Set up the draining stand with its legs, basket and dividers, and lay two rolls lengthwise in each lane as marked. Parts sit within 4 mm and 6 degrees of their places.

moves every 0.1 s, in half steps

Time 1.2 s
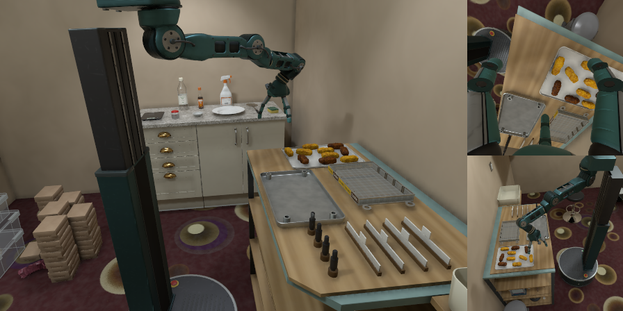C523 R548594587500600500600500494148t500416653i573542653m427542653e515516548

hold
R505502495500504500500t500506500i495497500m505497500
R515508490499508498500t500512500i490494500m510494500
R529518477497516495500t500511500i490494500m510494500
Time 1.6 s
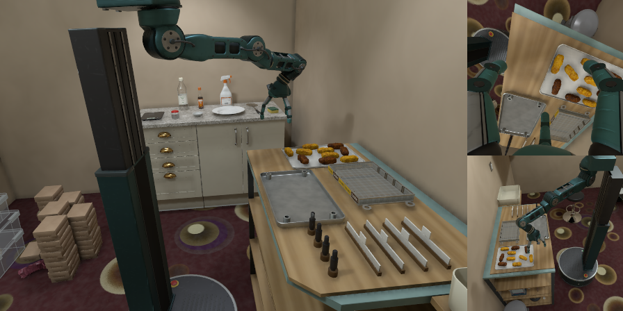C523 R550595585501600499599499490133t500425653i565537653m435537653e515518547

R543528464496526493500t500509500i491495500m509495500
R550532456496534493500t500506500i491495500m509495500e508566463
R547534451496534493500t500505500i491495500m509495500e505578460
R544534448496534493500t500505500i491495500m509495500e501566459
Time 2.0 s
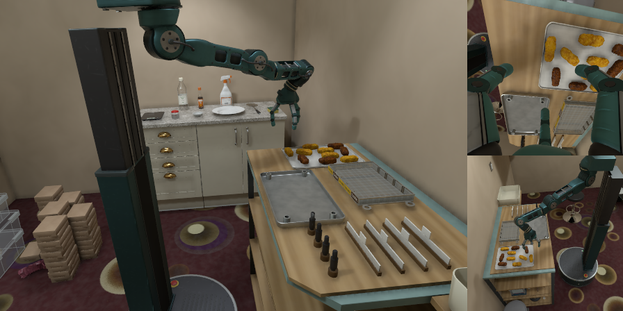C523 R559602576505600496595494468111t500433653i554531653m446531653e517529540

R541532443496536493500t500507500i491495500m509495500e500558456
R536532438496540493500t500508500i490494500m510494500
R531530434498540493500t500508500i490494500m510494500
R525528434498540493500t500508500i490494500m510494500
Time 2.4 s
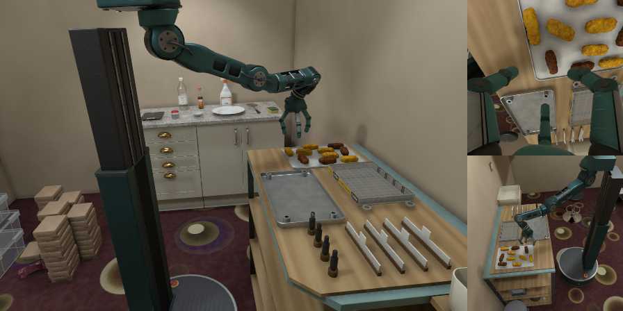C523 R566607565508599492584489446090t500442653i544525653m456525653e517542531

R520528431497538495500t500508500i490494500m510494500
R513528431497538495500t500508500i489494500m511494500
R508524429499540496500t500510500i489494500m511494500
R499522431499540496500t500512500i489493500m511493500
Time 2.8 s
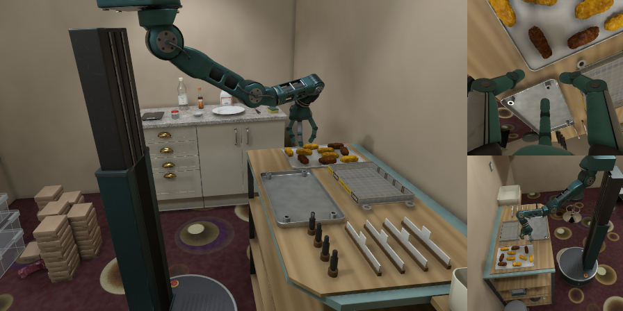C523 R569613549508599488562485423060t500455653i530517653m470517653e513555522

R493520429499540496500t500512500i490494500m510494500
R489518430499540498500t500513499i495497499m506497499
R482516432501540498500t500513499i496498499m504498499
R477514435502538499500t500502499i496498499m504498499
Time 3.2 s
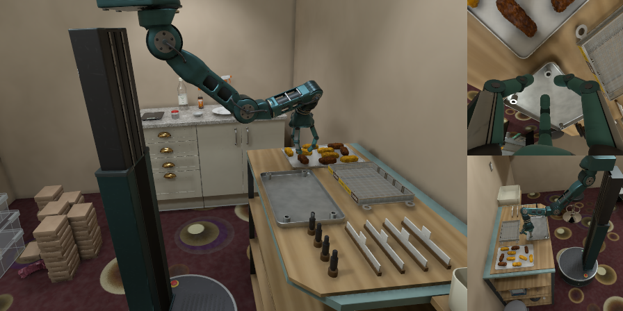C523 R566617534506599486538485409037t500471652i522513652m478513652e507566512

R470512436502538499500t500507497i486492494m514492494
R466508436502540499500t500503500i499500500m501500500
R461506439502540499500t500502501
R456504444504540499500t500501502
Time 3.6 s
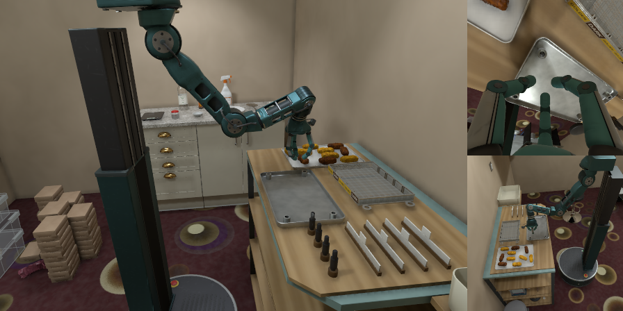C523 R558618522504599487511487401031t500473652i519511652m481511652e497576504

R451500447504540499500t500503499i497498499m503498499
R446498449506540500500t500512495i485491492m515491492
R443496453506540500500t500501501i502501501m498501501
R437494457506538500500t500498502
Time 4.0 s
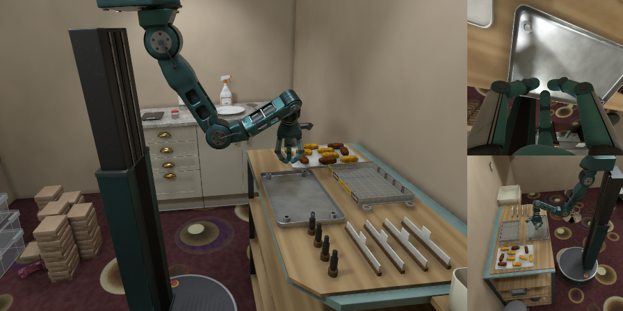C523 R547618512501600491482492402020t500479651i515508650m486508650e484584499

R434490461508538500500
R433486466508538500500
R431484472508538500500
R440484479508532500500
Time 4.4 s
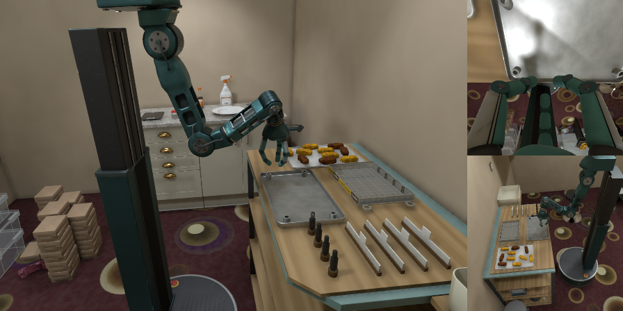C523 R535615506500600497460497409031t500476652i521512653m479512653e470589496

R456488486506522502500
R475492493504512501500
R488498499
R496500499500502500500
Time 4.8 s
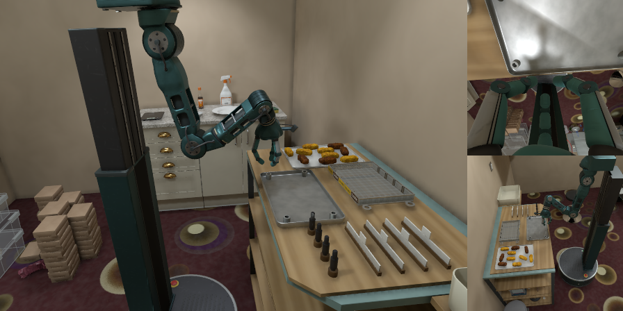C523 R528613504500600500450500413032t500476652i521512653m479512653e464591495

hold
hold
hold
B495500494
B484500482
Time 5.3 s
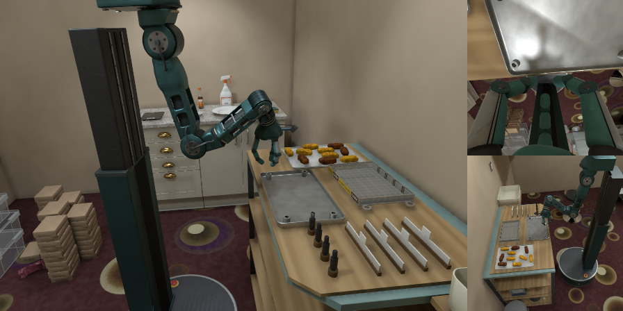C523 R528614504500600500449500414032t500476652i521512653m479512653e463591495

B470501465
R492496498 B458502450
B448503438
B440504431
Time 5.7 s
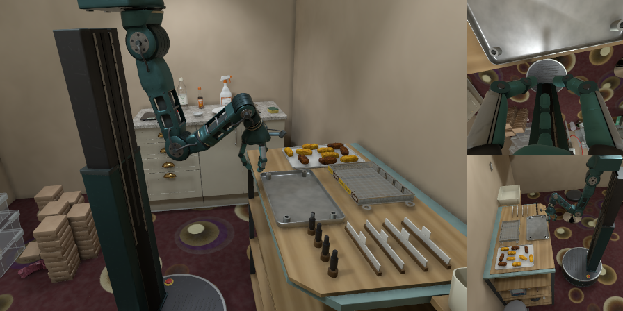C523 R512614492500600500439500421032t500476652i521512653m479512653e447591492

R496498501500502500500 B436504426
B435504425
B436504427
B441504432
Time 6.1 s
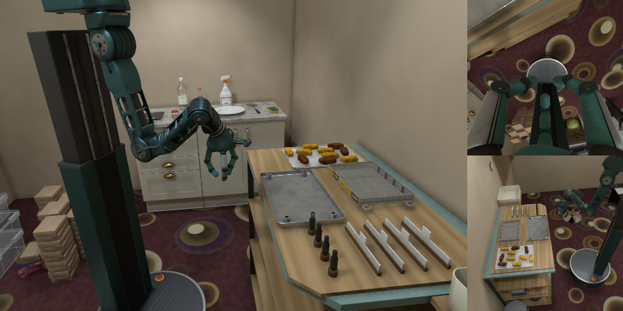C523 R483613479500600500423500436032t500476652i521512653m479512653e419591493

B449503441
B460502454
B472501469
B486501484
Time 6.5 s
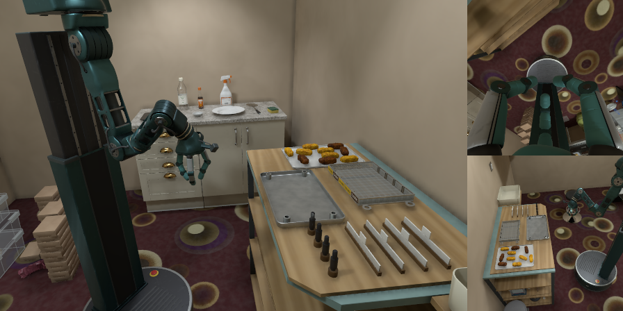C523 R462613474500600500415500447032t500476652i521512653m479512653e401591496

R511504499 B500501493
R509504498500498500500 B512501491
B523500481
R503502497 B532500468
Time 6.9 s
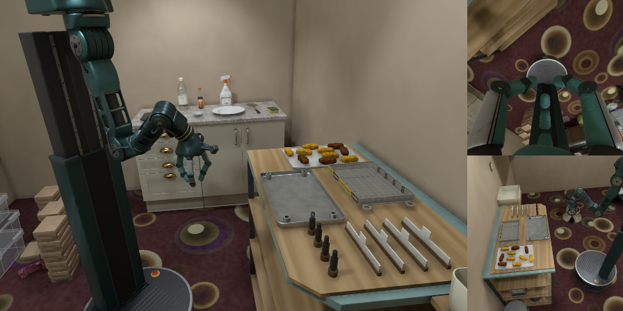C523 R463613470501600500414500449032t500476652i521512653m479512653e403591494

B542499460
B550498453
B558497446
R504502495 B563497442
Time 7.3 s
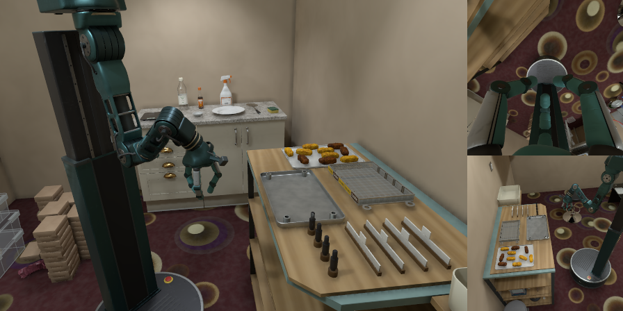C523 R473613447500600500408500461032t500476652i521512653m479512653e416591478

B568496439
B571496436
B572495434
B572495435
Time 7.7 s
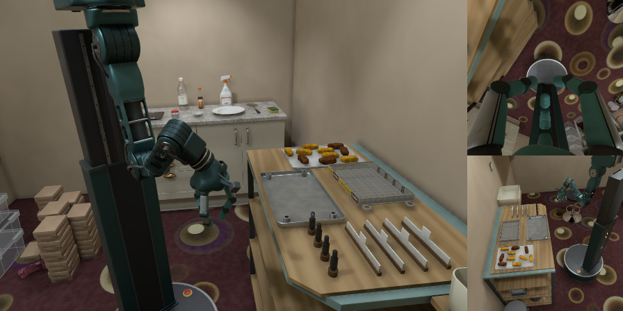C523 R482613413500600500403500478032t500476652i521512653m479512653e431591453

B571495437
B568496442
B563496446
B556497451
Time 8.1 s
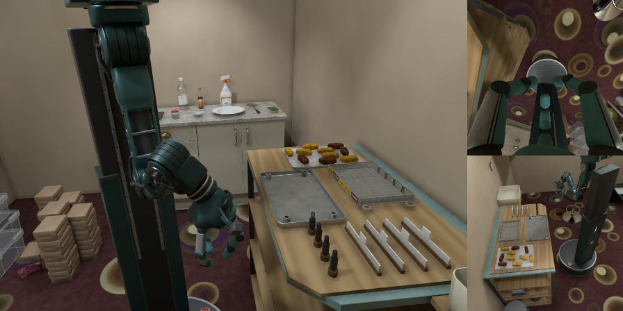C523 R485614377500600500400500495032t500476652i521512653m479512653e442591427

B548497458
B540498466
B530498475
R498498506 B520499485
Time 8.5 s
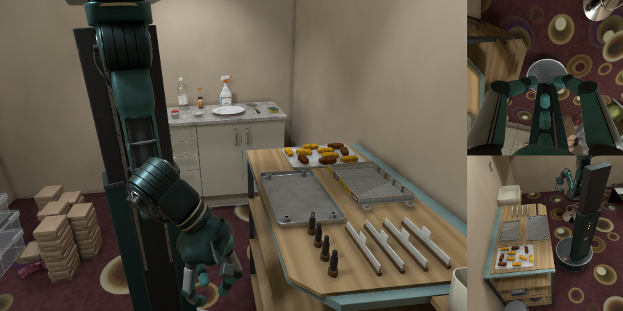C523 R483614356500600500400500506032t500476652i521512653m479512653e446591410

B509499493
B503499502
B501499510
B503499520
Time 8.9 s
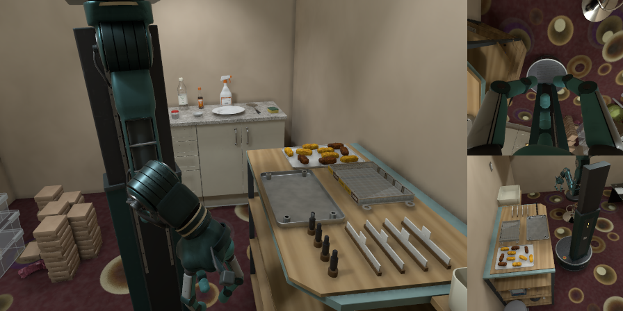C523 R484613354500600500400500505032t500476652i521512653m479512653e447591408

B505499529
R503502497 B506499539
R505502497 B507499548
B508500557
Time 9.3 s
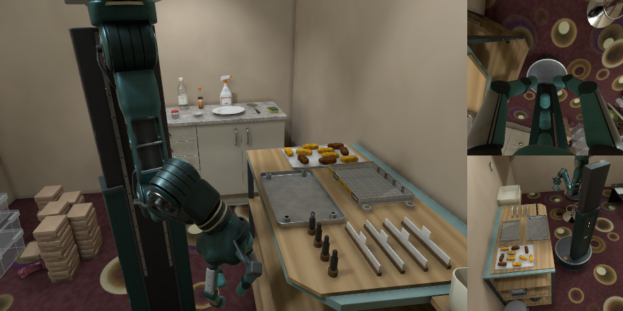C523 R494614357500600500400500495032t500476652i521512653m479512653e451591407

B509500564
B510500571
B512500576
B513500582
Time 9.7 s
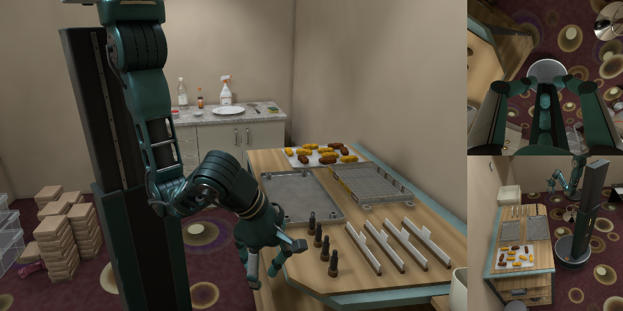C523 R511613367500600500403500477032t500476652i521512653m479512653e460591408

R502500499 B513500587
R502500501 B513500590
B513500591
B513500591
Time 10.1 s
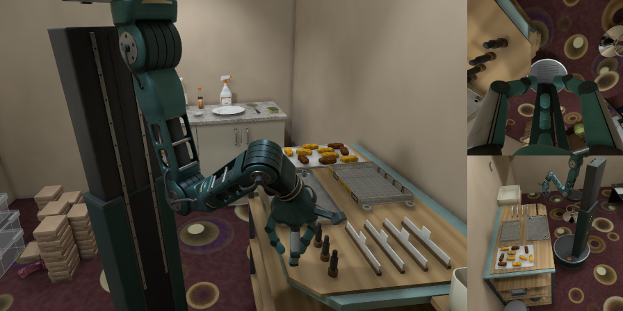C523 R529613383500600500411500455032t500476652i521512653m479512653e470591410

R499500502 B513500591
B513500589
B513500587
B513500583
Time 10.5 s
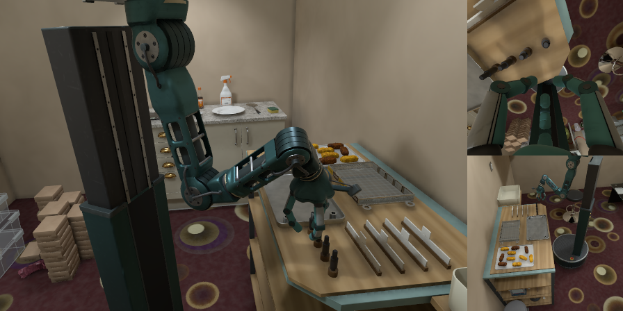C523 R543614404500600500424500435032t500476652i521512653m479512653e478591416

B512500577
B511500572
B509500565
B508500556
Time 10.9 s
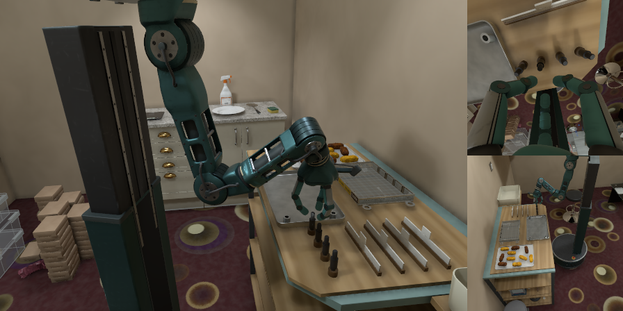C523 R550614422500600500439500421032t500476652i521512653m479512653e485591422

R499500498 B507500547
B506500537
B505500528
B503500517
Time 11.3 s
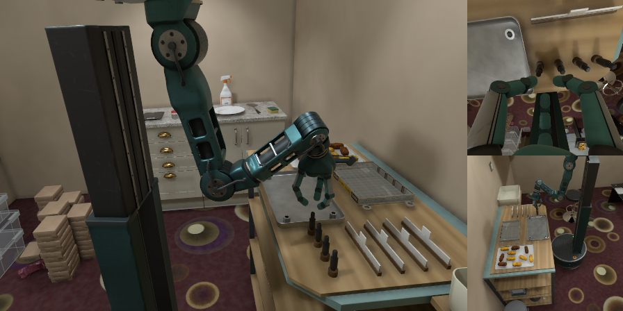C523 R552614433500600500448500415032t500476652i521512653m479512653e487591425

R499498498
R499498498
hold
hold
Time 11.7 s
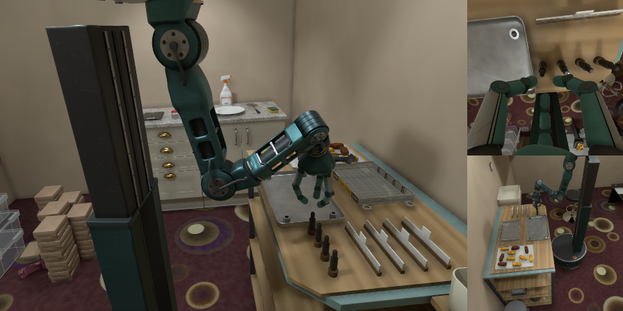C523 R552613434500600500449500414032t500476652i521512653m479512653e488591426

hold
hold
hold
hold
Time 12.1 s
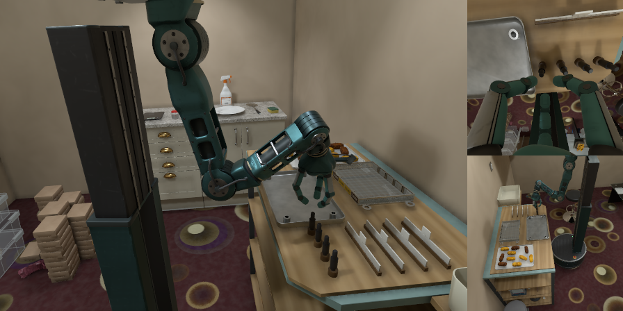C523 R553613434500600500449500414032t500476652i521512653m479512653e488591426

R501514504
R502532509
R501548511
R502556509
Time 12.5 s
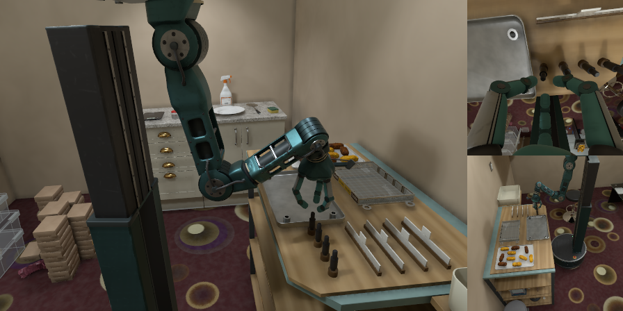C523 R553619435500600500449500414032t500476652i521512653m479512653e485591426

R501558504
R499554502
R500542500
R500532500t500503500i497498500m503498500
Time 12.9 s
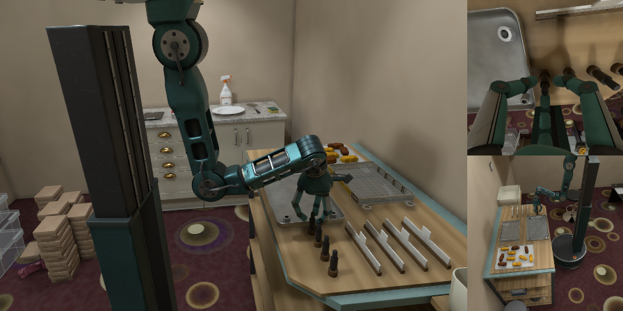C523 R553630436500600500449500414032t500476652i521512653m479512653e481592427

R500522500t500505500i495497500m505497500
R500514500t500505500
Rt500505500i495497500m505497500
Rt500505500i495497500m505497500
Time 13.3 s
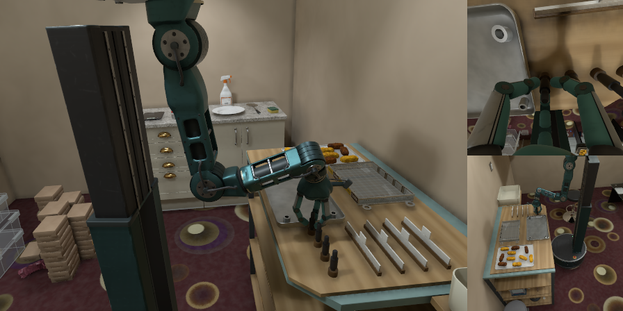C523 R553633436500600500449500414022t500481652i517510653m484509653e480592427

Rt500505500i495497500m505497500
Rt500505500i495497500m505497500
Rt500507496i490494494m510494494
Rt500514491i480489486m520489486
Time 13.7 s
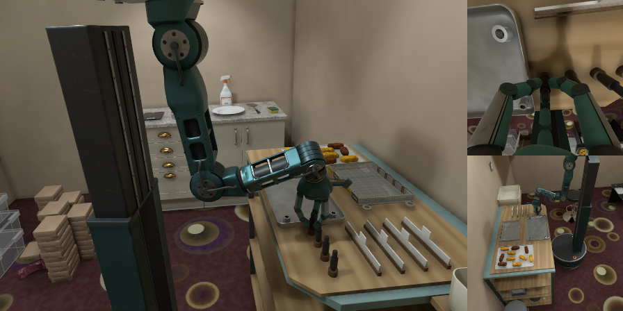C523 R553633436500600500449500414014t500485653i513508654m487508654e480592427

Rt500521487i473485479m527485479
Rt500520489i474485481m526485481
R500496500t500519489
R500482500
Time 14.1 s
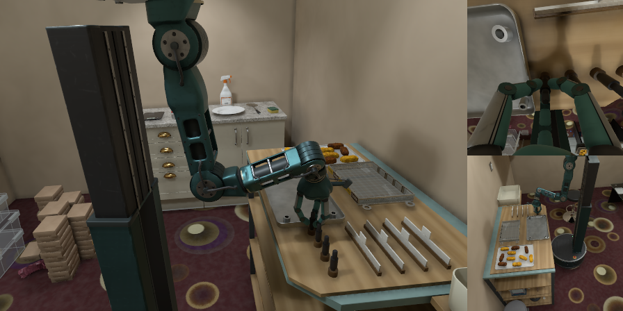C523 R553632436500600500449500414012t500486651i512507652m488507652e480592427

R501466502
R504454516
R509450536
R512464576500498500500
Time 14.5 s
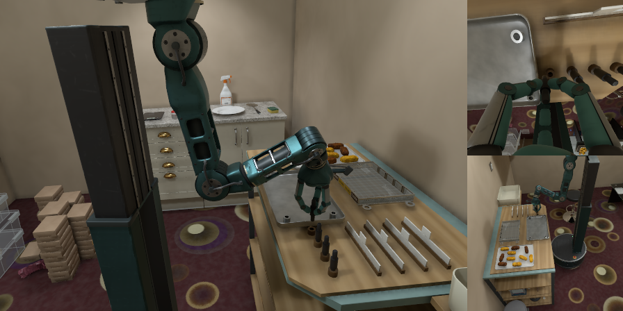C523 R554623441501600500449500414012t500486651i512507652m488507652e483592427

R516480613499496502500
R520492636499494502500
R522494641
R522496643502496499500
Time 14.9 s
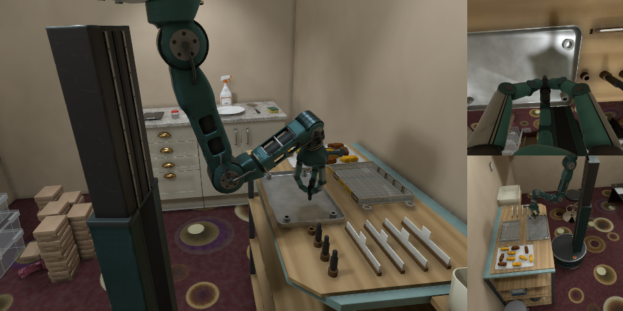C523 R558622465499600499452499412012t500486651i512507652m488507652e491590433

R522496643502496499500
R522496643502496499500
R524496644502496501500
R524496644500496500500
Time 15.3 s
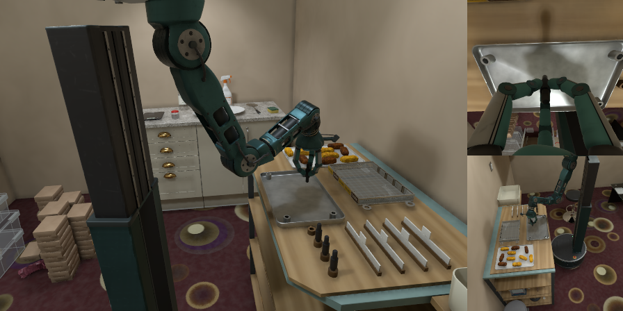C523 R563621498499600499455499411012t500486651i512507652m488507652e501585446

R524496642501496498500
R523498638502496499500
R521502624502496499500
R515512587
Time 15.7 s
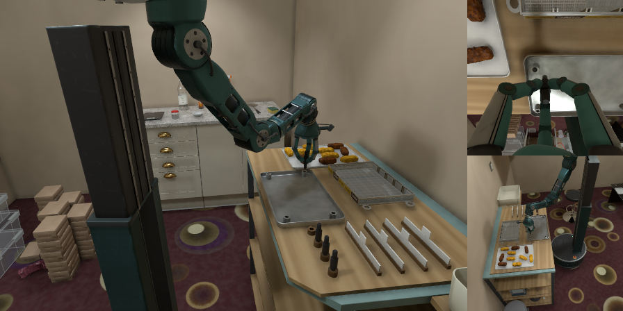C523 R567621522499600499457499410012t500486651i512507652m488507652e511574463

R508522546
R504520514
hold
hold
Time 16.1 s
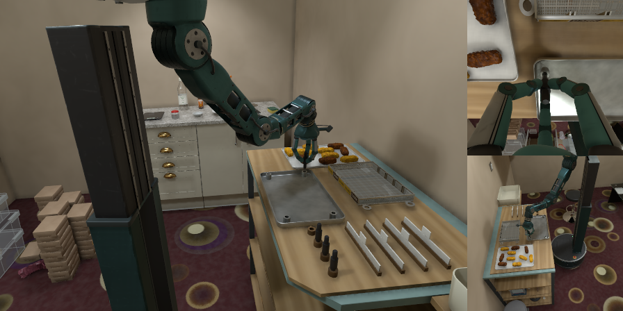C523 R568624528500600500457500410012t500486651i512507652m488507652e512571467

hold
R500500500500498500500
hold
hold
R501500498
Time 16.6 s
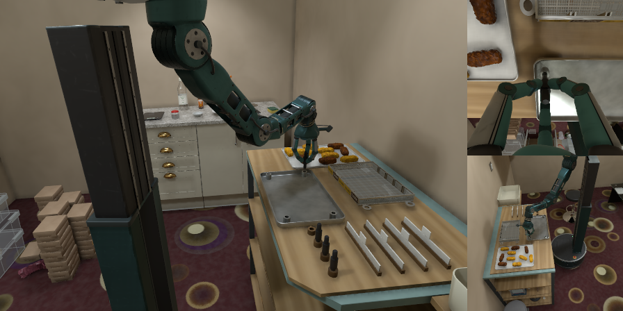C523 R568624528500600500458500409012t500486651i512507652m488507652e512571467

hold
hold
R500506500498502499500
R501510502494502498500
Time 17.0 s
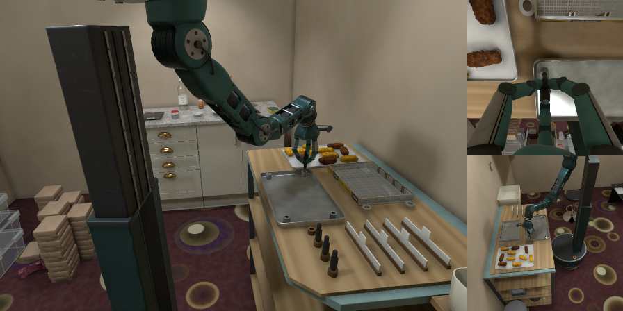C523 R568624528500600499457500410012t500486651i512507652m488507652e512571467

R501512502
R499512502
R500516500
R500522500
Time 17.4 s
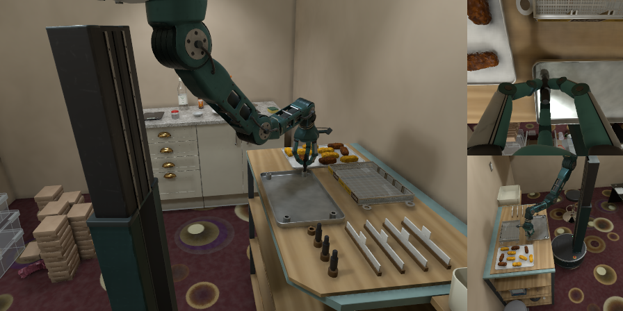C523 R568627528501600497457498410012t500486651i512507652m488507652e513570468

R500524500
R500526500
R500520500
R500514500
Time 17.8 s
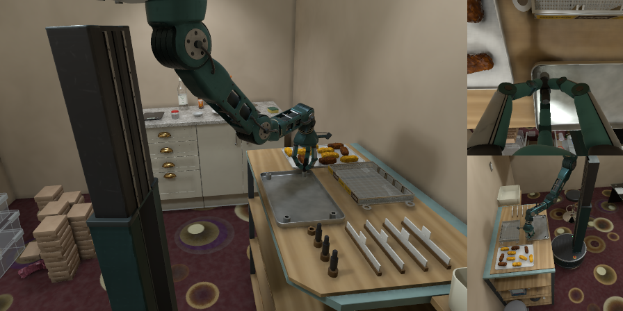C523 R568632528501600497457498410012t500486651i512507652m488507652e513570468

hold
hold
R500494500504500495500
R500486500506500487500
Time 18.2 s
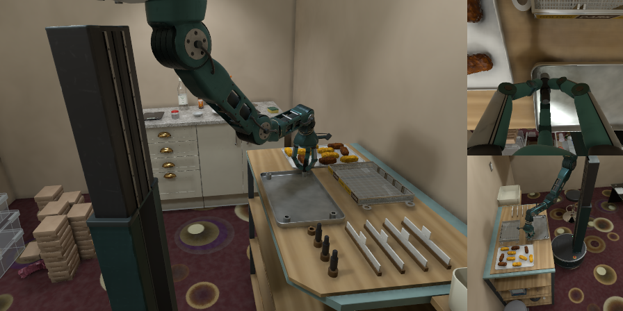C523 R568632528501600497457498410012t500486651i512507652m488507652e512571468

R499484498513500475500
R497484497519502464500
R497486495519502464500
R501488498514502473500
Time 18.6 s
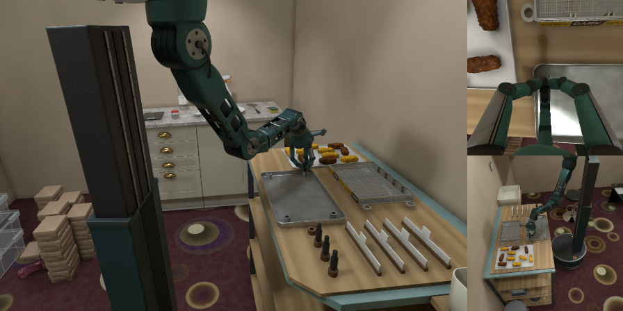C523 R567630528522597508458517411012t500486652i512507652m488507652e502580460

R504494501508500486500
hold
hold
hold
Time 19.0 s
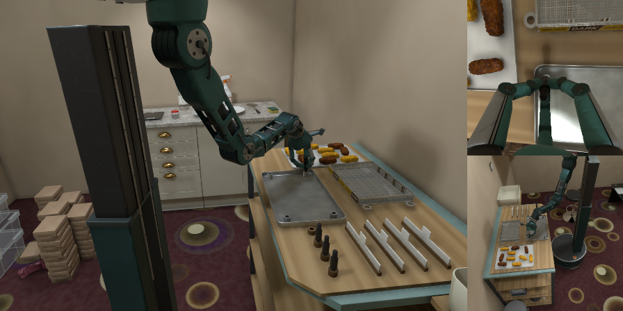C523 R568630528527596511459522411012t500486652i512507652m488507652e500582458

Rt500519489m524486483
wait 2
R502496501495500495500
R504498501491500493500
R504500501490500493500
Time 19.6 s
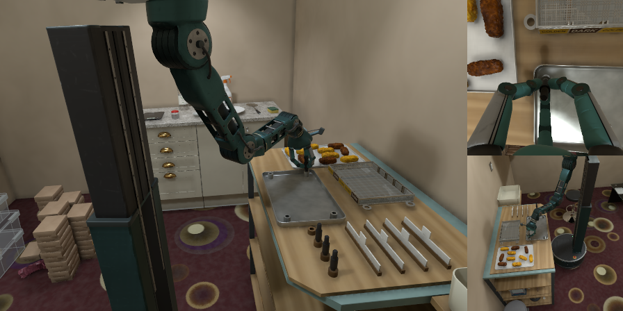C523 R569630528529595508459520411012t500485652i512507652m488507651e500581459

R506504502491502493500
R504508499
R502512499499500498500
R501516498
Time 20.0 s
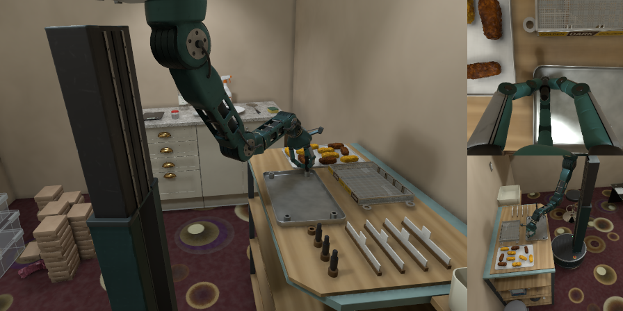C523 R569630528532595504459517410012t500486652i512507652m489507651e500580461

R501520498
R501524498i475484481m523486485
R499528498
R499530498
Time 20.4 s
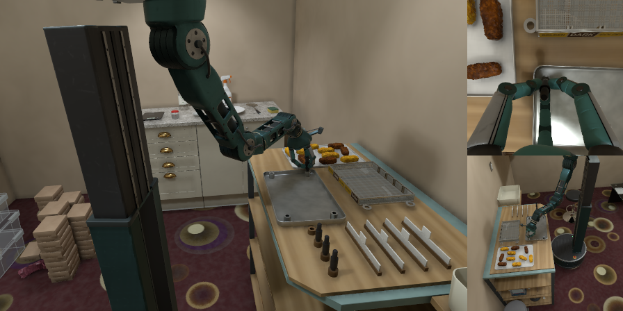C523 R570630529533594505460519410011t500485652i512507652m489506651e501580461

hold
R499530496t500520489i475485482m524486484
hold
hold
R499514496
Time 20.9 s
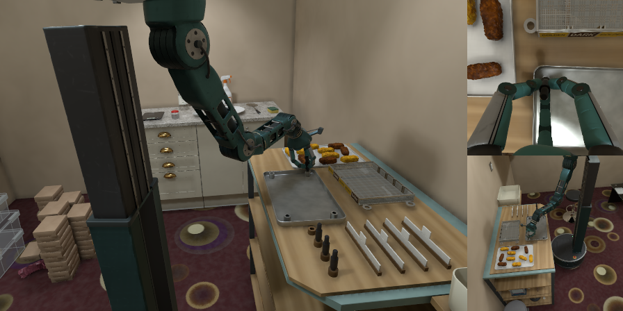C523 R570631529533594505460519410011t500485652i512507652m489506650e500580461

R499500496
R501490496497500503500
R503482497497500503500
R503482497498502501500t500518490i477487484m522487485
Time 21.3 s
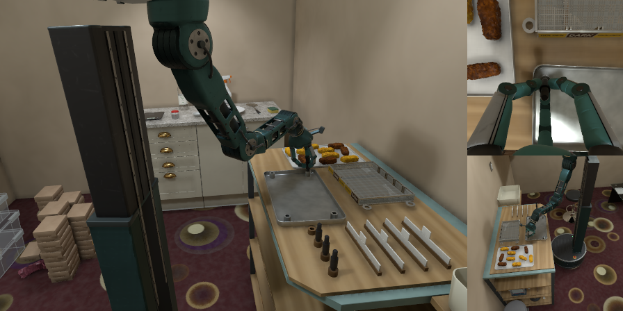C523 R570629528530595503459516410012t500485652i512507652m489507651e501580461

R503486497t500520489i475485482m524486483
hold
Rt500518490i477487484m522487485
Rt500514492i482490488m518490489
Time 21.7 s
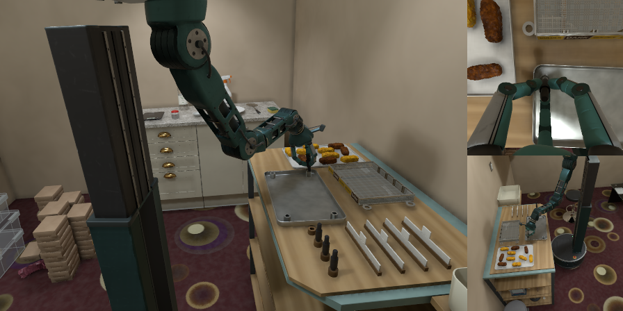C523 R570627528531595503459516410012t500485652i512507652m489507651e501579462

Rt500514493
R498504499t500516491i479488486m520488487
Rt500518490i477487484m523487485
Rt500520489i475486482m525486482
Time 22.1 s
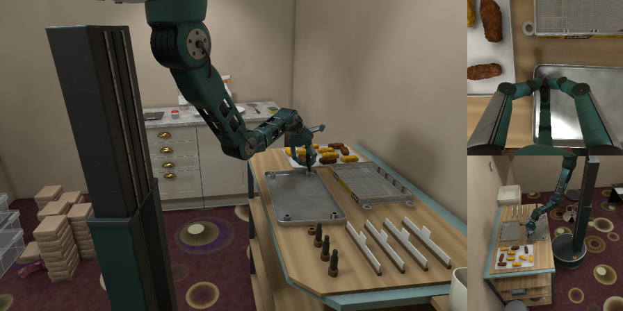C523 R570628528531595502459516410012t500485652i512507652m489507651e501579462

hold
Ri475486482
hold
R501504498498500499500
R502504499498498493500
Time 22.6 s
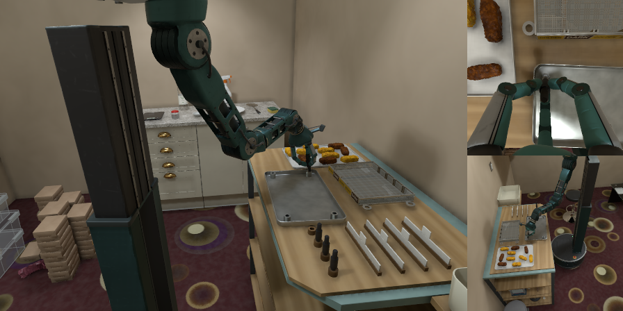C523 R570628528531595502459516410012t500485652i512507652m489507651e501579462

R504506499496498486500
R506508500495500480500
R509510498495500480500
hold
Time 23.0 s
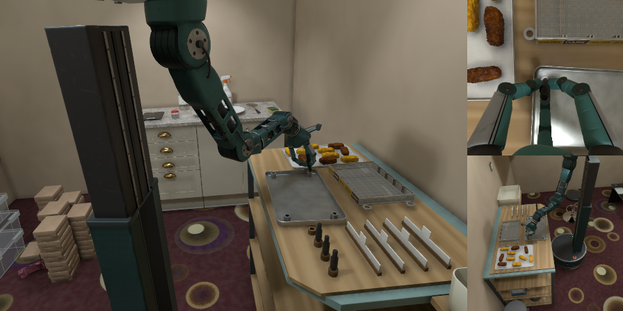C523 R571628528542591500461518410011t500485652i512507652m489506651e499581461

hold
hold
hold
hold
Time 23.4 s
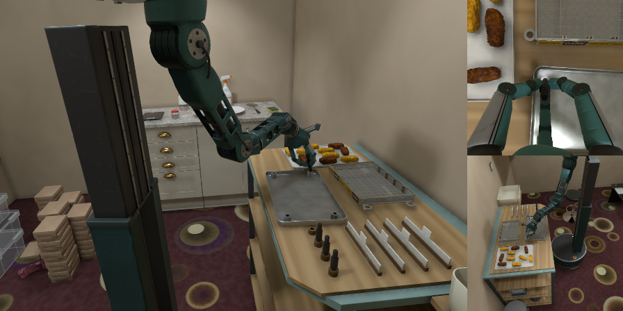C523 R571628528543590500462518409011t500485652i512507652m489506650e498581461

hold
hold
R511508497498500499500
R514510496496500501500
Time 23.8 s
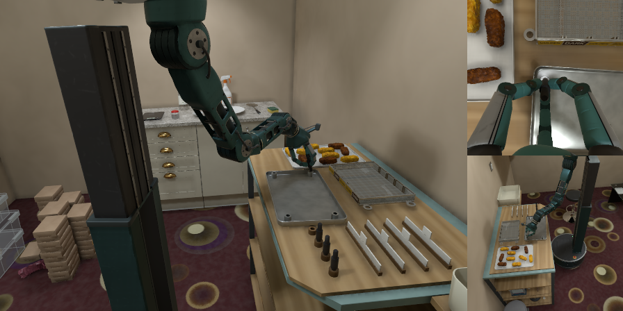C523 R571628528543590500462518409011t500485652i512507652m489506650e498581461

R516514494495500503500
R516520494495502503500
R514524494
R510528494m523486485
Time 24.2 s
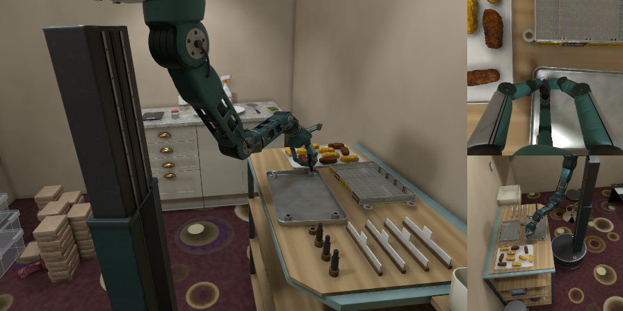C523 R572628528542591498461516409011t500485652i513507652m489506650e500579463

R510534494
R510540494
R510548493
R510554493
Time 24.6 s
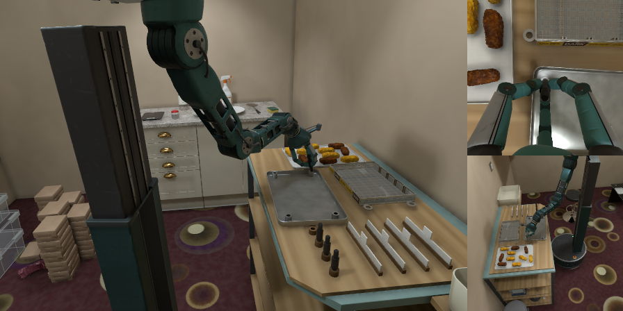C523 R572629528543590499461517409011t500485652i513507651m490506649e500579463

R512554493
R514554494
hold
hold
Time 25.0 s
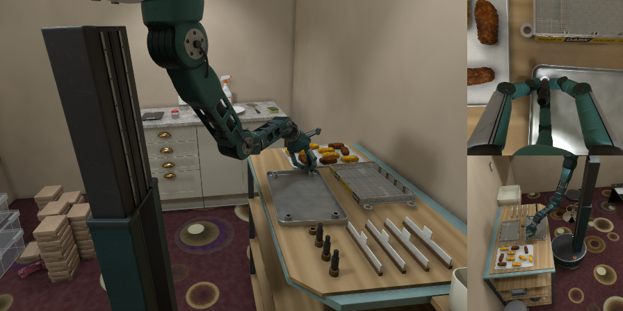C523 R572633528543590498461516409009t500483653i513507651m494504647e500580463

Ri478487485m512493491
hold
R495494496t500492503i507504503m486508507
R497472497t500487502i512507503m481511507
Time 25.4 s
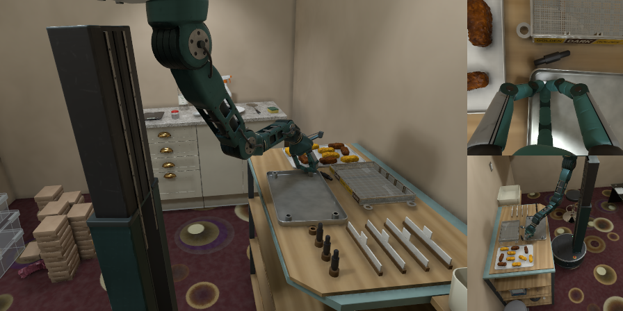C523 R574636527542591497461515409000t500489651i509505650m498501646e501579463

R500448500t500487502i512507503
R502434501m489506503
R502438501i504502500
R500458500m498501500
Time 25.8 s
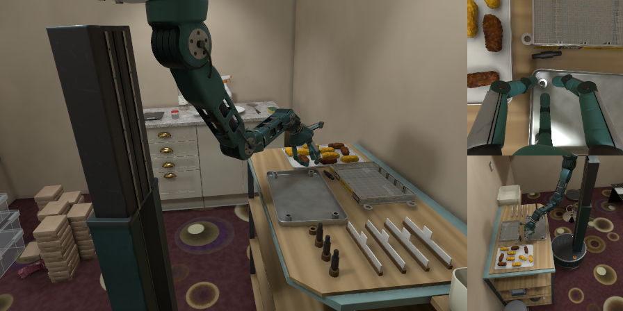C523 R574624527542591497461515409031t500476653i520512653m480512653e500580462

hold
hold
hold
hold
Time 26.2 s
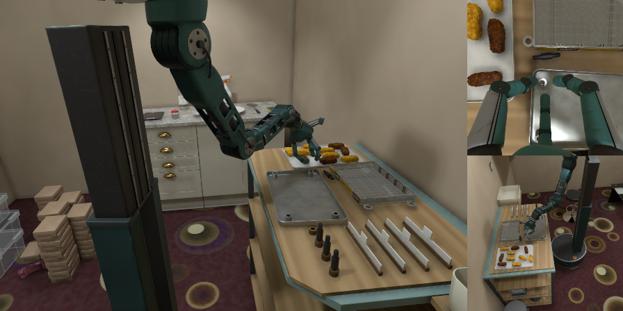C523 R574622527542591497461515409032t500476653i521512652m479512652e500579463

R492502498499494502500t500505500i496498500m504498500
R481506495496486505500
R462512487493472509500t500505500i496498500m504498500
R449516481490462512500t500504500i496498500m504497500
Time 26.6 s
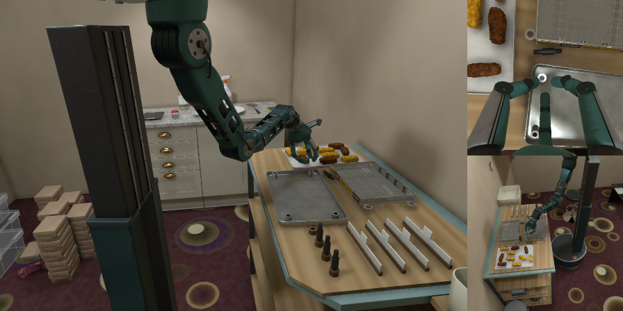C523 R570623526539592499470512405023t500481653i518510652m483510652e499581460

R438518478489454516500t500503499i497498499m503498499
R432520477487450517500t500509496i489493494m511493494
R429520478487448517500t500502499i498499499m502499499
R429522478486448519500t500506498i493496497m507496497
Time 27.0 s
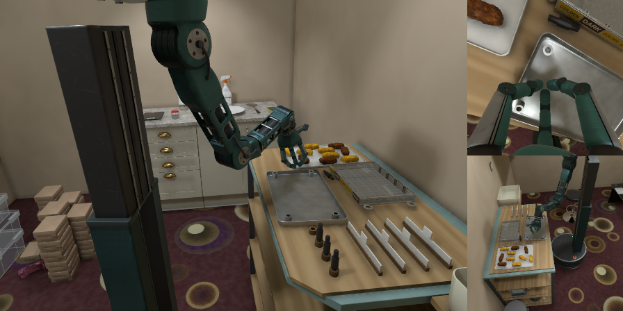C523 R556627522529596503503502400007t500488650i510506649m490506649e496584455

R429522478486448519500t500509496i489494494m511494494
R431522478486450519500t500498502i503501502m498501502
R433520479489452518500t500493503i507504504m493504504
R441522481489458516500t500493503i507504504
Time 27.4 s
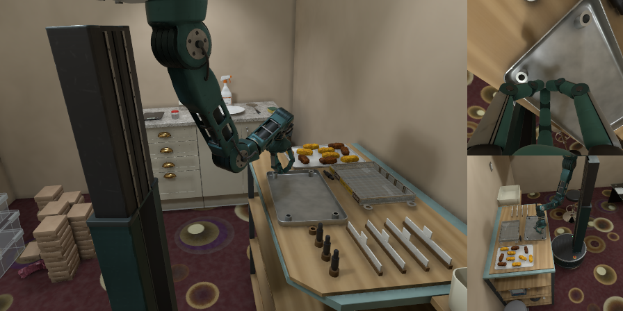C523 R541632518516599502538496408008t500487651i511506650m490506651e494585453

R460526487493470510500
R479530494496484507500
R492530498
R500526500
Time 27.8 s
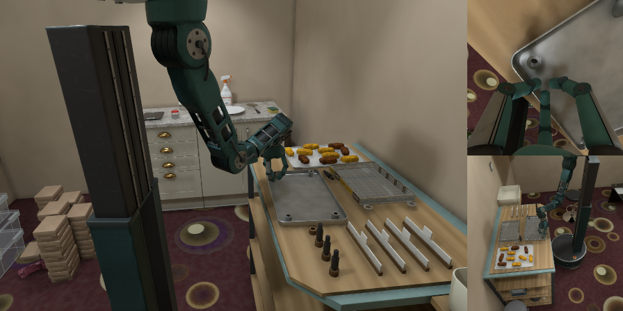C523 R535637516510599500552495414015t500484652i514508652m486508652e494586452

R500518500
R500512500
R492506498
R482504497
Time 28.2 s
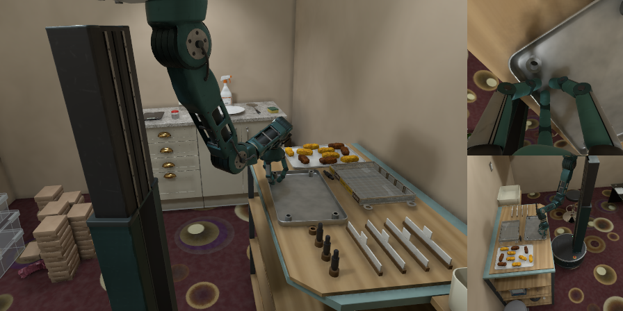C523 R535640516510599501551495414015t500484652i514508652m487508652e493586452

R474504497
R468504497m497502501
R463504498m495503502
R461506497m493504503
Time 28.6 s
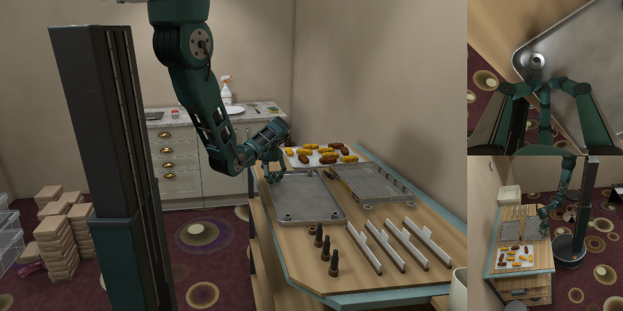C523 R533639515511599501551495414011t500485652i514508652m491505650e491587450

R465506498m492505504
R471504498t500498501m490506505
R482492499m489506505
R494478498498504501500t500497501m488507505
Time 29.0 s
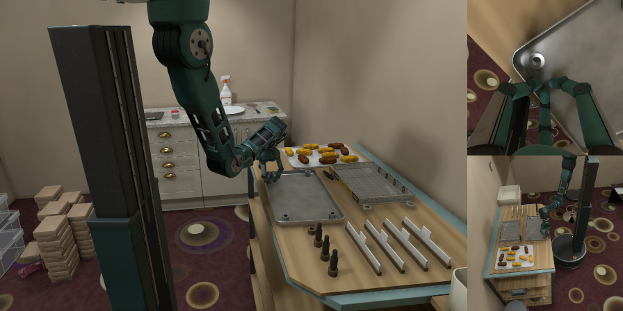C523 R530639515510599501552495415012t500485652i514508652m490506651e490587450

R530466490503516497500
R572464481508532494500t500499500m492505503
R606472472510546493500m501499499
R621484470511552491500t500501500m505497498
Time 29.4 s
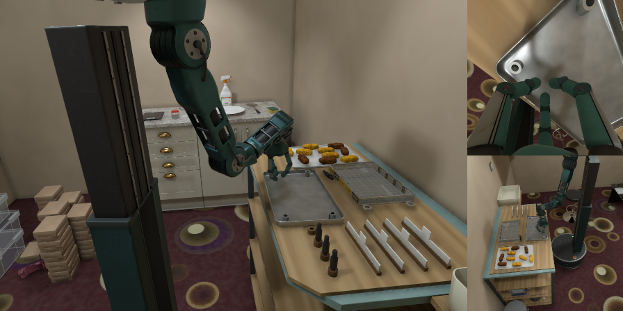C523 R542632512514599502534497406021t500483653i514508652m480512655e493587449

R625492469512556489500t500501500m506497498
R625492469513556489500
R623490470514556487500m502499499
R621490470512554487500
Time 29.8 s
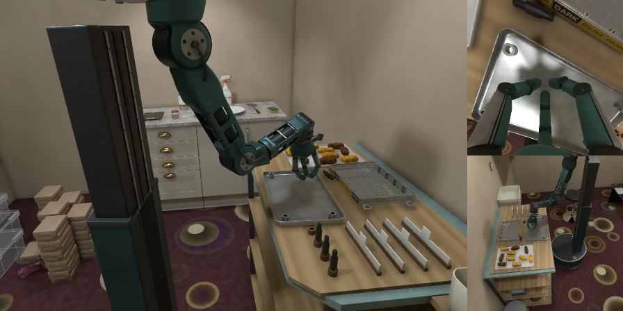C523 R568630506522598504496505400017t500484653i514508652m485508653e501585448

R616492471512552489500
R608494472511548491500
R580496481509536492500
R551496489506524493500
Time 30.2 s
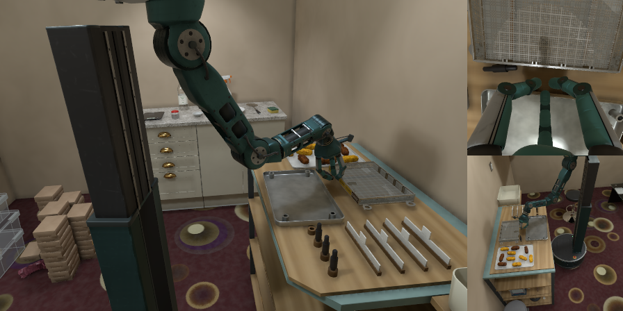C523 R588629500528596503466513407016t500484653i514508652m486508652e509581449

R522496496
hold
hold
hold
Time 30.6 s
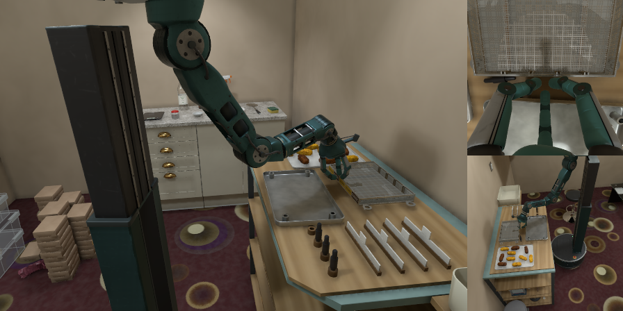C523 R592628499530595503460515410016t500484653i514508652m486508652e510580450

hold
R496512501499502498500
R489522501
R487528501
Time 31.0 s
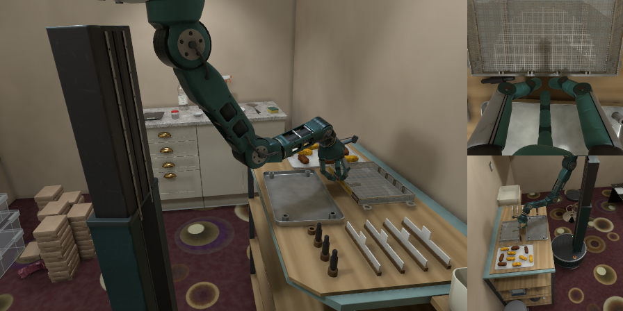C523 R591631499531595502459515410016t500484653i514508652m486508652e509581449

R494524500
R498520499
R500516500
R504510501
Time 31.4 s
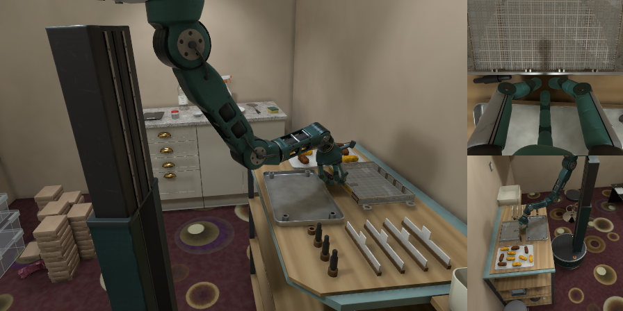C523 R590635499531595502459515410016t500484653i514508652m486508652e508581449

R508506502
R512502501
R516500501
R523500500
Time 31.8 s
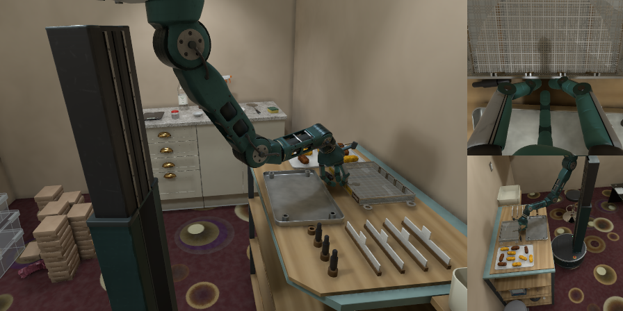C523 R592636500531595502459515410016t500484653i514508652m486508652e510580450

R527500501
R529500502
R530500502
R530500502
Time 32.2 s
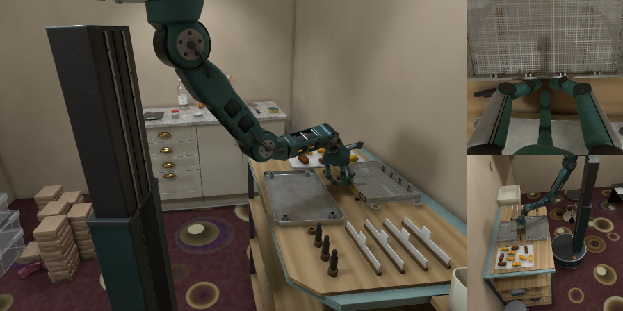C523 R598636500531595502459515410016t500484653i514508652m486508652e515576452

R528500504
R522500502
R520498502
R515500500
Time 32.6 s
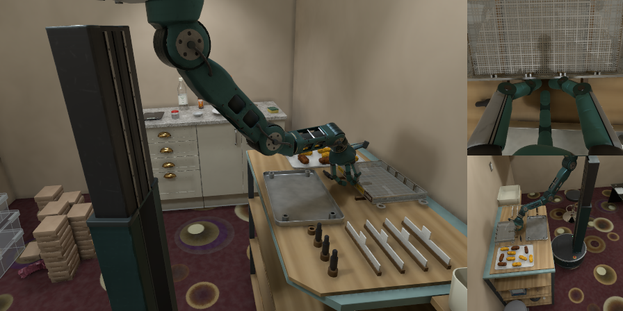C523 R603636501531595502459515410016t500484653i514508652m486508652e520572453

R510500501
hold
R502500501
hold
hold
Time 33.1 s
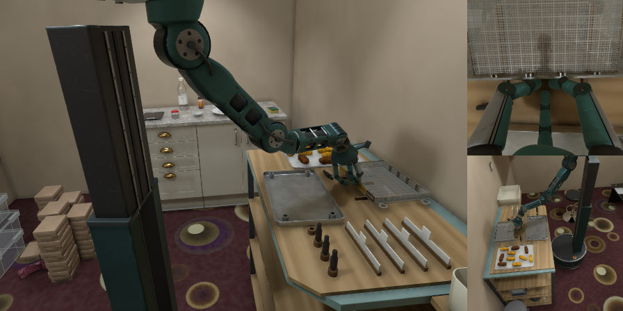C523 R605636501531595502459515410016t500484653i514508652m486508652e522571454

R496486499
R494472498499498498500t500497500i503501500m498501500
R503460490487486488500t500493500i506504500m494503500
R516458486474474476500
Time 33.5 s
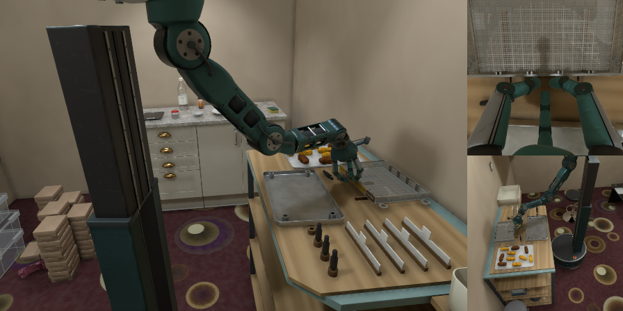C523 R604632500533594501461515409019t500482653i515509652m485509652e520573453

R532462484462462464500
R541470487459458461500
R544474492457456461500
R542472497457456461500
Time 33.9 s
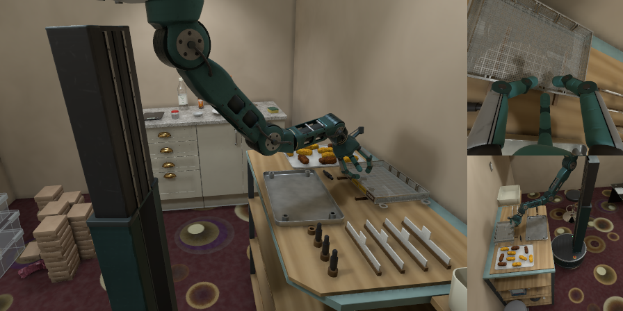C523 R613624497559580489491493401030t500477653i520512652m480511652e519573454

R539468503457454461500
R535466508457454463500
R531464515457454463500
R528464520457454463500
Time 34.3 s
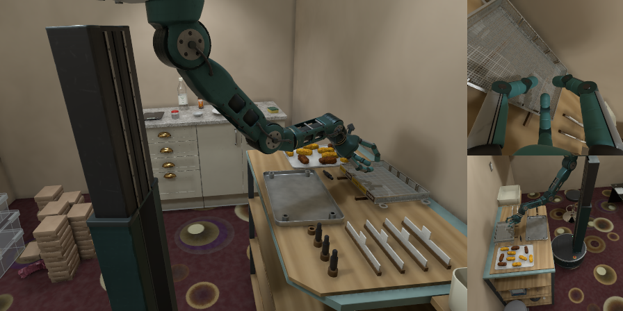C523 R621617498581558490517461409030t500477653i520512652m480511652e519572455

R523464527456452465500
R520466531456452465500
R514468537458452465500
R507470540457452467500
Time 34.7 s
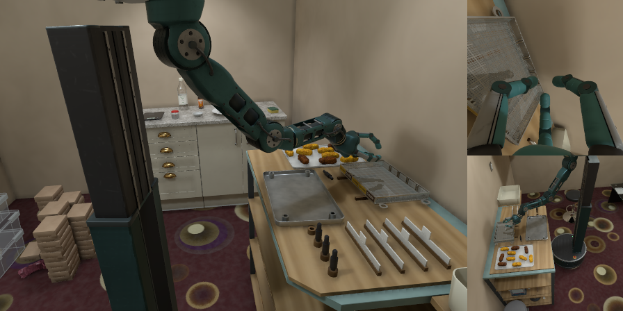C523 R625609505594534506530431435030t500477653i520512652m480511652e520571456

R503472542455452467500
R498476543455452467500
R493482546457450469500
R488486549456450471500
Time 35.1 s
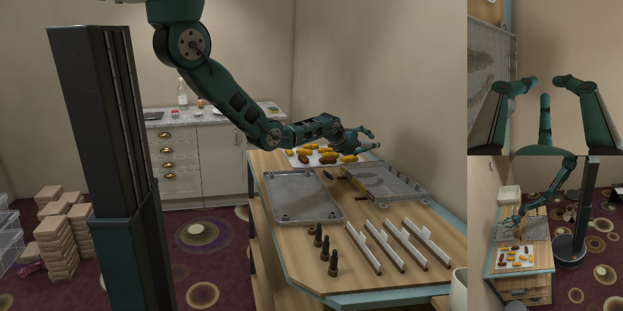C523 R625603515593518531528409470030t500477653i520512652m480511652e520571457

R483490547454450470500
R478494548454450470500
R473500544454450470500
R469506543456450471500
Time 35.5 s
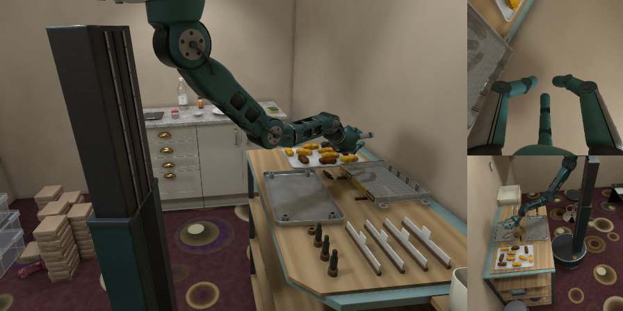C523 R620602525581514557511401509030t500477653i520512652m480511652e520570459

R466512538456450473500
R465516536454450472500
R462520531453448474500
R462524525453448474500
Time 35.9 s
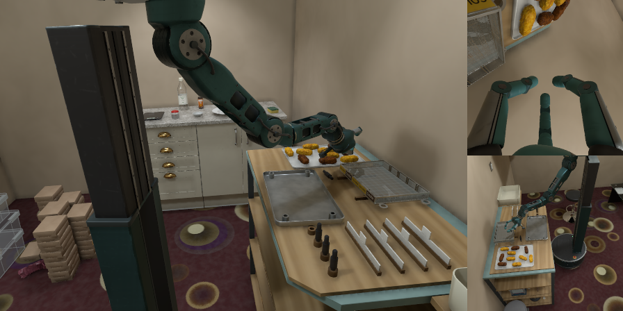C523 R614605532563521575487408536030t500477653i520512652m480511652e520569460

R462528518455448477500
R459534513455450477500
R459536507453450476500
R460536501453448476500
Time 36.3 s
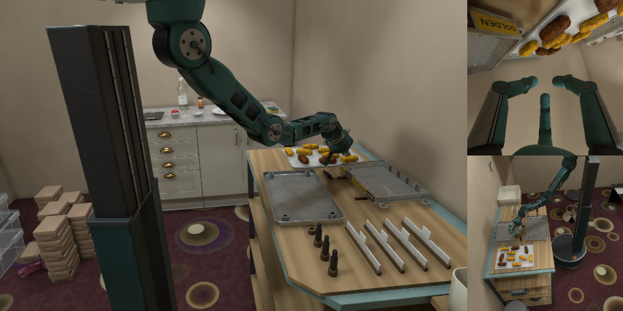C523 R604613536536542584453431555030t500477653i520512652m480511652e520568461

R464536494452448478500
R466538488452448478500
R468538481452448480500
R470538475452448480500
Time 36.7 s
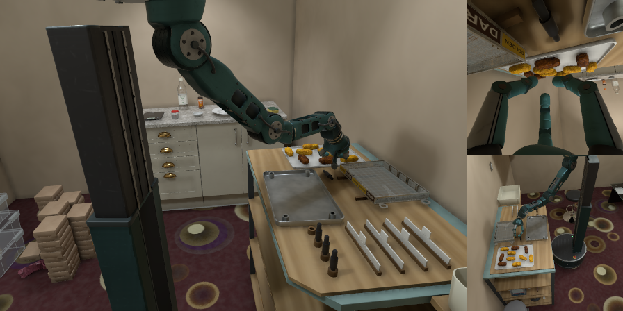C523 R596621534514565574424459550030t500477653i520512652m480511652e521567462

R475534470454450481500
R478532467457454484500
R487522473466466488500
R493514481477478492500
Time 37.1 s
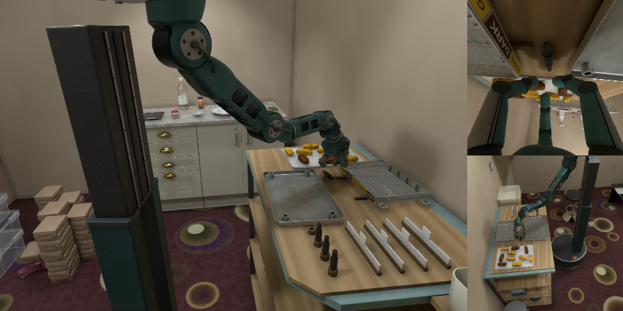C523 R591628527502584555407481533030t500477653i520512652m480511652e521567463

R496506491489488495500
hold
hold
hold
hold
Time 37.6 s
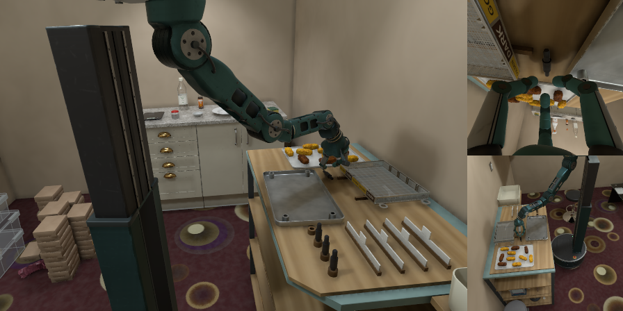C523 R591629526501586550405485528030t500477653i520512652m480511652e521567464

R501516498501498502500
R502532499501494502500
R502540499
R502536501
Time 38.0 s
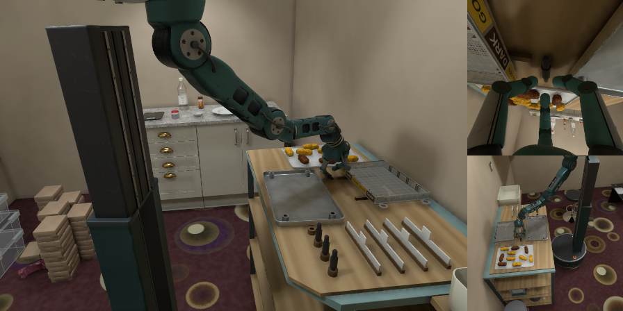C523 R591634526499586551405483526030t500477653i520512652m480511652e523565464

R500532500
R500522500
R500516500
R500508500
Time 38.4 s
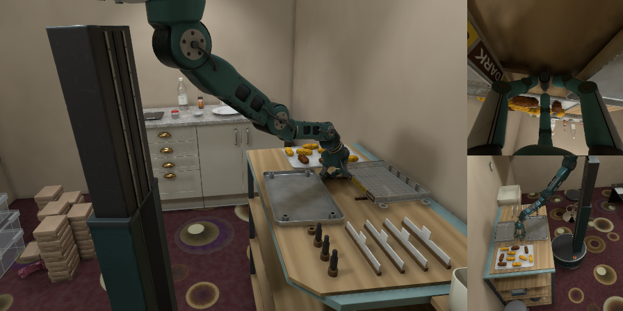C523 R591639526499586551405483526030t500477653i520512652m480511652e525561466

R500504500
hold
hold
Rt500503500i499500501m502499500
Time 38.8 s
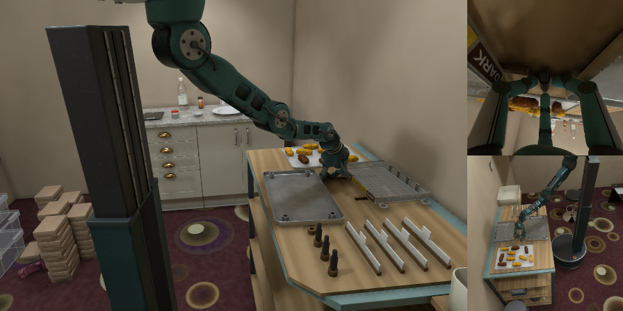C523 R591640526499586551405483526029t500477653i519511652m480511652e526561466

Rt500505500i497499501m504498500
Rt500505500m504498500
Rt500505500i496498500m504498500
Rt500505500i496498500m504498500
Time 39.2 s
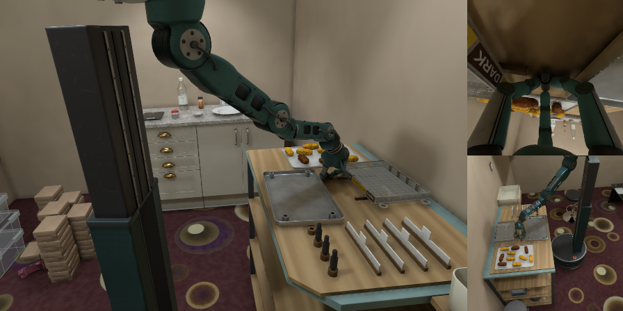C523 R591640526499586551405483526021t500482653i517510652m484509652e526561466

Rt500501500i501500500m504497500
Rt500504498i496498498m504498498
Rt500509495i489494494m510494494
Rt500507496i491495495m507496495
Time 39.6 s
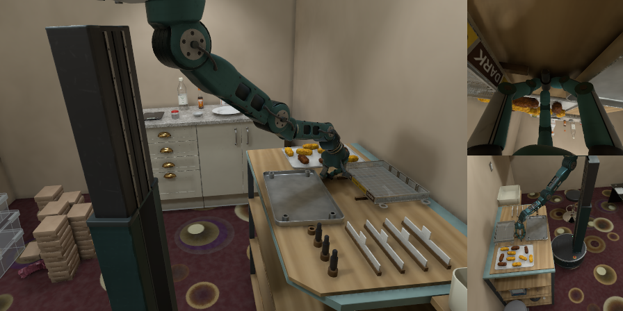C523 R591639526499586551405484526015t500485652i516509652m488507651e526561466

R500504500t500505498i493496497m504498498
Rt500505498i492495497
R500506500i492495496
Rt500506497i491494496
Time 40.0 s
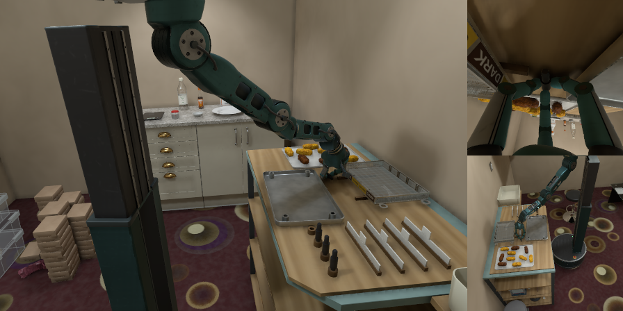C523 R591640526499586551405484526016t500484652i516509652m488507651e526560466

Rt500505498i493495497m502499500
R500508500
hold
R498508499
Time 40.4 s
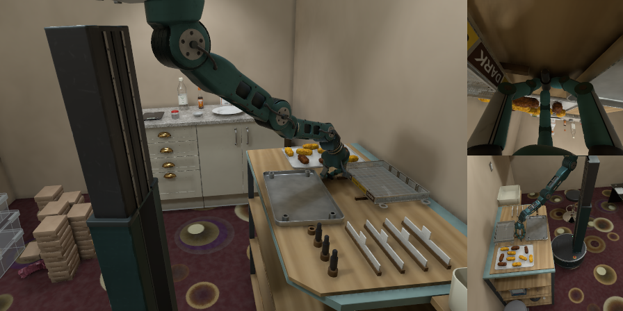C523 R591640526499586552405484526016t500484652i516509652m488507651e527559467

Ri493495497m502500500
Ri493494497m502500500
Ri493494497m502500500
Ri493494496m502500500
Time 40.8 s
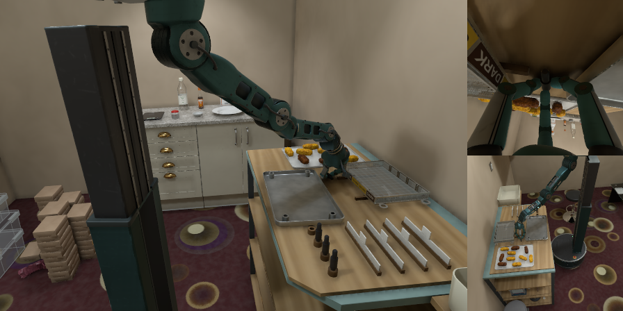C523 R591640526499586552405484526016t500484652i516509652m488507651e526559467

R498506499i493494496m502500500
R500494500i493494496m502500500
R500482500i493494496m501500500
R500470500t501506497i492493496m502500500
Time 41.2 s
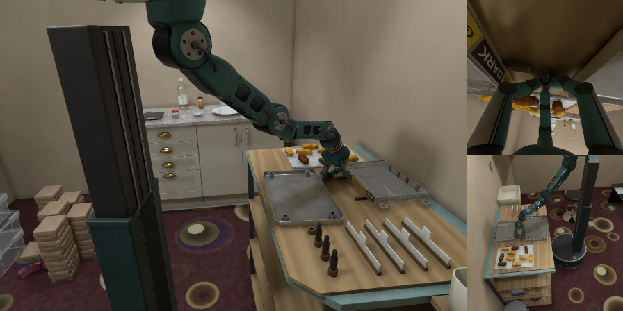C523 R591638526499586551405483526016t500484652i516509652m488507651e525562465

R498464499t501507497i492493495m503500499
R498464499t501508496i491492494m504499498
R500464500t501508496i490491494m505498498
R500466500t501509495i489491493m506498497
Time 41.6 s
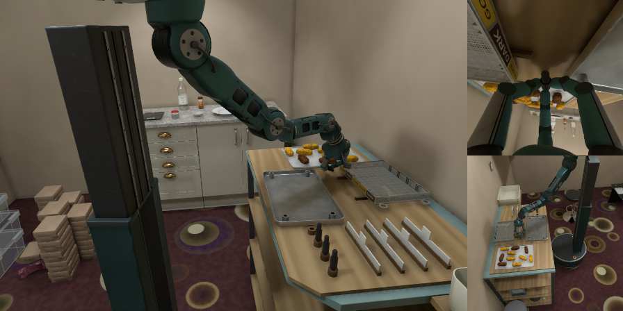C523 R591631526499586551405484526015t500485652i515509652m488507651e522565464

R500470500500498500500t501510495i488490493m507497497
R500480500t501511495i487489492m508497496
R500492500t501511494i486489491m509496495
Rt501512494i485488491m510496495
Rt501513494i484487490m511495494
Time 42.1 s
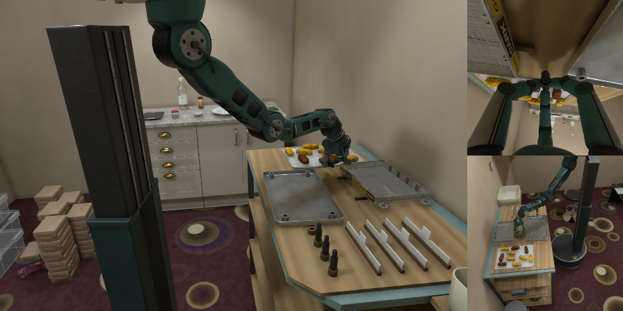C523 R591627526499586551405484525014t500485652i515509651m488507651e521566463

Rt501514493i483487489m512495493
Rt501514493i483486489m513494493
Rt501514493i483486489m513494493
Rt501514493i483486489m513495493
Rt501514493i482486489m513495493
Rt501514493i482486488m513495493
Rt501514493i482486488m512495493
Rt501514493i482485488m512495493
Rt501514493i483486489m511496494
R498498501497498495500t501513494i485487490m510496495
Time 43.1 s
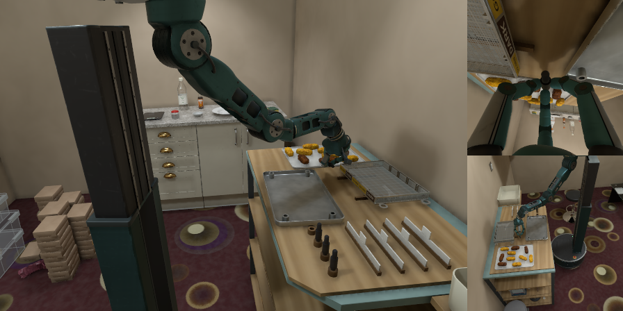C523 R591627526499586551405484525014t500485652i515509651m488507651e521566463

R493498502492494491500t501512494i485487490m509497495
R487498502484486483500t501511494i485487490m508498496
R482498503477480477500t501511495i486487491m507498497
R478496504475476472500t501511495i486487491m507498497
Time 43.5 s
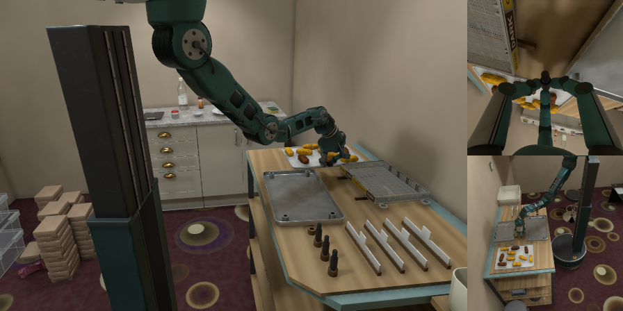C523 R589626526505591540401499516014t500485652i515509651m488507651e518569464

R476496506473474471500t501511495i486487491m506499497
R474496505471474469500t501511495i486487491m506499497
R474496505471474469500t501511494i486487491m506499497
R476498506471474469500t501511494i486487491m506499497
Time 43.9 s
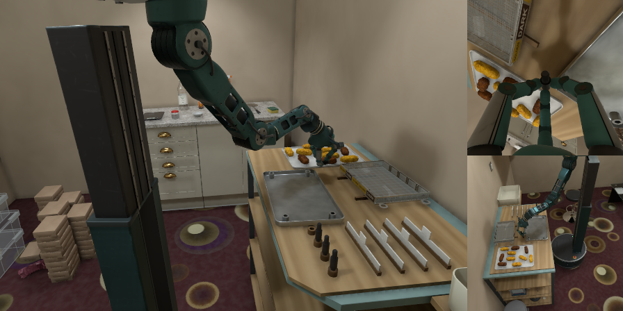C523 R584626527520595523403522495014t500485652i515509651m488507651e510573465

R476498506471474471500t501511495i486487491m505499498
R474498505471474471500t501511495i486487491m505499498
R476496504471474469500t501511495i487487491m505499498
R474500503471474469500t501511495i487487491m505499498
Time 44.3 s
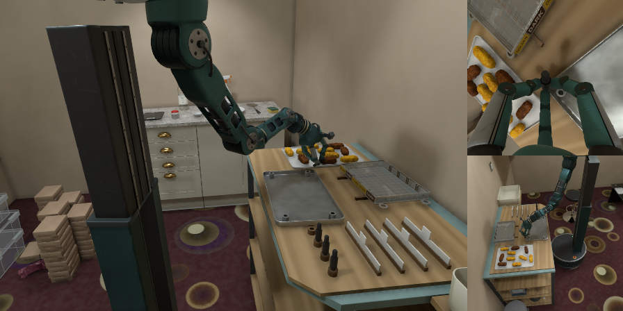C523 R579625527537592509412538471014t500485652i515509651m488507651e502577466

R476498504471474469500t501511495i487487491m505499498
R474498503471474469500t501511495i487487491m505499498
R474498503471474469500t501511495i487487491m505500498
R474500505471474471500t501511495i487487491m505500498
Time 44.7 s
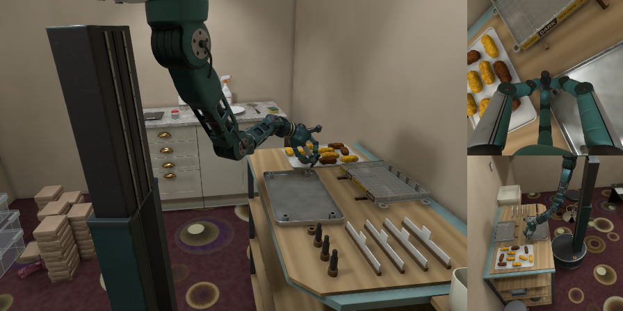C523 R575625528556583499429547447014t500485652i515509651m488507651e495581464

R476500504471474471500t501511495i487486491m505500498
R476500504471474469500t501511495i487486491m505500498
R475500501473474470500t501511494i487486491m505500498
R477500502473474471500t501511494i487486491m505500498
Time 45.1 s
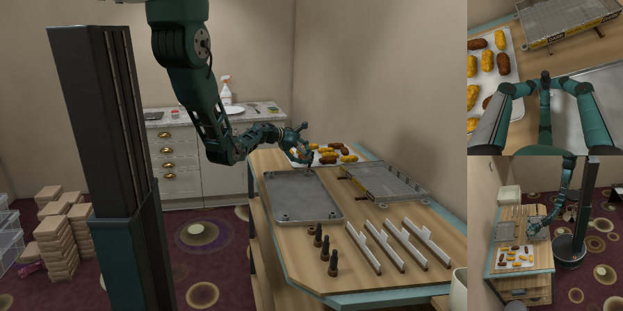C523 R570624528573568496451547426014t500485652i515509651m488507651e489584461

R479502502476476474500t501511494i487486491m505500498
R485510502482484482500t501511495i487486491m505500498
R491514502489490488500t501511495i487486491m505500498
Rt501511495i487486491m505500498
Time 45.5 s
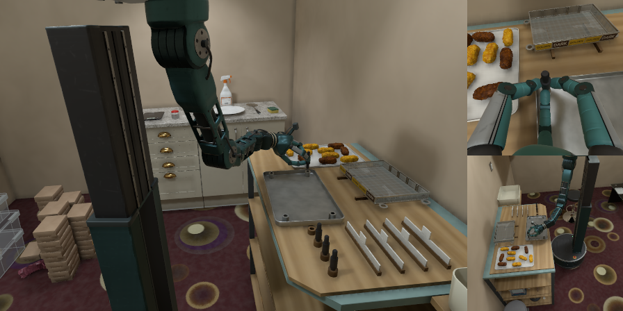C523 R568625529581558496465543416014t500485652i515509651m488507651e486585458

R498504499t501511495i487486491m505500498
Rt501511495i487486491m505500498
Rt501511495i487486491m505500498
Rt501511495i487486491m505500498
Rt501511494i487486491m505500498
Rt501511494i487486491m505500498
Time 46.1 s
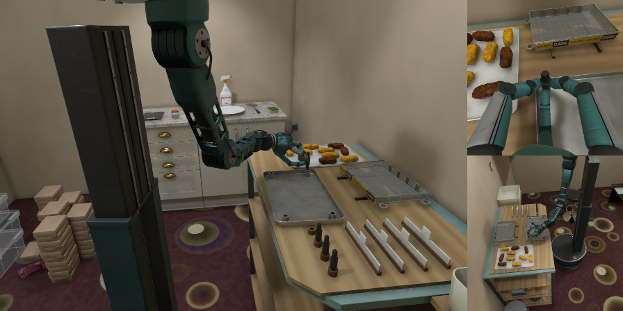C523 R567626529581559496465543416014t500485652i515509651m488507651e486585458

Rt501511494i487486491m505500498
Rt501511495i487486491m505500498
Rt501511495i487486491m505500498
R500500500t501511495i487486491m505500498
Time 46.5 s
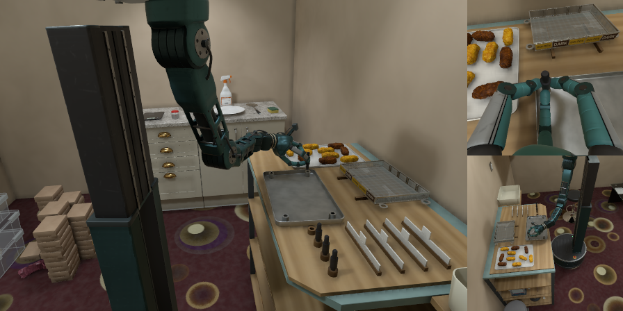C523 R567626529581559496465543416014t500485652i515509651m488507651e486585458

R502504499t501511495i487486491m505500498
R504508499501500498500t501511495i487486491m505500498
R504510499t501511495i487486491m505500498
R502510501t501511494i487486491m505501498
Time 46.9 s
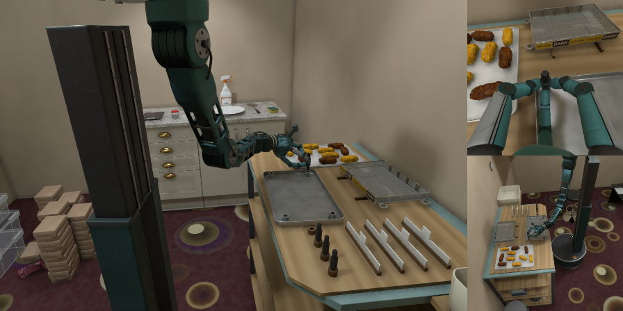C523 R568627529581558496466543417014t500485652i515509651m488507651e486585459

R500510500t501511494i487486491m505501498
R500510500t501511495i487486491m505501498
R500508500t501511495i487486491m505501498
R500510500t501511495i487486491m505501498
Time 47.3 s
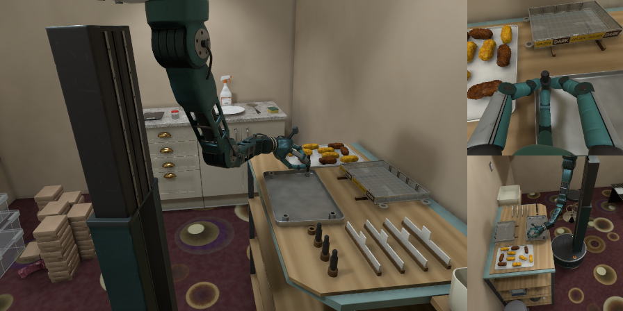C523 R568629529581558496466543417014t500485652i515509651m488507651e487585459

R500512500t501511494i487486491m505501498
R500514500t501511494i487486491m505501498
R500514500t501511495i487486491m505501499
R500514500t501511495i487486491m505501498
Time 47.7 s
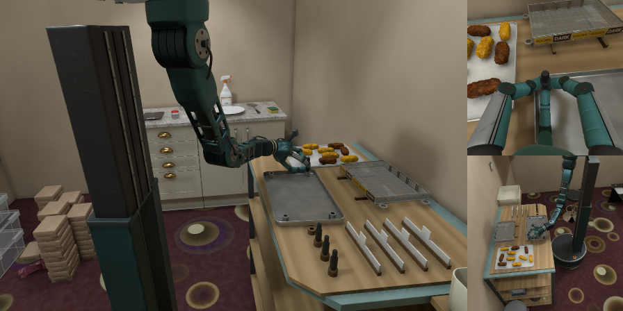C523 R568632529581558496466543417014t500485652i515509651m488507651e487584460

R501510498t501511495i487486491m505501498
R501506498t501511495i487486491m505501498
Rt501511495i487486491m505501499
Rt501511495i487486491m505501499
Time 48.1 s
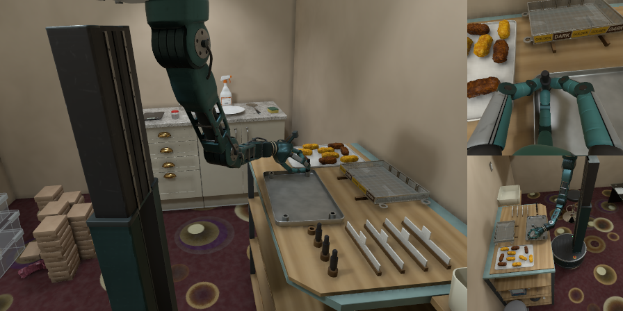C523 R568633529581558496466543417014t500485652i515509651m488507651e487584461

R500500500t501511495i487486491m505501499
Rt501511494i487486491m505501498
Rt501508496i489490494m504501499
Rt500503499i497496498m501500500
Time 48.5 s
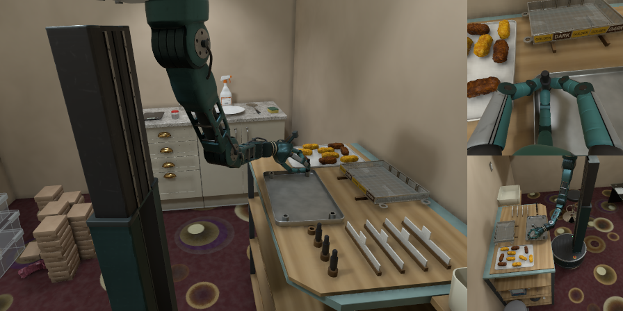C523 R568633529581558496466543417014t500485652i515509651m488507651e487584461

Rt500499500i501500500m499500500
Rt500499500m499501500
Rt500499500i501500500m498501500
hold
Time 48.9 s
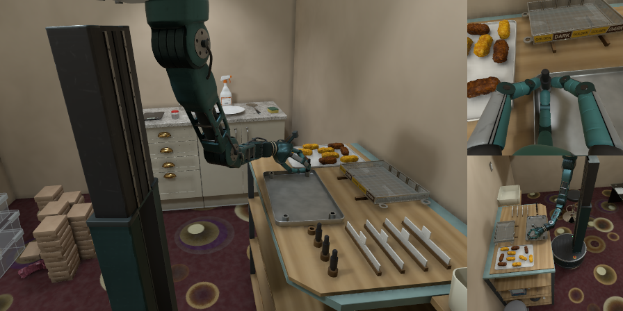C523 R568633529581558496466543417018t500483653i517510652m487507651e487584461

Rt500498499i501501499m498501500
Rt500496499i503502499m496502500
hold
Rt500499500i501500500
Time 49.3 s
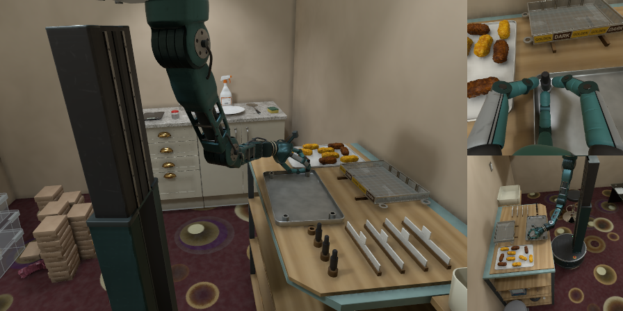C523 R568633529581558496466543417024t500479652i520511651m485509651e487584461

Ri498499500m497502501
hold
hold
hold
Rm496502502
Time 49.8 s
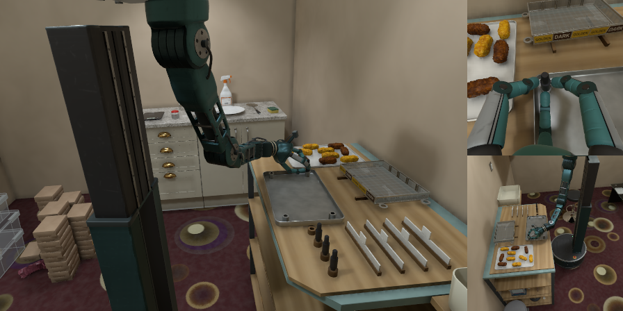C523 R568633529581558496466543417022t500480652i518510651m485509651e487584461

R498496499t500497501i502501501m492505503
R492486500t500496501i503502501m491505503
R483464501504502501500m490506502
R476436504511504505500m498501500
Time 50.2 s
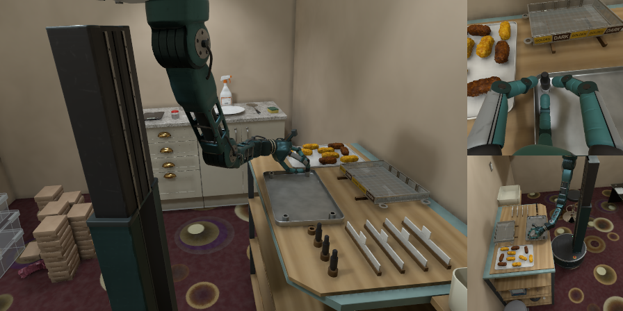C523 R567630529581558496465544417032t500476653i520511652m477513653e486585459

R481430507529510516500m502499500
R499446512553518532500m503498500
R518464518570524541500
R531474521577526545500
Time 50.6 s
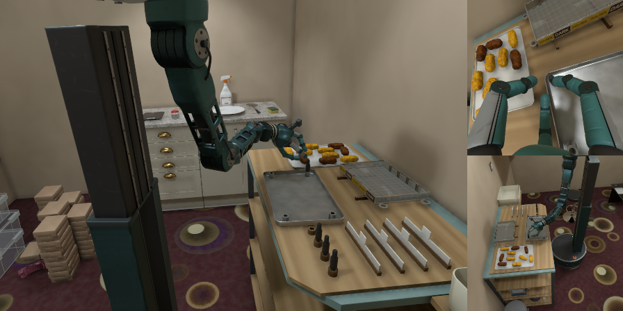C523 R564620531572569507451557434032t500476653i520512652m478513653e486586457

R538474521579526543500
R538468519580528541500
R539458517578528539500
R540450511578528539500
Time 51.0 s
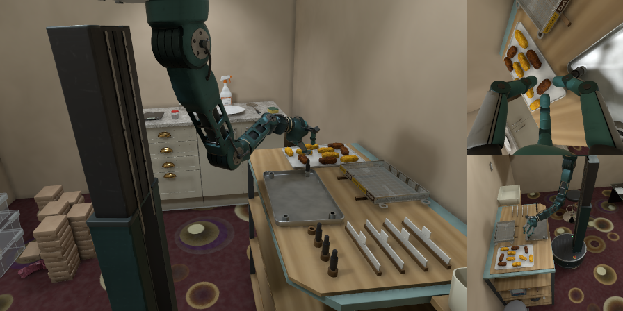C523 R572613537551575541421560487032t500476653i520512652m479512653e491585457

R546442507579528537500
R550436500581530536500
R552430492581530536500
R555426480581530536500
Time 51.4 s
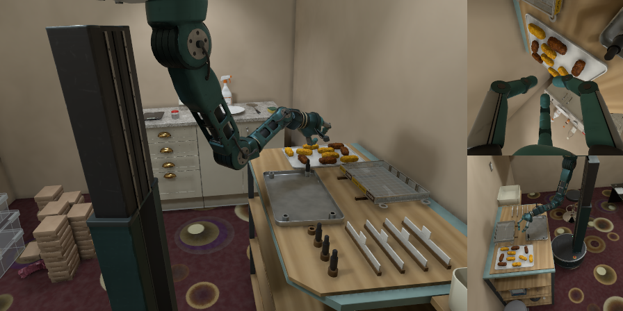C523 R582599538545555570411532532032t500476653i520512652m479512653e496584455

R558424471582530534500
R561424461580532533500
R562424449580532533500
R564426437581532531500
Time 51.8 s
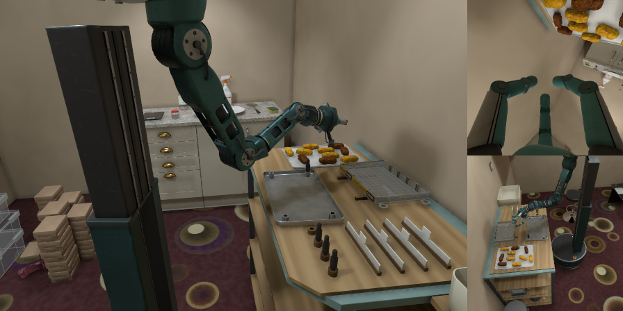C523 R593585532551527581417491555032t500476653i520512652m479512653e500584452

R563432424581534531500
R562436414581534531500
R561444403581534531500
R557454394581536531500
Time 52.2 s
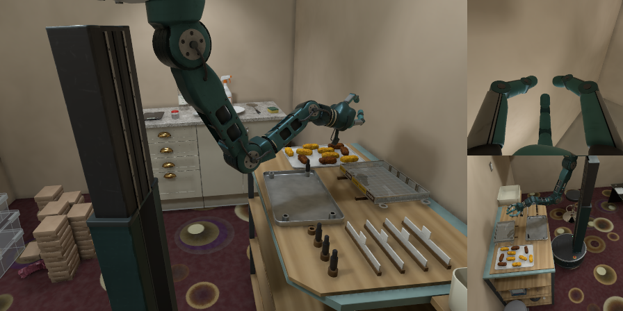C523 R608569513570491571441436550032t500476653i520512652m479512653e504584448

R554464384581538531500
R547476378581538531500
R542488375578538533500
R535500371578538533500
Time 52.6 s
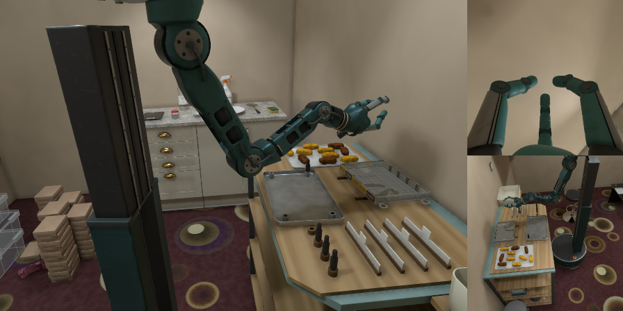C523 R618563487589477539469406516032t500476653i520512652m479512653e505584443

R526512370578540533500
R516526371578542534500
R504538374575542536500
R495548378573542535500
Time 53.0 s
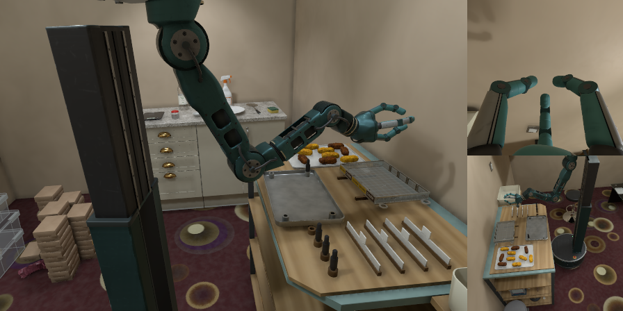C523 R622567463599486505488404475032t500476653i520512652m479512653e505585437

R483558385573544537500
R470568392572544539500
R457576403572546541500
R445578414569546542500
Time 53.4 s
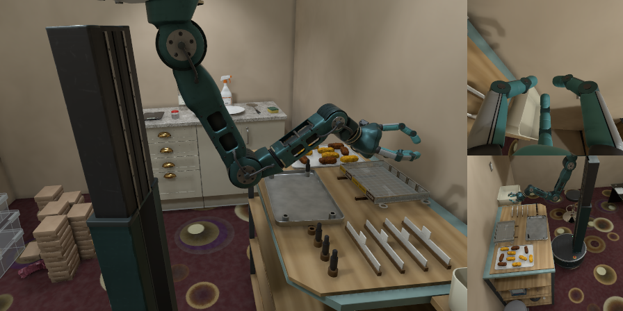C523 R616582436593523473496431427032t500476653i520512652m479512653e503586432

R431580427568546546500
R418582437565548548500
R406580450562548551500
R394578464560548552500
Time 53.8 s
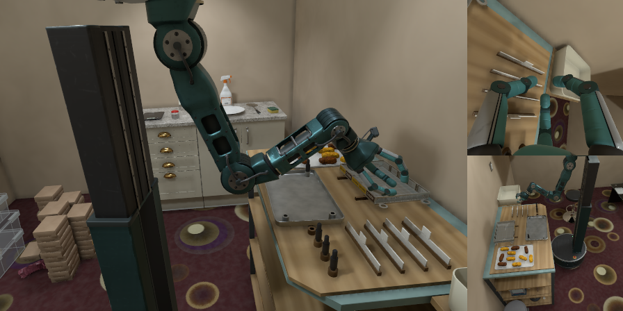C523 R599600423568566467485468406032t500476653i520512652m479512653e499588427

R384568476558546554500
R377560488555544557500
R372546497550544558500
R372536505544542556500
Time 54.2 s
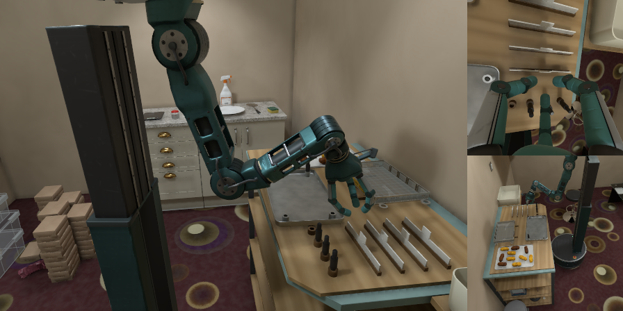C523 R576612420533592481465493407032t500476653i520512652m479512653e493590424

R390532508536534550500
R423534507523522536500
R459530505511512520500
R485518502
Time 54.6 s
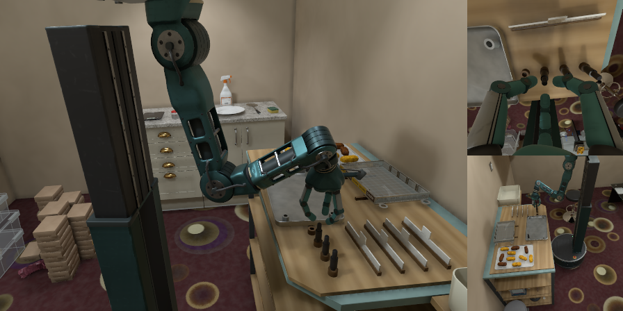C523 R555620422501600499446500416032t500476653i520512652m479512653e488591423

R498504499501502502500
hold
hold
R500500500
hold
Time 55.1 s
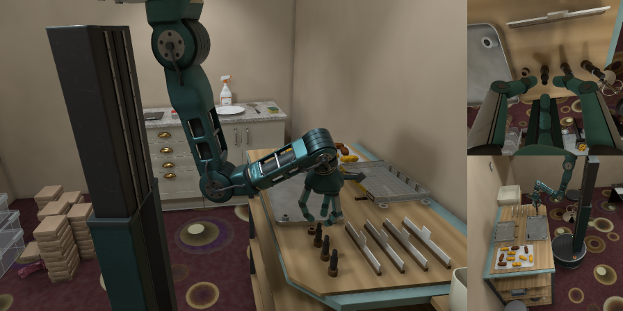C523 R555621422500600500446500416032t500476653i520512652m479512653e488591423

R499510502
R498526501
R498540501
R498546499501500498500
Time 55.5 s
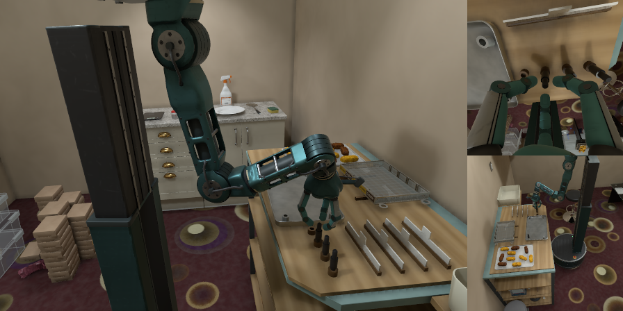C523 R554625423500600500446500416032t500476653i520512652m479512653e485591424

R500540500
R498532499
R500522500t500506500i497498501m506497500
R500514500
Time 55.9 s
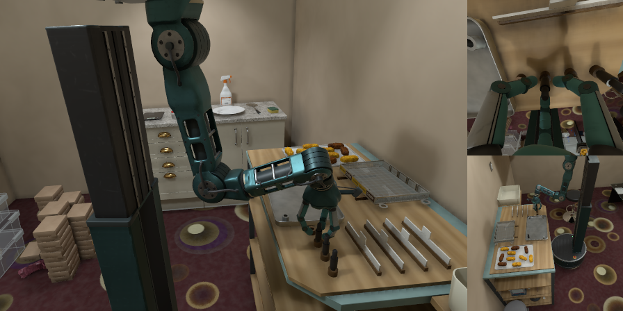C523 R554632423500600500446500416030t500477653i520512652m480512653e483592424

R500508500t500506500i496498500m506497499
Rt500506500i495497500m506496499
Rt500506500i495497500m506497500
Rt500506500i495497500m505497500
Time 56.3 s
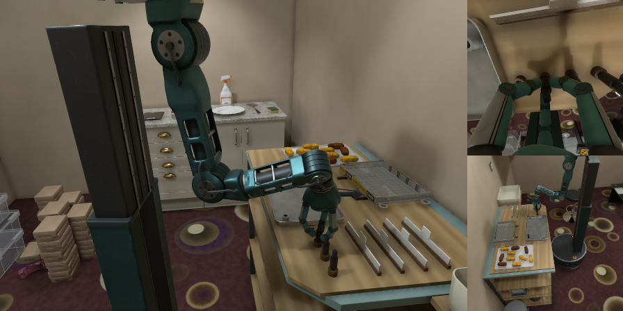C523 R554633423500600500446500416017t500484653i516509653m486508653e483592424

Rt500504498i495497497m505497497
Rt500512493i485491490m515491490
Rt500519488i476486483m524486482
Rt500521488i474485482m526485481
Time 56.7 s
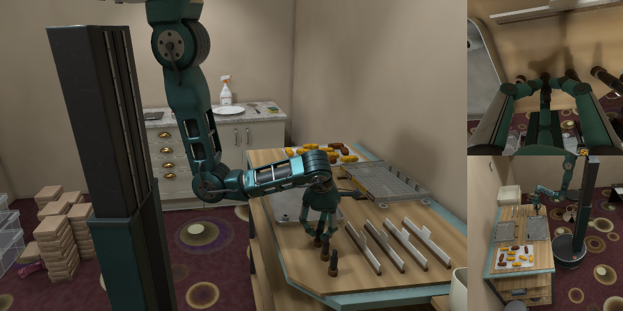C523 R554633423500600500446500416012t500487652i514508652m488507652e483592425

Rt500520488
R500490500
R500474500
R500458508
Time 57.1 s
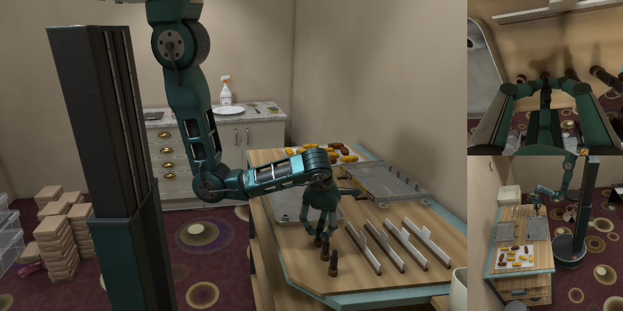C523 R554631423501600500446500416011t500487652i514508652m488507652e483592424

R498450522500498500500
R491456554499494502500
R480472592499490502500
R473488623500486500500
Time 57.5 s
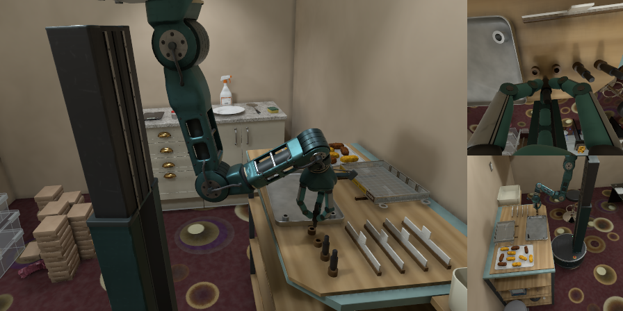C523 R552623433500600500449500414011t500487652i514508652m488507652e484592426

R470494637500484500500
R471498639500484500500
R471498639502486501500
R473498640502486501500
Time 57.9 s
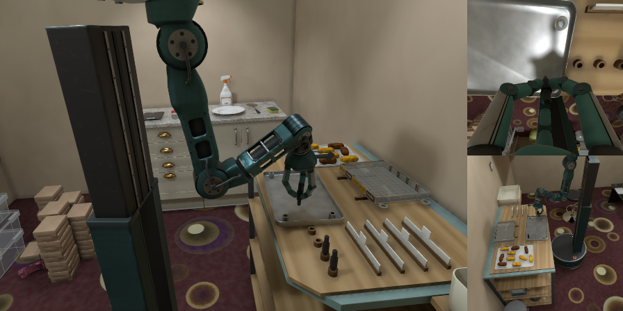C523 R546622461500600499459499409011t500487652i514508652m488507652e481592430

R473496640502484501500
R472496642502484501500
R472496642502486501500
R472498642502486501500
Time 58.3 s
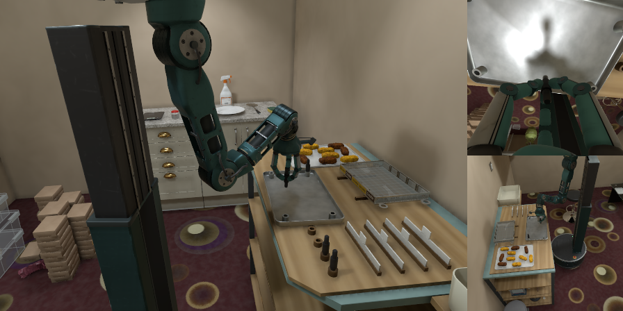C523 R541621490500600499469499405011t500487652i514508652m488507652e486590439

R472498642502484501500
R471498637502484501500
R473498634502486501500
R480506607502490501500
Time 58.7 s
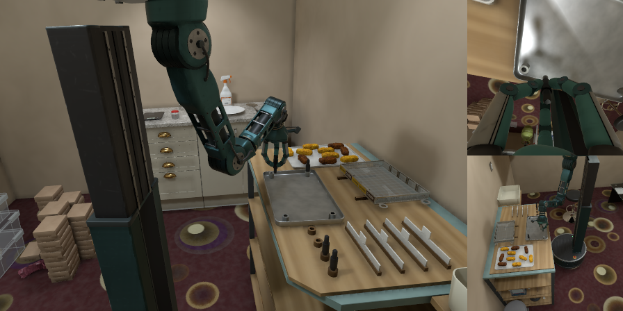C523 R535621518500600499479499402011t500487652i514508652m488507652e492586453

R489518568502494499500
R496522530502496499500
hold
hold
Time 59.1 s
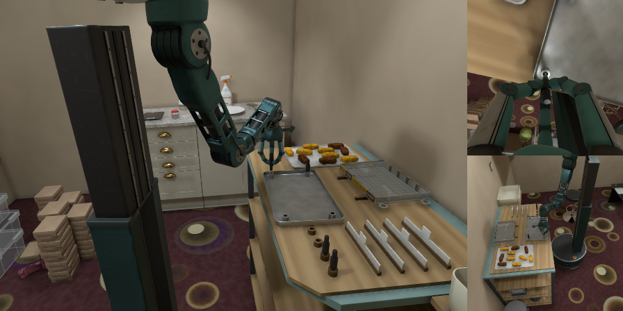C523 R533624527500600499482499402011t500487652i514508652m488507652e493584458

R501500498
hold
hold
hold
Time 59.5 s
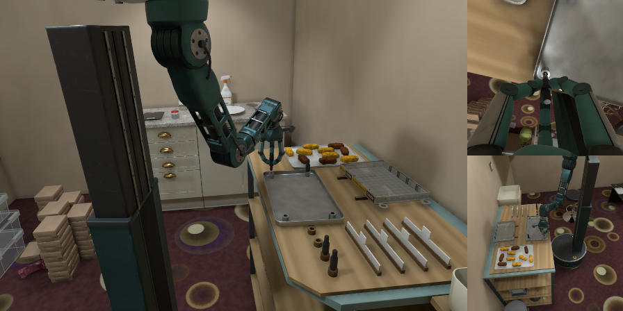C523 R533624527500600500482500402011t500487652i514508652m488507652e493584458

hold
R500506500498500499500
R501510504495500496500
R501512504
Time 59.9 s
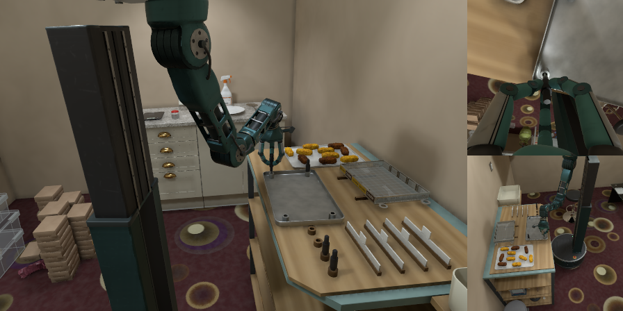C523 R533625527500600499482499402011t500487652i514508652m488507652e493584459

R501512504
R500518500
R498522499t500519489i474486482m526486481
R499524498i474486482m526486481
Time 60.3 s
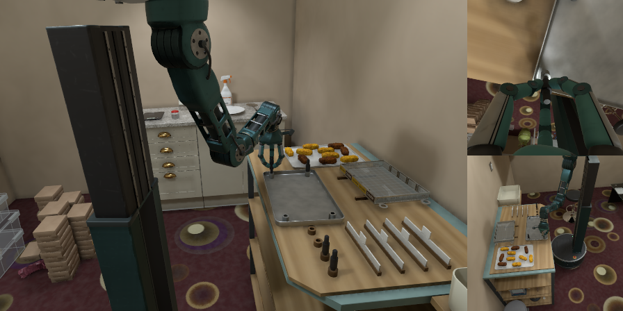C523 R533628528502600497482498402011t500487652i514508652m488507652e493584459

R500526500i474487482m526486481
R500520500i474487482m526486481
R500514500i474487483m526486481
Ri474487483m526486481
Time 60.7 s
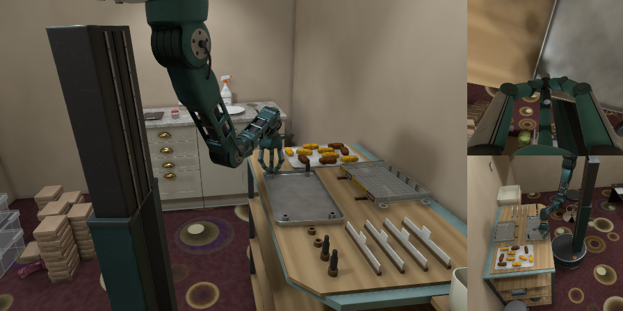C523 R533632528502600497482498402011t500487652i514508652m488507652e492584458

Ri474487483m526486481
Ri474487483m526486481
Ri474487483m526486481
R500502500t500514492i480490488m520489487
Rt500505498i493496497m507496497
Rt500499500i501500500m499500500
Rt500499500
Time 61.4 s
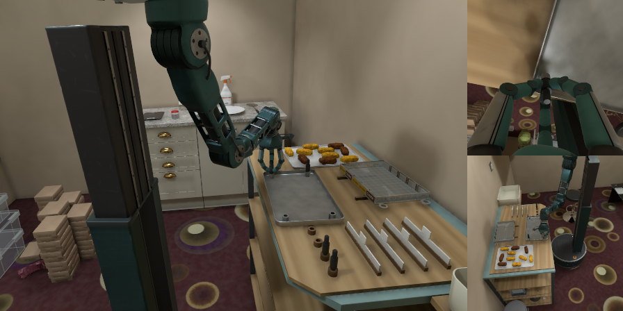C523 R533633528502600498482498402014t500486652i515508652m487507652e492584458

Rt500498500i501501500m499501500
Rt500498500i501501500m498501500
Rt500496500i503502500m497502500
hold
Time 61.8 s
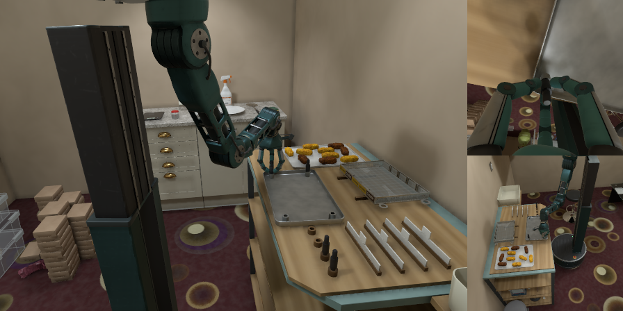C523 R533633528502600497482498402018t500484652i516509652m485508652e492584458

Rt500497500m498501500
Rt500498500i499500500m498501500
R500496500t500497500i501500500m497502500
R500482500t500495500i503502500m496502500
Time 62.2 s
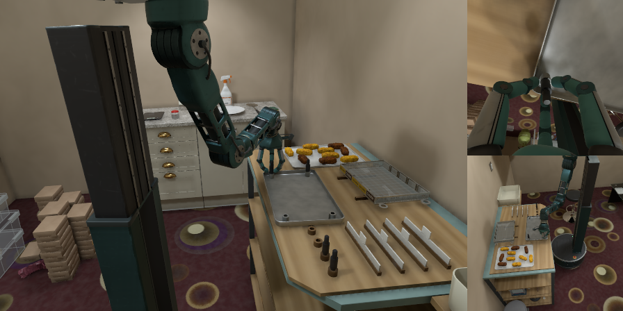C523 R533633528502600497482498402026t500479652i518511652m482511652e492584458

R501460498500502500500t500496500
R505430489500504500500
R508412471500508500500
R516426430500520500500
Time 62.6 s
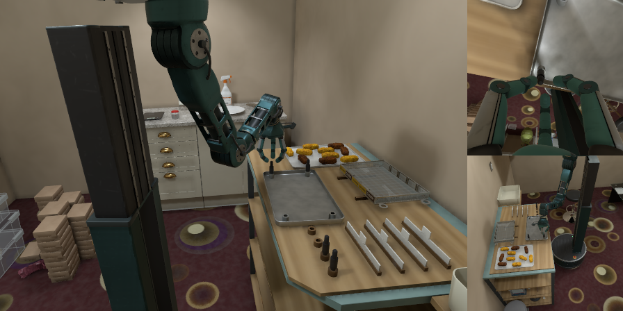C523 R534618524502600498478499402032t500476652i521512652m479512652e493584458

R521458390500534500500
R524486363499540502500
R526498356499542502500
R526504356500542500500
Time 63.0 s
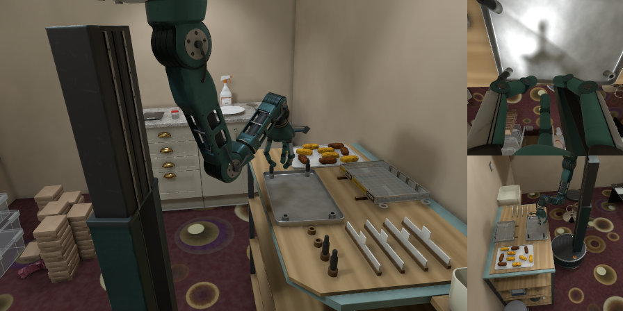C523 R539615497501600499452499412032t500476652i521512652m479512652e489589445

R528506356500542500500
R528506358498542499500
R528506358498542501500
R528504358498542499500
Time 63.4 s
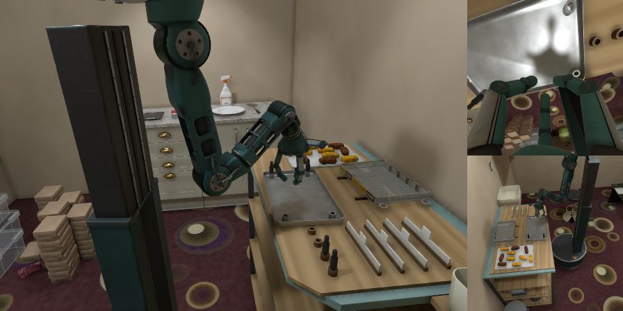C523 R545615468500600499429499430032t500476652i521512652m479512652e482592433

R528504356500542500500
R528506356500542500500
R528506356498542499500
R528504356498542499500
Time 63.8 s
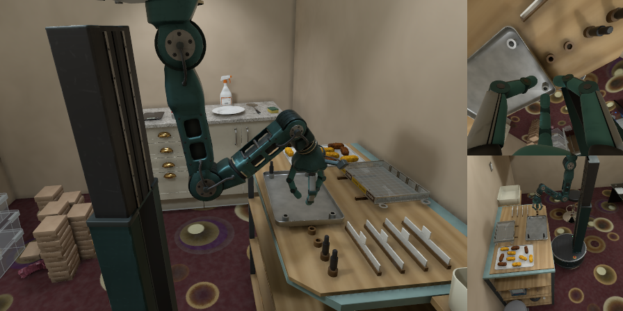C523 R550616439500600500411500454032t500476652i521512652m479512652e478592428

R528504358498542499500
R529506363498540499500
R526510372498538501500
R517520409498526501500
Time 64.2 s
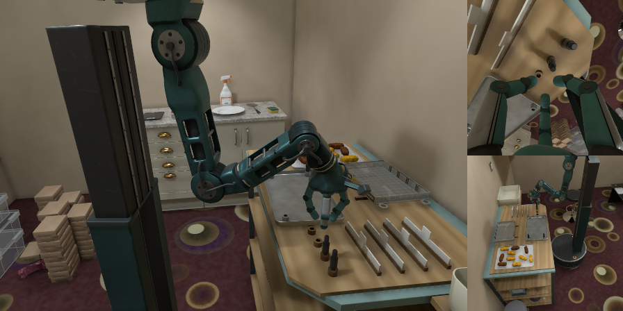C523 R555617413500600500402500479032t500476652i521512652m479512652e482592425

R510526451498514499500
R504520480498506499500
hold
R500502500
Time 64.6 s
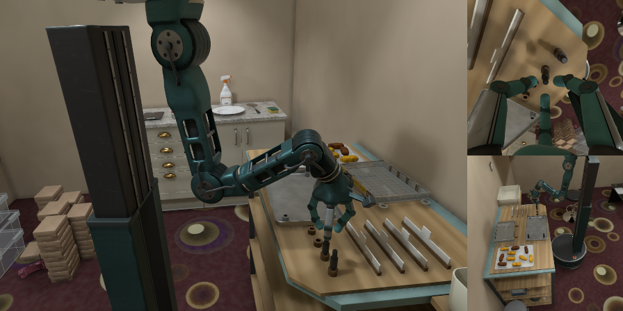C523 R556620409500600500401500483032t500476652i521512652m479512652e482592424

hold
hold
hold
R498518499
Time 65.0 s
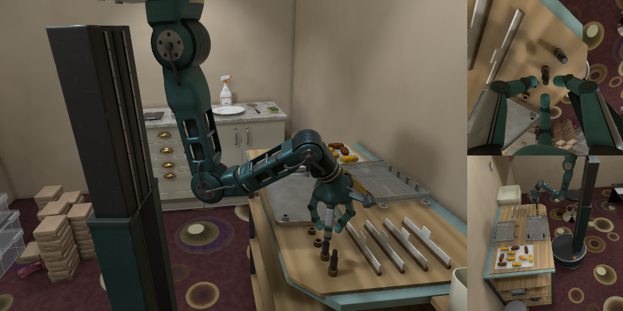C523 R556621409500600500401500483032t500476652i521512652m479512652e482592424

R498536501501502498500
R498546501
R498544499
R498538499
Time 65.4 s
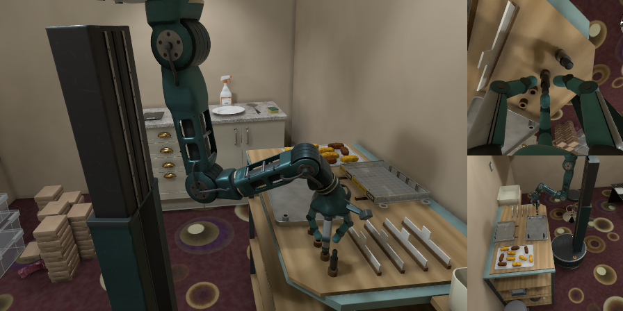C523 R555629409500600500401500484032t500476652i521512652m479512652e478592425

R500528500t500503500i498499500m502499500
R500518500t500505500i496498500m504497500
R500510500t500505500i496498500
Rt500505500i496497500m505497500
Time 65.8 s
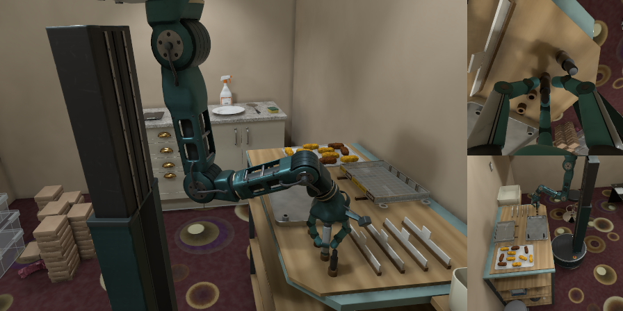C523 R555633409500600500401500484025t500480652i518511653m482510653e477592426

Rt500505500i496497500m505497500
Rt500505500i496497500m505497500
Rt500505500i495497500m505497500
Rt500501499i499499499m502499499
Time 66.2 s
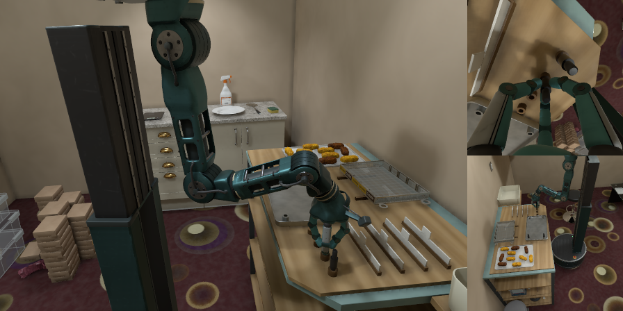C523 R555633409500600500401500484015t500485653i515508653m487508654e477592426

Rt500508496i489494494m511494494
Rt500516491i480488487m520488486
Rt500521488i474485482m526485481
R500498500
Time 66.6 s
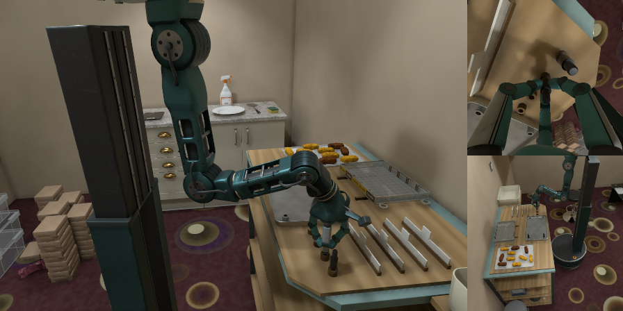C523 R555633409500600500401500484012t500486652i513508652m488507652e477592426

R500484500t500519489
R501468502
R505456512500496500500
R513452527500490500500
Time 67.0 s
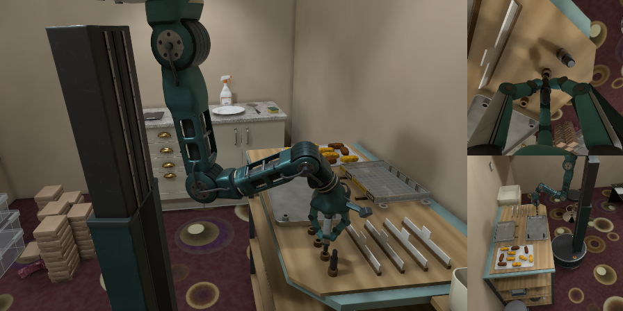C523 R556627410501600500402501482012t500486652i513508652m488507652e478592425

R528464562500482500500
R539482596499472502500
R548498617499466502500
R552502625502464501500
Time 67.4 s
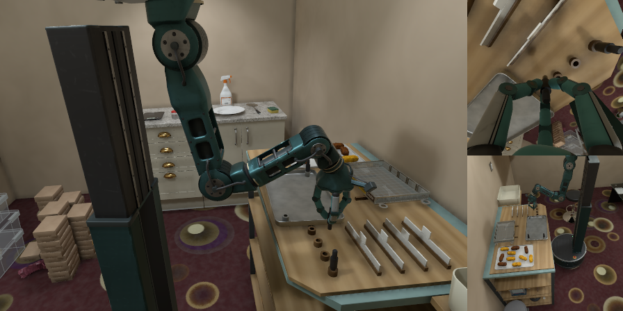C523 R563623427500600499406500466012t500486652i513508652m488507652e486591426

R551502622502464501500
R547502613502468501500
R534502585500476500500
R522502554502484499500
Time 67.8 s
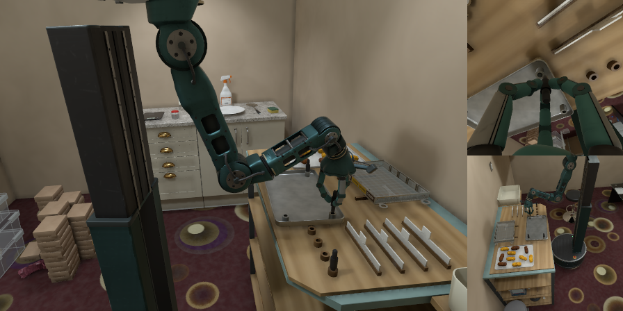C523 R573624450499600499416498445012t500486652i513508652m488507652e496589431

R510500524502492499500
hold
R500500500
hold
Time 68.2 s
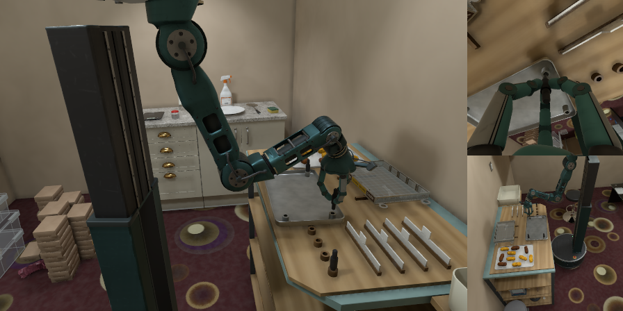C523 R573624452500600500418500443012t500486652i513508652m488507652e498588432

R500500500
hold
hold
R498506499498500501500
R499510498495500503500
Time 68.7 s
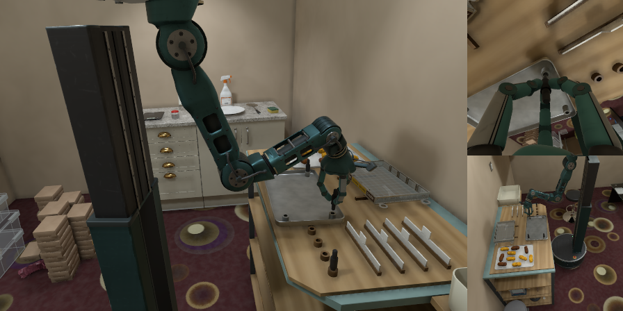C523 R573624452499600499418499443012t500486652i513508652m488507652e498588432

R500512500495500503500
R500512500
R500516500
R500522500
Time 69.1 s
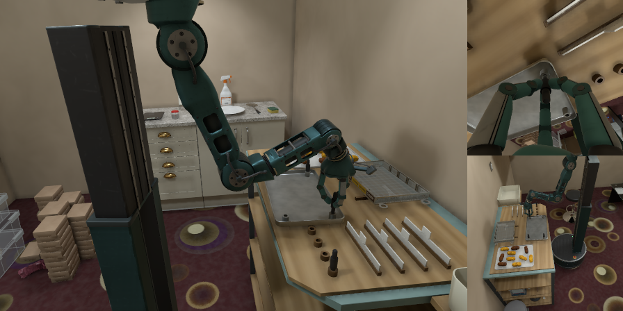C523 R573627452498600497418497443012t500486652i513508652m488507652e498588432

R500526500
R498526499
R500518500
R500512500
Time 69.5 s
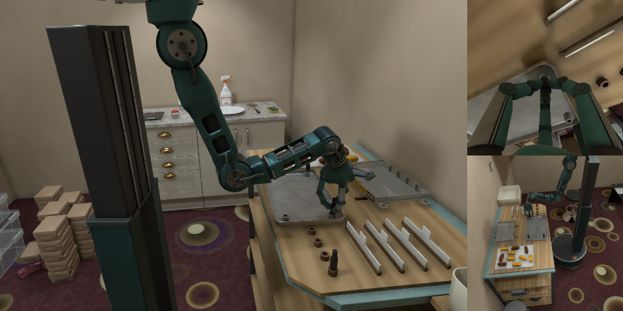C523 R573632452498600497418497443012t500486652i513508652m488507652e497589432

hold
R500502500
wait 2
Rt500510495i487492492m513492492
Rt500500499i499500500m501500500
Rt500499500i501500500m499500500
Rt500499500i501501500m499501500
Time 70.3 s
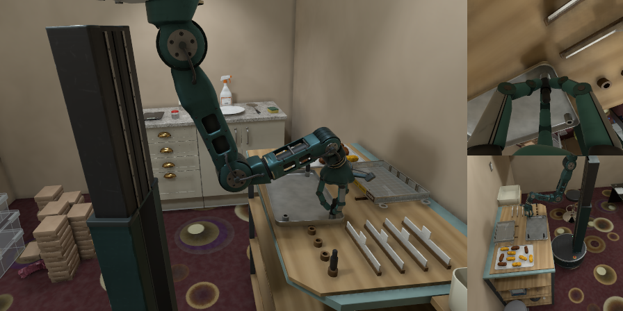C523 R573632452498600497418497443015t500485652i515508653m487507653e496589432

Rt500499500i501501500m499501500
Rt500498500i502501500m498501500
Rt500497499i502501499m497501499
Rt500498500
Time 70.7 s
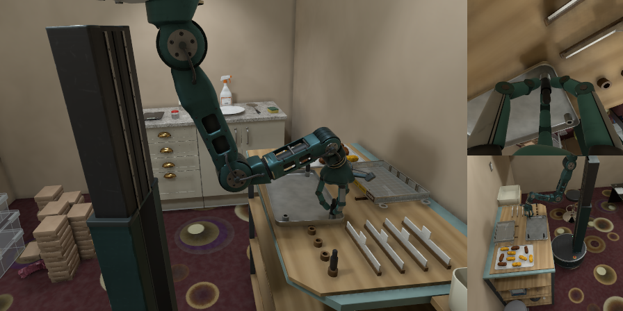C523 R573632452498600497418497443020t500482651i517510652m485509652e496589432

Rt500498500i501501500m497501500
Rt500498501
R500490500t500495501i504502501m495503501
R500474500
R499448496
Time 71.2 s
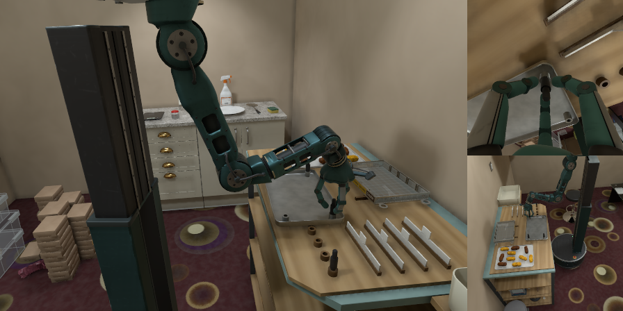C523 R573630452498600497418497443029t500477653i520511653m480512653e497588432

R498420487
R489418457t500499500
R476444414
R465476380502500501500
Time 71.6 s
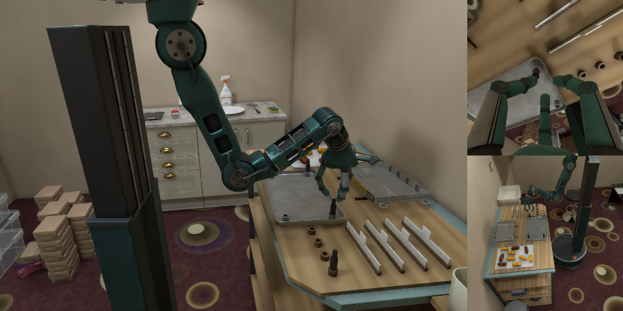C523 R571616444499600497418498443032t500476653i521512653m479512653e499588430

R461494366
R461504366
R463508367500500500500
R464510371501500498500
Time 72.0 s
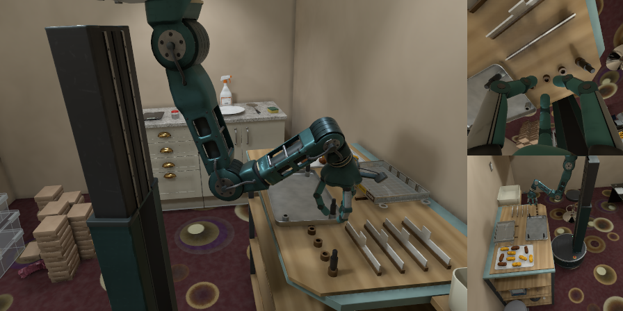C523 R563616416499600499418499443032t500476653i521512653m479512653e493589422

R465510376
R472516403500500500500
R484524439
R493522473
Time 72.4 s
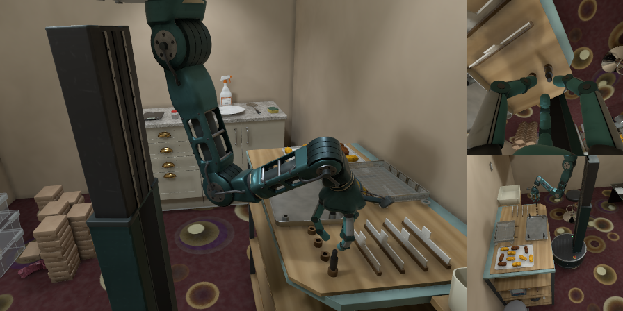C523 R557619396500600500418500443032t500476653i521512653m479512653e491589416

R498512493
hold
hold
R500500500
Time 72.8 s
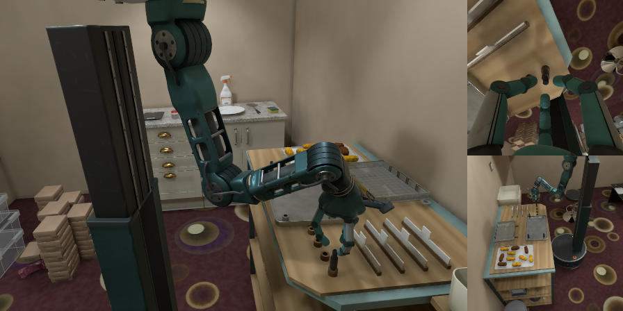C523 R557620395500600500418500443032t500476653i521512653m479512653e490590416

hold
hold
R498518499
R498536501502500501500
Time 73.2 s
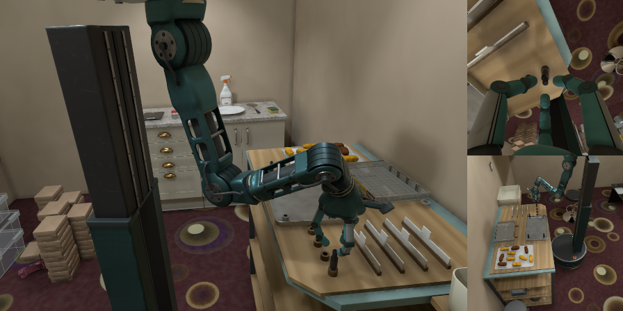C523 R557622395500600500418500443032t500476653i521512653m479512653e490590416

R496546501
R498544499
R498536499
R500528500t500503500i497498500m503498500
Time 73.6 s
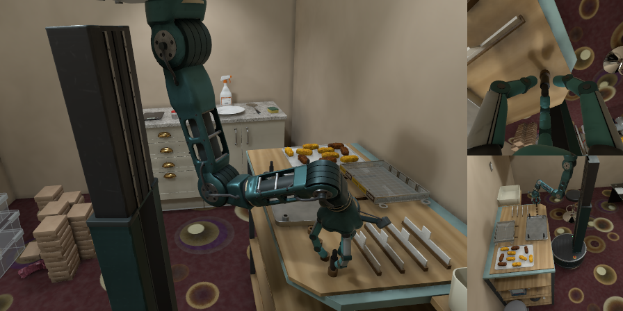C523 R556630395500600501418500443032t500476653i521512653m479512653e487590418

R500518500t500506500i495497500m505497500
R500512500
Rt500506500i495497500m505497500
Rt500505500i495497500m505497500
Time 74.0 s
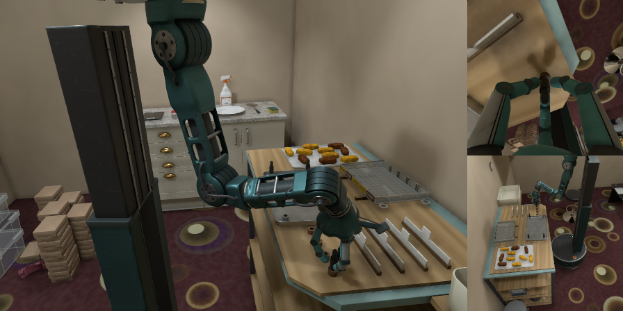C523 R556633395500600500418500443020t500482653i516509653m484509653e487591418

Rt500505500i495497500m505497500
Rt500506500i494497500m505497500
Rt500508496i490494494m510494494
Rt500515491i480488486m520488486
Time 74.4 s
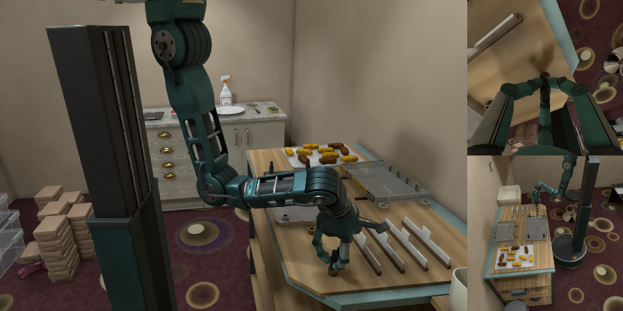C523 R556633395500600500418500443014t500486654i513508654m486508654e487591418

Rt500521486i473484479m527484479
Rt500520488m526485481
R500496500i474485481
R500484500
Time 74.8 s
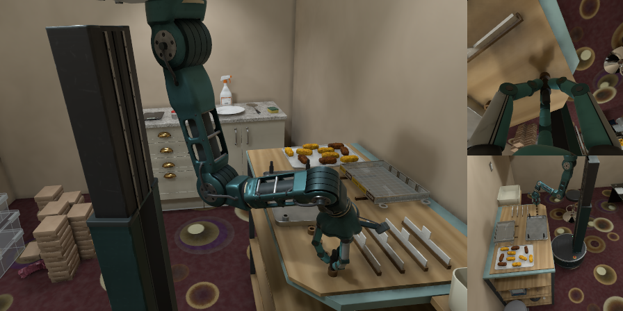C523 R556633395500600500418500443011t500487652i512507652m487507652e487591418

R499468502t500519489
R497456512
R492454527
R479466560
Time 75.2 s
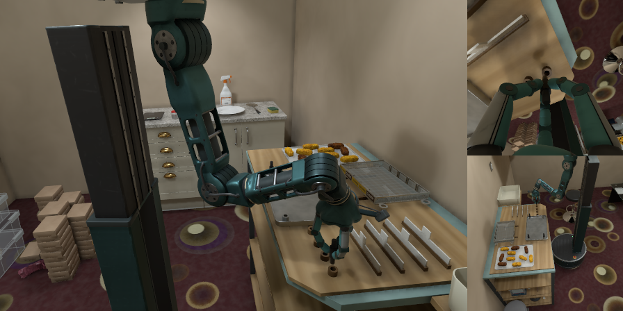C523 R556626397500600500418500443011t500487652i512507652m487507652e487590418

R466482592
R455494616
R452500624
R454502626500500500500
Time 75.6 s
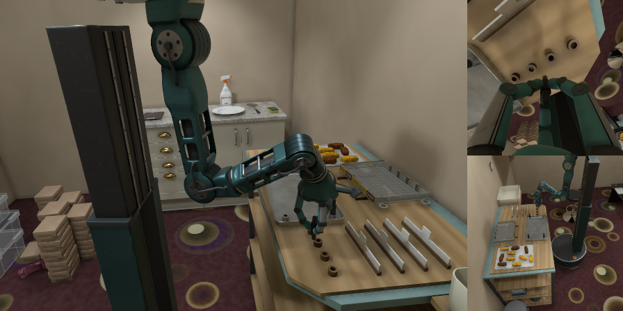C523 R548623419500600500418500443011t500487652i512507652m487507652e476592426

R454504624
R456504618
R459502609
R470500583
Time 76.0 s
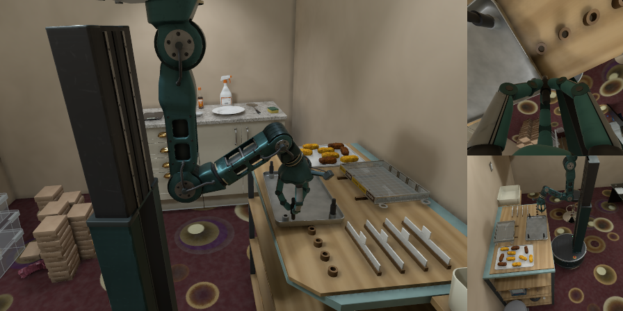C523 R539624443500600499418499443011t500487652i512507652m487507652e464592427

R483500553
R491502524
hold
hold
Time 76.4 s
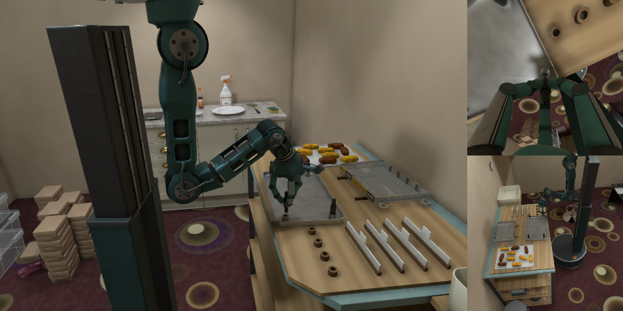C523 R536624451500600500418500443011t500487652i512507652m487507652e463592426

hold
hold
hold
hold
R501502502498500501500
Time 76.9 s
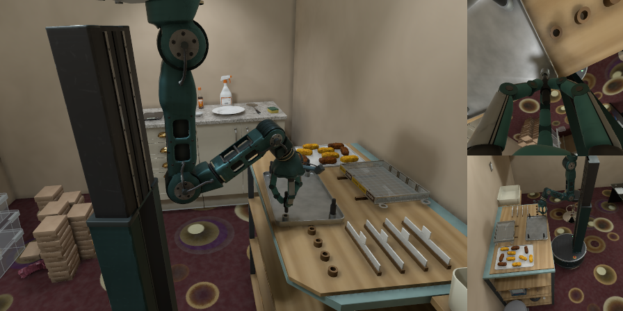C523 R536624451500600500418500443011t500487652i512507652m487507652e463592426

R501504502495500503500
R499506504495500505500
R499508502
R499510502498500501500
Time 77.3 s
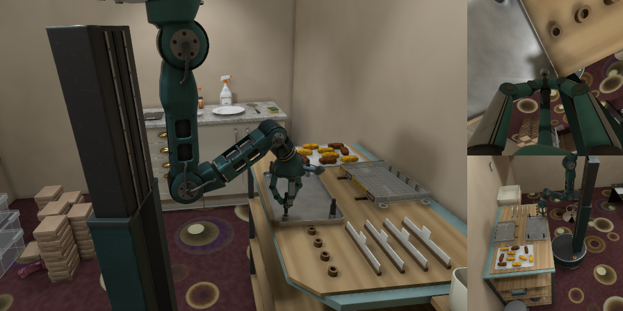C523 R536625451497600497418496443011t500487652i512507652m487507652e465592426

R500512500
R498516499
R499522498
R500526500
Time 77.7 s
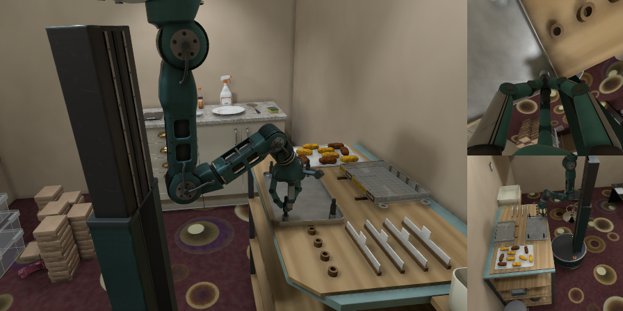C523 R536629451497600496418496443011t500487652i512507652m487507652e463592425

R500526500
R500520500t500518489i473486480m526486481
R500514500
Ri473486480m526486481
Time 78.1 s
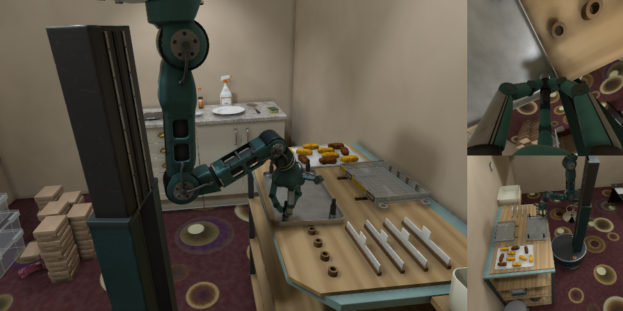C523 R536633451497600496418496443011t500487652i512507652m487507652e462592425

Ri473486480m526486481
Ri474486481m526486482
Ri474486481m526486482
Rt500514493i479489487m520489487
Rt500505498i492496496m507496496
Rt500499500i501500500m499500500
Rt500499500
Rt500498500i501501500m499501500
Rt500498500i501501500m499501500
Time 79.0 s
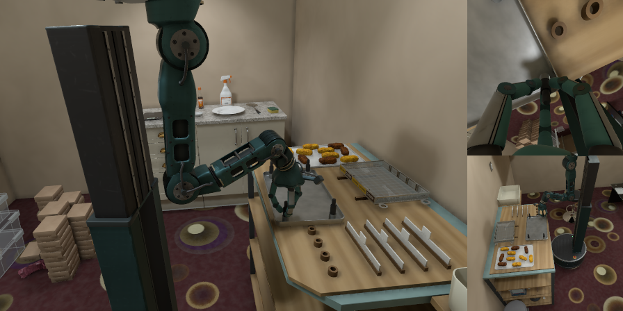C523 R536633451498600496418496443016t500485652i514508653m485508653e462592425

Rt500496499i503502499m497502499
hold
Rt500498500m498501500
Rt500499501
R500498500t500496501i504502501m496502501
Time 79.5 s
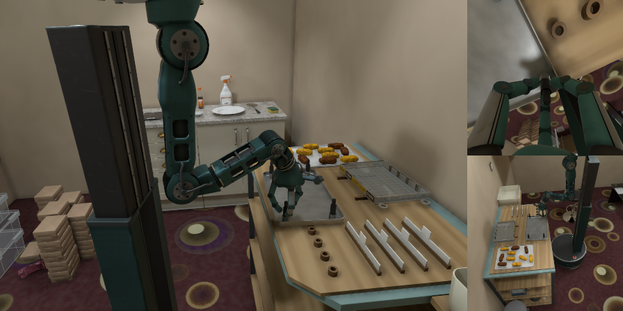C523 R536633451497600496418496443023t500481652i517510652m483510652e462592425

R500484500t500495500
R502464501t500496500
R507434504500496500500
R518414511500490500500t500501501m501500500
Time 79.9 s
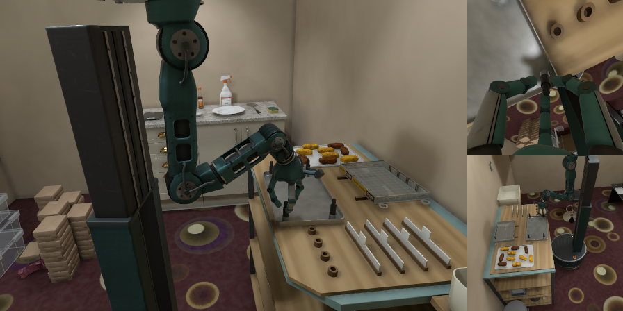C523 R536628451498600496418496443031t500476652i520512653m479512653e465592426

R544418529499474498500
R569436549495456495500t500501500
R586456562493444494500
R591468567493442494500
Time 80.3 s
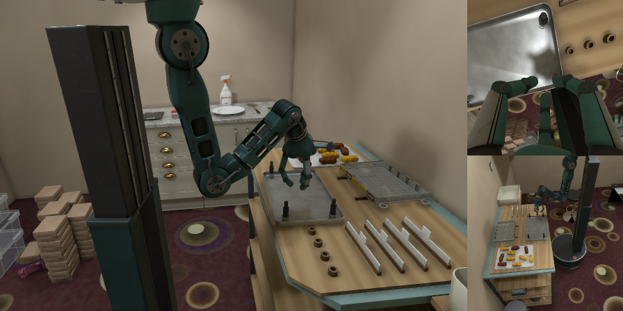C523 R546613458502600494432497426030t500477653i521512653m480512653e485591432

R592474565496440493500
R590478565496440491500
R590478563496442491500
R590478563496442493500
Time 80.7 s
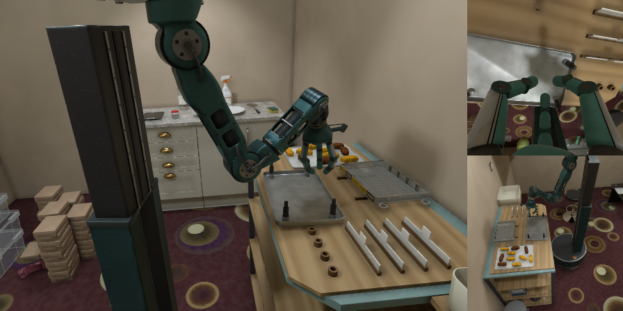C523 R565608471510599492468496405030t500477652i521512653m480512653e505585441

R592478564498442493500
R592480565498442491500
R592480565496442491500
R588478562496442491500
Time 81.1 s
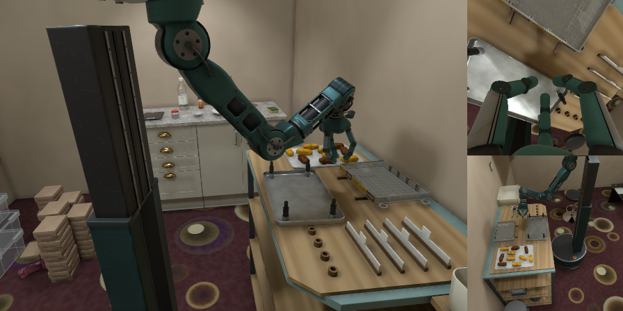C523 R585603485517598495509493401030t500477652i521512653m480512653e523572449

R585478559496444491500
R580482554496448493500
R566486546498456493500
R552490536499466496500
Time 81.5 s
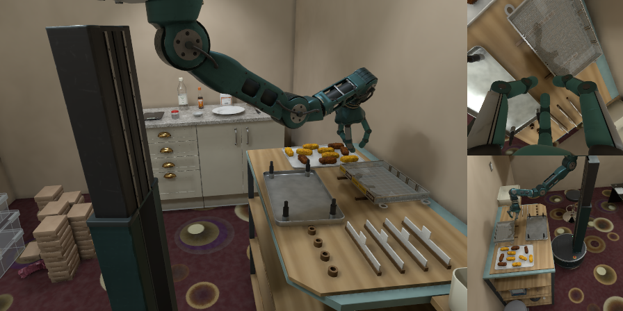C523 R602599497523597499545489411030t500477652i521512653m480512653e538552456

R533494524499476498500
R518494511499486498500
R505500504
R502500501
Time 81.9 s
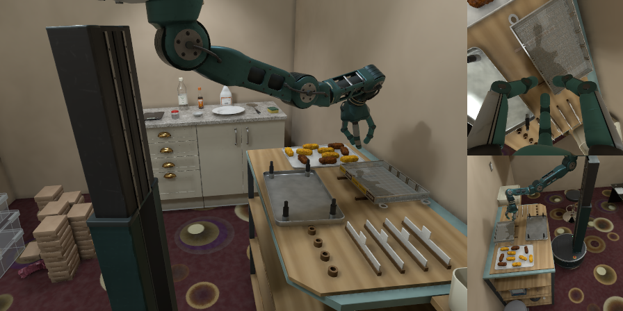C523 R608598501525597502557487419030t500477652i521512653m480512653e543541459

hold
hold
hold
R500504500
R500514500e500516500
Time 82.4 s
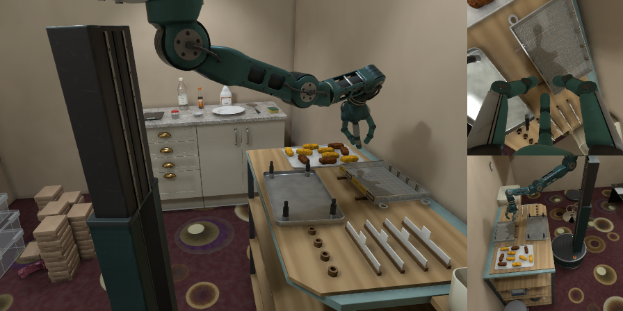C523 R608598501525597502557487419030t500477652i521512653m480512653e543541459

R500530500e500532500
R498546499e498548499
R500554500e498548499
R500556500e500548500
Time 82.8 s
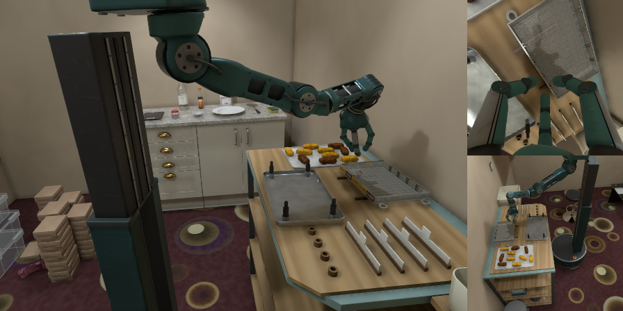C523 R608606501525597502557487419030t500477652i521512653m480512653e543549459

R500550500e500546500
R500548500e500546500
R500546500e500546500
R501546498e500546500
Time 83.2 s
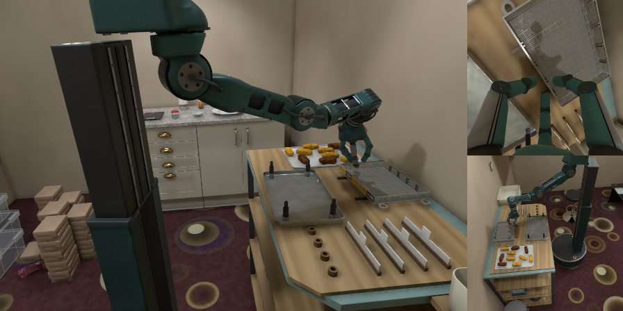C523 R608617501525597502557487419030t500477652i521512653m480512653e543558459

R501544498e500546500
R500544500e500546500
R500536500e500546500
R500520500e500534500
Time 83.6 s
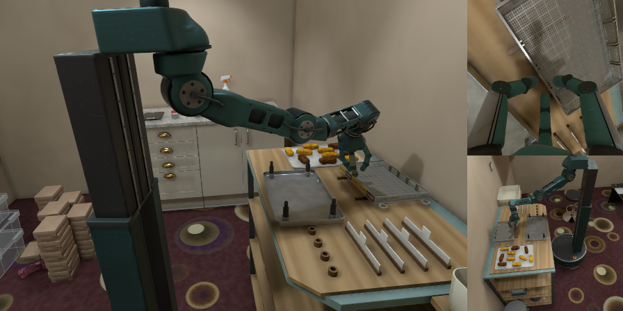C523 R608625501525597502557487419030t500477652i521512653m480512653e543568459

R500506500
hold
hold
hold
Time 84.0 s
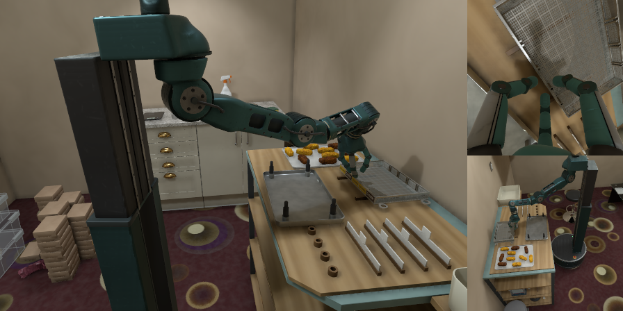C523 R608626501526597502557487419030t500477652i521512653m480512653e543569459

hold
R499516498
R497530497
R497538497
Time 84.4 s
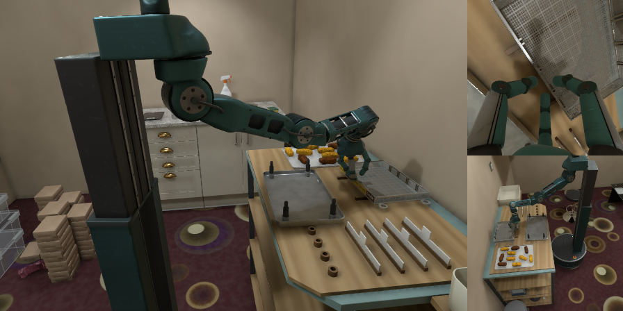C523 R608630501525597502557487419030t500477652i521512653m480512653e543570459

R501534498
R500528500
R500522500t500503500i497498500m503498500
R500514500t500505500i495497500m505497500
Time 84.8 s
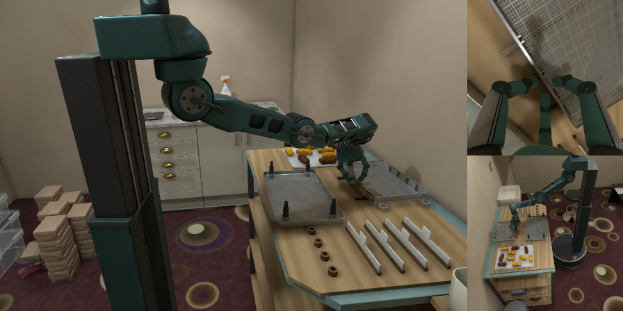C523 R608635501525597502557487419029t500478652i520512653m481511653e543570459

R500508500t500505500i495497500m505497500
Rt500505500i495497499m505497499
Rt500505500i495497499m505497499
Rt500505500i495497500m505497500
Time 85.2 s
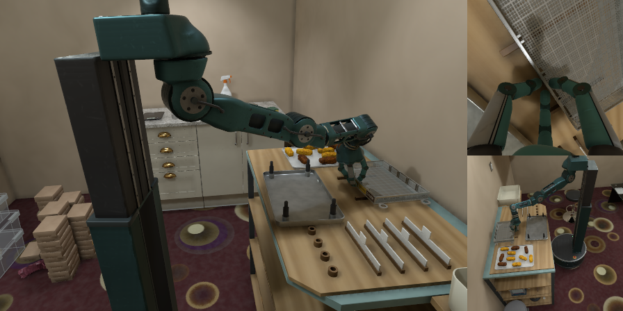C523 R608636501526597502557487419013t500485652i514508652m488507652e543570459

Rt500505500
R500500500502500501500t500505500i501500500m504498500
Rt500505500m505497500
Rt500505500m505497500
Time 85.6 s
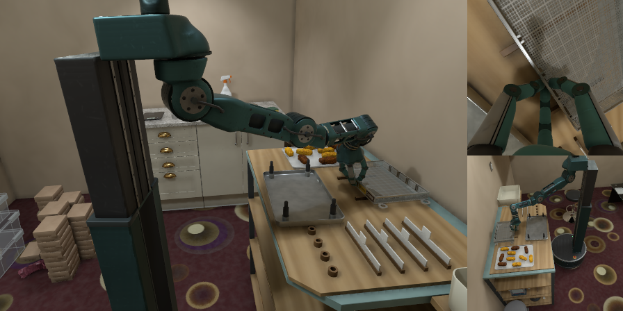C523 R608636501525597503557488419006t500491653i514508653m492505653e543570459

Rt500505500m505497500
Rt500507495i488493494m510494493
Rt500514491i479488488m518490486
Rt500518487i475485482m523487480
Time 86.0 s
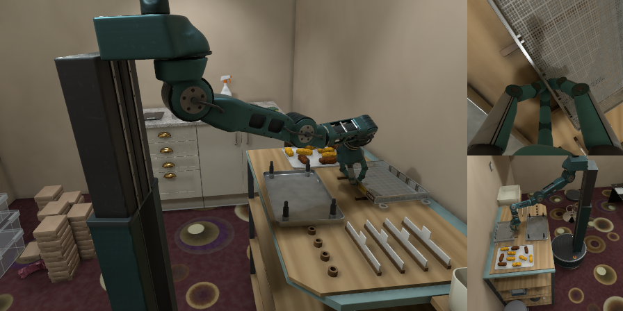C523 R608637501525597503557488419002t500494651i512507652m493504652e543570459

Rt500516489i476486483
Rt500518488i473485480m526485478
Rt500519487i472484479m527484477
Ri471483478m528484476
Rt500520486i471483477
Ri470483477m529484475
Rt500521486i470483476m529483474
Rt500521485i469482475
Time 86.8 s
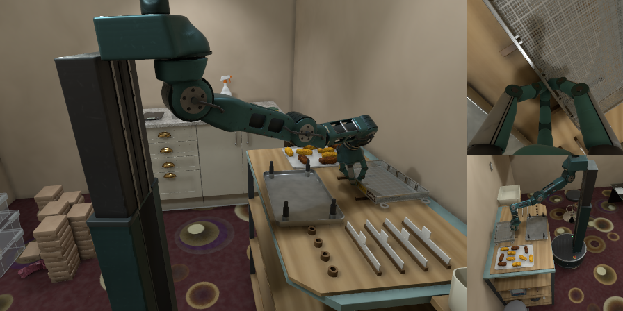C523 R608636501525597503557488419000t500495650i512507652m494504652e544569459

Rt500522485m530483473
R502494501t500522484i468482474m530482472
R502484501e498490499
R500468500e498476499
R500454500e496464499
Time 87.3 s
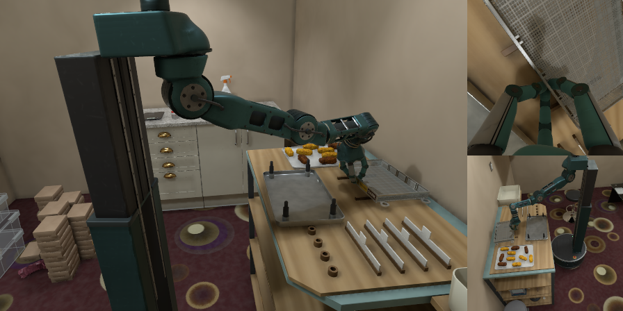C523 R608634501525597503557488419001t500495650i512507652m494504652e544566459

R500444500e496464499
R500448500e496466499
R500454500e496466499
R500458500e498464499
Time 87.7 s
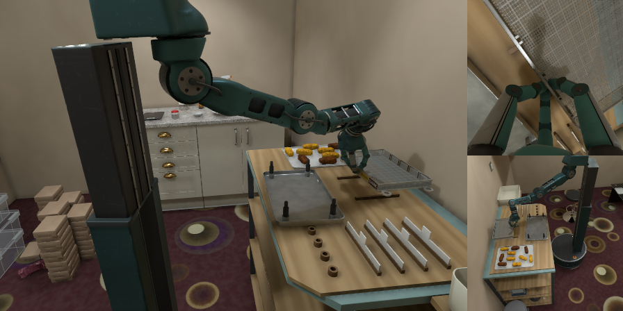C523 R608624501525597503557488419000t500495650i512507652m494504652e543558459

R502456501499500496500e498462499
R502452501e498460499
R500452500e498456499
R498450499e500454500
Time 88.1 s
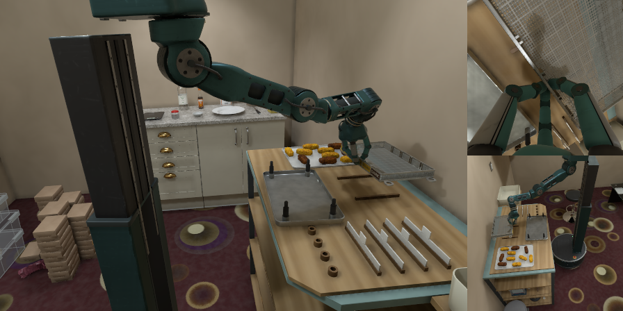C523 R608614501526597503557487419000t500495650i512507652m494504652e543549459

R500454500e500452500
R500462500e502450501
R500476500e504464501
Re502486501
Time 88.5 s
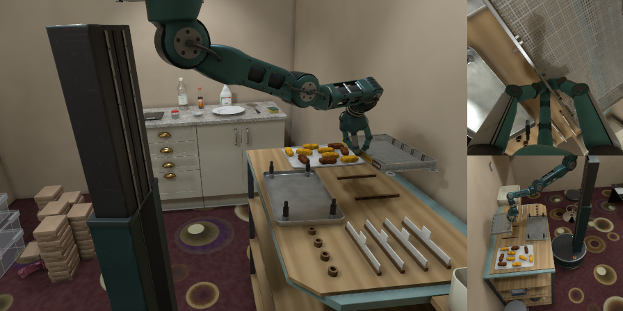C523 R608606501526597503557487419000t500495650i512507652m494504652e543539459

Re500502500
Re500508500
Re502504501
R502496501e502504501
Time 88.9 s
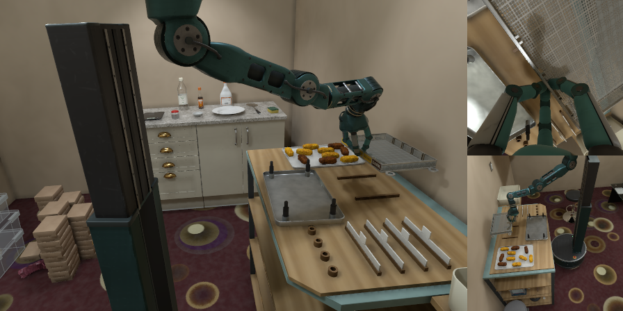C523 R608606501526597503557487419000t500495650i512507652m494504652e543539459

Re502502501
Re502502501
R496498499
R494500498
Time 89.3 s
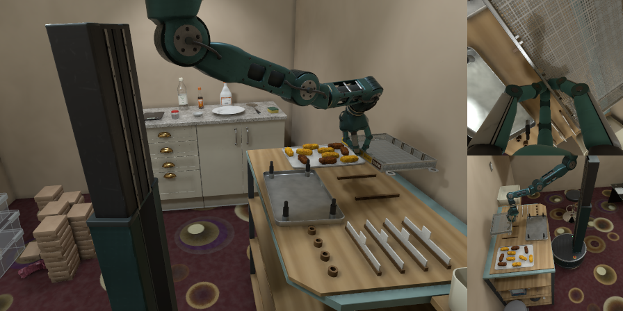C523 R608606501526597503557487419000t500495650i512507652m494504652e543540459

R486502498
R472502496
R452502493501502498500
R432504491
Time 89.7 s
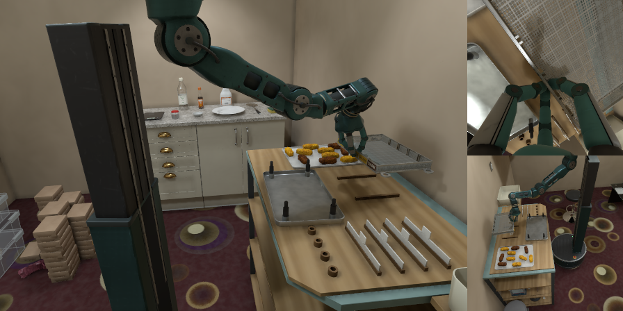C523 R602607500526597503557487419001t500495650i512507652m494504652e537551457

R416506489501504498500
R404506485501504498500
R399508484501504498500
R397508483501504498500
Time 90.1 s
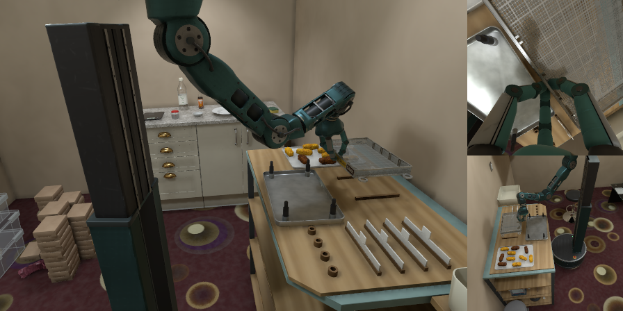C523 R584609497526597502555487417000t500495650i512507652m494504652e521569453

R396508485501504498500
R396508485501504498500
R398508486501504498500
R396508485500504500500
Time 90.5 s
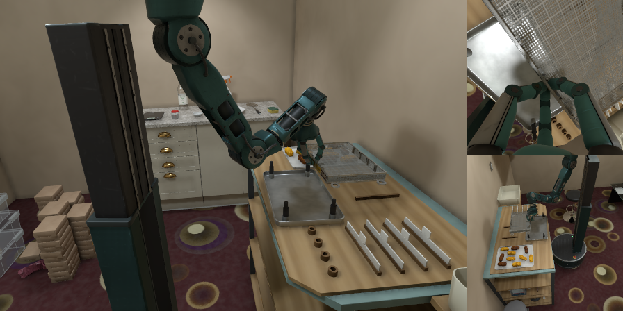C523 R565611494526596502553487416000t500495650i512507652m494504652e505581447

R396508485500504500500
R397510483501504498500
R399510484501504498500
R402508485501504498500
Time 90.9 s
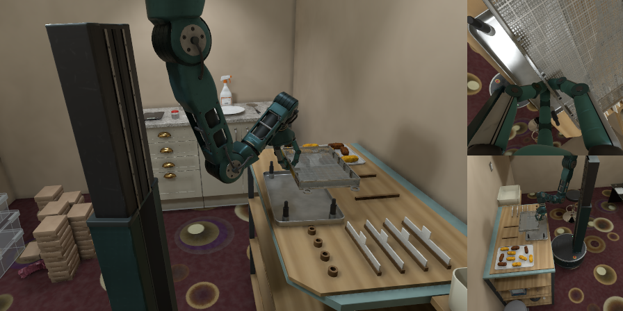C523 R543613491526596501550487414000t500495650i512507652m494504652e488588440

R416508487500504500500
R444510490
R472510496
R490508499
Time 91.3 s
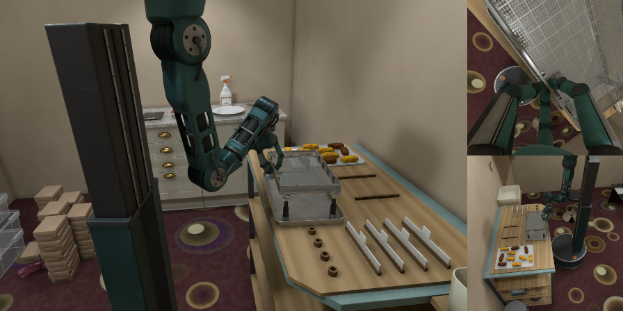C523 R528616489526597501548488413000t500495650i512507652m494504652e479590435

R498504501
hold
hold
hold
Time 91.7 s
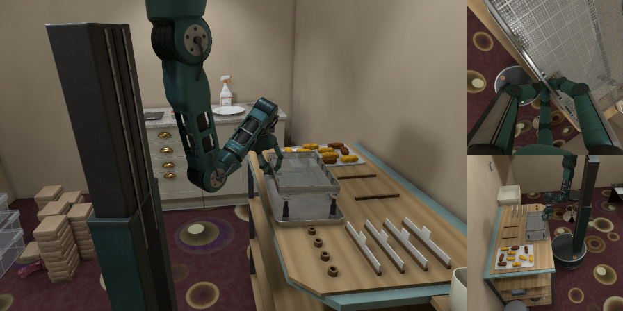C523 R528616489526597501548488413000t500495650i512507652m494504652e478590434

hold
hold
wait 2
R501500498
hold
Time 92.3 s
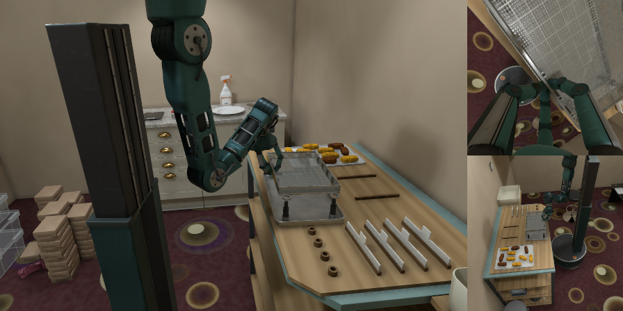C523 R528616489526597501549488413000t500495650i512507652m494504652e479590434

hold
hold
R498504501497502495500
R498510501496502493500
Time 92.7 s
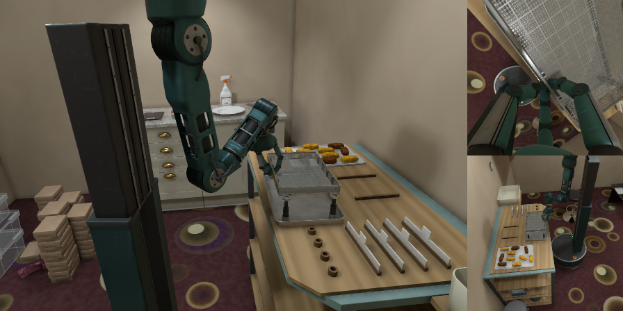C523 R528617489526596500548487413000t500495650i512507652m494504652e478590434

R496512501498502493500
R498512499
R498516499
R500520500
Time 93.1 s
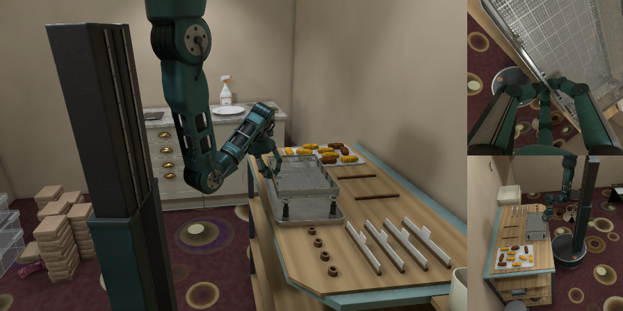C523 R528620489529596499547485413000t500495650i512507652m494504652e476590433

R500522500
R500524500
R500518500
R498512499
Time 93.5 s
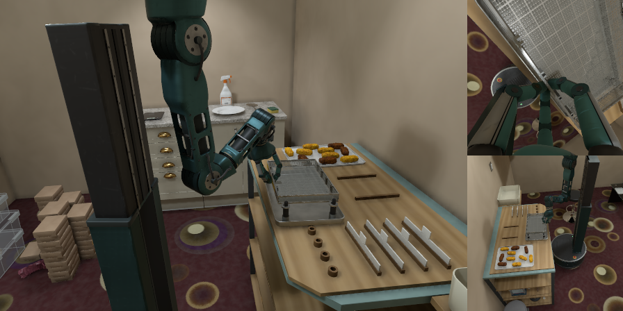C523 R528625489528596499547485413000t500495650i512507652m494504652e475590432

hold
hold
hold
hold
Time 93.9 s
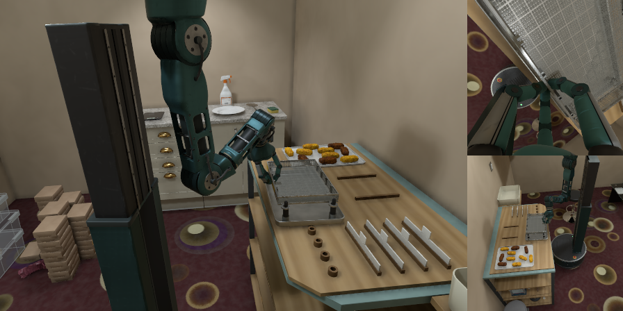C523 R527626489529596499547485413000t500495650i512507652m494504652e475590431

hold
R500500500500500500500t500520486i470483476m528484475
Rt500508494i481489487m516491487
Rt500493500i497498497m498501497
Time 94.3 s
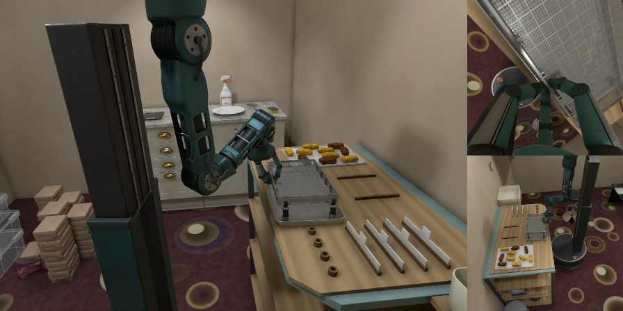C523 R527626489528596499547485413001t500494650i512507652m494504651e475590431

Rt500487502i504502500m490506501
R500498500i504503501
Rt500491503i504503501m492505503
Rt500497501i502501501m497502501
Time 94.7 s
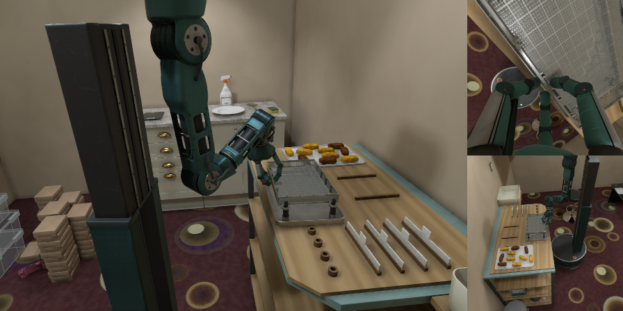C523 R528625489529596499547485413021t500481653i516509653m484509653e475590431

hold
R500494500t500497500i503501500m497502500
R500478500
R504458493500506500500t500499500i500500499m499500500
R516438480501516502500t500501500
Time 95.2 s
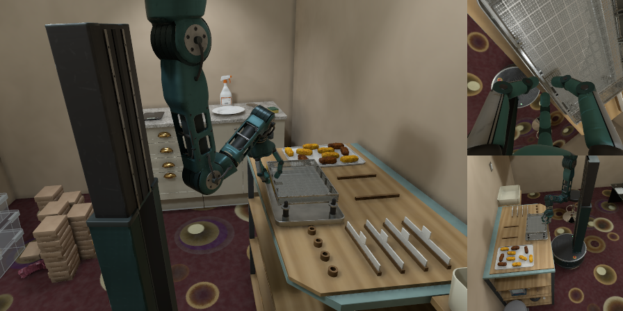C523 R528621489529596499546485412026t500479653i518510652m482511653e476590432

R532442461503530503500i499499500
R545466442507544504500
R551492429507554504500
R555504424509558505500
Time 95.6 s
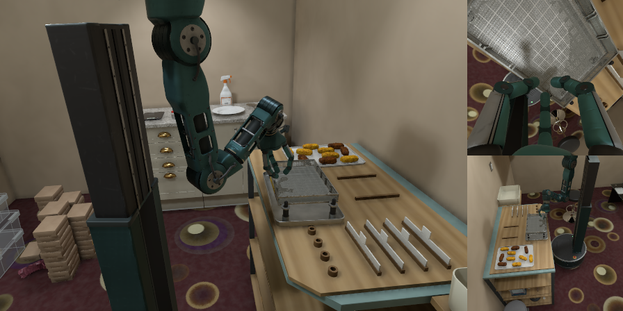C523 R536613478525597495520490403024t500480653i517510652m482510653e478590432

R557508425507560504500
R556508427507560504500
R558508427507558504500
R558508427509558505500
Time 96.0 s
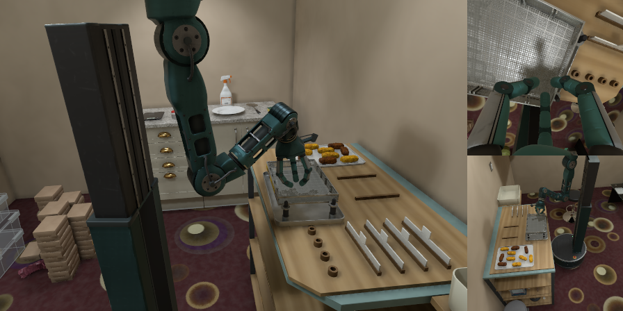C523 R545615465519598493483496401024t500480653i517510652m482510653e479590430

R558508427507558504500
R556508427507558504500
R556508427507558504500
R557506425507558504500
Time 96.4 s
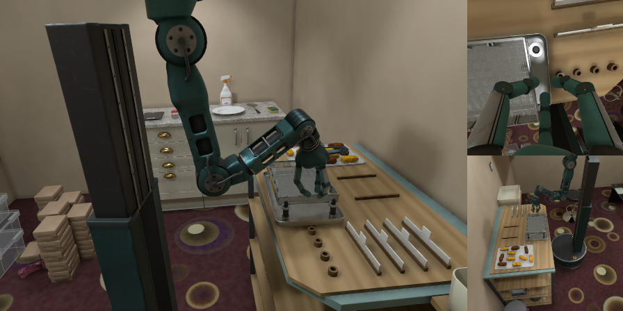C523 R558617447511599492441500419024t500480653i517510652m482510653e483590429

R557506425507558504500
R557508425507558504500
R557508425507558504500
R556508427507558504500
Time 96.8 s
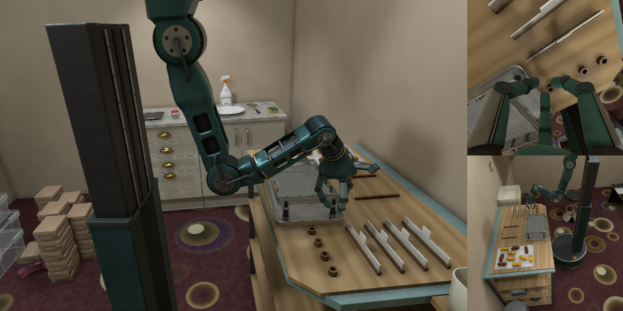C523 R570618432504600495413501450024t500480653i517510652m482510653e492588427

R556508428507558504500
R553510432507554504500
R543514444506544502500
R527524464502528501500
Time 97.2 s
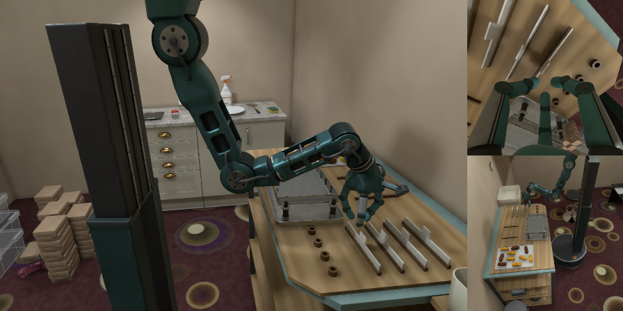C523 R580621418500600500401500486024t500480653i517510652m483510653e501585424

R511524482500514500500
R504514495
hold
hold
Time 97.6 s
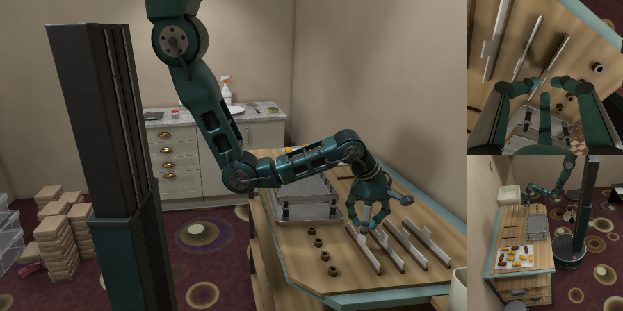C523 R582624416500600500400500492024t500480653i517510652m483510653e502585423

R498514499
R498528499500502500500
R498536499
R498536501
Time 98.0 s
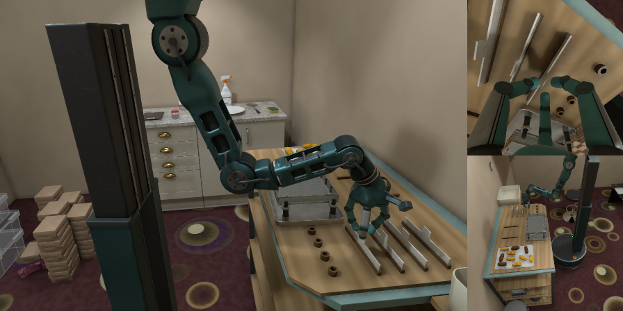C523 R582628416500600500400500493024t500480653i517510652m483510653e500585423

R498530501
R499522502499500498500t500503500i498499500m503498500
R502514501t500505500i496498500m505497500
R500510500t500505500i496498500
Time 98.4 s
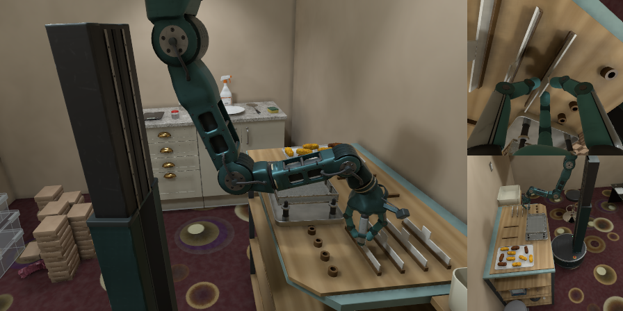C523 R582633416501600500400501493021t500482653i516509652m484509653e499586424

Rt500505500i496497500m505497500
Rt500505500i496497500m505497500
Rt500505500i495497500m505497500
Rt500506500i495497500m505497500
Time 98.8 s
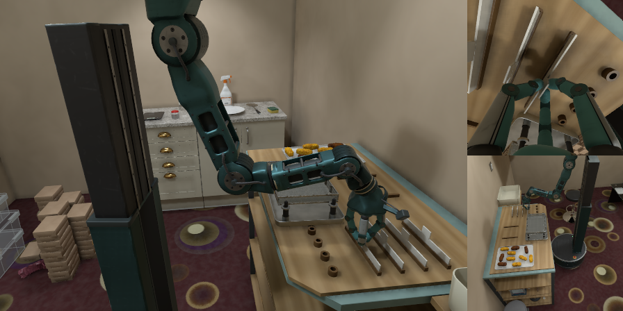C523 R582634416501600500400501493007t500488653i511506653m490506653e499586424

Rt500500499i495497499m506497499
Rt500506497i493496496m508496496
Rt500517490i482489487m519489486
Rt500527483i473484477m528484475
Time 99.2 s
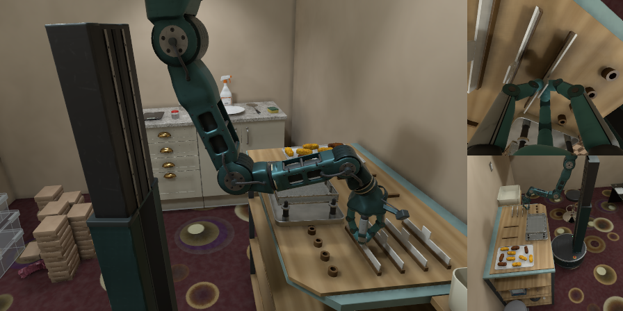C523 R582634416501600500400501493002t500488653i507504652m493504653e499586424

Rt500529481i472483475m530482473
Rm529483474
R500496500i472484474m528483474
R500482500t500527482m528483475
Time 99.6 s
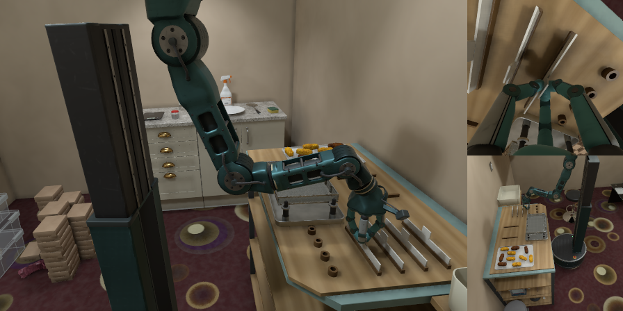C523 R581634416501600500400501493000t500490652i506503651m494503651e499586424

R500464500
R501442498
R500428500
R501420504500498500500
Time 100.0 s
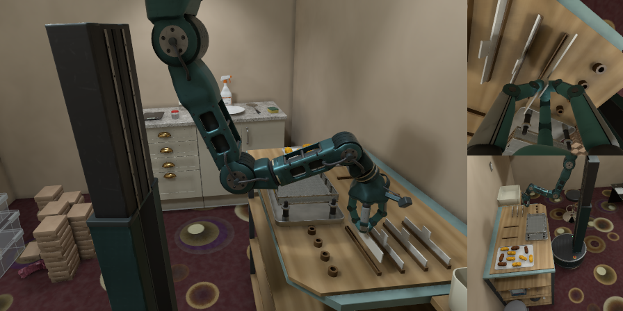C523 R582623416501600500400501493000t500490652i506503651m494503651e501585424

R498422514501494502500m528483475
R493432538501482502500m528482475
R483444566499470502500m527482475
R470462598500454500500m527482475
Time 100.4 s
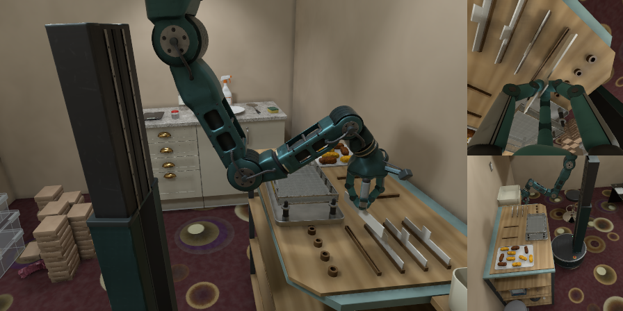C523 R580609423501600500402501481000t500490652i506503651m494503651e505584425

R460478618500444500500m527482475
R453494628499438502500m527482475
R455502631499438502500m527482475
R457506631502438501500m527482475
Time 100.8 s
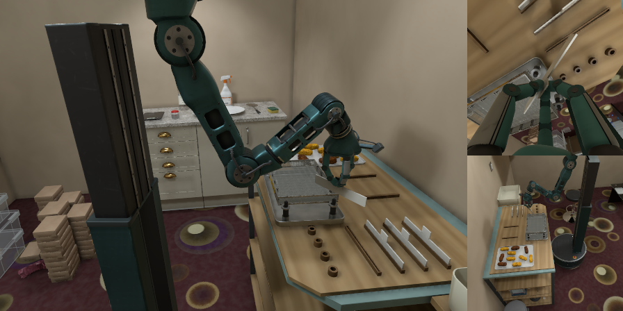C523 R571607448501600499418500443000t500490652i506503651m494503651e502585432

R459506632502438501500t501528481m527482475
R459508632502438501500m527482475
R459508632502438501500t501528481m527482475
R459506632501436502500t501528481m527482475
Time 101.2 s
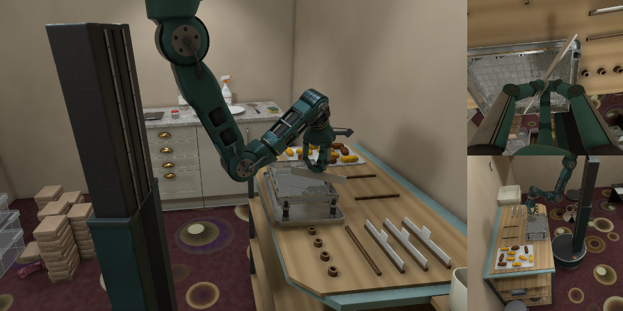C523 R564608472501600499445500416000t500490652i506503651m494503651e501584439

R459506632501438502500t501528481i472484475m526482476
R462506626502440501500t501528481m526482476
R465506617502446501500t501528481m526481476
R473504588502458501500t501528481i472483474m526481476
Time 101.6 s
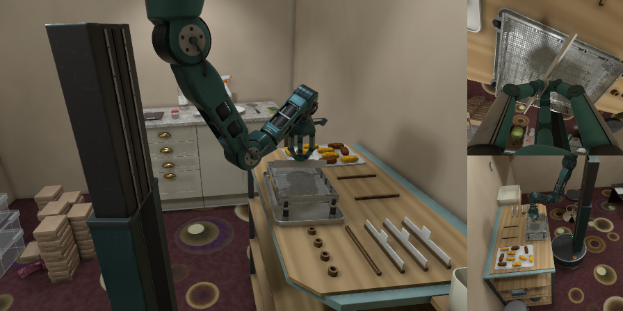C523 R555609501500600499490499400000t500490652i506503651m494503651e504581450

R482502557502472501500t501528481i472483474m526481476
R491500524t501528481i472483474m526481476
R496500507502496501500t501528481i472483474m526481476
Rt501528481i472482474m526481476
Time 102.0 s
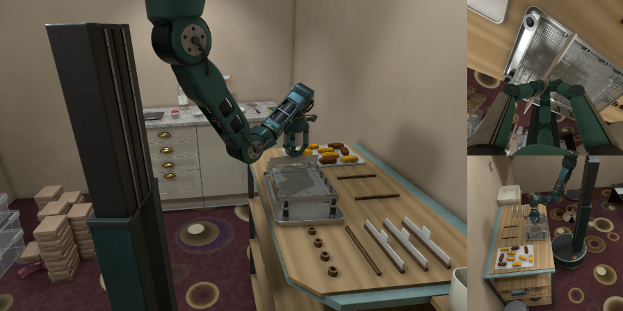C523 R552610509500600500503500400000t500490652i506503651m494503651e505579454

Rt501528482i472482474m525481477
Rt501528482i472482474m525481477
Rt501528482i472482474m525481477
Rt501528481i472482473m525481477
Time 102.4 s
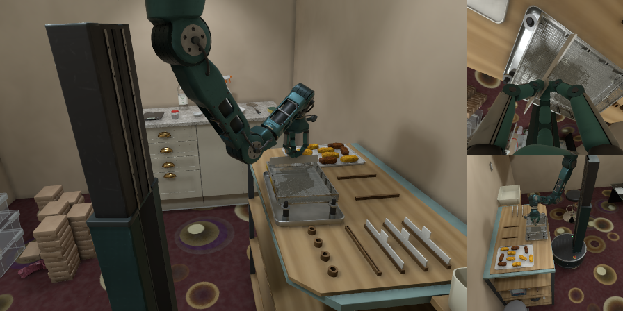C523 R552610509500600500503500400000t500490652i506503651m494503651e505579454

Rt501528481i472482473m525481477
Rt501528481i472481473m525481477
Rt501528481i472481473m525481477
Rt501528481i472481473m525481477
R501508502502502501500t501528482i472481473m525481478
R501516502504502499500t501528482i472481473m524481478
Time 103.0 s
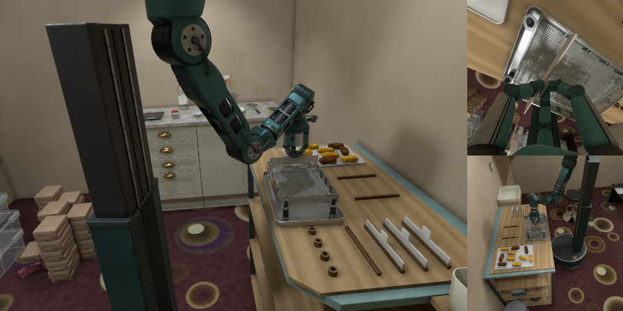C523 R552610509500600501503501400000t500490652i505503651m494503651e505579454

R500518500504502499500t501528482i472481473m524481478
R499512498t501528481i472481472m524481478
R499508502t501528481i472481472m524481478
R501504504500498500500t501528481i472480472m524481478
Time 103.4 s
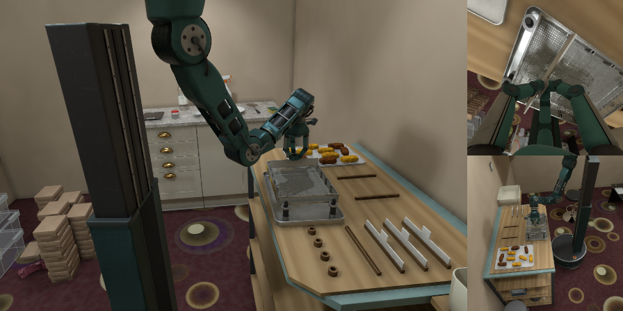C523 R553613509500600503502503400000t500490652i505503651m494503651e504580453

R499502502500502500500t501528481i472480472m524481478
R499502498500504500500t501528481i472480472m524481479
R497504497500500500500t501528481i472480472m523481479
R499502498500494500500t501528481i472484475m524480478
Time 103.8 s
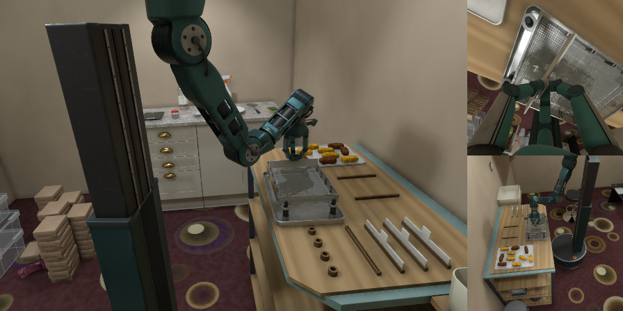C523 R552614509500600503502503400000t500490652i505503651m494503652e503580452

R502502499500496500500t501528481m523480478
R504506501500502500500t501528481m523481478
R502516501t500527482m530483473
R499524502
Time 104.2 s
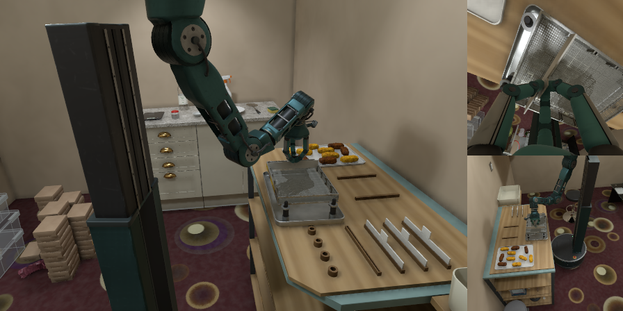C523 R553615509500600503501503400000t500490652i505503651m494503651e503580452

R498526499
R498522499
R500512500
R500504500
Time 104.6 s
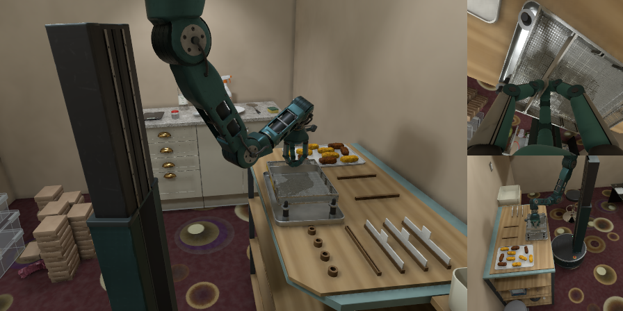C523 R552619509500600502502502400000t500490652i506503651m494503651e502581451

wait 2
Rt500515492i484491489m516490488
Rt500499500i499500500m501500500
Ri501500500m499500500
Rt500499500i501501500m499501500
Rt500499499i501501499m499501499
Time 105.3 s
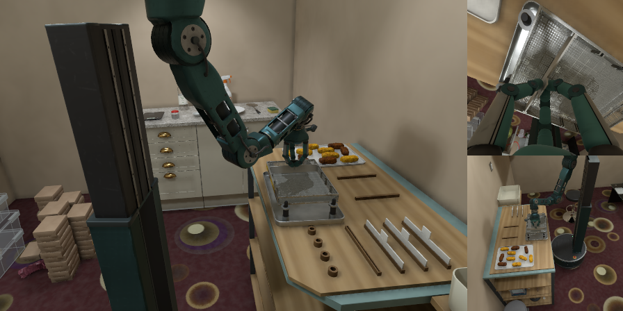C523 R552619509500600503501503400004t500487653i507504651m493504652e502581451

Rt500498499i502501499m498501499
Rt500495499i506503500m493504500
Ri507504502m492504501
Rt500498500i505503502m495503501
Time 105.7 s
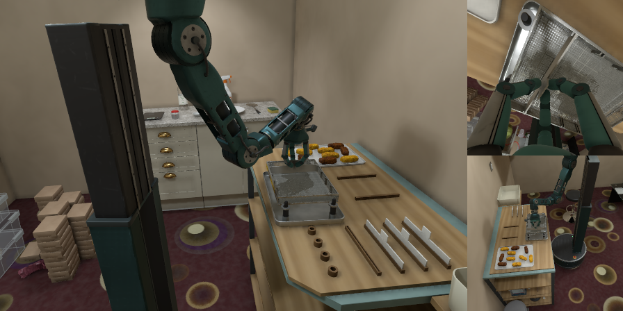C523 R552620509500600503501503400012t500483652i511506651m489507652e502581451

hold
R500490500t500498500i503502500m497502500
R500474500
R504450495500502500500m498501500
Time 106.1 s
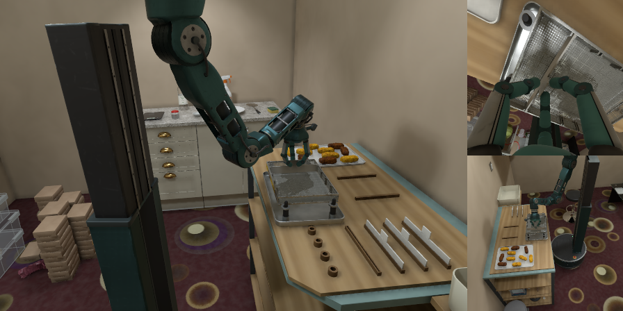C523 R552617509500600503501503400021t500481652i516509652m484510652e503581452

R511426484500508500500
R523432455499522502500
R541466414499540502500
R554502384498552501500
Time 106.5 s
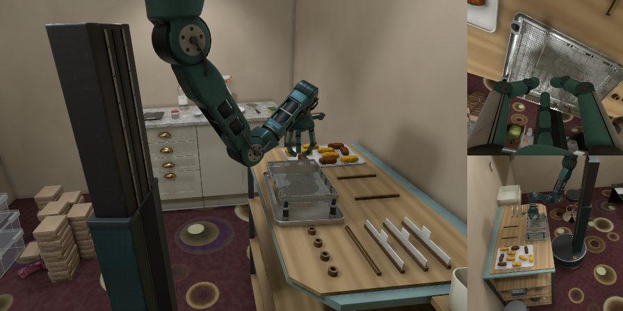C523 R557606500500600503487503401023t500480652i517510652m483510652e506580450

R558520377499556502500
R559526380500556500500
R559528380498558499500
R559528381498558501500
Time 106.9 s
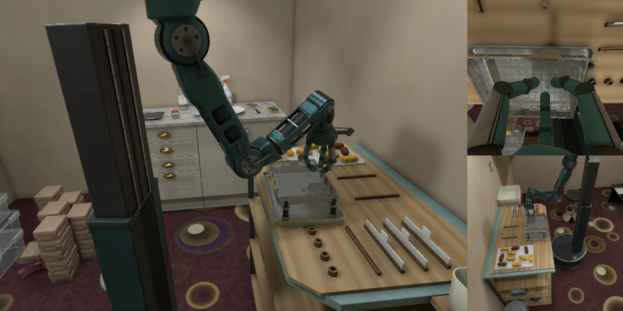C523 R569610475500600503449502414023t500480652i517510652m483510652e504583439

R559528381498556501500
R559530380498556499500
R559528380498556499500
R559528380498556501500
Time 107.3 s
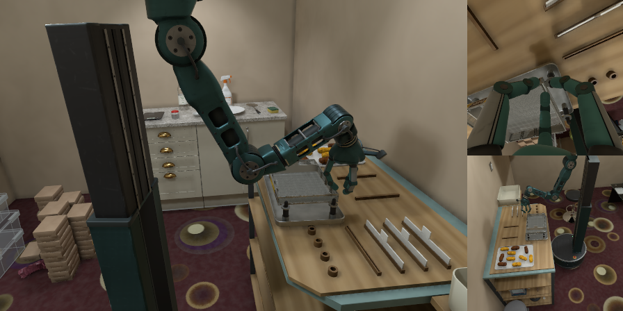C523 R581616450500600502419501441023t500480652i517510652m483510652e506583432

R559528381498556501500
R557528385496556499500
R556526389496554499500
R547520407498544499500
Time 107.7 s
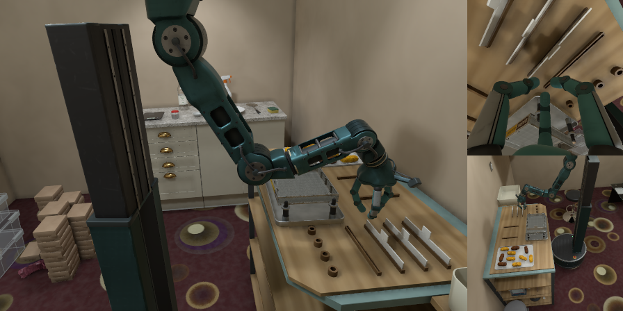C523 R592622426499600501403500477023t500480652i517510652m483510652e511580425

R533514435498530499500
R519508464498516499500
R508502488499506498500
hold
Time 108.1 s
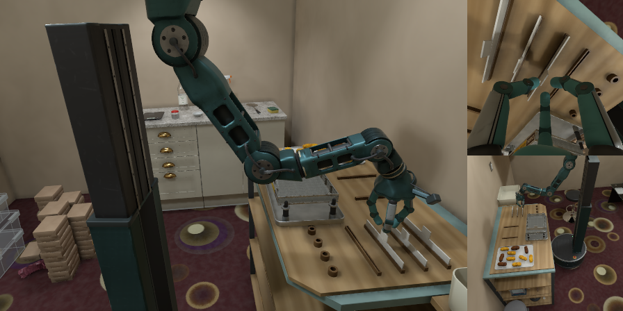C523 R597624417500600501400500492023t500480652i517510652m483510652e515578422

hold
hold
hold
R500514500
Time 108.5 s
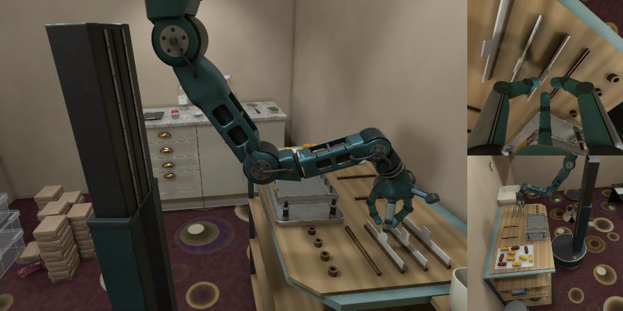C523 R597624417500600501400500492023t500480652i517510652m483510652e515578423

R498526501498502499500
R497534503
R499534504
R499528502
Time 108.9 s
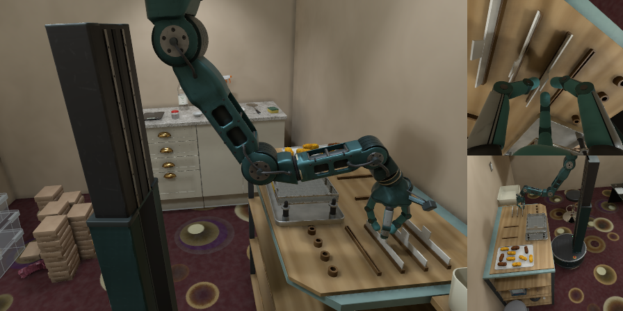C523 R597630417500600500400500493023t500480652i517510652m483510652e513579423

R500522500t500502500i498499500m502499500
R500514500t500504500i496498500m504498500
R500508500
Rt500504500i496498500m504498500
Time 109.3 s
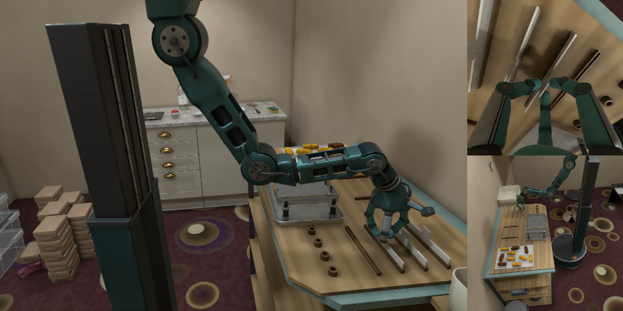C523 R597633417500600500400500493016t500483652i514508652m486508652e513579423

Rt500504500i496498500m504498500
R500500500t500504500i496498500m504498500
Rt500504500i496498500m504498500
Rt500504500i496498500m504498500
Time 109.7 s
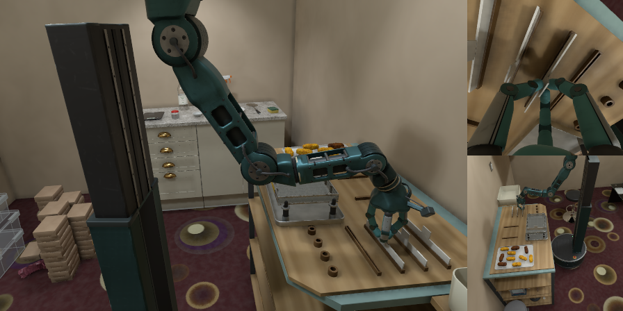C523 R597633417500600500400500493007t500488652i510506652m490506653e513579423

Rt500499500i499500500m505497500
Rm505497500
Rt500505498i494496497m506496497
Rt500517492i481489488m518490487
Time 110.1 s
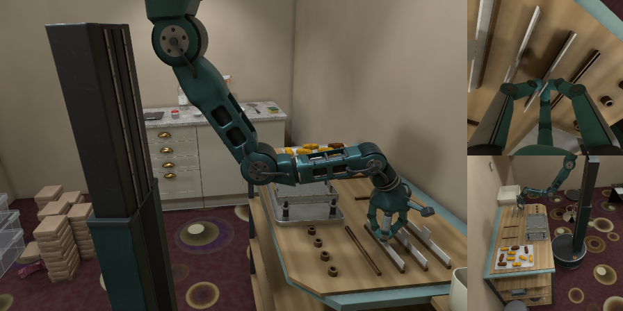C523 R596633417500600500400500493004t500487652i508505652m493504653e513579423

Rt500525485i471483477m528484475
R500496500t500527482i470483473m531482471
R500482500i470483473m530483472
R500464500
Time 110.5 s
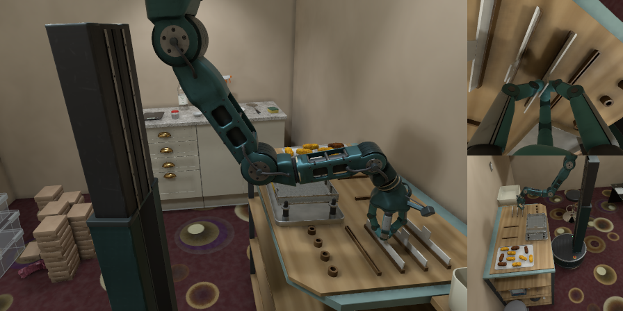C523 R596632417500600500400500493000t500490652i505503651m495503652e513579423

R500444500
R499430502500498500500
R495426511500494500500
R488432528499486502500
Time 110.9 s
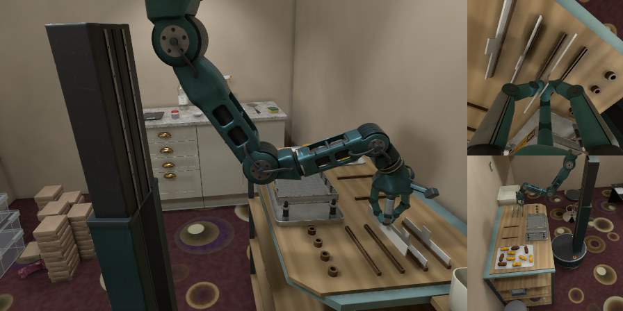C523 R596619418501600500400501491000t500490652i505503651m495503652e514579423

R472442556501470502500
R454452583501454502500
R441468600500444500500
R438480603500440500500
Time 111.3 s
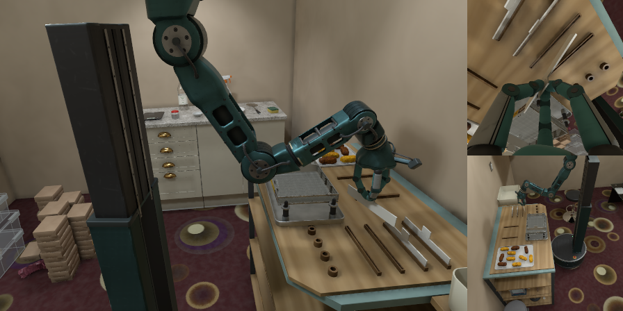C523 R588609433501600500407500463000t500490652i505503651m495503652e512580427

R439488605500440500500
R440488608501440502500
R440488610501438502500
R438490607501438502500
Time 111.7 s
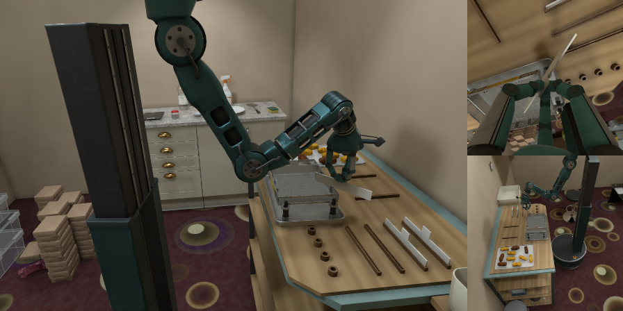C523 R576606455501600500431500428000t500490652i505503651m495503652e507582433

R438490607502440501500
R440488608502440501500
R440488608502440501500
R440490608499440502500
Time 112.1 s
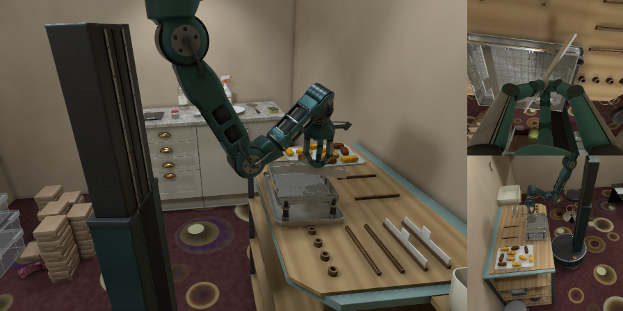C523 R565604474501600500462500407000t500490652i505503651m495503652e505582441

R444502603499444502500
R449514592501450502500
R467528559502468501500
R487534525502486501500
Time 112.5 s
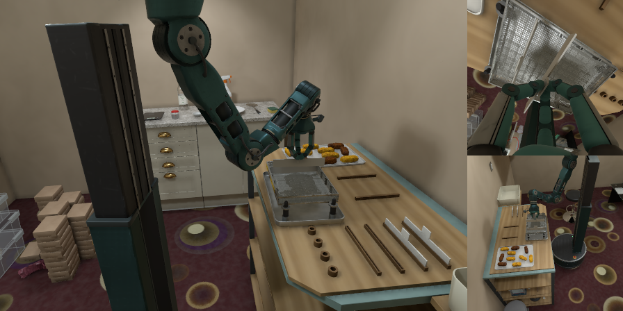C523 R554606494500600500500500400000t500490652i505503651m495503652e504581448

R498524501502496501500
R501508498
R501500498
hold
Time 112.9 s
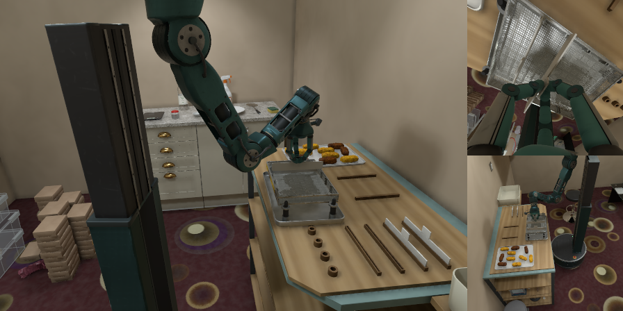C523 R553610496500600500503500400000t500490652i505503651m495503652e503582447

hold
hold
hold
R501508498502502499500
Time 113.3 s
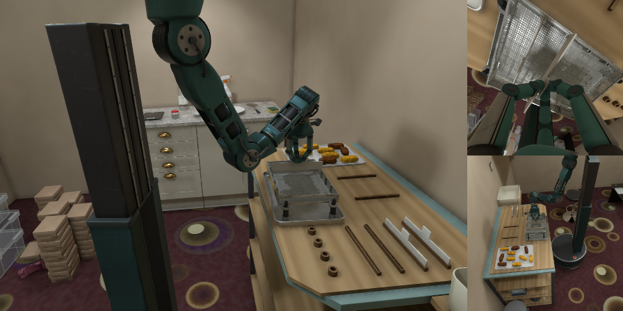C523 R553610496500600500503500400000t500490652i505503651m495503652e503582447

R499514498
R499516498
R500510500
R501506502
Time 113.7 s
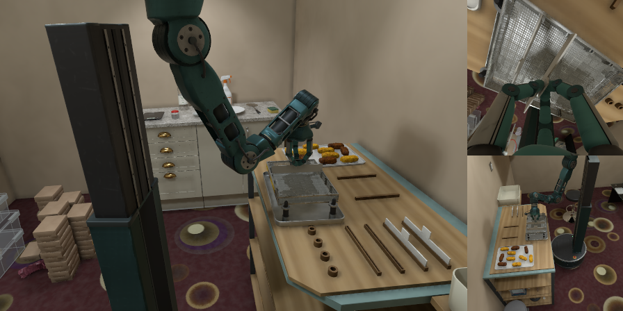C523 R553612495501600501502501400000t500490652i505503651m495503652e501583446

R501504504
R499504502500502500500
R499502498500504500500
R497502497500500500500
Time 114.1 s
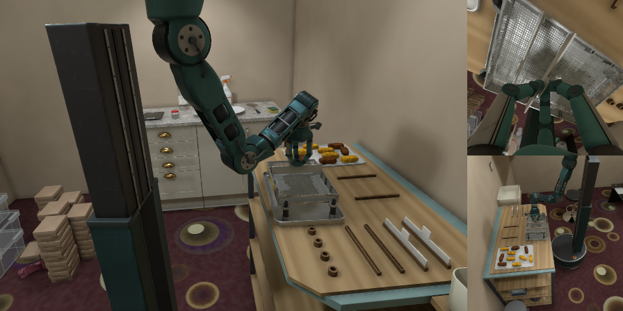C523 R553613496501600501501501400000t500490652i505503651m495503652e501583446

R499502498500494500500
R500504500500496500500t500526483
R504506501500502500500
R502516501
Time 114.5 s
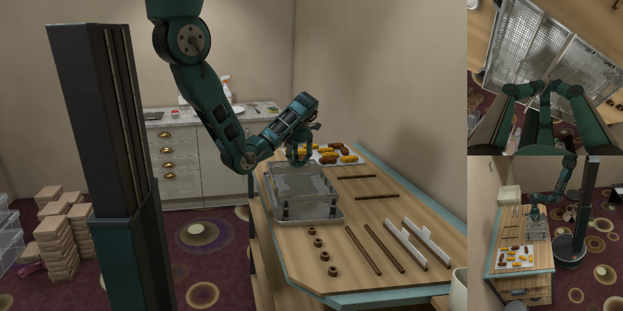C523 R553614496501600501502501400000t500490652i505503651m495503652e501583446

R498524499
R498526499
R500522500
R500512500
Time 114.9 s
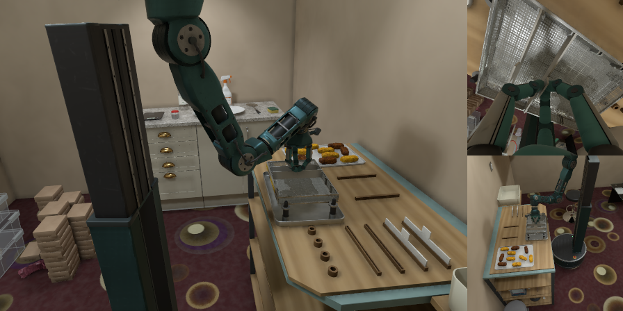C523 R553618496501600501502501400000t500490652i505503651m495503652e500584445

R500504500
hold
hold
Rt500514493i484491489m517490488
Rt500501500i499500500m501500500
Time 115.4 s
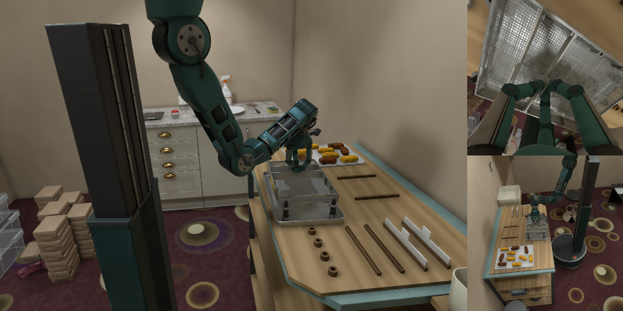C523 R553619496501600502502501400000t500489652i506503651m494503652e499584445

Rt500499500i501500500m499500500
Rt500499499i501501499m499501499
Rt500499499i501501499m499501499
Rt500498499i502501499m498501499
Rt500495500i506504501m493504500
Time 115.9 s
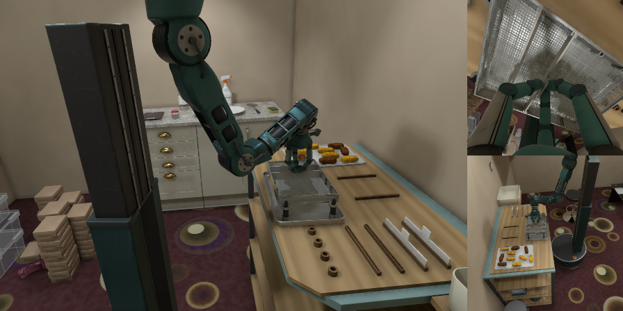C523 R553619496501600501502501400005t500486652i508505651m492505652e499584445

Rt500494500i507504501m492505500
Rt500497501m494503501
Rt500501501i502501501m498501501
R500490500t500499500i503502501m498501501
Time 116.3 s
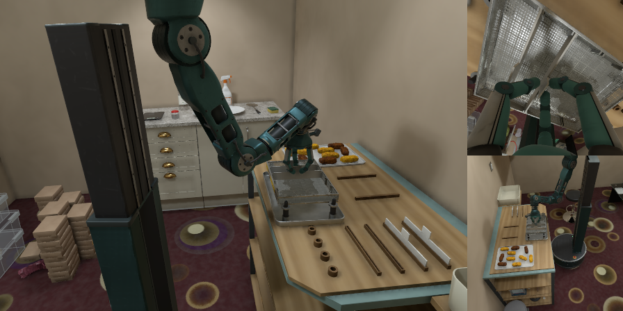C523 R553619496501600501502501400019t500482653i514508652m485509652e499584445

R500476500
R505452495500502500500t500498500m498501500
R512428489500506500500
R528432466500520500500
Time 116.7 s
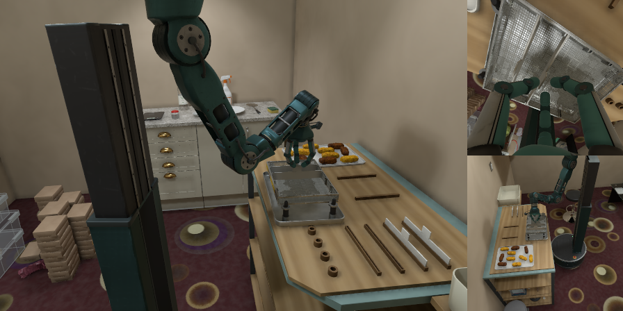C523 R554610495501600501500501400023t500480652i517510653m483510652e502582446

R553462432500538500500
R570498406499552502500
R578518395499556502500
R579528396500558500500
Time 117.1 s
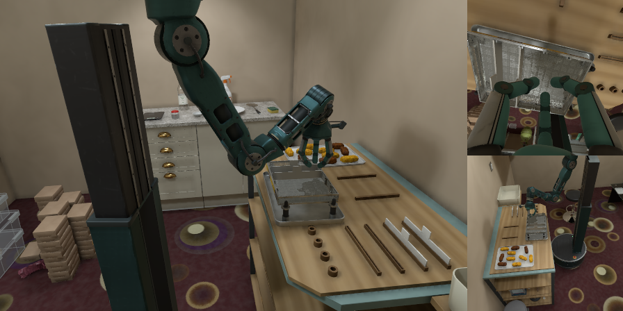C523 R566607478500600501468502405023t500480653i517510653m483510652e506582441

R579530398500558500500
R579530398498558499500
R578528400498558499500
R580528400498558499500
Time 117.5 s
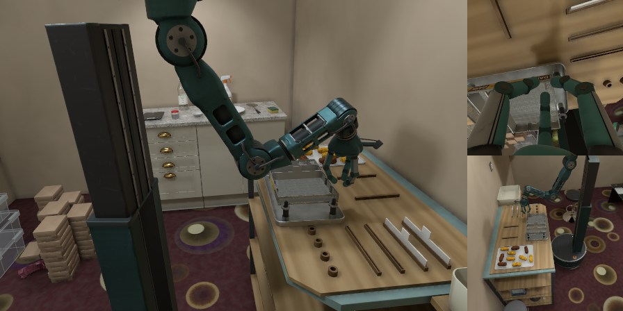C523 R582613457500600501433501426023t500480653i517510653m483510652e510581434

R581530398498558499500
R581530398498558499500
R579528398498558499500
R578526401499556498500
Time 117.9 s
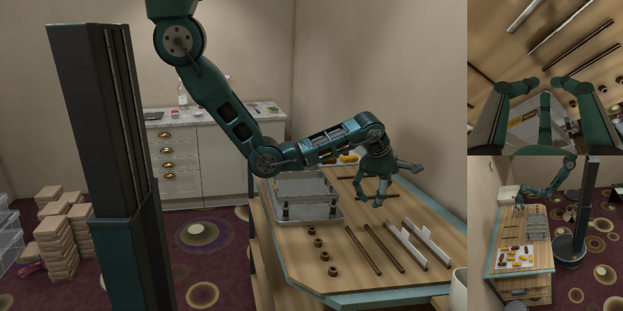C523 R598619436499600501409500459023t500480653i517510653m483510652e518576428

R574526407499552498500
R561522424498542499500
R542514447498530499500
R525508472499518498500
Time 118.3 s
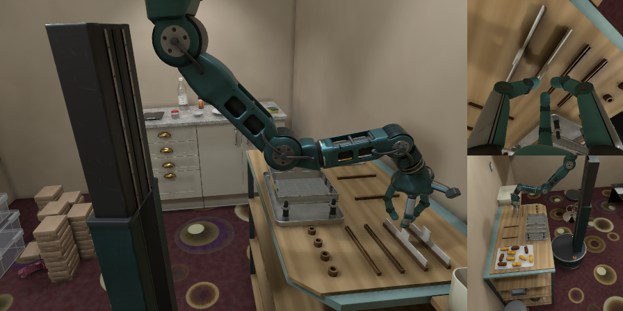C523 R611623420499600501401499489023t500480653i517510653m483510652e528569423

hold
hold
hold
R500500500
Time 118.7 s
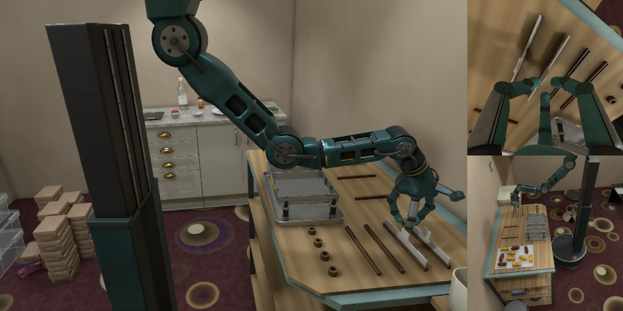C523 R612624418500600500400500492023t500480653i517510653m483510652e528568423

R500502500
R500514500
R498526501
R495534503
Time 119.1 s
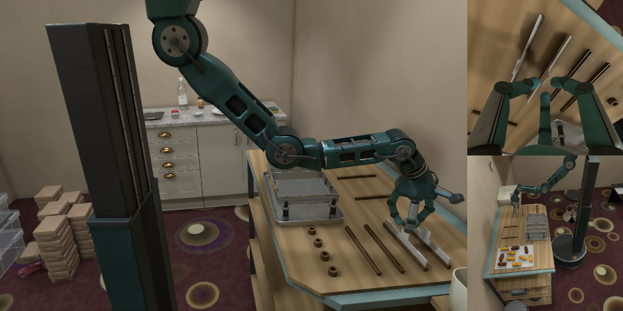C523 R612626418500600500400500492023t500480653i517510653m483510652e528569423

R497536503
R498530501
R500522500t500503500i497498500m502499500
R501514498t500505500i495497500m504498500
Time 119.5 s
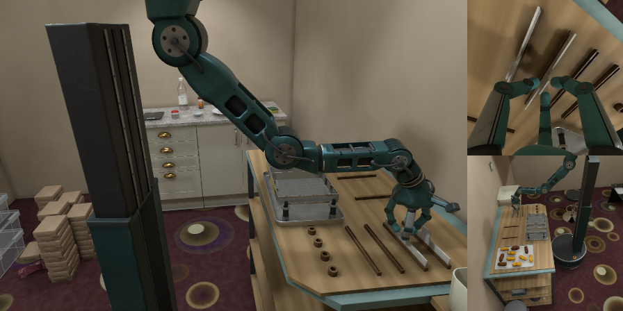C523 R611633419500600500400500492022t500481653i516509653m483510652e528569423

R501508498t500505500m504498500
R500502500498500499500t500505500i495497500m504498500
Rt500505500i495497500m504497500
Rt500505500i495497500m504497500
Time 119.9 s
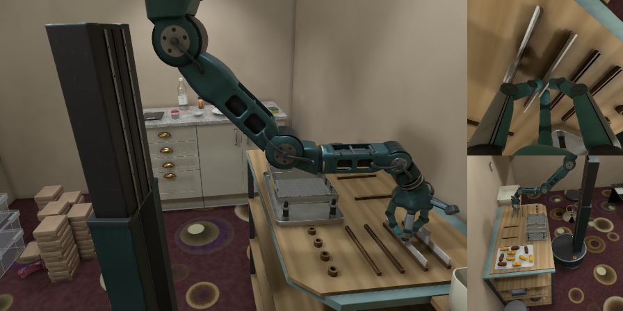C523 R611634419500600500400500492011t500487653i511507653m487507653e528569423

R500500500t500505500i495497500m505497500
Rt500500499i494497499m505497500
Rt500506496i492495495m506496496
Rt500517490i480489485m518490487
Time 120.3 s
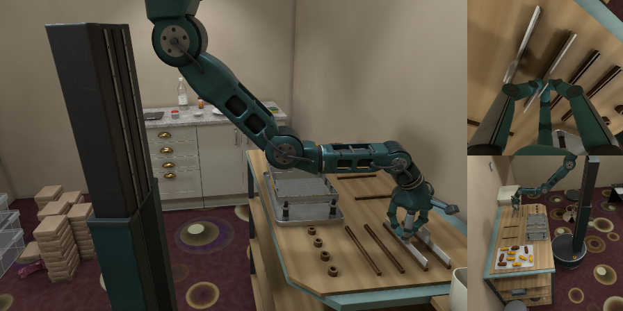C523 R611634419500600500400500492003t500488653i507504653m492504653e528569423

Rt500526484i471483474m527484476
Rt500528482i469482472m529484474
Ri470483473
R500496500
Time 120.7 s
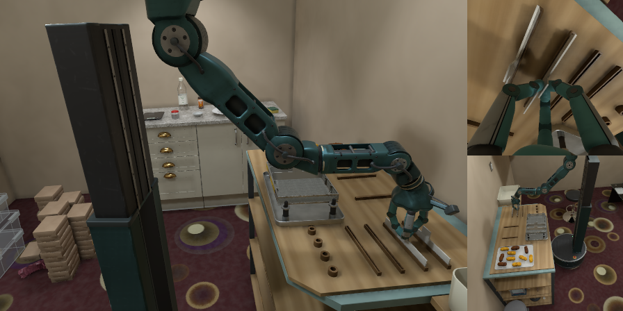C523 R611634419500600500400500492000t500490652i505503652m494503650e528569423

R500482500i470483472
R500466500
R500446500
R498432501
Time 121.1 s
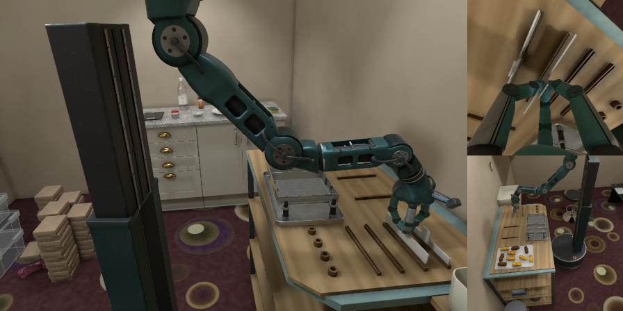C523 R611627419500600500400500492000t500490652i505503651m494503650e527569423

R493426509502494501500
R483432522501486502500
R462444545499470502500
R440458566499456502500
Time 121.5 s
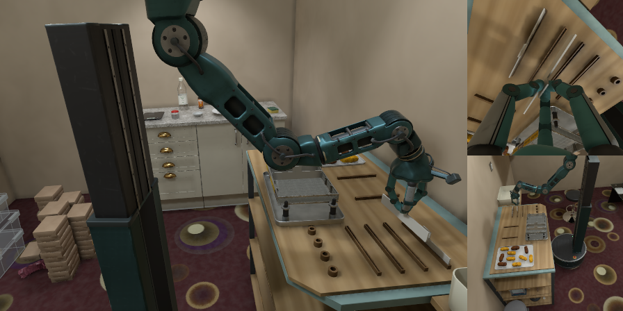C523 R608614423500600500402500482000t500490652i505503651m494503650e526571424

R426474579500446500500
R421484581500442500500
R418490583500440500500
R420492585501440502500
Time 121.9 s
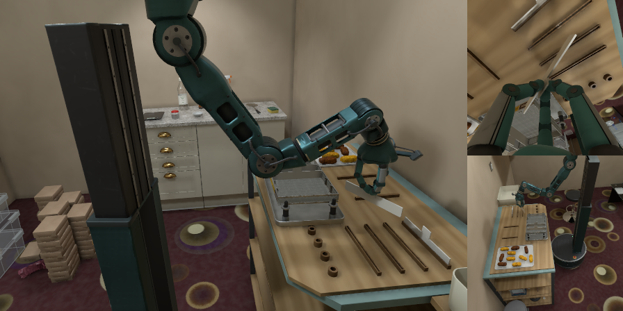C523 R592609439501600499416501445000t500490652i505503651m494503650e516578429

R422496586501440502500
R421496588501438502500
R421496588501438502500
R422494586501440502500
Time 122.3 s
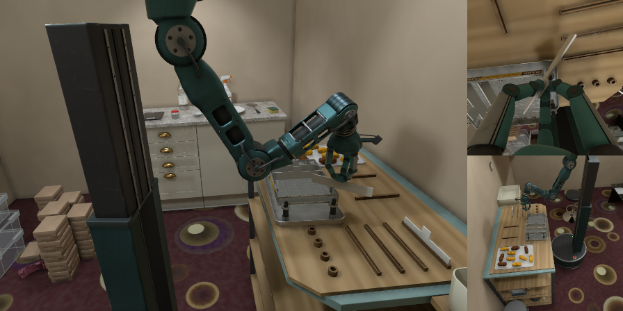C523 R576608457501600500447500415000t500490652i505503651m494503650e509582433

R422494586502440501500
R422494586502440501500
R425496583501444502500
R433500575499450502500
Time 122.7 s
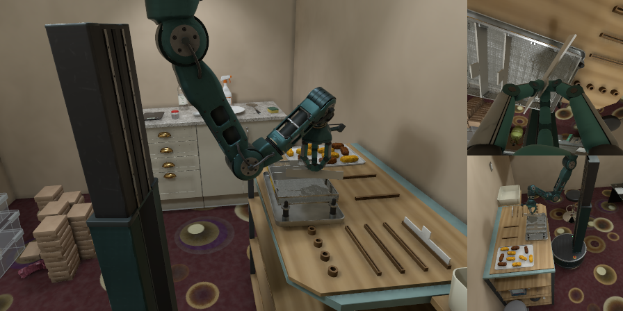C523 R560607474501600500486500401000t500490652i505503651m494503650e504583439

R452514553499464502500
R473522528501480502500
R491518510501492502500
hold
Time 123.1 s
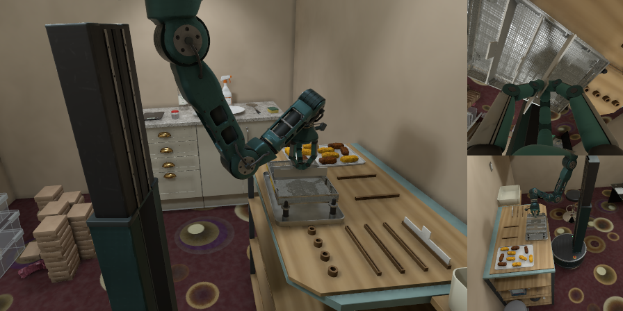C523 R553610482500600500504500400000t500490652i505503651m494503650e501584441

hold
R500500500
hold
hold
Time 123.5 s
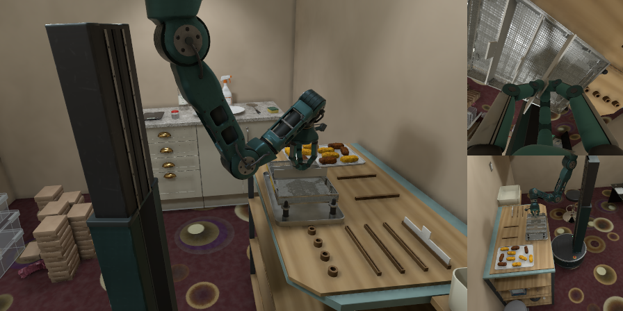C523 R553610482500600500504500400000t500490652i505503651m494503650e501584441

hold
hold
R500506500503502497500
R499512502504502495500
R498514499502502494500
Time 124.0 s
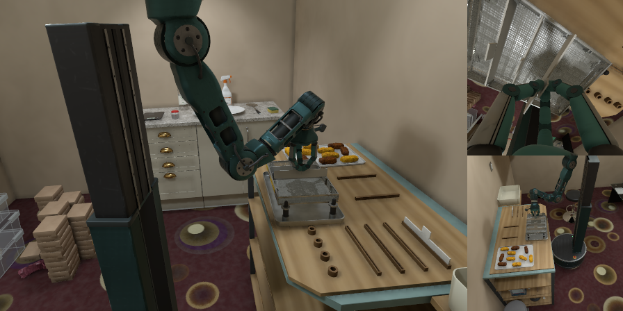C523 R553611482502600501503501400000t500490652i505503651m494503650e499585440

R500512500
R501508502
R501504504500498500500
R499502502500500500500
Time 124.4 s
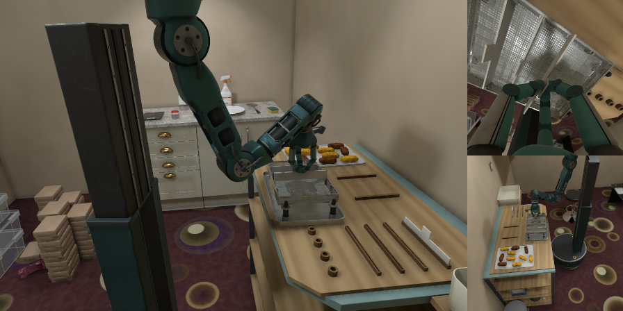C523 R553613482503600501503501400000t500490652i505503651m494503650e498585440

R499502498500504500500
R497502495500500500500
R499502498500494500500
R500504500500498500500
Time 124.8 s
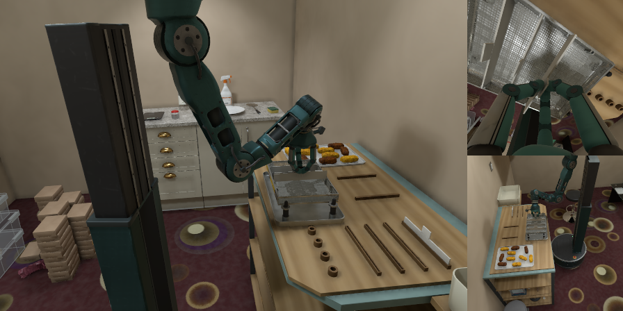C523 R553613482503600501504501400000t500490652i505503651m494503650e498585440

R504508501500504500500
R502516501
R500524500500500500500
R498526499
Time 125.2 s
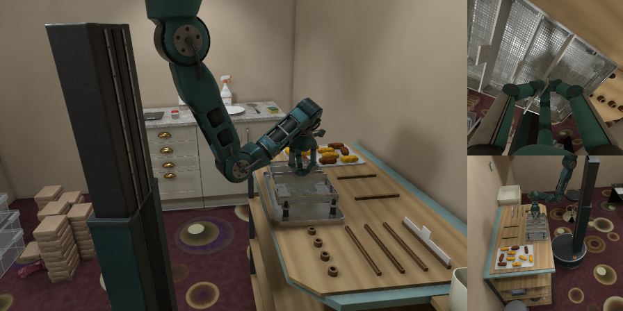C523 R553616482503600501502501400000t500490652i505503651m494503650e497586439

R500520500
R500512500
hold
hold
Rt500521487i476486481m522487482
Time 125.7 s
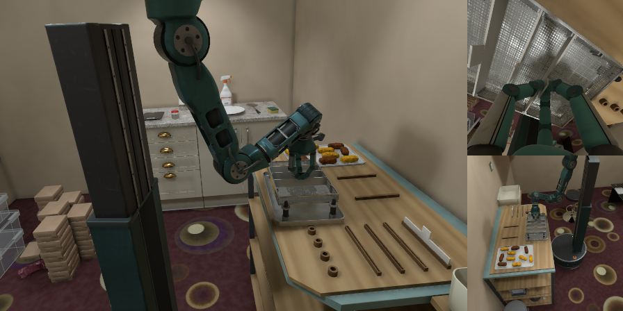C523 R553619482503600501502501400000t500490652i505503651m494503650e496586439

Rt500507496i491495495m508495495
Rt500499500i501500500m499500500
Rt500499500
Rt500499500i501501500m499501500
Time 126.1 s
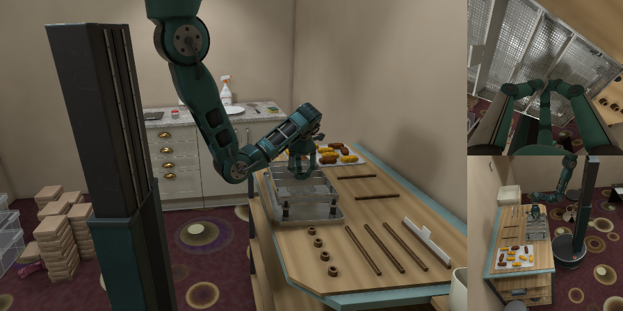C523 R553619482503600501502501400004t500487653i507504652m492504651e496586439

Rt500499499i502501499m498501499
Rt500496499i506503499m496502500
Rt500495500i508504500m494503501
hold
Rt500500501i503502501
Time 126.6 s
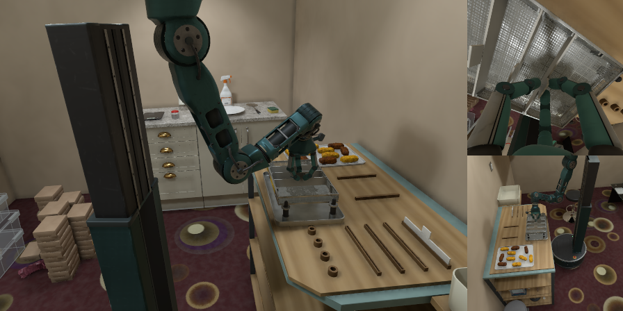C523 R553619482503600501502501400016t500482652i514508652m487507651e496586439

R500496500t500498500i503502501m496502501
R500480500m496502501
R505462497500502500500
R524446480502514501500
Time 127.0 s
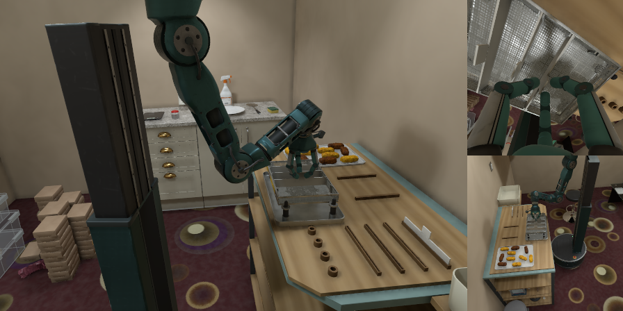C523 R553616482503600501502501400022t500480652i516510652m484510653e497586439

R549444460504528499500
R577470434505544497500
R596504417505556497500
R605524407505562497500
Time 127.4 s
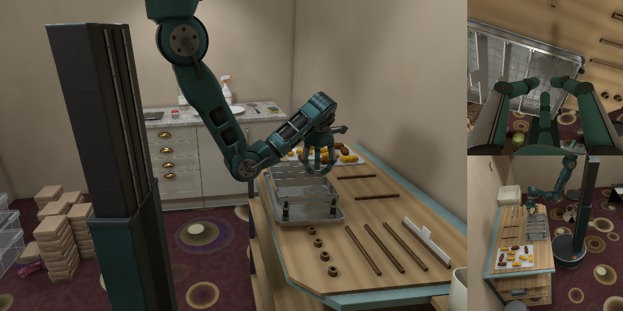C523 R565609473505600503480504402023t500480652i517510653m483510653e504584436

R607526408505564495500
R607528410506564493500
R607528410506564493500
R607528410505564495500
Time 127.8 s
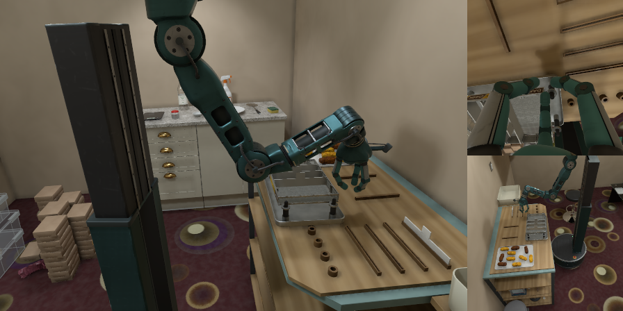C523 R589615451509599505435510425023t500480652i517510653m483510653e510581430

R609526408504564495500
R609526410504564495500
R607526410504564493500
R601526414506562493500
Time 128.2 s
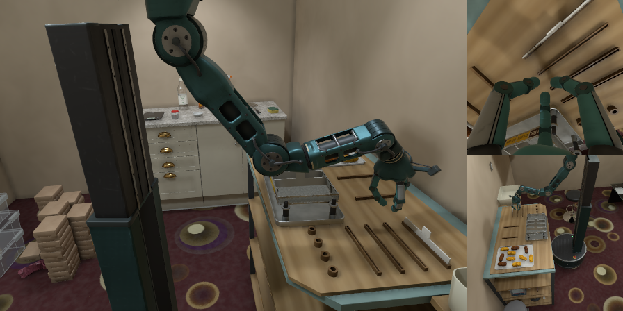C523 R611620433513599504409514461023t500480652i517510653m483510653e522574426

R593524420504556493500
R570516443502540494500
R543510466501524496500
R518504487501512498500
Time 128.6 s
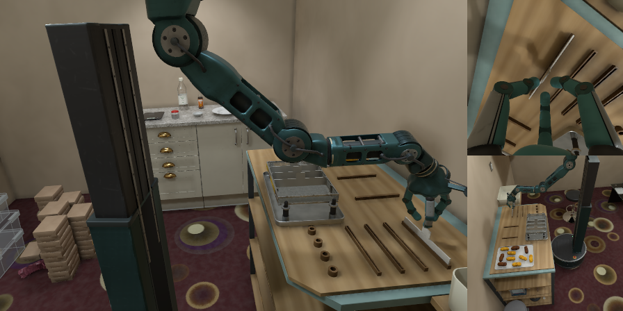C523 R626624420517599502402517490023t500480652i517510653m483510653e533564422

hold
R500500500
hold
hold
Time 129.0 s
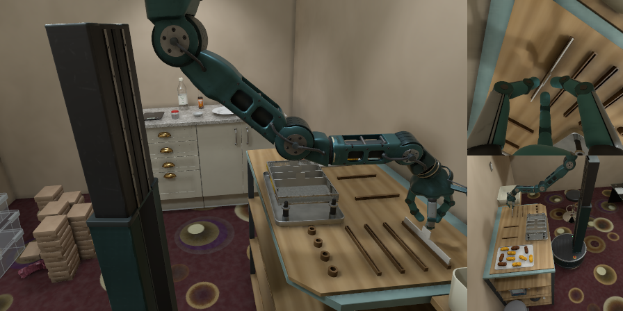C523 R626624419517598502402517492023t500480652i517510653m483510653e534563422

hold
R498516501
R495528503
R495538503498500499500
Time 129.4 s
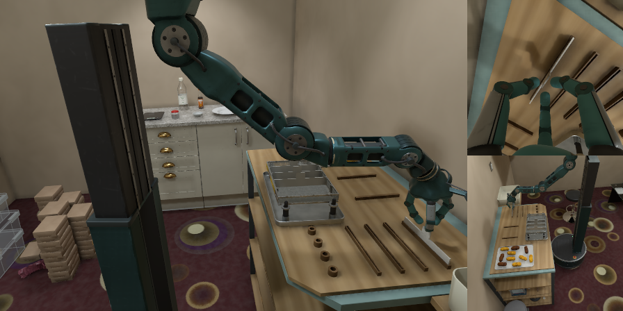C523 R626627420517599502402517492023t500480652i517510653m483510653e534563422

R500536500
R500530500
R500520500t500502500i497499500m503498500
R500514500t500505500i496497500m505497500
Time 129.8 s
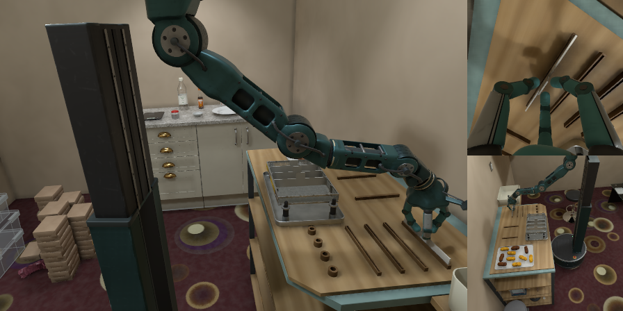C523 R626633420517598501402517492022t500481652i516509653m483510653e535562423

R500508500i495497500
Rt500505500i495497500m505497500
Rt500505500i495497500m505497500
Rt500505500i495497500m505497500
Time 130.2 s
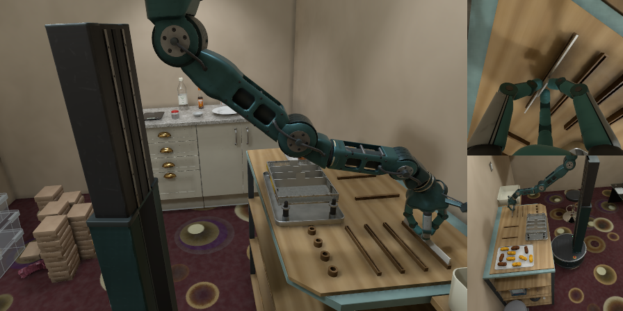C523 R626634420518598501402518492009t500487652i511506653m489506653e535561423

Rt500505500i495497499m505497499
R500502500t500499499i494497499m506497499
Rt500506497i492495495m508495495
Rt500517490i480489485m520489485
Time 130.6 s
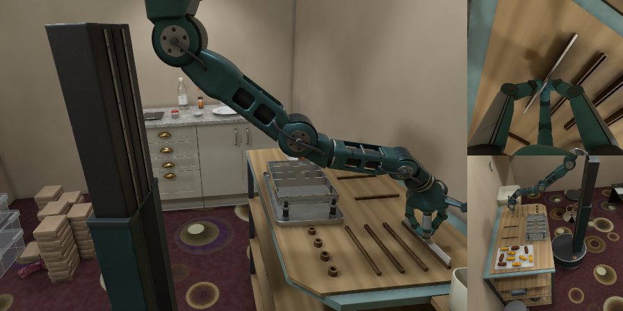C523 R626634420518598501402518492003t500487653i507504653m493504653e536561423

Rt500526484i471483474m529483474
Rt500528482i470482472m530482472
hold
R504496501
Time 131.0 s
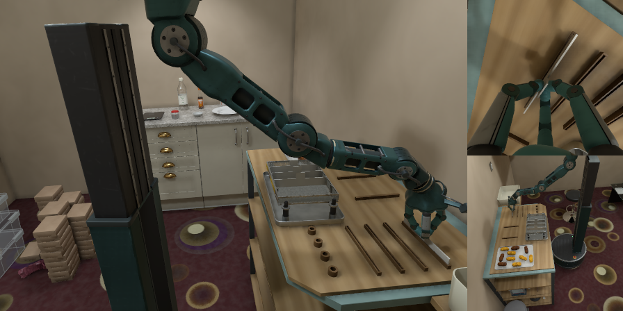C523 R625634420517599501402517492000t500489652i506503651m494503651e536561423

R506484500t500526483
R506470500
R504446499
R504428501
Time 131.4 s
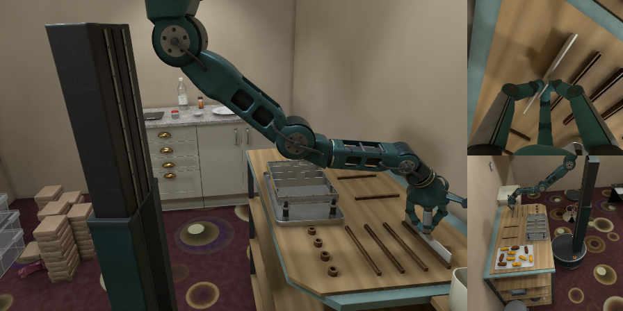C523 R626629420517598501402517492000t500490652i505503651m495503651e534563423

R494424507500496500500
R481428515499488502500
R453440533499472504500
R426456548496456505500
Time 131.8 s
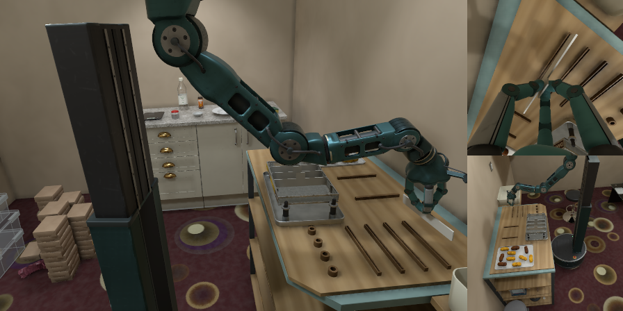C523 R623616422517599502402517487000t500490652i505503651m495503651e529567423

R409472557495446505500
R403482562495442505500
R403490564495440505500
R402492566496438507500
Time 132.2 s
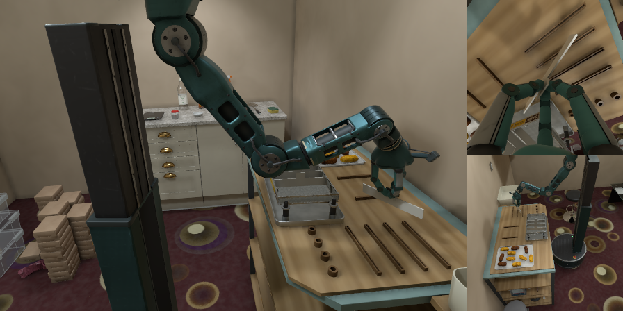C523 R602610435513599503417513446000t500490652i505503651m495503651e518577426

R402494566496438507500
R402494566496438507500
R402494566494438507500
R402494566494440507500
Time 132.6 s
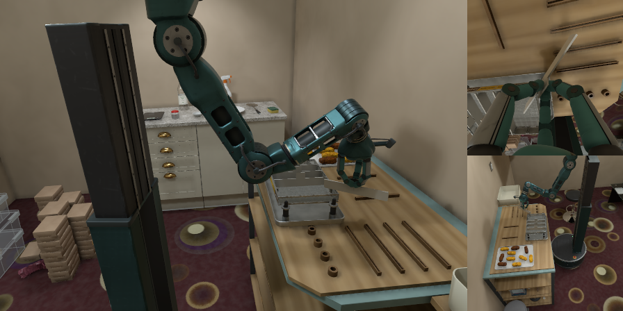C523 R582608449508600504447507416000t500490652i505503651m495503651e509581429

R402494566496440507500
R402496566496440507500
R407496565496442507500
R415502559496448507500
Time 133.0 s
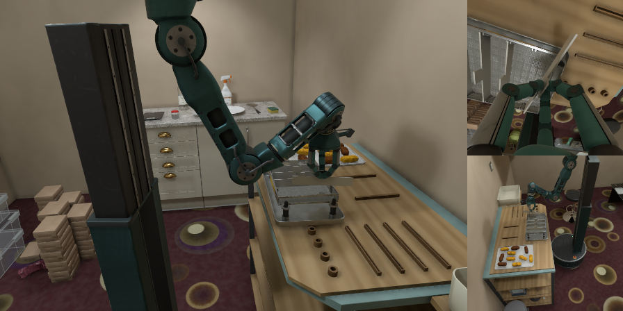C523 R563607462503600502485502401000t500490652i505503651m495503651e503584433

R440512541496462505500
R466522524499478504500
R487518509
hold
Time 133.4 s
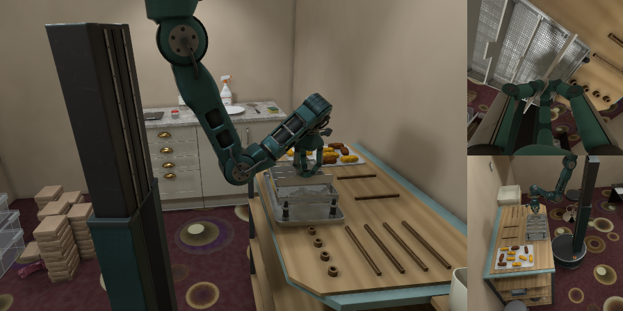C523 R554610468501600501504501400000t500490652i505503651m495503651e499586435

R502502501499500502500
hold
hold
hold
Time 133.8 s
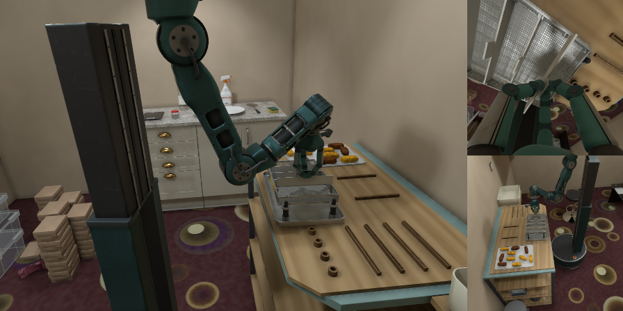C523 R554610468500600500504500400000t500490652i505503651m495503651e499585435

hold
R498500501504502499500
R497502503507502498500
R497508503
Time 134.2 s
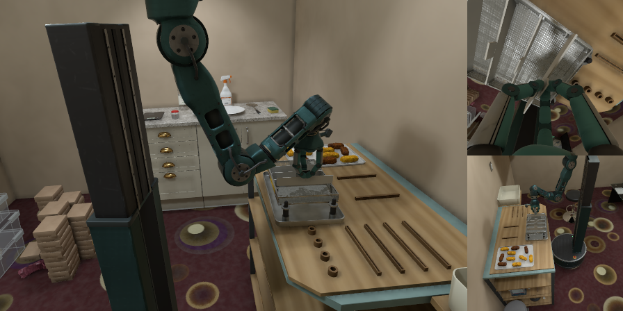C523 R554611468500600503503503400000t500490652i505503651m495503651e498586435

R498510501
R498512499
R500510500
R501508502
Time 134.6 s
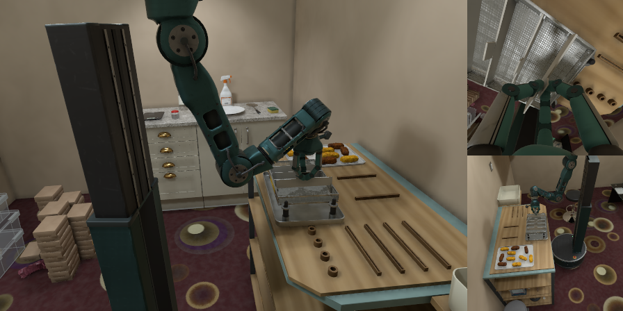C523 R553613468501600503503503400000t500490652i505503651m495503651e497586434

R501504504501498498500
R499502502501502498500
R499502498500504500500
R499502496500500500500
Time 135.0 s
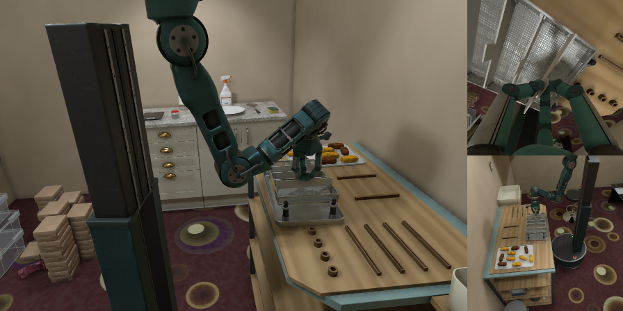C523 R553613469501600503502503400000t500490652i505503651m495503651e496587434

R499502498500494500500
R500504500500496500500
R504506501500502500500
R502516501
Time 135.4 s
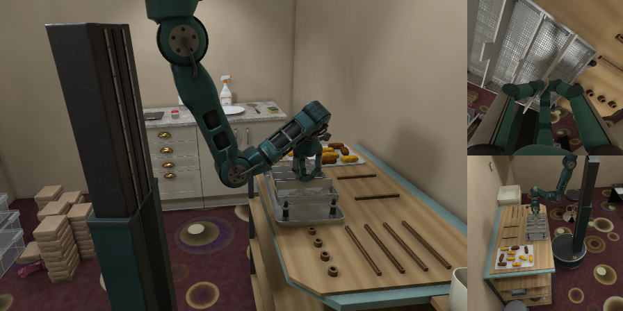C523 R554614468501600503503503400000t500490652i505503651m495503651e496587434

R498524499
R498526499
R500520500
R500512500
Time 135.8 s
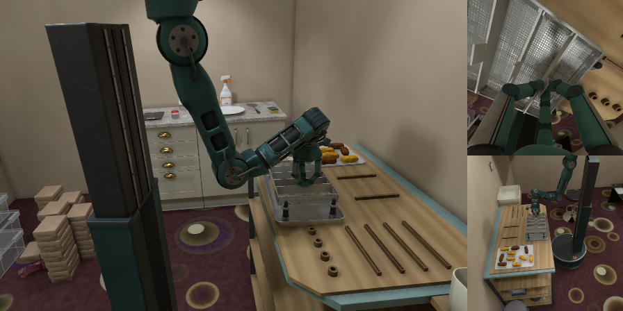C523 R553619468501600503503503400000t500490652i505503651m495503651e494587434

hold
hold
Rt500520488i477487481m523487481
Rt500507497i491495495m509495495
Rt500499500i501500500m499500500
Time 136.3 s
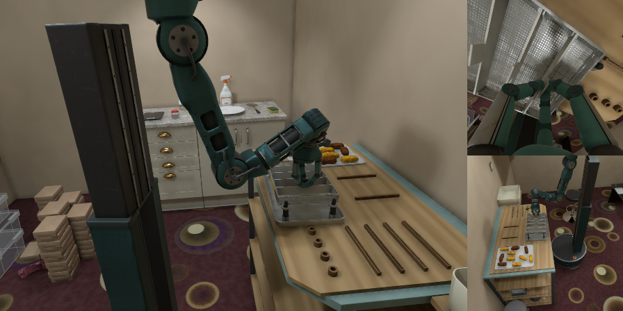C523 R553619468502600503503503400000t500489652i505503651m495503651e494587434

R500502500t500499500
Rt500499499i501501499m499501499
Rt500499499i501501499m499501499
Rt500496500i505503500m495503500
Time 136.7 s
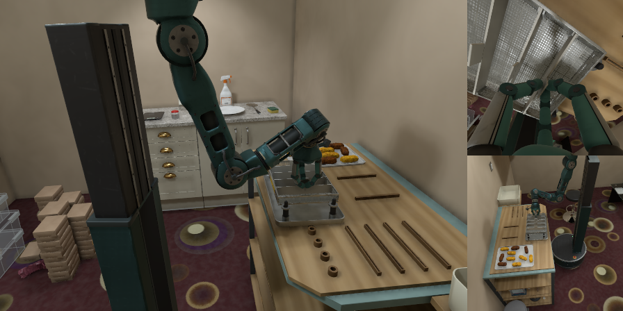C523 R553620468502600503503503400004t500486652i508504651m492504651e494587433

Rt500495500i506503501m494503501
Ri505503501m494503501
Rt500500501i503502501
R500496500t500498500i504503500m496502500
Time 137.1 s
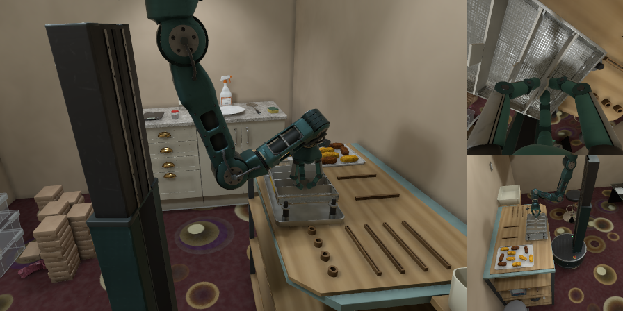C523 R553620468501600503503503400017t500482652i513508652m486508652e494587433

R500486500i504502500
R502472501t500498500m497502500
R502450501t500494500i506504500m494504500
R500434500t500489500i510506500m489506500
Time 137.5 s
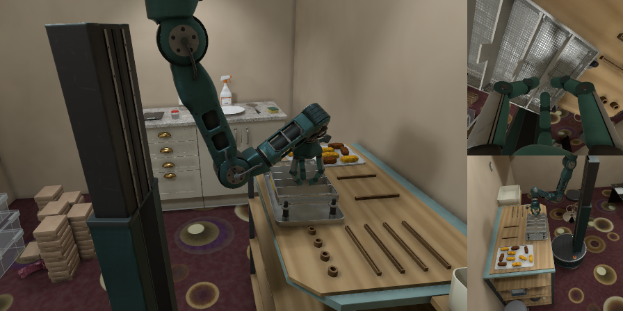C523 R554614469502600503503503400025t500479652i518510652m482510652e496587434

R500440500t500489500i510506500m490506500
R498460499
R500480500
R500492500
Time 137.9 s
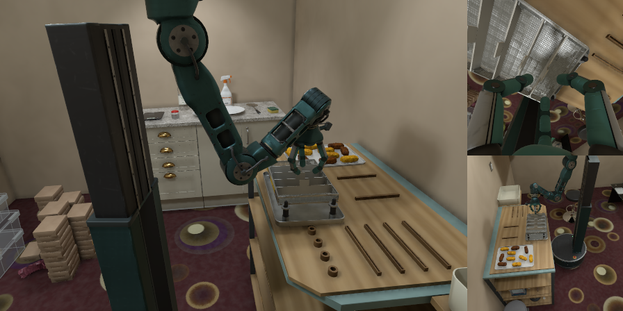C523 R553605468502600503503503400047t500468652i527516652m473516652e500585435

hold
R500498500
hold
hold
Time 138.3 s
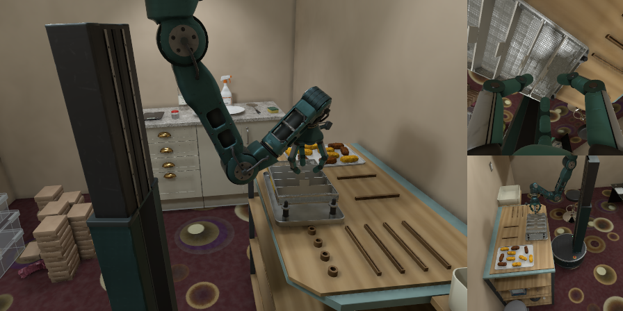C523 R553604468502600503503503400048t500468652i528516652m472516652e501585435

hold
B499500504
B496500511
B492500521
R498500501 B489500530
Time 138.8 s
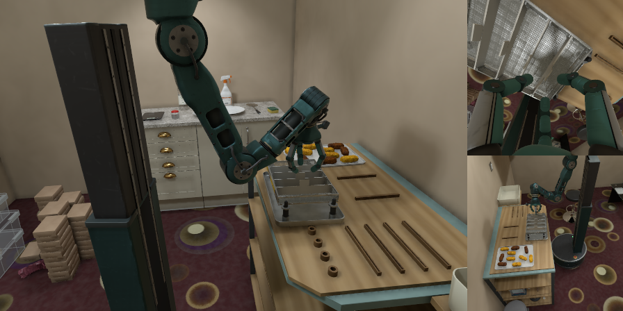C523 R551605471501600504506503400048t500468652i528516652m472516652e499585437

B486500537
B484499545
B481499552
B479499559
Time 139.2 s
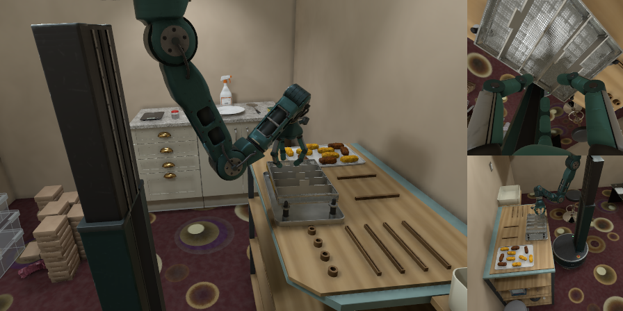C523 R538605484501600504518503402048t500468652i528516652m472516652e491585443

R498500501 B476499564
B474498571
B472498576
R498498499500498500500 B471498579
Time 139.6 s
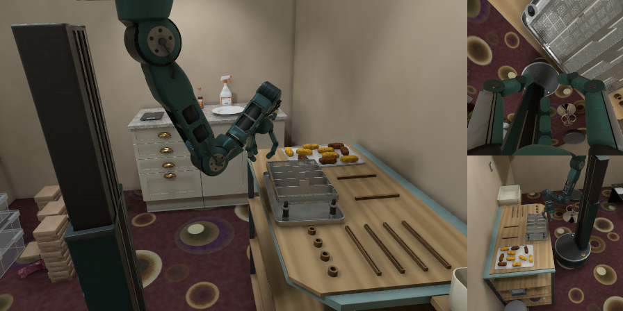C523 R515605500500600504537503407048t500468652i528516652m472516652e477585450

B470498582
B469497585
B468497587
B468497587
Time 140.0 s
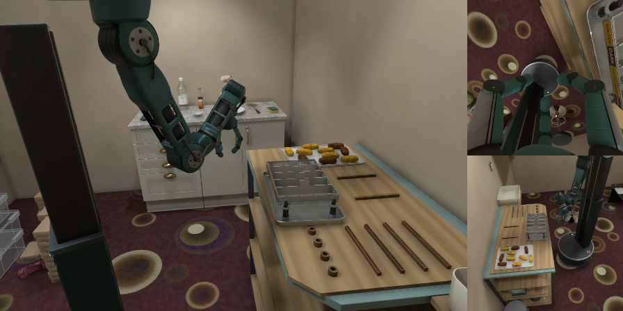C523 R484605513499600503559503419048t500468652i528516652m472516652e459585455

B468497586
B469497586
B469497583
B470497581
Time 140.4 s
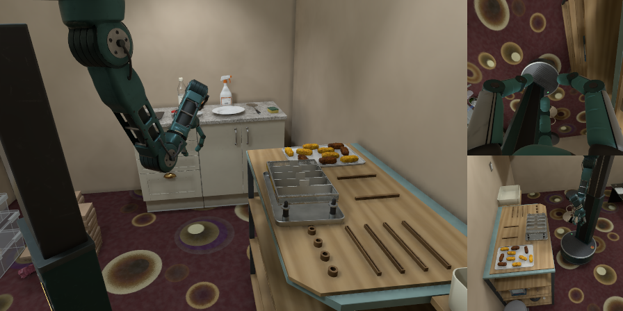C523 R449604517498600503577503436048t500468652i528516652m472516652e439585456

B471498577
B473498572
B475498568
B477498564
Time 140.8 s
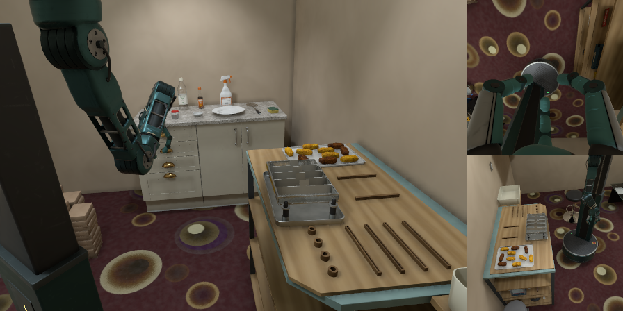C523 R419604514498600503589503454048t500468652i528516652m472516652e422585452

B480498557
B482498549
B485499543
R504500501 B487499535
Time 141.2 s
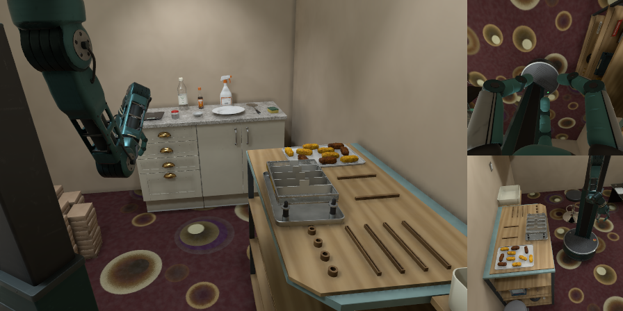C523 R399604508497600502595503468048t500468652i528516652m472516652e411585447

B490499527
R502500501500502500500 B493499519
R502500501 B497499510
B502499506
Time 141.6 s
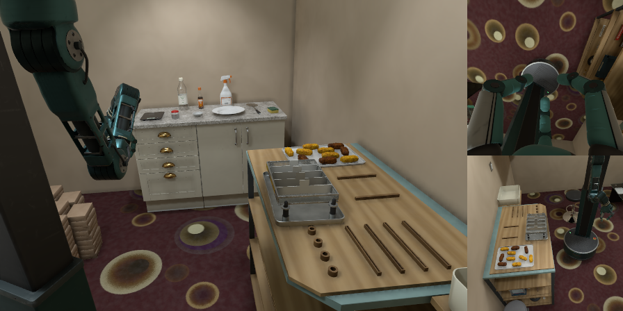C523 R392604505497600502596503472048t500468652i528516652m472516652e407585445

R503502503 B509499508
B518499516
B528500526
R500502506 B537501536
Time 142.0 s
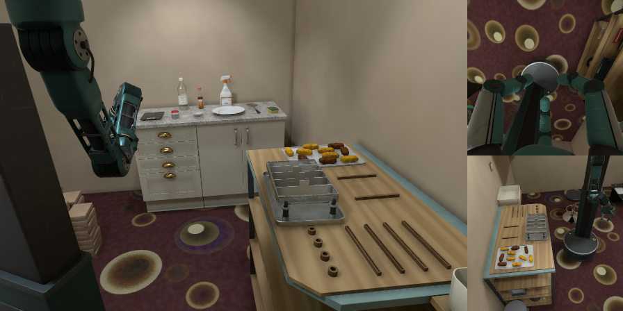C523 R392604509497600503596503473048t500468652i528516652m472516652e409585451

B545501542
R498502506 B552502546
B558503552
B563504556
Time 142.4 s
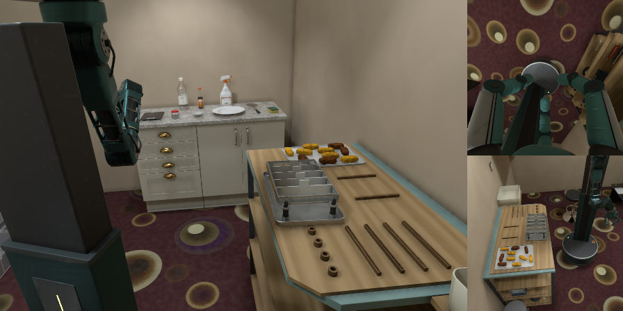C523 R386604529497600502599503485048t500468652i528516652m472516652e409585471

B568504557
B572505559
B574505561
B575505560
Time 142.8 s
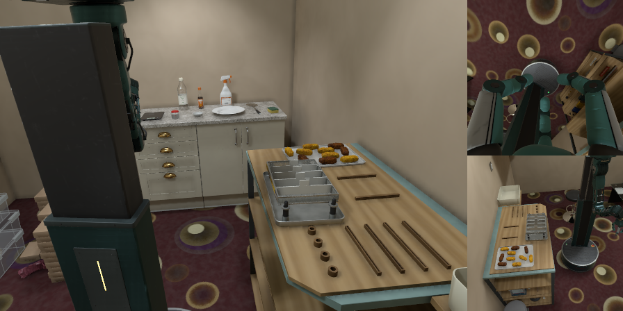C523 R375604549497600502600503499048t500468652i528516652m472516652e406585499

B575505557
B573505556
B570505553
B566505549
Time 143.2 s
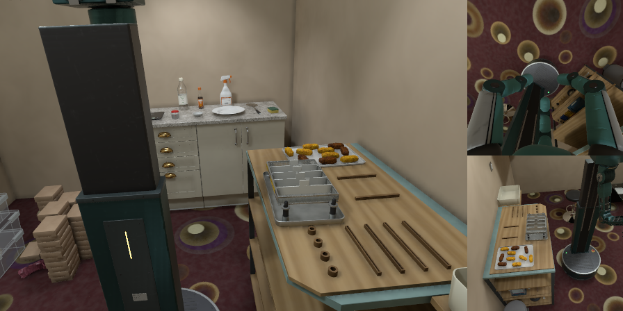C523 R357605575497600501598503518048t500468652i528516652m472516652e398585528

B561504544
B555504538
B547503533
B539503527
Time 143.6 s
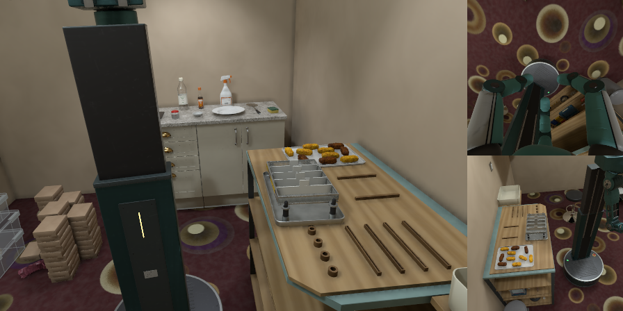C523 R342605591497600500595503530048t500468652i528516652m472516652e389585549

B531502520
B523502513
R503498497 B513502507
B505501501
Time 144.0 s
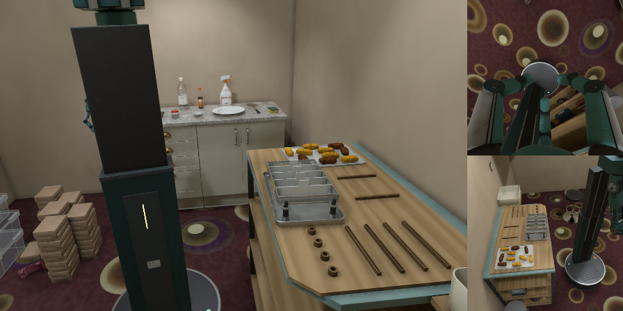C523 R336605598497600500594503534048t500468652i528516652m472516652e384585557

B502501496
B503501490
B506501483
B509501475
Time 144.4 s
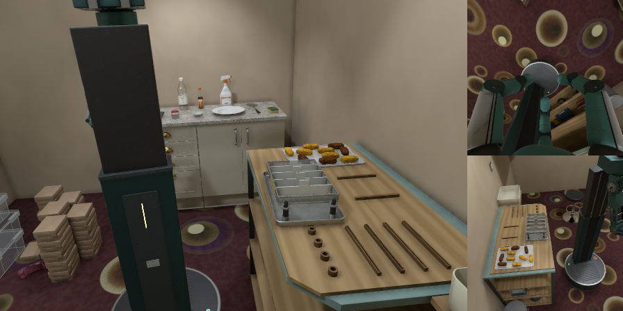C523 R338604599496600501595503532048t500468652i528516652m472516652e385585559

R500502506 B511501466
B513501458
B515501451
B518500444
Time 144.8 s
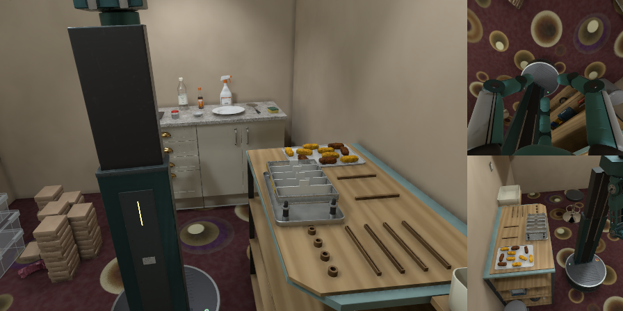C523 R345605610497600501597503524048t500468652i528516652m472516652e389585566

B520500436
B521500429
R501502504 B523499423
B525499417
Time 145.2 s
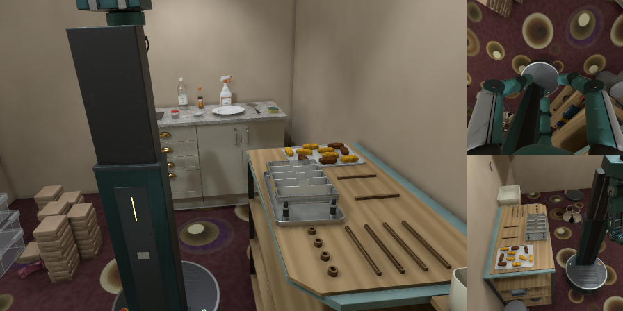C523 R362605628497600501600503506048t500468652i528516652m472516652e397585576

B526498412
B527498408
B528498406
B530497404
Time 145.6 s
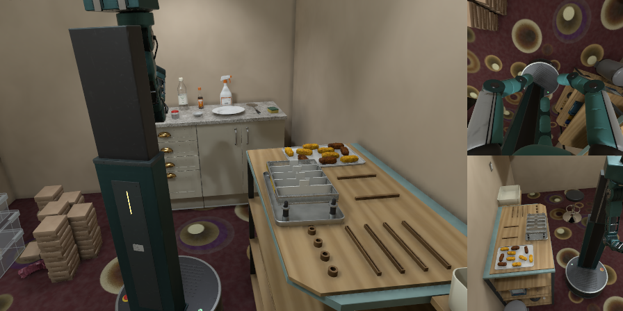C523 R387605646497600502599503484048t500468652i528516652m472516652e409585587

R502500501 B531497400
B531497399
B531496400
B531496400
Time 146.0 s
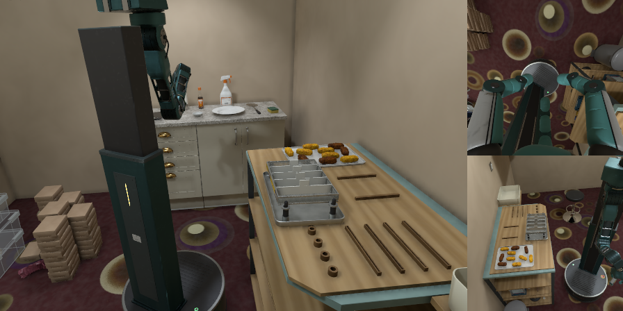C523 R420605659498600503591503459048t500468652i528516652m472516652e427585596

B531496403
B531496405
B530496406
B529496410
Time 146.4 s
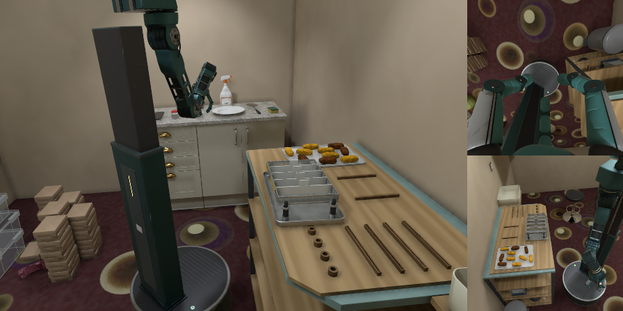C523 R456605662498600503577503436048t500468652i528516652m472516652e446585600

B529496415
B528496419
B527497424
B525497428
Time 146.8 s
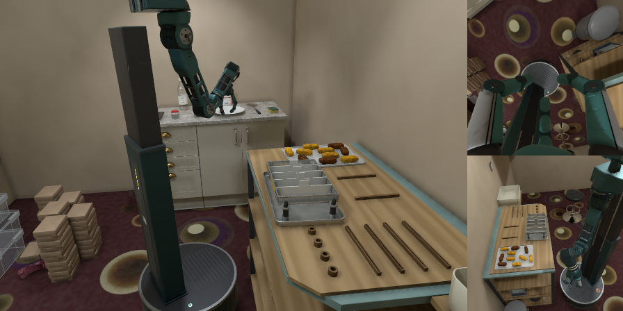C523 R489605657499600503560503420048t500468652i528516652m472516652e464585600

B523497433
B521497437
B520497444
R498498499 B518498450
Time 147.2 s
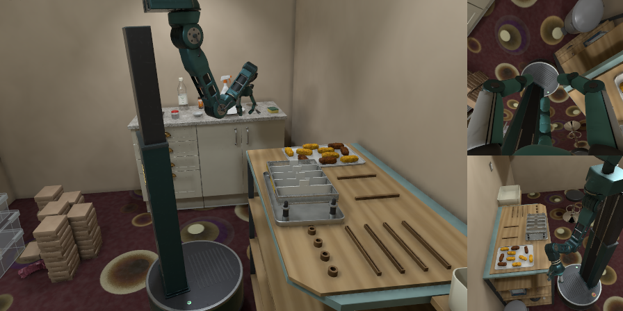C523 R513605648500600504544503410048t500468652i528516652m472516652e478585596

B516498456
R498500501 B513498461
B511498466
B509498473
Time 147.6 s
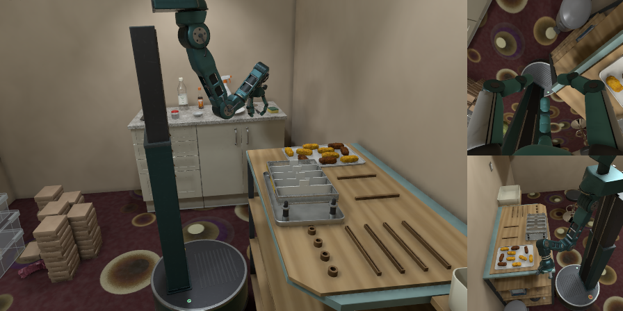C523 R526605641500600504534503406048t500468652i528516652m472516652e486585593

B507498480
B504498487
R498500501 B502498493
hold
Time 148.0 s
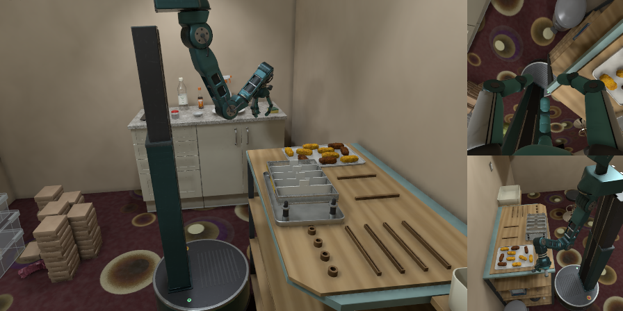C523 R531605637500600504529503404048t500468652i528516652m472516652e489585591

R498498501
hold
hold
hold
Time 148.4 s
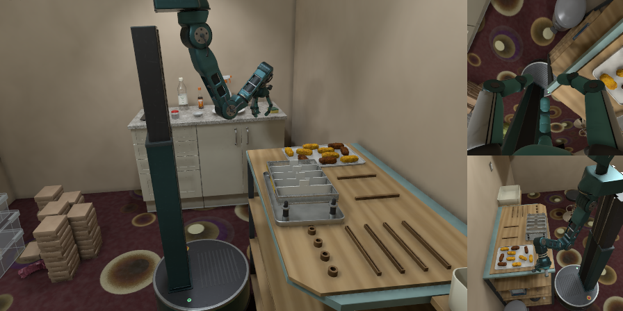C523 R531604637501600504529503404048t500468652i528516652m472516652e489585591

hold
hold
hold
R507504490500502500500 B500500500
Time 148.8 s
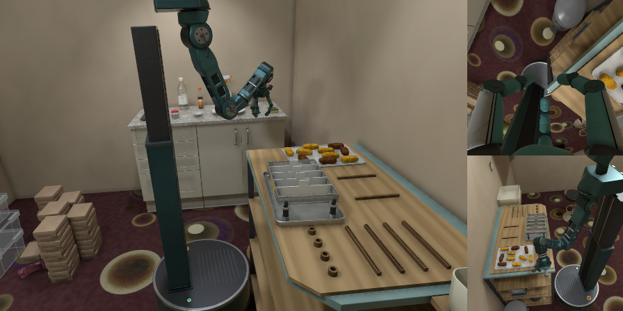C523 R531604637501600504529503404048t500468652i528516652m472516652e489585591

R520512474500504500500
R537522450498506499500
R551530429498508501500
R564538412498512501500
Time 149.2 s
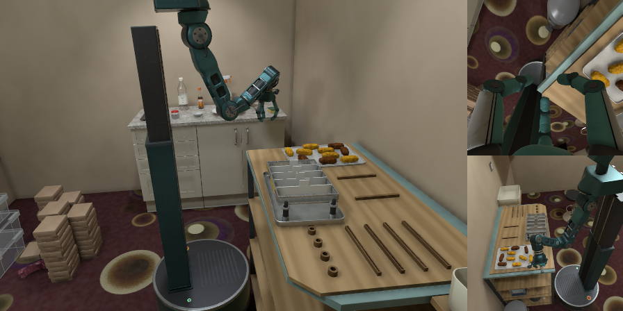C523 R540609626500600503524503403048t500468652i528516652m472516652e490585588

R570542406498512499500
R571542404498512499500
R570542406496512499500
R567540411496512499500
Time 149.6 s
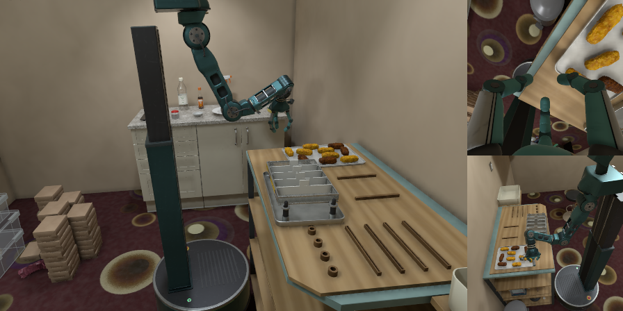C523 R554618606500600501516501401048t500468652i528516652m472516652e495584581

R560538421496510499500
R540534447498508499500
R518530474
R506518493
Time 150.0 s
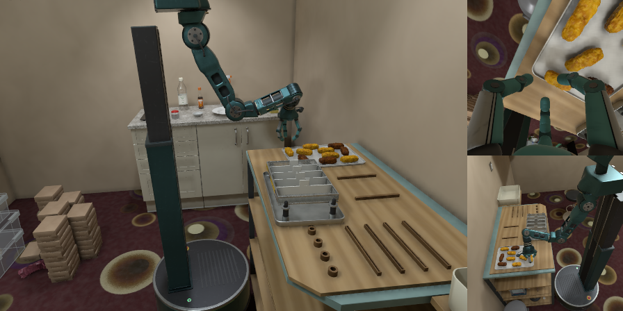C523 R561625597500600501511501401048t500468652i528516652m472516652e499582577

hold
R500500500
hold
hold
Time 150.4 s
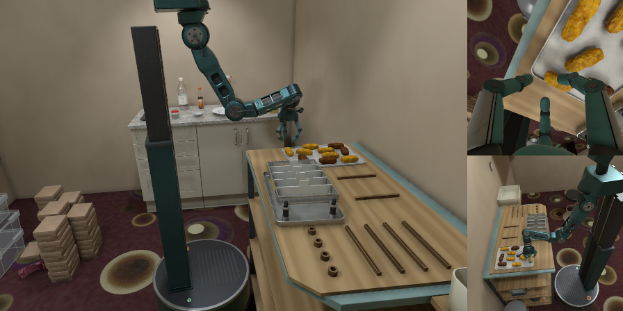C523 R561625597500600500511500401048t500468652i528516652m472516652e499583577

R499518498
R497536497500502500500
R497546497
R499544498
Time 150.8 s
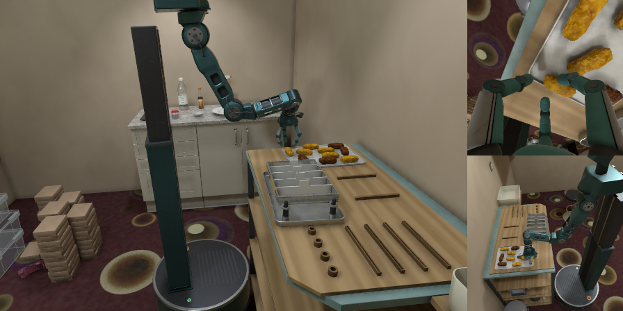C523 R561632596500600500510500401048t500468652i528516652m472516652e497583577

R498538499
R498528499t500503500i498499500m501499500
R500516500t500508500i493496500m506496500
R500508500t500511500i490494500m509495500
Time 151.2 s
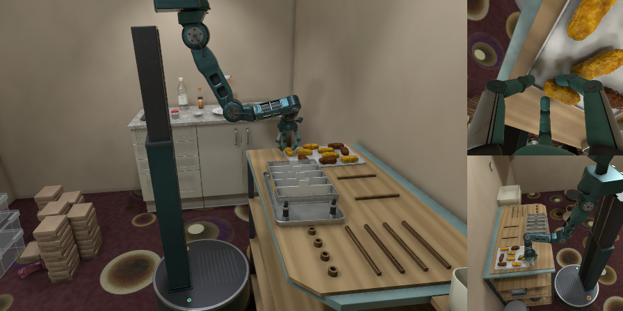C523 R561637596500600500510500401039t500473652i524514652m475514652e496584577

R500504500t500505500m509495500
Rt500504500i501500500m499500500
Rt500502499i496498498m503498498
Rt500505497i492495496m507496496
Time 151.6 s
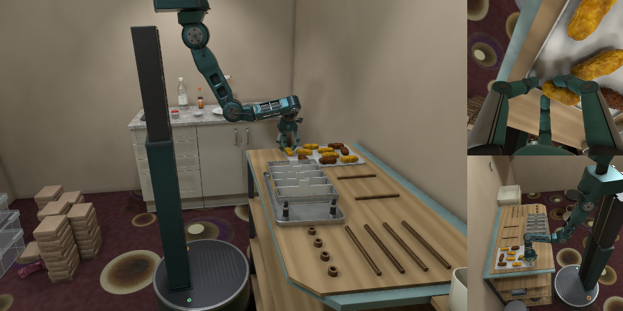C523 R561638596500600500510500401032t500479652i522513652m477513652e496584577

Rt500504498m508495497
hold
hold
hold
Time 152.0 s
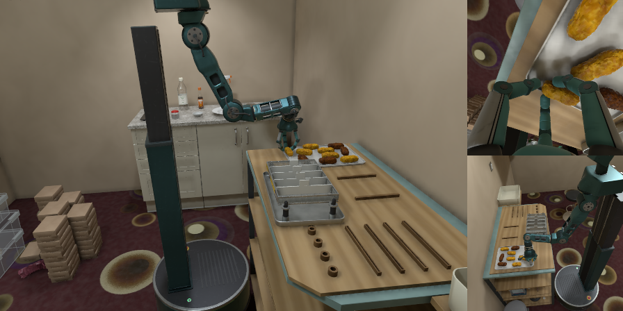C523 R561638596500600500510500401027t500483650i520512652m479512651e496584577

hold
hold
hold
R500482500
R502464494500502500500
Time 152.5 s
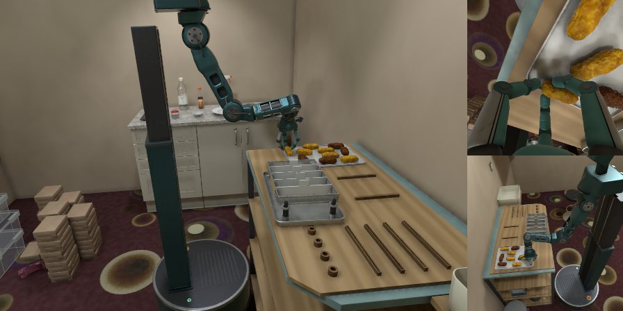C523 R561636596500600500510500401026t500483650i520511652m480512651e496584577

R503448468502514499500
R506444433505530495500
R507444400509542492500
R509448382512550489500
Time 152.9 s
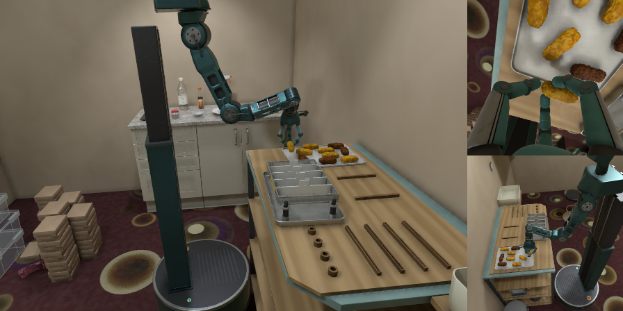C523 R562624581505600504488505401026t500483650i520511651m480512651e495584572

R509454374513554489500
R509454374513556489500
R511454374512556489500
R510454376512554489500
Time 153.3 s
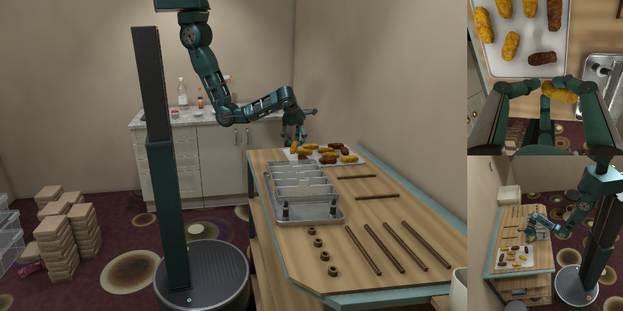C523 R564615555516598510452517414026t500483650i520511651m480512651e491585563

R512454377511554491500
R510452376511554491500
R510452376512556489500
R510454376512556489500
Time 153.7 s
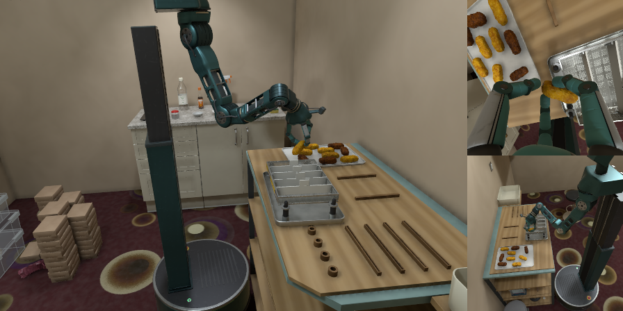C523 R567605530528595511425529441026t500483650i520511651m480512651e491582553

R510454376510556488500
R512456377509554490500
R513462375512556489500
R513476379512554489500
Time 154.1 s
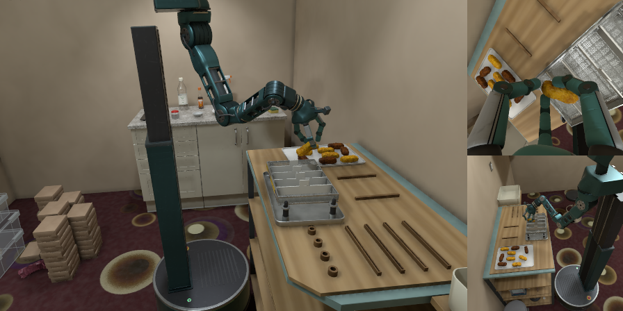C523 R569597504538592506411539477026t500483650i520511651m480512651e492578543

R509512396509546490500
R503544422506536493500
R499556458503520497500
R499546487
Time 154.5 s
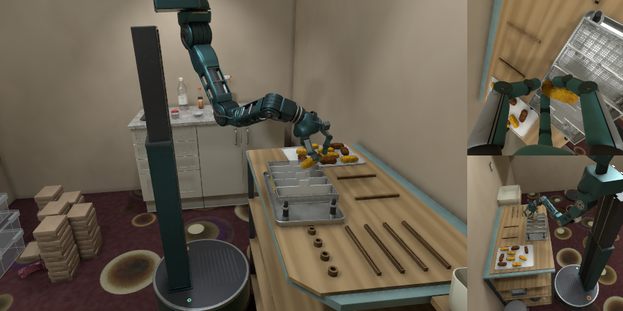C523 R570604490543590502410543498026t500483650i520511651m480512651e491577539

R499528502
R501512504498500499500
hold
R500500500
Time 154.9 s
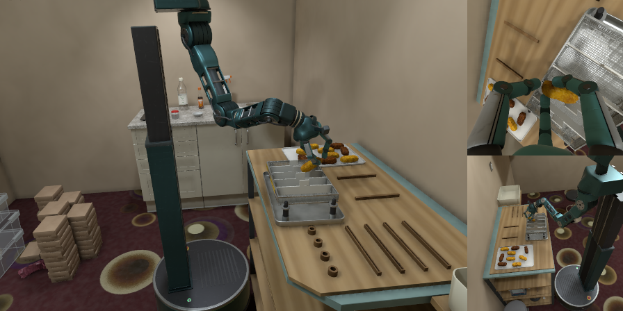C523 R570607490543590501410543498026t500483650i520511651m480512651e490577540

hold
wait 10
R499514502
R499530502499502502500
R499540502
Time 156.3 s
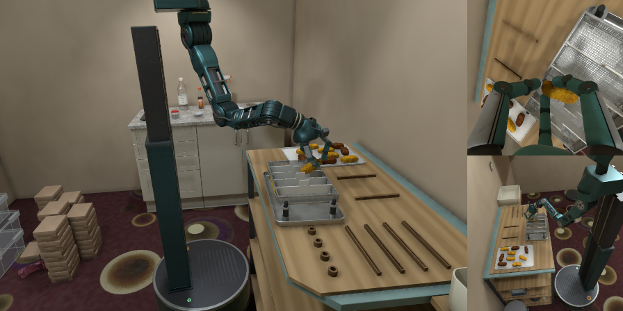C523 R570609490543590501410543498026t500483650i520511651m480512651e490578541

R499538502
R499530502
R499520502
R500512500
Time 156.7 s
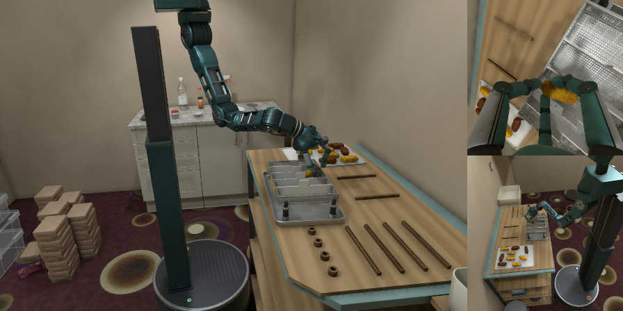C523 R570616490542591501409542498026t500483650i520511651m480512651e489578542

R500506500
R500502500
hold
hold
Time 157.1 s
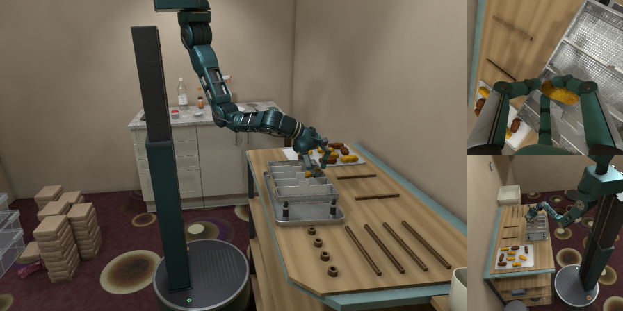C523 R570617490542591501409542498026t500483650i520511651m480512651e489579542

hold
Rt500499500i495497498m504497498
Rt500494501i499500499m500500499
Rt500489502i505503501m495503501
Rt500489502i507504501m494504501
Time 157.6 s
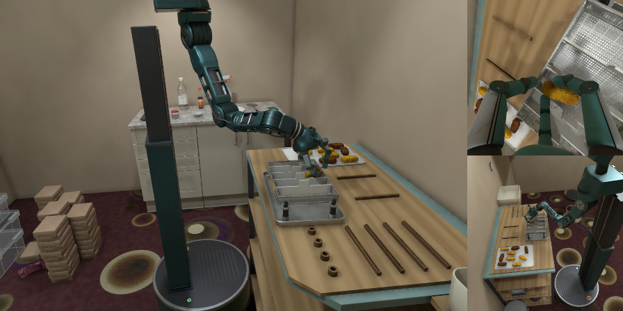C523 R570617490542591501409542498035t500474652i522513652m477513652e489579542

Ri507504501m494503501
Ri503502500
Rm499501500
Rt500499500
R500492500t500499500
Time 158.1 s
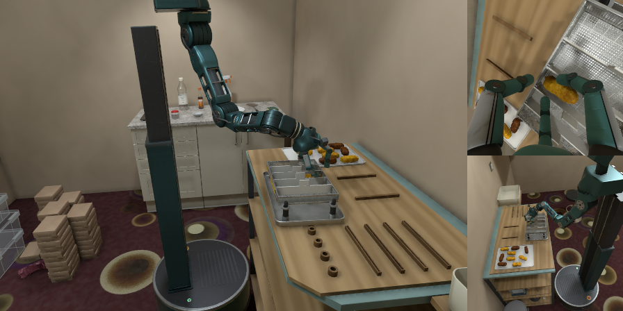C523 R570617490542591501409542498045t500469652i527515652m473515652e489579542

R500478500
R508468517500498500500t500498500i501501500m499501500
R523470550500496500500
R539482588502494501500t500499500
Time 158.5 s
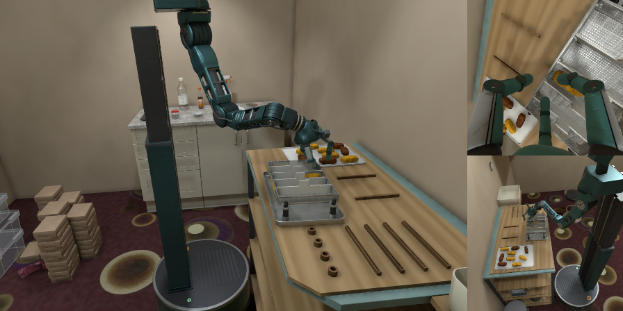C523 R573611497542591502409542497048t500468652i527516652m472516652e490579543

R550498610500494500500
R555510622499494502500
R557516622500494500500
R555514620500492500500
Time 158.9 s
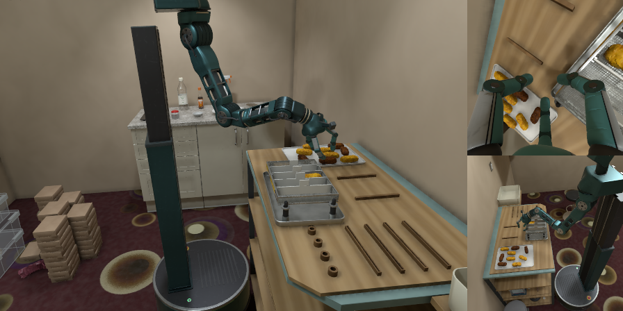C523 R584613521542591503409542493048t500468652i528516652m472516652e492582554

R554516619500492500500
R555514620500492500500
R555516622502492501500
R555514622500492500500
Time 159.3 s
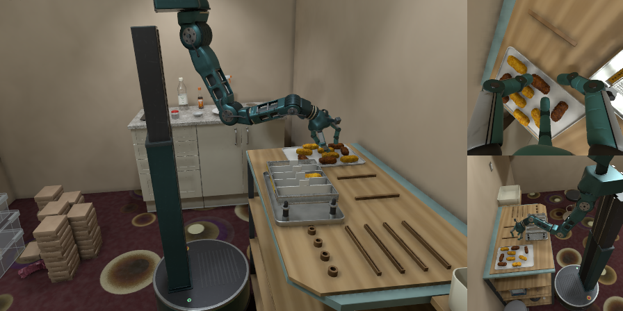C523 R596616546540591506410541488048t500468652i528516652m472516652e495583563

R555514620500492500500
R555514620500492500500
R555514620500494500500
R552514617500494500500
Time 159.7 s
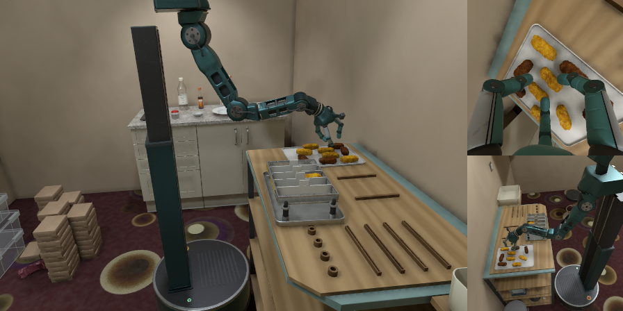C523 R606619567540592507410540483048t500468652i528516652m472516652e502581570

R549514612502494499500
R541516591501494498500
R527522560500496500500
R513522529
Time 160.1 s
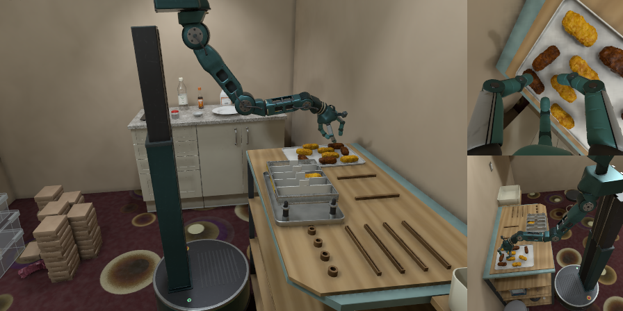C523 R614623586539592508411540480048t500468652i528516652m472516652e510576577

hold
hold
hold
hold
hold
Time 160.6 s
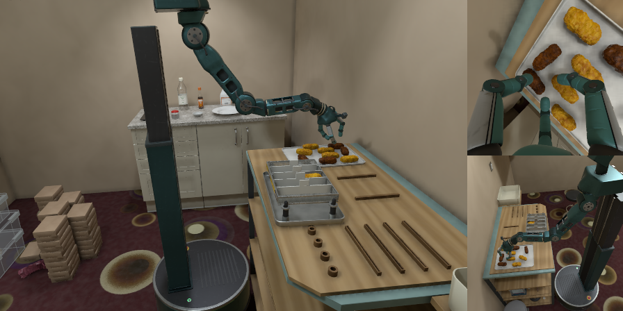C523 R615624587539591509411540480048t500468652i528516652m472516652e510576577

R500520500
R500538500
R500546500501500498500
R500542500
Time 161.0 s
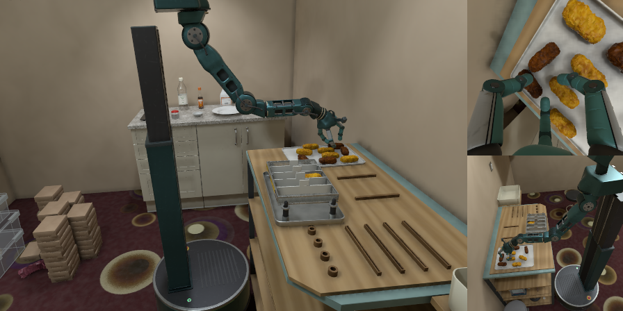C523 R615629587539592509411540480048t500468652i528516652m472516652e511576577

R498538499
R500528500t500503500i498499500m502499500
R500516500t500508500i493496500m507496500
R499508502t500507500i495497500m505497500
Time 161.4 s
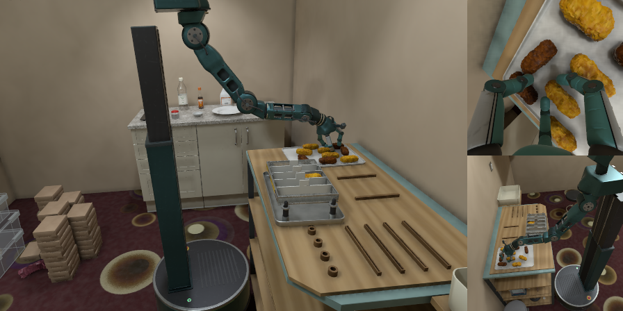C523 R615636587540591509411541480042t500471653i525515652m474515652e512575577

R499504502t500504499i495497499m505497499
Rt500505498i492496497m508495497
hold
R500500500t500505499i492495497m508495497
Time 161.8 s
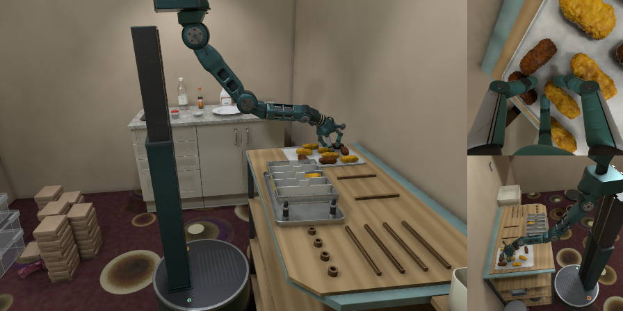C523 R615637587540591509411541480032t500478651i522513652m478513652e512575577

hold
hold
hold
R500482500
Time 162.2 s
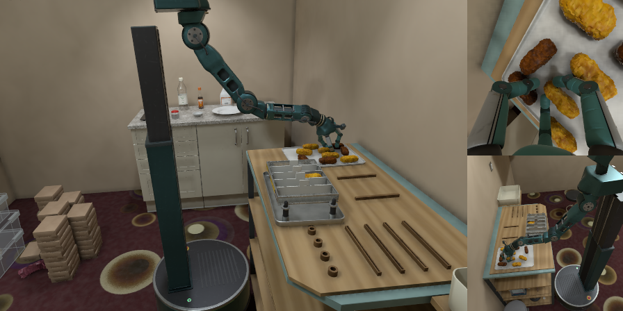C523 R615637587540591509411541480028t500481650i520512652m479512652e512575577

R496462493
R477446464502500494500
R452444428503500488500
R432448402505498483500
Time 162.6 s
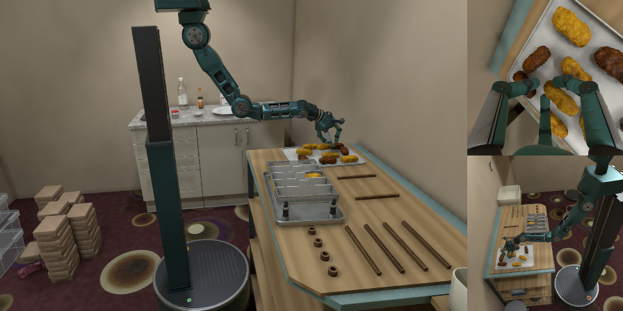C523 R610627581544589510413545481028t500481650i520511651m479512652e504580574

R423452389504498480500
R421454384504498478500
R423456383504498478500
R425458383504498480500
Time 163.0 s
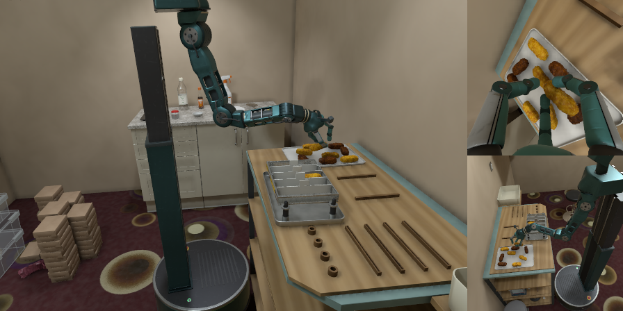C523 R594617557556582513421558481027t500481650i520511651m479512652e486587568

R426458386504498480500
R425456383505498481500
R423456383506498479500
R426458386504498480500
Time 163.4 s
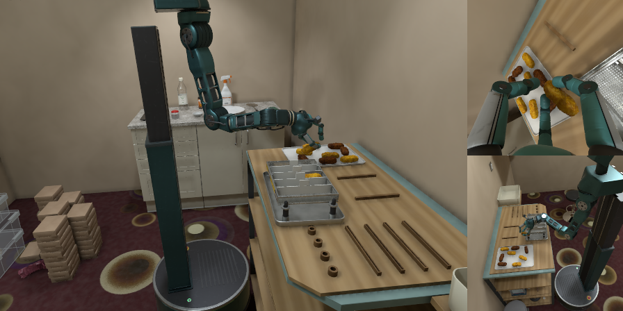C523 R579608534567572517430569482027t500481650i520511651m479512652e478588563

R432466394503500482500
R451488422503500488500
R471510454502500492500
R490514483
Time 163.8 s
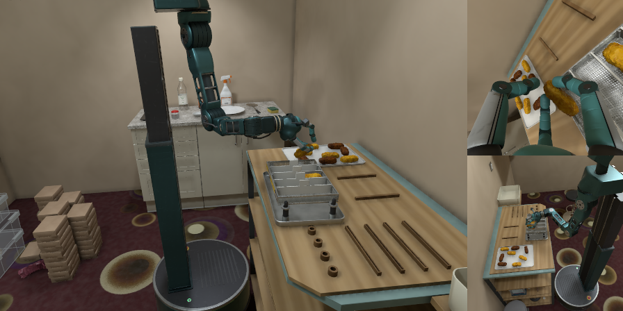C523 R569604519574565518437576483027t500481650i520511651m479512652e476587558

R499506496
hold
hold
hold
hold
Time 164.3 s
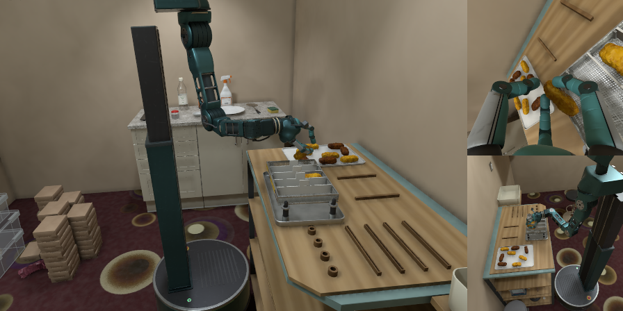C523 R568606517574564518438577483027t500481650i520511651m479512652e476587558

hold
hold
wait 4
R500516500
R500532500502498501500
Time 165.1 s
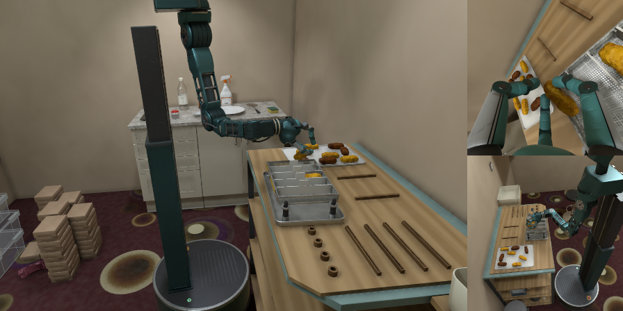C523 R568608517574564518438577483027t500481650i520511651m479512652e476587558

R499540502
R500538500
R500532500
R500522500
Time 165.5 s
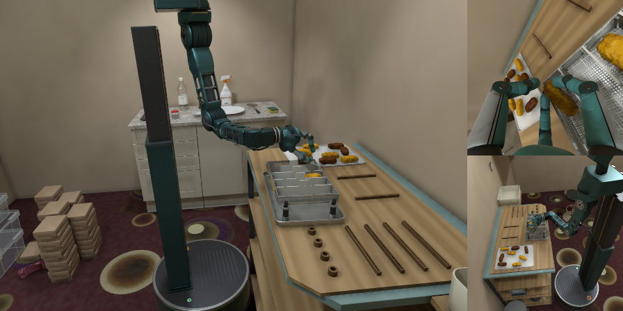C523 R568615517574564519438577483027t500481650i520511651m479512652e476587557

R500512500
hold
R498502499
hold
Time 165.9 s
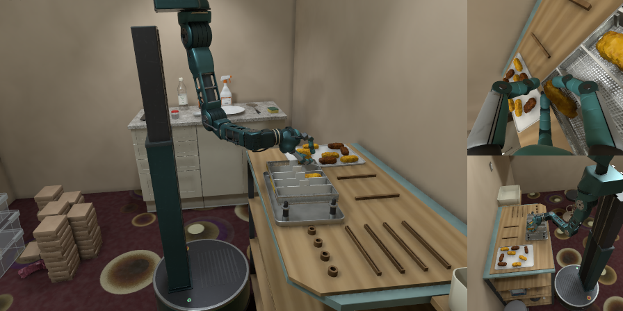C523 R568616517574564519438577483027t500481650i520511651m480512652e476587557

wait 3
Rt500499500i496497498m505497498
Rt500494501i500500499m501500500
Rt500490502i505503501m496503501
Rt500490502i506504501m494503501
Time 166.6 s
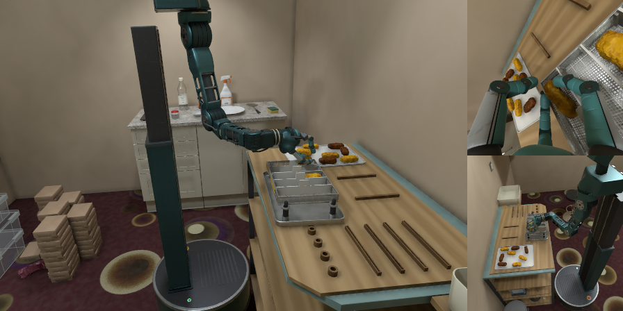C523 R568616517574564519438577483031t500477651i521512651m479512652e476587557

Rt500494501i506503501m494503500
Rm497502500
Ri501501500
hold
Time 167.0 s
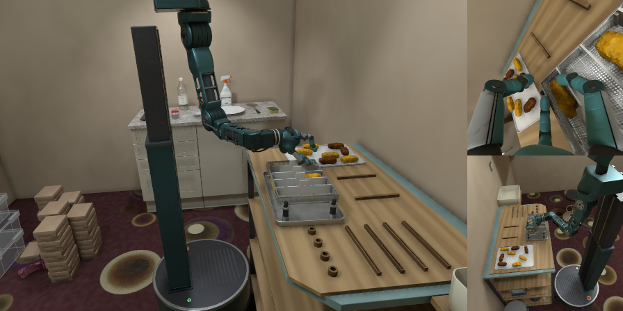C523 R568616517574564519438577483045t500469653i527515652m473515652e476587557

R502488501498500501500t500499500
R502466499496500501500
R510460494480498498500t500498500i501501500m499501500
R521474485453494497500t500499500
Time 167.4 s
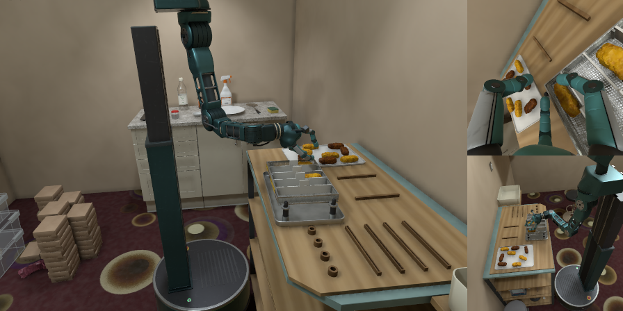C523 R569611516574566513438575475047t500468653i527516652m473516652e476587557

R531490480432490497500
R536496477422486497500
R539492480420484496500
R540486484419482494500
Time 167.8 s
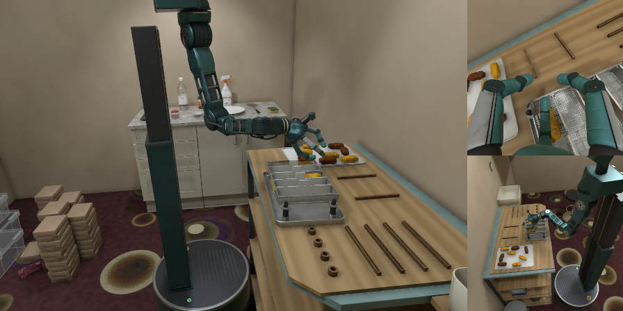C523 R576609512575565488443555439048t500468653i528516652m472516652e479587557

R540480491421480492500
R540474497421478492500
R540468505422476490500
R540466513422474490500
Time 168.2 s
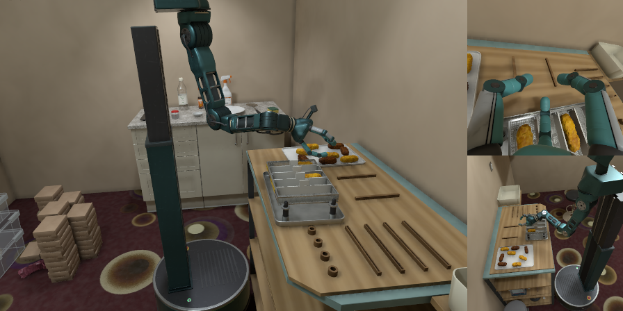C523 R585603510583544466459508409048t500468653i528516652m472516652e482586558

R540464522424472491500
R542460528424472491500
R539462538424470489500
R536464548424466489500
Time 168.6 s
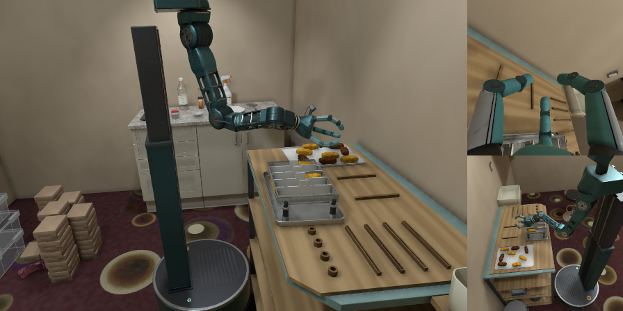C523 R594595517592519467477460412048t500468653i528516652m472516652e484586559

R534466555426464489500
R533468561428464490500
R528474568428462490500
R525480574428462490500
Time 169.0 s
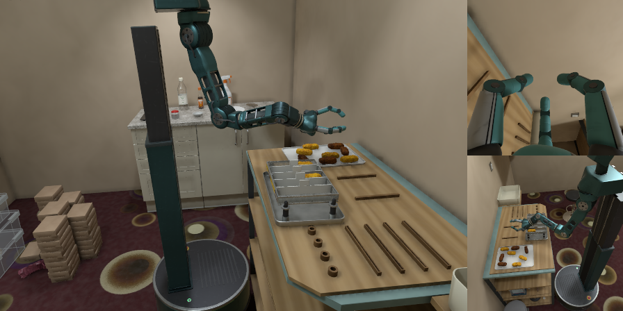C523 R600588530599500488493421439048t500468653i528516652m472516652e486586561

R519486578428460490500
R514490581430458491500
R510498584429456492500
R505506585431456493500
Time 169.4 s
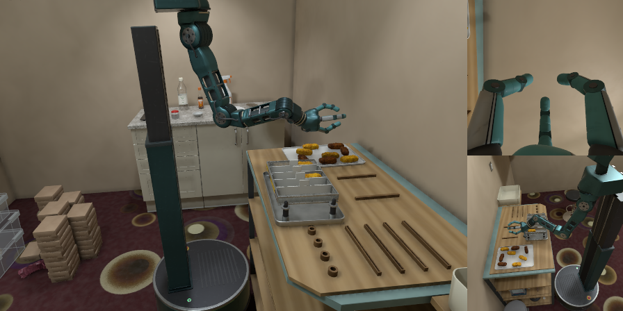C523 R603587548598496519499401484048t500468653i528516652m472516652e488585563

R499512583431456493500
R494518581433454494500
R488526580433452494500
R483532574433452494500
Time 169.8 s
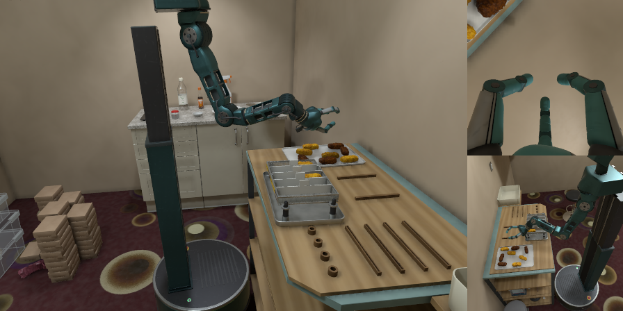C523 R602591564589506546493403525048t500468653i528516652m472516652e490585565

R478538569433450495500
R474542561434450498500
R472544554436450498500
R468546547436448498500
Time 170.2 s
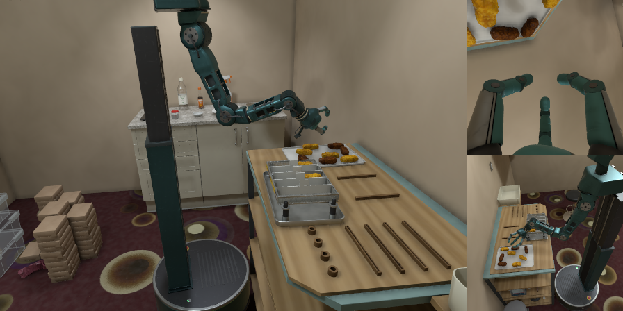C523 R597600577569531566476424561048t500468653i528516652m472516652e491585568

R465548536435448500500
R461548526435448500500
R462548518437448503500
R460546509436446505500
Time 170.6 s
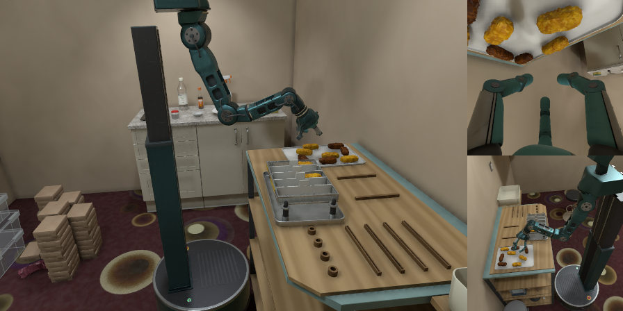C523 R587612583540566564447460575048t500468653i528516652m472516652e492585571

R460542501436446505500
R460538493438446505500
R461534485438446507500
R463526477437446509500
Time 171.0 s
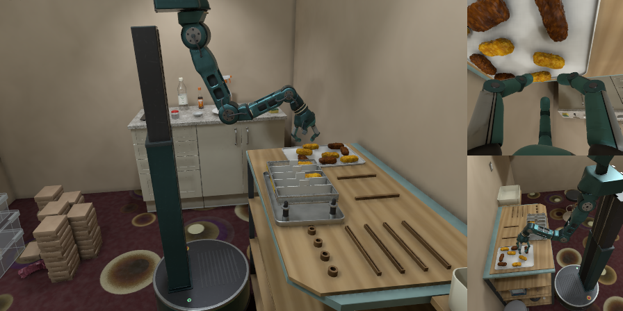C523 R579620581516591539421488561048t500468653i528516652m472516652e493585573

R467520470439448510500
R472514467441450510500
R477514471451458511500
R485518479466470509500
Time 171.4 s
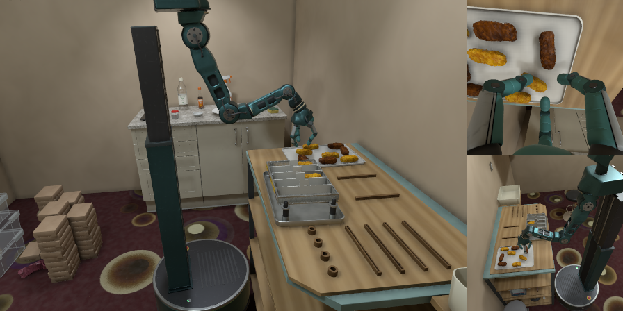C523 R573623573501600505406500534048t500468653i528516652m472516652e492585576

R491518487482484505500
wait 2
R500500500
hold
R500500500500500500500
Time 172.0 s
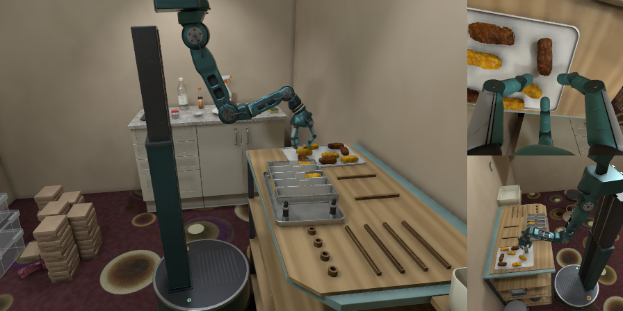C523 R572625572500600500405500530048t500468653i528516652m472516652e492585577

hold
R500510500
R500528500
R500542500
R500546500
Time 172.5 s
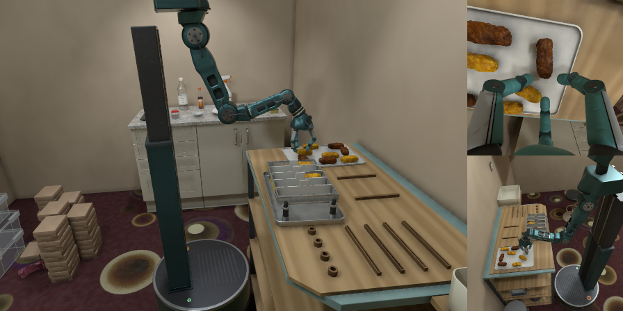C523 R572630572500600500405500530048t500468653i528516652m472516652e491586577

R500540500
R500532500
R500522500t500506500i496497500m505497500
R500514500t500511500i491495500m509495500
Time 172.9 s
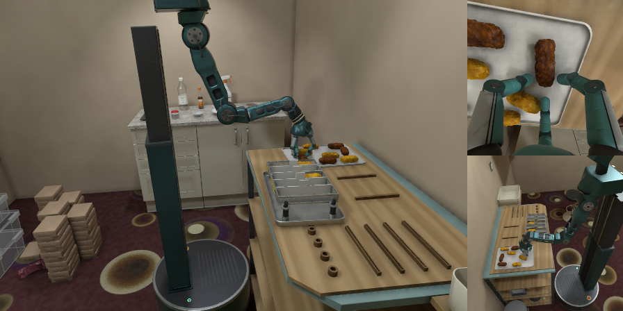C523 R572637572500600500405500530046t500469653i527516652m473515652e490586577

Rt500504500i498499500m502499500
Rt500505498i494496498m506497498
Rt500506497i491495496m507496496
Rm507496497
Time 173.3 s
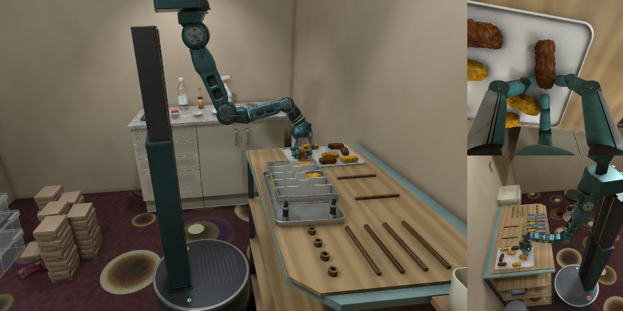C523 R572638572500600500405500530032t500475652i522513652m481511651e490586577

Rm505497498
Rt500506498i493496498m502499500
hold
R500490500
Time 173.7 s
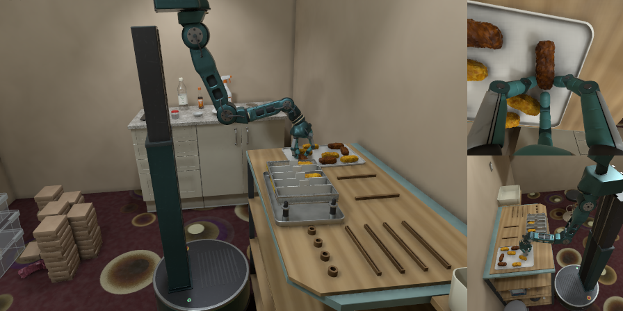C523 R572638572500600500405500530026t500477652i521512652m485509649e490586577

R500474500
R501450496501504498500
R501428488502510499500t500506499i494496498m502499500
R500422469505522497500
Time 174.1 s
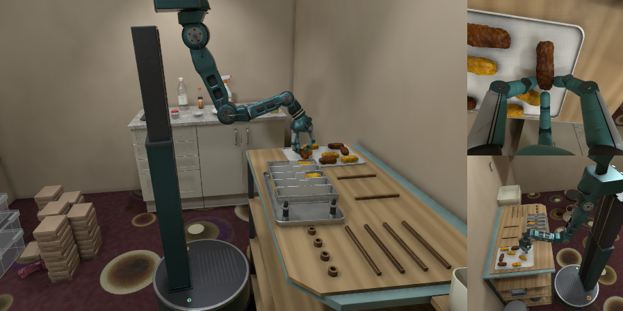C523 R572629571501600501406501533025t500477652i520512652m486508649e491586576

R497432443508540494500
R497448424511554491500t500505498i493495497
R497460416513558489500
R497464416513558489500
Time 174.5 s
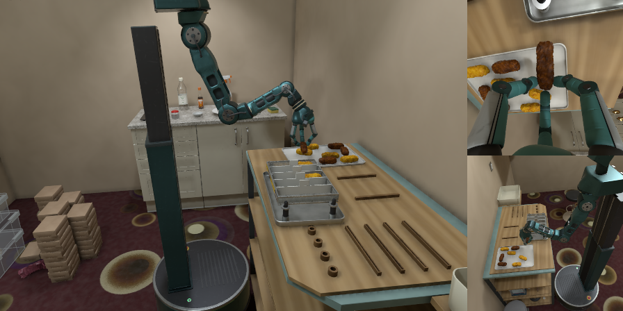C523 R572618560507600506419502558024t500478652i520512652m487508649e493585572

R496466418513560491500
R496466418513560491500
R498468418513560491500
R496468418511560491500
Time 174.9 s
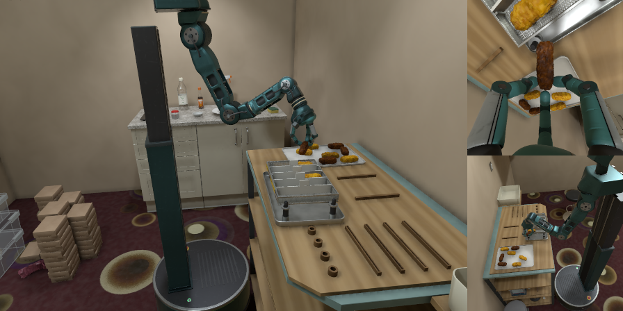C523 R571610541519597511455499589024t500478652i520512652m487507649e496583567

R496468418511560491500
R496466418513560491500
R498466418513558491500
R498470418513558491500
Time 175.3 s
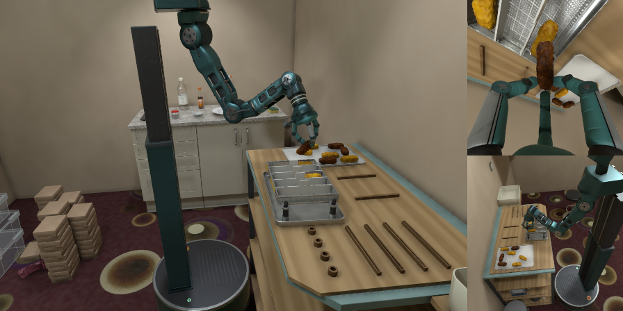C523 R571603524530595510495491600024t500478652i520512652m487507649e500580559

R500474421513560491500
R499486423513558491500
R497504424511554491500
R494526442508542494500
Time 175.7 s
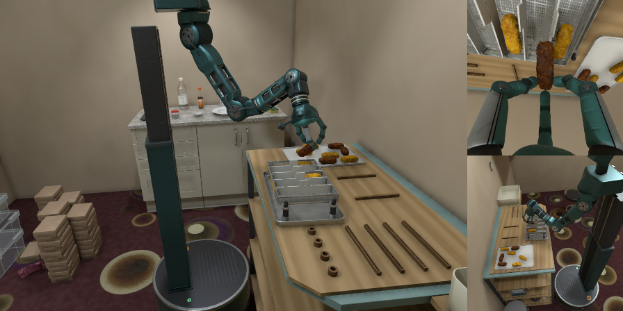C523 R571601508540592504534481592024t500478652i520512652m487507649e504576551

R496538470503522497500
R500534494
hold
R501502502500500500500
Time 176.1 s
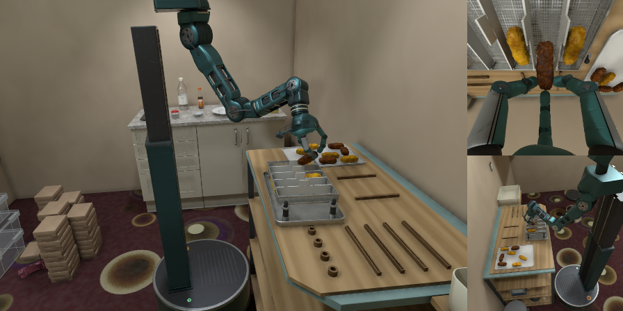C523 R570607504541591501543479588024t500478652i520512652m487507649e503576551

hold
R500500500
hold
hold
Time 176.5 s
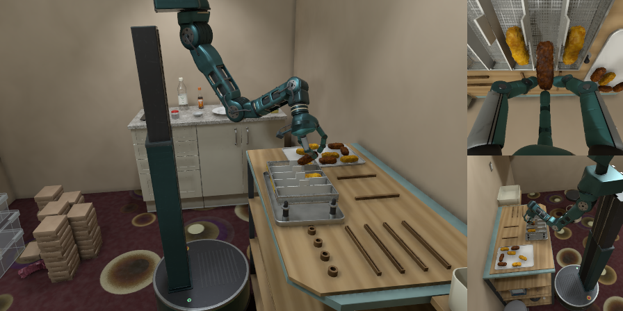C523 R570607504541591502543479588024t500478652i520512652m487507649e503576551

R498516501498502499500
R498532501498504499500
R498540501
R498536499500502500500
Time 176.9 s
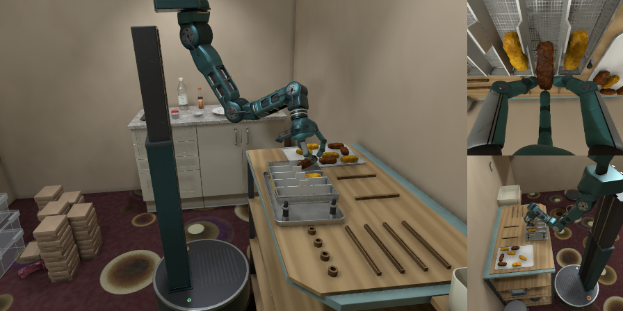C523 R570611504541591500544480587024t500478652i520512652m487507649e501577552

R498530499
R500520500
R499512502
R499506502
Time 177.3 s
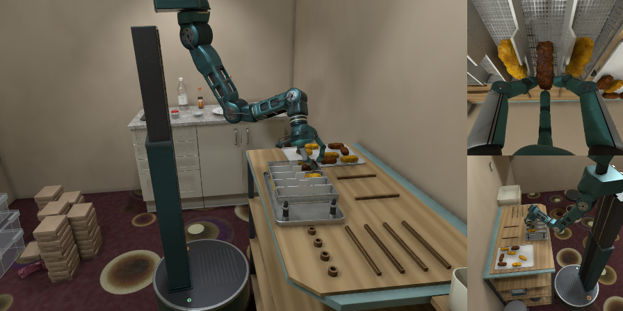C523 R570616504541591500545480587024t500478652i520512652m487507649e500578553

hold
hold
hold
Rt500502499i497498499
R500500500t500499500i499500500
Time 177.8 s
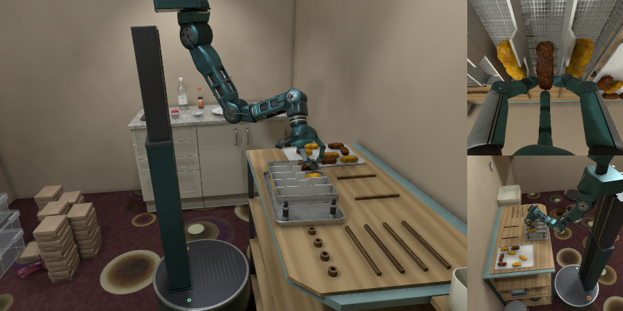C523 R570617504541591500545480587024t500478652i520512652m487507649e500578553

Ri501501500m499501500
Rt500499500i502501500m498501500
Rt500498500i502501500m497502500
Rt500498500i502501500
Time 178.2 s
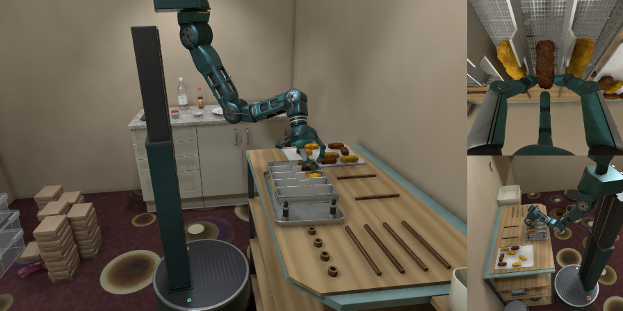C523 R570617504541591500545480587029t500475652i522513652m485508649e500578553

Rt500494500i505503500m492505502
Rm491505502
Ri503502500m492505502
Ri501500500m495503502
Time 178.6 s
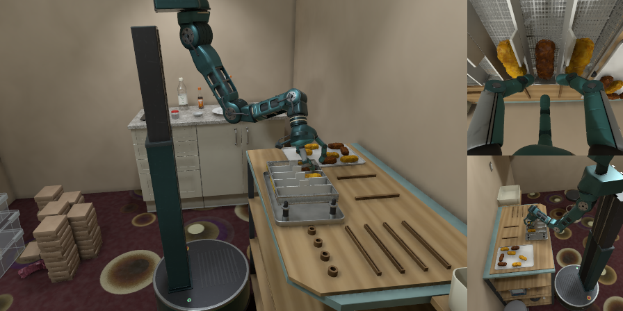C523 R570617504541591500545480587042t500470652i527515652m477513651e500578553

R500490500t500499500m496502501
R500474500
R501466525497496503500t500498500i501501500m497501500
R501476569496486507500t500499500
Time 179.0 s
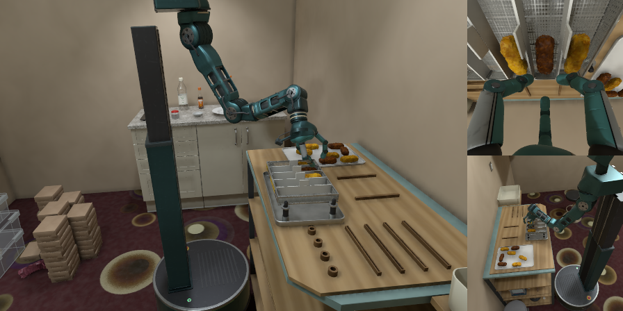C523 R570613505541591500544481588046t500468652i527516652m473515652e501578553

R502494611492480512500
R504510632492476514500
R504518640491474516500
R504522640491474516500
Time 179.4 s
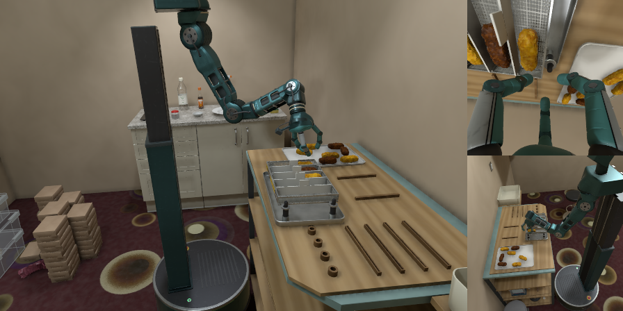C523 R570613530532595500531490595048t500468652i528516652m472516652e499582565

R504522638491474516500
R502522638492474514500
R502522638492472514500
R504522640491472516500
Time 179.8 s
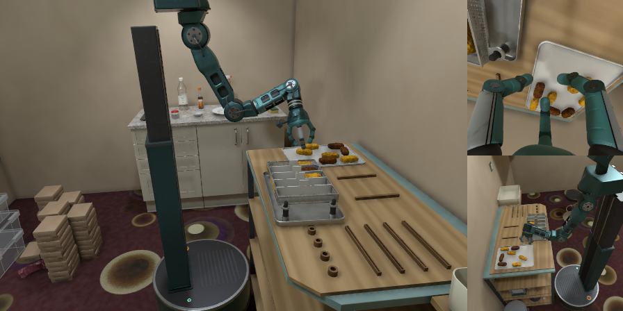C523 R571618559522598498513499599048t500468652i528516652m472516652e498583577

R504522638491474516500
R504522632492476514500
R501524606495480511500
R502526565496488507500
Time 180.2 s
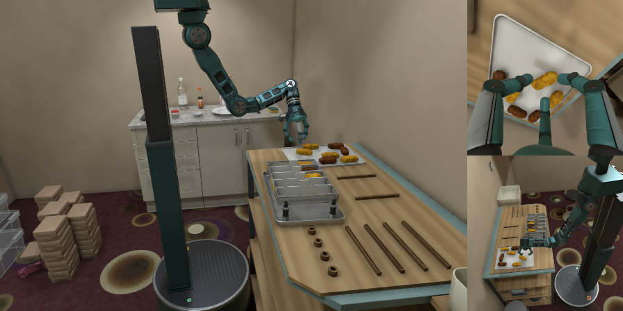C523 R571622583513599495498506600048t500468652i528516652m472516652e502580588

R500524529499494504500
R500512508
hold
hold
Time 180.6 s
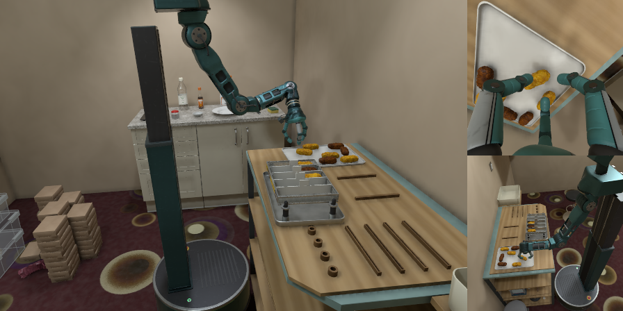C523 R571626589511599494493507600048t500468652i528516652m472516652e502580589

R500500500
hold
hold
R502518501
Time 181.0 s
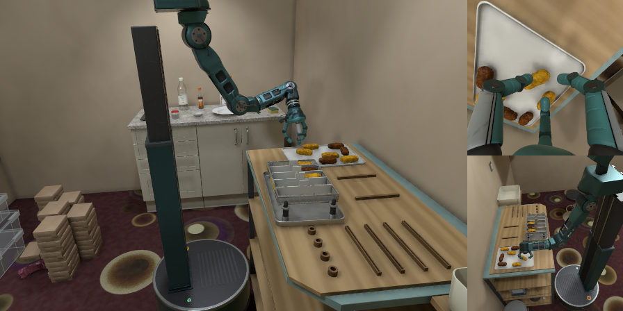C523 R571626589511599494493506600048t500468652i528516652m472516652e502580589

R502536501501498498500
R501546502
R501544502
R501536502
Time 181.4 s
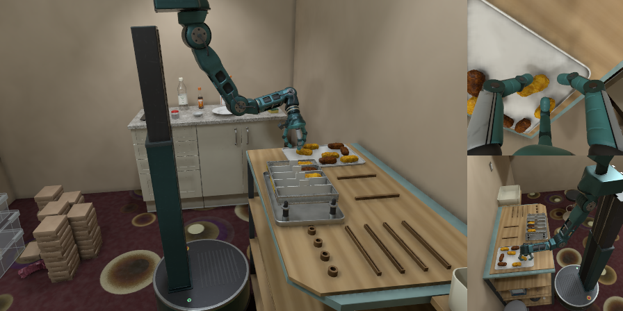C523 R572633589511599495493506600048t500468652i528516652m472516652e501580589

R500528500t500503500i498499500m502499500
R500516500t500508500i493496500m507496500
R500510500t500511500i490494500m510494500
Rt500503499i496498499m503498499
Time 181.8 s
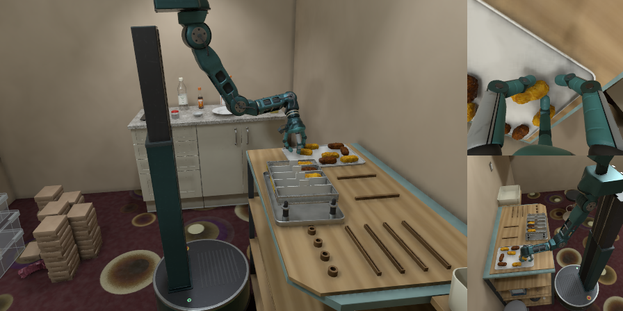C523 R572638589511599495493506600036t500475653i522513653m477513653e501580589

Rt500505498i494496497m507496497
Rt500506497i495497497m507496496
Rt500507498i494497498m508495497
hold
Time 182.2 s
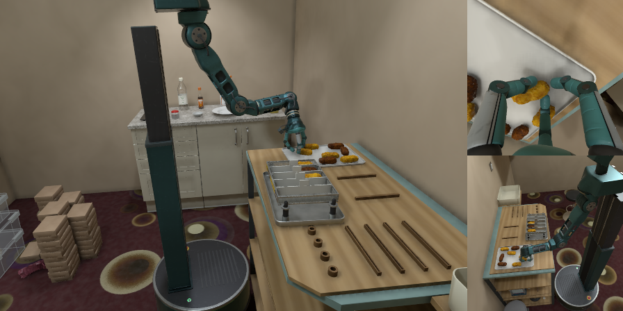C523 R572638589511599495493506600028t500476652i516509650m479512651e501580589

hold
R499480498
R496462493
R483446464502494507500
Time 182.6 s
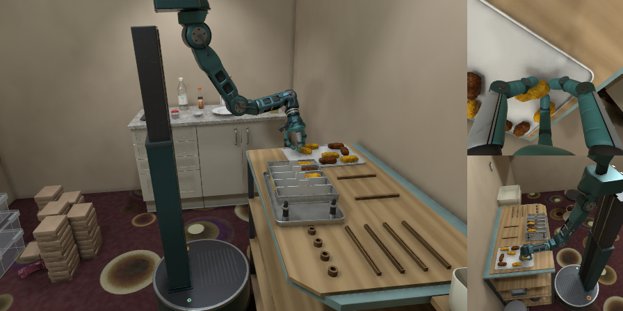C523 R572635589512599495493506600025t500477652i514508649m480512651e501580589

R466442428502486513500
R450444397503482518500
R442450382503478519500t500506498i499499500
R441454379504478522500
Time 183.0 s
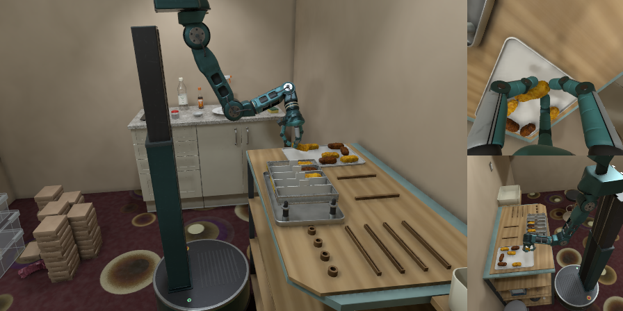C523 R562624571501600498481502598025t500477652i514508649m480512651e495584581

R441454379504478522500
R443456380502478521500
R443456380502476521500
R441454379502476521500
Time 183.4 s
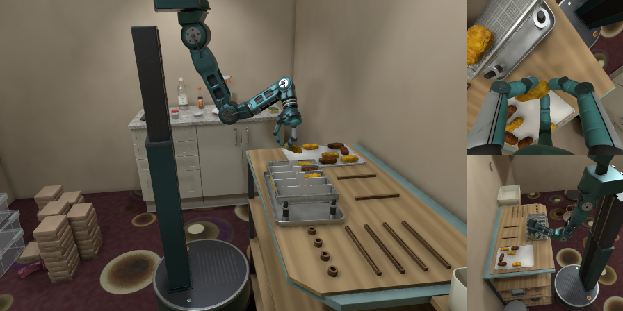C523 R550614546487599500466495594024t500478652i513508649m480512651e493585571

R441454379502476521500
R444456382502478521500
R447464394503480519500
R464486423502486515500
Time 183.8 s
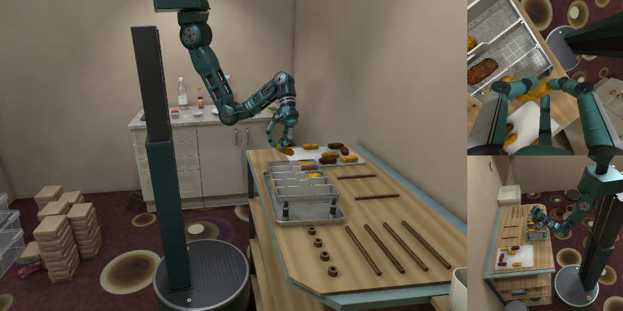C523 R538606522473596500453487587024t500478652i513508649m480512651e495583561

R478508459500490508500
R492512485
R497506497
hold
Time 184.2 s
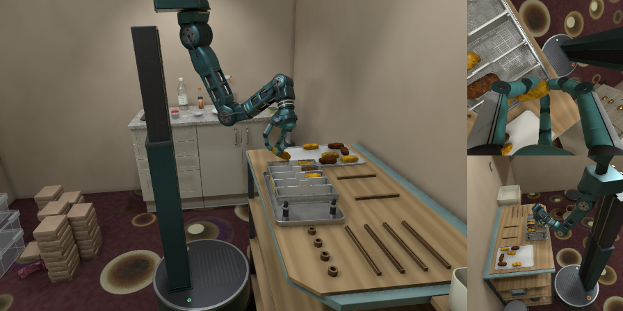C523 R535607516469595499450484585024t500478652i513508649m480512651e494583559

hold
R500516500
R499532498
R496542499
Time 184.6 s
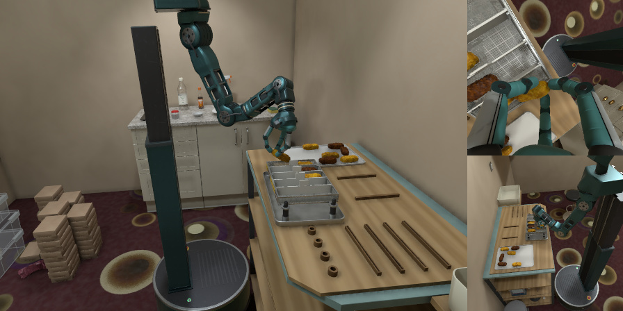C523 R535610516469595499450485585024t500478652i513507649m480512651e492583560

R498538499
R500530500
R500522500
R500514500
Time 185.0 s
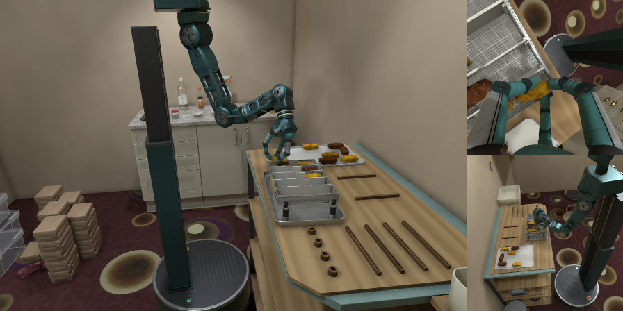C523 R534617516469595499450485585024t500478652i513507649m480512651e490585561

R500506500
R500502500
hold
hold
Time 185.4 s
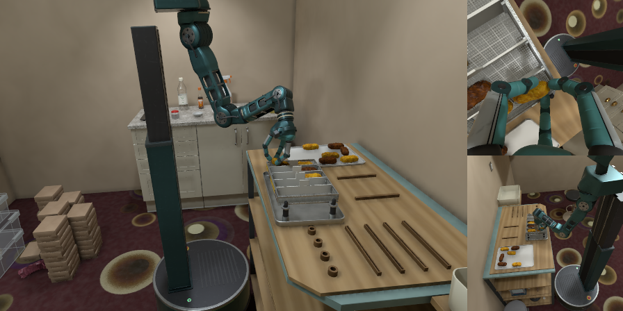C523 R534618516469595499450485585024t500478652i513507649m480512651e490585561

Rt500503499m503498499
Rt500499500m501500500
Ri501501500m499500500
Rt500499500i502501500m499501500
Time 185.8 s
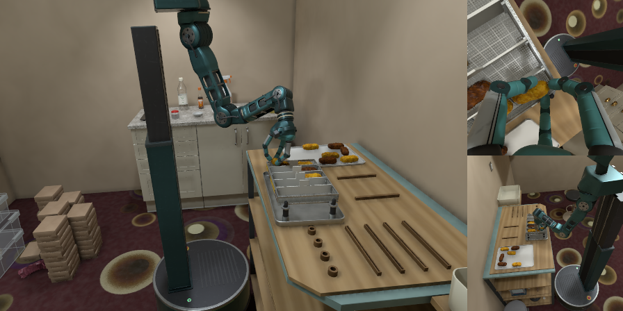C523 R534618516469595499450485585026t500476652i513508649m479512652e490585561

Rt500498500i503502500m498501500
Rt500498500m498501500
Rt500494500i508505502m494503500
Ri509505502
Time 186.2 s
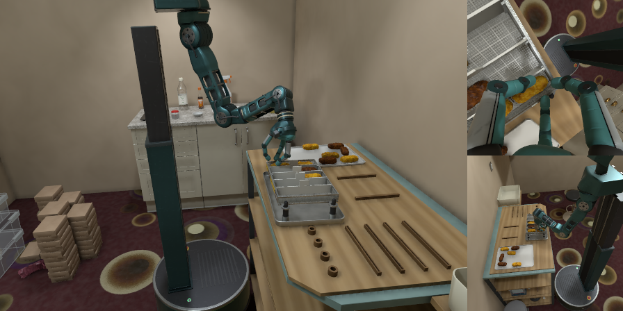C523 R534618516469595499450485585036t500472652i519511650m475515652e490585561

Ri508505502m497502500
Rt500497501i505503502m500500501
R500490500t500497501i504502502m500500501
R502474501t500497501i502501501
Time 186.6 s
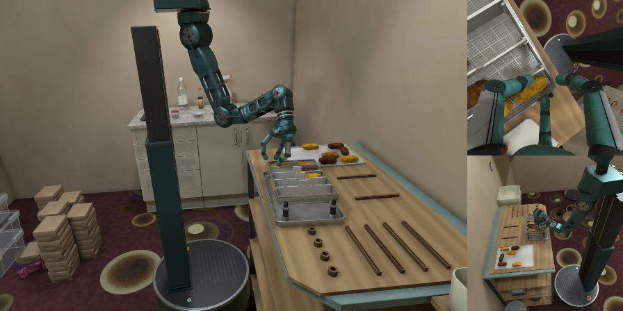C523 R534617516469595499450485585044t500470652i526515652m473516653e490585561

R520468516501502498500
R551476546498506491500i501501500
R579492572498510485500t500501500
R594508587499512481500
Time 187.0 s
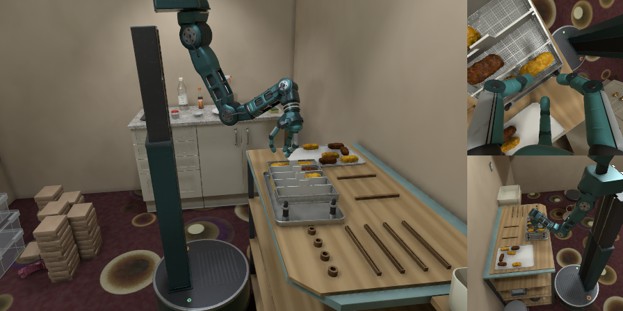C523 R546612526476597499453489588046t500469653i527516653m473516653e495583563

R600518593500512479500
R600520593498512479500
R600522593498512479500
R600522593500512479500
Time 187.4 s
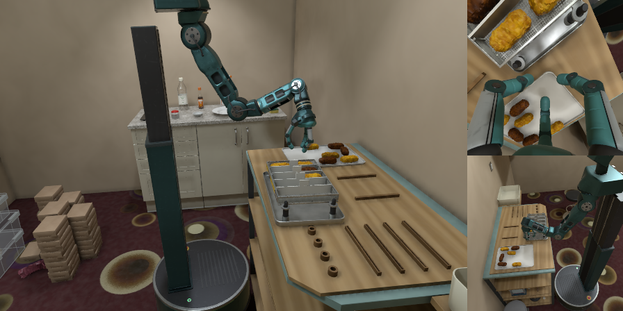C523 R565616543489599499459496591046t500469653i527516653m473516653e503580570

R600522593500512479500
R602520593498512477500
R599520590498512477500
R596520587498512479500
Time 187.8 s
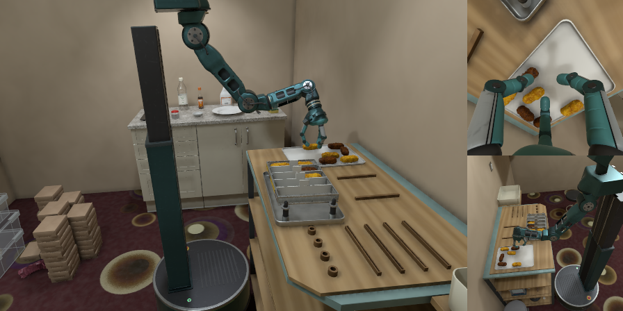C523 R586621562503600498466503594046t500469653i527516653m473516653e513574578

R576522569499510483500
R548526545501506490500
R520524518502502494500
R507512506
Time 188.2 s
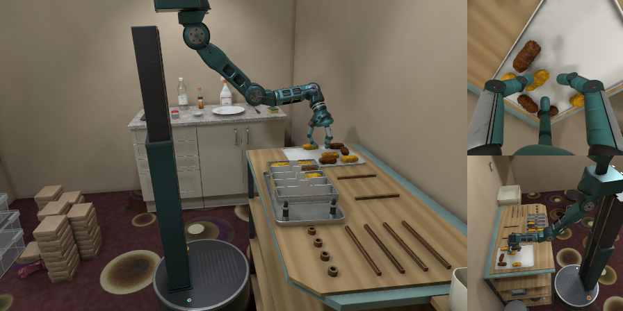C523 R598626572511599497471506596046t500469653i527516653m473516653e520568583

hold
hold
hold
hold
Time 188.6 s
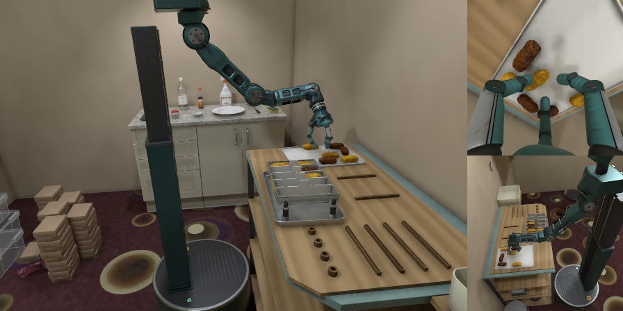C523 R598626572512599497471506596046t500469653i527516653m473516653e520568583

R501518498
R501536498
R501546498
R502542501
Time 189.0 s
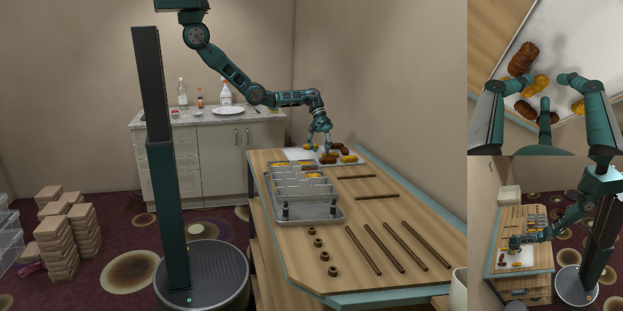C523 R598633572512599497471506596046t500469653i527516653m473516653e521567583

R500536500
R499528502t500503500i497498500m503498500
R500516500t500506500i492495500m508495500
R500508500i495497500m505497500
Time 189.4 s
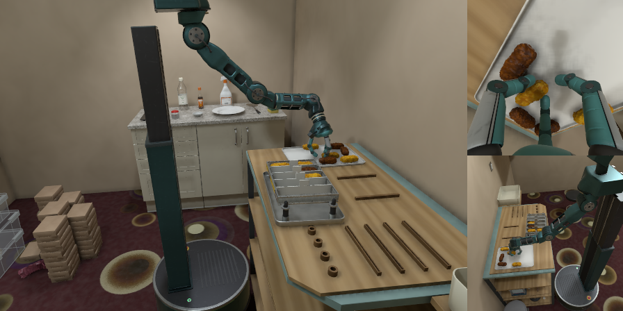C523 R598638572512599497471506596037t500473653i523513653m477513653e522566583

Rt500506500i495497500m505497500
Rt500502499i498499499m504498498
Rt500505497i494496497m508495496
R500502500500502500500t500507497i492496496m510494495
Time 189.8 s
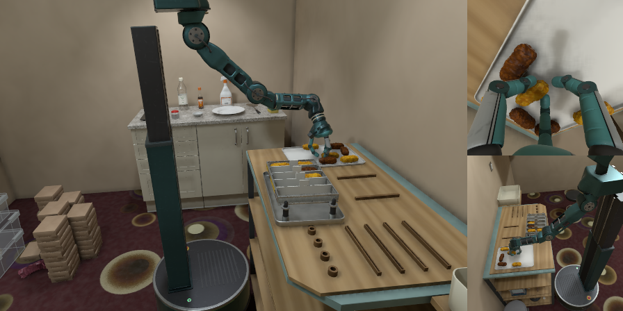C523 R598638572512599497471506596030t500475652i518510651m479512652e522566583

Rm509495496
hold
R500496500
R500484500
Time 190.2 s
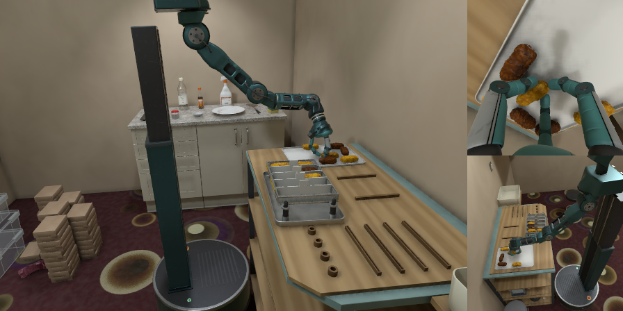C523 R598638572512599497472506596025t500476652i513507649m480512652e522566583

R499468498
R491446487499500502500
R479432471501500504500
R458432442502498509500
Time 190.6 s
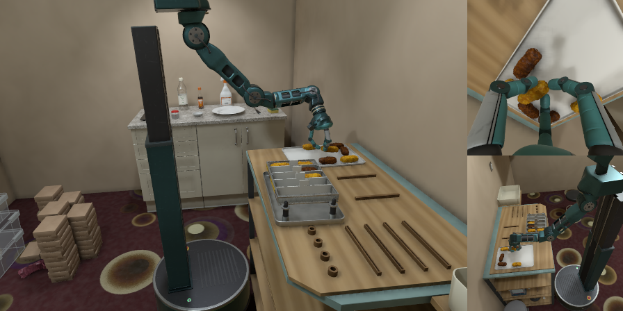C523 R595626568510599497472505596024t500477652i513507649m480512652e519569582

R437442416502498513500
R426452400504498516500
R425454398503498518500
R425454398501498517500
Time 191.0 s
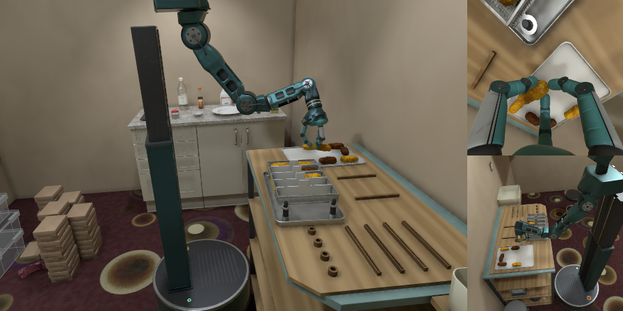C523 R580616548499600500470500595024t500477652i513507649m480512652e512575573

R425454398501500517500
R425456398503500518500
R427456398503498518500
R427454398501498517500
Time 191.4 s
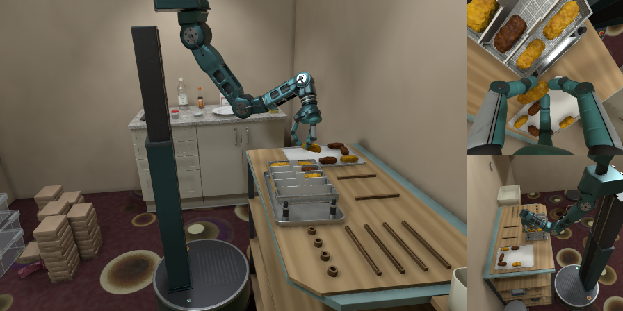C523 R566608530489599502470495595024t500477652i513507649m480512652e509576563

R425454398501498517500
R425456398501498517500
R427458398501500517500
R428464396501500517500
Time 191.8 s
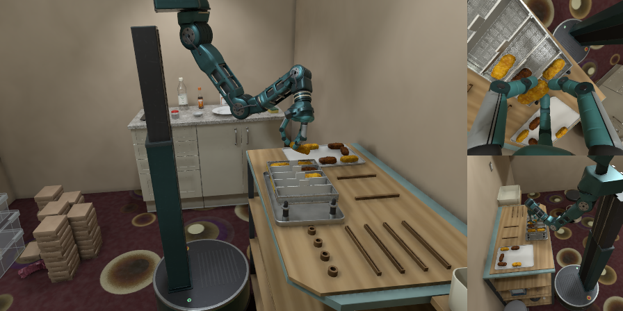C523 R548598507477597504470489595024t500477652i513507649m480512652e507574552

R428478396503498518500
R435512413502498515500
R450544436501500511500
R471556469500500506500
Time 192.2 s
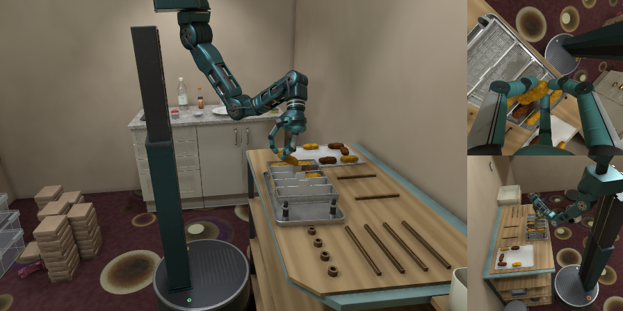C523 R536602490467594506471484594024t500477652i513507649m480512652e504572543

R490546491
R499526502
hold
hold
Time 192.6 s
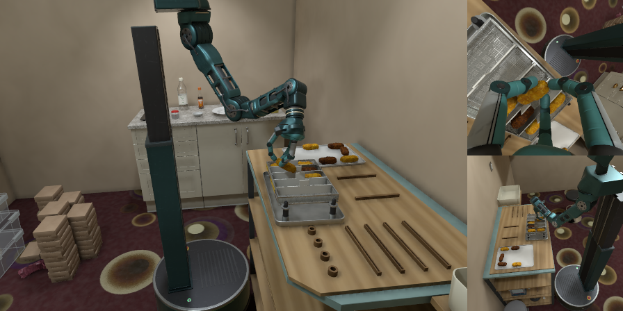C523 R535607490467594505471484594024t500477652i513507649m480512652e502573543

R500500500
hold
hold
R500516500499500498500
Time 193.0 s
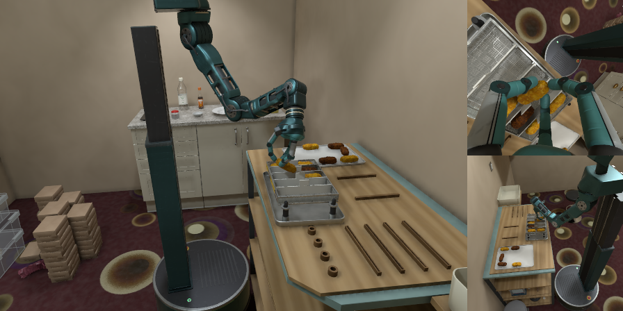C523 R535607490467594505471485594024t500477652i513507649m480512652e502573543

R500532500
R498540499
R500536500
R500530500501500498500
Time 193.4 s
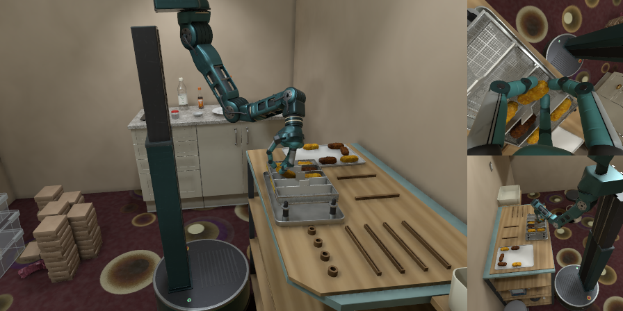C523 R535615490468595505470485594024t500477652i513507649m480512652e500575545

R500522500
R498512499
R500506500
R500502500
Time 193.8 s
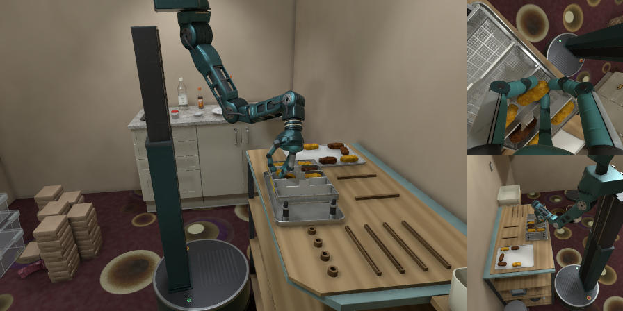C523 R535617490469595505470485594024t500477652i513507649m480511652e499576545

Rt500505498m506496498
hold
hold
Rt500503499m503498499
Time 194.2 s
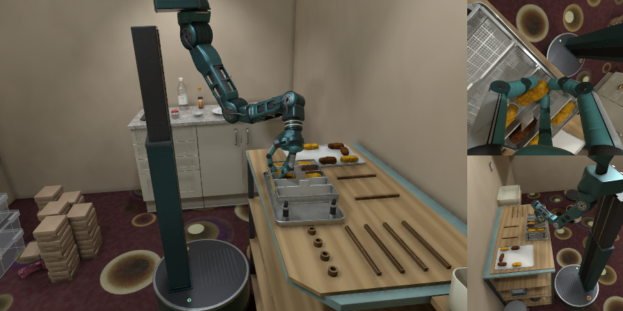C523 R535617490469595505470485594024t500477652i513507649m480512652e499576545

Rt500499500m500500499
Ri501501500m499500500
Rt500498500i502501500m499501500
Rt500498500i503502500m499501500
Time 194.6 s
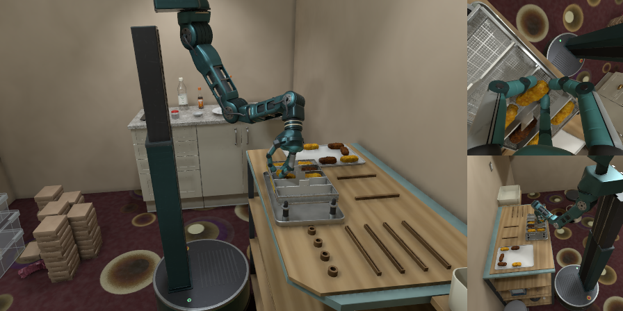C523 R535617490469595505470485594028t500474652i514508649m478513652e499576545

Rt500497500m498501500
Rt500495500i508505502m496503500
Ri509505503
Ri508505503
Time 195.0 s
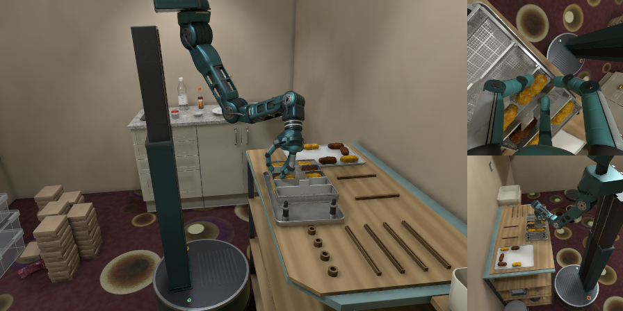C523 R535617490469595505470485594039t500470652i521512650m475515652e499576545

Ri505503502
R500490500i504502501
R500474500
R508458517t500499500i503502500m498501500
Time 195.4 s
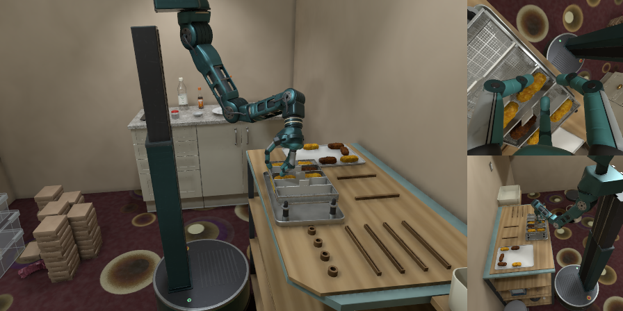C523 R535615490469595505470485594045t500469652i526515652m474515652e500575545

R518448547501500498500i502501500
R533460580499498498500
R544486608499496496500
R551508627501496496500
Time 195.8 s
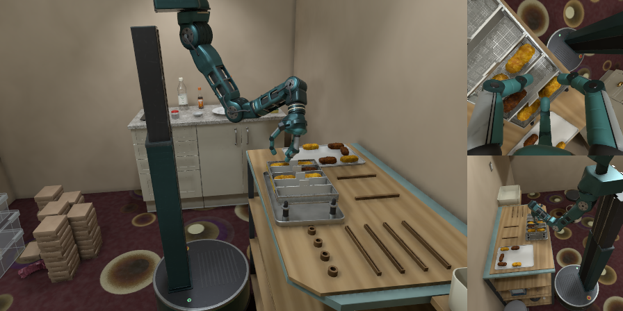C523 R543608507471596504468487594048t500468652i528516652m472516652e502577551

R553514629502498494500
R553514627500498494500
R552514625500498494500
R551514627502498494500
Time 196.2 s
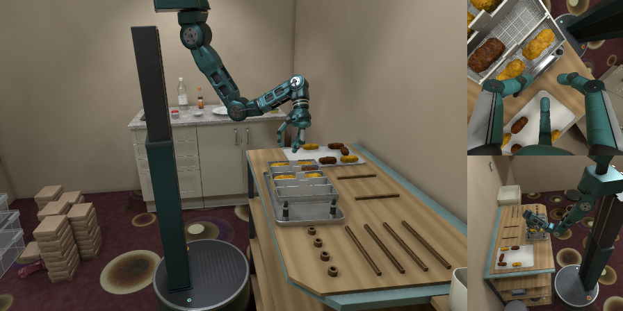C523 R554611534475597502466489593048t500468652i528516652m472516652e503579563

R553514627502496494500
R553514627502496494500
R553514627500498494500
R553514627500498494500
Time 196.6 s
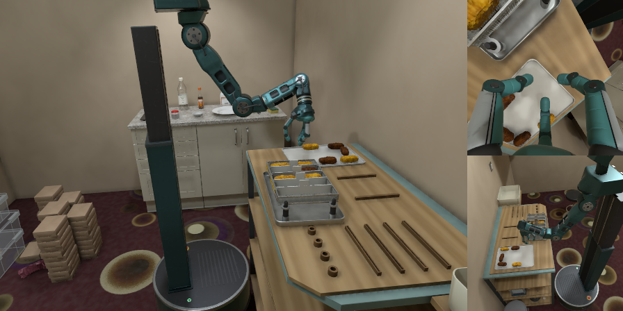C523 R565614560479598501464491593048t500468652i528516652m472516652e508578574

R553514627502498494500
R553514627502496492500
R551512627502496492500
R551518622500498494500
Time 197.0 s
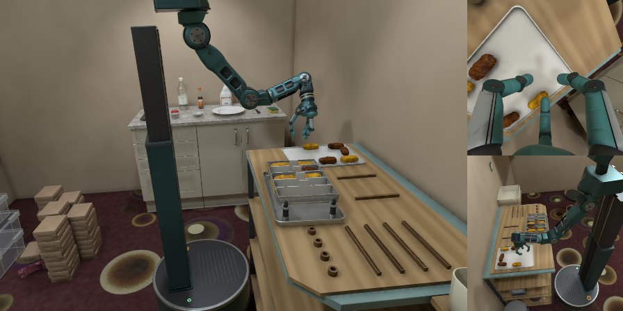C523 R576617586483599501461492592048t500468652i528516652m472516652e514572586

R549526614500498494500
R536534587
R518540547
R506534514
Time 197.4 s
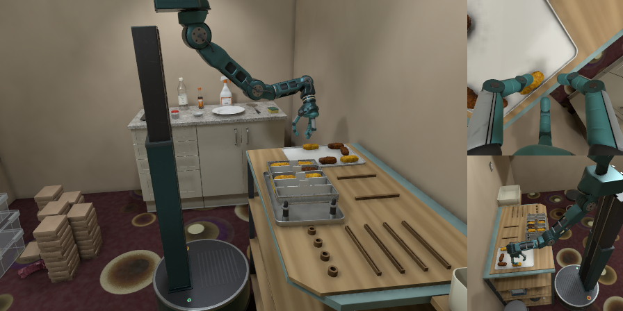C523 R582624601485599501460493591048t500468652i528516652m472516652e521565596

hold
hold
R499500498501500498500
hold
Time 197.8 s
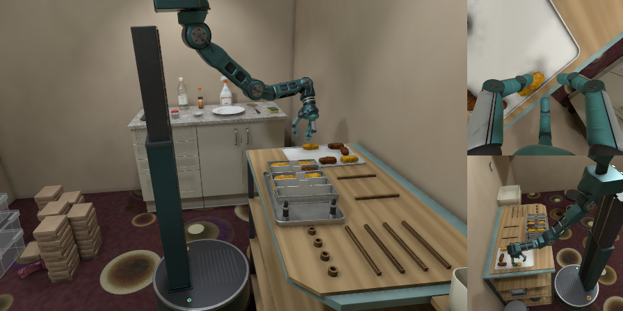C523 R582625601486599501460493591048t500468652i528516652m472516652e521565595

hold
hold
R500518500
R500534500
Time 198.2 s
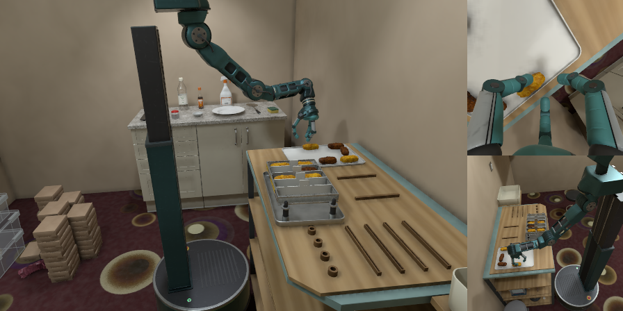C523 R582628601486599501460493591048t500468652i528516652m472516652e521565595

R500544500
R500542500
R500536500
R500526500t500502500i498499500m502499500
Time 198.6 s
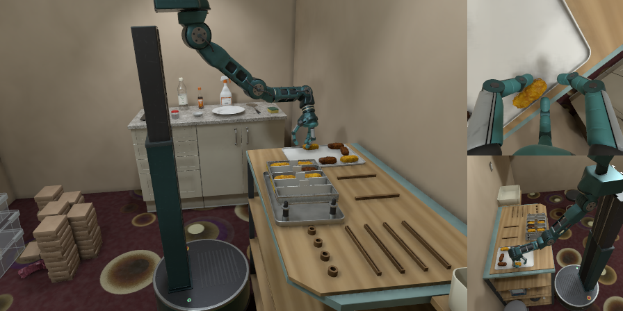C523 R582635601486599501460493591048t500468652i528516652m472516652e522564596

R500516500t500507500i493496500m507496500
R500510500t500511500i490494500m510494500
Rt500502500i497498499m503498499
Rt500503498i494497497m506496497
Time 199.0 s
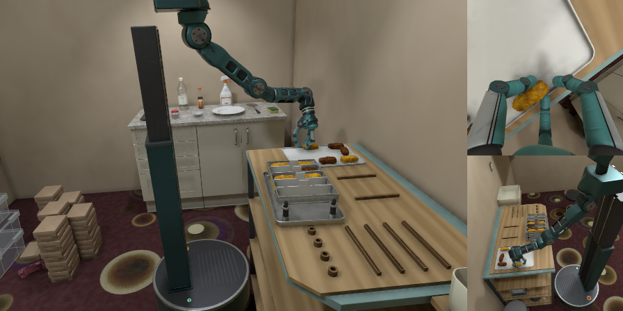C523 R582637601486599501460493591035t500474652i521512652m477513653e523563596

Rt500504497i495497497m507496496
Rt500507498i494497498m508495497
Rm507496498
hold
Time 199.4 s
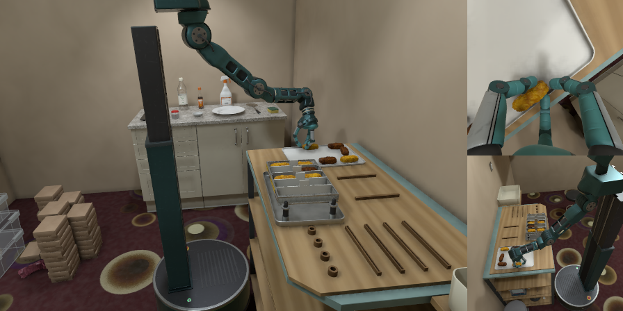C523 R582637601486599501460493591027t500476652i515509649m479512652e523563596

R500496500
R500484500i499499500m508495498
R501468498
R496448484
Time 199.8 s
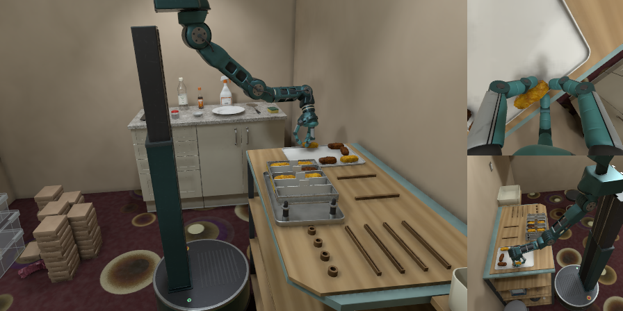C523 R582633600486599501460493591025t500476652i514508649m480512652e522564596

R488432463501500502500t500506498m507496497
R475436426502500509500
R463450396503502511500
R457462380502504513500
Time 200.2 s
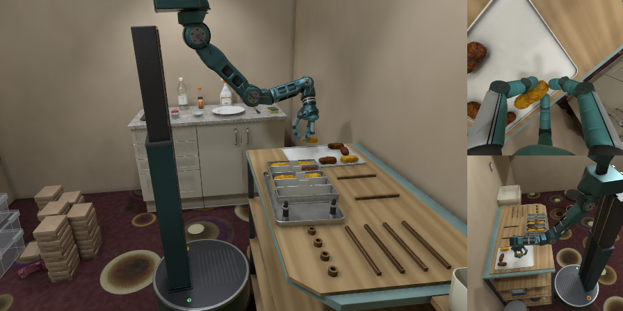C523 R578622588482598502461491592025t500477651i514508649m480512652e517570588

R456464375501502513500
R456464375500502515500
R456466377500502515500
R458466378501502513500
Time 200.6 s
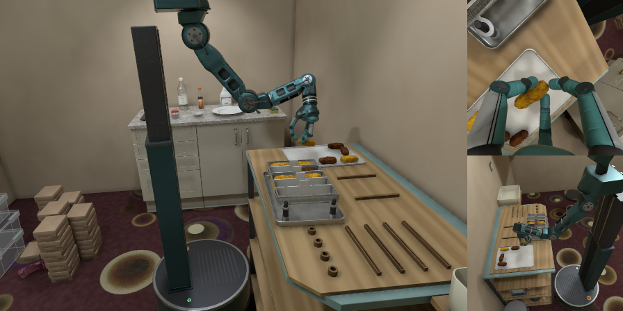C523 R567614559472596504464485592024t500477651i514508649m480512652e514574576

R458466378501502513500
R456464377501502513500
R458464376501502513500
R456464375500502515500
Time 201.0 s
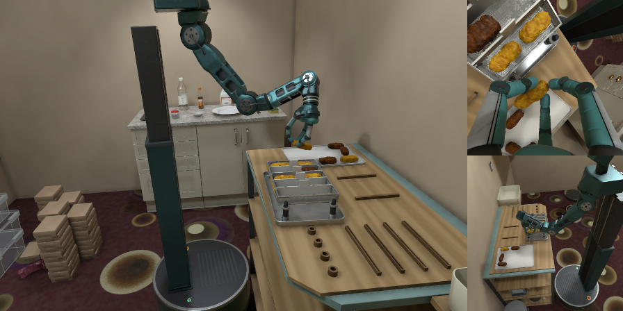C523 R558607534464593506467481592024t500477651i514508649m480512652e513573564

R456464377500502515500
R458466378501502513500
R458466378501502513500
R458466376499502512500
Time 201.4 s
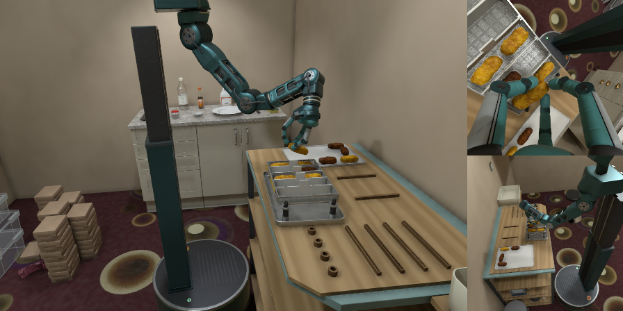C523 R550600512456590508470477593024t500477651i514508649m480512652e514568551

R458466376499502512500
R460474376501502513500
R462486379501502513500
R464520398499502510500
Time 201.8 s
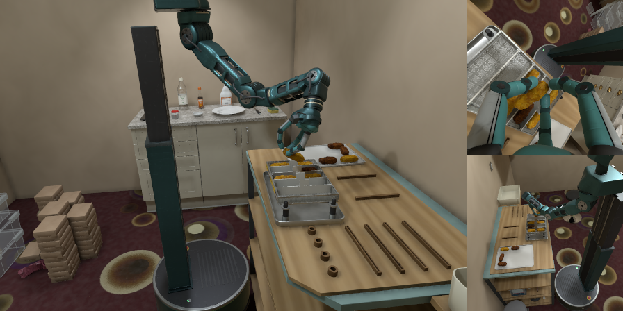C523 R540595483448585510475474593024t500477651i514508649m480512652e516559536

R469552425500500506500
R481560463
R495548488498500499500
R501528502
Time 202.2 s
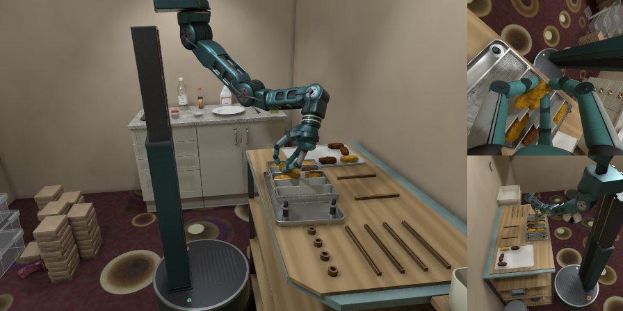C523 R536606476446583510476473593024t500477651i514508649m480512652e514556530

hold
hold
hold
hold
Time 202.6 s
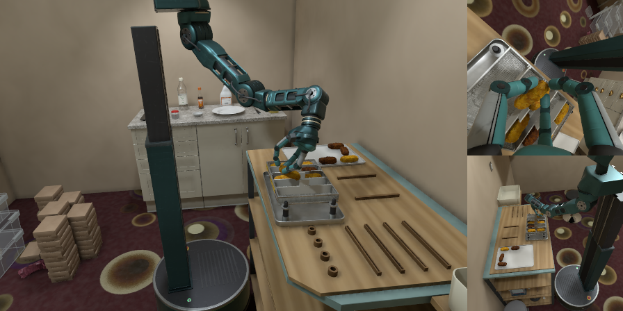C523 R536606476446584509475474593024t500477651i514508649m480512652e514556531

R500516500m506495497
R501532502
R501540502m506495497
R502536501m506495497
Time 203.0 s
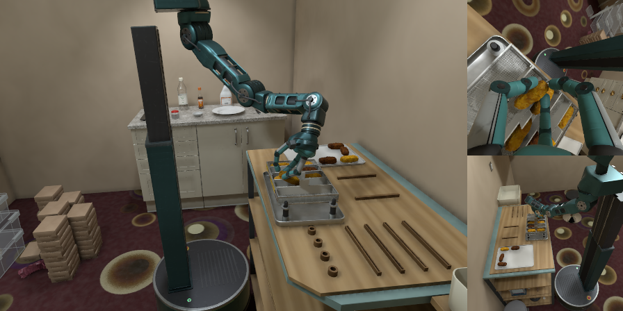C523 R537612476446583510475473593024t500477651i514508649m480512652e514556531

R500530500m506495497
R500522500m506495497
R500512500m506495497
R500506500m506495497
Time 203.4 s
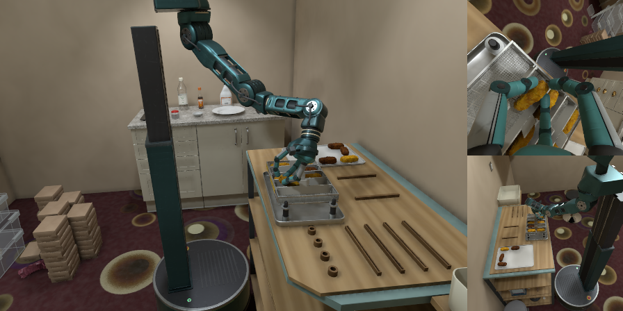C523 R537617476446584510475473593024t500477651i514508649m480511652e514556531

Rm506495497
Rm506495497
Rm506495497
Rm506495497
Rt500503499m505496498
Rt500501500m502499499
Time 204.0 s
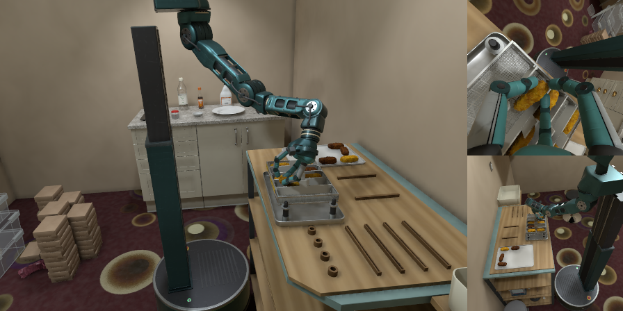C523 R537617476446584509475473593024t500477651i514508649m480511652e514556531

Rt500499500m499500500
Ri501501500m499501500
Rt500498499i502501500m499501500
Rt500498500i503502501m498501500
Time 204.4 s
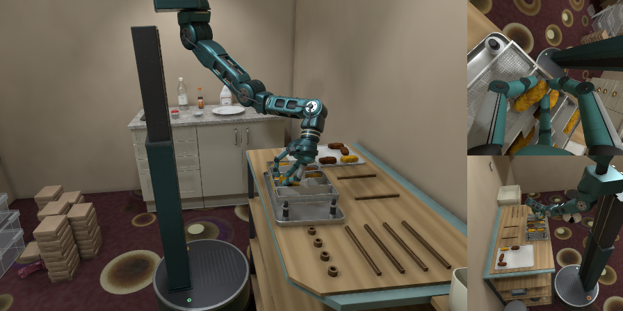C523 R537617476446584509475474593027t500475652i514508649m478513652e514556531

Rt500495500i507504501m496502500
Rt500495501i509505502m496503500
Ri508505502
Ri506503502
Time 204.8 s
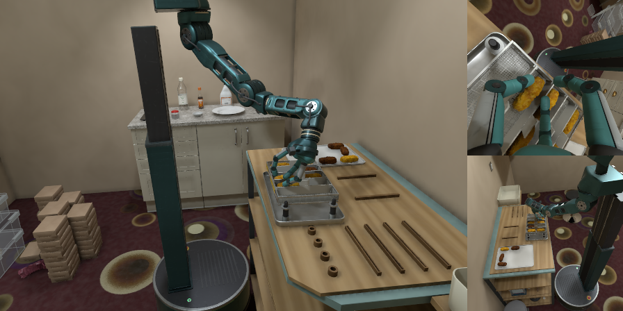C523 R537617476446584509475473593041t500470652i523513651m474515652e514556531

R500496500i504502501
R500484500t500498500
R501468502t500498500i503502500m498501500
R509444513501500498500
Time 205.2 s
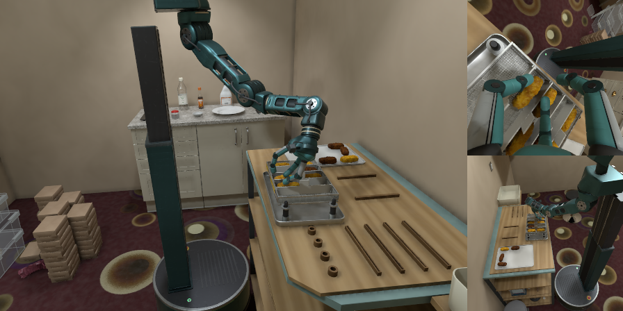C523 R537614476446584509475474593046t500468652i527515652m473515652e514557531

R520432531500498494500
R540456563499498487500
R557490593499498483500
R568516611497498481500
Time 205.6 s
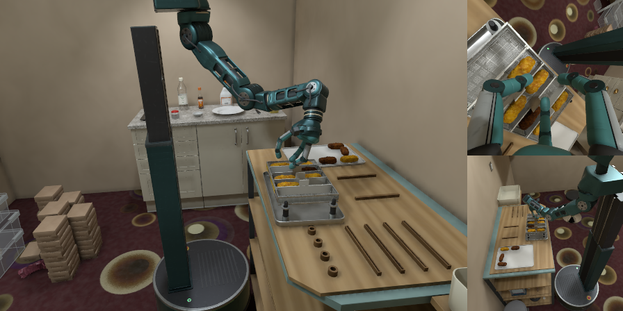C523 R544605488453588508472477593048t500468652i528516652m472516652e514562538

R570524611498496479500
R569528609498496479500
R569528609498498479500
R569528607498498479500
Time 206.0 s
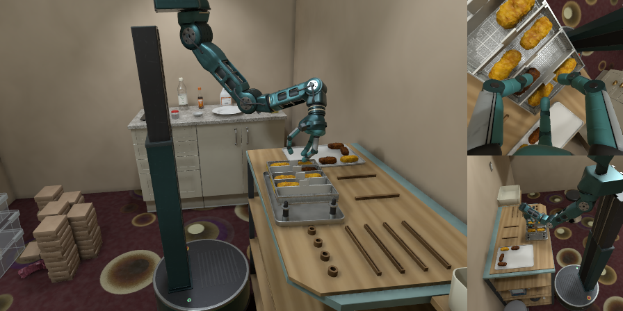C523 R559610510467594504467484593049t500468652i528516652m472516652e515568552

R569526607498496477500
R569528607498496477500
R569528609498496477500
R569528609498498479500
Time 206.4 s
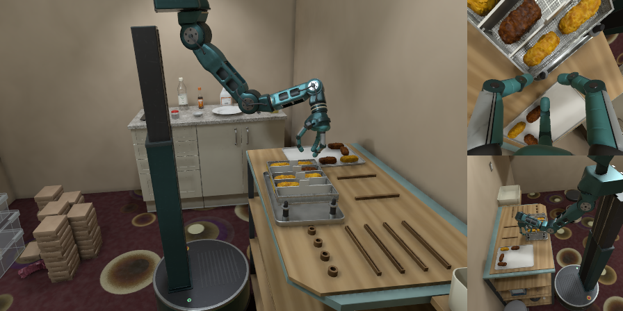C523 R574616532482598502462491592049t500468652i528516652m472516652e515571563

R568526606498498479500
R565526602500496479500
R557526591499496481500
R540528563500498485500
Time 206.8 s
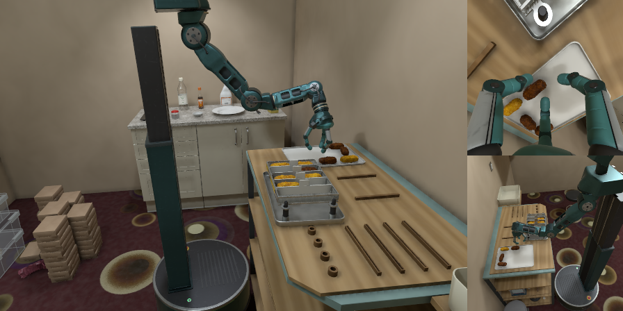C523 R588622553496600500459498591049t500468652i528516652m472516652e517571573

R522528533
R507518510501500496500
hold
hold
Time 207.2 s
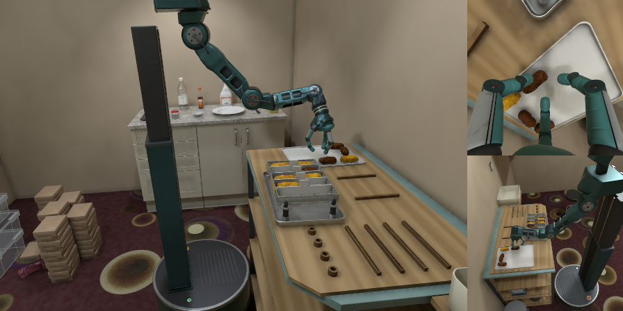C523 R591625557500600500459500591049t500468652i528516652m472516652e518570575

hold
hold
R500518500
R500536500
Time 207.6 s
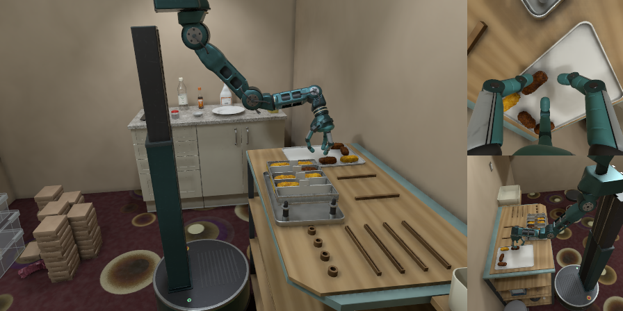C523 R591628557500600500459500591049t500468652i528516652m472516652e518570575

R500546500
R499544502
R499536502
R500526500t500503500i498499500m502499500
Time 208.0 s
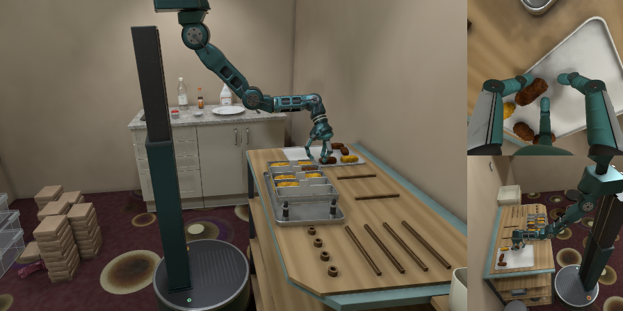C523 R591636557500600500459500591048t500468652i528516652m472516652e518570575

R500514500t500508500i493496500m507496500
R500508500t500511500i490494500m510494500
Rt500501500i499499500m502499500
R500502500t500503498i496498498m505497497
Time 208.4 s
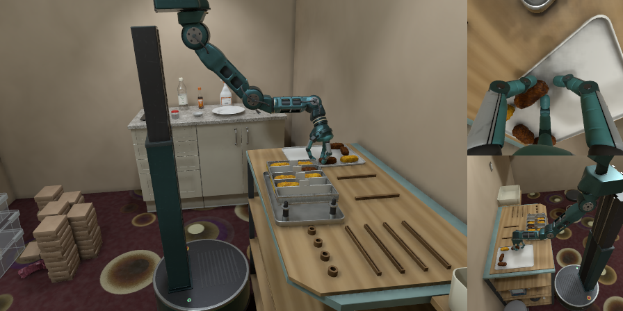C523 R591637557500600500459500591036t500474653i522513652m477514653e518570575

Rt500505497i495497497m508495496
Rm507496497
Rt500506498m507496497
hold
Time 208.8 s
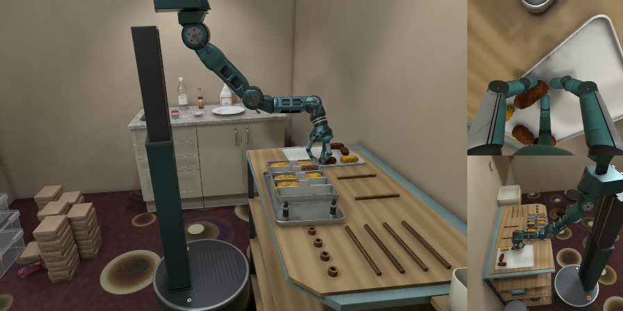C523 R591638557500600500459500591029t500476651i517510649m479512651e518570575

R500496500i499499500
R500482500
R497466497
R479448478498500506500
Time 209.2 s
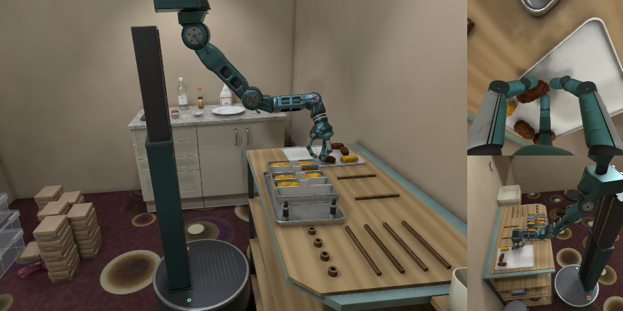C523 R590633557500600500459500591027t500477651i516509649m479512651e518570575

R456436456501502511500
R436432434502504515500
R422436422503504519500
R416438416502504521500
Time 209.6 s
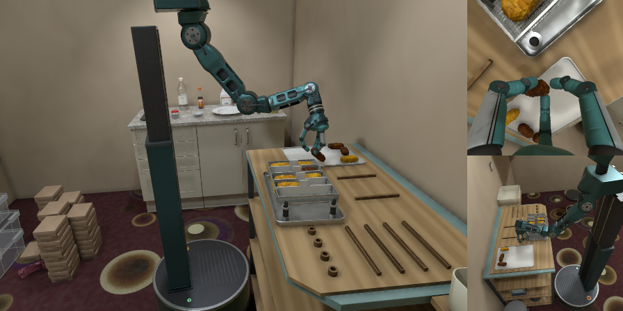C523 R577620543489599501461494592027t500477651i516509649m480512651e513574570

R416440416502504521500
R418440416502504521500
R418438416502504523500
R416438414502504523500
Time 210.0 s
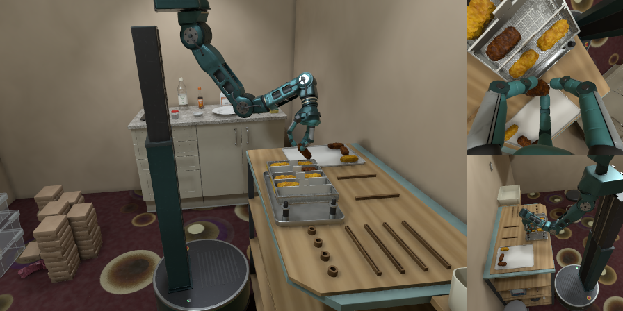C523 R559607527475597504465487593027t500477651i516509649m480512651e510575561

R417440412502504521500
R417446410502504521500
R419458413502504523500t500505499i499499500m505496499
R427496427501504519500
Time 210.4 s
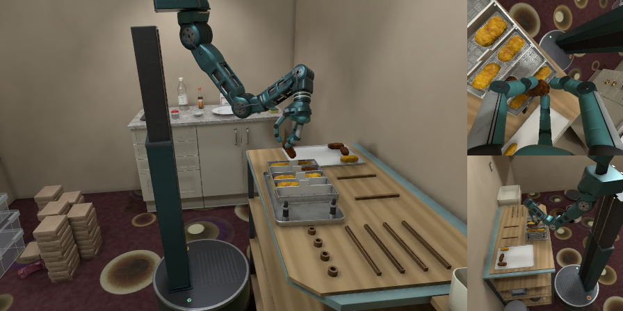C523 R542597509461592506470481594026t500477651i515509650m480512651e509573551

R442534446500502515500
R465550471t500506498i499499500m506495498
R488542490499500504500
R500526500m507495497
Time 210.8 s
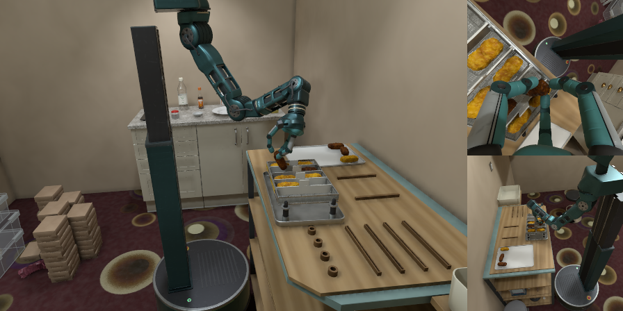C523 R535605503456590507472479594025t500478652i514508649m480512652e504575549

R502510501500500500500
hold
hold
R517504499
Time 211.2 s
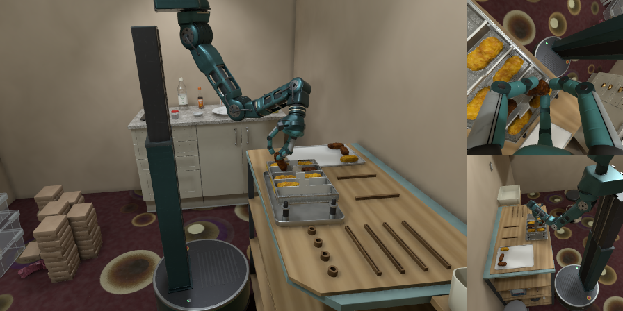C523 R535607503456590507472479594024t500478652i514508649m480512652e504575549

R535510495
R541514493
R535516493
R522518496
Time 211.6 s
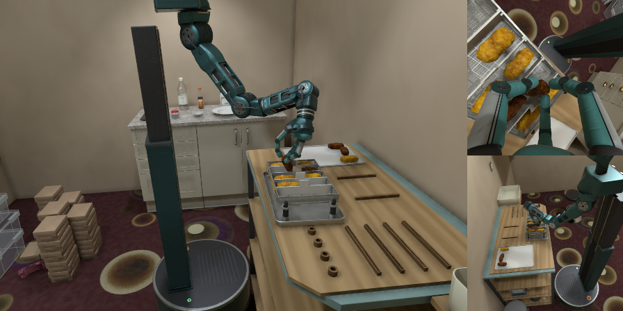C523 R543610502456589507472479594024t500478652i514508649m480512652e509571548

R511518499
R504516501
R502510501
R500506500
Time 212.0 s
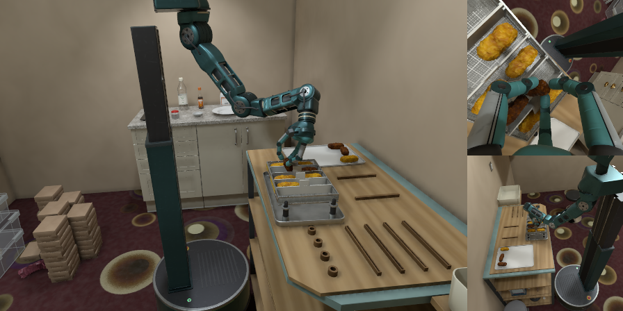C523 R544612502456590507472479594024t500478651i514508649m480511652e509571548

hold
R494506500
R487506501
R483508501
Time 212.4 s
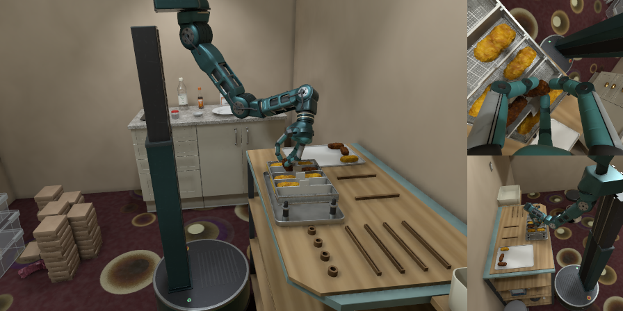C523 R543613502456590507472479594024t500479651i514508650m480511652e508572548

R482508503
R482508503
R485506502
hold
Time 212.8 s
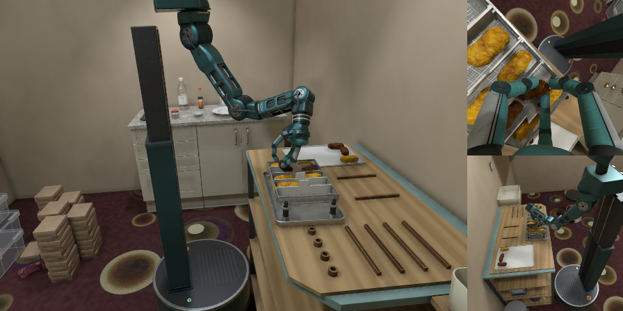C523 R539614503456590507472479594024t500478651i514508650m480511652e505574549

hold
R500500500
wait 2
R494502500
R489506501
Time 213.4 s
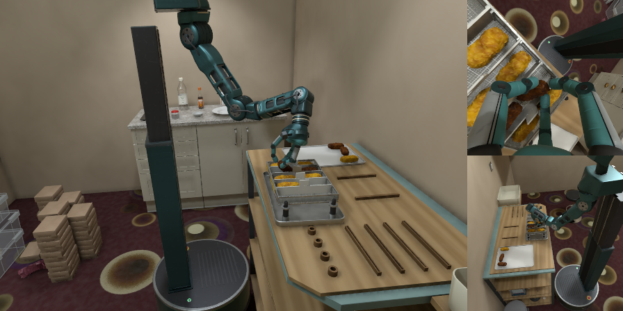C523 R538615503456590507472479594024t500478651i514508650m480511652e505575550

R487508502
R487508502
R487508502
R491508502
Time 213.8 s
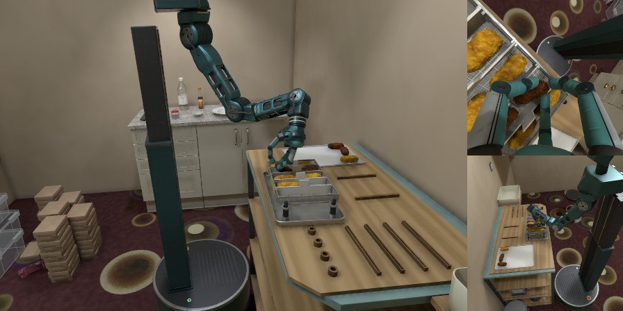C523 R536616503456590507472479594024t500478652i514508650m480511652e502576550

R494506500
R496504501
hold
hold
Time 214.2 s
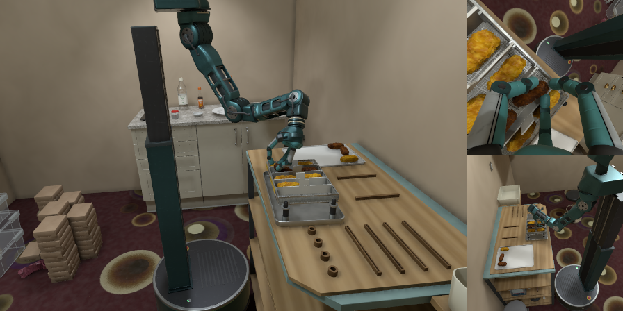C523 R535617503456590507472479594024t500478652i514508650m480511652e502577551

hold
Rt500503499m503498499
Rt500499500m501500500
Ri501501500m499500500
Rt500499500i502501500m499501500
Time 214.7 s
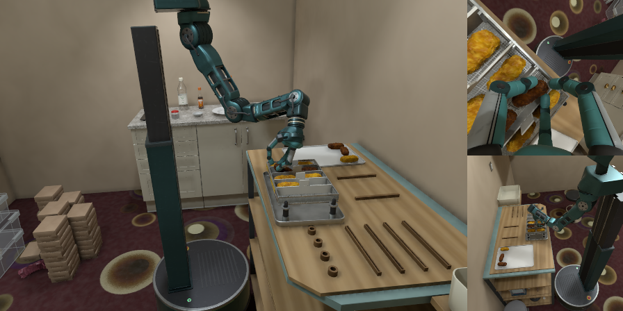C523 R535617503456590507472479594027t500476652i515508650m479512652e502577551

Rt500499499i503502500m498501499
Rt500498499i503502500m498501499
Rt500494500i508504501m495503500
Rt500494501i508505502m495503501
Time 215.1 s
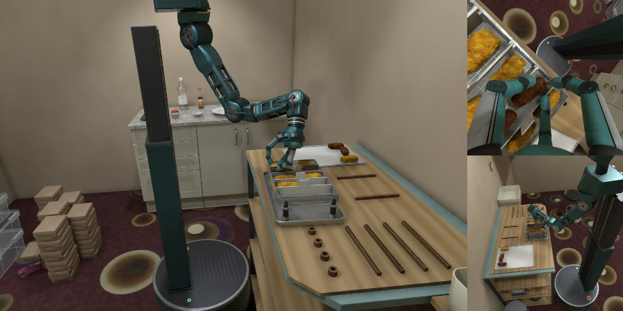C523 R535617503456590507472479594037t500472652i520512650m475514652e502577551

Rt500496501i507504502m497502501
Ri505503502
R500492500t500499500
R500476500
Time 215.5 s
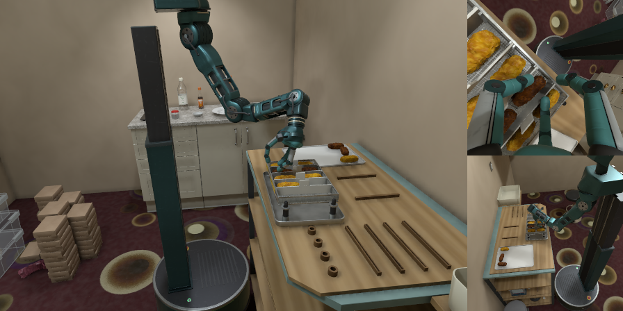C523 R535616503456590507472479594045t500469652i526515652m473516652e502577551

R513458512503498497500t500501500m501500500
R540442536507496491500t500501500
R566440562512492487500
R583446580515488483500
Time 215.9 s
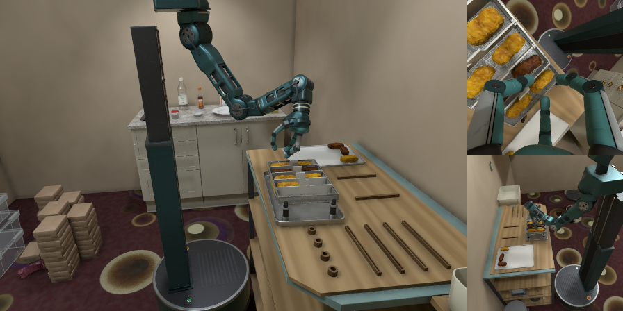C523 R542606510461592510468477592044t500470652i526515652m474515652e506574551

R590452586516486482500
R591452588516488482500
R590454586518488482500
R590454586518488480500
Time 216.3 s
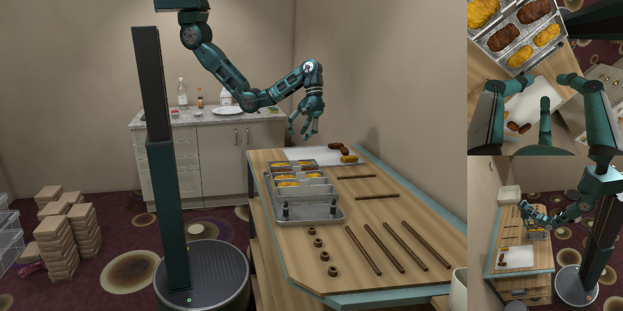C523 R564595530473595518455471585044t500470652i526515652m474515652e516568555

R590454586518488480500
R592452586516488480500
R590454586516488480500
R590454586516488480500
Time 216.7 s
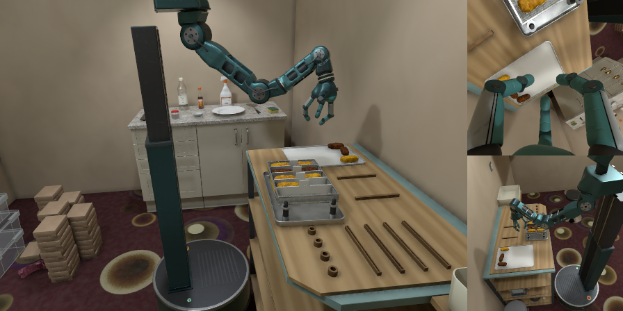C523 R583586548484595527444469577044t500470652i526515652m474515652e526560559

R590454586516488480500
R590454586516486480500
R590454586518486480500
R592454586518488480500
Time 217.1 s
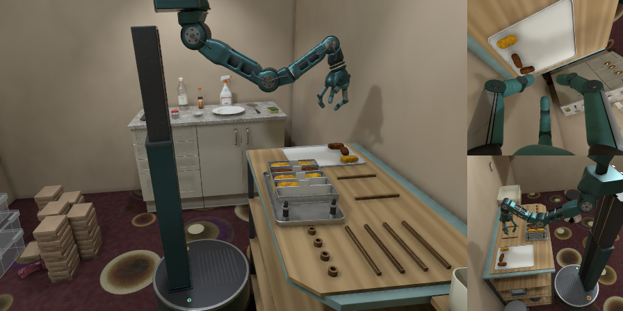C523 R602576566494593537432469567044t500470652i526515652m474515652e535550565

R592454584516488480500
R592454584516488480500
R589456581516488480500
R584460578514490479500
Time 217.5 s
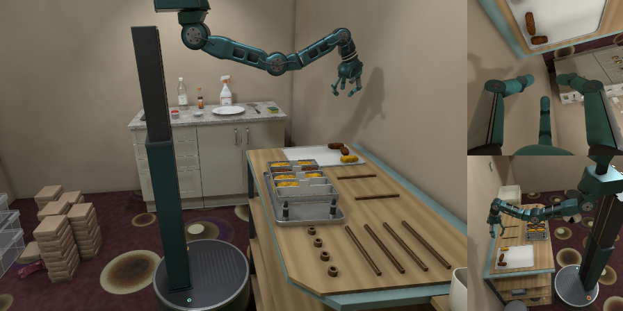C523 R620567583502588547423471557044t500470652i526515652m474515652e543535570

R566476560511492482500
R543496537507496490500
R520510516504498495500
R509508505
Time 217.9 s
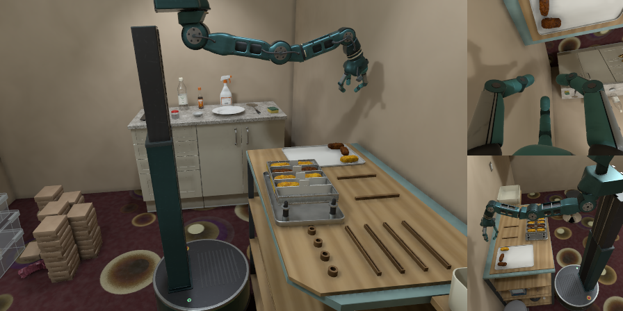C523 R628566591506586551419474553044t500470652i526515652m474515652e546524573

hold
hold
hold
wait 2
R500504500
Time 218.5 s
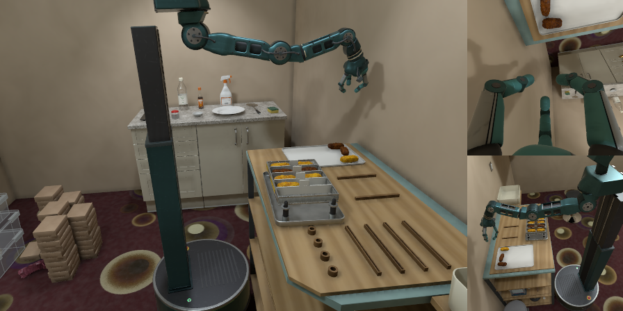C523 R629566591506586551419474553044t500470652i526515652m474515652e546524573

R500514500e500518500
R498526499e500530500
R498536499e500540500
R502540501e500540500
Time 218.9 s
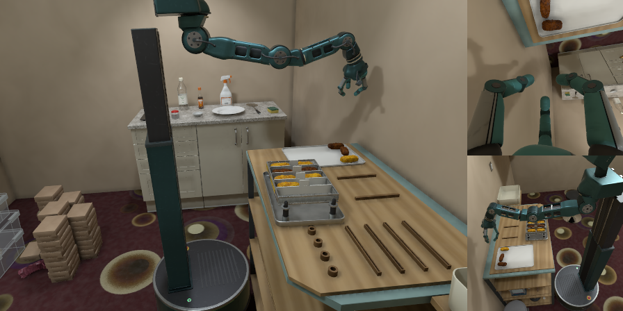C523 R629571591506586551419474553044t500470652i526515652m474515652e546529573

R500554500e500550500
R500558500e498554499
R500558500e498552499
R500550500e500548500
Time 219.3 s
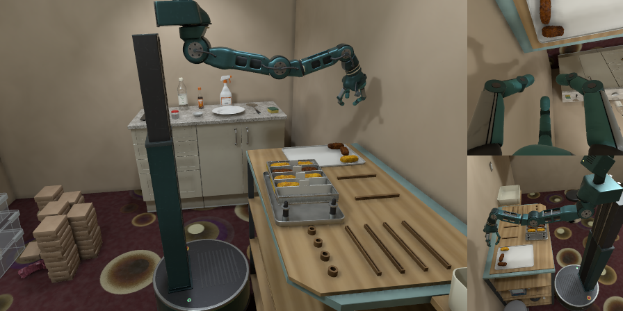C523 R629582591506586551419474553044t500470652i526515652m474515652e546540573

R500544500e500546500
R500544500e500548500
R500548500e500548500
R500550500e500550500
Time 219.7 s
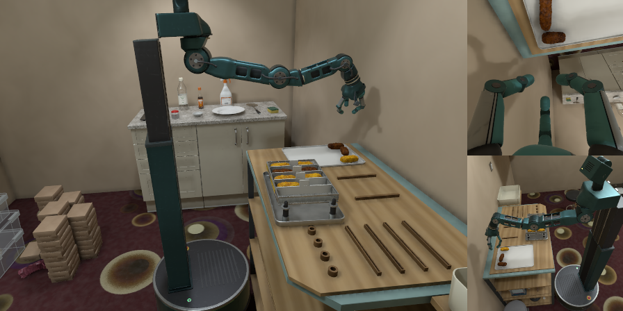C523 R629592591506586551419474553044t500470652i526515652m474515652e546550573

R500548500e500550500
R500546500e500548500
R500546500e500548500
R500548500e500548500
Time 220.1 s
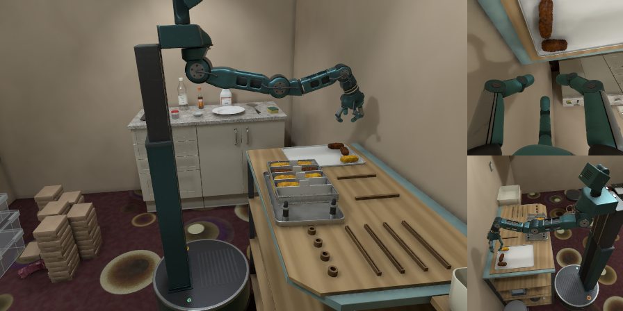C523 R629601591506586551419474553044t500470652i526515652m474515652e546559573

R500548500e500548500
R500550500e498550499
R500548500e500550500
R500546500e500550500
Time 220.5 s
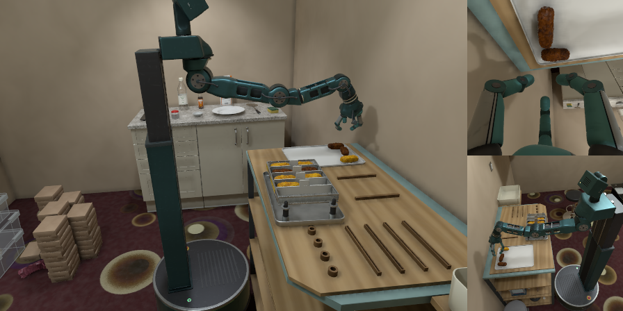C523 R629611591506586551419474553044t500470652i526515652m474515652e546570573

R500546500e500548500
R500546500e500548500
R500540500e500546500
R500530500e500538500
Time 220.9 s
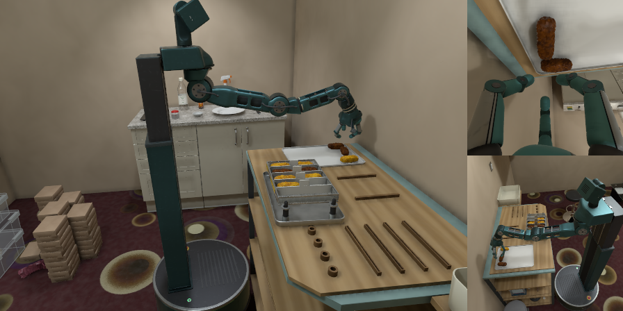C523 R629621591506586551419474553044t500470652i526515652m474515652e546579573

R500520500e500524500
hold
hold
hold
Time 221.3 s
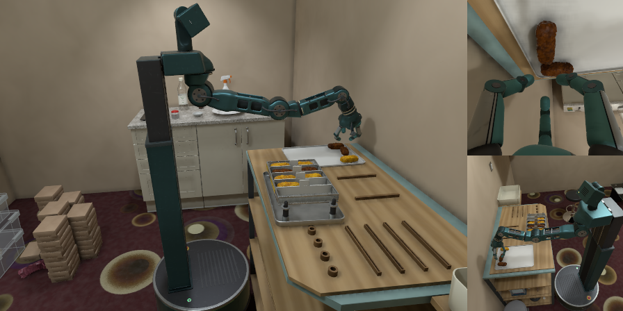C523 R629624591506586551419474553044t500470652i526515652m474515652e546582573

hold
hold
R500520500
R498538501
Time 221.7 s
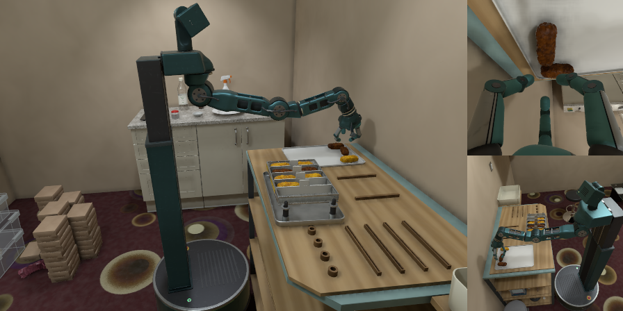C523 R629626591506586551419474553044t500470652i526515652m474515652e546583573

R496550501
R498548501
R500538500501500498500
R500528500t500502500i498499500m502499500
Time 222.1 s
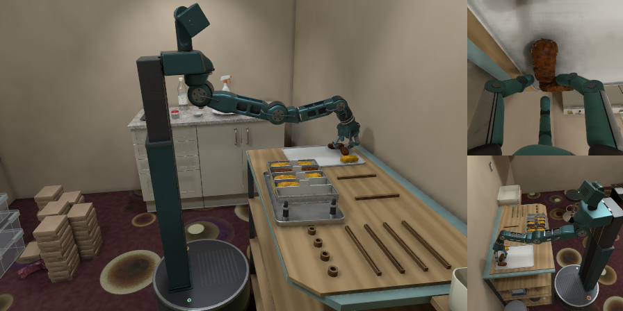C523 R628635591506586551419474553044t500470652i526515652m474515652e545587573

R500516500t500508500i493496500m507496500
R500510500t500501500i498499500m502499500
Rt500504499i493496498m507496498
Rt500505498i492495497m507496497
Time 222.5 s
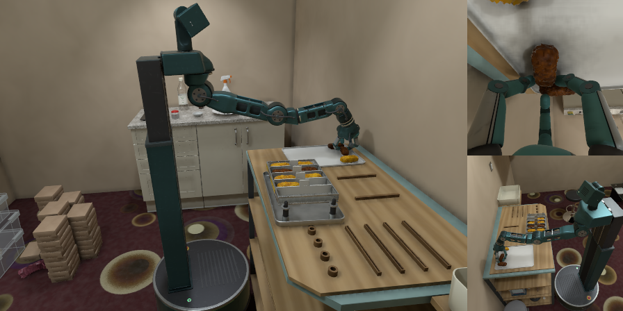C523 R628637591507586551419475553033t500474652i522513652m480512651e544588573

R500502500t500505499i494496498m505497498
Rt500506499i494497498m503498499
Ri494496498
Rt500506498
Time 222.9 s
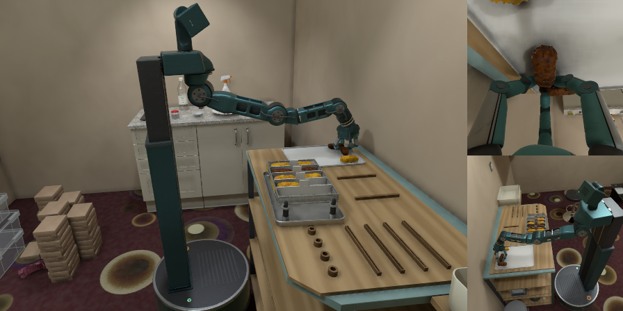C523 R628637591507586551419475553029t500476652i521512652m483510650e544588573

Ri493496498m502499500
hold
R500502500
hold
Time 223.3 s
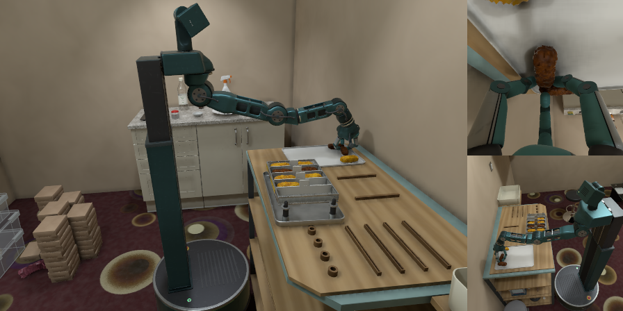C523 R628637591507586551419475553028t500476652i520511652m483510651e544588573

hold
R500502500
R500492500
R500474500
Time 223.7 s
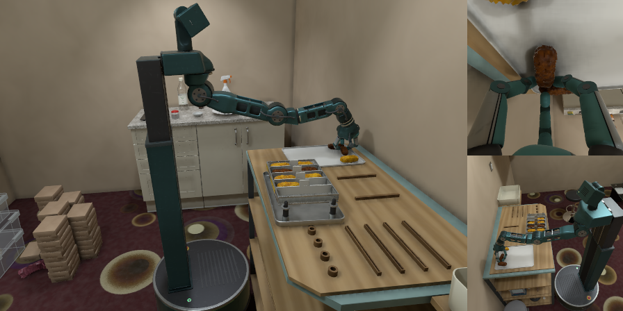C523 R628636591506586551419474553027t500477652i520511652m484509651e544588573

R496452491500504500500t500506498i494495497m504498498
R489436472502508499500i494495497
R476438445505516497500i493495497
R461450418506524493500t500506498i493495497
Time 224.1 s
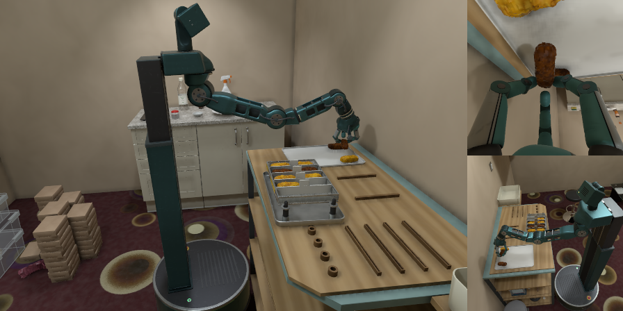C523 R625624584512585552423475559024t500477652i519511652m487507649e543591570

R450464398509532492500
R443468384509536492500
R440466375509538492500
R438464372509540492500
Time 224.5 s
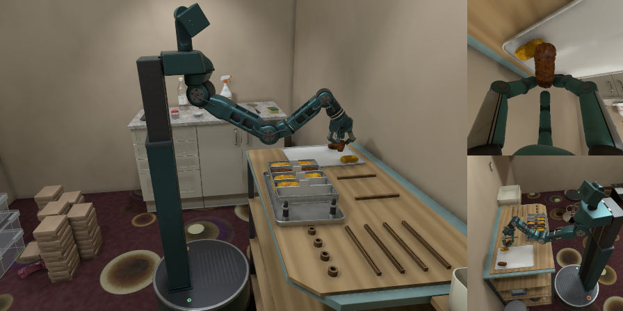C523 R614617560532580551439476576023t500478652i519511652m487507649e535605559

R440466373510540493500
R442466373510538493500
R440466373509538490500
R440466375509540490500
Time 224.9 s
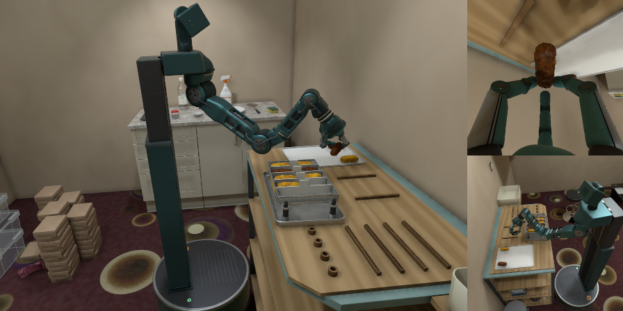C523 R604611537548575546458474587023t500478652i519511652m487507649e527610546

R440466375509540492500
R442466375509538492500
R442466375509538492500
R442466375509540490500
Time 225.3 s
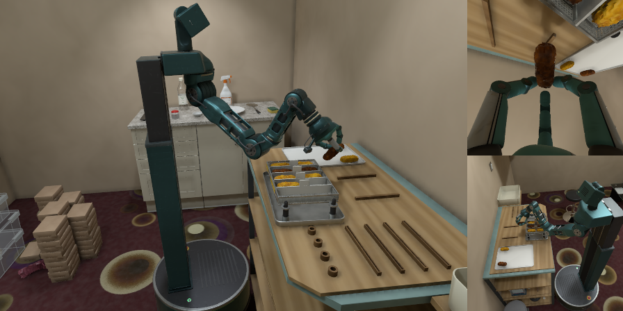C523 R592604511564569535481470594023t500478652i519511652m487507649e519610533

R442466375509540490500
R442466375509540492500
R444468376509540492500i494495497
R444474374509540492500i494495497
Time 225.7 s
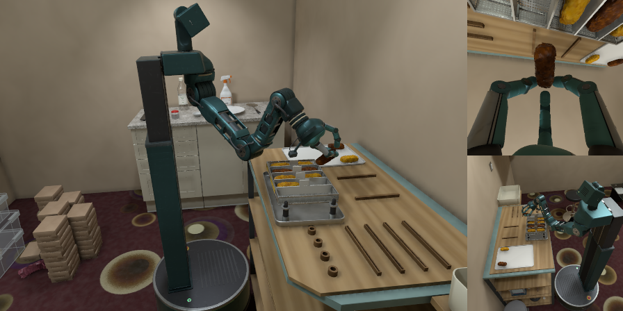C523 R579596482577561517509463593023t500478652i519511652m487507649e511607521

R448496383507538491500i494495497
R453532401507532491500i494495497
R465558434504524495500i494495497
R482560468i494495497
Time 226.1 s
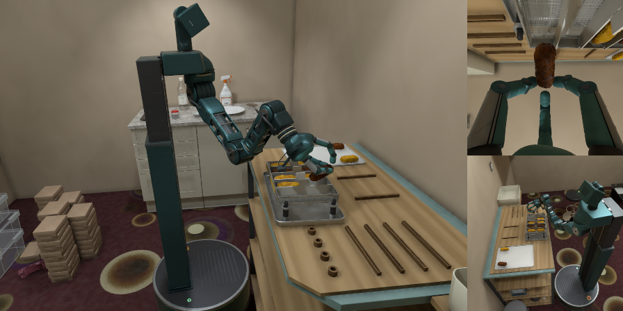C523 R570602463582557503526459587023t500478652i519511652m487507649e503608516

R498542493500504500500i494495497
R501520502i494495497
Ri494495497
Ri494495497
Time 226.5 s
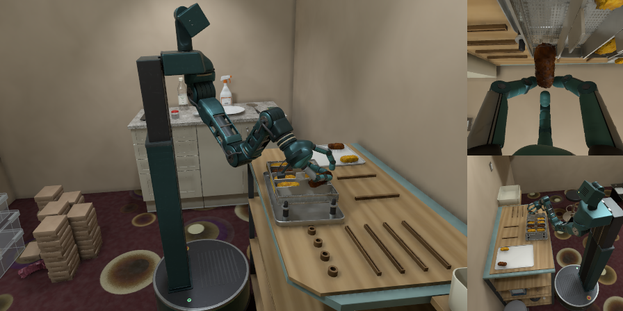C523 R570606463582557503526459587023t500478652i519511652m487507649e501611517

Ri494495497
Ri494495497
Ri494495497
Ri494495497
Ri494495497
R500498500i494495497
Ri494495497
Ri494495497
Ri494495497
Ri494495497
Ri494495497
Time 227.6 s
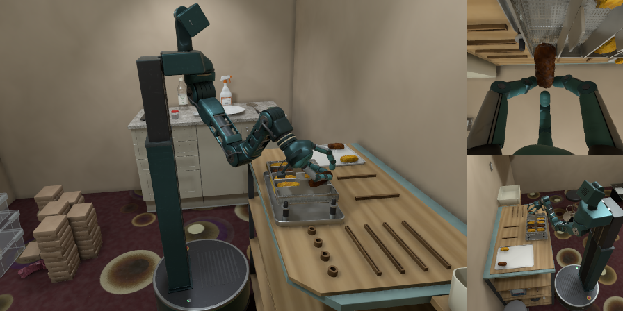C523 R570606463582557503526459587023t500478652i519511652m487507649e501611517

R498514501499500498500i494495497
R497528503499498496500i494495497
R495538503501498496500i494495497
R498536501501498496500i494495497
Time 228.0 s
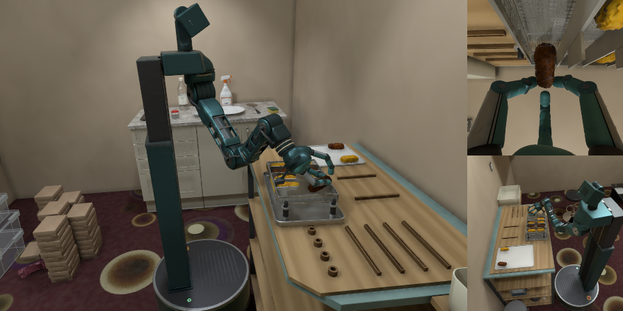C523 R570612463583555503524458588023t500478652i519511652m487507649e499615519

R498530499i494495497
R500520500i494495497
R500512500i494495497
R500508500i494495497
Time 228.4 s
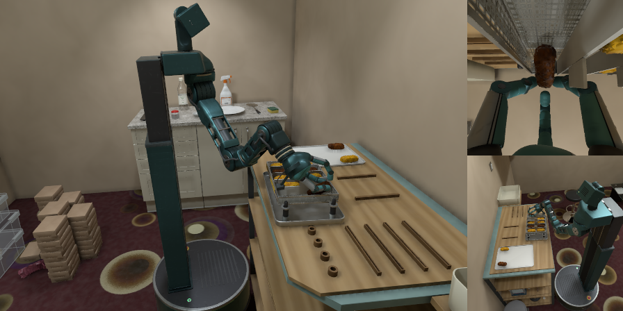C523 R570616463584555504524458588023t500478652i519511652m487507649e498617520

Ri494495497
Ri494495497
Ri494495497
Ri494495497
Rt500505498i495496498
Rt500502499i498498499
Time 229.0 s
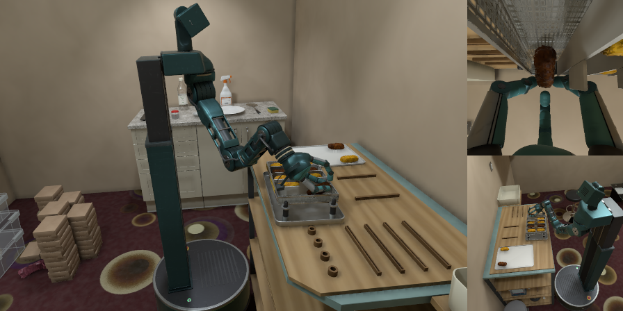C523 R570616463584555504524458588023t500478652i519511652m487507649e498617521

Rt500499500i501500500
Rm499501500
Rt500498500i501501500m498501500
Rt500498500i502501500m497502501
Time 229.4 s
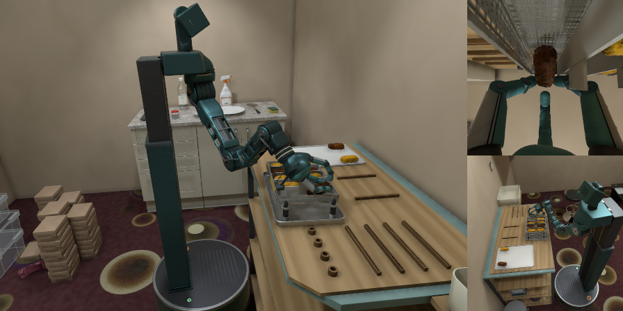C523 R570616463584555504524458588027t500475652i521512652m487508649e498617521

Rt500495500i504502500m493504501
Rt500494500i505503500m491505502
Rt500496500m491505502
Ri502501500m493504502
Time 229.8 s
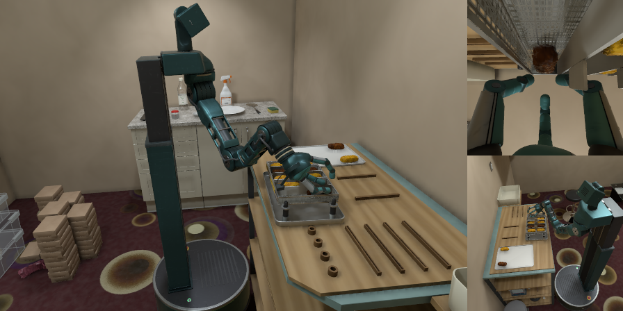C523 R570616463584555504524458588041t500469652i526515652m478513651e498617521

R499498502i501501500m495503502
R499484502
R503468503t500498500i501501500m498501500
R526450511502500501500m498501500
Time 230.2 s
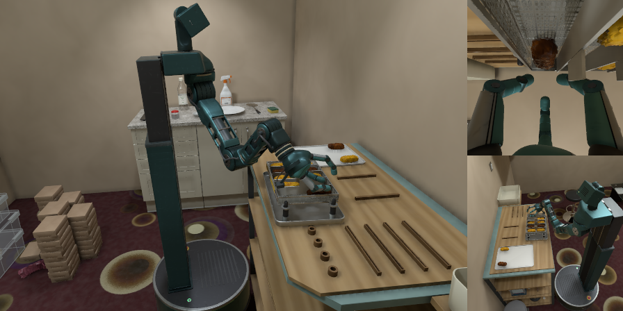C523 R570614463584555504524458588045t500469652i527516652m474515652e499616520

R553446527505500504500
R584464549509498507500
R604492567510498507500
R611508579512498510500
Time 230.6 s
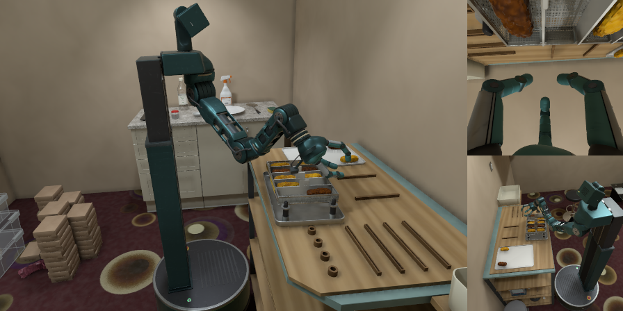C523 R585606472582557508524454585048t500467652i528516652m472516652e510608521

R606510586510498509500
R599512592509498511500
R591514597507498510500
R586512601506498510500
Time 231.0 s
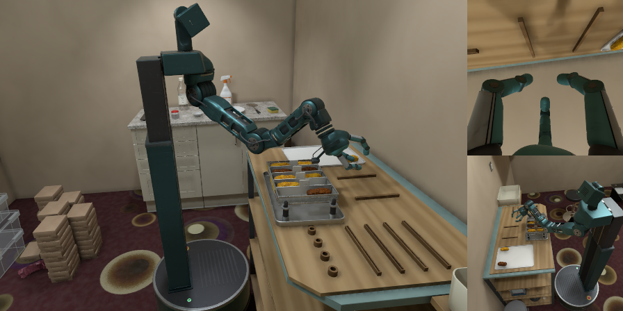C523 R606609491577562513527450582048t500467652i528516652m472516652e523602530

R582514608505496512500
R574514612504496514500
R569514617502498513500
R559514621501498513500
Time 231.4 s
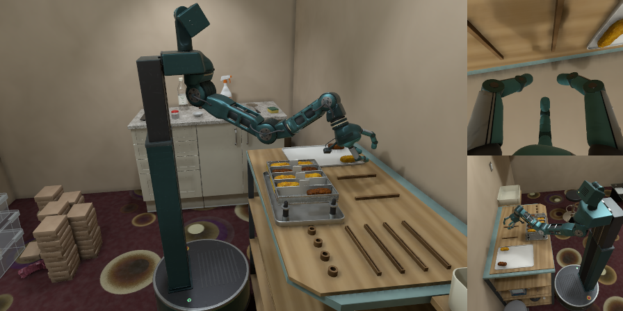C523 R621612513571569516530450581048t500467652i528516652m472516652e534597543

R554512624499498512500
R545514627499498512500
R540514630497498512500
R529514631494498513500
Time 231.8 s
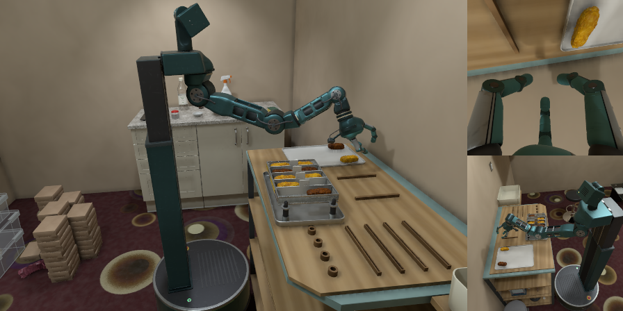C523 R631615539564575517533454582048t500467652i528516652m472516652e541592558

R524512634492496512500
R514512633493496510500
R507512635491496510500
R499512635488496511500
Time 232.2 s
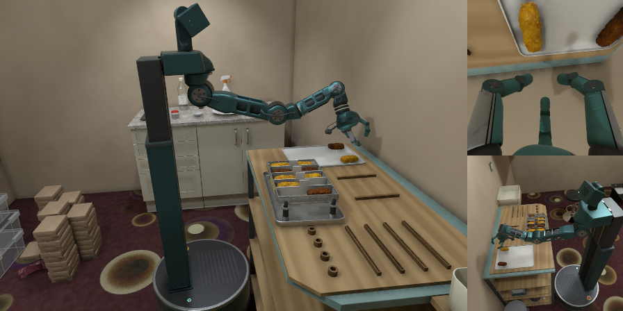C523 R634618563559580514534460585048t500467652i528516652m472516652e545587575

R493510635489496509500
R486510629487496509500
R481510619488496507500
R482516586491496504500
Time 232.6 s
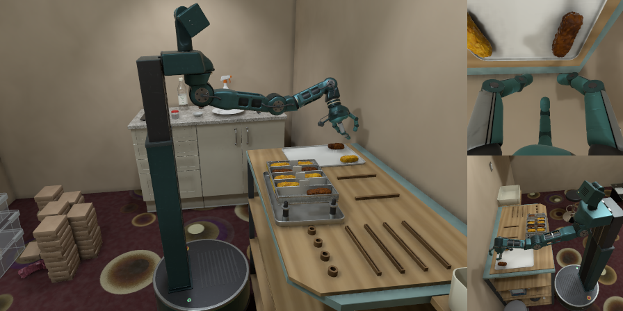C523 R633620590553585508534470589048t500467652i528516652m472516652e545581592

R488522549495498503500
R496518515498500501500
hold
R501502498
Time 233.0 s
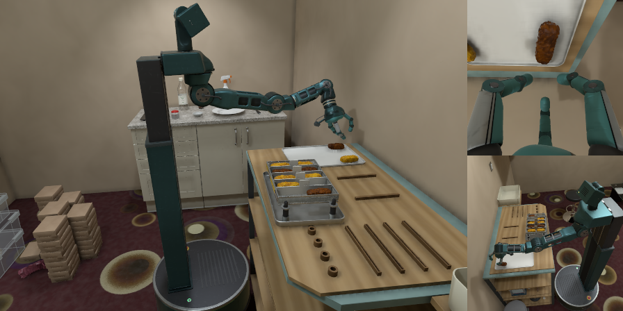C523 R631623599551586505534474591048t500467652i528516652m472516652e544581597

hold
hold
hold
R501518498
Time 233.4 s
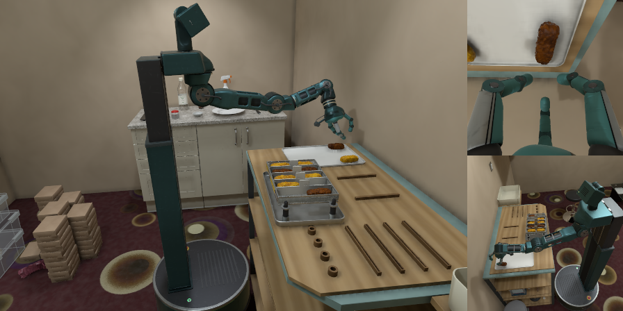C523 R631623600551586505533474591048t500467652i528516652m472516652e544581597

R499536498
R499548498
R501546498
R498538499
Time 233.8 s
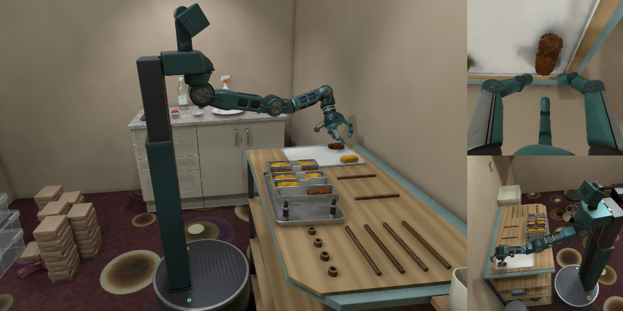C523 R630632599551586506533474591048t500467652i528516652m472516652e543585596

R498528499t500502500i498499500m502499500
R500516500t500507500i493496500m507496500
R500510500t500511500i490494500m510494500
Rt500501500i498499499m502499499
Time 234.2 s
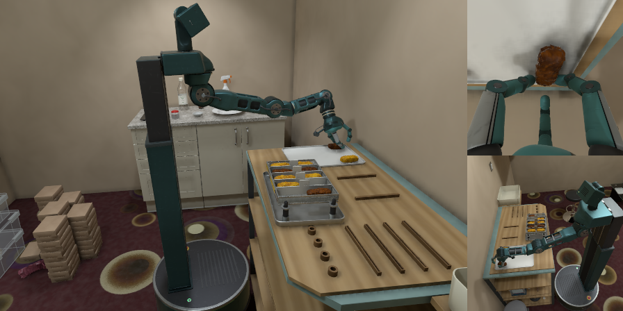C523 R630636599552586506533474591036t500473652i523513653m478513652e543586596

Rt500503499i494497497m504497498
Rt500505497i492495496m505497497
Ri493496497
Rt500506498i493496498m504497499
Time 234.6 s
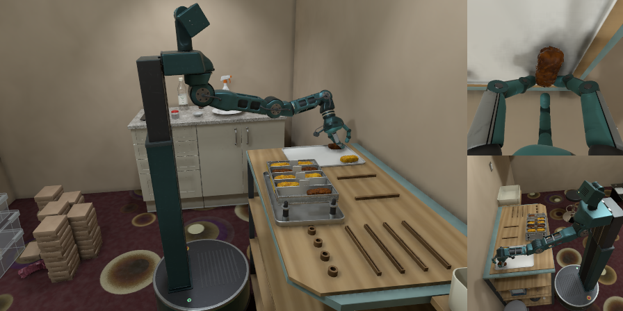C523 R630636599551586506533474591031t500474652i521512651m482510650e543586596

hold
R500496500
R500482500t500506499m501499500
R502466492
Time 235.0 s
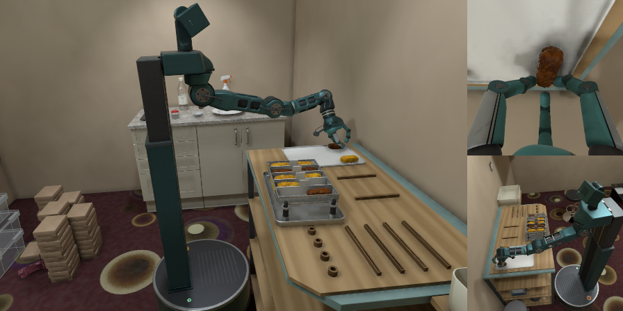C523 R630636599551586506533474591027t500475651i520511652m485509650e543586596

R506458458506502502500t500506498i493496497m501499499
R509460417512504501500
R509470382518506501500
R505480364521506500500
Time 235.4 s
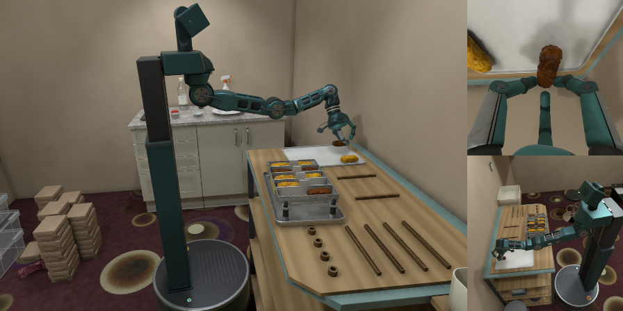C523 R632628589551585509535469588025t500477652i520511652m486508649e544586586

R499482358519504497500
R491480362518502495500
R484478365517502492500
R476476364515502492500
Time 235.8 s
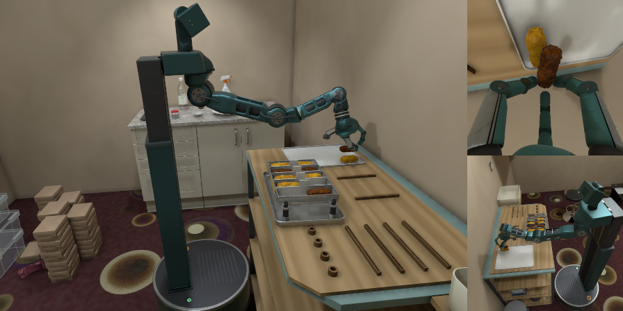C523 R631624560553582520537457582025t500477651i520511652m486508649e543590567

R469472367511502491500
R462472369510500488500
R455472373510500488500
R446470375508500486500
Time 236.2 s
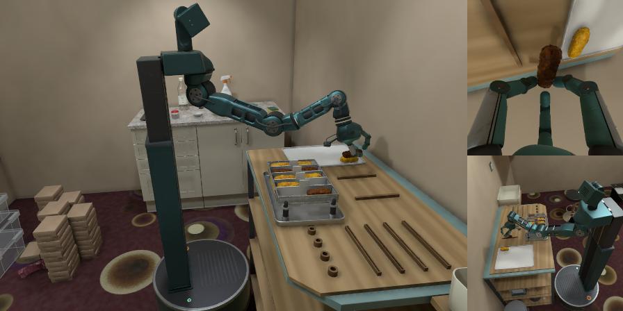C523 R623618530560575527533446578025t500477651i520511651m486508649e538593549

R439468379504498485500
R431470383502498486500
R426466388500498485500
R420468392498498485500
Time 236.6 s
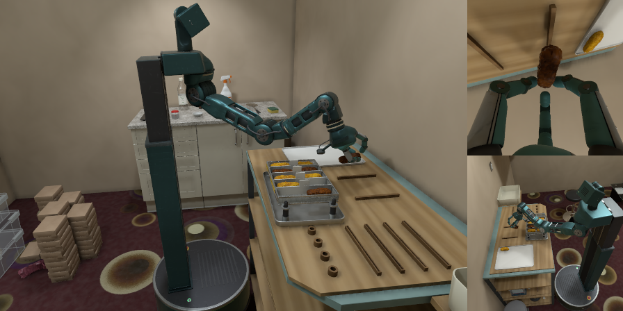C523 R609611506568568529526441577025t500477651i520511651m486508649e528597533

R412468398496496484500
R407468403494496486500
R401468410491496487500
R397468415489496487500
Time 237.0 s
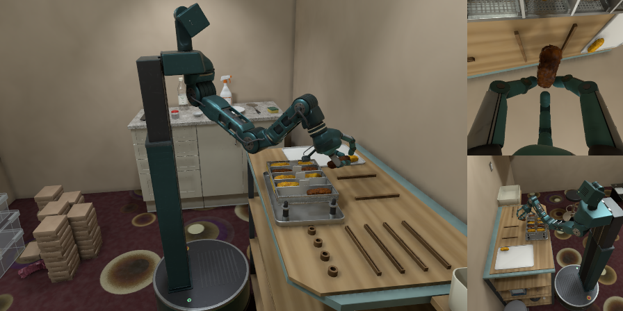C523 R591604486573562528518443580025t500477651i520511651m486508649e516600521

R391470421487496486500
R385472428487496488500
R379474437484496489500
R379480443482496491500
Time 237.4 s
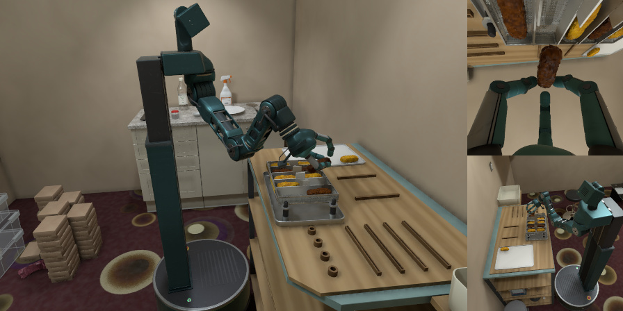C523 R567598470578558524511450586024t500477651i520511651m486508649e501603511

R386506455481496493500
R402528466483496493500
R441544481
R477542493496498499500
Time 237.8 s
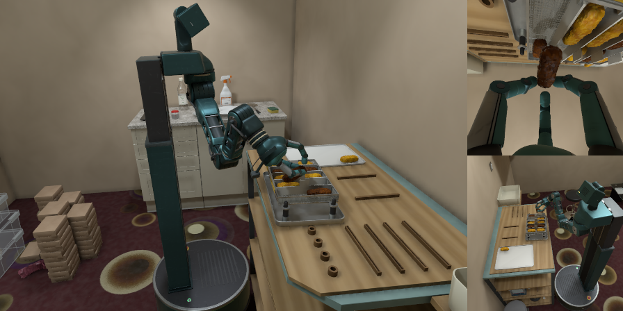C523 R548602463580556519507459591024t500477651i520511651m486508649e487611510

R500528500
hold
hold
hold
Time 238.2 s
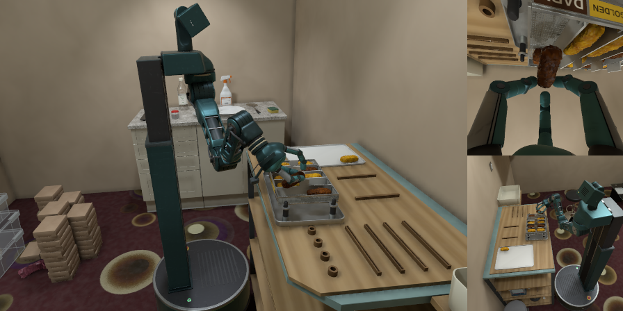C523 R548606463580557520506459591024t500477651i520511651m486508649e487613511

R498514501500504500500
R498532501500506500500
R499542502500506500500
R499538502500504500500
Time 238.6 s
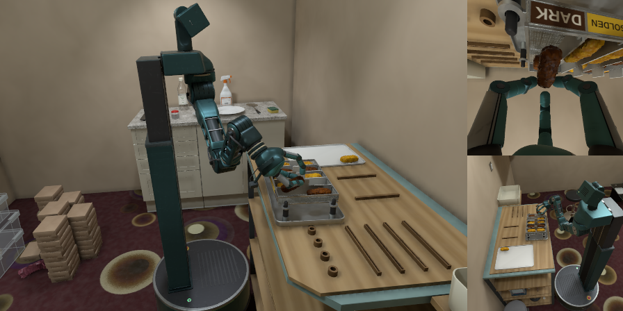C523 R547611463581557517509459591024t500477651i520511651m486508649e486617514

R499530502
R500522500
R500514500
hold
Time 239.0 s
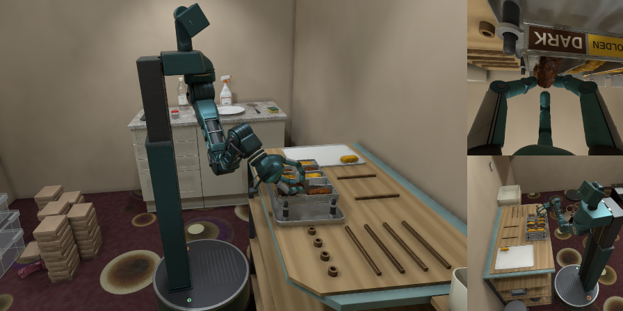C523 R547616463581557517510459591024t500477651i520511651m486508649e485619516

R500502500
hold
hold
hold
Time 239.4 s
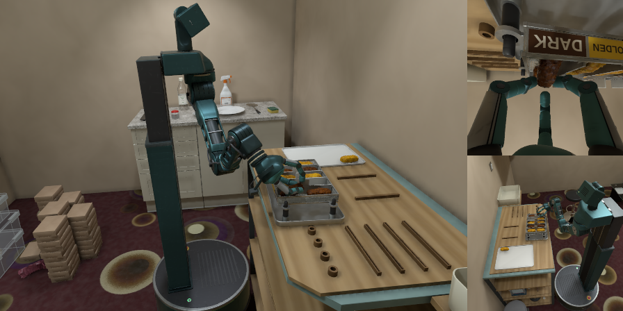C523 R547616463581557517510459591024t500477651i520511651m486508649e485620516

Rt500503499i497498499
Rt500501500i499500500
Rt500499500i501500500m499501500
Rt500498500i501501500m498501500
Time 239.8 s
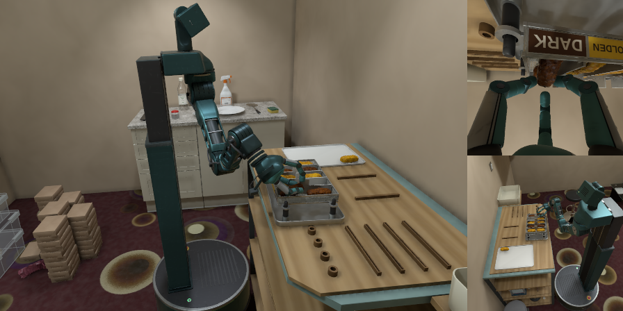C523 R547616463581557517510459591027t500475652i521512652m486508649e485619516

Rt500498499i502501499m497502500
Rt500497499i502501499m497502500
Rt500496500i503502500m497502501
Rt500497500
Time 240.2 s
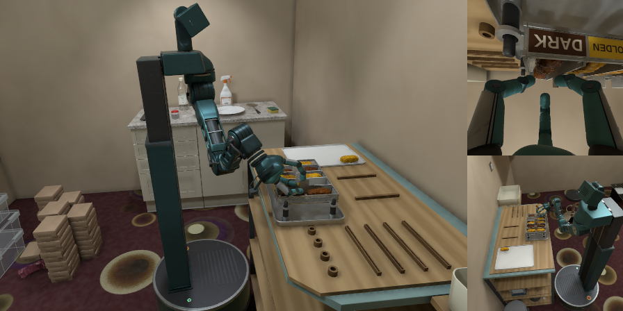C523 R547616463581557517510459591034t500471651i524514651m483510649e485619516

Rt500499501i502501501m495503502
Rt500499501i502501501m493504503
R500490500t500498501i502501501m493504503
R500474500i502501500m495503501
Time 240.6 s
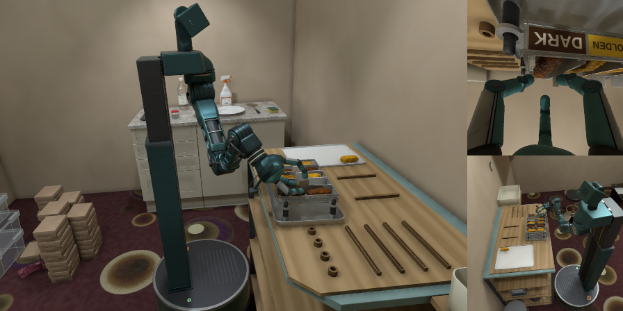C523 R547615463581557517510459591042t500469652i526515653m476514652e485619516

R511458513499500502500t500498500i502501500m496502501
R531448538499502504500i502501500
R557458564500502508500m498501500
R577486588499502510500
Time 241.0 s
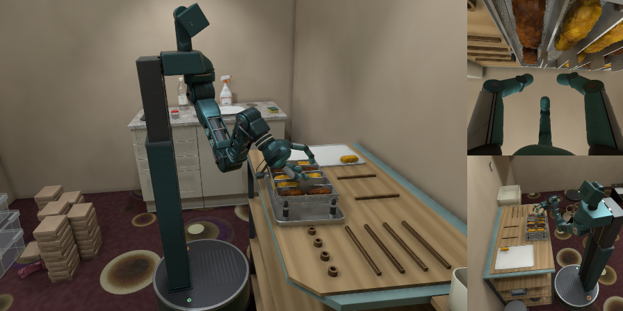C523 R555606472579560515513460591047t500468652i528516653m473516652e491616516

R588508600499504512500
R591516605498504514500
R591516605498504514500
R589516604499504512500
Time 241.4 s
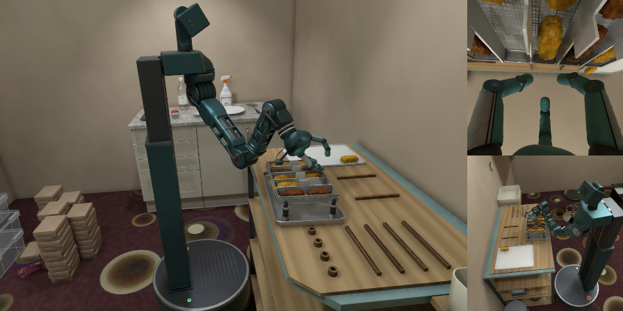C523 R574610493573567512519463591048t500468652i528516653m472516652e506618528

R591516605499504512500
R591514605498502514500
R591514603498502514500
R589514602499504512500
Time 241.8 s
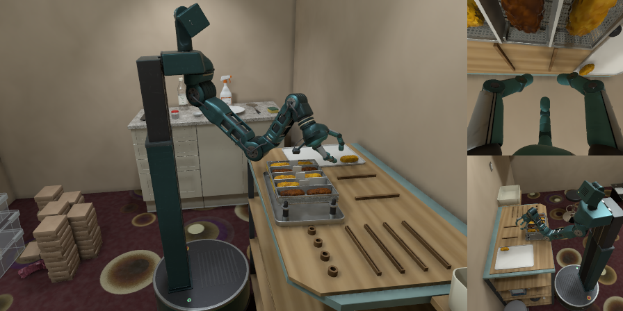C523 R592613514567574510524466591048t500468652i528516653m472516652e520616542

R589516602499504512500
R589514602499504512500
R589514602499504512500
R591514603499504512500
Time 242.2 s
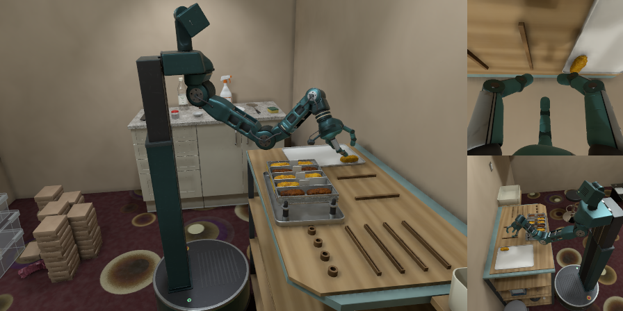C523 R611616535560579507530469590048t500468652i528516653m472516652e531610557

R589514602499504512500
R588514602499504512500
R578514591499504510500
R566514575500502508500
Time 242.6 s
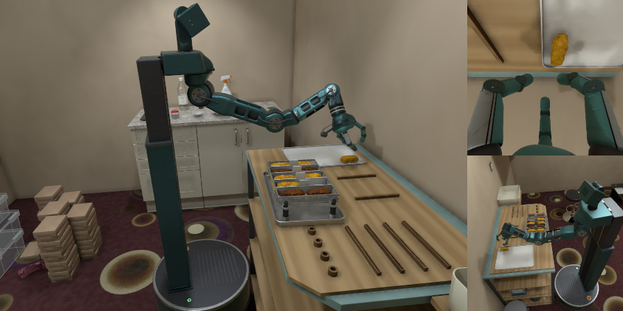C523 R628620554554584505535473590048t500468652i528516653m472516652e542595570

R547516553498502506500
R527520530499502504500
R511520513
R503512505
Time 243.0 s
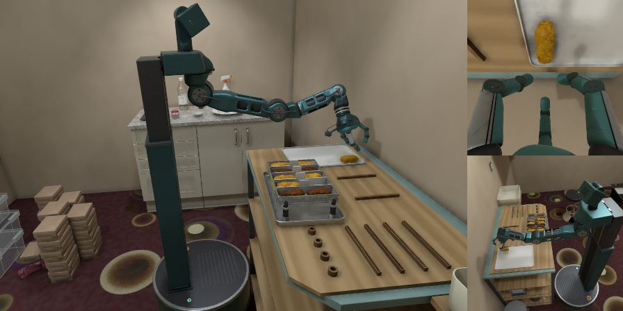C523 R633623560552586503537474589048t500468652i528516653m472516652e545585575

hold
hold
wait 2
R501500498
R501502498
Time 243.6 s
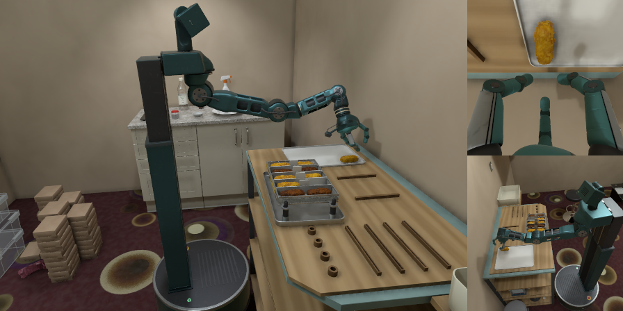C523 R633623560552586504537474589048t500468652i528516653m472516652e545585575

hold
hold
hold
R498518499
R498536499
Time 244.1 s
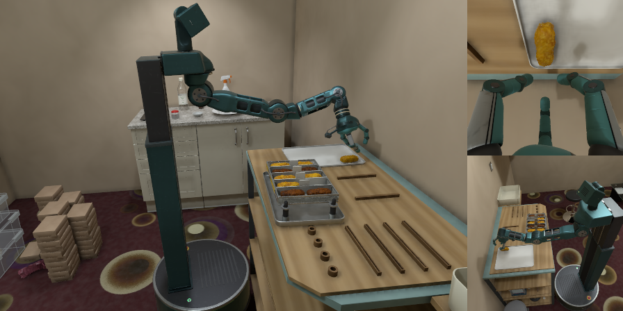C523 R633625560552586504536474589048t500468652i528516653m472516652e545586575

R500548500
R502544499
R500538500
R498528499t500502500i497499500m502499500
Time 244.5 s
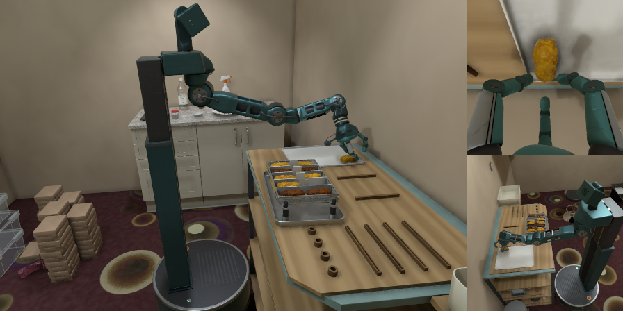C523 R633635560551586504537474589048t500468652i528516653m472516652e544589575

R500516500t500508500i493496500m507496500
R500508500t500511500i490494500m510494500
Rt500503499i495497498m504498499
Rt500505498i492495496m506496497
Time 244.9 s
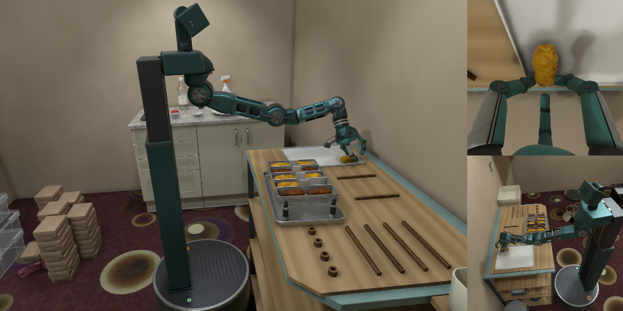C523 R633636560552586504537474589033t500474652i522513652m480512652e544590575

Rt500505497
Rt500507498m505497498
hold
hold
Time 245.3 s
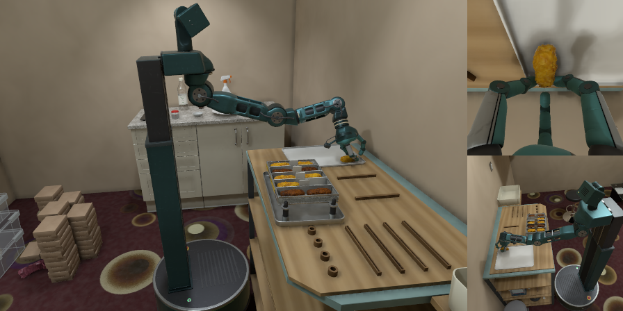C523 R633636560552586504537474589027t500476652i521512651m485509649e544590575

Ri493496498
hold
R500490500
R500474500
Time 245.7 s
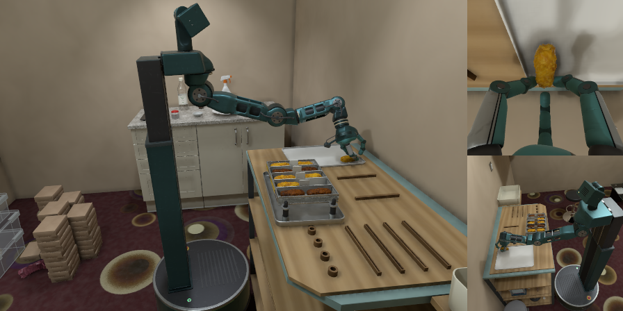C523 R633636560552586504537474589026t500477652i520511652m485508649e544590575

R494458490t500506498i493496498m501499500
R479450471501500496500
R459450447500500492500
R442454425501500490500
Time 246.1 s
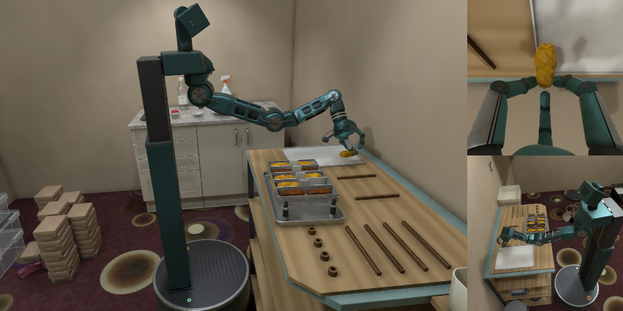C523 R627625553555584504536473589024t500477652i520511652m486508649e542595572

R430456409501502488500
R425454400502502486500
R423454399502502486500
R423452397500502485500
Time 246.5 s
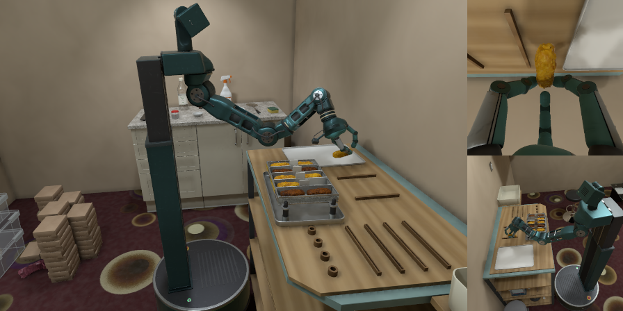C523 R612616533563578504534468589024t500477652i519511652m486508649e534607560

R423454397500502485500
R423454397500500485500
R421452399502500486500
R423452399502502486500
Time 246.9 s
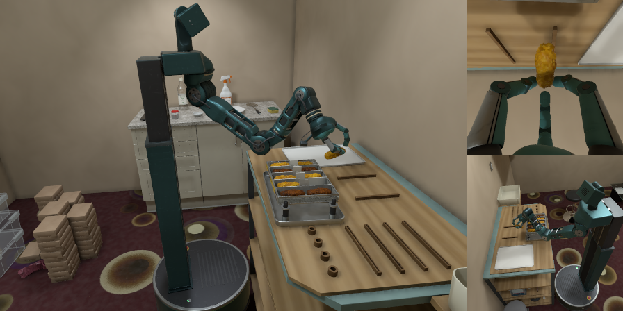C523 R596606512571571504531464588024t500477652i519511652m486508649e526611546

R423454397500502485500
R423454397500502485500
R423456397500502485500
R424464395502502486500
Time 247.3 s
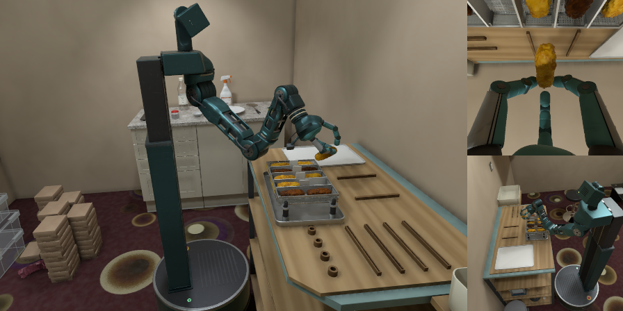C523 R580597491578563503528461588024t500477652i519511652m486508649e517610530

R428490403502502486500i494495497
R437528420501502488500
R458552451
R481554480499500498500
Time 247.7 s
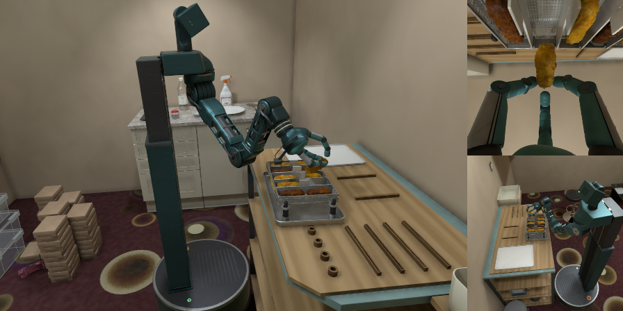C523 R570601477582558503526458587024t500477652i519511652m486508649e504614521

R497536497
R501518502
Ri494495497
Ri494495497
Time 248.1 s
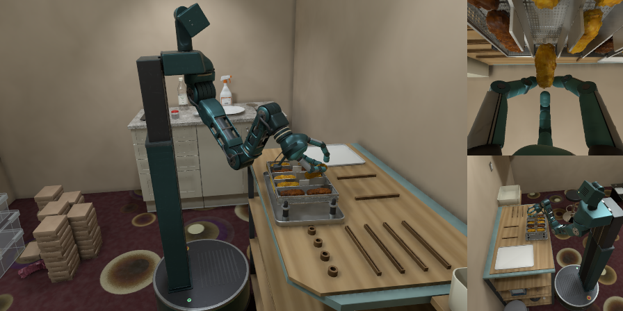C523 R569606476582557503526459587024t500477652i519511652m486508649e502617523

Ri494495497
Ri494495497
Ri494495497
Ri494495497
R498502499501500498500i494495497
R496516501i494495497
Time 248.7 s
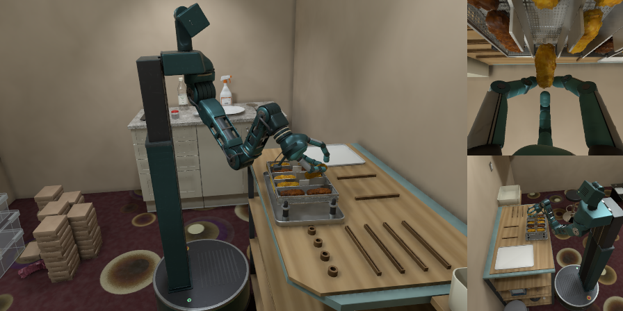C523 R569606476582557503526459587024t500477652i519511652m486508649e502617523

R495530503499498496500i494495497
R497536503499498496500i494495497
R498536501i494495497
R500530500501500498500i494495497
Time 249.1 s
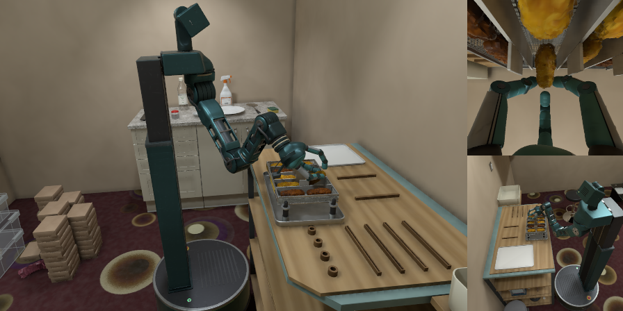C523 R569613477583555503524458588024t500477652i519511652m486508649e499622526

R500522500i494495497
R500514500i494494497
Ri494494497
Ri494494497
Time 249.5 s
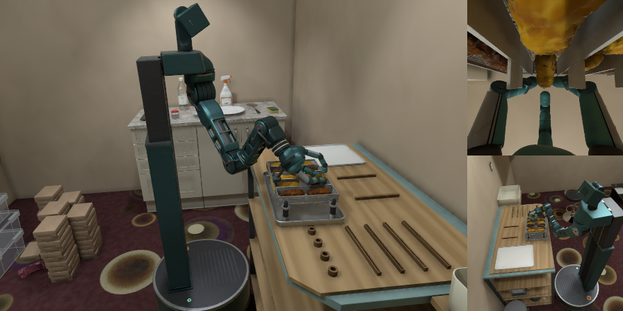C523 R569616477584555503524458588024t500477652i519511652m486508649e498624528

Ri494494497
Ri494494497
Ri495494497
Ri495494497
Ri495494497
R499500502i495494497
Ri495494497
Ri495494497
Ri495494497
Ri495494497
Ri495494497
Rt500503499i497497499
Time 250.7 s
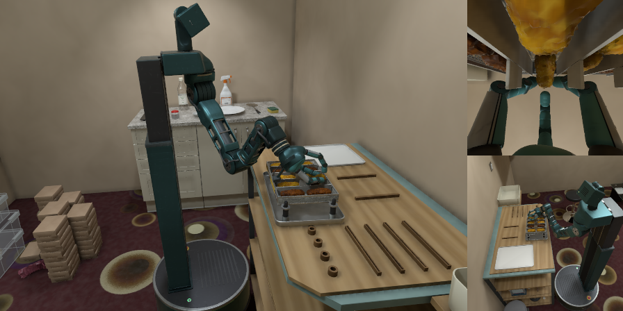C523 R569616477584555503524458588024t500477652i519511652m486508649e498624528

Rt500499500i500500501
Ri501500500m499501500
Rt500498500i501501499m498501500
Rt500498500i501501499m497502500
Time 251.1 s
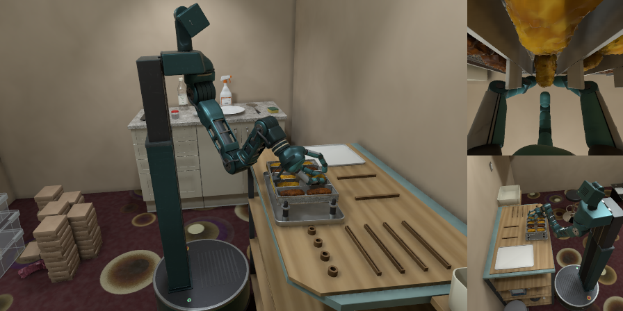C523 R569616477584555503524458588028t500475652i521512652m485509649e498624528

Rt500498499i502501499m497502500
Rt500495500i505503500m492504502
Rm492505502
Rm492504503
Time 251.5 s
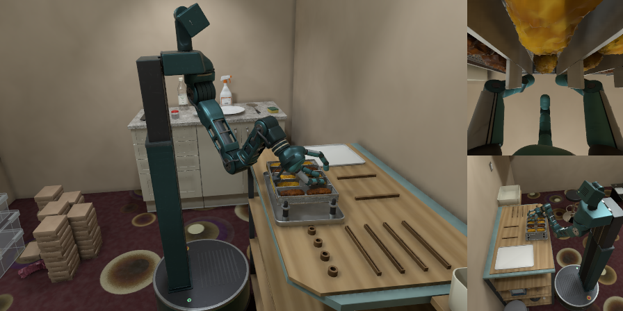C523 R569616477584555503524458588040t500470652i526515652m478513651e498624528

hold
Rm497502501
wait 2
R500498500
R500490500e500490500
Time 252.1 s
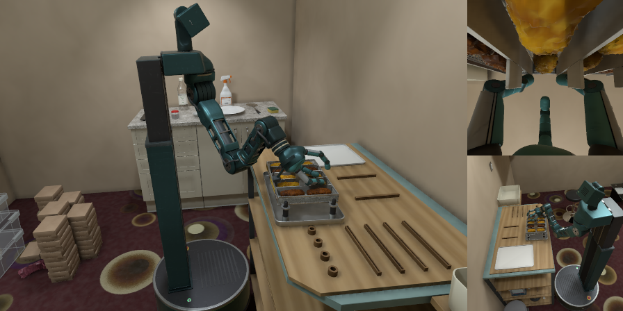C523 R569616477584555503524458588044t500469652i526515652m474515652e498624528

R500478500e500478500
R500466500e500466500
R500456500e501458498
R500446500e503452497
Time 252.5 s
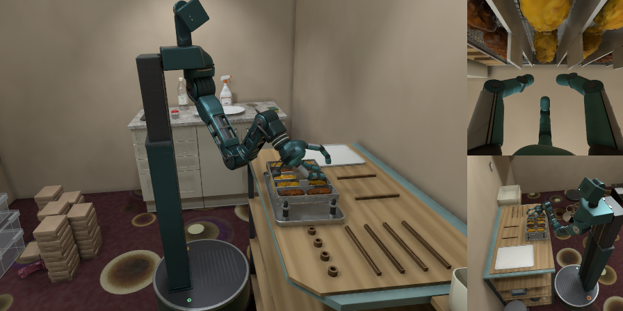C523 R569609477584555503524458588044t500469652i526515652m474515652e498618527

R500444500e503450497
R499450502e501454498
R499458502e500458500
R500462500e499460502
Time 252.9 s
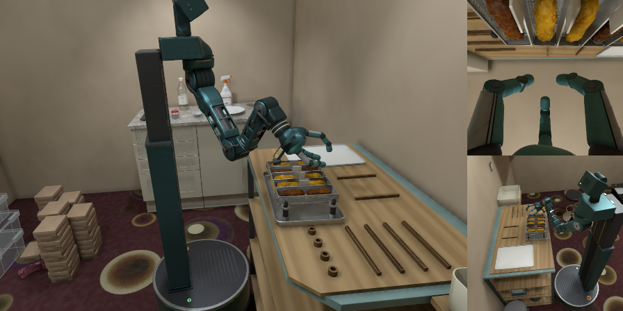C523 R569600477584555503524458588044t500469652i526515652m474515652e498608527

R500460500e500458500
R500460500e499458502
R500456500e500456500
R500456500e500456500
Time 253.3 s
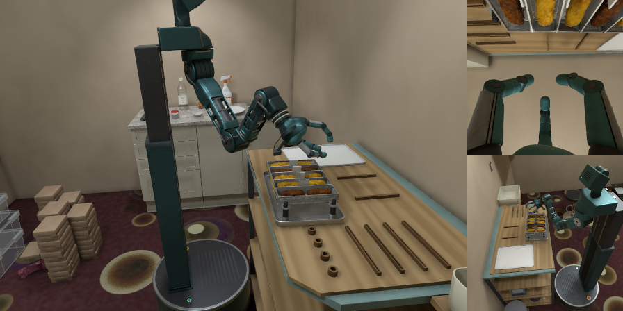C523 R569590477584555503524458588044t500469652i526515652m474515652e498599527

R500454500e500456500
R499456502e500456500
R500456500e500456500
R500458500e500458500
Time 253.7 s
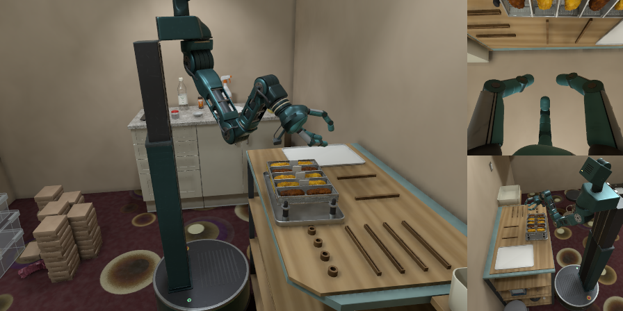C523 R569581477584555503524458588044t500469652i526515652m474515652e498590527

R500460500e500458500
R500458500e500458500
R500456500e500458500
R500458500e500458500
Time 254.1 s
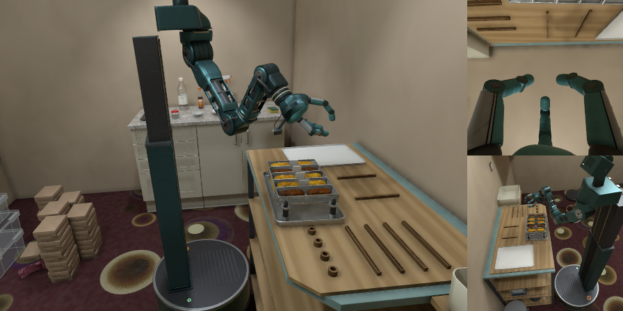C523 R569572477584555503524458588044t500469652i526515652m474515652e498581527

R499462502e497460503
R499470502e496464507
R500482500e496476505
R500494500
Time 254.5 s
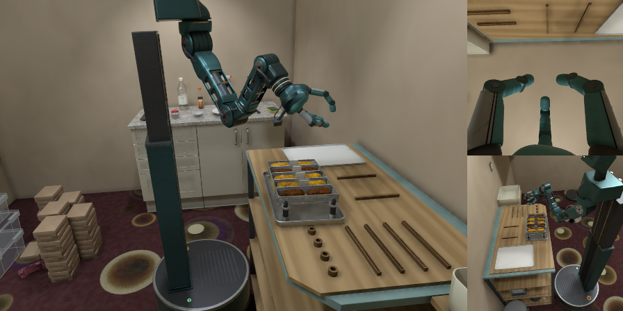C523 R569566477584555503524458588045t500469652i526515652m474515652e498574528

R500498500
hold
hold
hold
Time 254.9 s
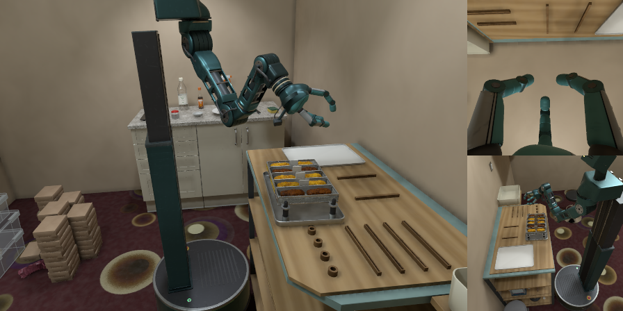C523 R569566477584555503524458588045t500469652i526515652m474515652e498574528

R491510508499502504500t500503500i498499500m503498500
R479528517500504508500t500508500i493496500m508495500
R462556533502506515500t500511500i491495500m510494500
R448576545502508521500t500511500i490494500m509495500
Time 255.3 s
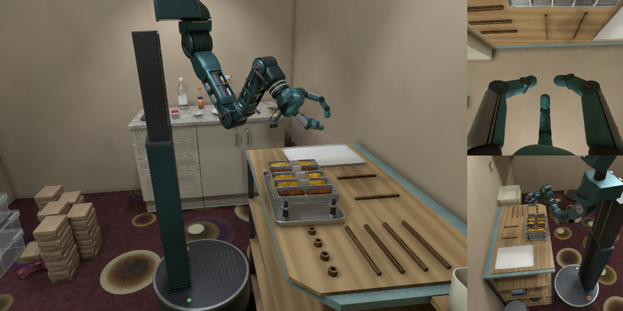C523 R564572480580559501529459587031t500477652i521512652m480512653e496578531

R437592555501510527500t500502500i497498499m503498499
R432598558500510529500t500505498i493496497m508495497
R429602559502510530500t500502500i498499500m502499500
R432600558503512528500t500502499i498499499m502499499
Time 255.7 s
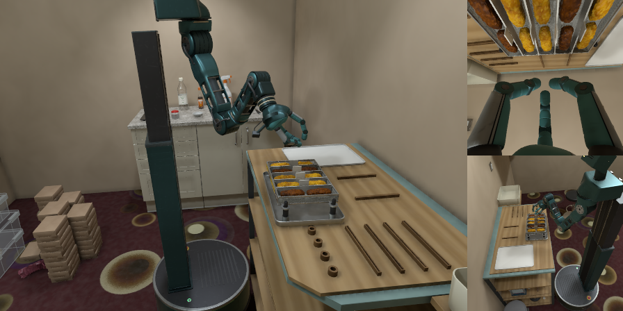C523 R551592491567574496542466584015t500484651i514508651m487507651e488589545

R435596554503512528500t500504499i495497498m505497498
R440588550501510525500t500498501i502501501m499501501
R454568537500506521500t500501500i499499500m502499500
R470544525501504513500t500499501i503501502m497502502
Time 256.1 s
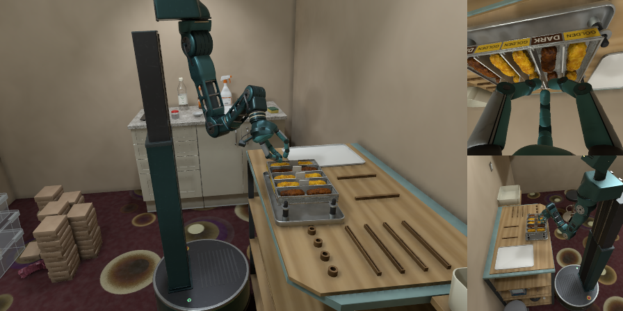C523 R538610501553584493553473580014t500484652i513508651m488507651e479595559

R487520511500502506500t500501500i499500500m501500500
Rt500504499i495497498m505497498
Rt500499500i500500501m499500500
Rt500498501m497502501
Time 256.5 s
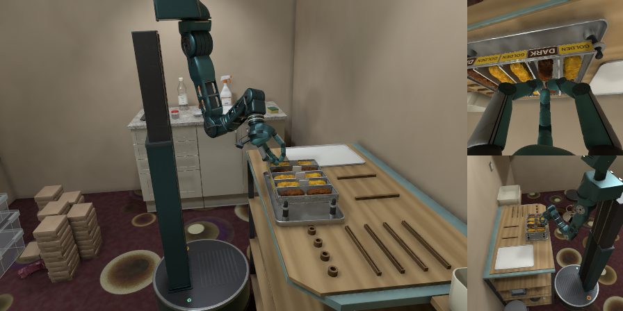C523 R536613503551586492555474580009t500486651i511506650m490506651e478596560

Ri503502502
hold
R500500500
R500508500
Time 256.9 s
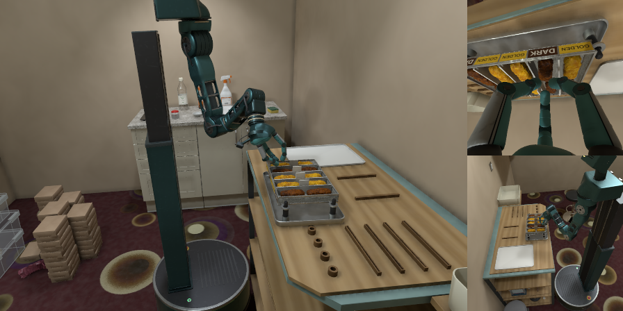C523 R536613503551586492555474580016t500483652i514508652m486508652e478596560

R501518502502502501500
R501524502
R501522502
R500518500
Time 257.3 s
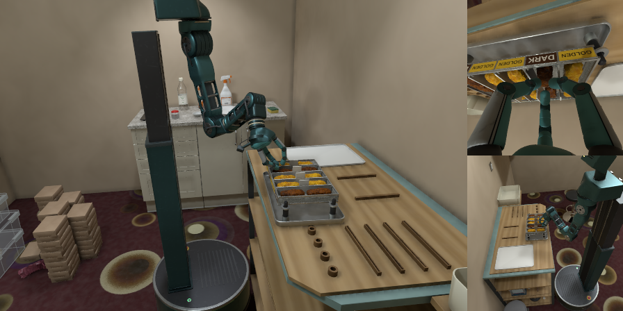C523 R536617503551586493555474579016t500483652i514508652m486508652e477596562

R500514500
R500510500
R500504500500498500500
R502502501500486500500
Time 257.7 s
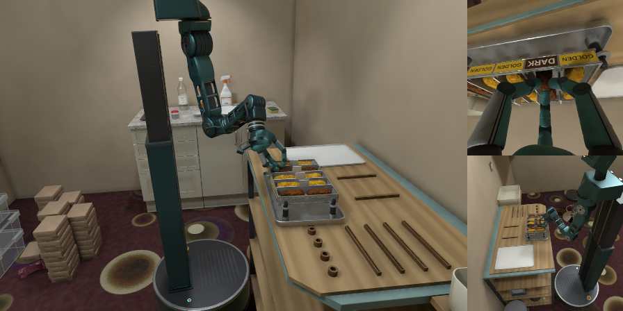C523 R536619503551586493555474579016t500483652i514508652m486508652e476596562

R504502499500472500500
R504502499500464500500
R504502499500466500500
R502500501500478500500t500501500
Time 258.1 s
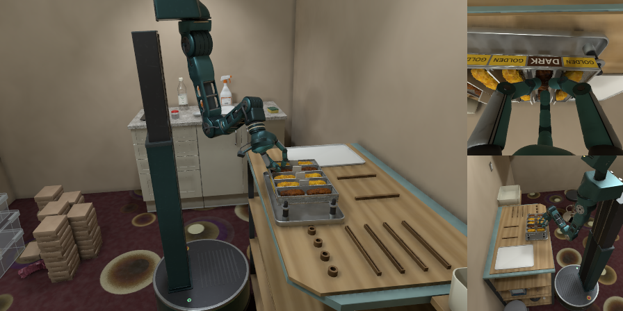C523 R537619503551586504537474589016t500483652i514508652m486508652e476596561

R502500501
hold
hold
hold
R500496500
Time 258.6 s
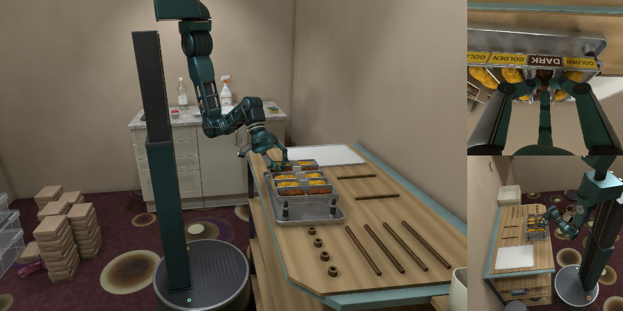C523 R537619503551586506533474591016t500483653i514508652m486508652e476596560

R500490500
R500480500
R501470498499498502500t500497500i503501500m497502501
R498452487498494508500t500491500i507504500m492504501
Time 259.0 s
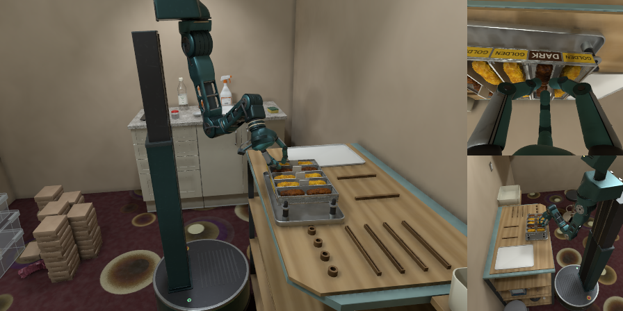C523 R537616503551586506533474591016t500484653i514508652m486508652e477595559

R494436471496490515500t500486500i512507500m488507500
R488432453493486525500t500484500i515508500m485508500
R486434440491482533500t500483500i516509500m484509500
R486436434490478537500t500483500i516509500m484509500
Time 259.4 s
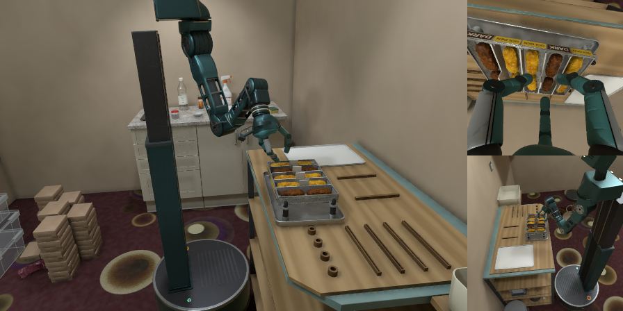C523 R535602495536593506528483595053t500465653i530517652m470517653e487589546

R484436433489478538500t500487500i512507500m488507500
R483438437490478537500
R485444444490480535500
R489458457493486525500
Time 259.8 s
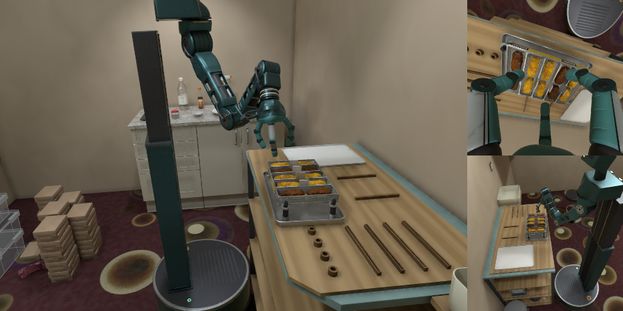C523 R531591483513599504517494598078t500452653i541524652m459524653e498578534

R494472471495490517500
R496486486
hold
hold
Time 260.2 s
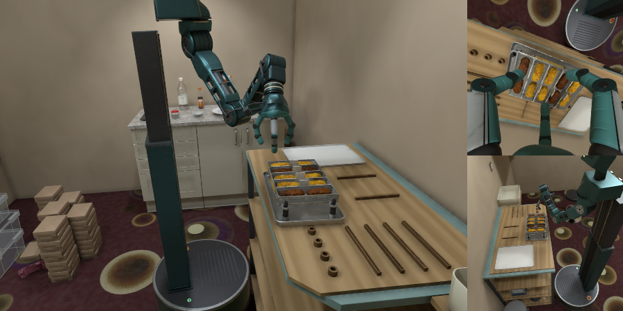C523 R529586478502600501511498599079t500452653i541524652m459524653e500575531

hold
hold
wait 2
R500502500
hold
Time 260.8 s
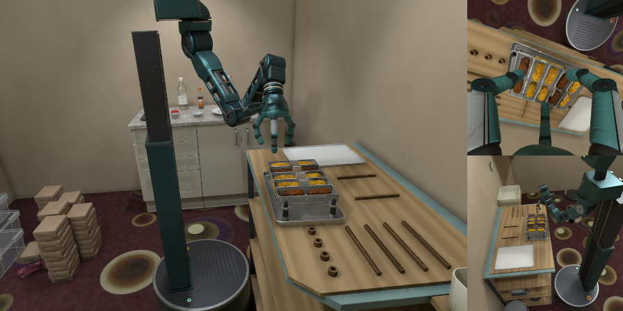C523 R529586478502600501511499599079t500452653i541524652m459524653e500575531

R500502500
hold
hold
hold
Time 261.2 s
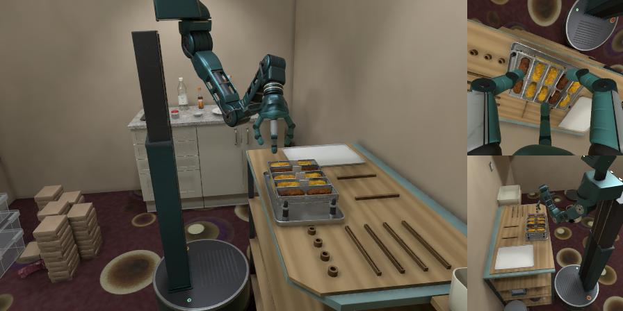C523 R529587478502600501511499599079t500452653i541524652m459524653e500575531

hold
hold
hold
hold
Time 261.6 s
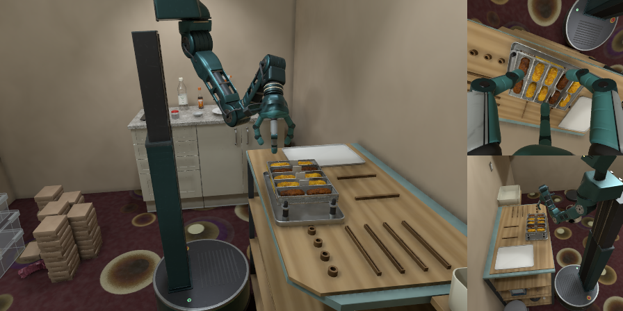C523 R529587478502600501511499599079t500452653i541524652m459524653e500575531

done
